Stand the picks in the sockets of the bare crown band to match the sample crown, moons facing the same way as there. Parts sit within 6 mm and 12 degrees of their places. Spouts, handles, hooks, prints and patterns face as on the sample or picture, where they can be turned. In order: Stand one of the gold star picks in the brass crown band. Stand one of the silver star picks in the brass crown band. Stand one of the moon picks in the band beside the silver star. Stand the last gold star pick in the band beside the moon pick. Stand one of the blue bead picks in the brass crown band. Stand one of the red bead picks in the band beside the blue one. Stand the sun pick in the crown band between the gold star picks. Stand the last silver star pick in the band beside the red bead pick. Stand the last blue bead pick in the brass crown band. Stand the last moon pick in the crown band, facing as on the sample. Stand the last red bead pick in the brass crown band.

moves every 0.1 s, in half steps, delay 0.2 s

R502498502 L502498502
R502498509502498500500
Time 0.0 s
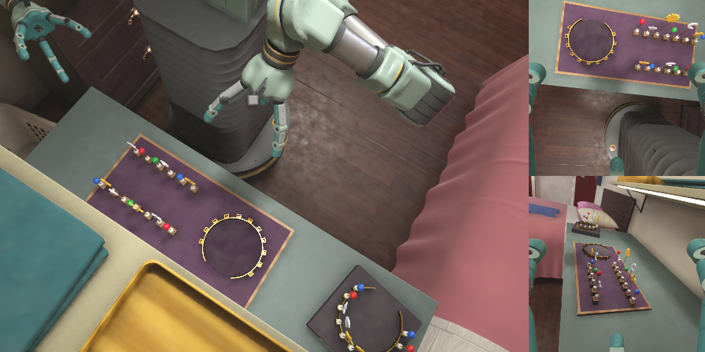C573 R393701384562507422423526442142t500418647i571541647m429541647e383738480 L504674329472590467405470498142t500582647i571459647m429459647e580653334

R506496518503496503500
R511496533505494503500
R516494545507492506500
R516496547507492506500
R513496540505492505500
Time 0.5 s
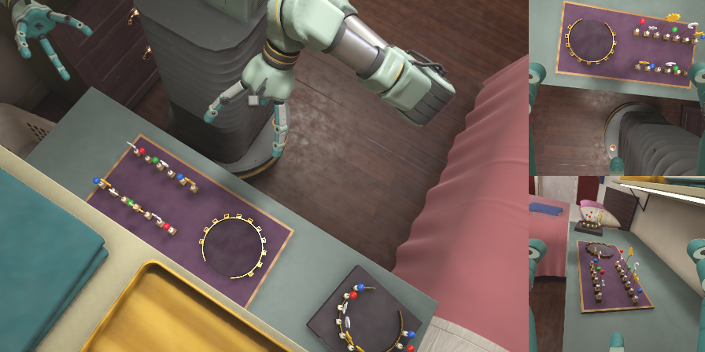C573 R394701387563509423424526441142t500418647i571541647m429541647e381737484 L504674329472590467405470498142t500582647i571459647m429459647e580653334

R510496527503494503500
hold
hold
hold
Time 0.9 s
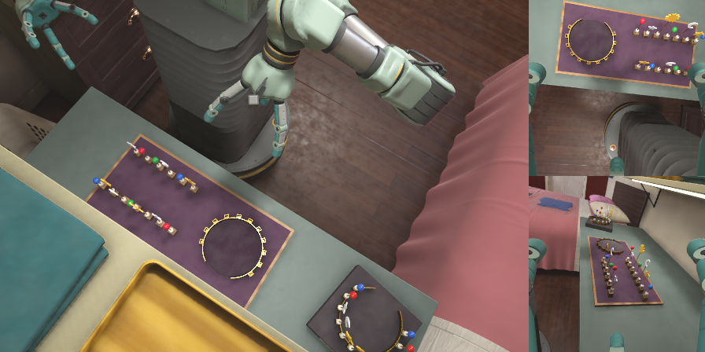C573 R397701393566514426426526438142t500418647i571541647m429541647e380734488 L504674329472590467405470498142t500582647i571459647m429459647e580653334

hold
hold
hold
R501496504
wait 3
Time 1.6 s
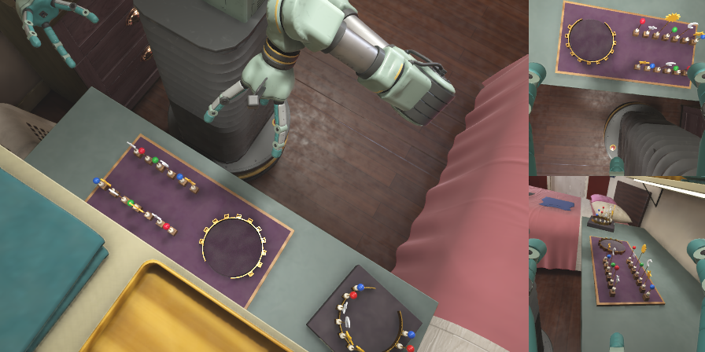C573 R397700393566514426426526438142t500418647i571541647m429541647e380734488 L504674329472590467405470498142t500582647i571459647m429459647e580653334

hold
B500503503
B499512509
B497526519
B494539529
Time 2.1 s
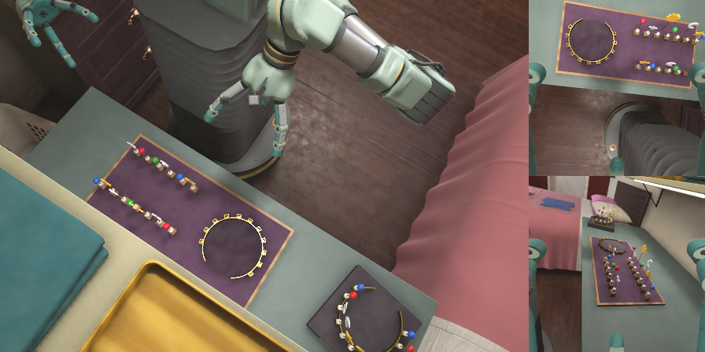C573 R398701392567513427427527437142t500418647i571541647m429541647e381734486 L505674329473590466405470497142t500582647i571459647m429459647e583653334

B493550537
B491559543
B491565548
B490567550
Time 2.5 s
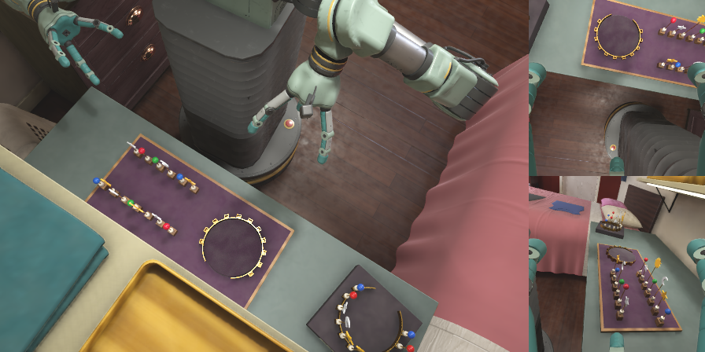C573 R425700374575514435434526430142t500418647i571541647m429541647e395734468 L539674323476590464406470486142t500582647i571459647m429459647e611653337

B490566550
B490563548
B491558544
B493549537
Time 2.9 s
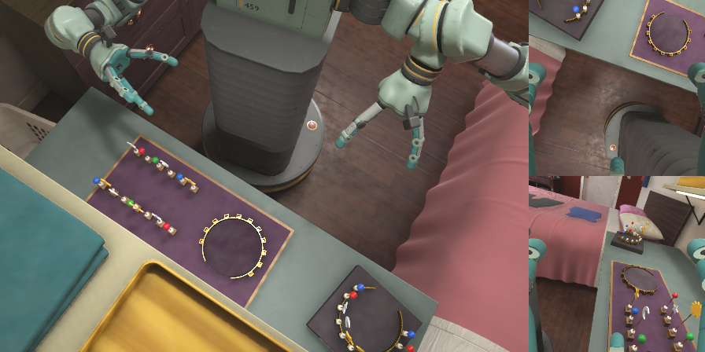C573 R460700356583514446444526421142t500418647i571541647m429541647e417734446 L580674321481590461409470473142t500582647i571459647m429459647e648653344

B494539529
B496526520
B498513510
hold
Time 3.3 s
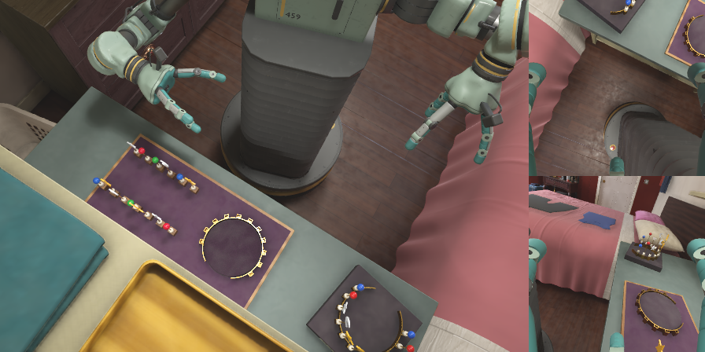C573 R481700348587514452450526417142t500418647i571541647m429541647e432734433 L603674322484590460411469467142t500582647i571459647m429459647e671653351

hold
hold
hold
hold
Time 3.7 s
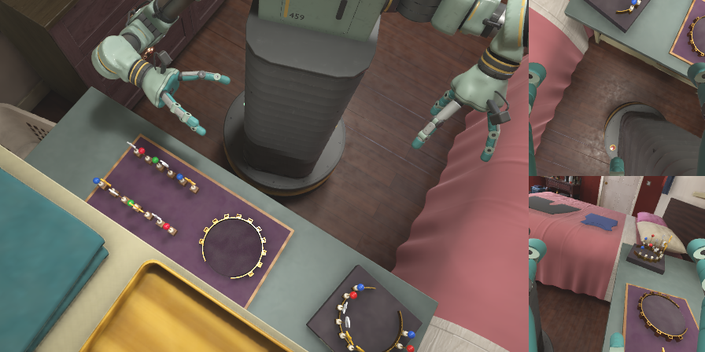C573 R479701348587513452450527417142t500418647i571541647m429541647e433734433 L601674322485590459411470467142t500582647i571459647m429459647e672653352

hold
hold
hold
hold
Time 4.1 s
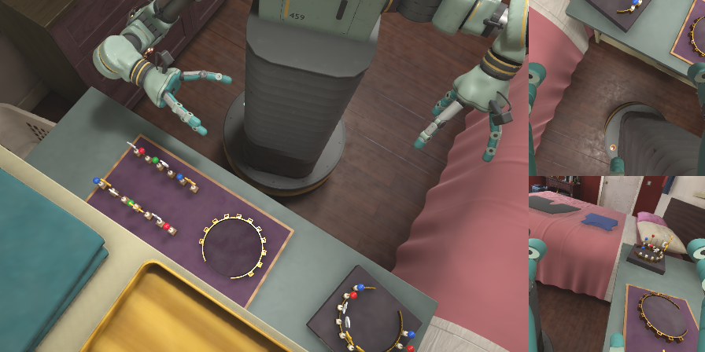C573 R480700348587514452450526417142t500418647i571541647m429541647e433734432 L602674322485590459411470467142t500582647i571459647m429459647e673653352

hold
hold
hold
hold
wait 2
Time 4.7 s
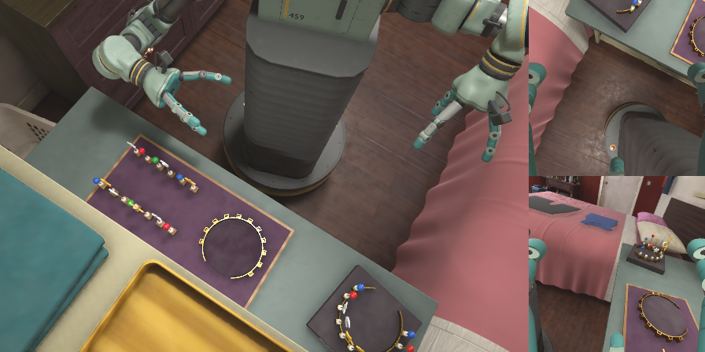C573 R480700348587514452450526417142t500418647i571541647m429541647e433734432 L602674322485590459411470467142t500582647i571459647m429459647e673653352

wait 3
R500496502
R500490500499500496500
R500482498498502491500e500502498
R501470494495504485500e502502498
R500458492495506478500e502502500
R498446491494506472500e505504497
R492434490494508464500e507506497
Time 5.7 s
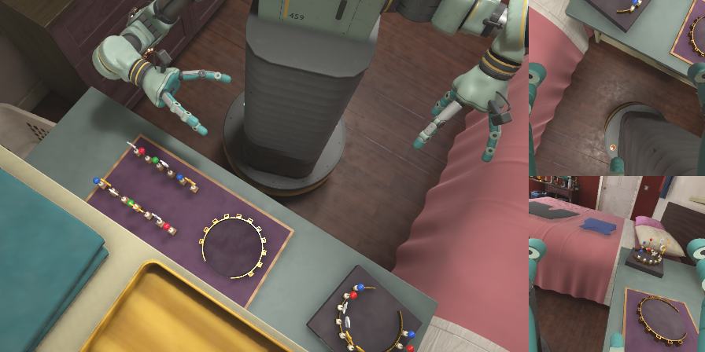C573 R480696347587506451451529418142t500418647i571541647m429541647e433735432 L602674322485590459411470467142t500582647i571459647m429459647e673653352

R486424489493510457500e507508497
R478416487493512449500e509508498
R470410487495512441500e511510496
R458404486496510436500e513510497
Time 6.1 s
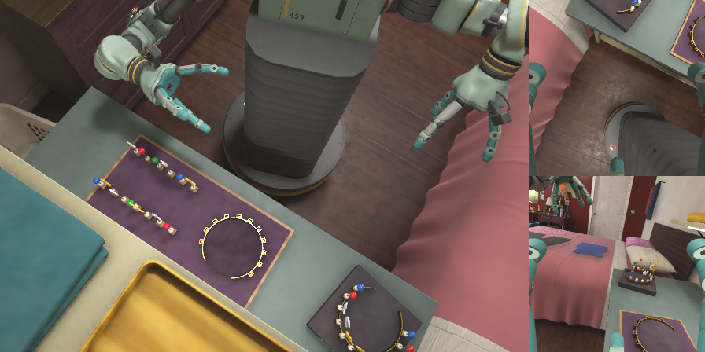C573 R478686345584488447453536419142t500418647i571541647m429541647e434735432 L602674322485590459411470467142t500582647i571459647m429459647e673653352

R445402487498510430500e513510495
R429404488501510424500e513510495
R415412487504510419500e515512497
R403424486508508413500e515512495
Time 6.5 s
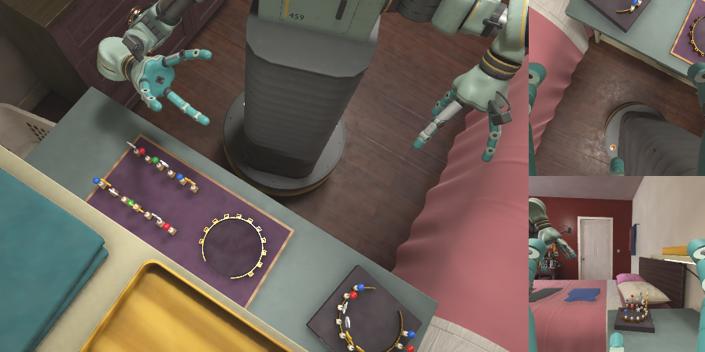C573 R469666342567454442467552421142t500418647i571541647m429541647e436737431 L602674322485590459411470467142t500582647i571459647m429459647e673653352

R391438483510506410500e515512495
R383456481513506409500e515514495
R377474480515504409500e516512493
R378494478517502409500
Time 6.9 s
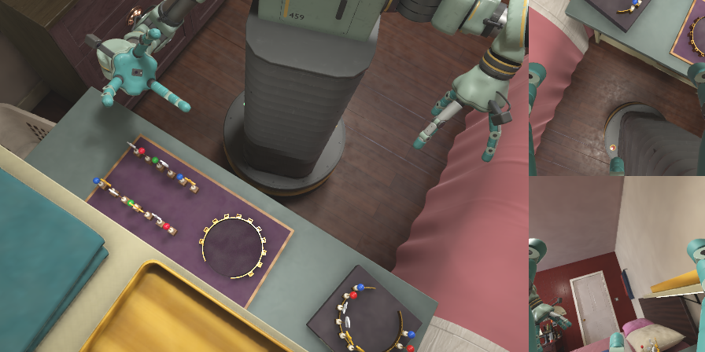C573 R450654339534431436496567426142t500418647i571541647m429541647e438738431 L602674322485590459411470467142t500582647i571459647m429459647e673653352

R380514477519500410500
R387532474522500413500
R398548472524498415500
R412560472523498419500e512508494
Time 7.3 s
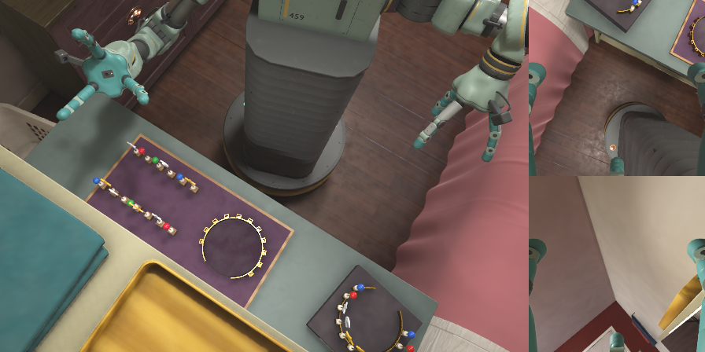C573 R428656334496430428532567433142t500418647i571541647m429541647e440740431 L602674322485590459411470467142t500582647i571459647m429459647e673653352

R426570473523496425500e516510491
R442574476522496431500e516512491
R454576479522496439500e512508494
R465572482521496445500e507506495
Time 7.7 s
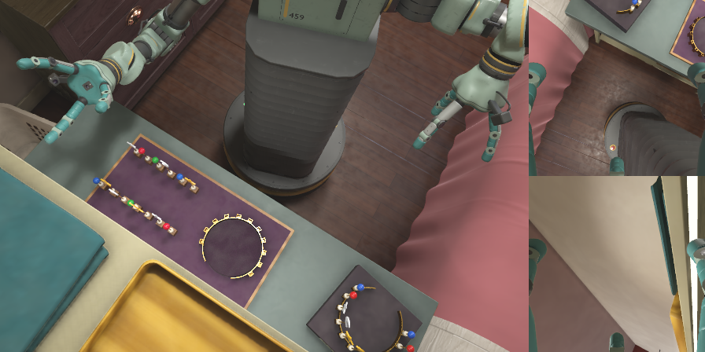C573 R415666330472446421559556441142t500418647i571541647m429541647e442741430 L602674322485590459411470467142t500582647i571459647m429459647e673653352

R475568484519496451500e507504495
R484558488518496459500e505504495
R490550491516496467500e505504495
R495538495512496476500e503502497
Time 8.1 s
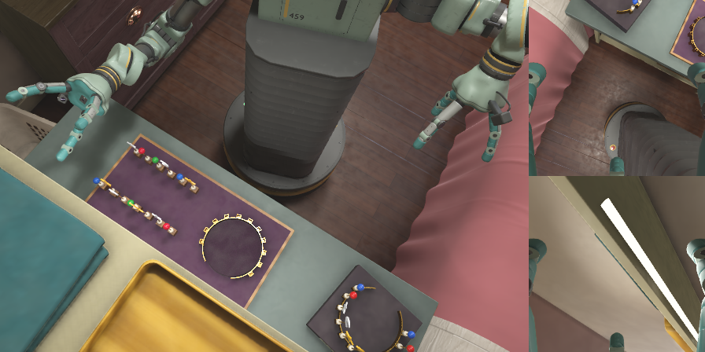C573 R408681326459470414578538450142t500418647i571541647m429541647e444742430 L602674322485590459411470467142t500582647i571459647m429459647e673653352

R497524497508498483500
R498512500504500491500
hold
hold
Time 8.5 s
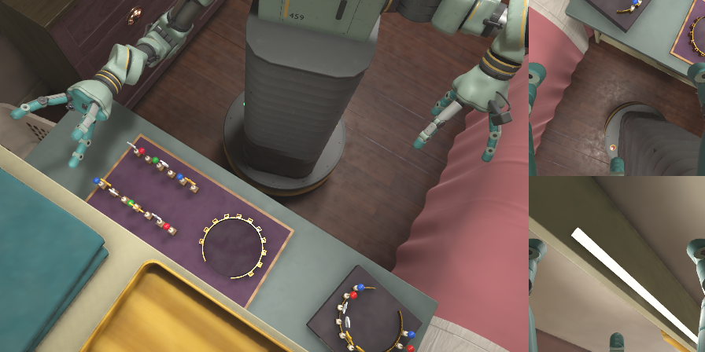C573 R407687324457480412582531453142t500418647i571541647m429541647e444743429 L602674322485590459411470467142t500582647i571459647m429459647e673653352

hold
R500500502503500497500t500507500i494497500m506497500
R502504502504500491500t500512500i490494500m510494500
R502506502507500485500t500511500i490494500m510494500
R502510502509500479500t500509499i491495499m509495499
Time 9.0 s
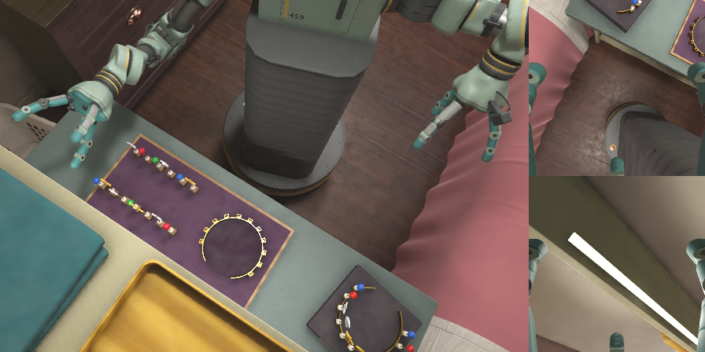C573 R407687324457482412583530453133t500425647i565537647m435537647e444743429 L602674322485590459411470467142t500582647i571459647m429459647e673653352

R502512502510500474500t500506500i491495500m509495500
R502514502513500470500t500505500i490494500m510494500
R502512502513500468500t500505500i490494500m510494500
R502512502516500467500t500507500i490494500m510494500
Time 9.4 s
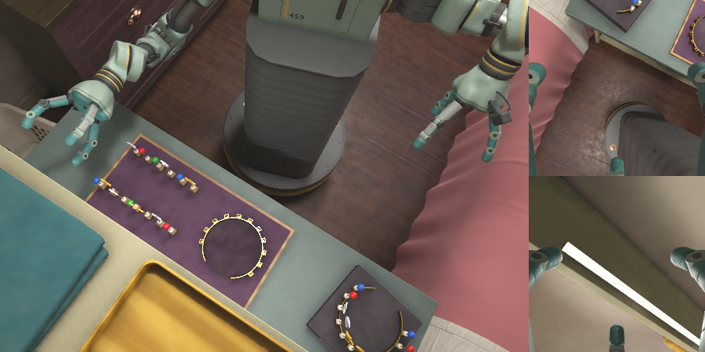C573 R408690324455493411587521455109t500435647i553531647m447531647e443742427 L602674322485590459411470467142t500582647i571459647m429459647e673653352

R502512502516500467500t500508500i490494500m510494500
R502512502516500467500t500508500i490494500m510494500
R502510502514500466500t500508500i490494500m510494500
R500510502514500466500t500509500i490494500m510494500
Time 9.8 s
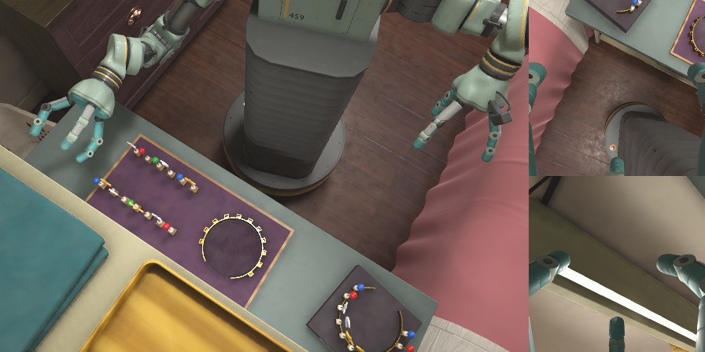C573 R408693324455508411589509456087t500443647i542524647m458524647e440739423 L602674322485590459411470467142t500582647i571459647m429459647e673653352

R500510502514500466500t500509500i489494500m511494500
R500510502516500467500t500511500i489494500m511494500e474474471
R502510500516500467500t500512500i489494500m511494500
R502510500516500467500t500512500i489494500m511494500
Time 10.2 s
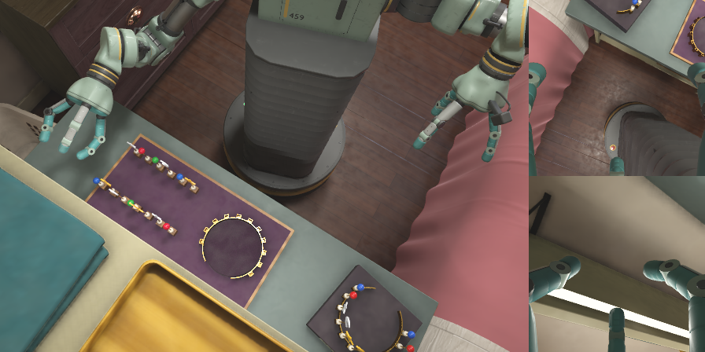C573 R408696324459524412590494456060t500454647i530517647m470517647e435736419 L602674322485590459411470467142t500582647i571459647m429459647e673653352

R502510500514498466500t500513500i495497500m505497500
R500510502514498466500t500513500i495497500m505497500
R500510502514500466500t500513500i496498500m504498500
R500510502516500467500t500504498i492495497m508495497
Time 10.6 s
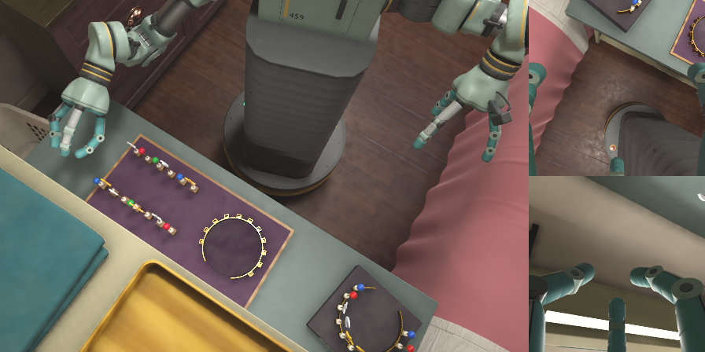C573 R409698324465540415587481455034t500470647i520511647m480511647e430730415 L602674322485590459411470467142t500582647i571459647m429459647e673653352

R500510500516500467500t500513494i480488489m520488489e467464490
R500512500516500467500t500504499i495497498m505497498e469464491
R500512500514500466500t500512496i490494494m510494494e471466493
R500512502514500466500t500496503i509506505m491506505e472464498
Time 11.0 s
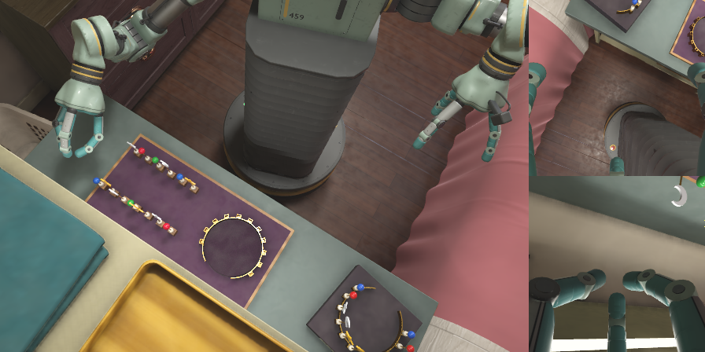C573 R409701324476554420581466453004t500485643i507503642m493503642e424724414 L602674322485590459411470467142t500582647i571459647m429459647e673653352

R500514502514500466500e473466500
R500514502516498467500e476466499
R502516500516498467500t500498501
R500516500514500466500
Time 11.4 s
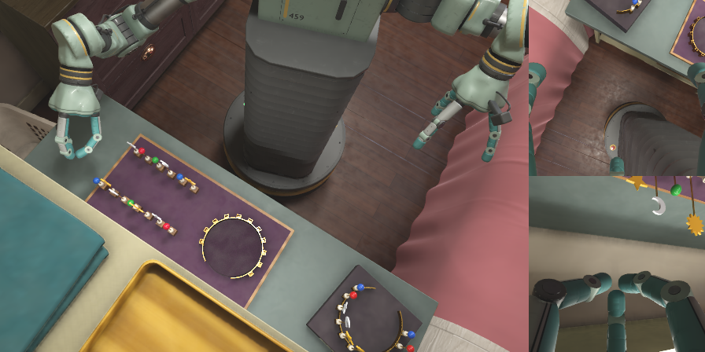C573 R409704324488565425573455449018t500482646i514508646m486508646e420718415 L602674323485590459411470467142t500582647i571459647m429459647e673653352

R500518500514500466500i501501500m499501500
R500520500514500466500
R500522502516500467500
R500522502516500467500
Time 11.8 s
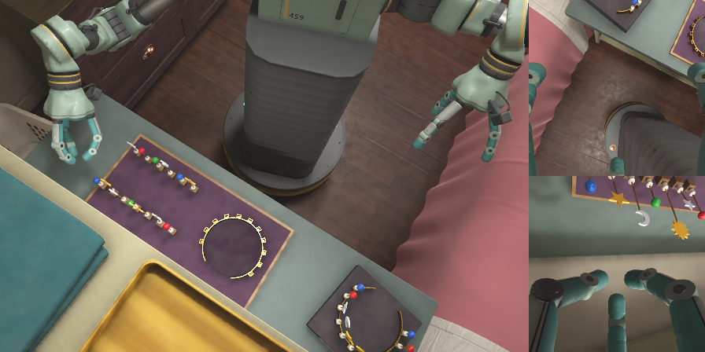C573 R409707324501571430565446446021t500481646i516509647m484509647e416713415 L602674322485590459411470467142t500582647i571459647m429459647e673653352

R500524500514500466500
R500526500514500466500e497492487
R502528500514500466500
R502530500513500468500
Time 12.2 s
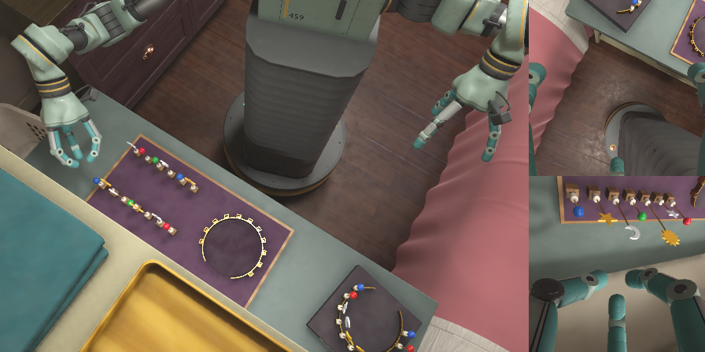C573 R410712324516576437553440441021t500481646i516509647m484509647e414710414 L602674323485590459411470467142t500582647i571459647m429459647e673653352

R500532500513500468500
R500534500513500468500
R500536500516500467500
R500536500513500468500
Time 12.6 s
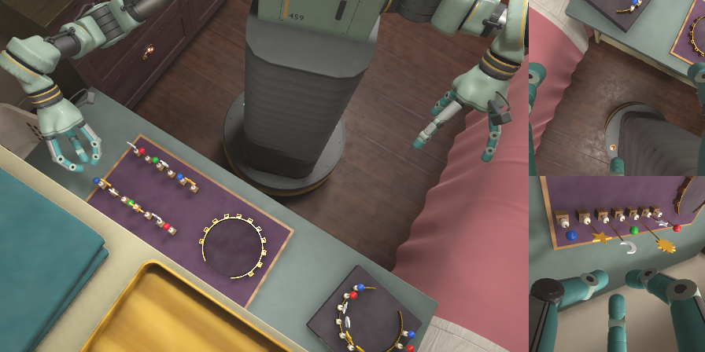C573 R410719324532576444539435435021t500481646i516509647m484509647e414709413 L602674322485590459411470467142t500582647i571459647m429459647e673653352

R502536502513500470500
R502530502510500476500
R502524500508500481500
R502516500505500487500
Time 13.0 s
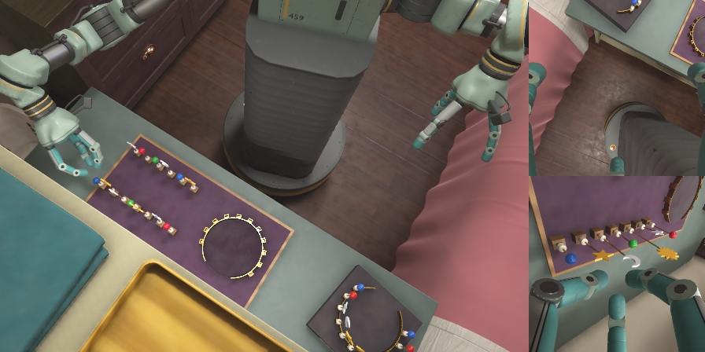C573 R410725324546573450527435429021t500481646i516509647m484509647e414708410 L602674322485590459411470467142t500582647i571459647m429459647e673653352

R502510500504500493500
hold
hold
hold
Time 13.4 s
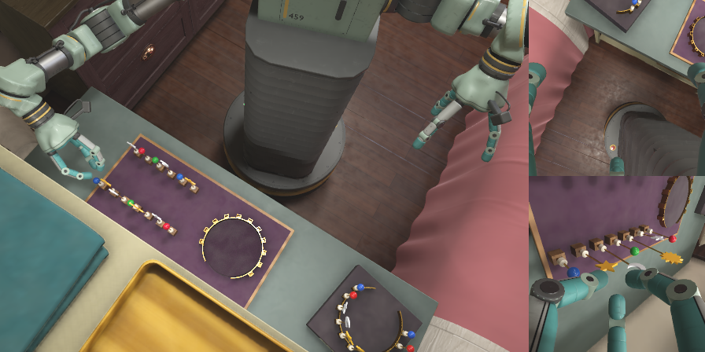C573 R411728323551571452523435428021t500481646i516509647m484509647e415708409 L602674322485590459411470467142t500582647i571459647m429459647e673653352

R512510492
R520526484e521524478
R528544478498498500500
R525548481
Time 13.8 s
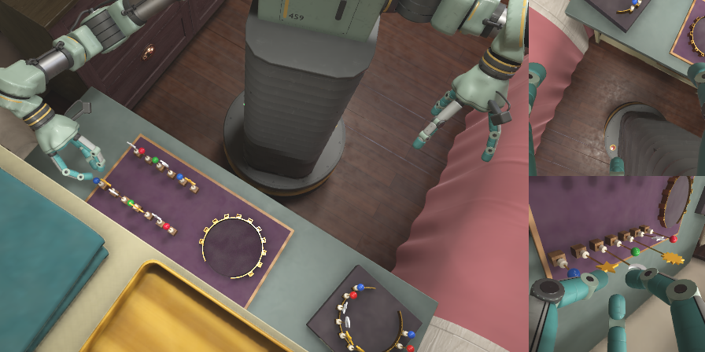C573 R413730322551572452523435428021t500481646i516509647m484509647e416710408 L602674323485590459411470467142t500582647i571459647m429459647e673653352

R517544488
R509534496
R504518499
R502506502
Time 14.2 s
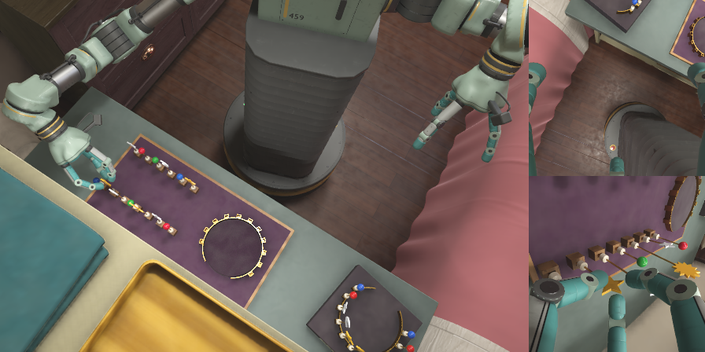C573 R415738319551571452524434428021t500481646i516509647m484509647e420715406 L602674322485590459411470467142t500582647i571459647m429459647e673653352

hold
R502498502
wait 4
R502496500
hold
hold
Rt500505500i496497500m504497500
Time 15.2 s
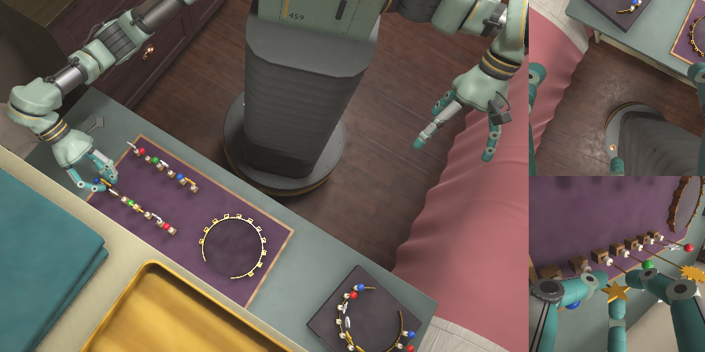C573 R415739319551571452524434428021t500481646i516509647m484509647e420716406 L602674322485590459411470467142t500582647i571459647m429459647e673653352

hold
Rt500505500i496497500m504497500
Rt500505500i495498500m505498500
Rt500505500i495498500m505498500
Rt500505500i495498500m505497500
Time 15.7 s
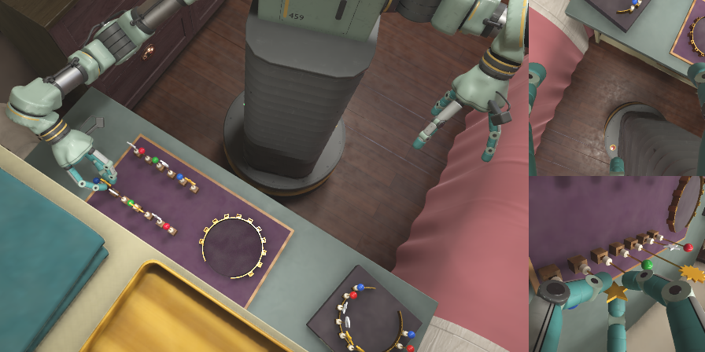C573 R416739319551571452524434428010t500488646i511506647m489506647e420716405 L602674322485590459411470467142t500582647i571459647m429459647e673653352

Rt500505500i495497499m501499499
Rt500502499i496498498m505497497
Rt500504497i493496495m510494494
Rt500507495i490495493m514492491
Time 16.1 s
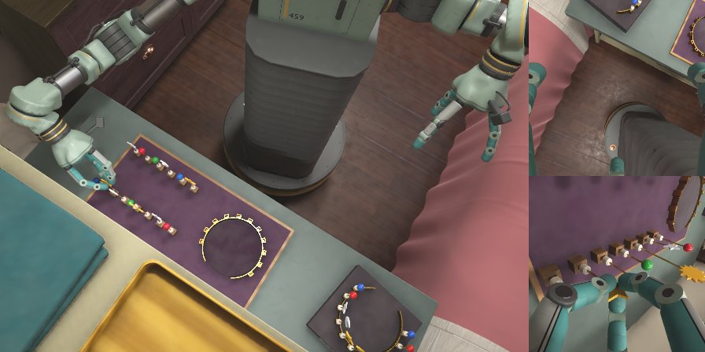C573 R416739319551571452524434428004t500492647i508504647m490506648e420716405 L602674322485590459411470467142t500582647i571459647m429459647e673653352

R502492502i491496494m513492492
R503480503i491497495
R505456503m511493493
R510428502
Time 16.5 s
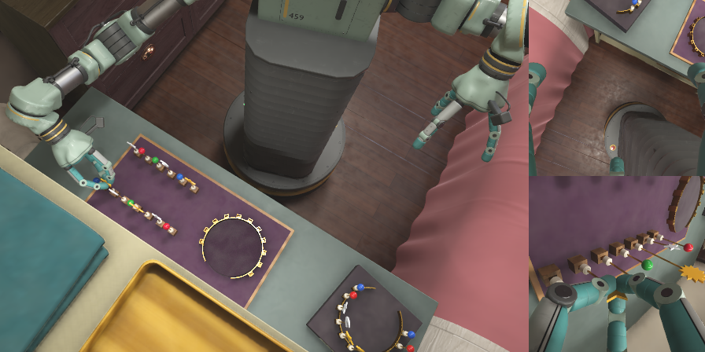C573 R416738319551571452524434428001t500492646i507503645m491505647e420715406 L602674322485590459411470467142t500582647i571459647m429459647e673653352

R533416497500496500500
R571424488502490498500i492498496e493476478
R605440479504486499500e506490464
R626456471504482499500
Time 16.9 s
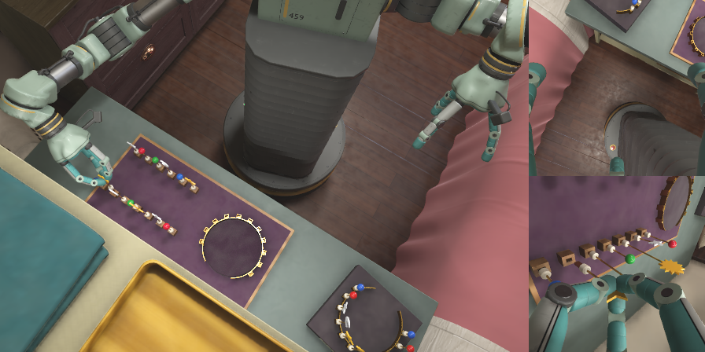C573 R418727319551571452524434428001t500492646i507503645m491505647e417710406 L602674323485590459411470467142t500582647i571459647m429459647e673653352

R632466471502482498500
R634472471502480498500
R634476471502482498500e530506439
R634478471502482498500i491499496e538506431
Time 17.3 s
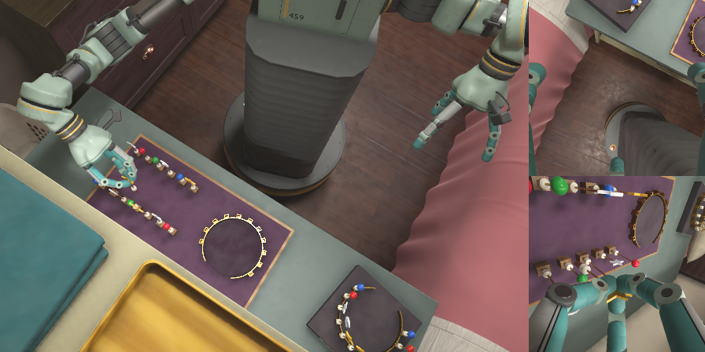C573 R439720314556572459531436430001t500492646i507503645m491505647e419710398 L602674322485590460411470467142t500582647i571459647m429459647e673653352

R634480471502482498500e544506426
R634482471502480498500e548502425
R634486471502480498500e553502422
R634490469504482501500e561502422
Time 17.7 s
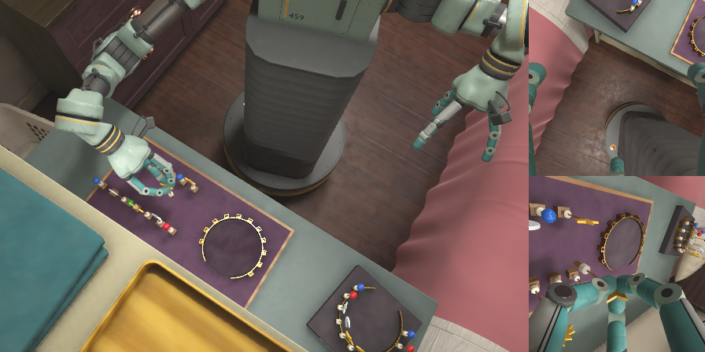C573 R465717308561573468539437433001t500492646i506503646m491505647e426711387 L602674322485590459411470467142t500582647i571459647m429459647e673653352

R632504471504482501500e568508425
R628520472502482500500e577518434
R605548479502484498500e576534456
R571574486e566550482
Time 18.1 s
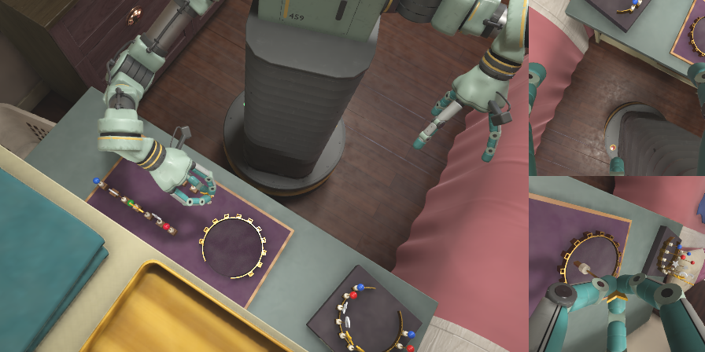C573 R488717303564573477547439436001t500492646i506503646m491505647e437712374 L602674322485590459411470467142t500582647i571459647m429459647e673653352

R534582494e550554505
R510570500
R502542502
Rt499506497i492500497m512492493
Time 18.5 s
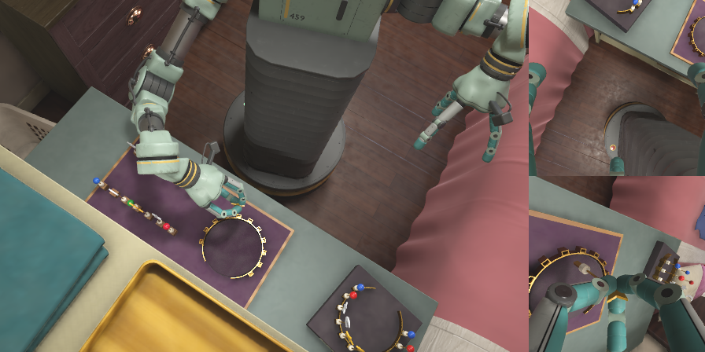C573 R498730301565573481549439438001t500492646i506503646m491505647e446720373 L602674322485590460411470467142t500582647i571459647m429459647e673653352

R500506502
hold
Ri491495494m512493493
hold
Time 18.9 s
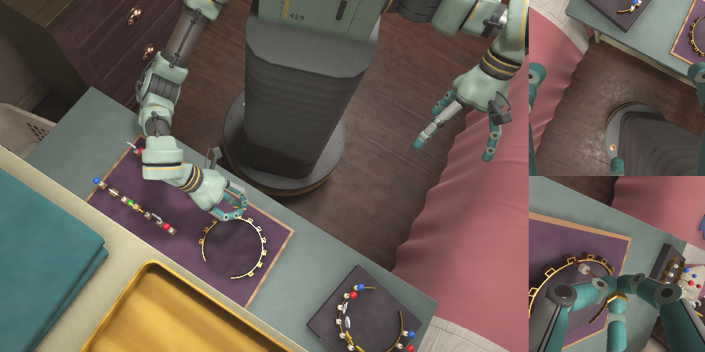C573 R498733301565573480549439438001t500492646i507504646m491505647e447722374 L602674322485590459411470467142t500582647i571459647m429459647e673653352

hold
hold
R495496503
hold
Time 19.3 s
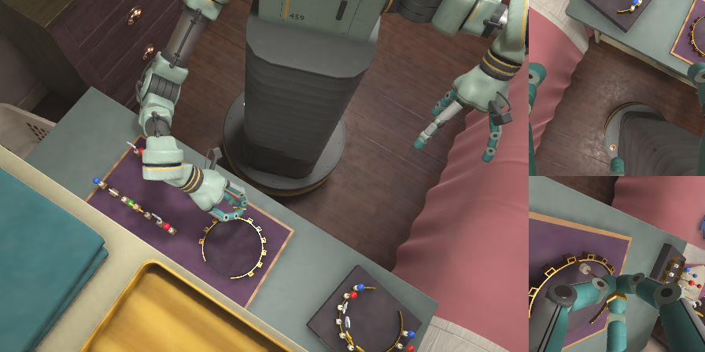C573 R498733301565573480549439438001t500492646i506503645m491505647e447722374 L602674322485590459411470467142t500582647i571459647m429459647e673653352

hold
R497498503
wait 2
R502500502500498502500
R502504502
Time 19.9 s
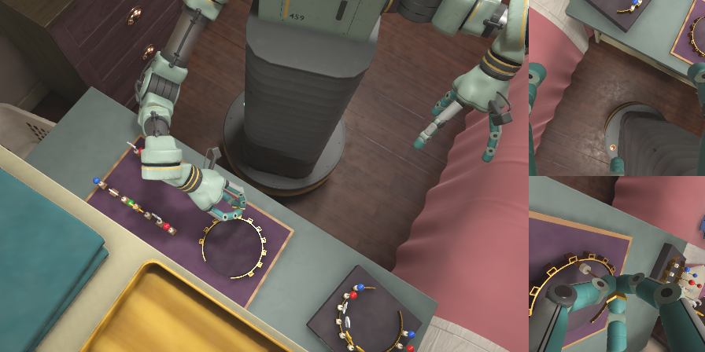C573 R498733301565573480549439438001t500492646i506503645m491505647e447722374 L602674322485590459411470467142t500582647i571459647m429459647e673653352

R502510502
R500514502500500502500
R500516502t500507496i491497495
R500518502
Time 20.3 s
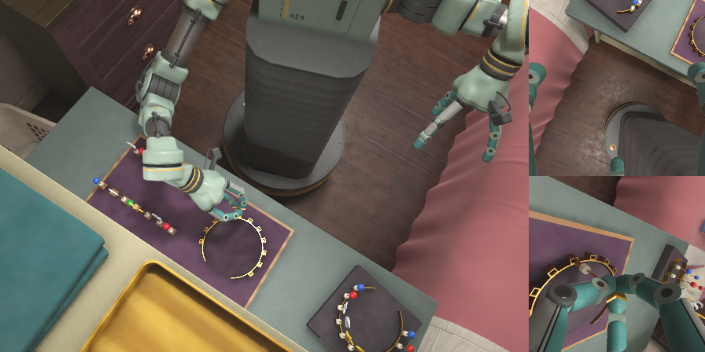C573 R498735301564574481551440438001t500492646i506503645m491505647e447722374 L602674322485590459411470467142t500582647i571459647m429459647e673653352

R499518504
R499516504
R500508502
hold
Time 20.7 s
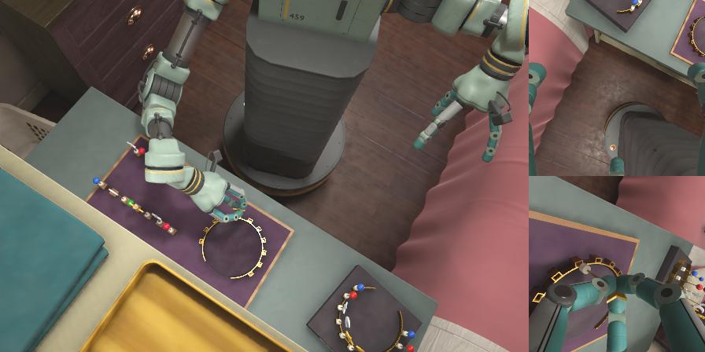C573 R498738301564574481551440438001t500492645i506503645m491505647e448724375 L602674322485590459411470467142t500582647i571459647m429459647e673653352

R500498502
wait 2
Rt500503499i496499498m506496497
Rt500499500i499500500m501500500
Rt500499500i501501500m499501500
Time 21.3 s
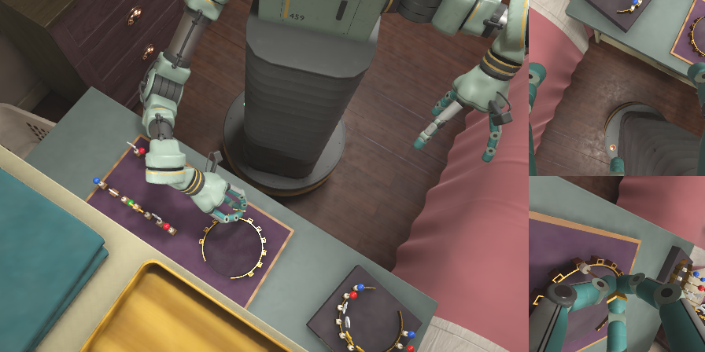C573 R498739301564574480551440438001t500492646i507503645m491505647e448724375 L602674322485590459411470467142t500582647i571459647m429459647e673653352

Rt500497500i502501500m498501500
Rt500496499i503502499m497501499
Rt500492500i507505500m494503499
Rm495503500
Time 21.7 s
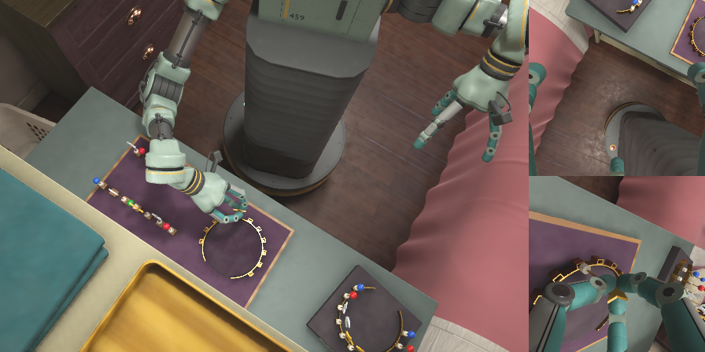C573 R498739301564574481551440438008t500488645i509504645m488507647e448724375 L602674322485590459411470467142t500582647i571459647m429459647e673653352

Rt500496501i505504501m497502500
Rt500498501i503502501
hold
R500488502
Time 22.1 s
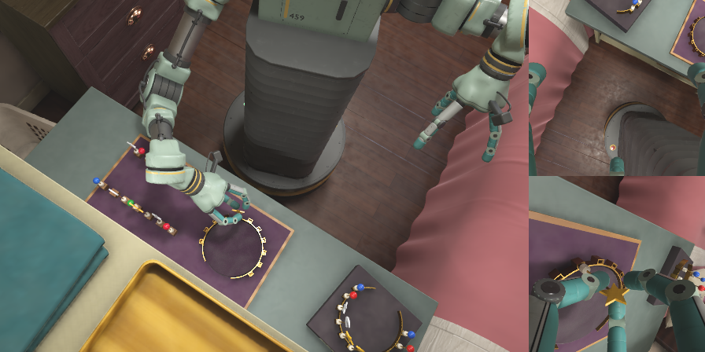C573 R498739301564574481551440438020t500482646i515509646m484509647e448724375 L602674322485590459411470467142t500582647i571459647m429459647e673653352

R500474502
R484458500500502500500
R457450498500504500500e473470492
R424456501502508500500e460468503
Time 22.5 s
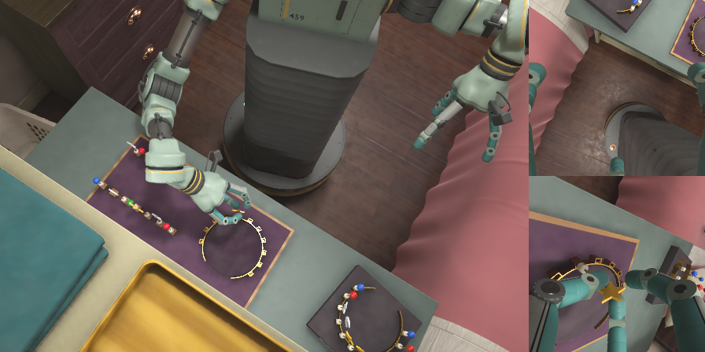C573 R498735301564574480551440438021t500482647i516509646m484509646e447722374 L602674322485590459411470467142t500582647i571459647m429459647e673653352

R396470505502512502500e451470515
R378486515503514503500e441474532
R371492524502514502500e439478543
R373496534503514503500e439480552
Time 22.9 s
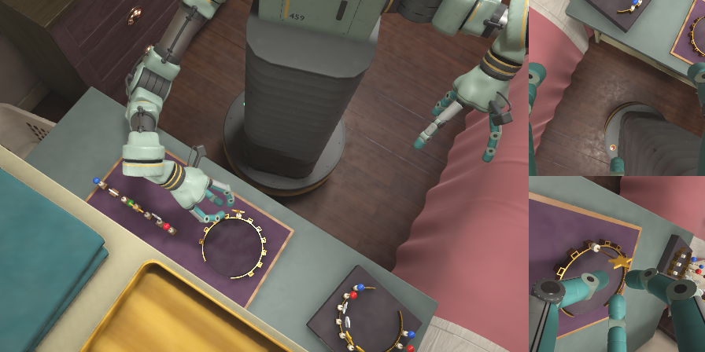C573 R483730301562575477547441434021t500482647i516509646m484509646e439717377 L602674322485590459411470467142t500582647i571459647m429459647e673653352

R377494544503516503500e439482558
R381496553503516505500e442484565
R383496561503516505500e444484573
R389498571503516505500e447484580
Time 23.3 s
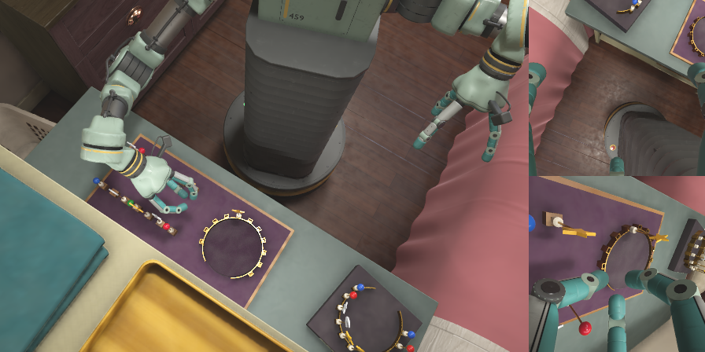C573 R461730307558577473542443429021t500482647i516509646m484509646e428714387 L602674322485590459411470467142t500582647i571459647m429459647e673653352

R394498578503516503500e449484587
R402498586503516503500e452484594
R407498593503516503500e455482598
R416500600503516503500e459480606
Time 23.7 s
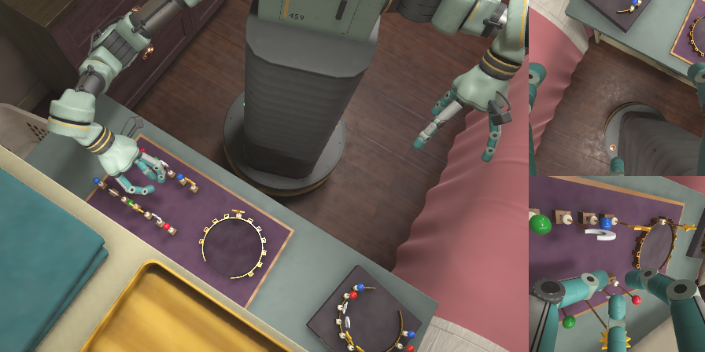C573 R442730320554578469536445424021t500482647i516509646m484509646e419711402 L602674323485590459411470467142t500582647i571459647m429459647e673653352

R424502608503514503500e466480611
R436504608503514503500e474480613
R447508605503512503500e484484607
R462516586504510501500
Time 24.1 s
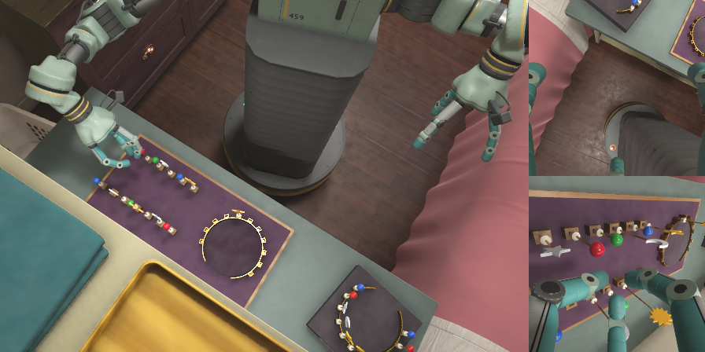C573 R427730340549580465529447420021t500482647i516509646m484509646e412708422 L602674323485590459411470467142t500582647i571459647m429459647e673653352

R478522559
R490522533502502500500
hold
hold
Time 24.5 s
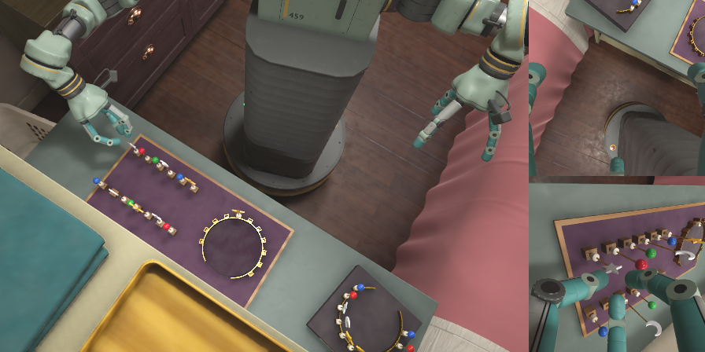C573 R423734349548581465526449418021t500482647i516509646m484509646e412708435 L602674323485590459411470467142t500582647i571459647m429459647e673653352

hold
hold
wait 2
R504498501
hold
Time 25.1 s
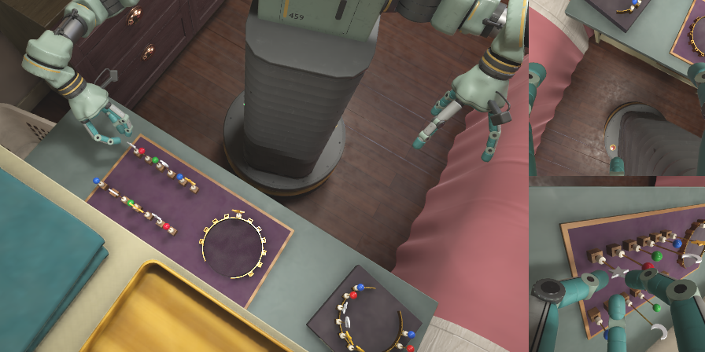C573 R423734350547581465527449418021t500482647i516509646m484509646e412708435 L602674323485590459411470467142t500582647i571459647m429459647e673653352

hold
hold
hold
R513506495498500500500
R524518487
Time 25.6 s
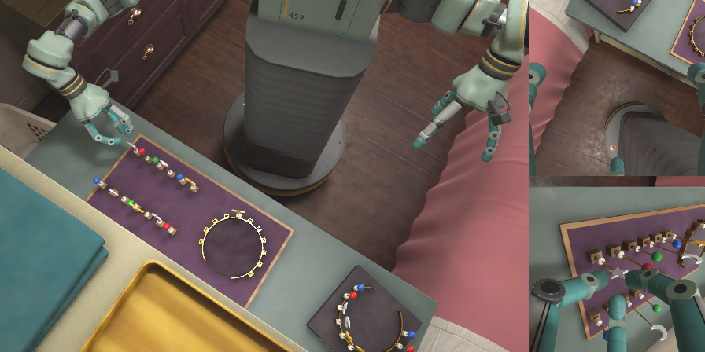C573 R423735349547581465527449418021t500482647i516509646m484509646e412708435 L602674323485590459411470467142t500582647i571459647m429459647e673653352

R529528482497500497500
R524530483
R517528489
R511524496498502500500e518528492
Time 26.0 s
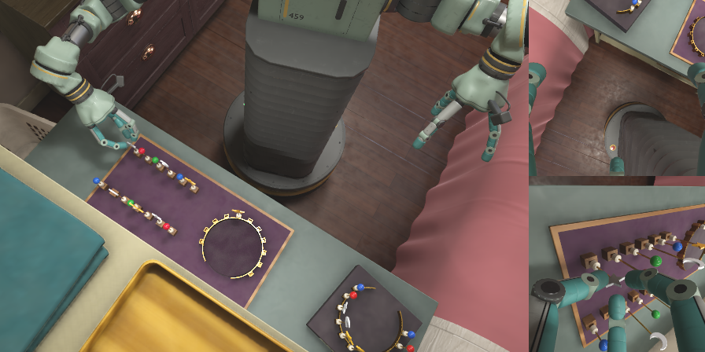C573 R427739347548580464526447419021t500482647i516509646m484509646e415712433 L602674322485590459411470467142t500582647i571459647m429459647e673653352

hold
R502506502
hold
hold
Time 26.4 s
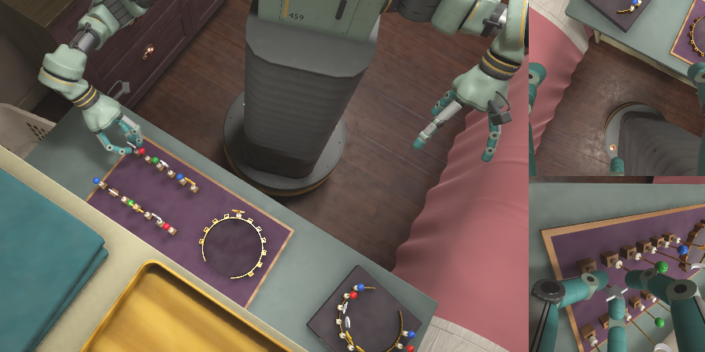C573 R428742346548579463525447419021t500482647i516509646m484509646e417716433 L602674323485590459411470467142t500582647i571459647m429459647e673653352

hold
Rt500504500i497498500m503498500
Rt500505500i496498500m504498500
Rt500505500i496498500m504498500
Rt500505500i496498500m504498500
Rt500505500i496498500m504498500
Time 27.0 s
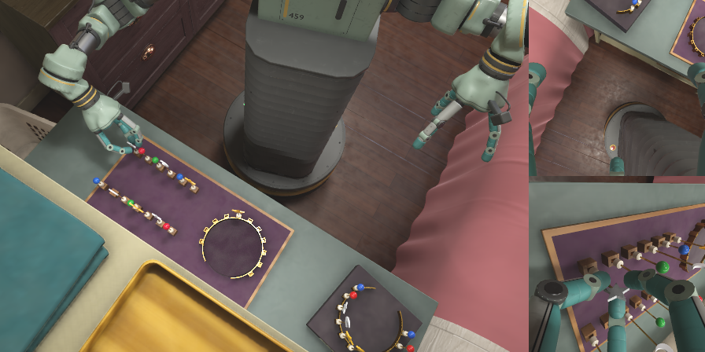C573 R428742346548579463525447419014t500486647i513508646m487508647e417716433 L602674322485590459411470467142t500582647i571459647m429459647e673653352

Rt500505500i496497500m504497500
Rt500505500i496497500m505497500
Rt500500499i495497500m500500499
Ri495498500
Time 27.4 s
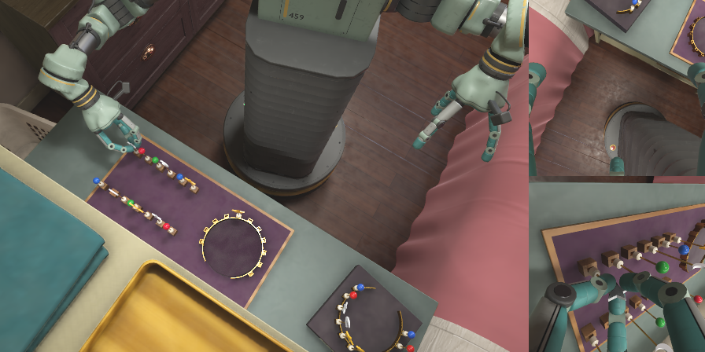C573 R428742346548579463525447419005t500491647i509505647m490506647e417716433 L602674323485590459411470467142t500582647i571459647m429459647e673653352

Rt500505498i496499498m506496497
Rt500509497i493497495m511493495
Rt500511495i489494492m515491492
R502494502m514492492
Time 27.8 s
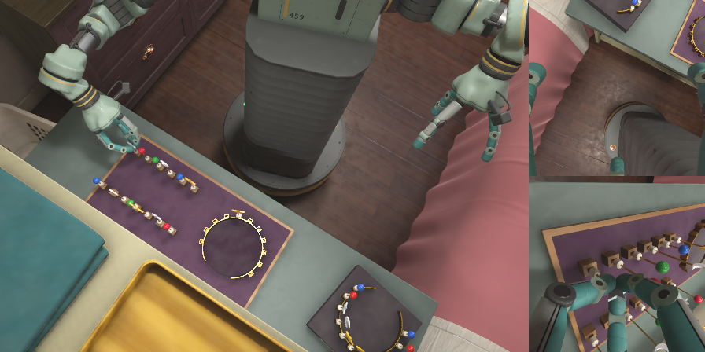C573 R428742346548579463525447419003t500492647i507503647m490506647e417716433 L602674322485590459411470467142t500582647i571459647m429459647e673653352

R502486500
R502472500
R501448494502502502500
R506428483503504505500
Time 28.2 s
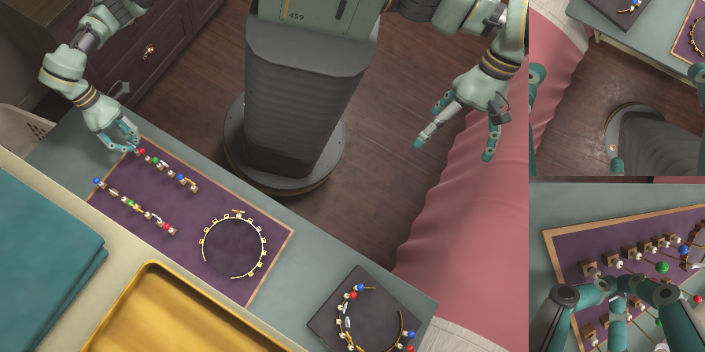C573 R428741346548579463525447419001t500493646i506503646m491506647e416715433 L602674323485590459411470467142t500582647i571459647m429459647e673653352

R522428450508514510500e473454440
R540446417512524517500e485466404
R558468392516534520500e504486374
R568482384516538518500
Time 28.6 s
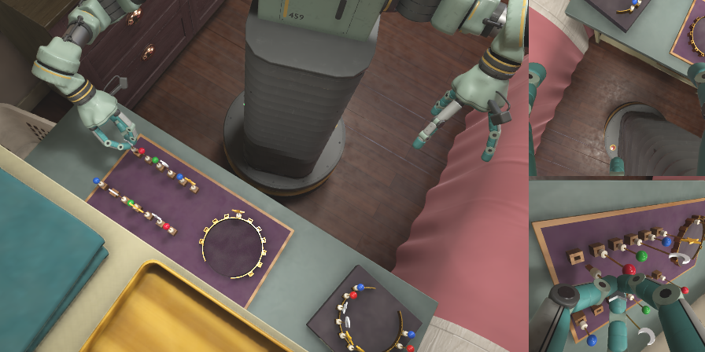C573 R431730339542583463522452415001t500493646i506503646m491506647e412707425 L602674323485590459411470467142t500582647i571459647m429459647e673653352

R577490386513540515500
R582494392511540513500
R589498397510540510500e553502368
R592500402509540506500e563504371
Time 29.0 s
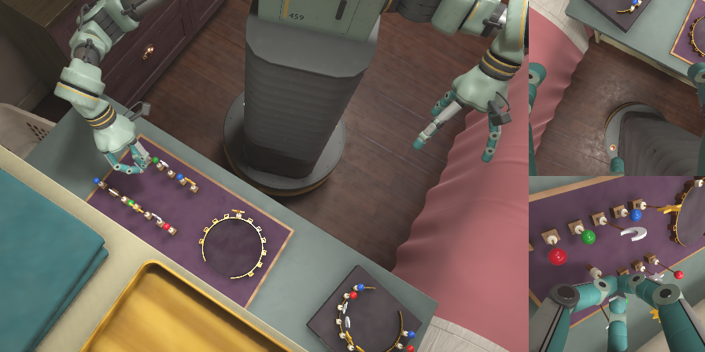C573 R442729319524590464507462408001t500493646i507503646m491506647e415706402 L602674322485590460411470467142t500582647i571459647m429459647e673653352

R598502405505542503500e571506379
R603502411502542502500t500508496m512491492e577504388
R607502418500542502500e581502398
R610502423496540501500e587504405
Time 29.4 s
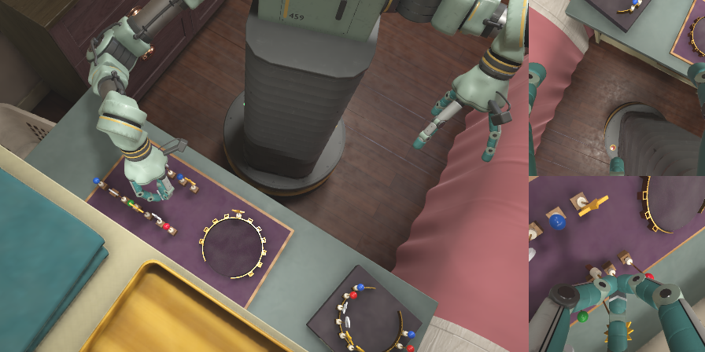C573 R456730304514592465488466407001t500493646i506503646m491506647e426706381 L602674322485590459411470467142t500582647i571459647m429459647e673653352

R613504429494540501500e594506413
R616504434490540500500e598510422
R620504441488540499500e604512430
R623506448484540498500
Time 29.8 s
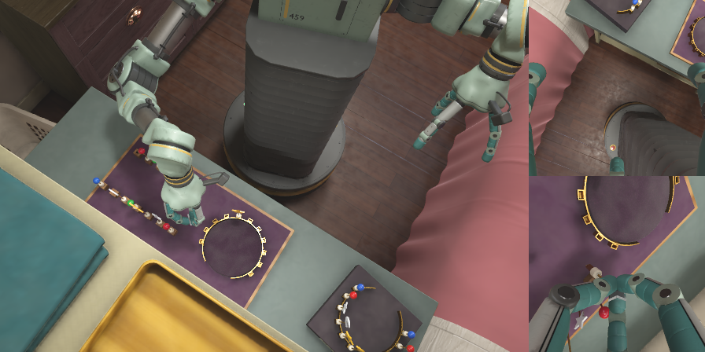C573 R475731290504592461467464413001t500493646i507503646m491506647e442706366 L602674322485590459411470467142t500582647i571459647m429459647e673653352

R627506455480538499500
R628508462477538501500
R624510471474534504500
R613514481476530505500
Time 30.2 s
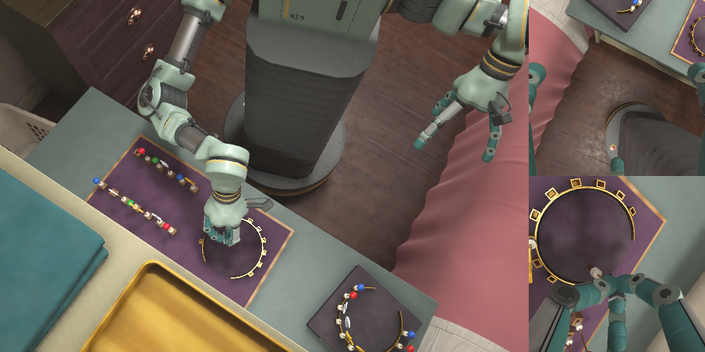C573 R499732279493587452446456429001t500493646i507503646m491506647e460709356 L602674322485590459411470467142t500582647i571459647m429459647e673653352

R584518491479522503500
R554520498485514503500
R522514501
hold
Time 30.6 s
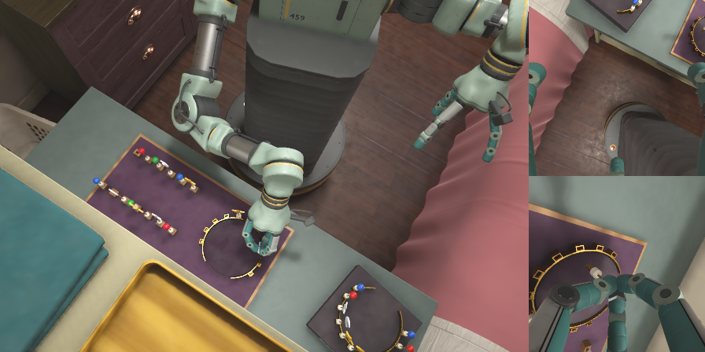C573 R514735276483581444438447443001t500493646i507503646m491506647e476713353 L602674322485590460411470467142t500582647i571459647m429459647e673653352

hold
R499498504
hold
hold
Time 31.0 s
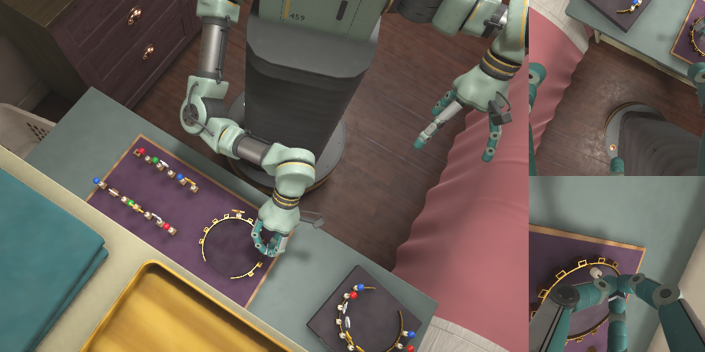C573 R516736276482580442437446445001t500493646i507503646m491506647e477713353 L602674322485590459411470467142t500582647i571459647m429459647e673653352

hold
R495496503
hold
hold
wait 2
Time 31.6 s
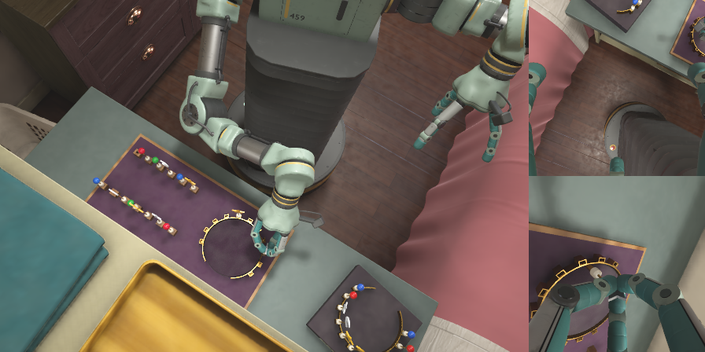C573 R516736276482580442437446445001t500493646i507503646m491506647e476713353 L602674322485590459411470467142t500582647i571459647m429459647e673653352

R499498504500500498500
R499502504503500497500
R499504504
R499506504
R499508504500500498500
R499512504
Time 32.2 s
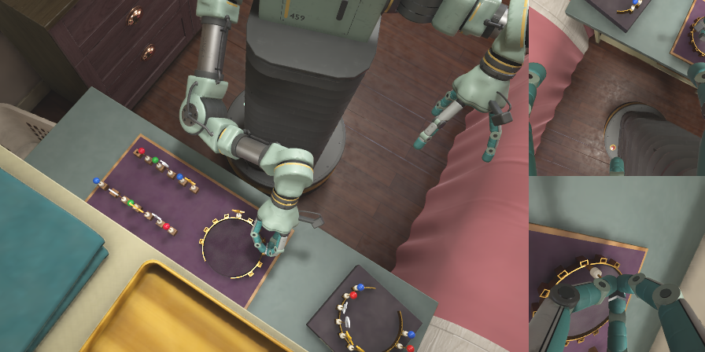C573 R516737276483581443436447444001t500493646i507503646m491506647e476714353 L602674322485590459411470467142t500582647i571459647m429459647e673653352

R497514503
R499516504
R499516504
R500514502
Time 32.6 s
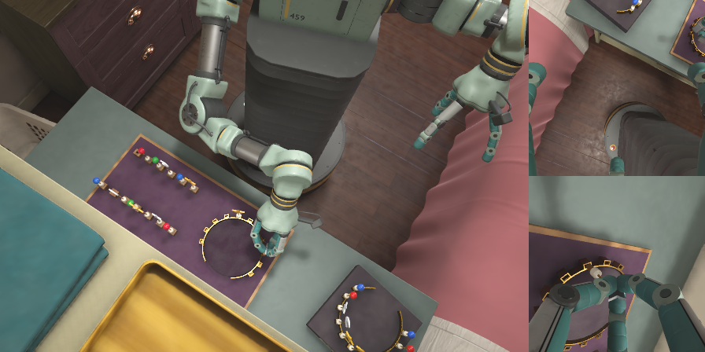C573 R516740276483581444436448444001t500493646i507503646m491506647e476715354 L602674322485590459411470467142t500582647i571459647m429459647e673653352

R500508502
hold
hold
hold
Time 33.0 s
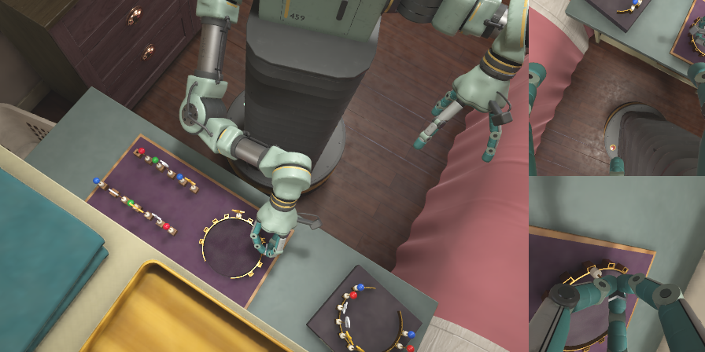C573 R516742276483581444436448444001t500493646i507503646m491506647e476716355 L602674322485590459411470467142t500582647i571459647m429459647e673653352

Rt500507497i492496495m509493495
Rt500502499i497499498m503498498
Rt500499500i501500500m499500500
Rt500498500i502501500m498501500
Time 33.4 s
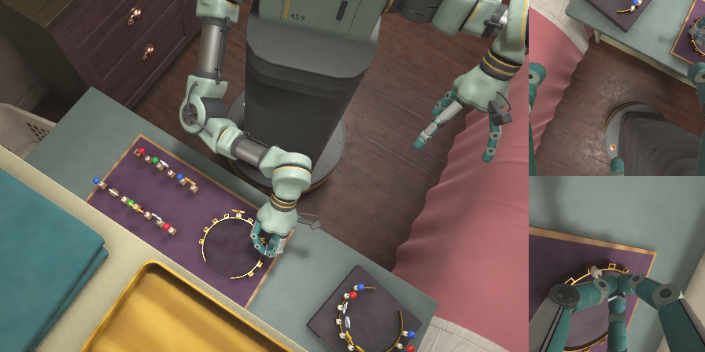C573 R516742276483581444436448444002t500493647i507503646m490506647e476716355 L602674322485590459411470467142t500582647i571459647m429459647e673653352

Rt500497500i503502500m498501500
Rt500496500i503502500m497502500
Rt500491500i507505500m494504499
Rm496502499
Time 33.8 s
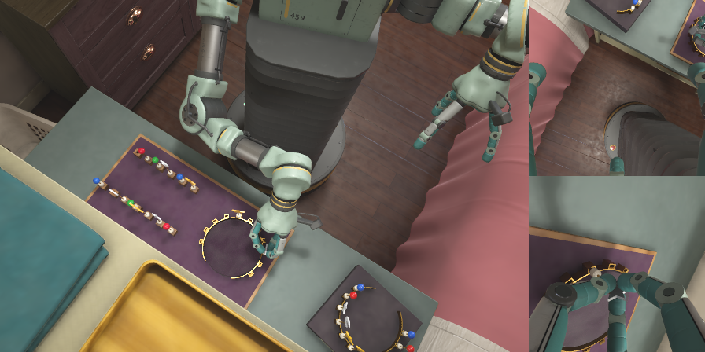C573 R516742276483581444436448444010t500488647i510505647m487508647e476716355 L602674322485590459411470467142t500582647i571459647m429459647e673653352

hold
R497498503
R497496503
R497482503
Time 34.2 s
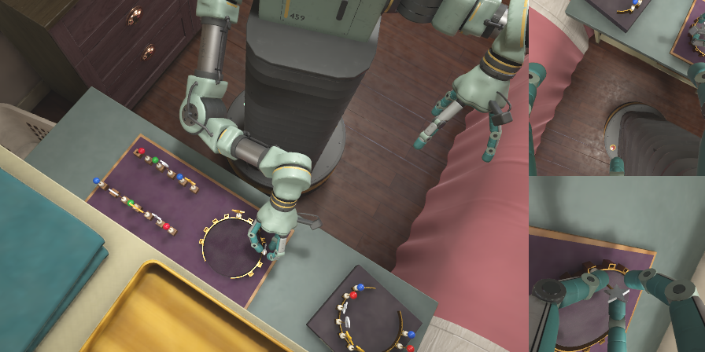C573 R516742276483581444436448444021t500482647i516509647m484509646e476716355 L602674322485590459411470467142t500582647i571459647m429459647e673653352

R497460503
R492430508498496500500e493474484
R479410518498492500500
R448414537496482499500
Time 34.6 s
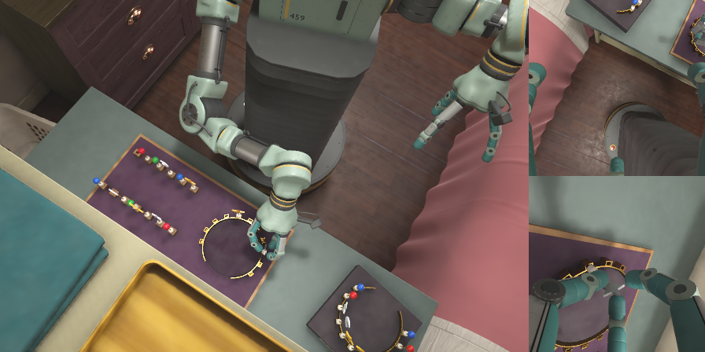C573 R516737277484581443436448444021t500482647i516509647m484509646e476714354 L602674322485590460411470467142t500582647i571459647m429459647e673653352

R419436557496472499500
R391462571496462499500
R383476574496458499500
R377484570494456499500
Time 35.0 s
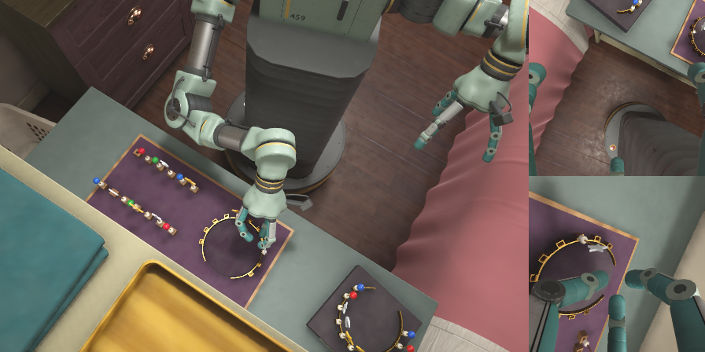C573 R502725286495579439446446435021t500482647i516509647m484509646e461713358 L602674322484590460411470467142t500582647i571459647m429459647e673653352

R378490566494458499500
R377492562495458497500
R376494558495456497500
R372494555495456497500e402490621
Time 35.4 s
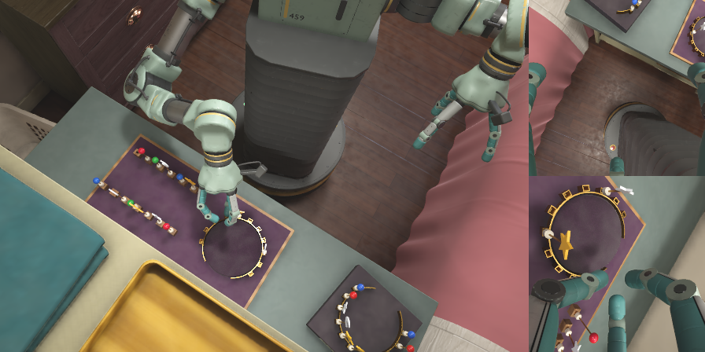C573 R482723297511577437464444425021t500482647i516509647m484509646e437714376 L602674322484590459411470467142t500582647i571459647m429459647e673653352

R369496552495456497500e418486617
R368496548495456497500e433480606
R367496543497456497500e442474591
R368496539495456497500e455470572
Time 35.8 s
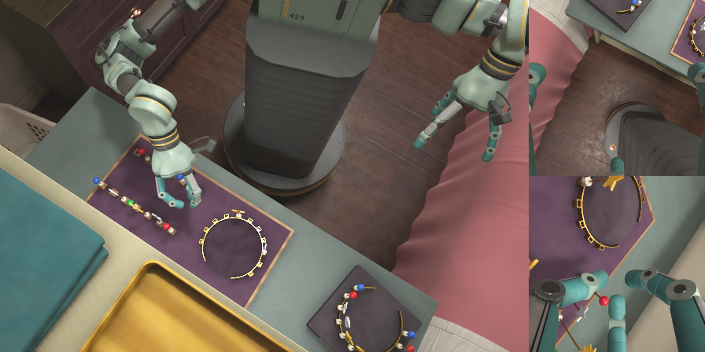C573 R460723305529575440483443420021t500482647i516509647m484509646e421711397 L602674323485590459411470467142t500582647i571459647m429459647e673653352

R369496535495456495500e466470550
R368498531495456495500e475470527
R368500529497456495500e484468500
R374504522497460497500e491468475
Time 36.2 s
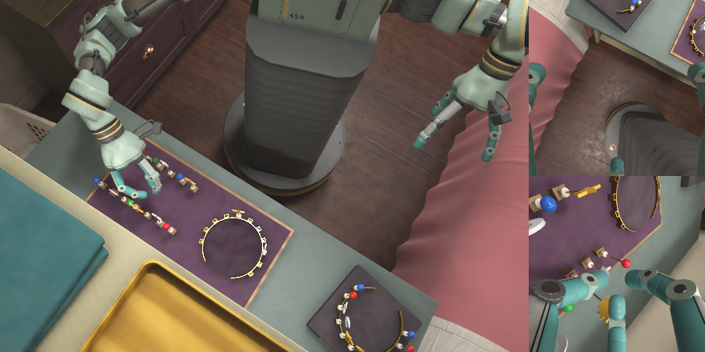C573 R437723311546572448501441419021t500482647i516509647m484509646e414706407 L602674323485590459411470467142t500582647i571459647m429459647e673653352

R387508517497464497500
R420518510497474497500
R451524507498484498500
R481520504
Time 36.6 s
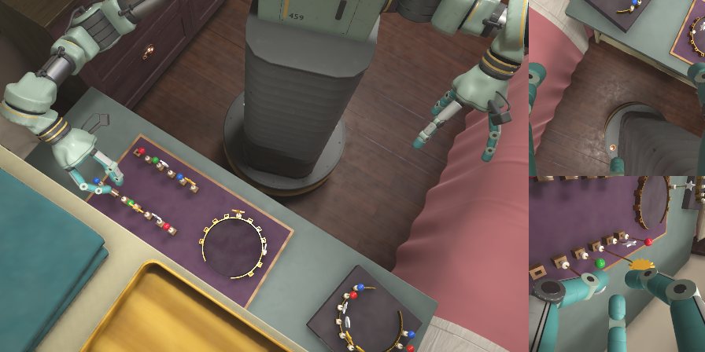C573 R420725314558569457516439423021t500482647i516509647m484509646e413701403 L602674322485590459411470467142t500582647i571459647m429459647e673653352

hold
hold
hold
hold
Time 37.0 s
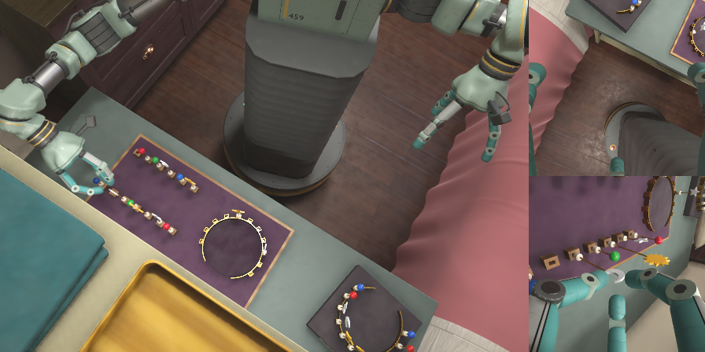C573 R418727314558569458517439423021t500482647i516509647m484509646e413701401 L602674323485590459411470467142t500582647i571459647m429459647e673653352

hold
hold
hold
R504498501
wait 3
R512506492
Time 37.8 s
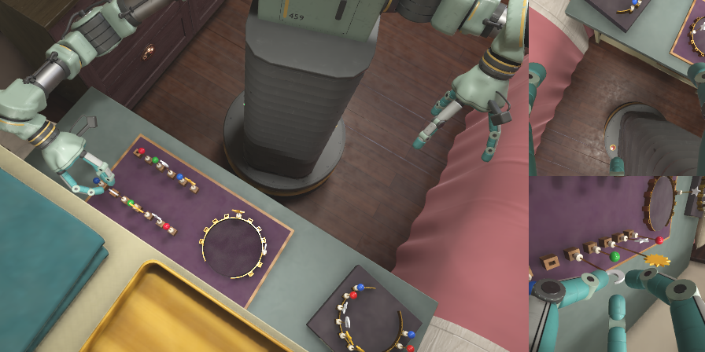C573 R418727314558570458517439423021t500482647i516509647m484509646e413701401 L602674322485590459411470467142t500582647i571459647m429459647e673653352

R524516485
R531528480
R528530484
R519528490
R512524494
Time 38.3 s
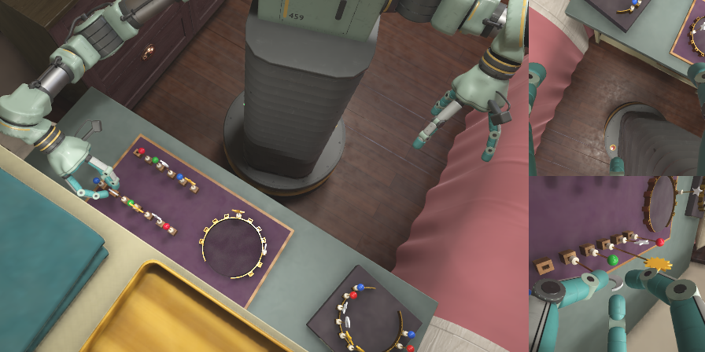C573 R422731311558570458517439423021t500482647i516509647m484509646e415704400 L602674322485590459411470467142t500582647i571459647m429459647e673653352

hold
hold
R500498502
hold
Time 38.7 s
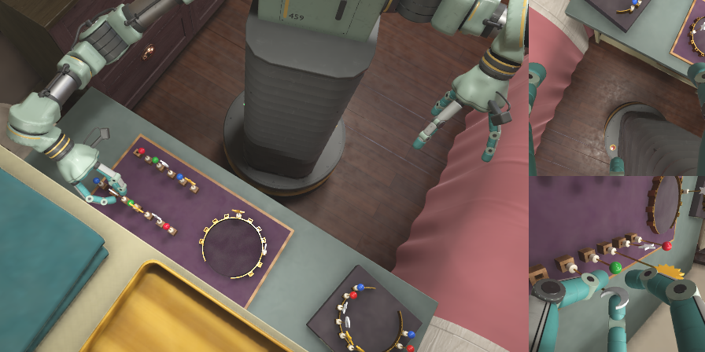C573 R424735310558570458517439423021t500482647i516509647m484509646e417706399 L602674323485590459411470467142t500582647i571459647m429459647e673653352

hold
Rt500505500i496498500m504498500
hold
Rt500506500i496498500m504498500
Rt500505500i495497500m504497500
Rt500505500m504497500
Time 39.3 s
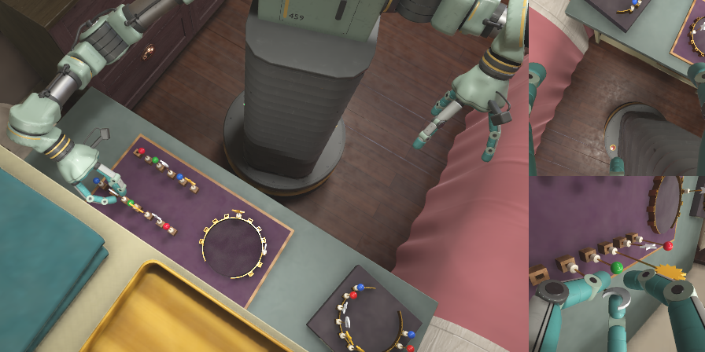C573 R423735310558570458517439423014t500486647i513507647m487508646e417706399 L602674322485590459411470467142t500582647i571459647m429459647e673653352

Rt500506500i495497500m504497500
Rt500504500i495497500m501500500
Rt500500499i495497499m500500499
Rt500504497i496498497m506496496
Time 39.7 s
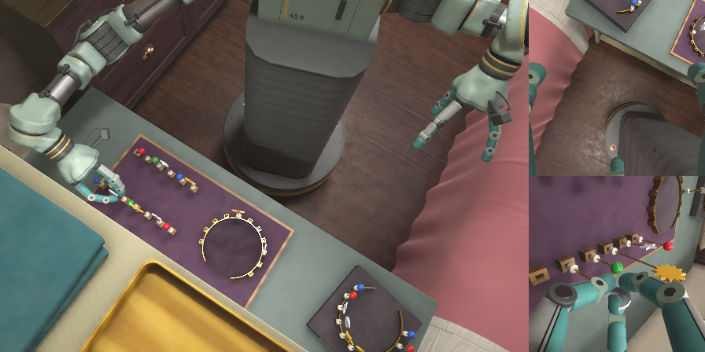C573 R423735310558570458517439423004t500491648i509505647m489506647e417706399 L602674322485590459411470467142t500582647i571459647m429459647e673653352

Rt500508496i493497495m511493494
Rt500510495i490495493m513492493
hold
R502492502
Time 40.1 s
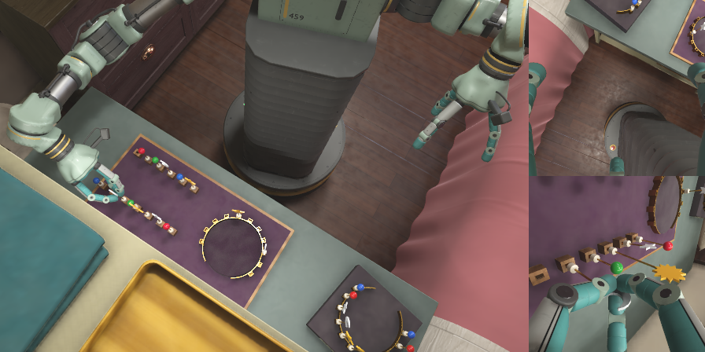C573 R423735310558570458517439423001t500493646i507503646m490506646e417706399 L602674322485590459411470467142t500582647i571459647m429459647e673653352

R502482502
R500460500m512493494
R500436500
R508410502500502500500
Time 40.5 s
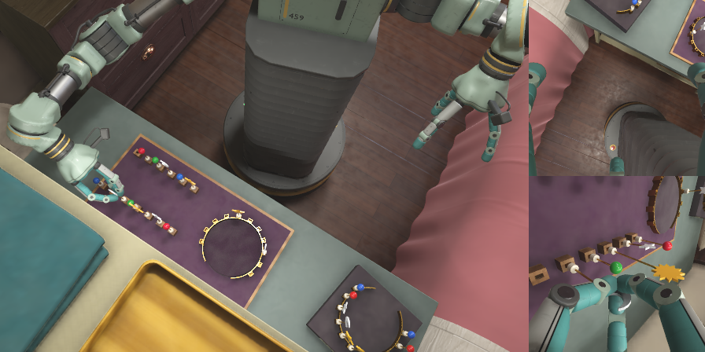C573 R424733310558570458517439423001t500493646i506503646m491506646e416705399 L602674322485590459411470467142t500582647i571459647m429459647e673653352

R524392503500506502500
R552396504500512502500
R583418503498518502500e492494517
R611450499498524500500
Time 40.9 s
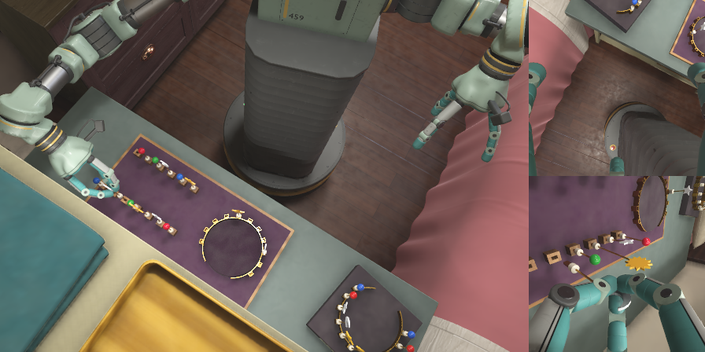C573 R427716310556570456515439422001t500493646i506503646m491506647e412698400 L602674322485590459411470467142t500582647i571459647m429459647e673653352

R627472494498528500500
R632488489498530500500
R633496483498530500500e522530474
R632500479498528500500e533534456
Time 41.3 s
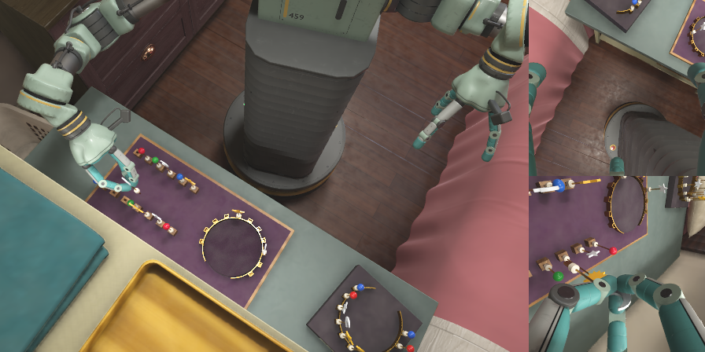C573 R443710309549570449505439421001t500493646i506503646m491506647e413700402 L602674323485590459411470467142t500582647i571459647m429459647e673653352

R631502475498530502500e541534440
R630504472498530502500e550530427
R628508470498530502500e561530415
R627508466498530500500e573528406
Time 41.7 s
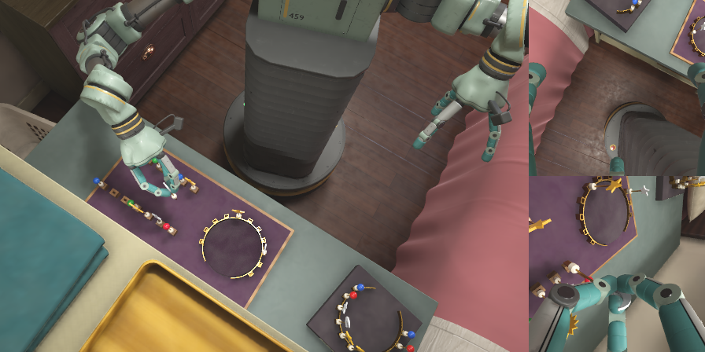C573 R466711305539570440492438422001t500493646i507503646m491506647e419705394 L602674322485590459411470467142t500582647i571459647m429459647e673653352

R626510461498530502500e586526401
R623512456498530502500e597522399
R621514454498530502500e609520402
R618520451500530500500e618522408
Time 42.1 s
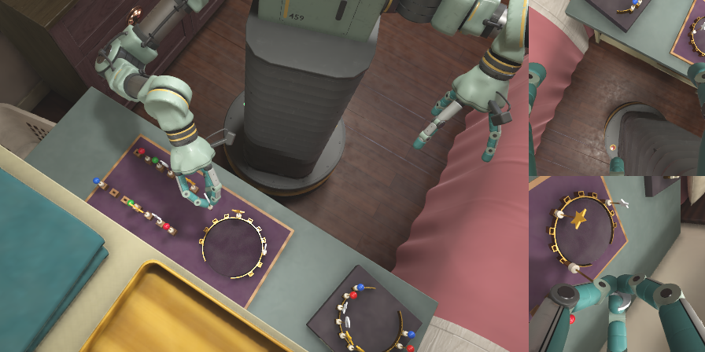C573 R490713297525570433477437426001t500493646i507503646m491506647e432710377 L602674322485590459411470467142t500582647i571459647m429459647e673653352

R615524446500530502500
R602538450500526502500
R580556457498522502500
R552564471498514500500
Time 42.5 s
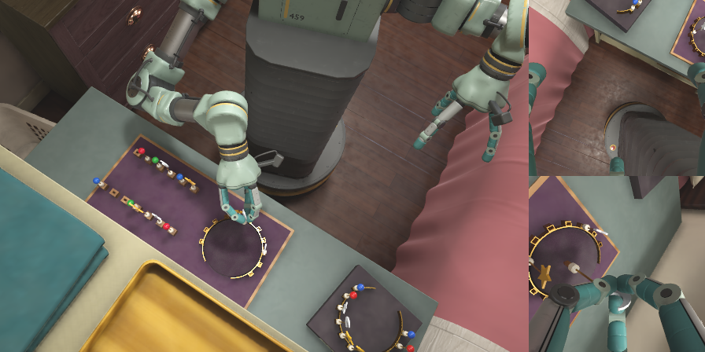C573 R510718287512570430466437431001t500493646i507503646m491506647e453713362 L602674322485590460411470467142t500582647i571459647m429459647e673653352

R524558485
R507538497
R500518502
R499506504500500500500
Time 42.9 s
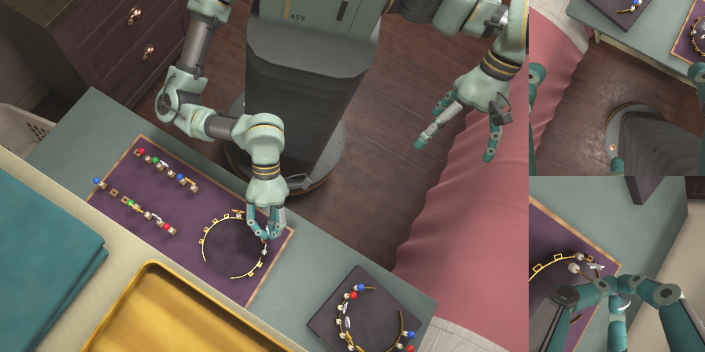C573 R516727283508570429461436433001t500493646i507503646m491506647e461719362 L602674322485590460411470467142t500582647i571459647m429459647e673653352

hold
hold
hold
hold
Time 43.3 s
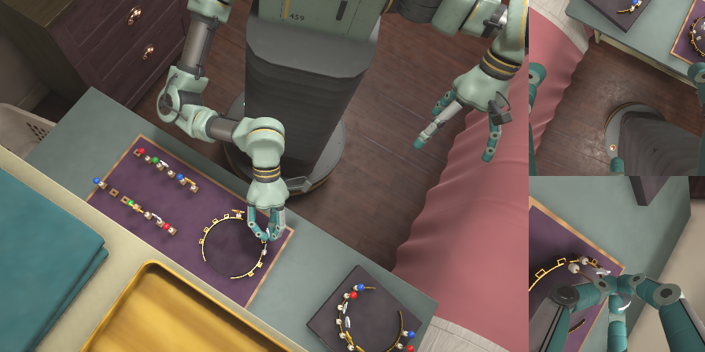C573 R516729283508570429461436433001t500493646i507503646m491506647e461720363 L602674322485590459411470467142t500582647i571459647m429459647e673653352

hold
R495496503
R495496503
R495496503
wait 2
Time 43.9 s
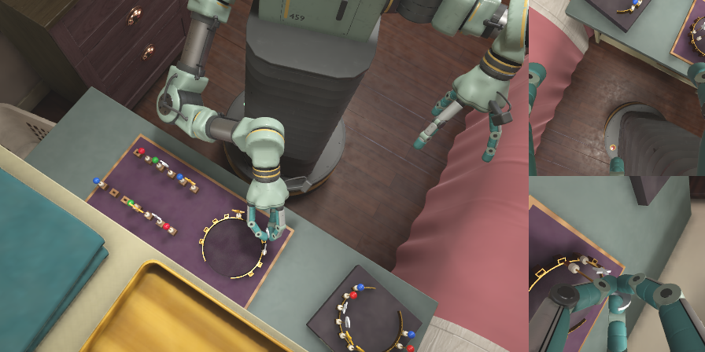C573 R516729283508570429461436433001t500493646i507503646m491506647e461720363 L602674322485590459411470467142t500582647i571459647m429459647e673653352

R498500502502500500500
R498504502504502499500
R498510500
R500512502
R500516502
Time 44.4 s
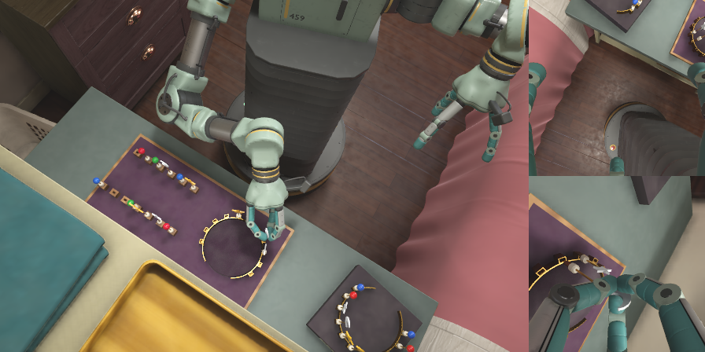C573 R516730283508571430461438433001t500493646i507503646m491506647e461720363 L602674322485590459411470467142t500582647i571459647m429459647e673653352

R499516504
R498518502
R498516502
hold
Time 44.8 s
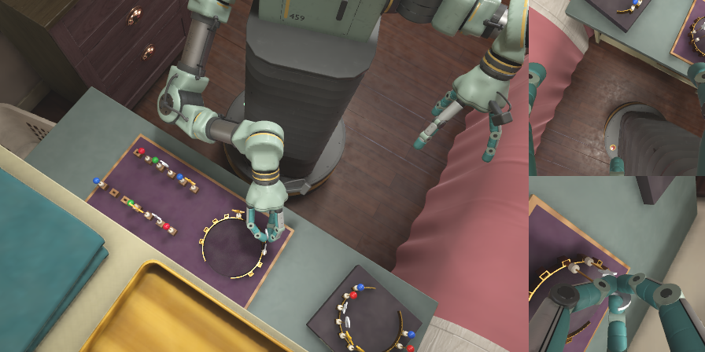C573 R516733283508571430460438433001t500493646i507503646m491506647e461721364 L602674322485590459411470467142t500582647i571459647m429459647e673653352

R499504504
hold
hold
hold
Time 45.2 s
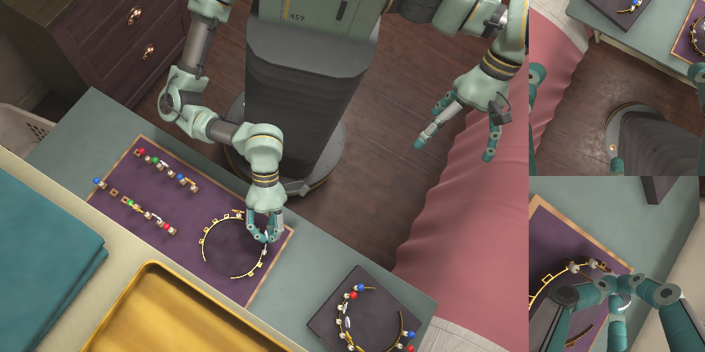C573 R516735283508571430460438432001t500493646i507503646m491506647e461722365 L602674322485590459411470467142t500582647i571459647m429459647e673653352

Rt500506497i492496496m509495495
Rt500502499i497499499m503498499
Rt500499500i501500500m499500500
Rt500498500i502501500m498501500
Rt500497499i503502499m497501499
Rt500496500i503502500m497502500
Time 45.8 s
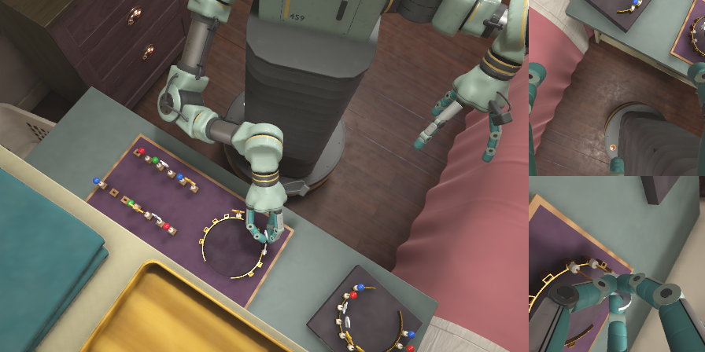C573 R516735283507571430460438433004t500491647i508504647m489507647e461722365 L602674322485590459411470467142t500582647i571459647m429459647e673653352

Rt500491500i507505500m494503499
Rm496502500
Rm498501500
hold
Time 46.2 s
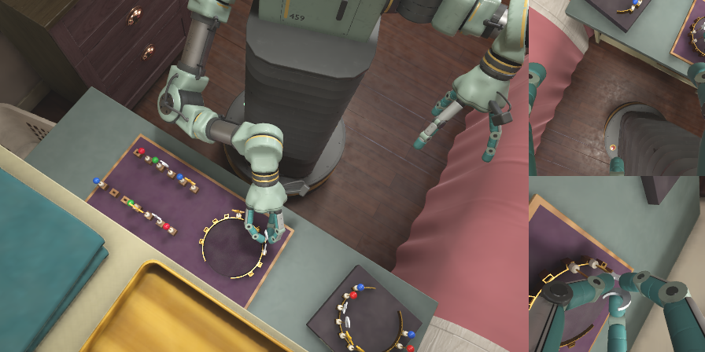C573 R516735283507571430460438432018t500483646i514508646m484509646e461722365 L602674322485590460411470467142t500582647i571459647m429459647e673653352

R500494502
R500480502
R497464503500498500500
R492442517500494500500
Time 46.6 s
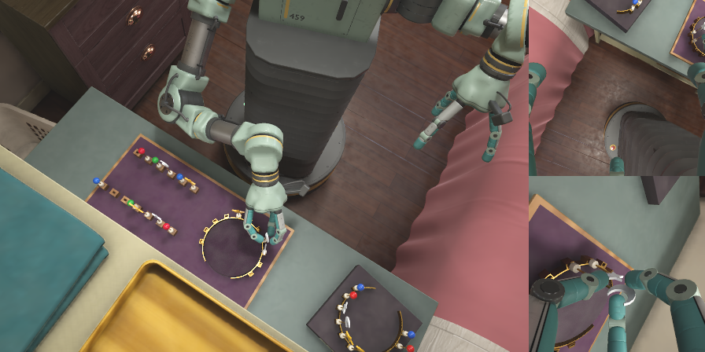C573 R516735283507571430460438432021t500482646i516509646m484510647e461722364 L602674322485590459411470467142t500582647i571459647m429459647e673653352

R480432534502488500500
R459440560504478499500
R438464582506468499500
R418486596506462499500
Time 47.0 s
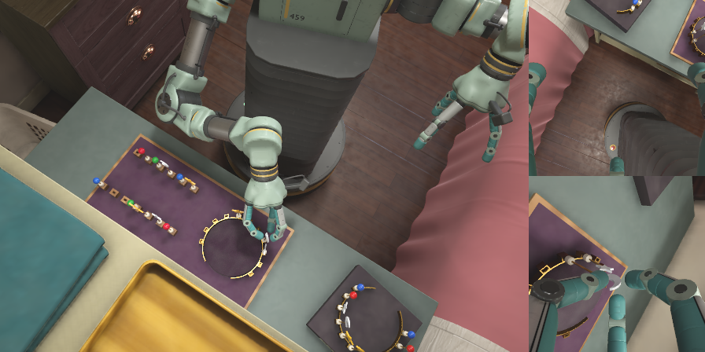C573 R513724288512572431465438430021t500482646i516509646m484510647e457718363 L602674322484590460411470467142t500582647i571459647m429459647e673653352

R410498596508458502500
R403502591508456502500
R401504584508456502500
R396506577508456502500
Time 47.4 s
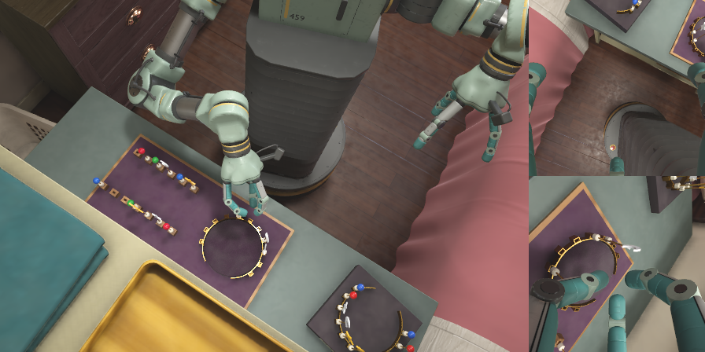C573 R501723302525574437480441422021t500482646i516509646m484510647e436715377 L602674323485590459411470467142t500582647i571459647m429459647e673653352

R391506571508456502500
R385508564507456504500e426462600
R385510556507458504500e440464591
R389514544505460503500e459472573
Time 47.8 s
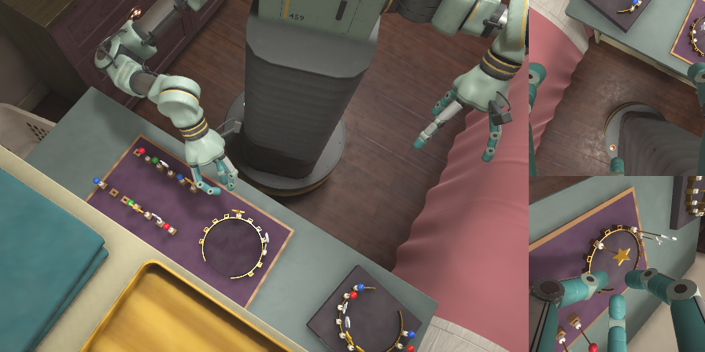C573 R484725315539577449502444417021t500482646i516509646m484510647e419708396 L602674322484590459411470467142t500582647i571459647m429459647e673653352

R402518533505466503500
R430524521503476503500
R460528511502486502500
R484520507
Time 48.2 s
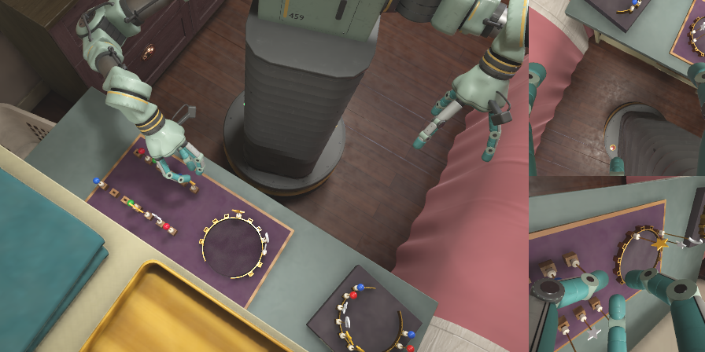C573 R464728323548579462523447418021t500482646i516509646m484510647e413704407 L602674323485590459411470467142t500582647i571459647m429459647e673653352

R495510503
hold
hold
hold
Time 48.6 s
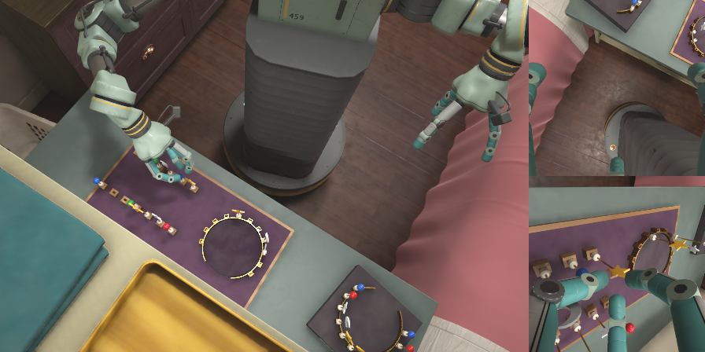C573 R462731323548580464525448419021t500482646i516509646m484510647e413705409 L602674322485590459411470467142t500582647i571459647m429459647e673653352

hold
hold
R504498501
hold
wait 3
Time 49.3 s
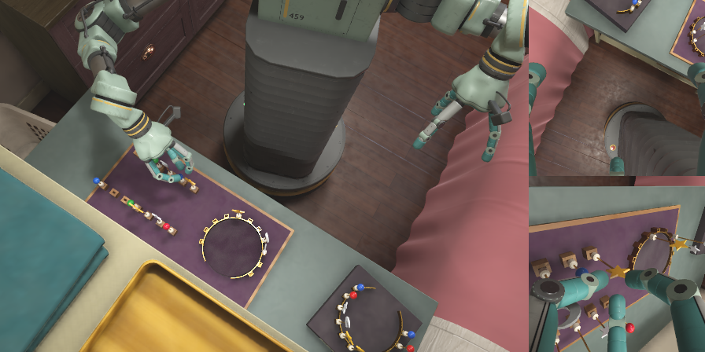C573 R463731323548580464525448419021t500482646i516509646m484510647e413705409 L602674322485590459411470467142t500582647i571459647m429459647e673653352

R512508494
R522518485
R529528480
R527532482
R519530490500500502500
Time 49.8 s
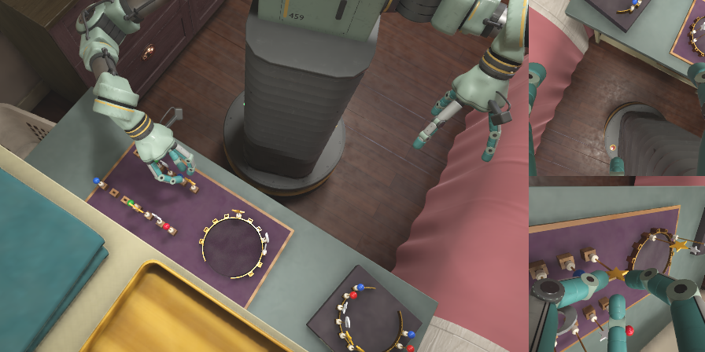C573 R465733322548580464525448419021t500482646i516509646m484510647e415707406 L602674323485590459411470467142t500582647i571459647m429459647e673653352

R511526496
hold
hold
R500500502
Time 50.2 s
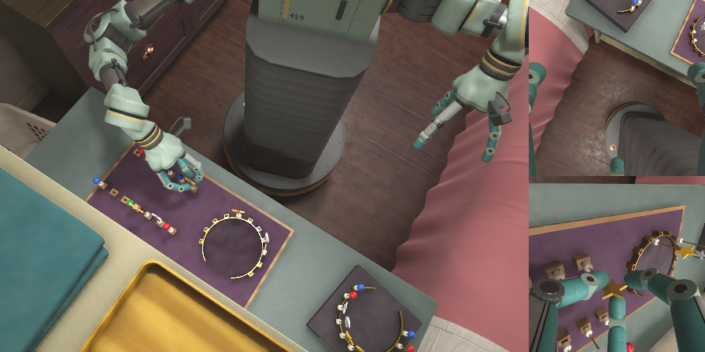C573 R468739319548580464526448419021t500482646i516509646m484510647e417710405 L602674322485590459411470467142t500582647i571459647m429459647e673653352

hold
hold
Rt500503501i497498501m504497500
Rt500504501m505497500
Rt500505500i496498500m505497500
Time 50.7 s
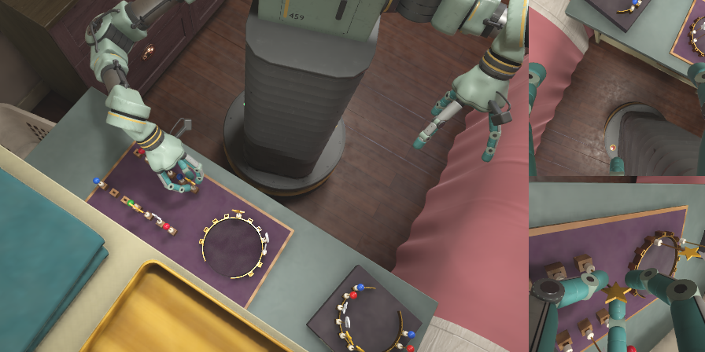C573 R468739319548580464526448419021t500482646i516509646m484509647e417711405 L602674322485590459411470467142t500582647i571459647m429459647e673653352

Rt500506500i495497500m505497500
Rt500506500i495497500m505497500
Rt500506500i495497500m505497500
Rt500501499i494497499m501499499
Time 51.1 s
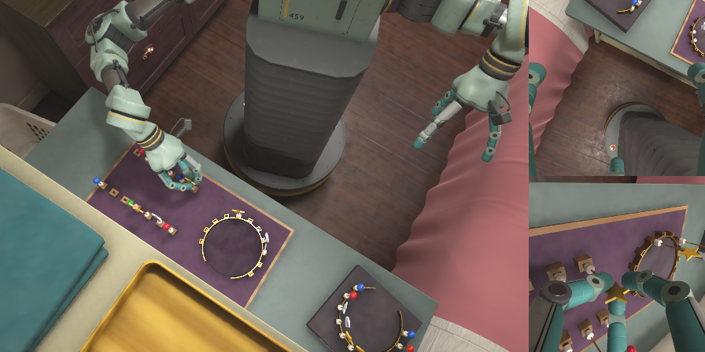C573 R468739319548580464526448419008t500488647i511506647m490506647e417711405 L602674322485590459411470467142t500582647i571459647m429459647e673653352

Rt500502499i497499499m504497498
Rt500506497i494497496m508495495
Rt500509496i491496494m513492493
R500496502t500510495i489495493m515491491
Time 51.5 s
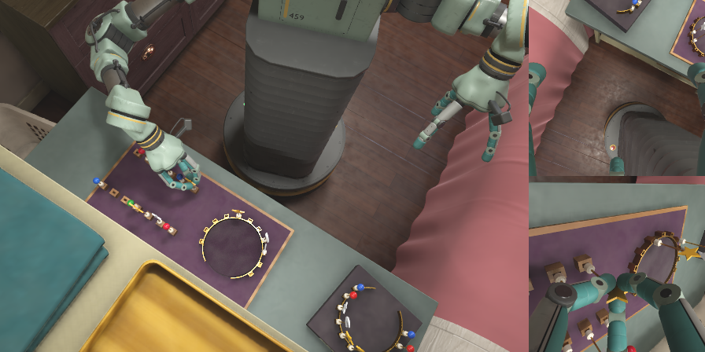C573 R468739319548580464526448419004t500490647i508504647m490506648e417711405 L602674322485590459411470467142t500582647i571459647m429459647e673653352

R500486502
R500474500m513492492
R504452493500502500500i490496495
R510438482500504500500m513491492
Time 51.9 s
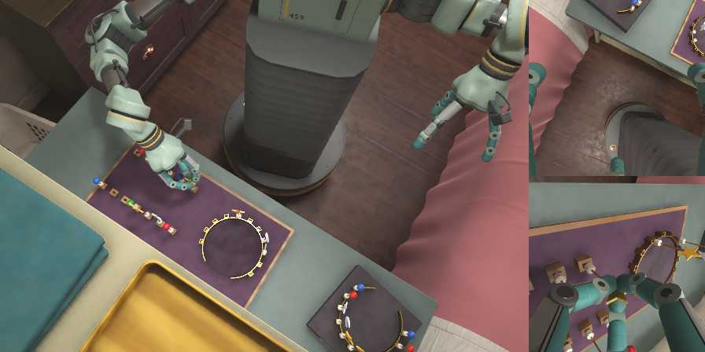C573 R468738319548580464526448419001t500492646i507503646m491505647e417710405 L602674322485590459411470467142t500582647i571459647m429459647e673653352

R533440454498512500500e517486436
R557456429498518502500e539502412
R581474414498524502500e559514397
R593482415498526502500e567514396
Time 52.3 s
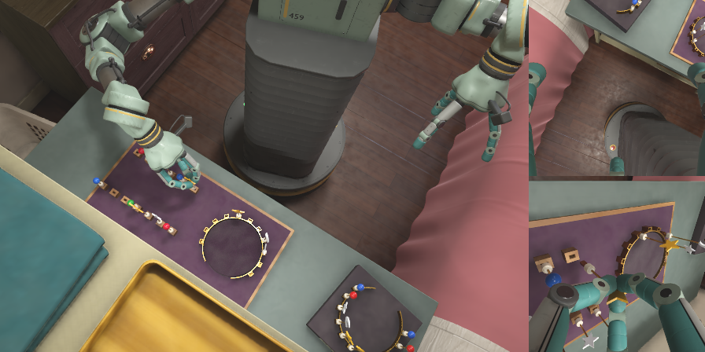C573 R470729315546580462523448418001t500492646i507503646m491505647e418707396 L602674323485590459411470467142t500582647i571459647m429459647e673653352

R603486425498528502500i490497495e574514402
R611488437496528501500e581514408
R618492449495528503500e586512413
R620498462496528501500e590514420
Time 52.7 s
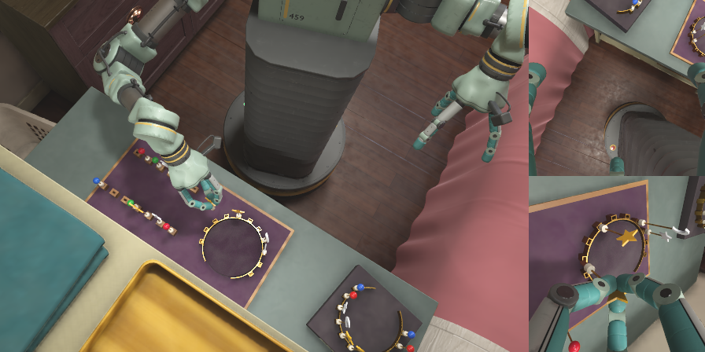C573 R486727300539580455510447416001t500492646i507503646m491505647e430709378 L602674322485590460411470467142t500582647i571459647m429459647e673653352

R612512477498524502500e587520436
R595524487498520502500
R563534496t499508496i489498495m513490492
R533534501500506500500
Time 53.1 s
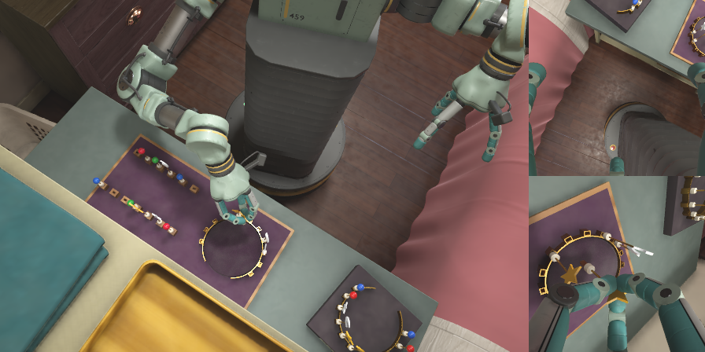C573 R508728292530580448497446416001t500492646i507503646m491505647e445712367 L602674322485590459411470467142t500582647i571459647m429459647e673653352

R507524504
hold
R497500503498500500500
hold
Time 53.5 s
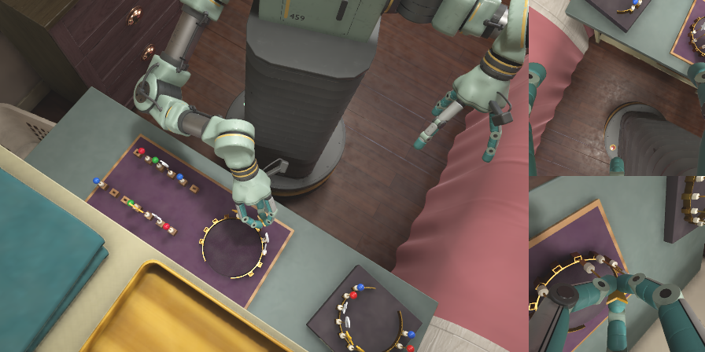C573 R512733292528580447495446416001t500492646i506503646m491505648e448715367 L602674322485590459411470467142t500582647i571459647m429459647e673653352

hold
R500500502498500502500
R500502502497502503500
R502504502
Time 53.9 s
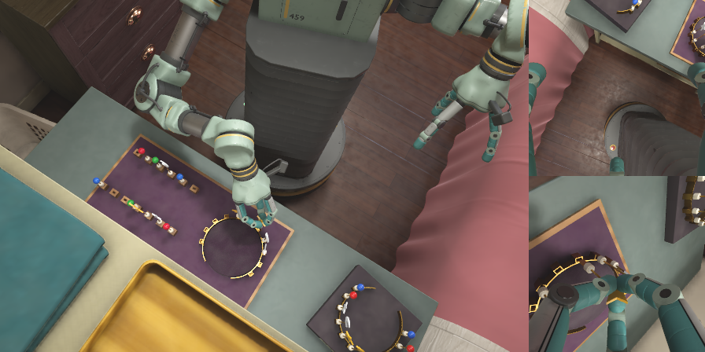C573 R512733292528579446495445417001t500492646i506503646m491505648e448716367 L602674322485590459411470467142t500582647i571459647m429459647e673653352

R500504502498500502500t499508496i490499495m514490491
R500508502
R500512502
R500516502
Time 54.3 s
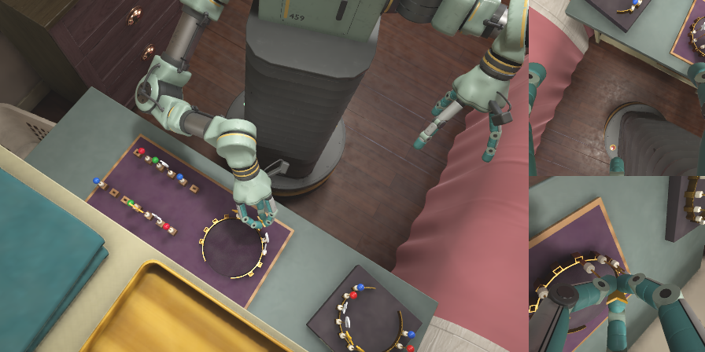C573 R513734292527579445495444417001t500492646i506503646m491505648e449717367 L602674322485590459411470467142t500582647i571459647m429459647e673653352

R500518502
R499516504
R499514504
hold
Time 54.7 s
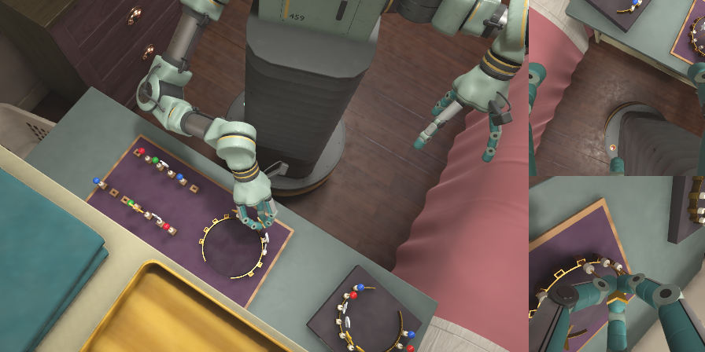C573 R513738292527579445495444417001t500493646i506503646m491505648e449718369 L602674322485590459411470467142t500582647i571459647m429459647e673653352

R498504502
Rt499507496i491499495m514490490
hold
Rt499507496
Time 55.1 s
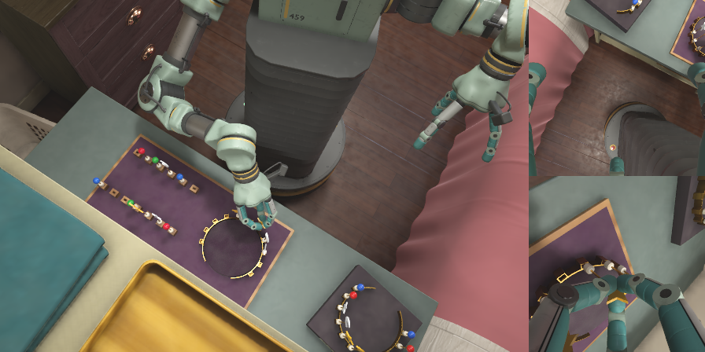C573 R513739292527579445495444417001t500493646i506503646m491505648e449719369 L602674322485590459411470467142t500582647i571459647m429459647e673653352

Rt499507497i491499496
Rt499507497
Rt499507496
R497496503t499507496
Rt499507496
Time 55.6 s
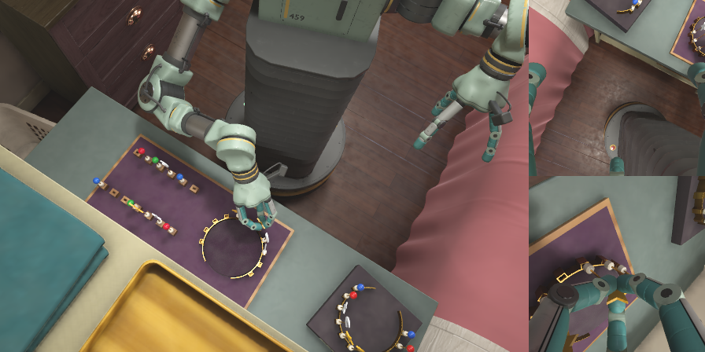C573 R512739292527579445495444417001t500492646i507504646m491505647e449719369 L602674322485590459411470467142t500582647i571459647m429459647e673653352

Rt499507497
Rt499507497
Rt499507496i491500496
Rt499507496
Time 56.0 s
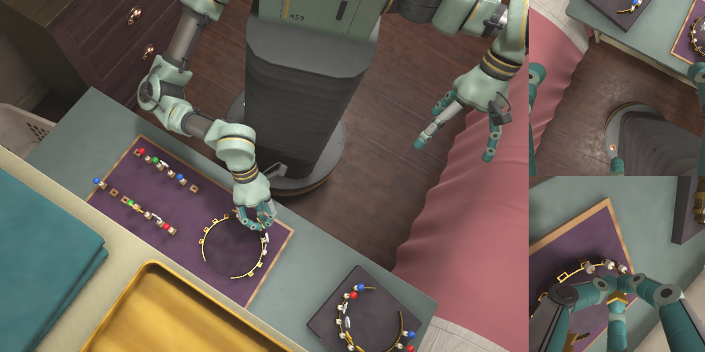C573 R512739292527579445495444417001t500493646i507504646m491505647e449719369 L602674322485590459411470467142t500582647i571459647m429459647e673653352

Rt499504498i496500498m508495496
Rt500500501i500499500m501500500
Rt500498500i501501500m499500500
Rt500497500i502502500m498501500
Rt500496500i503503500m497501499
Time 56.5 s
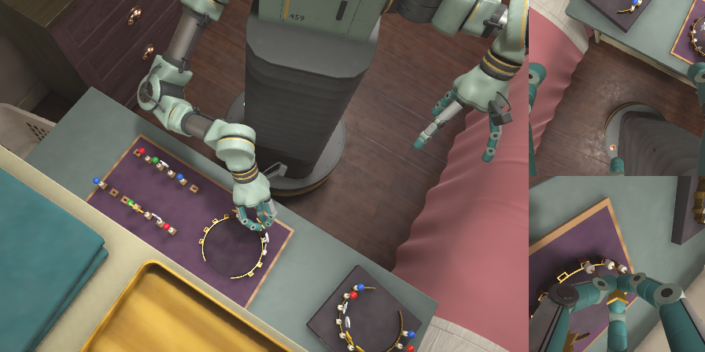C573 R512739292527579445495444417004t500491647i508504647m489506648e449719369 L602674322485590459411470467142t500582647i571459647m429459647e673653352

Rt500492500i507505500m494503499
Rt500490500i509506500m492505499
Rm494504500
Rm497502500
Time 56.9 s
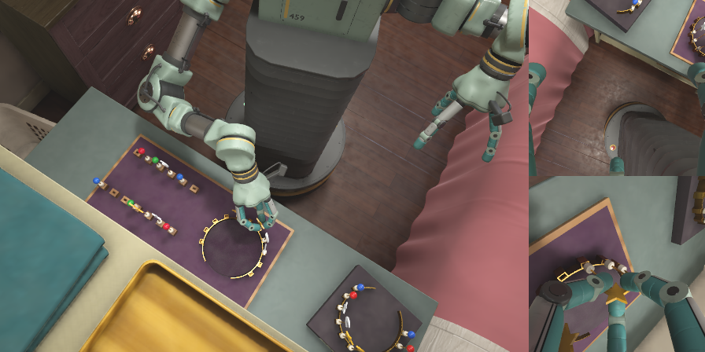C573 R512739292527579445495444417021t500481647i515509646m483510647e449719369 L602674322485590459411470467142t500582647i571459647m429459647e673653352

hold
R499488504t500499500
R499474504
R491456514
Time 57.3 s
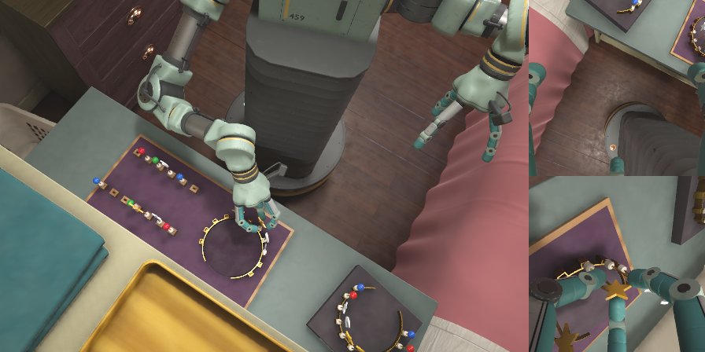C573 R512739292527579445495444417026t500479647i518511646m481511647e449719369 L602674322485590459411470467142t500582647i571459647m429459647e673653352

R478446534498496502500
R456446560497492505500
R433460579496488507500
R414470589496486507500e410480572
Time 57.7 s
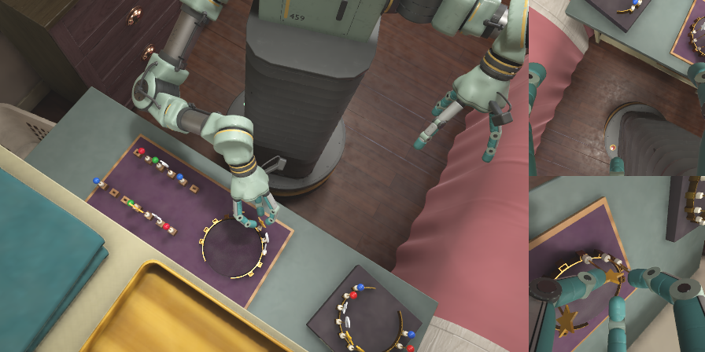C573 R509731297527579445498443418027t500479647i518511646m481511647e444715370 L602674322484590460411470467142t500582647i571459647m429459647e673653352

R402478588496484507500e406480589
R397482583496482509500e408478598
R391482573496482509500e410470605
R388484567496484509500
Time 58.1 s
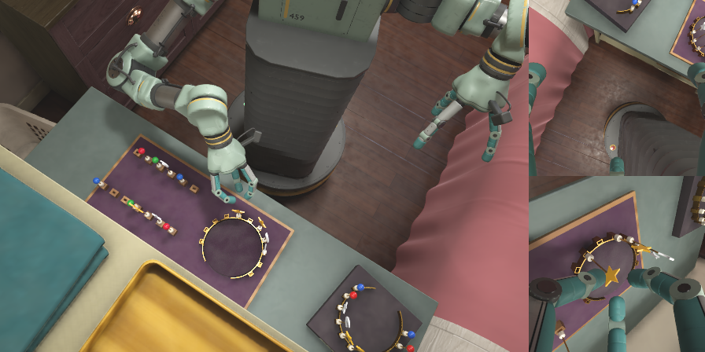C573 R494727311528579445508441420027t500478647i518511646m481511647e428711384 L602674323484590459411470467142t500582647i571459647m429459647e673653352

R382482557494484507500
R383484547494484507500
R387486538494486507500
R404488525495488505500
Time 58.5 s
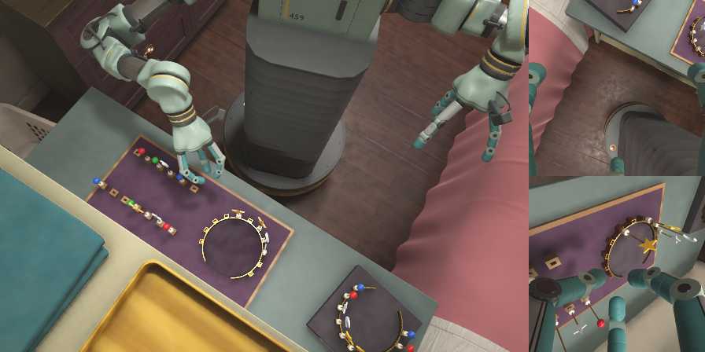C573 R474724322530578445518439423027t500478647i518511646m481511647e414704404 L602674322484590459411470467142t500582647i571459647m429459647e673653352

R427494514497492505500
R455496506497494503500
R479498503
R493498503
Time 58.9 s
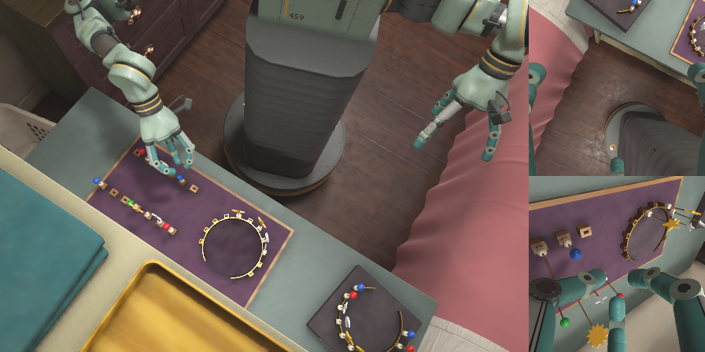C573 R459723325531578445525438426027t500478647i518511646m481511647e408698415 L602674323485590459411470467142t500582647i571459647m429459647e673653352

hold
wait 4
R504498501
hold
hold
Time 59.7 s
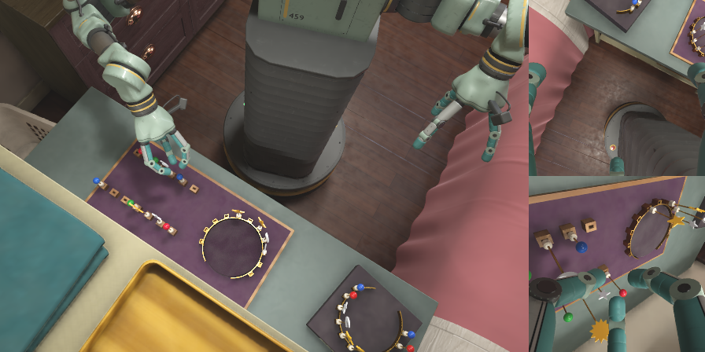C573 R459723325531578445525438426027t500478647i518511646m481511647e408697416 L602674322485590459411470467142t500582647i571459647m429459647e673653352

hold
hold
R500518502e508520502
R500540502
R500568502500500498500
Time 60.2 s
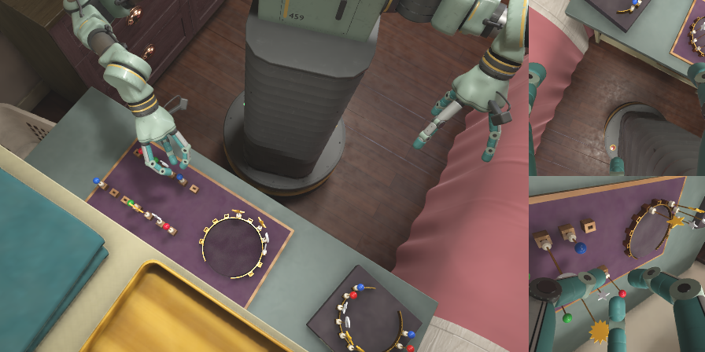C573 R459724325531578445525438426027t500478647i518511646m481511647e408698416 L602674322485590459411470467142t500582647i571459647m429459647e673653352

R498582502
R500582502
R499572504
R499552504
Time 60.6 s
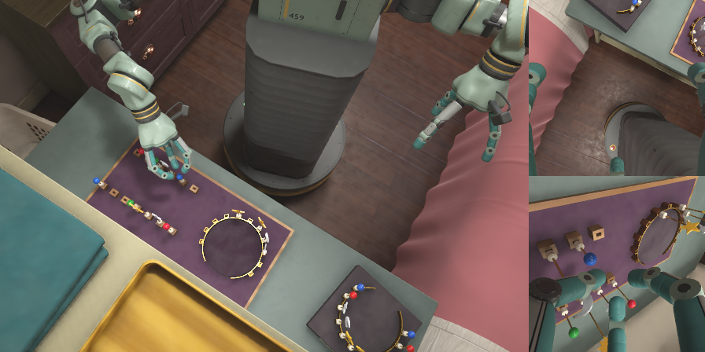C573 R459737324531578445525438426027t500478647i518511646m481511647e411705419 L602674322485590459411470467142t500582647i571459647m429459647e673653352

R502536502
R502518502
hold
R500500502
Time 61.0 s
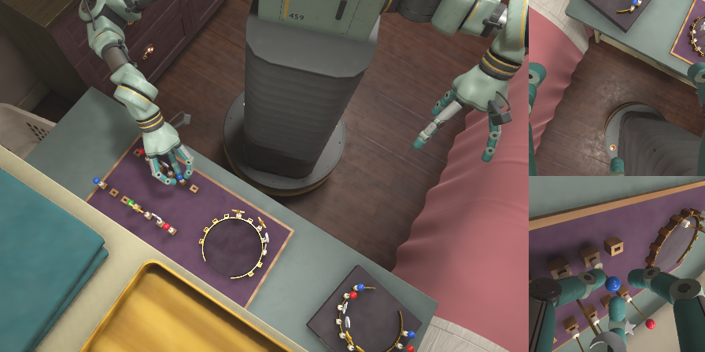C573 R459745325531577445525437426027t500478647i518511646m481511647e413709421 L602674323485590459411470467142t500582647i571459647m429459647e673653352

hold
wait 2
Rt500505500i497498500m504497500
Ri496497500m505497500
Rt500506500m505497500
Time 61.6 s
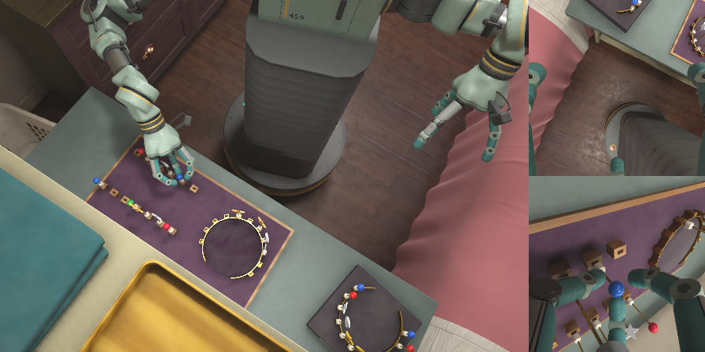C573 R459745325531578445525438426023t500481647i517510647m483510647e413709421 L602674322485590459411470467142t500582647i571459647m429459647e673653352

Rt500505500i496497500m505497500
Rt500505500i496498500m505497500
Rt500500499i496498500m501499499
Rt500503498i496498498m505497497
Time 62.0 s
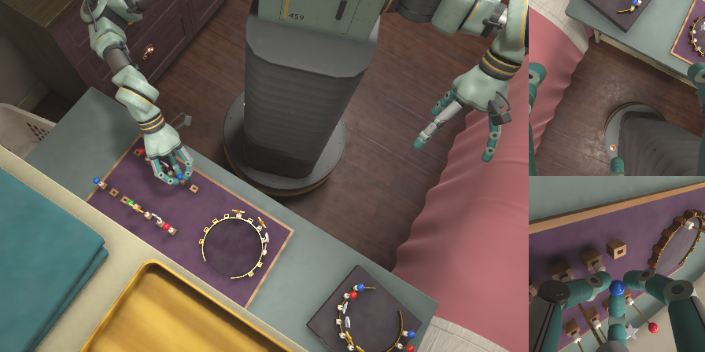C573 R459745325531578445525438426014t500486647i514508647m487508648e413709421 L602674322485590459411470467142t500582647i571459647m429459647e673653352

Rt500507497i493496496m509495495
Rt500511495i490494493m513493493
Rt500510496i490494494
R500496502t500509496
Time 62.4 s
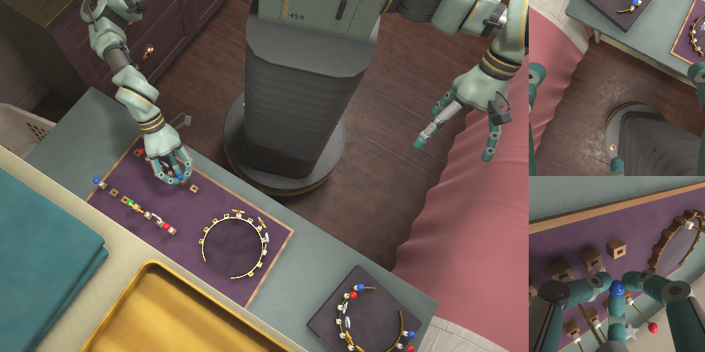C573 R459745325531578445525438426012t500487646i512507646m488507647e413709421 L602674322485590459411470467142t500582647i571459647m429459647e673653352

R500486502t500506498i493496497m508495496
R500474500t500506497
R507452495500506500500
R517440489500512500500i493496496
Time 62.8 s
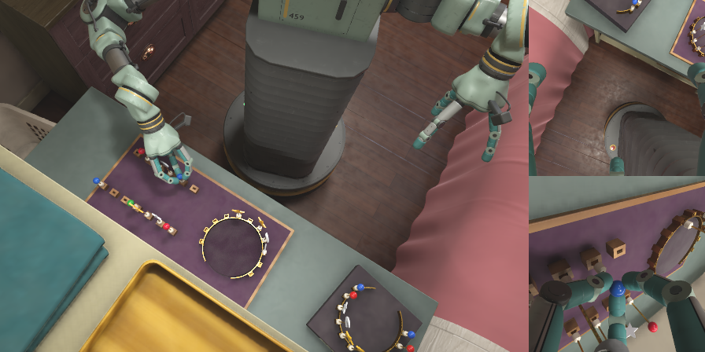C573 R459743325531578445525438426012t500487647i513507646m488507647e413708421 L602674322485590459411470467142t500582647i571459647m429459647e673653352

R531446480500526502500e514508448
R544464469500536502500
R550484460498544502500
R547492455498546502500
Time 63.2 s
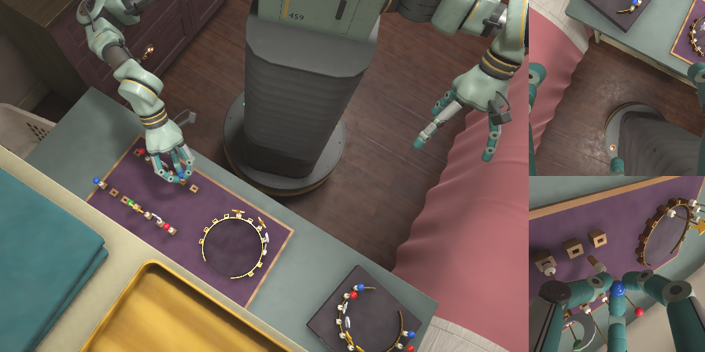C573 R464735321522578441514438423012t500486647i513507646m488507647e414708413 L602674323485590459411470467142t500582647i571459647m429459647e673653352

R542496452498548502500
R538494451498548500500
R532496450498548500500
R528496449498548502500
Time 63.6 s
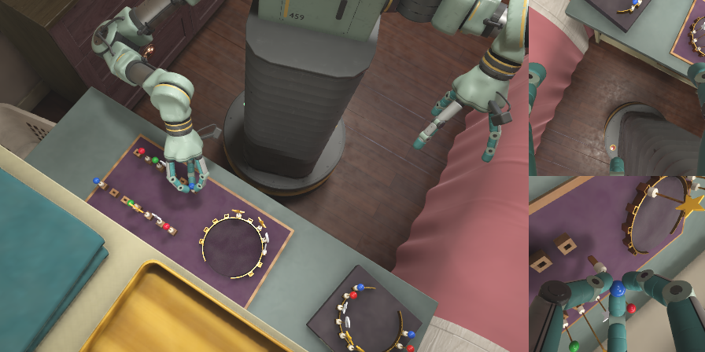C573 R470735313506577437495437422012t500487646i513507646m488507647e423715398 L602674322485590459411470467142t500582647i571459647m429459647e673653352

R524498448500548502500
R523500446500548502500
R517500444500546502500
R513500442500546502500
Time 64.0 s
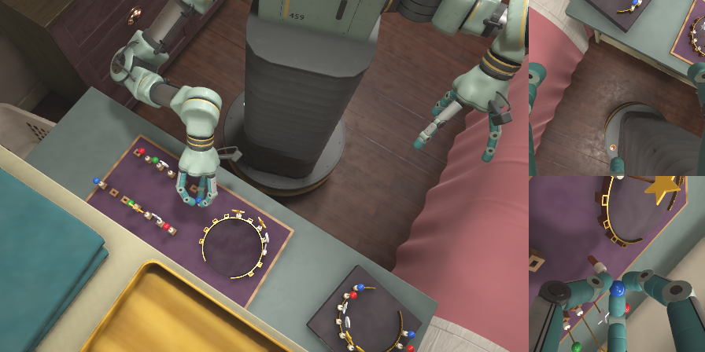C573 R474735304488577438474437427012t500487646i513507646m488507647e435719383 L602674322485590459411470467142t500582647i571459647m429459647e673653352

R508500440500546502500
R506502440500548502500
R499504440498546502500
R496508446498540502500
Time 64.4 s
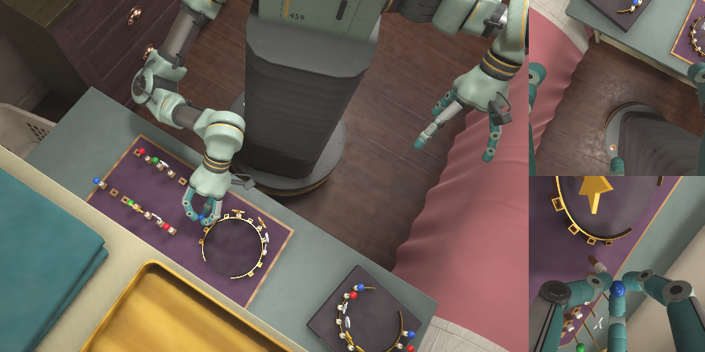C573 R475735293470577444456437437012t500487646i513507646m488507647e448720371 L602674322485590459411470467142t500582647i571459647m429459647e673653352

R491514459498530502500t500507497i492495496m509493495
R492518473500518502500
R494516488500510500500
hold
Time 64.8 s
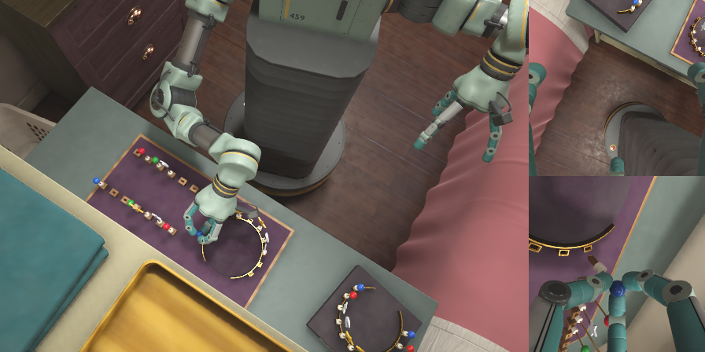C573 R474739284458576451444436447012t500486647i513507646m488507647e458719365 L602674322485590459411470467142t500582647i571459647m429459647e673653352

hold
hold
hold
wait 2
R497496505
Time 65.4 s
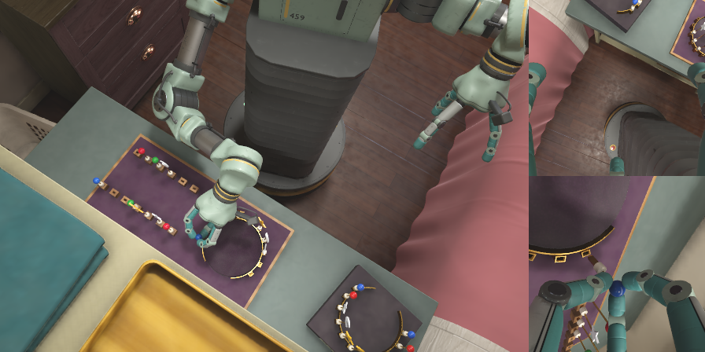C573 R474739284458577451443436448012t500486647i513507646m488507647e458719364 L602674322485590459411470467142t500582647i571459647m429459647e673653352

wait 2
R500498502
R500498502
hold
R500498502
R502502502
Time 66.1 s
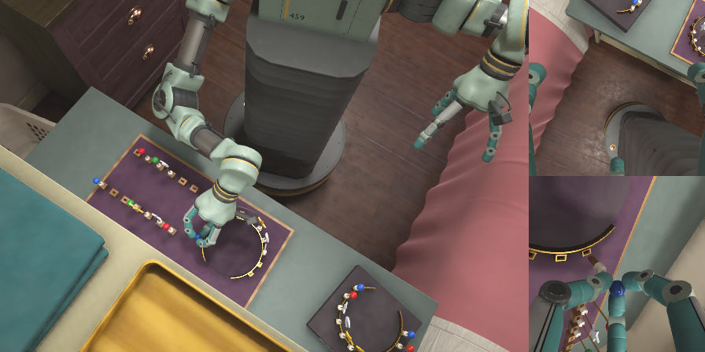C573 R474739284458577451444436448012t500486647i513507646m488507647e458719364 L602674322485590459411470467142t500582647i571459647m429459647e673653352

R502508502498500502500
R501512504
R499516504
R497518503500500500500
R498518502
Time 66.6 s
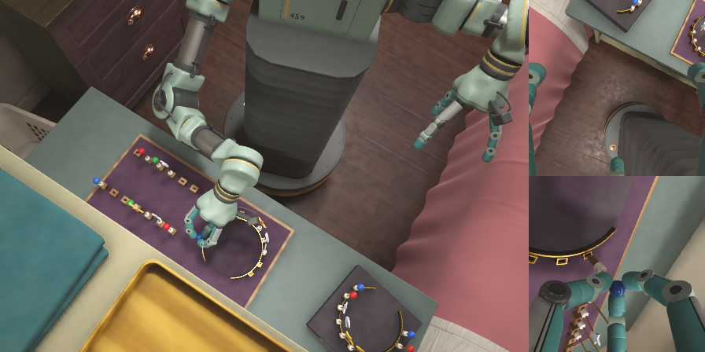C573 R474741284457576451444435449012t500486647i513507646m488507647e458720365 L602674322485590459411470467142t500582647i571459647m429459647e673653352

R498516502
R500512502
hold
hold
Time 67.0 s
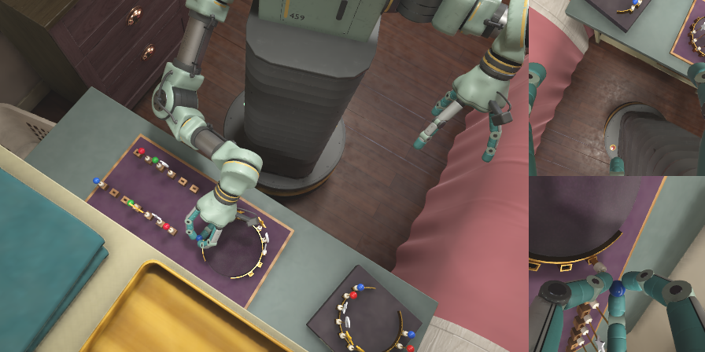C573 R474745284457576451444435448012t500486647i513507646m488507647e458721366 L602674322485590459411470467142t500582647i571459647m429459647e673653352

hold
Rt500505497i494496497m507496496
Rt500502499i498499499m502499499
Rt500499500i501500500m499500500
Rt500498500i502501500m498501500
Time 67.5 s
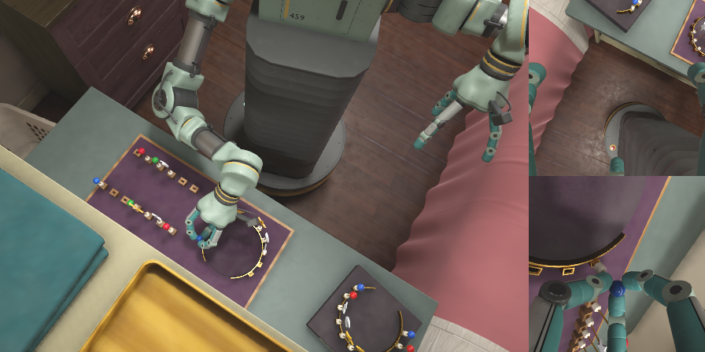C573 R474745284457576451444435448013t500486647i513507646m487507647e458721366 L602674322485590459411470467142t500582647i571459647m429459647e673653352

Rt500497500i503502500m497501500
Rt500496500i504502500m496502500
Rt500495500i504502500m496503500
Ri502502500
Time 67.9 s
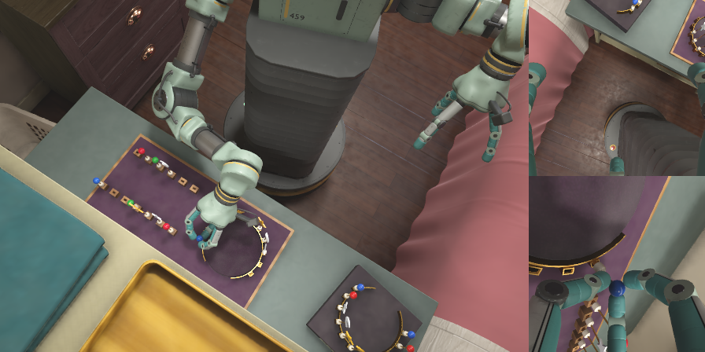C573 R474745284457576451444435448020t500482647i516509646m484509647e458721366 L602674322485590459411470467142t500582647i571459647m429459647e673653352

hold
hold
R499494504
R499480504
R497462505
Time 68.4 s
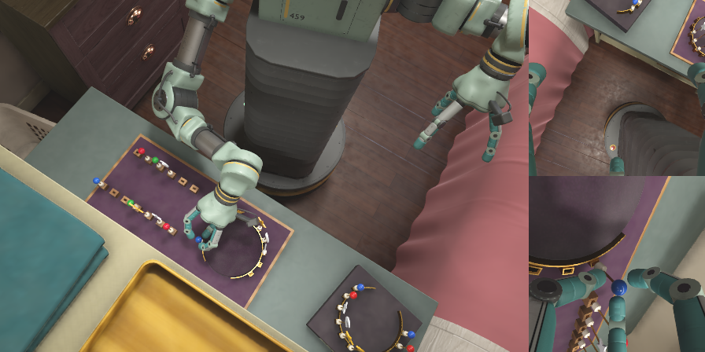C573 R474745284457576451444435448026t500479647i518511646m482511647e458721366 L602674322485590459411470467142t500582647i571459647m429459647e673653352

R478442517495502497500e482490500
R456432533490502491500
R429436551484504488500
R418448561483504486500
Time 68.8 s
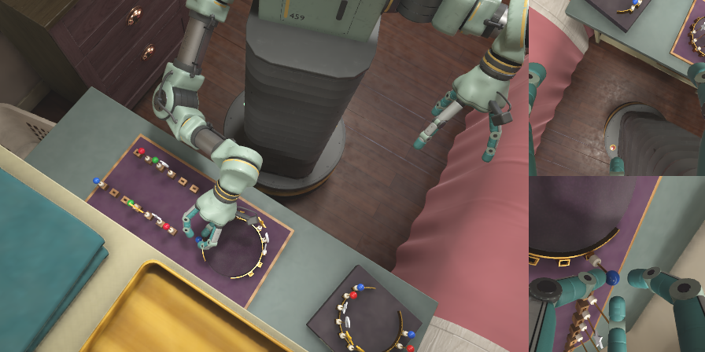C573 R472737286458575449443435450026t500479647i518511646m482511647e455720366 L602674322484590460411470467142t500582647i571459647m429459647e673653352

R428466555484506490500
R447482541487504493500
R474492523
hold
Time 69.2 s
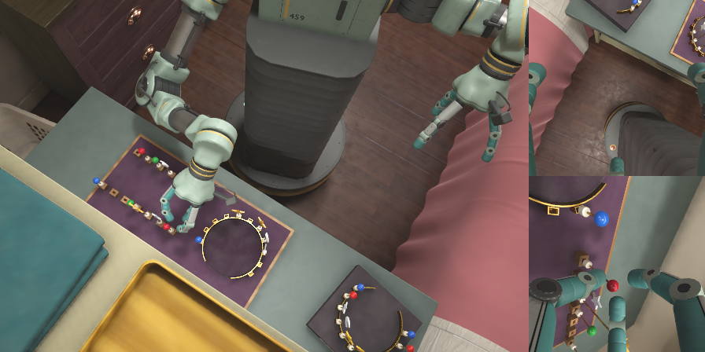C573 R460731294462573444437435457026t500479647i518511646m482511647e444721376 L602674323485590459411470467142t500582647i571459647m429459647e673653352

hold
hold
hold
R490508491
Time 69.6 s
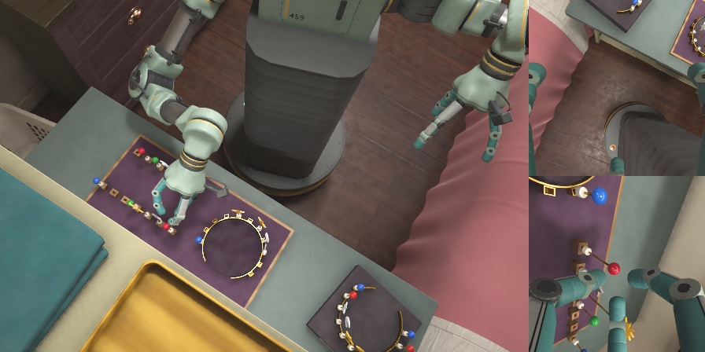C573 R458730296462572442437434459026t500479647i518511646m482511647e442722378 L602674322485590460411470467142t500582647i571459647m429459647e673653352

R484518480
R479528475
R481532477e489490502
R487530485
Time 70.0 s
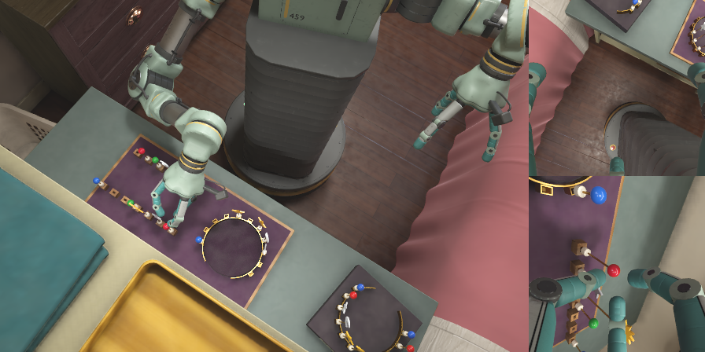C573 R457732294462573443437434459026t500479647i518511646m482511647e441721378 L602674322485590459411470467142t500582647i571459647m429459647e673653352

R492524492
hold
hold
hold
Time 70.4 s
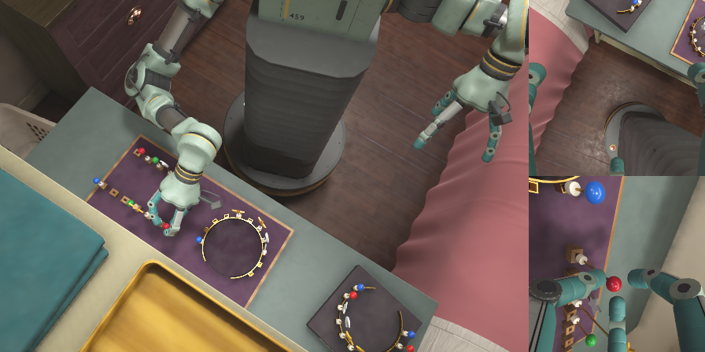C573 R455738291462572443437434459026t500479647i518511646m482511647e440720379 L602674322485590459411470467142t500582647i571459647m429459647e673653352

hold
Rt500505500i496498500m505497500
hold
Rt500505500i496498500m505497499
Rt500505500i496497500m505497499
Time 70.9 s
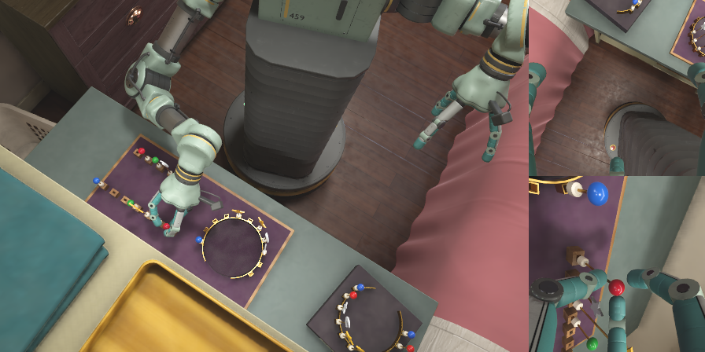C573 R455738291462572443437434459018t500483647i515509646m485509647e440720379 L602674322485590459411470467142t500582647i571459647m429459647e673653352

Rt500505500i496497500m505497500
Rt500501500i498499500m500499500
Rt500503498i496498497m504497497
Rt500507496i492495495m509494494
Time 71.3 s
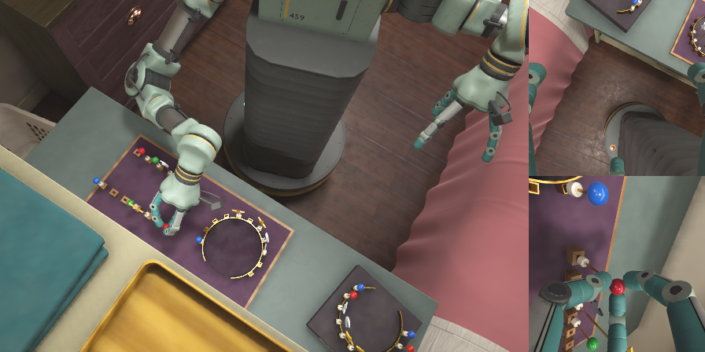C573 R455738291462572442437434459014t500485648i513508647m487508648e440720379 L602674322485590459411470467142t500582647i571459647m429459647e673653352

Rt500510495i489494494m512493493
Ri490494495m511494494
R500492502
R500482502t500508496
R500464502500498500500
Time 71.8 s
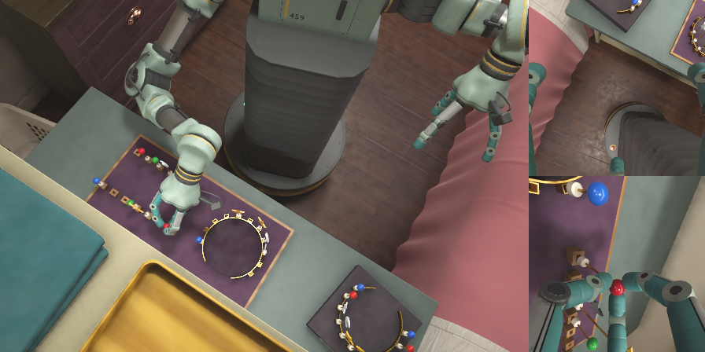C573 R455738291462572443437434459012t500486646i512508646m488507646e440720379 L602674322485590459411470467142t500582647i571459647m429459647e673653352

R502444502500494500500
R505442503500484500500
R511454505498470500500
R515476506498460500500
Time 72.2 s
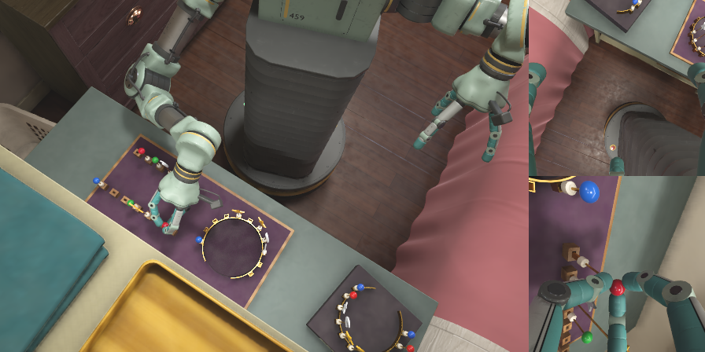C573 R455731291464572441438434457012t500486646i512508646m488507646e440718377 L602674322485590459411470467142t500582647i571459647m429459647e673653352

R517486506498454500500
R517494506500454500500
R518496504500454500500
R518498504500454500500
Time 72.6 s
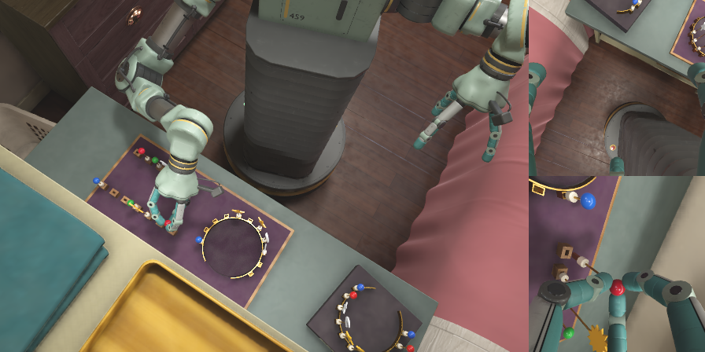C573 R458728291477572434449434445012t500486646i512508646m488507646e433715381 L602674322485590459411470467142t500582647i571459647m429459647e673653352

R518498504498454500500
R518498504498454500500
R518498504498454500500
R518498504500452500500
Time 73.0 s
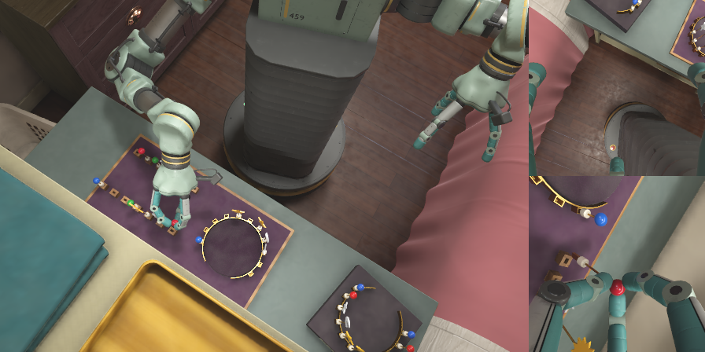C573 R462728291496572431465434434012t500486646i512508646m488507646e428713386 L602674322485590459411470467142t500582647i571459647m429459647e673653352

R518500504500452500500
R518500502498454500500
R518500502498454498500
R518500502498454498500
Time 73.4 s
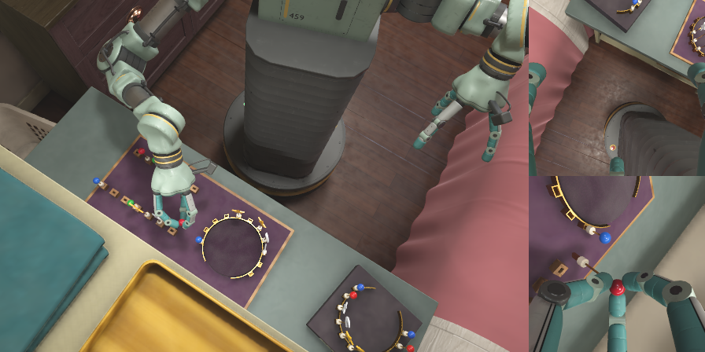C573 R465728291515572432485434427012t500486646i512508646m488507646e425711389 L602674322485590459411470467142t500582647i571459647m429459647e673653352

R518498502500454500500
R518500502498454500500
R520500503498454500500
R518502502498452500500
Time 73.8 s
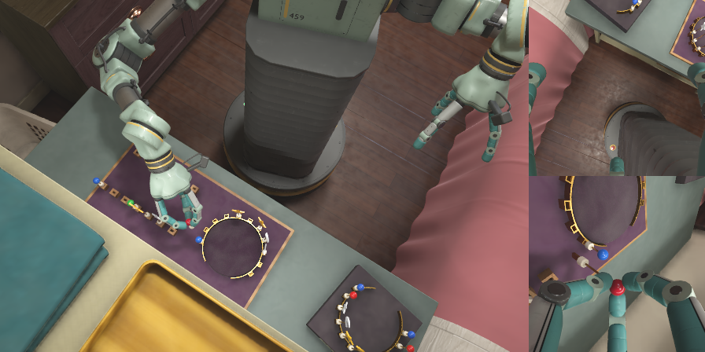C573 R469728291534571438505433426012t500486646i512508646m488507646e423709389 L602674322485590459411470467142t500582647i571459647m429459647e673653352

R520500503500452500500
R518502502500454500500
R518504500498458498500
R516512502498466498500
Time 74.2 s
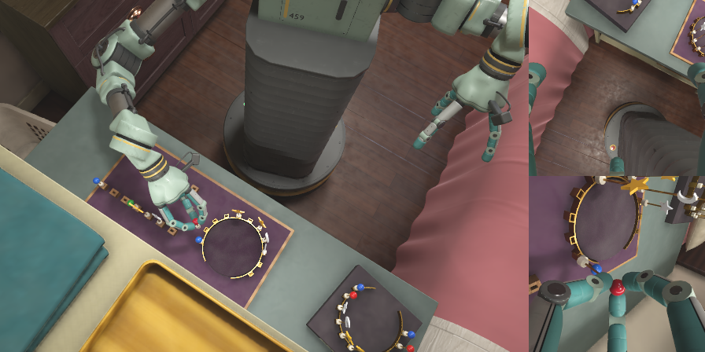C573 R473729292550570449525433430012t500486646i512508646m488507646e424707386 L602674322485590459411470467142t500582647i571459647m429459647e673653352

R510516500498476500500
R505518503500486500500
hold
hold
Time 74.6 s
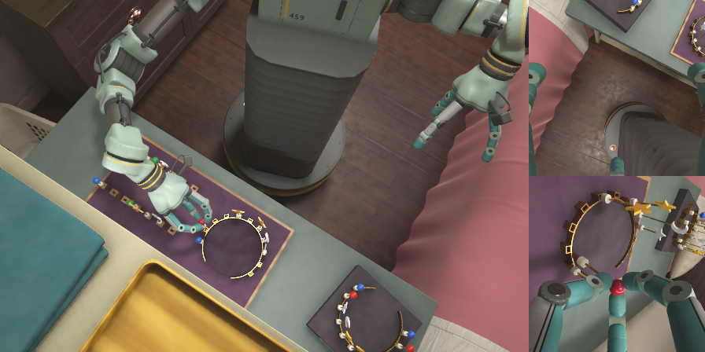C573 R476731292559570459537432437012t500486646i512508646m488507646e427708382 L602674322485590459411470467142t500582647i571459647m429459647e673653352

R500498502
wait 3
R498500500500498500500
R498500500498498498500
R498504500
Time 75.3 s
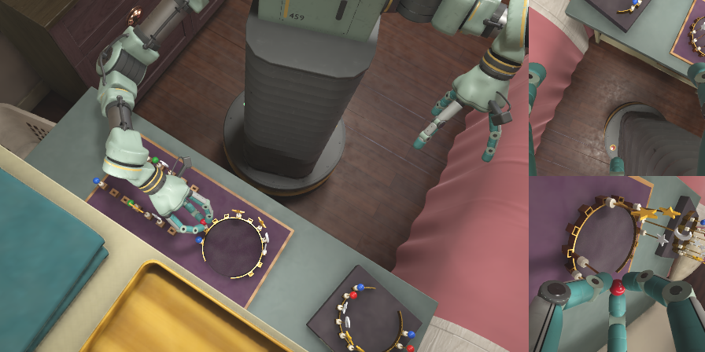C573 R476732292560570461538432437012t500486646i512508646m488507646e427708382 L602674322485590459411470467142t500582647i571459647m429459647e673653352

R500506502
R500508502
R500510502
R500514502
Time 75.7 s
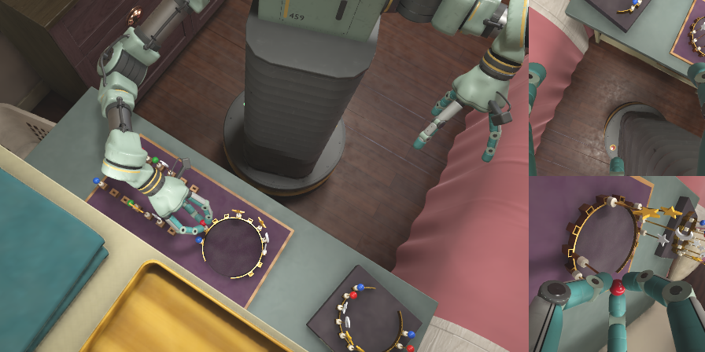C573 R476734292561569461538431438012t500486646i512508646m488507646e428709382 L602674322485590459411470467142t500582647i571459647m429459647e673653352

R500516502
R500518502
R500514502
R500510502
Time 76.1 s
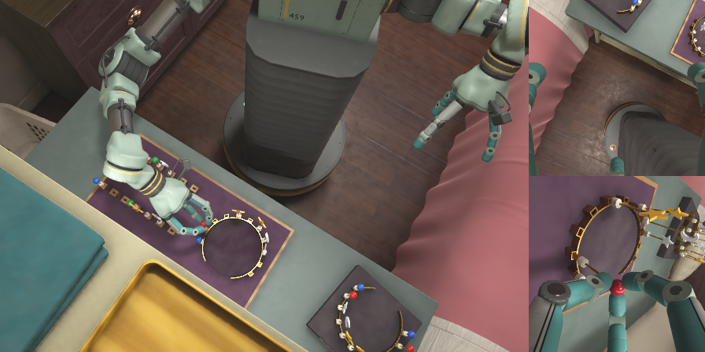C573 R476736291561569461538431438012t500486646i512508646m488507646e428710383 L602674322485590459411470467142t500582647i571459647m429459647e673653352

hold
hold
Rt500506498i492495496m508495496
Rt500502499i497498499m503498499
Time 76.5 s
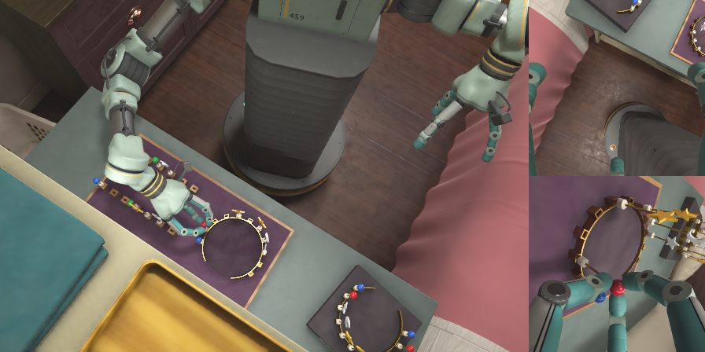C573 R476738291561569461538431438013t500486647i513508647m488508647e429711383 L602674322485590459411470467142t500582647i571459647m429459647e673653352

Rt500499500i501500500m499500500
Rt500498500i502501500m498501500
Rt500497500i503501500m497501500
Rt500496500i503502500m497502500
Rt500496500
Rm498501500
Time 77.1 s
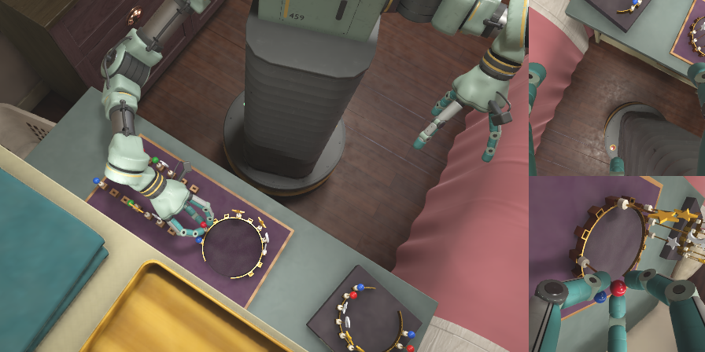C573 R476738291561569461538431438019t500483647i516509647m485509647e429711383 L602674322485590460411470467142t500582647i571459647m429459647e673653352

Ri501500500
Rt500499500m499500500
R500494502m499500500
R500480502
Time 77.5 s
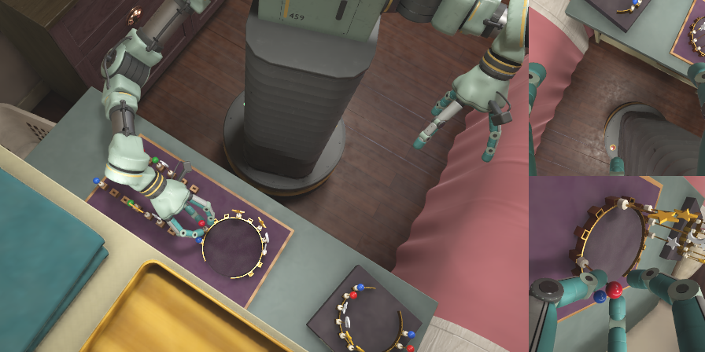C573 R476738291561569461538431438024t500480647i517510647m483510647e429711383 L602674322485590459411470467142t500582647i571459647m429459647e673653352

R499462504
R488438506502500500500
R473422512504504499500
R440424519507508497500
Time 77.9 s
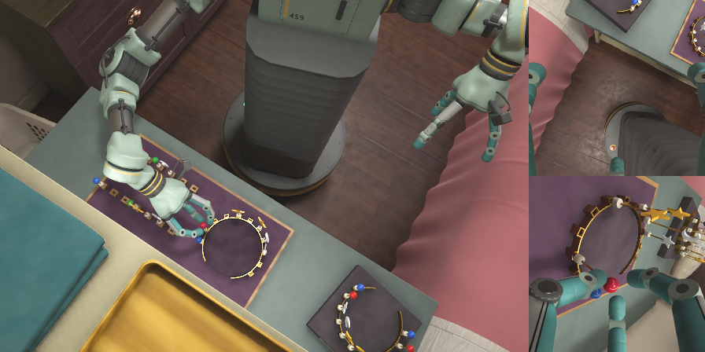C573 R475732292561569461538432438024t500480647i517510647m483510647e427709382 L602674322485590459411470467142t500582647i571459647m429459647e673653352

R411440531509514496500
R387458536510516494500
R380466538512518492500
R378470540512516492500
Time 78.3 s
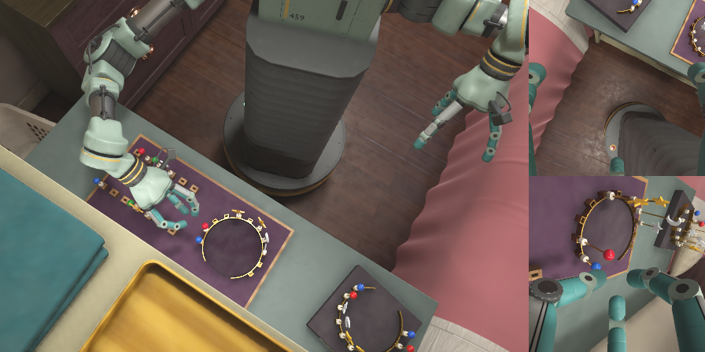C573 R463723295560570460532434432024t500480647i517510647m483510647e420700387 L602674322485590459411470467142t500582647i571459647m429459647e673653352

R380474538512516492500
R387482536510516494500
R400490532510514494500
R429506525507510497500
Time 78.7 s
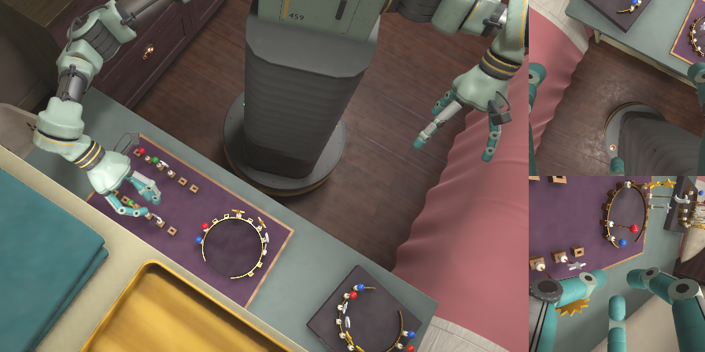C573 R440718302559570459521438425024t500480647i517510647m483510647e413694394 L602674322485590459411470467142t500582647i571459647m429459647e673653352

R460518515504506499500
R486520507
hold
hold
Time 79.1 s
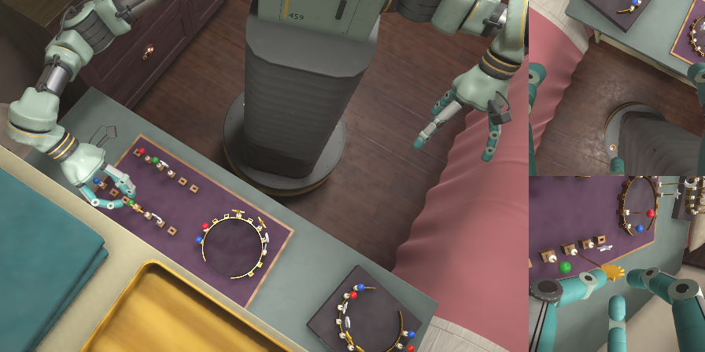C573 R432721305558570459518440422024t500480647i517510647m483510647e412693397 L602674323485590459411470467142t500582647i571459647m429459647e673653352

hold
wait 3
R504496501
hold
hold
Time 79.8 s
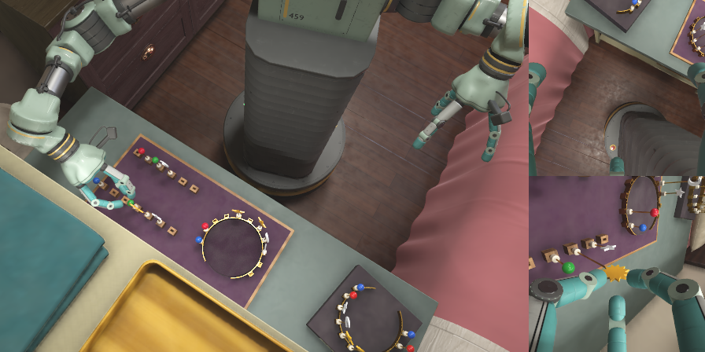C573 R432721305558570459518440422024t500480647i517510647m483510647e412693397 L602674322485590459411470467142t500582647i571459647m429459647e673653352

hold
R512506492500500498500t500501500i499499500m501499500
R522518485t500504499i495497498m505497498
R530528478t500501500i499500500m501500500
R527532482500502498500t500503499i496498498m504498498
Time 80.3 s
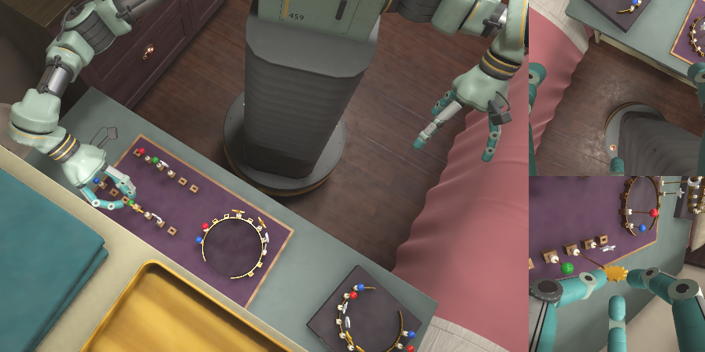C573 R434722303558570459517440422021t500481646i516509646m484509646e413694396 L602674323485590459411470467142t500582647i571459647m429459647e673653352

R517530488t500499501i501501501m499501501
R510524494
R502514498i502501501m498501501
hold
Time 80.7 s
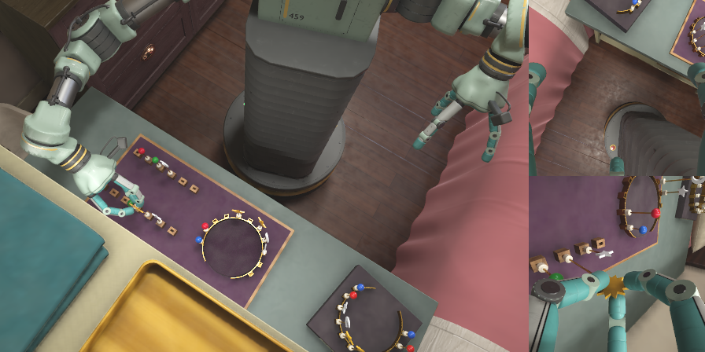C573 R437727301559570459516440422019t500482646i514509646m485509646e415697394 L602674322485590460411470467142t500582647i571459647m429459647e673653352

hold
hold
Rt500505499i497498500m503498500
Rt500506499i496497500m504497500
Rt500506500i496497500m504497500
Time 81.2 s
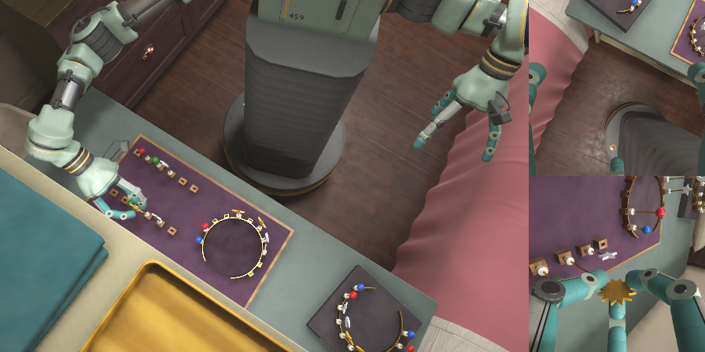C573 R437729300559570458516440422021t500481647i516509646m484509647e415698394 L602674322485590459411470467142t500582647i571459647m429459647e673653352

Rt500504500i496497500m505497500
Rt500504500i496498500m505498500
Rt500505500i495498500m505497500
Rt500503500i495498500m501500500
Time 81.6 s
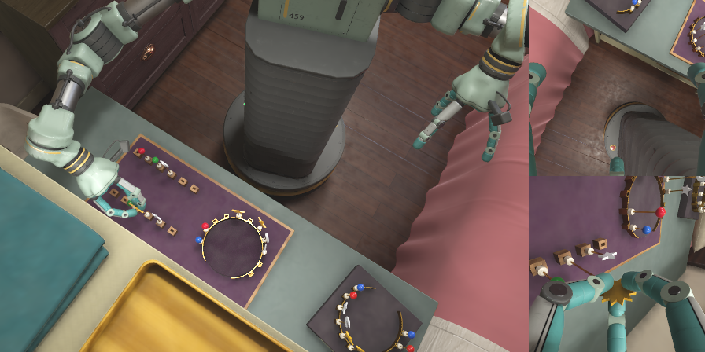C573 R438729300559570458516440422008t500489647i511506647m490506647e415698394 L602674322485590459411470467142t500582647i571459647m429459647e673653352

Rt500499500i495497500
Rt500502499i497499499m504497498
Rt500506497i495498496m509494495
Rt500509496i490495493m512493493
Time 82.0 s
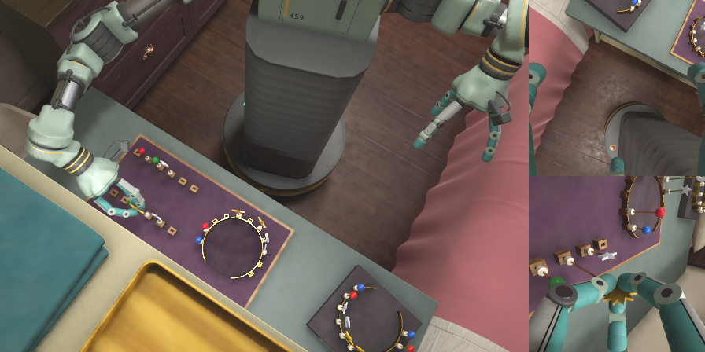C573 R438729300559570458516440422004t500490647i508504648m490506648e415698394 L602674323485590459411470467142t500582647i571459647m429459647e673653352

Rt500509495i488494492m514492492
R502494502i489495494
R502486502t500508496
R502472502
R506450508e497488495
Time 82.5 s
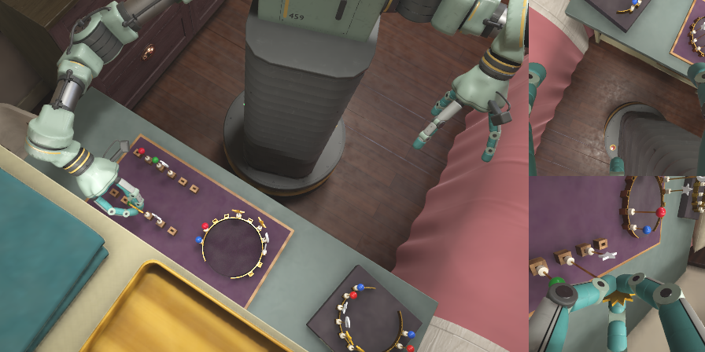C573 R438729300559570458516440422001t500492646i507503646m491505647e415698394 L602674322485590459411470467142t500582647i571459647m429459647e673653352

R515432516e489478504
R541424536500500502500e480476524
R566428554e476480542
R592434564498498502500e478482544
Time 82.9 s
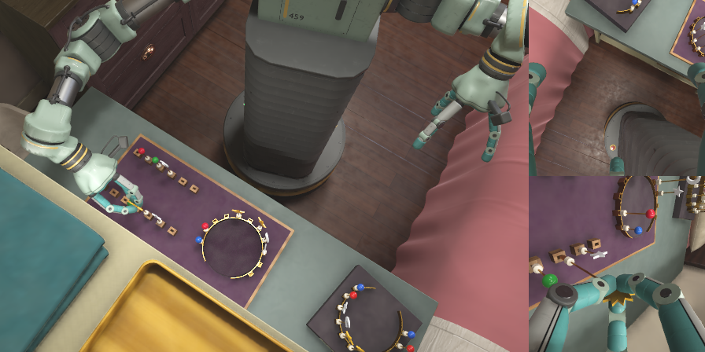C573 R440719302558570458516440422001t500492646i507503646m491505647e413694395 L602674322485590460411470467142t500582647i571459647m429459647e673653352

R601436560e483482531
R610436548496498501500e492484508
R613438534e499484487
R618440521e509486463
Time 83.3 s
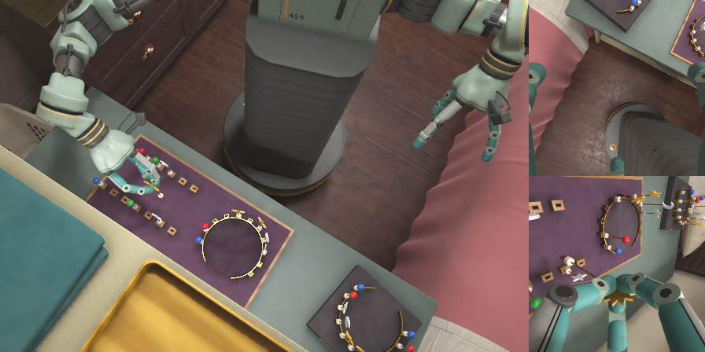C573 R456708312557570458517439423001t500492646i507503646m491505647e409691402 L602674323485590459411470467142t500582647i571459647m429459647e673653352

R617440508498500502500i490497494
R618442494
R619448482496500501500t500506498i493499497m510494495
R619458466496498501500
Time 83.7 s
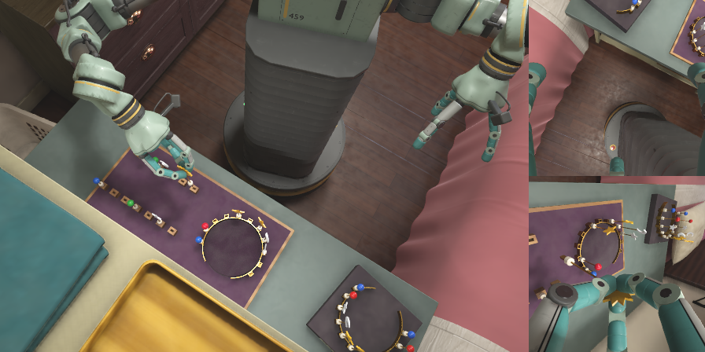C573 R476698314557570457518438424001t500492646i507503646m491505647e411688394 L602674322485590460411470467142t500582647i571459647m429459647e673653352

R616472453m511494494
R606500442498498502500t500505497e570512401
R592532439498500502500e572534418
R565572449e563562451
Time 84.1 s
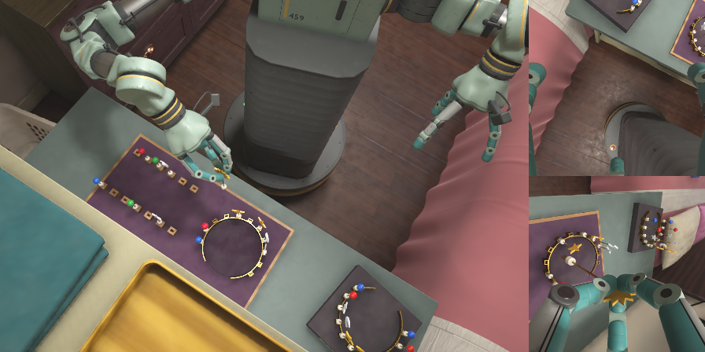C573 R494693308556570456519437425001t500493647i507504647m491506648e420686377 L602674322485590459411470467142t500582647i571459647m429459647e673653352

R541600464
R517614481t500506497i492497496m512493493
R506614493t500505497i493498496m511493493
R500594500
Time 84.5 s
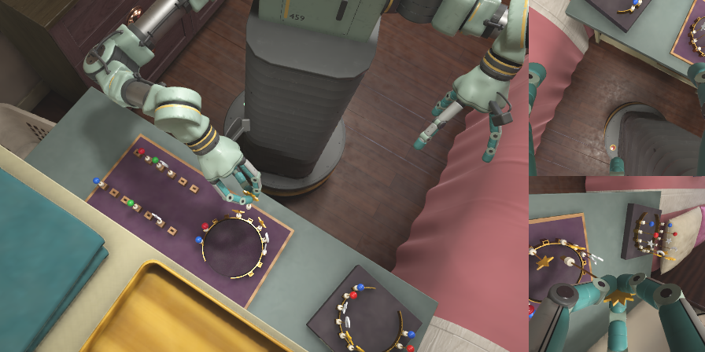C573 R506708299556570456520437425001t500492646i507503647m491506647e429697372 L602674322485590459411470467142t500582647i571459647m429459647e673653352

R500570502
R500538502i493499497
hold
R499502504
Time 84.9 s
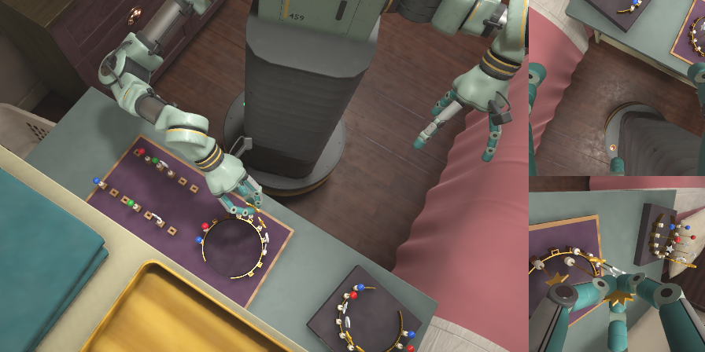C573 R506722298556570455519436425001t500492646i507503646m491506647e431706376 L602674322485590459411470467142t500582647i571459647m429459647e673653352

R499498504
hold
hold
hold
R498496502
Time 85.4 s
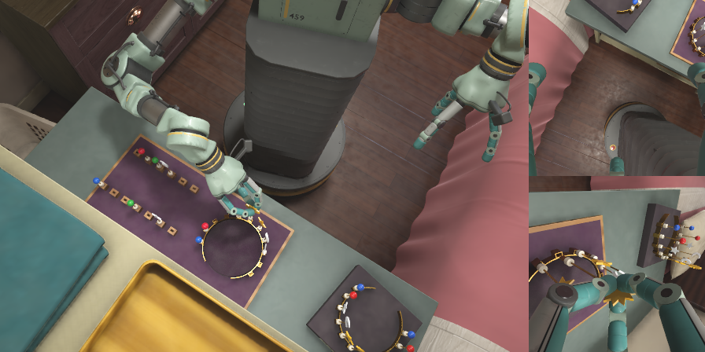C573 R506723298556570455519436425001t500492646i507503646m491506647e431707376 L602674322485590459411470467142t500582647i571459647m429459647e673653352

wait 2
R497502503500500498500
R497506503501500496500
R497512503
R499514504498500498500
R501516506496500501500
R504516509493500503500
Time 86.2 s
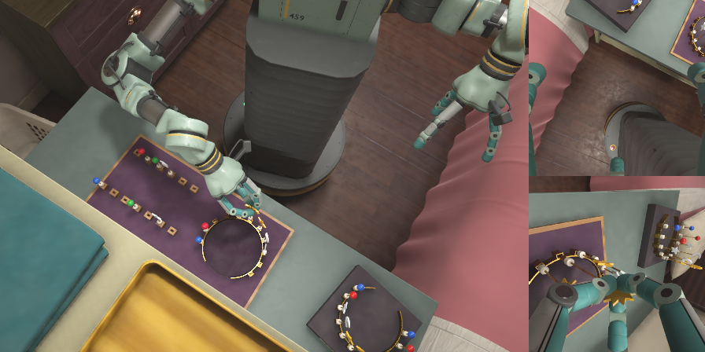C573 R505725298557569456518436425001t500492646i507503646m491506647e431708377 L602674322485590459411470467142t500582647i571459647m429459647e673653352

R504516511493500505500
R504516509493500505500
R503510507
hold
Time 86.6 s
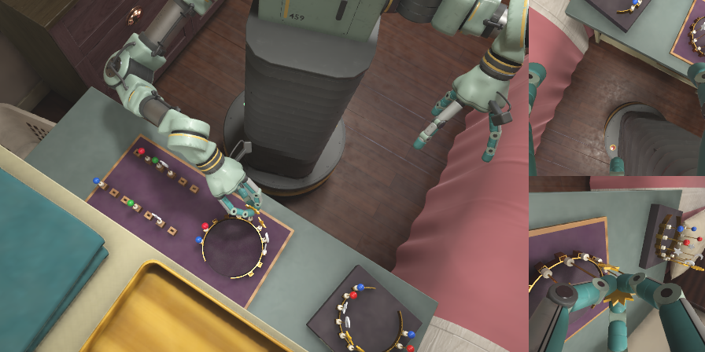C573 R506728300556568453520434428001t500492646i507503646m491506647e431711379 L602674322485590459411470467142t500582647i571459647m429459647e673653352

hold
hold
Rt500503499i496500499m506497497
Rt500499500i499500500m501500500
Rt500498500i501501500m499501500
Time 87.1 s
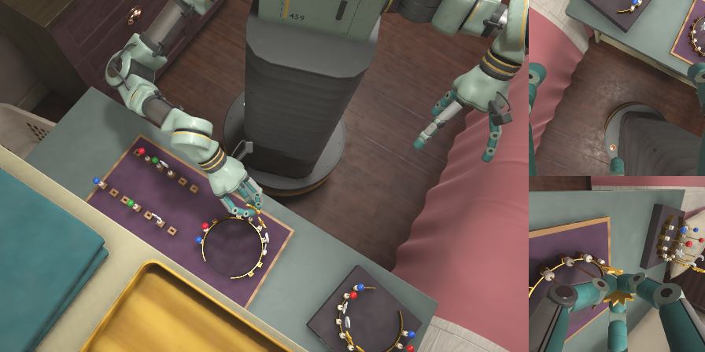C573 R506729300555568452520433428003t500492646i508503647m491506648e432712379 L602674322485590459411470467142t500582647i571459647m429459647e673653352

Rt500497500i503501500m498501500
Rt500496499i504502499m497501499
Rt500492500i507505500m494503499
hold
Rm496502500
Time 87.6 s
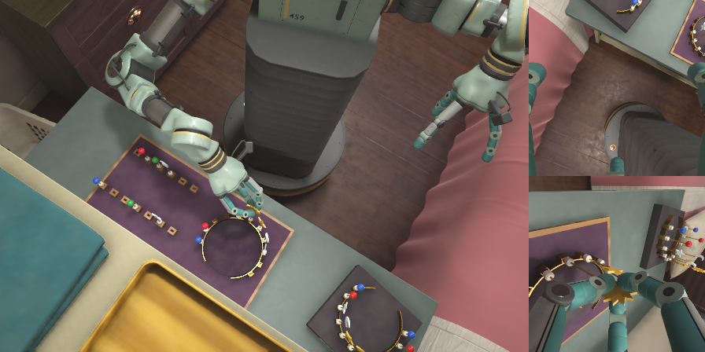C573 R506729300555568452520433428009t500488646i510505646m488508647e432712379 L602674322485590459411470467142t500582647i571459647m429459647e673653352

Ri502502500m499500500
hold
R499490504
R499474504e502494492
R489454502500500502500
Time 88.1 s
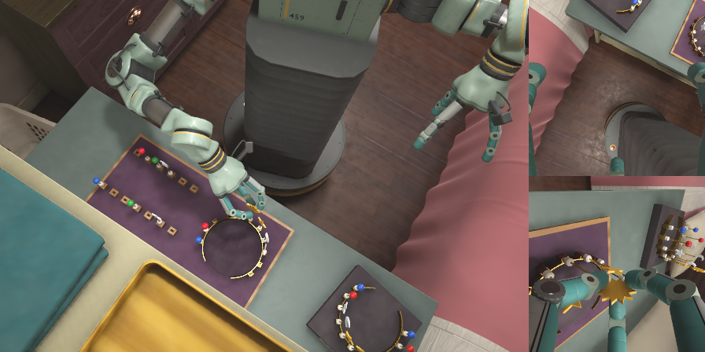C573 R506729300555568452520434428020t500482646i516509646m484509647e432712379 L602674322485590459411470467142t500582647i571459647m429459647e673653352

R473436500501500504500
R448444496506500512500
R421470494514498522500
R410498492520498531500
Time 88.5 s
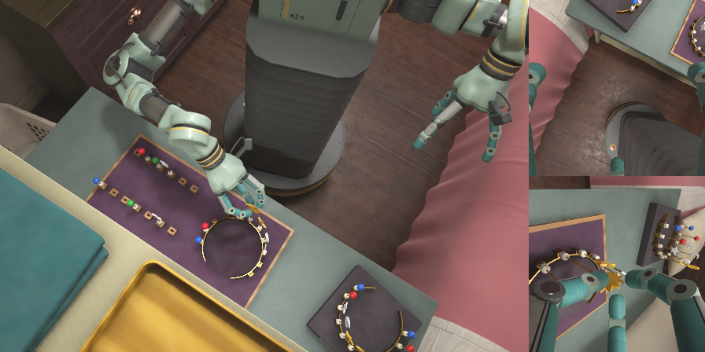C573 R504722300554569452521434428020t500482646i516509646m484509647e429705377 L602674322485590459411470467142t500582647i571459647m429459647e673653352

R412512492523500536500
R424516493522500538500
R431516495522502538500
R440514494524502538500
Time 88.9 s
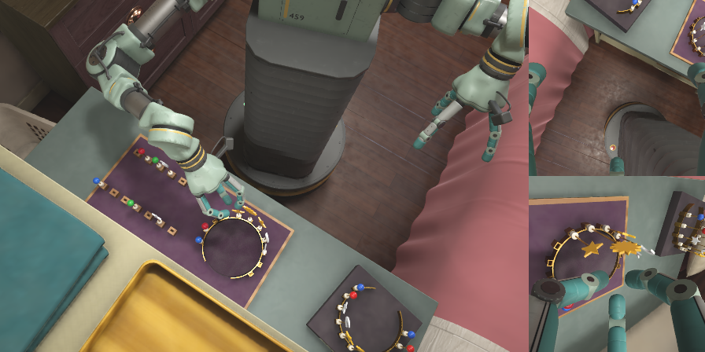C573 R489721298541582461532447422020t500482646i516509646m484509647e425694374 L602674322485590459411470467142t500582647i571459647m429459647e673653352

R444512495524502538500
R448512494524502538500
R450512495524502538500
R452512495522504538500
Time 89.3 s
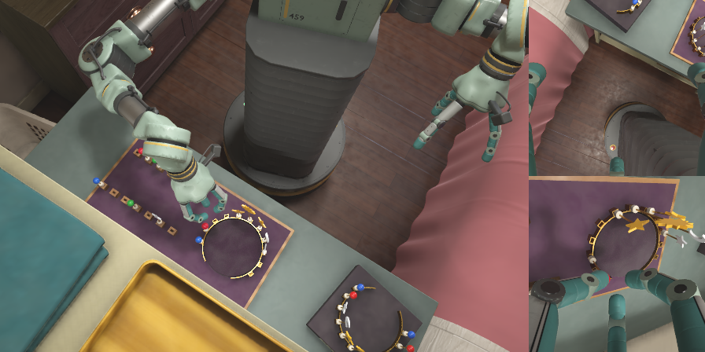C573 R477725297519595475542469415020t500482646i516509646m484509647e427685369 L602674322485590459411470467142t500582647i571459647m429459647e673653352

R456510496522504538500
R458512496522504538500
R460510495524504540500
R460510495524504540500
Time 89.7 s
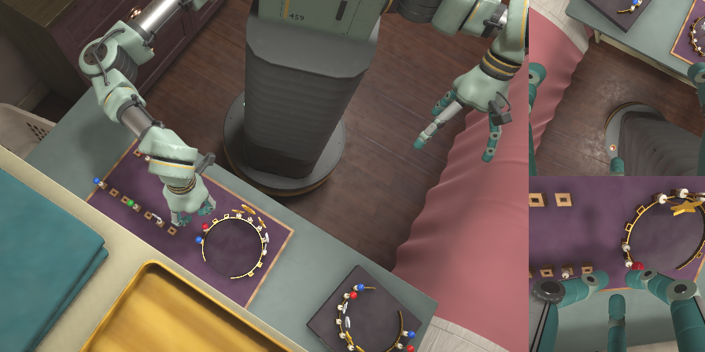C573 R469727296499599487545488411020t500482646i516509646m484509647e432679362 L602674322485590459411470467142t500582647i571459647m429459647e673653352

R462510495522504540500
R464510496522504538500e554490461
R466510498522504538500
R469510499523504536500
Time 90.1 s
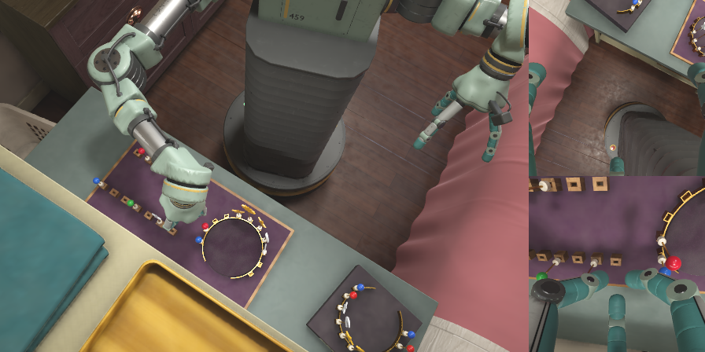C573 R462730296476597501543511410020t500482646i516509646m484509647e440674355 L602674322485590459411470467142t500582647i571459647m429459647e673653352

R472510498521504536500
R478508499518504531500
R484506500513502524500
R489504502507500514500
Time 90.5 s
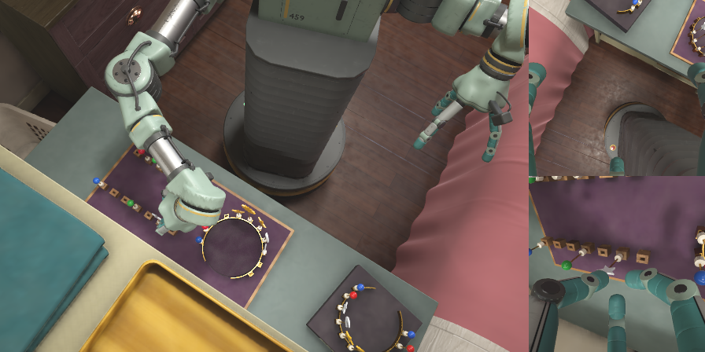C573 R456732295454587515535534413020t500482646i516509646m484509647e450673349 L602674322485590459411470467142t500582647i571459647m429459647e673653352

hold
hold
hold
hold
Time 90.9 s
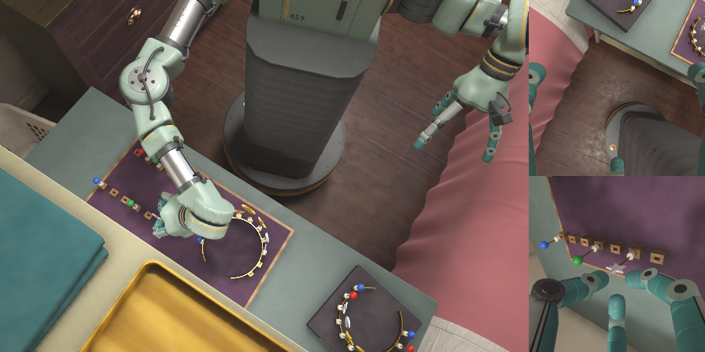C573 R454733295449584518533539414020t500482646i516509646m484509647e453673347 L602674322485590459411470467142t500582647i571459647m429459647e673653352

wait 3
R499498504
hold
hold
R486512509
R472524514
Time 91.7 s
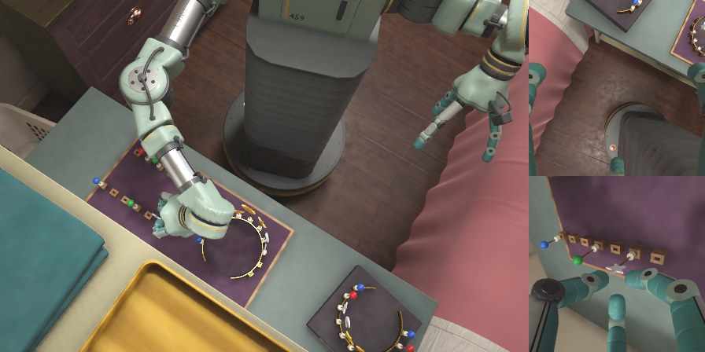C573 R454733295449584518533539414020t500482646i516509646m484509647e453673347 L602674322485590459411470467142t500582647i571459647m429459647e673653352

R465538519
R470542516
R481538512
R490530508
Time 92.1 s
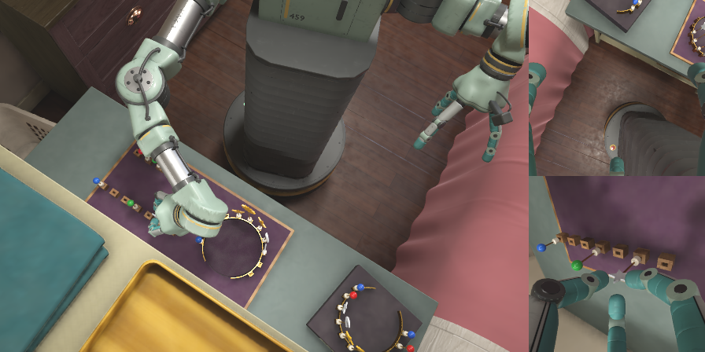C573 R450738297449584518533539414020t500482646i516509646m484509647e449677349 L602674322485590459411470467142t500582647i571459647m429459647e673653352

hold
R497506503
hold
hold
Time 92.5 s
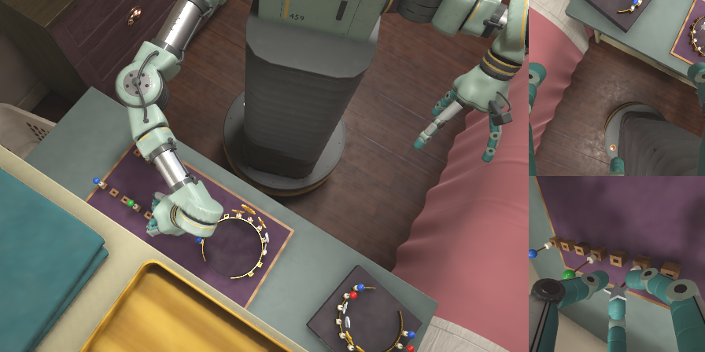C573 R448743298449584518533539414020t500482646i516509646m484509647e449680350 L602674322485590459411470467142t500582647i571459647m429459647e673653352

hold
Rt500504500i497498500m504498500
Ri496498500m504497500
Rt500504500i496498500m505497500
Rt500504500i496498500m505497500
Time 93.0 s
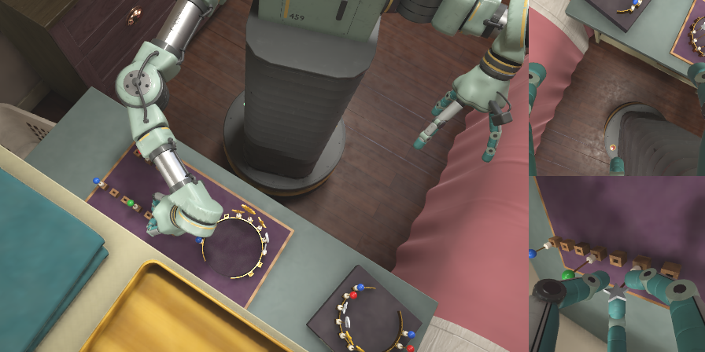C573 R448743298449584518533539414014t500485646i513508646m487507647e449680350 L602674322485590459411470467142t500582647i571459647m429459647e673653352

Rt500504500i496498500m505497500
Rt500504500i496497500m501499499
Rt500504500i496497500m500500499
Rt500505500i495497500
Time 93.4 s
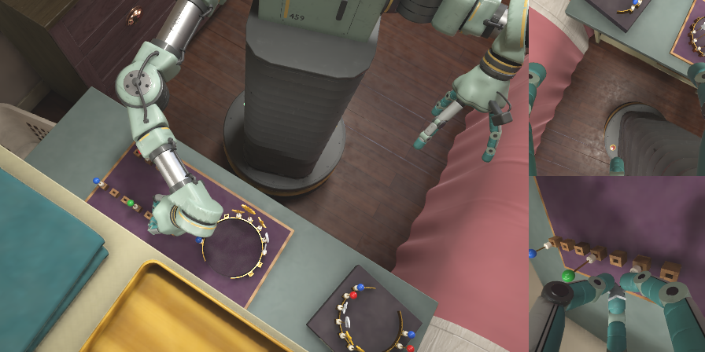C573 R448743297449584518533539414007t500489646i510506647m490506648e449680350 L602674322485590459411470467142t500582647i571459647m429459647e673653352

Rt500499500i495498500
Rt500501499i496498498m505497498
Rt500505497i493496495m509495496
Rt500509495i489494492m513493493
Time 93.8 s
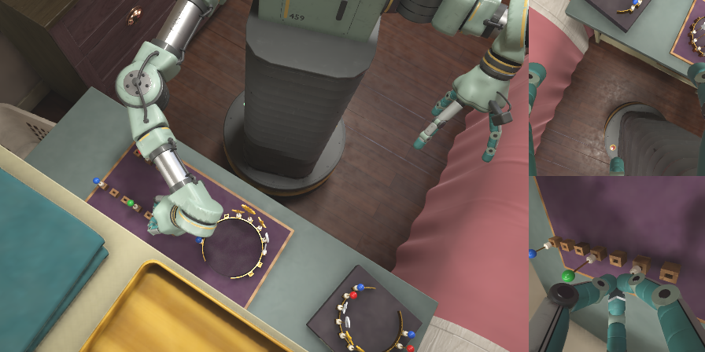C573 R448743298449584518533539414003t500491647i507503647m489506647e449680350 L602674322485590459411470467142t500582647i571459647m429459647e673653352

R499494504
R499486504t500508496
R501472504
R503450505500494498500
R507436506500486498500
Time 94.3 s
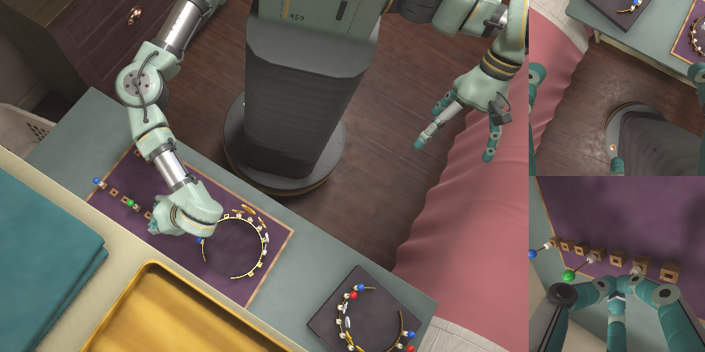C573 R448742298449584518533539414001t500492646i506503646m490505646e449679350 L602674322485590460411470467142t500582647i571459647m429459647e673653352

R515442507502474498500
R523460507502464498500
R531478507504456499500e488508509
R533488508502454498500
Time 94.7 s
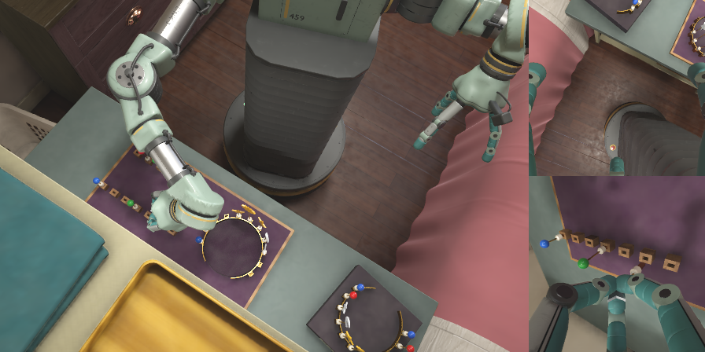C573 R450733298448584513541539417001t500492646i506503646m490505646e445673351 L602674322485590459411470467142t500582647i571459647m429459647e673653352

R537492507502452500500
R539492507502454500500
R542492506504452501500
R544492506504454499500
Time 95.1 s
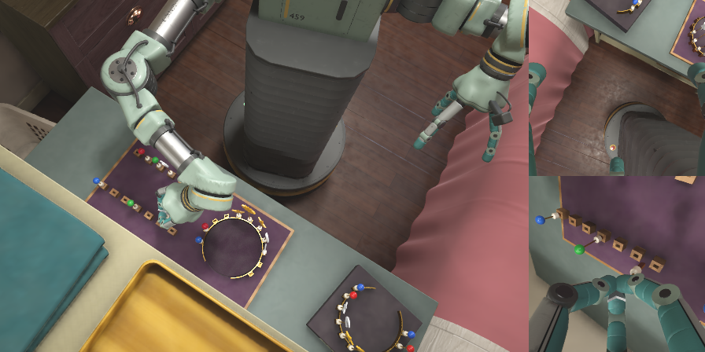C573 R457731298446584498565540435001t500492646i506503646m490505646e443675353 L602674322485590459411470467142t500582647i571459647m429459647e673653352

R546494504504452499500
R546494504502454500500
R550496505502452500500
R552496504502452500500e505534503
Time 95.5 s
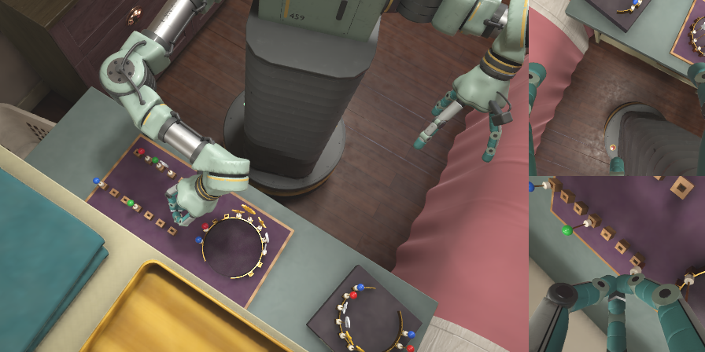C573 R464730298448585487579541454001t500492646i506503646m490505646e442678354 L602674322485590459411470467142t500582647i571459647m429459647e673653352

R554498504502452500500e510542502
R555502502502454500500e512540501
R554512504502456500500e516546502
R552522504502460500500
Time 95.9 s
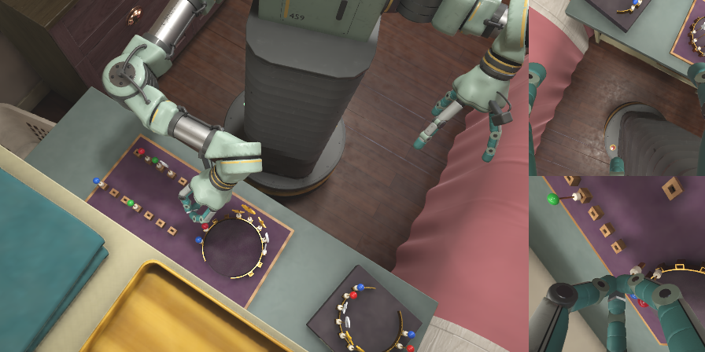C573 R475730298454585472589542481001t500492646i506503646m490505646e443683354 L602674322485590459411470467142t500582647i571459647m429459647e673653352

R538532503502472500500
R520536503
R506526501500494500500
hold
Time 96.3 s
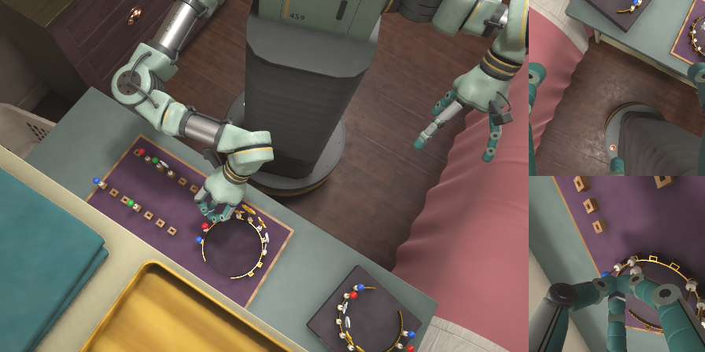C573 R482734298460585465591542498001t500492646i506503646m490505646e446691355 L602674322485590459411470467142t500582647i571459647m429459647e673653352

hold
R499498504
hold
R499498504
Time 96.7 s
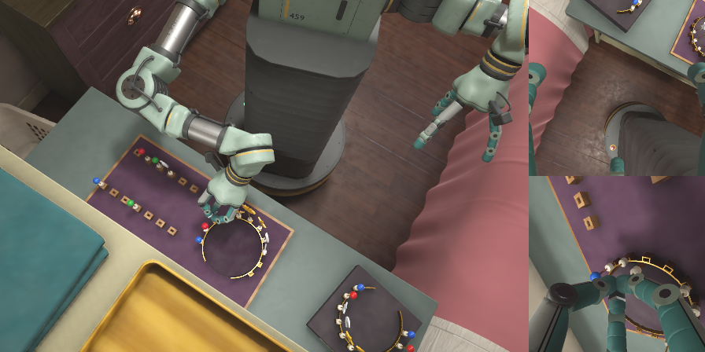C573 R482737298460585465591542499001t500492646i506503646m490505646e446692356 L602674322485590459411470467142t500582647i571459647m429459647e673653352

R499502506500500502500
R501506506499500504500
R501510506
R501512504
R497514503
R498518502
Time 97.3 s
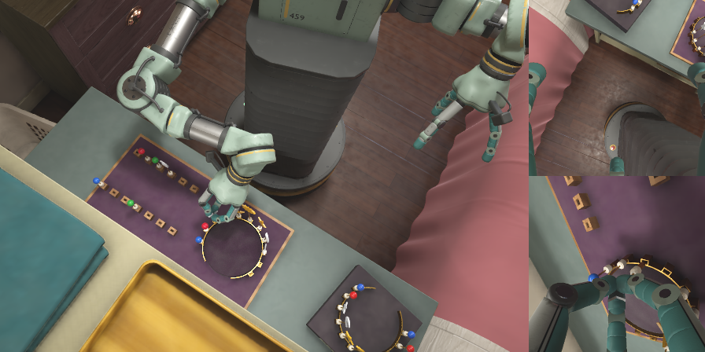C573 R482739298459584464590544499001t500492646i506503646m490505646e446693356 L602674322485590459411470467142t500582647i571459647m429459647e673653352

R498516502
R500516502
hold
hold
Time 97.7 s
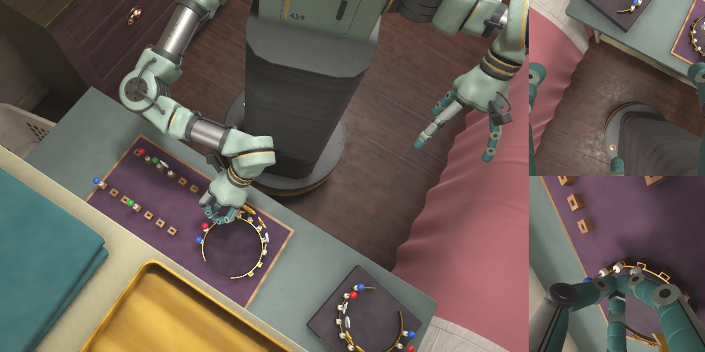C573 R482741298459584465590544499001t500492646i506503646m490505646e447696356 L602674322485590459411470467142t500582647i571459647m429459647e673653352

hold
hold
Rt500504498i495497497m506497497
Rt500499500i499500500m501500500
Rt500498500i501501500m499501500
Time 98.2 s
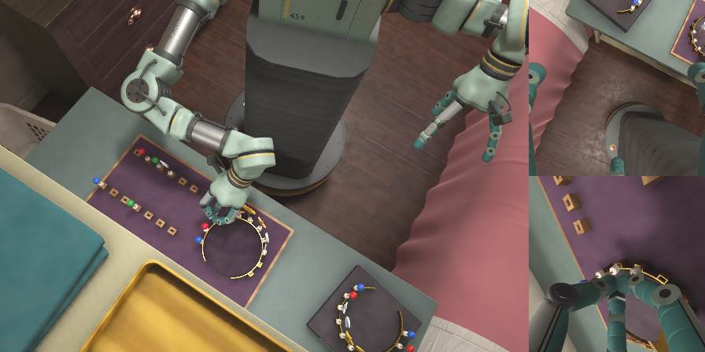C573 R482743298459584464590544499001t500492646i506503646m490505647e447697357 L602674322485590459411470467142t500582647i571459647m429459647e673653352

Rt500497500i502501500m498501500
Rt500497499i503502499m497502499
Rt500492500i509506500m493504500
Rt500490501i510507500m492504500
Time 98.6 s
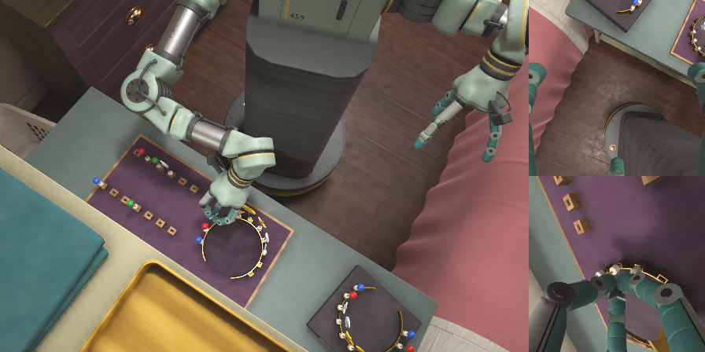C573 R482743298459584464590544499007t500489646i508504646m488507647e447697357 L602674322485590459411470467142t500582647i571459647m429459647e673653352

Rt500492501m495503500
hold
hold
R499488504
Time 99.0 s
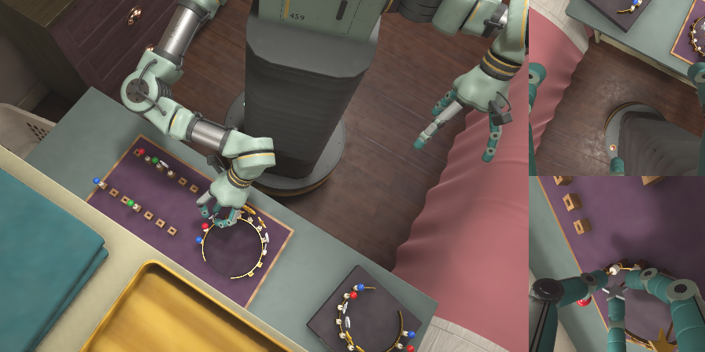C573 R482743298459584464590544499025t500480647i517510646m481511647e447697357 L602674322485590459411470467142t500582647i571459647m429459647e673653352

R499470504
R485448503e489472495
R460432503496500499500
R427436506494500499500
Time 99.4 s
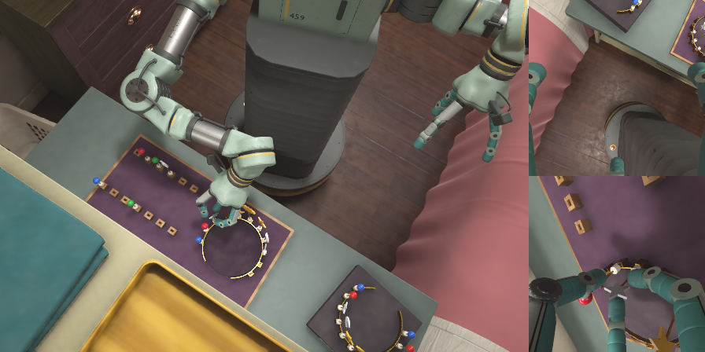C573 R482740298459584464590544499027t500479647i518511646m481511646e446694356 L602674322485590459411470467142t500582647i571459647m429459647e673653352

R394456515490500500500
R373478524488500499500
R363494534486498499500
R363498540486498499500e408528614
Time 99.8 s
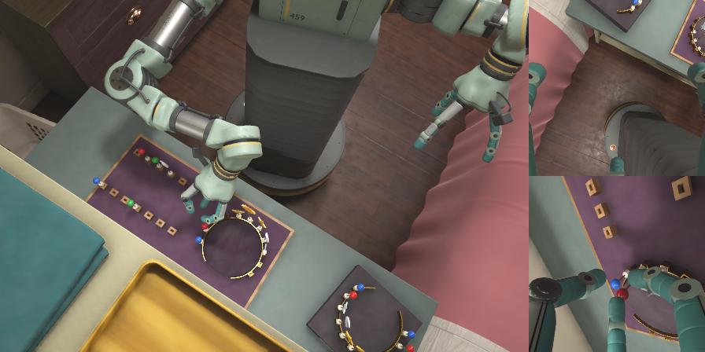C573 R467731300459582460590543497027t500479647i518511646m481511646e434691364 L602674322484590460411470467142t500582647i571459647m429459647e673653352

R364500547486498499500
R369502554486500499500
R370504558486500499500
R374506565486500499500
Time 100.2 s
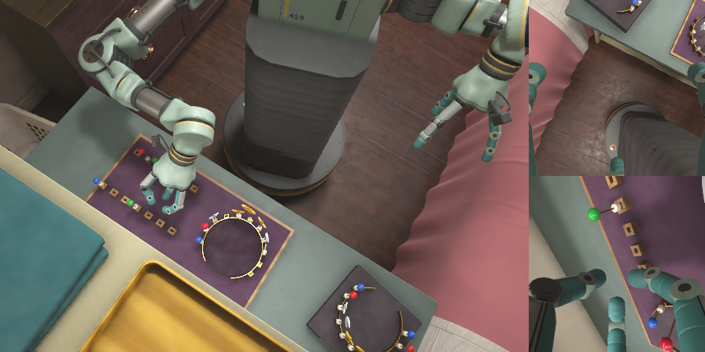C573 R443731307461579453591542495027t500479647i518511646m481511646e418694385 L602674322485590459411470467142t500582647i571459647m429459647e673653352

R377506572486498499500
R386510576486498499500
R396512579486498499500
R419520568490500498500
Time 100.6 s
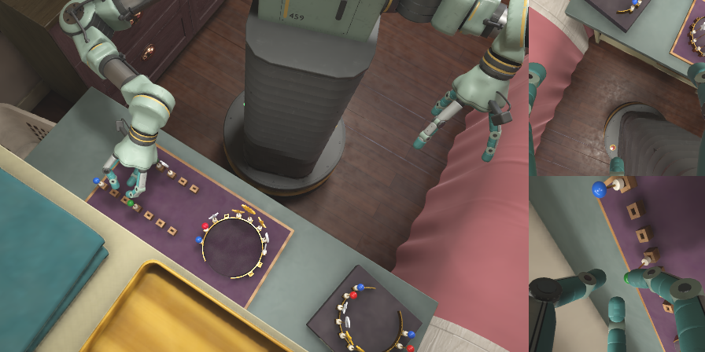C573 R422732318461575447591541492027t500479647i518511646m481511646e407690409 L602674322485590459411470467142t500582647i571459647m429459647e673653352

R448526548492500498500
R476526525
hold
hold
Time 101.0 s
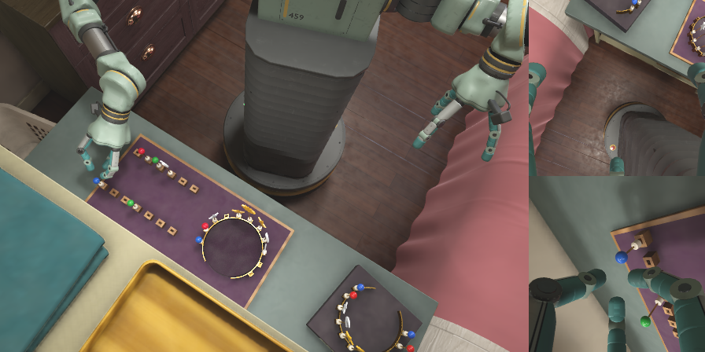C573 R411736327462573443591539490027t500479647i518511646m481511646e404685424 L602674323485590459411470467142t500582647i571459647m429459647e673653352

hold
R502498502
hold
R497502497
R489512485
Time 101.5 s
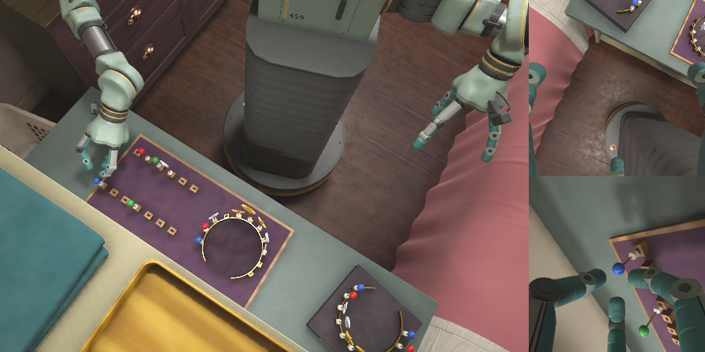C573 R411737328462573443591539490027t500479647i518511646m481511646e403685425 L602674323485590459411470467142t500582647i571459647m429459647e673653352

R483522476
R482532473
R486532478
R492528488
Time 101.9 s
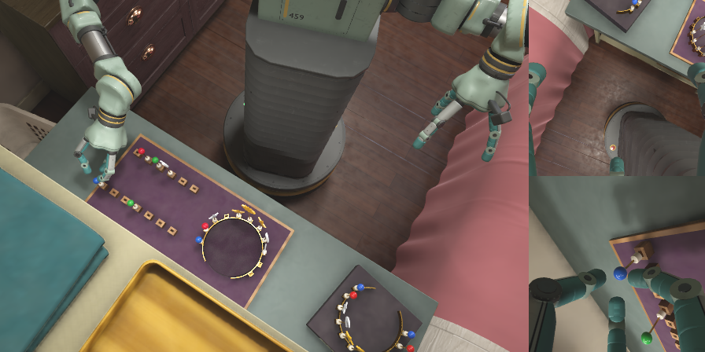C573 R408742324462573443591539490027t500479647i518511646m481511646e404687423 L602674322485590459411470467142t500582647i571459647m429459647e673653352

R497518495
hold
hold
hold
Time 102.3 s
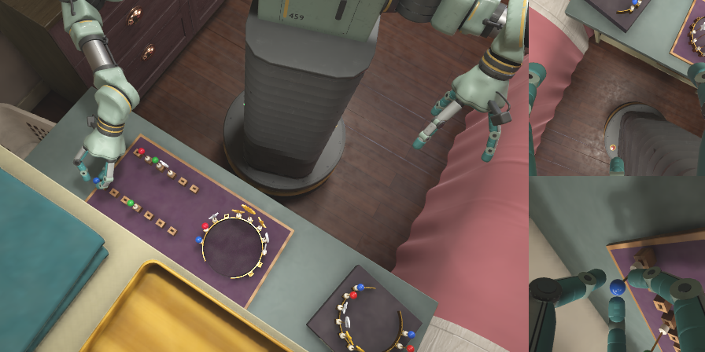C573 R407745322462573443591539490027t500479647i518511646m481511646e405689421 L602674323485590459411470467142t500582647i571459647m429459647e673653352

hold
hold
hold
R502496500
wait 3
Rt500504500i497498500m503498500
Rt500505500i496498500m504498500
Rt500505500i496498500m504498500
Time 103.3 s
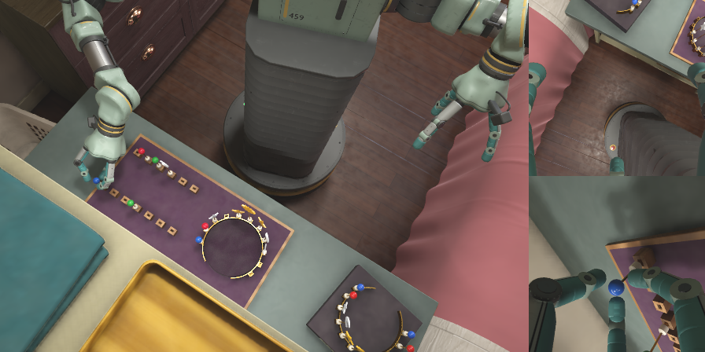C573 R407745322462573443591539490025t500480647i518510646m482511647e405690421 L602674322485590459411470467142t500582647i571459647m429459647e673653352

Rt500505500i496498500m504498500
Rt500505500i496498500m504497500
Rt500505500i496498500m504497500
Rt500501499i499499499m502499499
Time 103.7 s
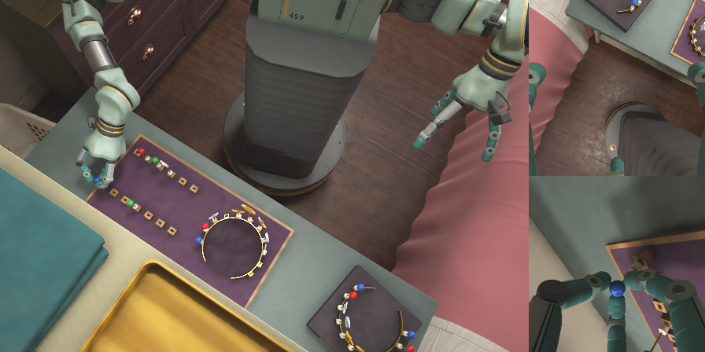C573 R407745322462573443591539490014t500486647i513508647m486508647e405690421 L602674323485590459411470467142t500582647i571459647m429459647e673653352

Rt500504497i496497497m506497496
Rt500508496i492495495m510494494
Rt500509496i489494494m511493494
R500494502
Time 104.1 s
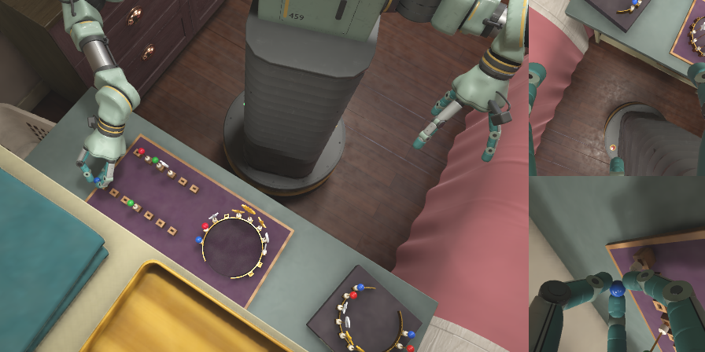C573 R407745322462573443591539490013t500487646i513507646m487508646e405689421 L602674322485590459411470467142t500582647i571459647m429459647e673653352

R500486500
R500470500t500507497i491495496m509494496
R504446493500498500500t500506498i493496497m507495497
R510426482500494500500t500506497
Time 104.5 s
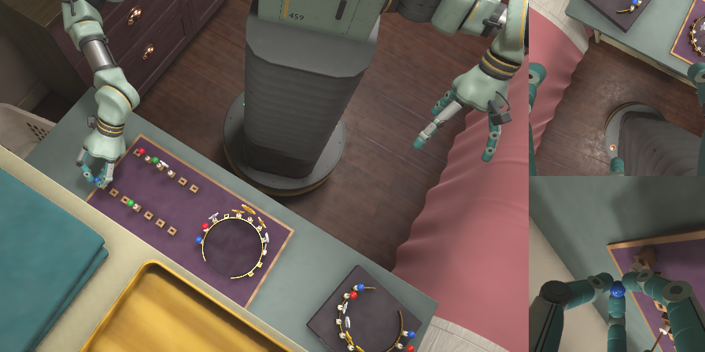C573 R407744322462573443591539490012t500487646i512507646m487508646e405689421 L602674323485590459411470467142t500582647i571459647m429459647e673653352

R528430451500486500500m508495496
R549448421500476500500
R568472399498466500500
R580486393498462502500
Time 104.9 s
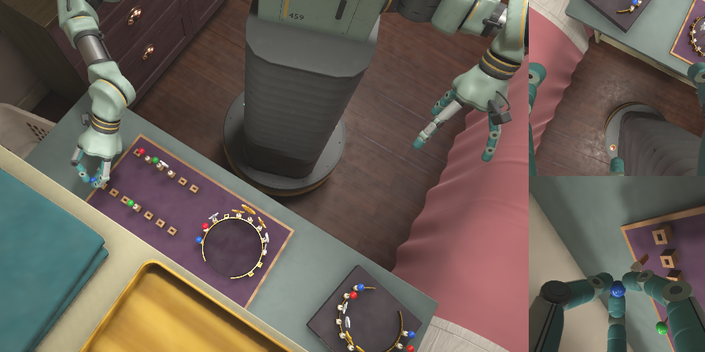C573 R412732313468573439592539498013t500487646i513508646m487508647e405687416 L602674323485590459411470467142t500582647i571459647m429459647e673653352

R587494399498462502500
R594498405498462502500
R598498412498460500500
R604500415498460500500
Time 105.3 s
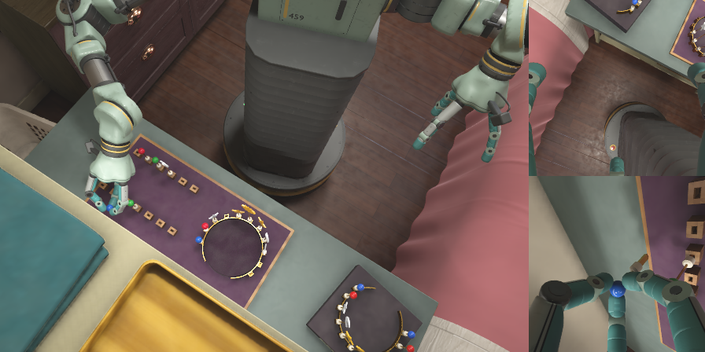C573 R428732295482572433590540519013t500487646i513508646m487508647e410692401 L602674322485590460411470467142t500582647i571459647m429459647e673653352

R607502420498460500500
R610502425498460500500
R612504431498458500500
R615502436498458500500
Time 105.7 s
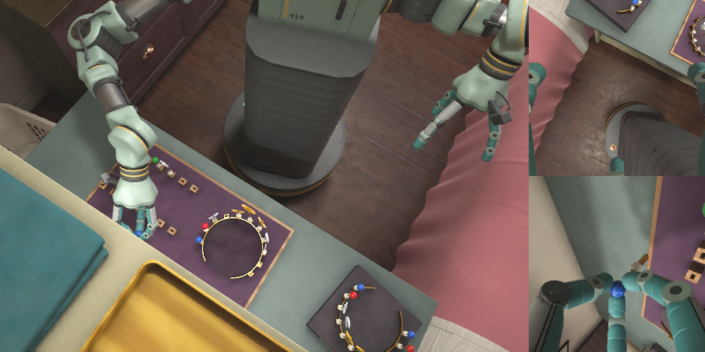C573 R446732280499572430583540539013t500487646i513508646m487508647e417696387 L602674322485590459411470467142t500582647i571459647m429459647e673653352

R620504441498460500500
R623502446498460500500
R625506455498460500500
R626506461498460500500
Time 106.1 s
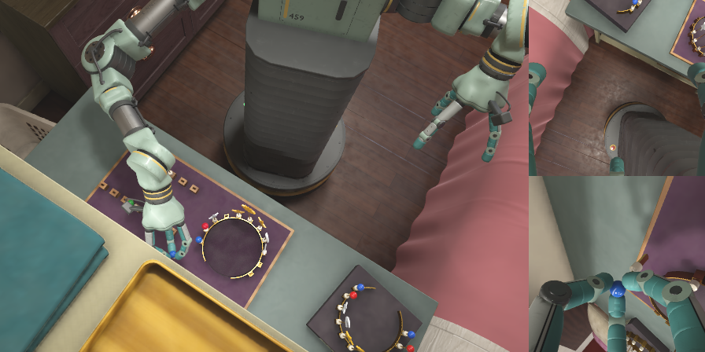C573 R465733271514571431573540556013t500487646i512508646m487508647e426697375 L602674322485590459411470467142t500582647i571459647m429459647e673653352

R628506468498462500500
R629508474498462500500
R625510484498466500500
R613512491498468500500
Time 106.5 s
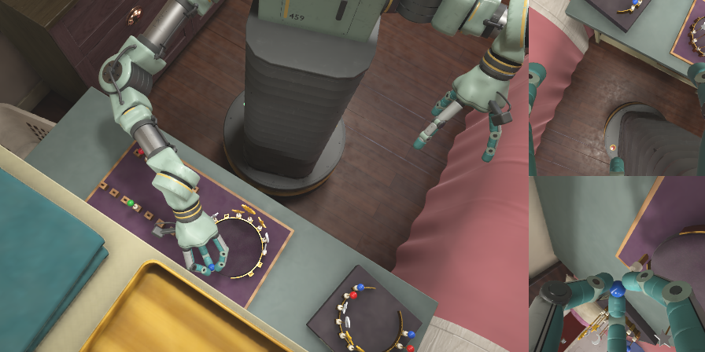C573 R488735264530571436558540571013t500487646i513508646m487508647e437698365 L602674322485590459411470467142t500582647i571459647m429459647e673653352

R586516499498478500500
R555518502498486500500
R526514504
R507506504
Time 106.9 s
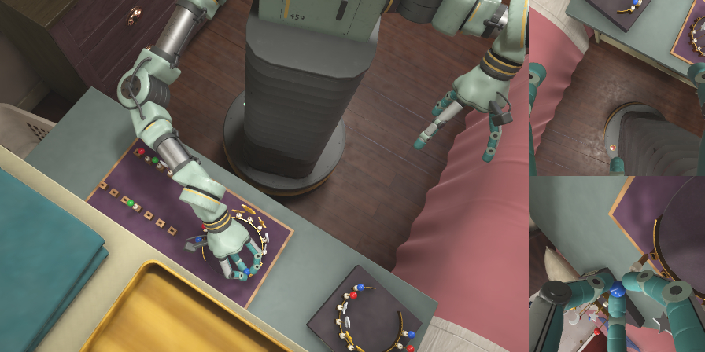C573 R504738263539570440546541579013t500487646i512508646m487508647e445700359 L602674322485590459411470467142t500582647i571459647m429459647e673653352

R501500504500498500500
hold
hold
hold
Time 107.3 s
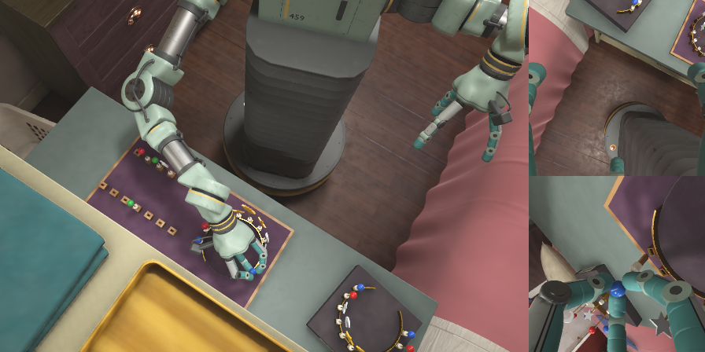C573 R506739263540570441545541579013t500487646i513508646m487508647e446701359 L602674322485590459411470467142t500582647i571459647m429459647e673653352

hold
hold
R497496503
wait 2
R498500502502500498500
R496504499507498495500
R496508499
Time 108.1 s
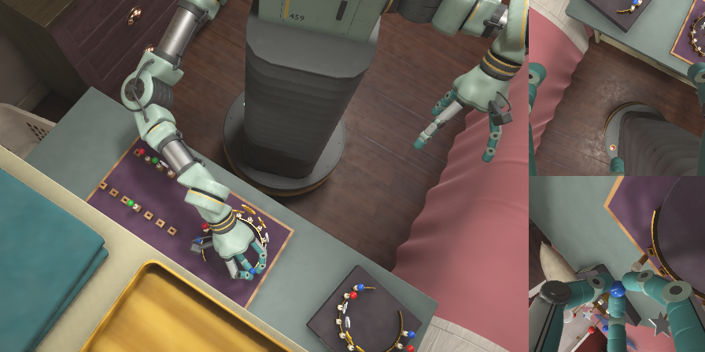C573 R506739263540570441545541579013t500487646i513508646m487508647e446701359 L602674322485590459411470467142t500582647i571459647m429459647e673653352

R498512500
R500516502
R500518502
R499516504
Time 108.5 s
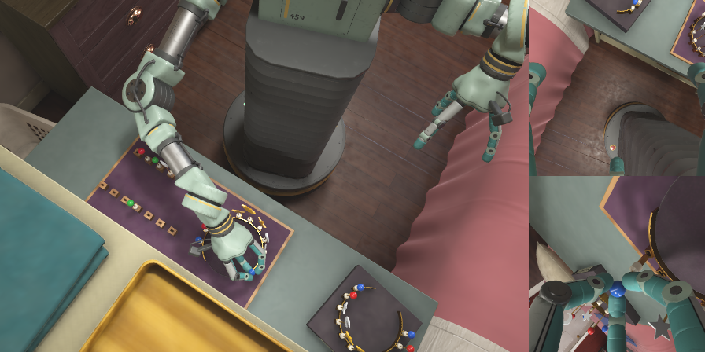C573 R505741263542571444545537581013t500487646i513508646m487508647e447701359 L602674322485590459411470467142t500582647i571459647m429459647e673653352

R499514504
R499510504t500505498m508495495
hold
hold
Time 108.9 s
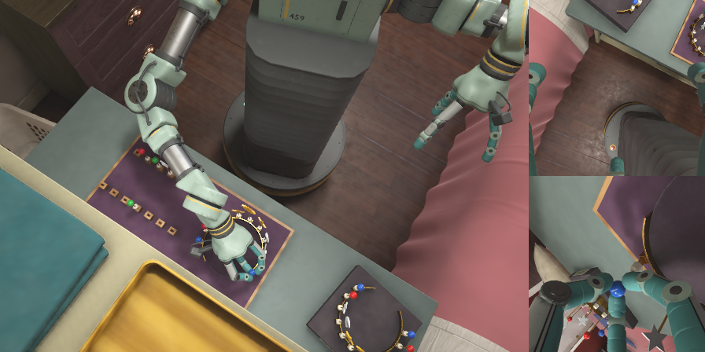C573 R505745263542571444545537581013t500487646i513507646m487508647e448703359 L602674322485590459411470467142t500582647i571459647m429459647e673653352

hold
Rt500504498i494497497m506496497
Rt500501499i498499499m502499499
Rt500499500i501500500m499500500
Rt500498500i502501500m498501500
Rt500497500i503502500m497502500
Rt500496500i504502500m497502500
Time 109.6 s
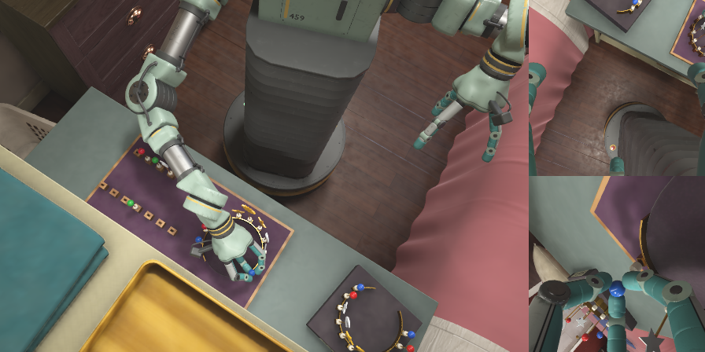C573 R505745263542571444545538581016t500485647i514508646m485508646e448703359 L602674322485590459411470467142t500582647i571459647m429459647e673653352

Rt500495500i503502500
Rt500497500
R500494502
R500480502
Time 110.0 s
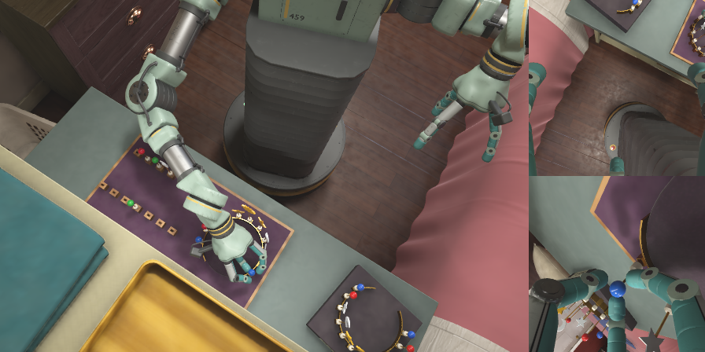C573 R505745263542571444545538581024t500480647i517510646m483510646e448703359 L602674322485590459411470467142t500582647i571459647m429459647e673653352

R497464503
R483440511500498502500
R466426521500492502500
R438430539499484504500
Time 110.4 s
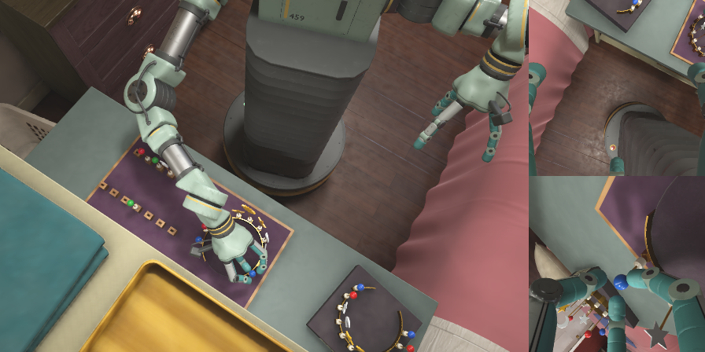C573 R504739264542571444545538581024t500480647i518510646m483510647e446701359 L602674322485590460411470467142t500582647i571459647m429459647e673653352

R415446556499476506500
R401464572498472508500
R398472577498470508500
R401476582496470507500
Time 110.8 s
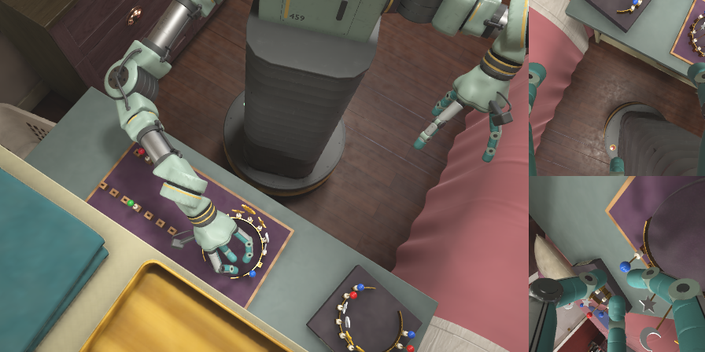C573 R493731271546572448534540585024t500480647i518510646m483510647e434695365 L602674322485590459411470467142t500582647i571459647m429459647e673653352

R404478587496470507500
R408478590496470507500
R411480594496470507500
R414482595496468507500
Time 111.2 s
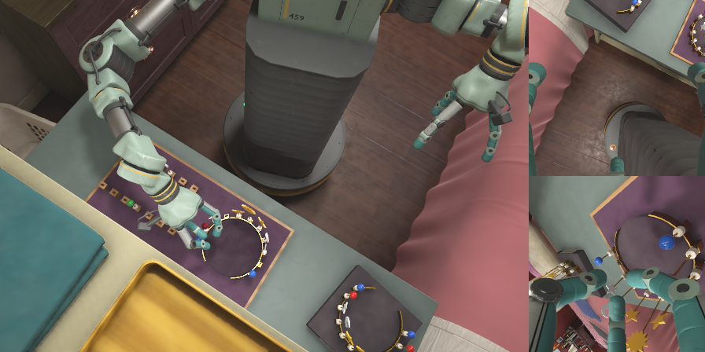C573 R474727288551573456514544589025t500480647i518510646m483510647e422692378 L602674322485590459411470467142t500582647i571459647m429459647e673653352

R417482600496468507500
R419482600494468507500
R423484603494470507500
R428484607494470507500
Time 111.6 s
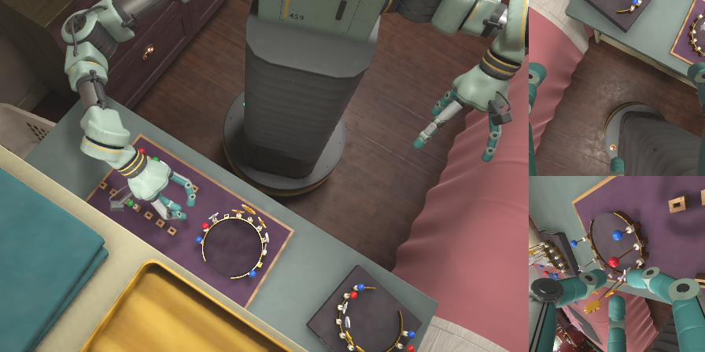C573 R460724305556575463496547588025t500480647i518510646m483510647e412689393 L602674322485590459411470467142t500582647i571459647m429459647e673653352

R434486608494470507500
R441492605494472507500
R451498596495474505500
R467510570497482503500
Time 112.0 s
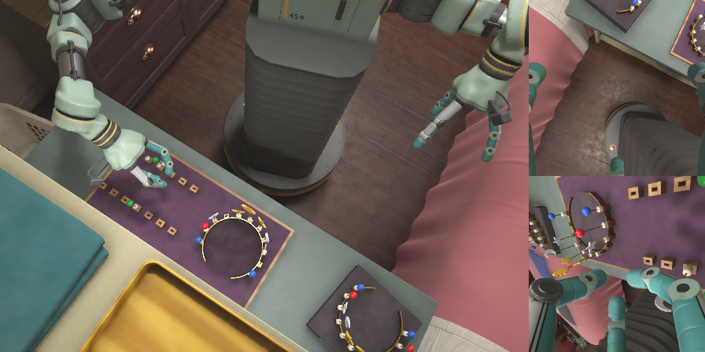C573 R449722323558576470479550584025t500480647i518510646m483510647e406685409 L602674323485590459411470467142t500582647i571459647m429459647e673653352

R482518543e500520529
R494518519500496500500
hold
hold
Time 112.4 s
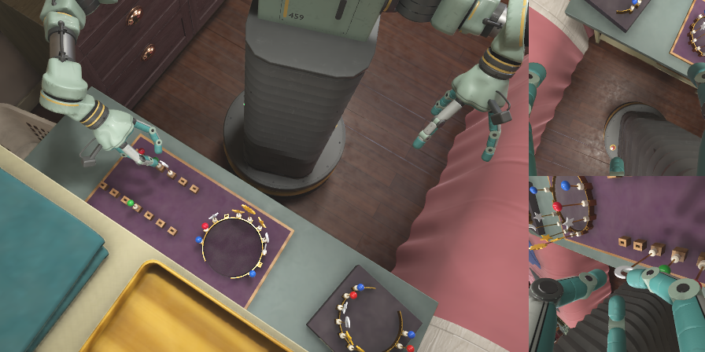C573 R445725330559576473474550582025t500480647i518510646m483510647e405686416 L602674323485590459411470467142t500582647i571459647m429459647e673653352

hold
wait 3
R504498501
hold
hold
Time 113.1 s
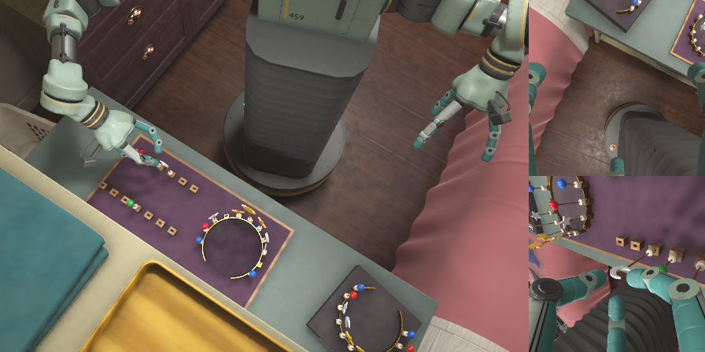C573 R445725330559576473473550582025t500480647i518510646m483510647e405686416 L602674323485590459411470467142t500582647i571459647m429459647e673653352

hold
R513510495500498500500t500501500
R525524489502498500500t500504498i496498498m505497498e514534476
R534538485502496498500t500502500i498499500m501499500e519548472
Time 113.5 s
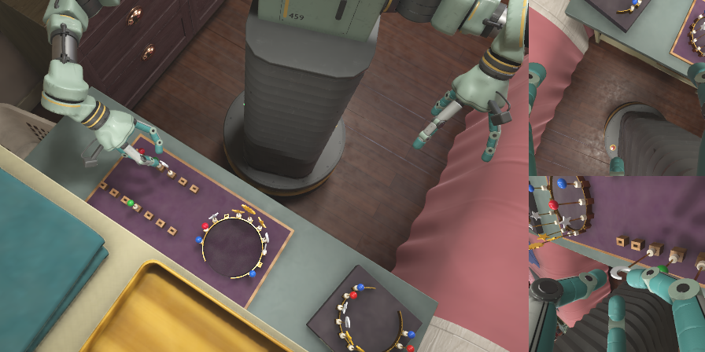C573 R446725330559576473473550582024t500480647i518510646m483510647e405687416 L602674323485590459411470467142t500582647i571459647m429459647e673653352

R529542488t500503499i497498499m503498499
R520538492t500505498i494496497m506496497
R511530496t500499501i501501501m499501501
R504516501
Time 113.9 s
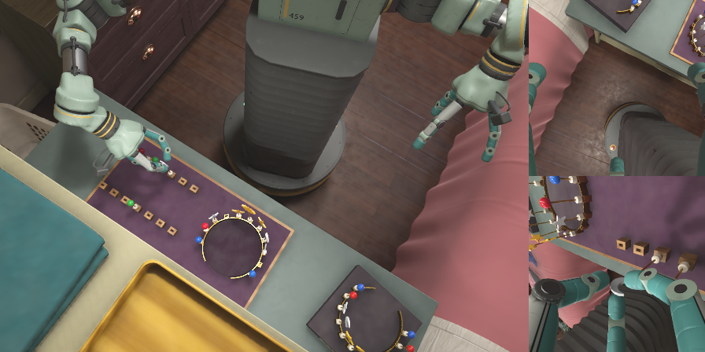C573 R451733327560576475472550582013t500485645i512507644m488507644e408694412 L602674322485590460411470467142t500582647i571459647m429459647e673653352

R502506502m496502502
hold
hold
Rt500505500i496498500m504498500
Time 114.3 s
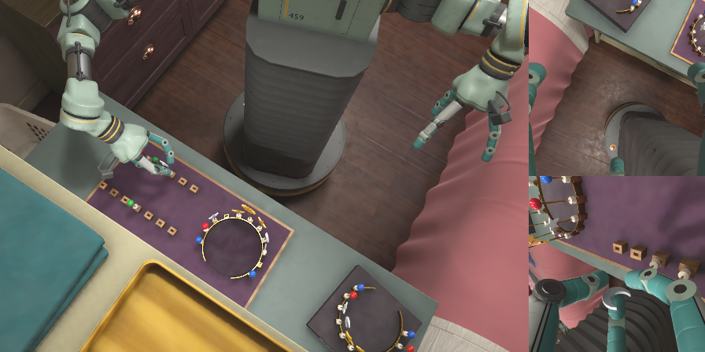C573 R451735327560576475472550582021t500482647i516509647m484509647e408695412 L602674322485590459411470467142t500582647i571459647m429459647e673653352

Rt500506500i496497500
Rt500506500i495497500m504498500
Rt500506500i495497500m505497500
Rt500506500i495497500
Rt500506500i495497500m505497500
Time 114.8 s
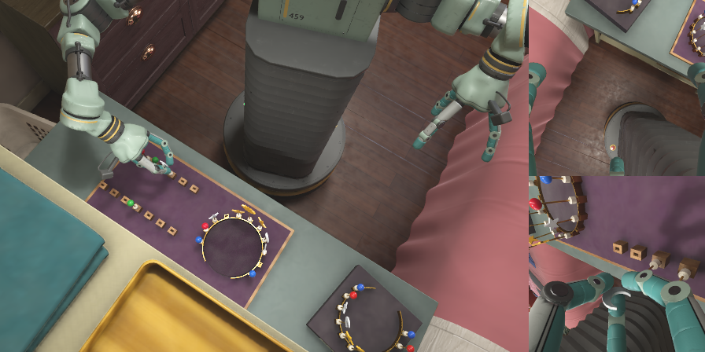C573 R451735327560576475472550582009t500489647i511506647m488507647e408695412 L602674322485590459411470467142t500582647i571459647m429459647e673653352

Rt500501499i495497499m501500499
Rt500503498i497499498m504498498
Rt500506496i494497496m508495495
Rt500510495i491495494m512493493
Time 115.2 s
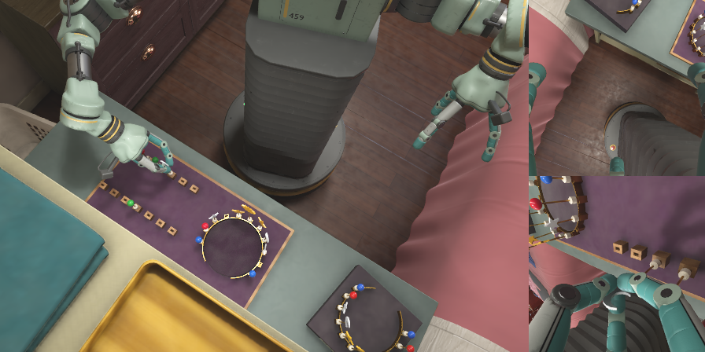C573 R451735327560576475472550582003t500492647i508504647m489506647e408695412 L602674322485590459411470467142t500582647i571459647m429459647e673653352

R502496502t500510495i489495493m513492492
R500486500i489494494m512492493
R502472500
R506454501500506500500t500508496
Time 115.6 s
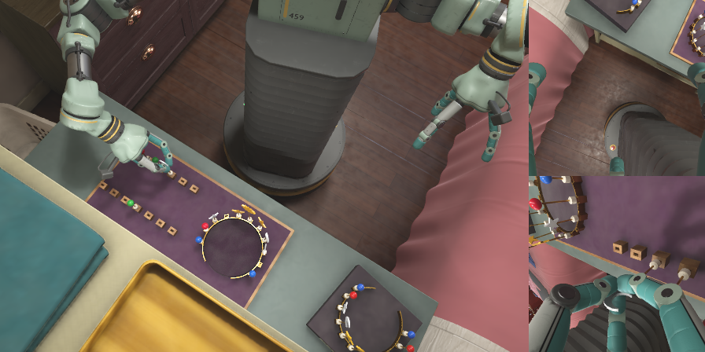C573 R451734327560576475472550582001t500494646i507504646m491506647e408695412 L602674322485590459411470467142t500582647i571459647m429459647e673653352

R512442503500514500500
R522450503500528500500
R532466503500538502500
R539482501498546500500
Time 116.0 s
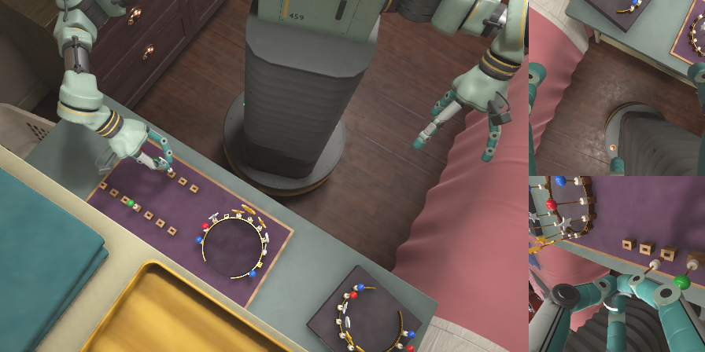C573 R453726327557576469481549585001t500493646i507503646m491506647e407691413 L602674322485590459411470467142t500582647i571459647m429459647e673653352

R539490499498548500500
R538494496498548500500
R538494496500548500500
R536496496500548502500
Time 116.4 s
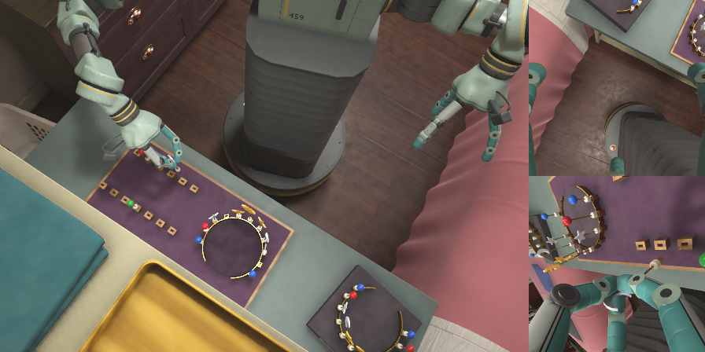C573 R459725326548576456502550587001t500493646i507503646m491506647e406690417 L602674323485590459411470467142t500582647i571459647m429459647e673653352

R536496496500548502500
R534498494498548502500e513526470
R535496492498548500500e518532459
R533498489500548500500e525538444
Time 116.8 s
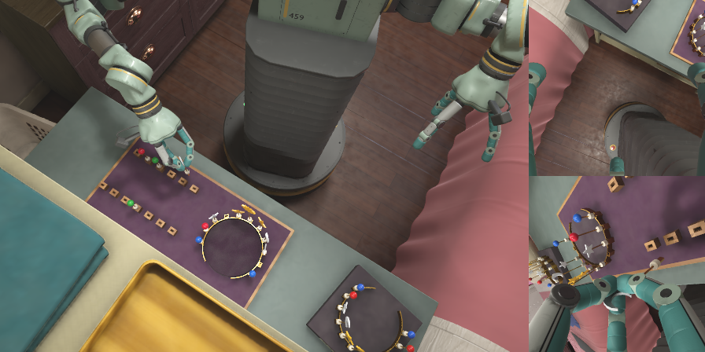C573 R465725325530576443528550582001t500493646i507503646m491506647e406692415 L602674322485590459411470467142t500582647i571459647m429459647e673653352

R534498487500550500500
R534498487500550500500
R532498487500550500500
R532496487500548500500
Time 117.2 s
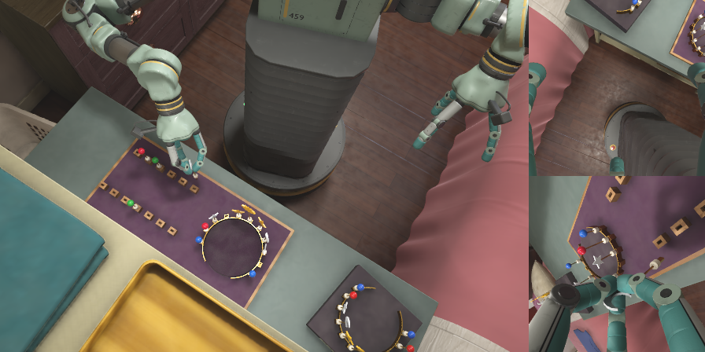C573 R470725322515576437547550572001t500493646i507503646m491506647e411698405 L602674322485590459411470467142t500582647i571459647m429459647e673653352

R530496484500548502500
R530498484500548502500
R529498482500550502500
R529498482500550500500
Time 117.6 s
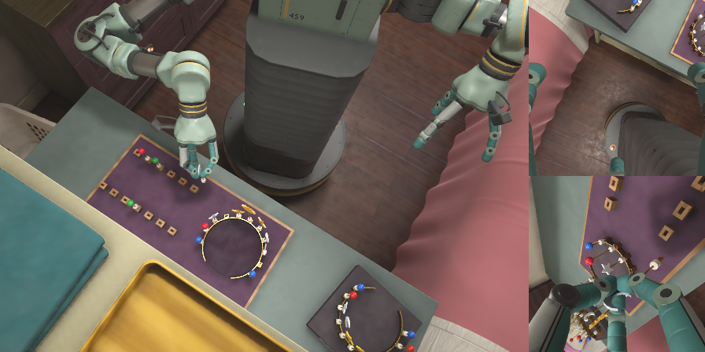C573 R475725319494576436567551554001t500493646i507503646m491506647e418701390 L602674322485590459411470467142t500582647i571459647m429459647e673653352

R527498480500550500500
R527498480500548500500
R528498478500548502500e553428403
R526498477500548502500e553398403
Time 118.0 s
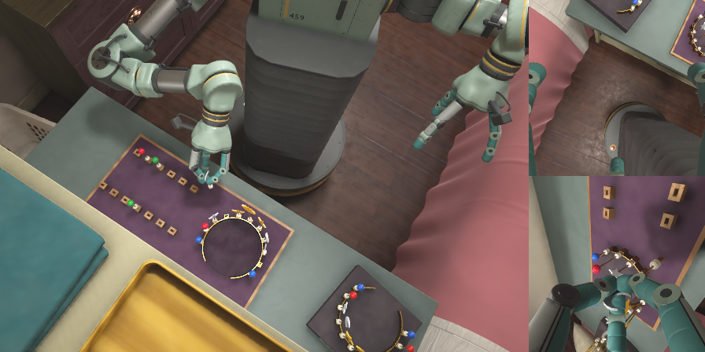C573 R480725315476576440580551533001t500493646i507503646m491506647e428699373 L602674322485590459411470467142t500582647i571459647m429459647e673653352

R524496477500550502500e555376406
R520498476500550500500e564384418
R520498476500550500500e572398428
R520500474500548498500e576410439
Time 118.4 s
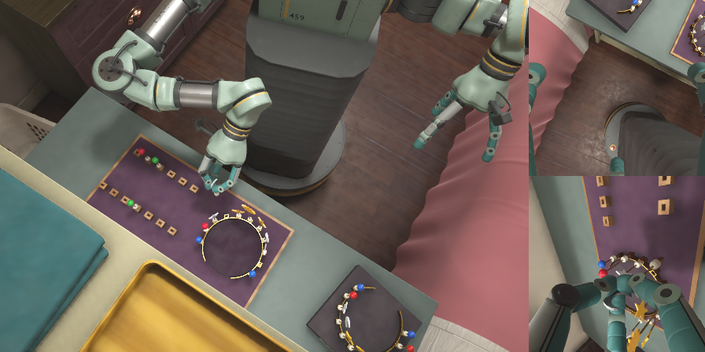C573 R483725311458576450585552509001t500493646i507503646m491506647e438680357 L602674322485590460411470467142t500582647i571459647m429459647e673653352

R520500474500548498500e578430448
R519500472502548498500e576450456
R519500470502548500500e574474462
R517504469502546500500e571486469
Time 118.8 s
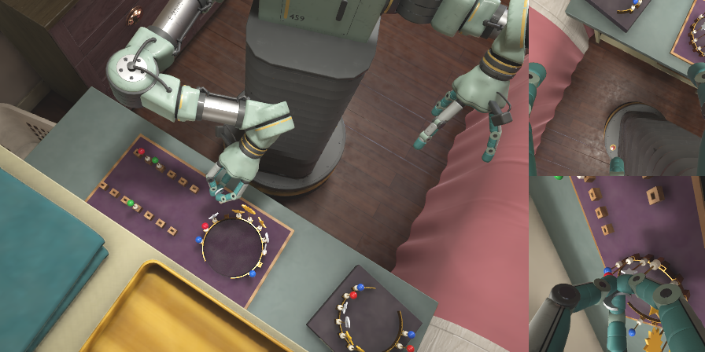C573 R486726307447576462584552487001t500493646i507503646m491506647e451666348 L602674322485590460411470467142t500582647i571459647m429459647e673653352

R515508471500542500500
R509512478500532500500
R506516485500520500500
R501512494
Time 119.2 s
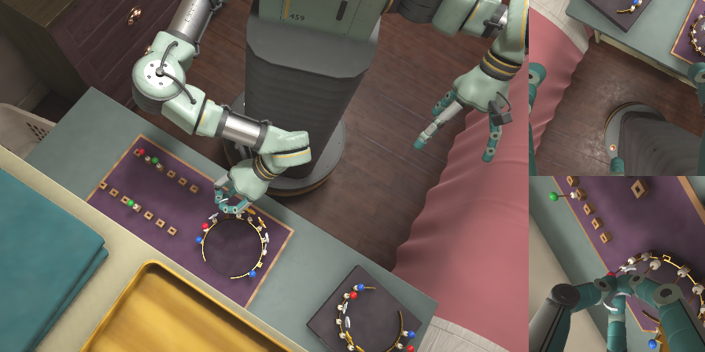C573 R489728301439576479577553465001t500493646i507503646m491506647e462663343 L602674322485590460411470467142t500582647i571459647m429459647e673653352

hold
R497500503498500500500
R499498504
hold
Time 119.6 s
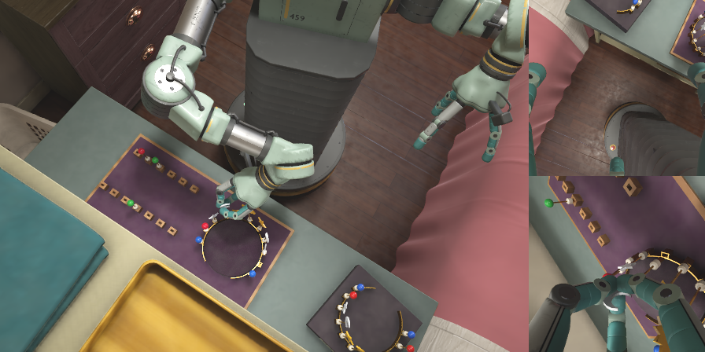C573 R489729301438576480577553463001t500493646i507503646m491506647e464665342 L602674322485590459411470467142t500582647i571459647m429459647e673653352

R500498502
R498500502500500498500
R497504503
R495510503503502497500
R497512503m513492492
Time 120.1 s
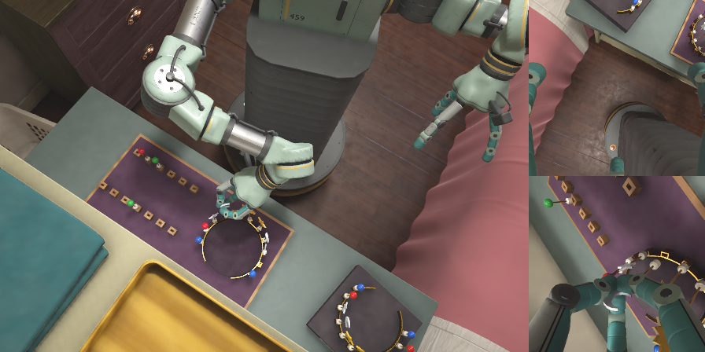C573 R489729301439576480577552463001t500493646i507503646m491506647e464665342 L602674322485590459411470467142t500582647i571459647m429459647e673653352

R497516503500500498500
R499518504
R499518504
R500516502
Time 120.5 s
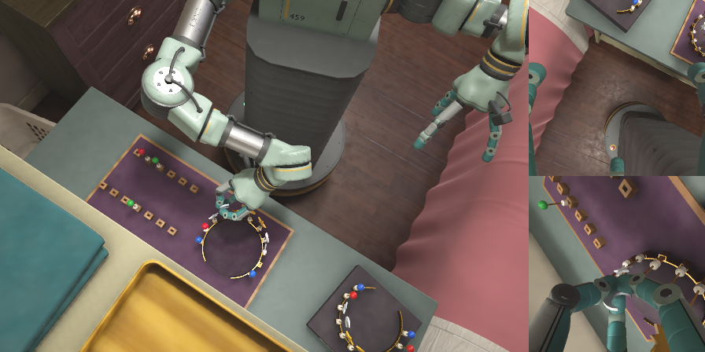C573 R489733301440577481578552464001t500493646i507503646m491506647e463668342 L602674322485590459411470467142t500582647i571459647m429459647e673653352

hold
hold
hold
hold
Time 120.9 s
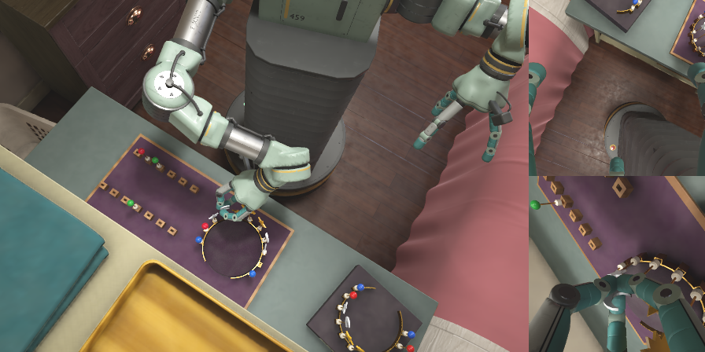C573 R489735301440577481578552464001t500493646i507503646m491506647e464670342 L602674322485590459411470467142t500582647i571459647m429459647e673653352

hold
R497498503
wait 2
R497498503t500504498i495497497m507496497
Rt500501500i499500500m501500500
Rt500499500i501501500m499501500
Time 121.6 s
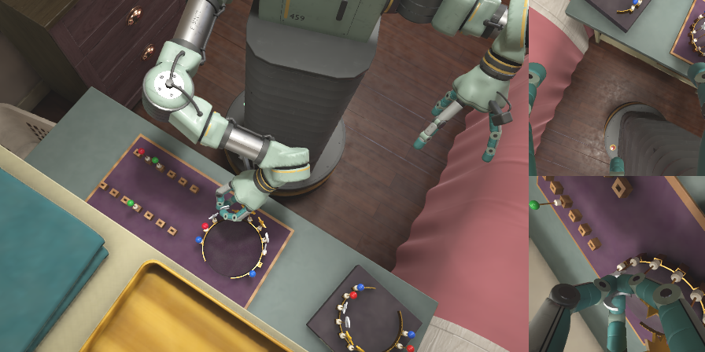C573 R489735301440577481578551464001t500493647i507503646m491506647e463670342 L602674322485590459411470467142t500582647i571459647m429459647e673653352

Rt500497500i502501500m498501500
Rt500496499i503502499m497502499
Rt500491500i507504500m494504499
Rt500489500i510506500m492505499
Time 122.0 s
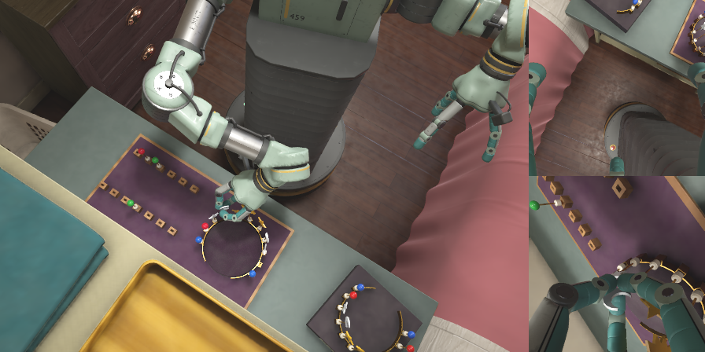C573 R489735301440577481578551464008t500489646i510505646m487508647e463670343 L602674322485590459411470467142t500582647i571459647m429459647e673653352

Rt500491500m495503500
hold
hold
R500488502
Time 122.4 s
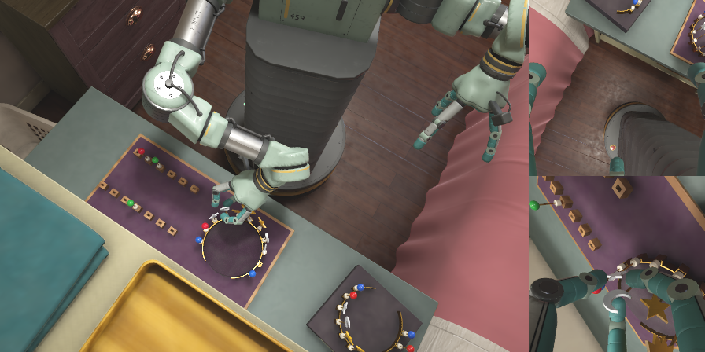C573 R489735301440577481578551464026t500479647i518510646m482511646e463670343 L602674322485590459411470467142t500582647i571459647m429459647e673653352

R500474502
R489458512
R471450528e469462511
R446458549498498500500e435466526
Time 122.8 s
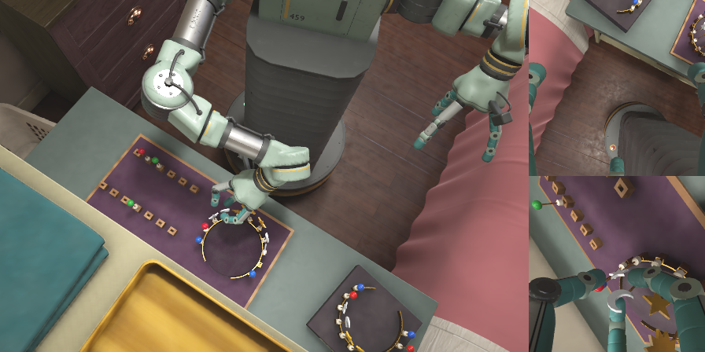C573 R488731302440577480578551464027t500479646i519510646m482511646e463667343 L602674322485590460411470467142t500582647i571459647m429459647e673653352

R425476569e411480539
R410492580498496498500
R402500586498496498500
R402504586498496498500
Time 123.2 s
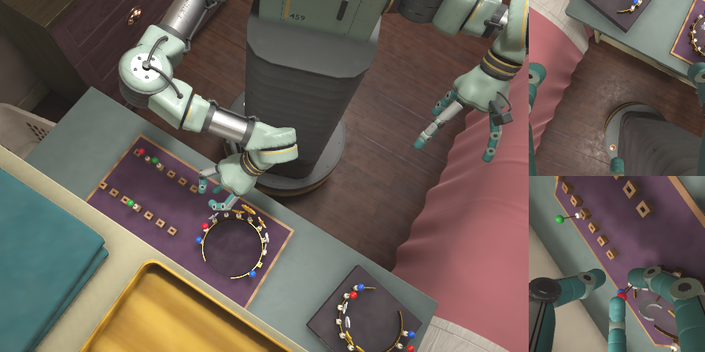C573 R478727311440577479578551464027t500479646i519510646m482511646e450662348 L602674322484590459411470467142t500582647i571459647m429459647e673653352

R404504589498496498500
R404504587e401516584
R404506589498498498500
R407506585498498498500
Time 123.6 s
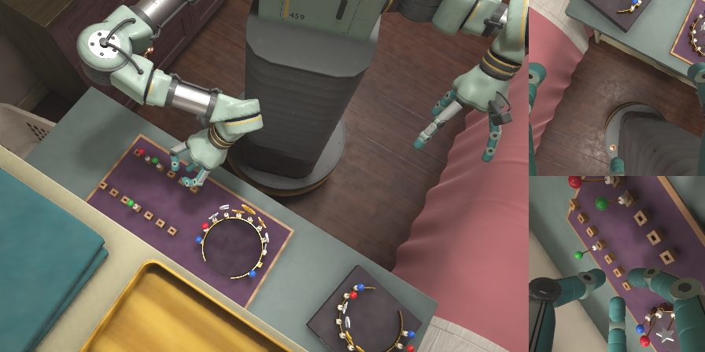C573 R459728327442578476580549466027t500478646i519510646m482511646e431661361 L602674322484590459411470467142t500582647i571459647m429459647e673653353

R414506581498496498500
R429504566
R448506548
R469504530
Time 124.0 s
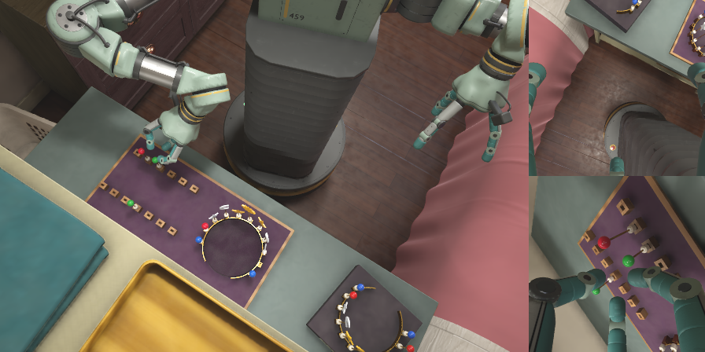C573 R446729339444579474582547467027t500478646i519510646m482511646e416665379 L602674323485590459411470467142t500582647i571459647m429459647e673653352

R484502515500500500500
hold
hold
hold
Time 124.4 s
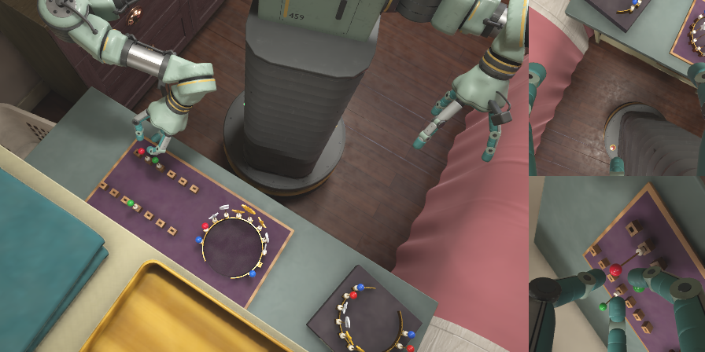C573 R442730343444579474582547467027t500478646i519510646m482511646e412667385 L602674322485590460411470467142t500582647i571459647m429459647e673653352

hold
hold
R502498500
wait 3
R487508495
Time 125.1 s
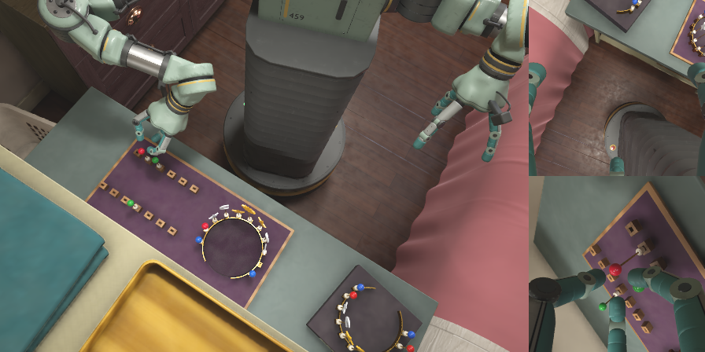C573 R442730342444579474582547467027t500478646i519510646m482511646e413667385 L602674322485590459411470467142t500582647i571459647m429459647e673653352

R474518490502500498500
R466528486
R468532488503500497500e489540528
R479530491
R488524497
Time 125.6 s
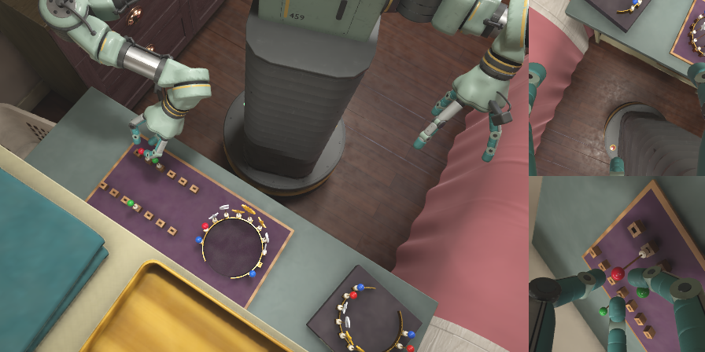C573 R438734340445579475582547468027t500478646i519510646m482511646e411671389 L602674322485590459411470467142t500582647i571459647m429459647e673653352

R496512499
hold
hold
hold
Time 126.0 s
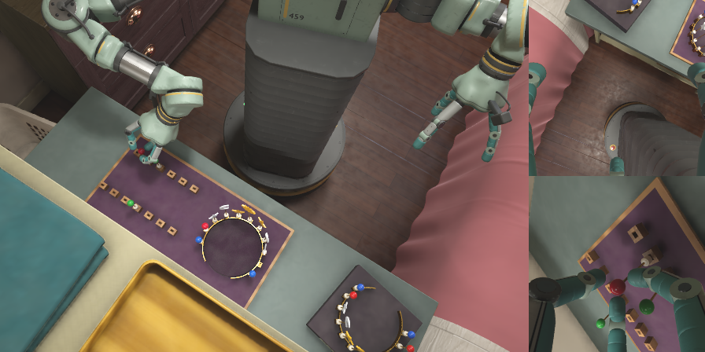C573 R436738339445580476583547468027t500478646i519510646m482511646e410675391 L602674322485590459411470467142t500582647i571459647m429459647e673653352

Rt500505500i496498500m504497500
hold
R500498502t500505500i496498500m504497500
Rt500505500i496498500m504497500
Rt500505500i496498500m504498500
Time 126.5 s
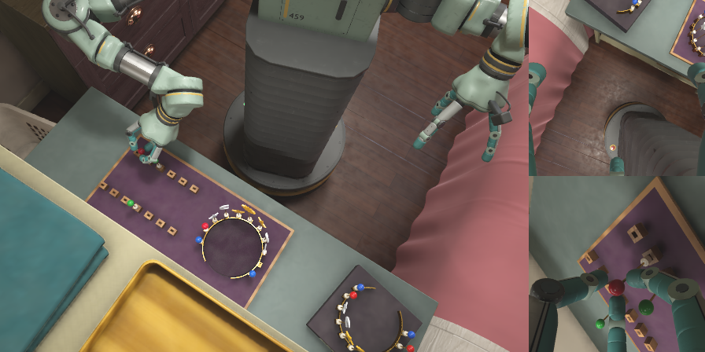C573 R436738339445580476583547468019t500483647i516509646m485509647e410675391 L602674322485590459411470467142t500582647i571459647m429459647e673653352

Rt500503500i496498500m505497500
Rt500502499i498499499m503498499
Rt500505497i494497496m507496496
Rt500509495i490495494m511494493
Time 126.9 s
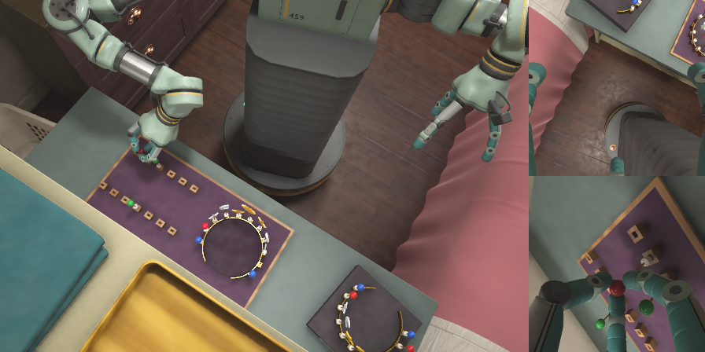C573 R436738339445580476583547468014t500486647i513507647m487507648e410675391 L602674322485590459411470467142t500582647i571459647m429459647e673653352

Ri489494494m511494493
R500492502
R500482502
R500458500
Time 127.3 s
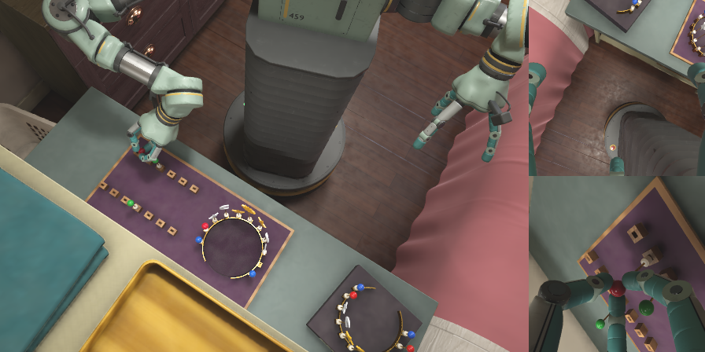C573 R436738339445580476583547468012t500487646i513507646m488507646e410675391 L602674322485590459411470467142t500582647i571459647m429459647e673653352

R500430498
R505406487500496500500
R513394468500488500500
R528406441500478502500
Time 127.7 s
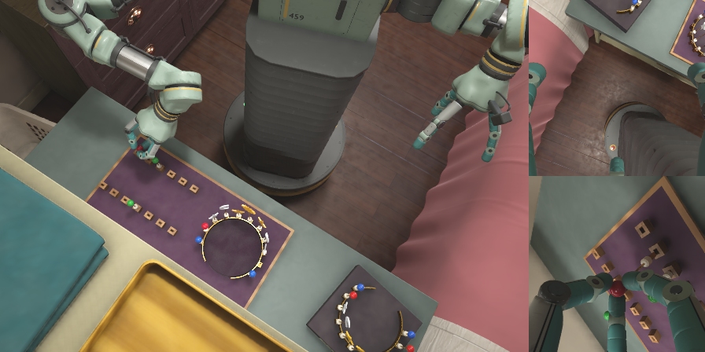C573 R436726338446580475583546469012t500487646i513507646m488507646e410668391 L602674322485590459411470467142t500582647i571459647m429459647e673653352

R542430415498468502500
R554458398498462502500
R562478391498456502500
R565492394498454502500
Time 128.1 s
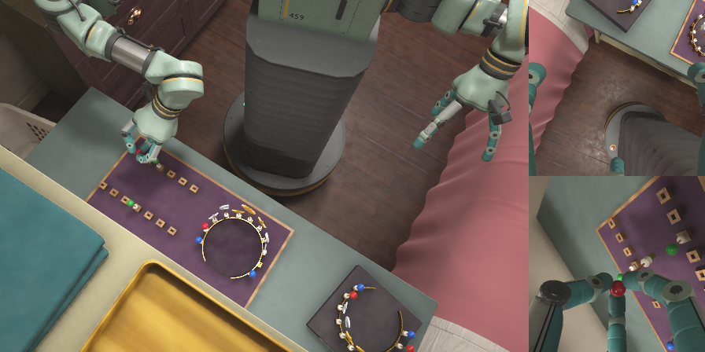C573 R442715326450580466587547482012t500487646i513507646m488507646e413663384 L602674323485590459411470467142t500582647i571459647m429459647e673653352

R568500399498452500500
R569504405498452500500
R570504411496452499500e539552456
R571506416496452501500
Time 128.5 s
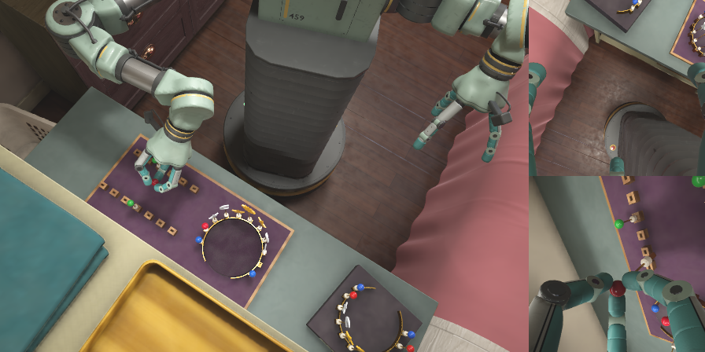C573 R456715305462580452588547509012t500487646i513507646m488507646e419669375 L602674322485590459411470467142t500582647i571459647m429459647e673653352

R572508420496452499500
R573510424496452499500
R573512431496454499500
R576512435496454499500
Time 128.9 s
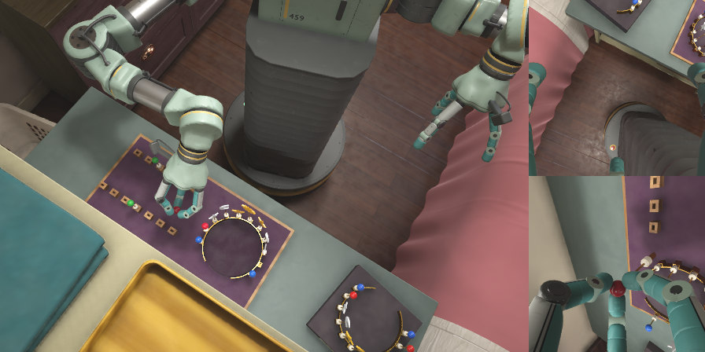C573 R469717290478579443582547532012t500487646i513507646m488507646e426676368 L602674322485590460411470467142t500582647i571459647m429459647e673653352

R576512439496452499500
R577512444498452500500
R577514450498452500500
R580514455498454500500
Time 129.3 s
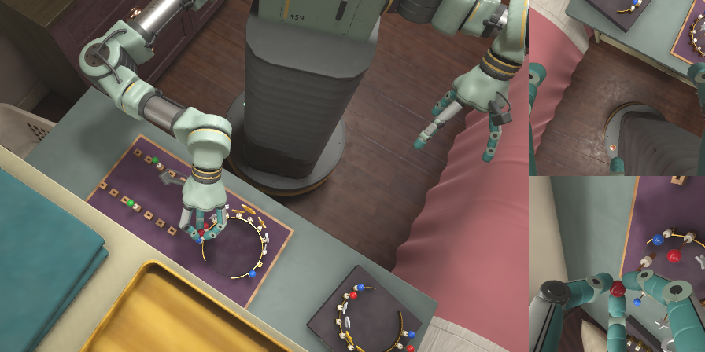C573 R482719279495578438570547553012t500487646i513507646m488507646e432681363 L602674322485590459411470467142t500582647i571459647m429459647e673653352

R581514459496454499500
R582516465497452497500
R582520472497452497500
R581526480498454498500
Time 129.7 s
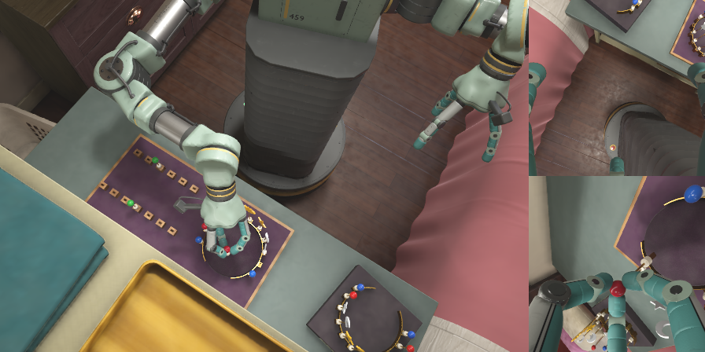C573 R495722272510577438556548568012t500487646i513507646m488507646e439685358 L602674322485590459411470467142t500582647i571459647m429459647e673653352

R577532487498458500500
R561540494498466500500
R539542501
R518532504498490500500
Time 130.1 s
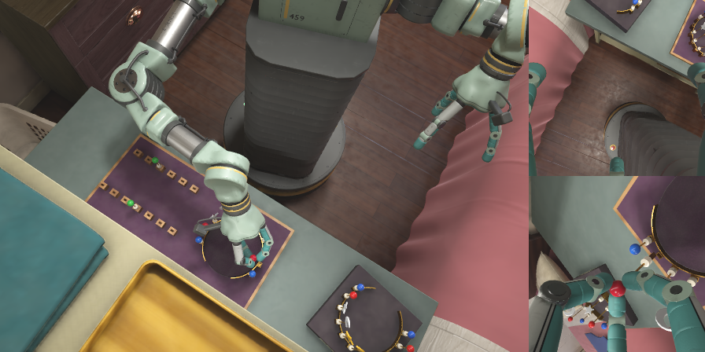C573 R510729269527577442536548580012t500487646i513507646m488507646e445689355 L602674322485590459411470467142t500582647i571459647m429459647e673653352

R503518505m510493494
hold
hold
hold
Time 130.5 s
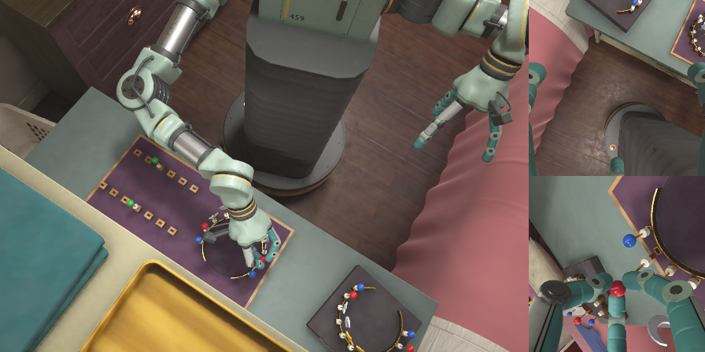C573 R512732269529576442534548581012t500487646i513507646m488507646e446692355 L602674322485590459411470467142t500582647i571459647m429459647e673653352

hold
hold
hold
R497496503
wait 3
R500500502502500500500
R498504500
R500508500502500502500
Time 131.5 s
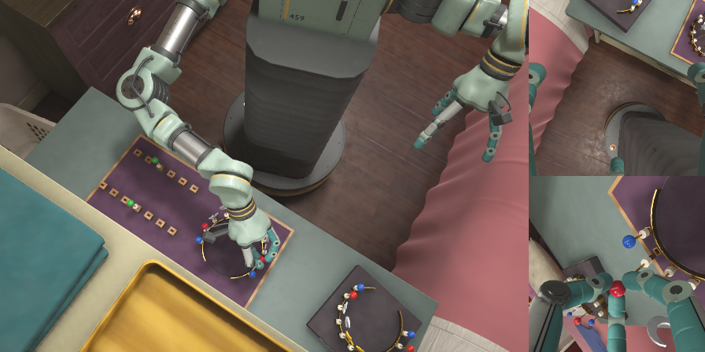C573 R511732269529577443534548581012t500487646i513507646m488507646e446692355 L602674322485590459411470467142t500582647i571459647m429459647e673653352

R498512500
R500516502
R500518502
R499518504
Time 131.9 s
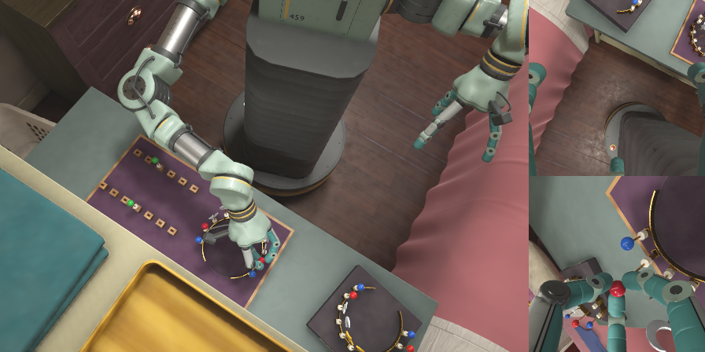C573 R511735269528577443533548581012t500487646i513507646m488507646e447693355 L602674322485590459411470467142t500582647i571459647m429459647e673653352

R499516504
hold
Ri490493494
R500498502
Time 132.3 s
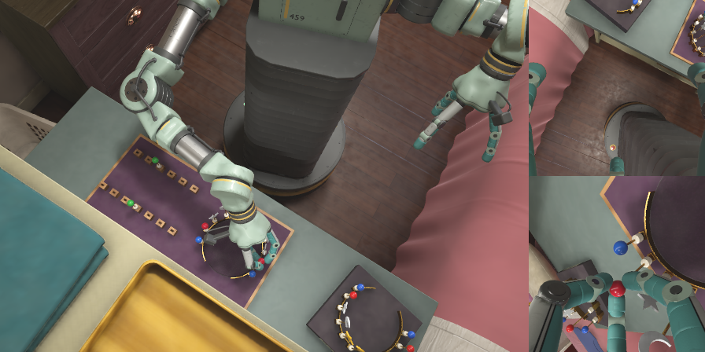C573 R511738269528577443533548581012t500487646i513507646m488507646e448695355 L602674322485590459411470467142t500582647i571459647m429459647e673653352

hold
hold
Rt500504498i495497497m505497497
Rt500501500i499500500m501500500
Rt500499500i501501500m499501500
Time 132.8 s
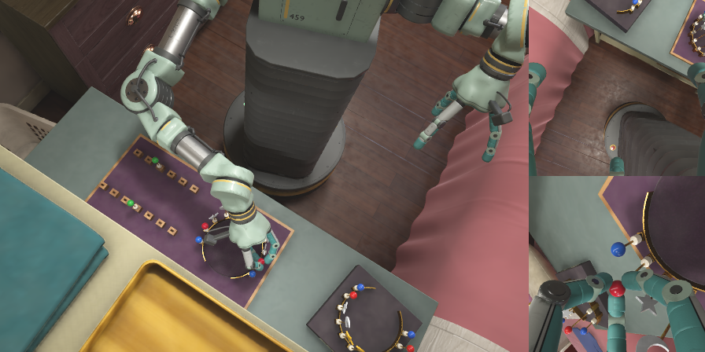C573 R511738269528577443533548581015t500485647i514507646m487508647e448695355 L602674322485590459411470467142t500582647i571459647m429459647e673653352

Rt500497500i502501500m498501500
Rt500496500i503502500m497502500
Rt500495500i504503500m496502500
Rt500496500i503502500m496502500
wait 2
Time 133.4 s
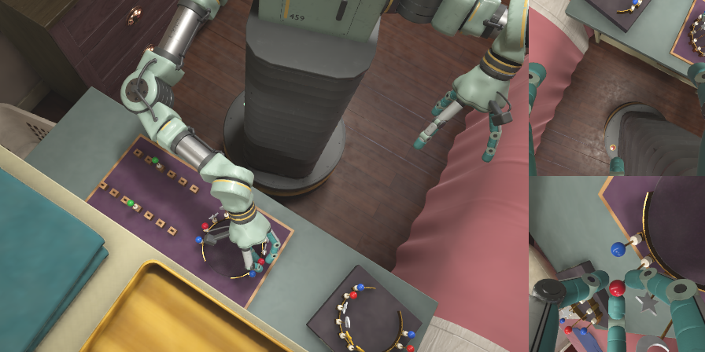C573 R511738269528577443533548581024t500480647i518510646m483510646e448695355 L602674322485590459411470467142t500582647i571459647m429459647e673653352

Rt500499500
R500490502
R500476502
R499454504
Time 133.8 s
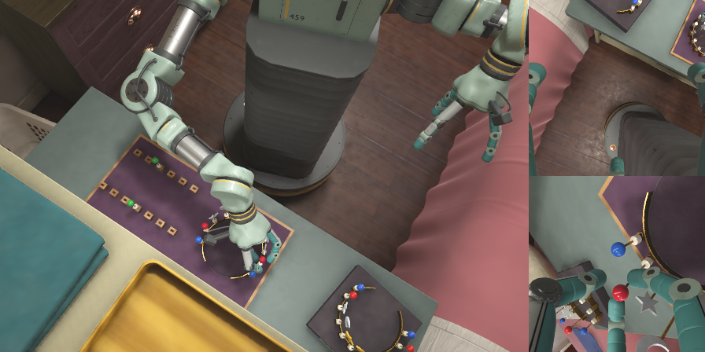C573 R511738269528577443533548581026t500479647i518510646m482510646e448695355 L602674322485590459411470467142t500582647i571459647m429459647e673653352

R503430507
R513414515
R533406528
R550406540
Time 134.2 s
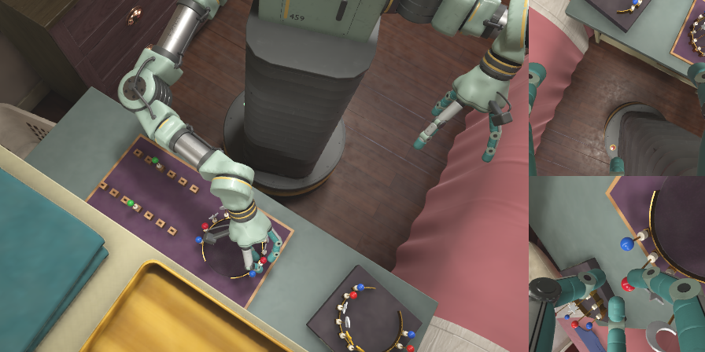C573 R512728269528577443534548581026t500479647i518510646m482510646e447689354 L602674322485590460411470467142t500582647i571459647m429459647e673653352

R563410549
R564418550
R559428548
R548442540
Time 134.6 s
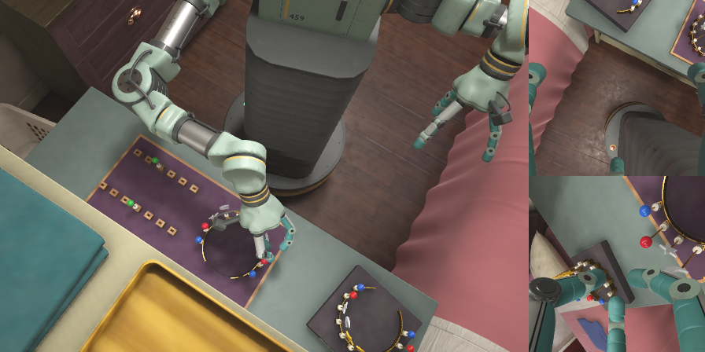C573 R520715275528577443533548581026t500479647i518510646m482510646e448679350 L602674322485590459411470467142t500582647i571459647m429459647e673653352

R534456530
R522472519
hold
hold
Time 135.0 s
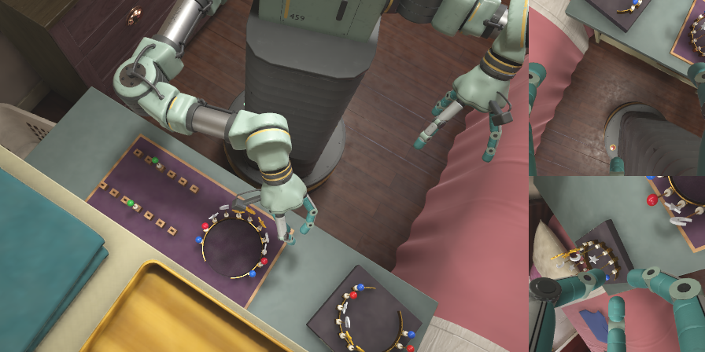C573 R529705282528577443533548581026t500479647i518510646m482510646e451673348 L602674322485590460411470467142t500582647i571459647m429459647e673653352

hold
hold
hold
hold
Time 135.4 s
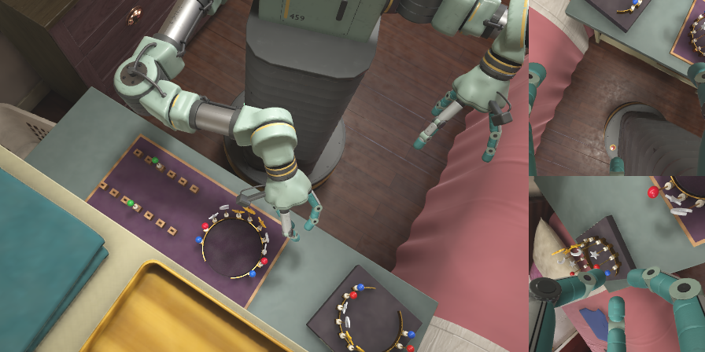C573 R529705282528577443533548581026t500479647i518510646m482510646e451672348 L602674322485590460411470467142t500582647i571459647m429459647e673653352

hold
hold
hold
hold
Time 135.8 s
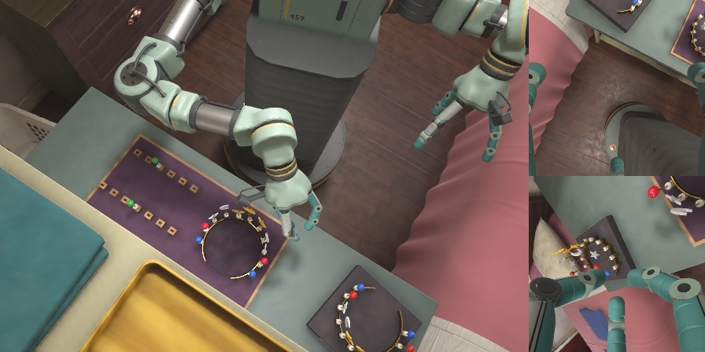C573 R529705282528577443533548581026t500479647i518510646m482510646e451672348 L602674322485590459411470467142t500582647i571459647m429459647e673653352

hold
hold
hold
hold
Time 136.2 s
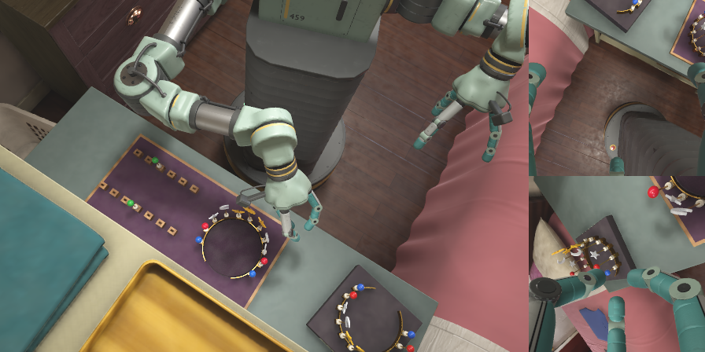C573 R529705282528577443533548581026t500479647i518510646m482510646e451672348 L602674322485590459411470467142t500582647i571459647m429459647e673653352

done
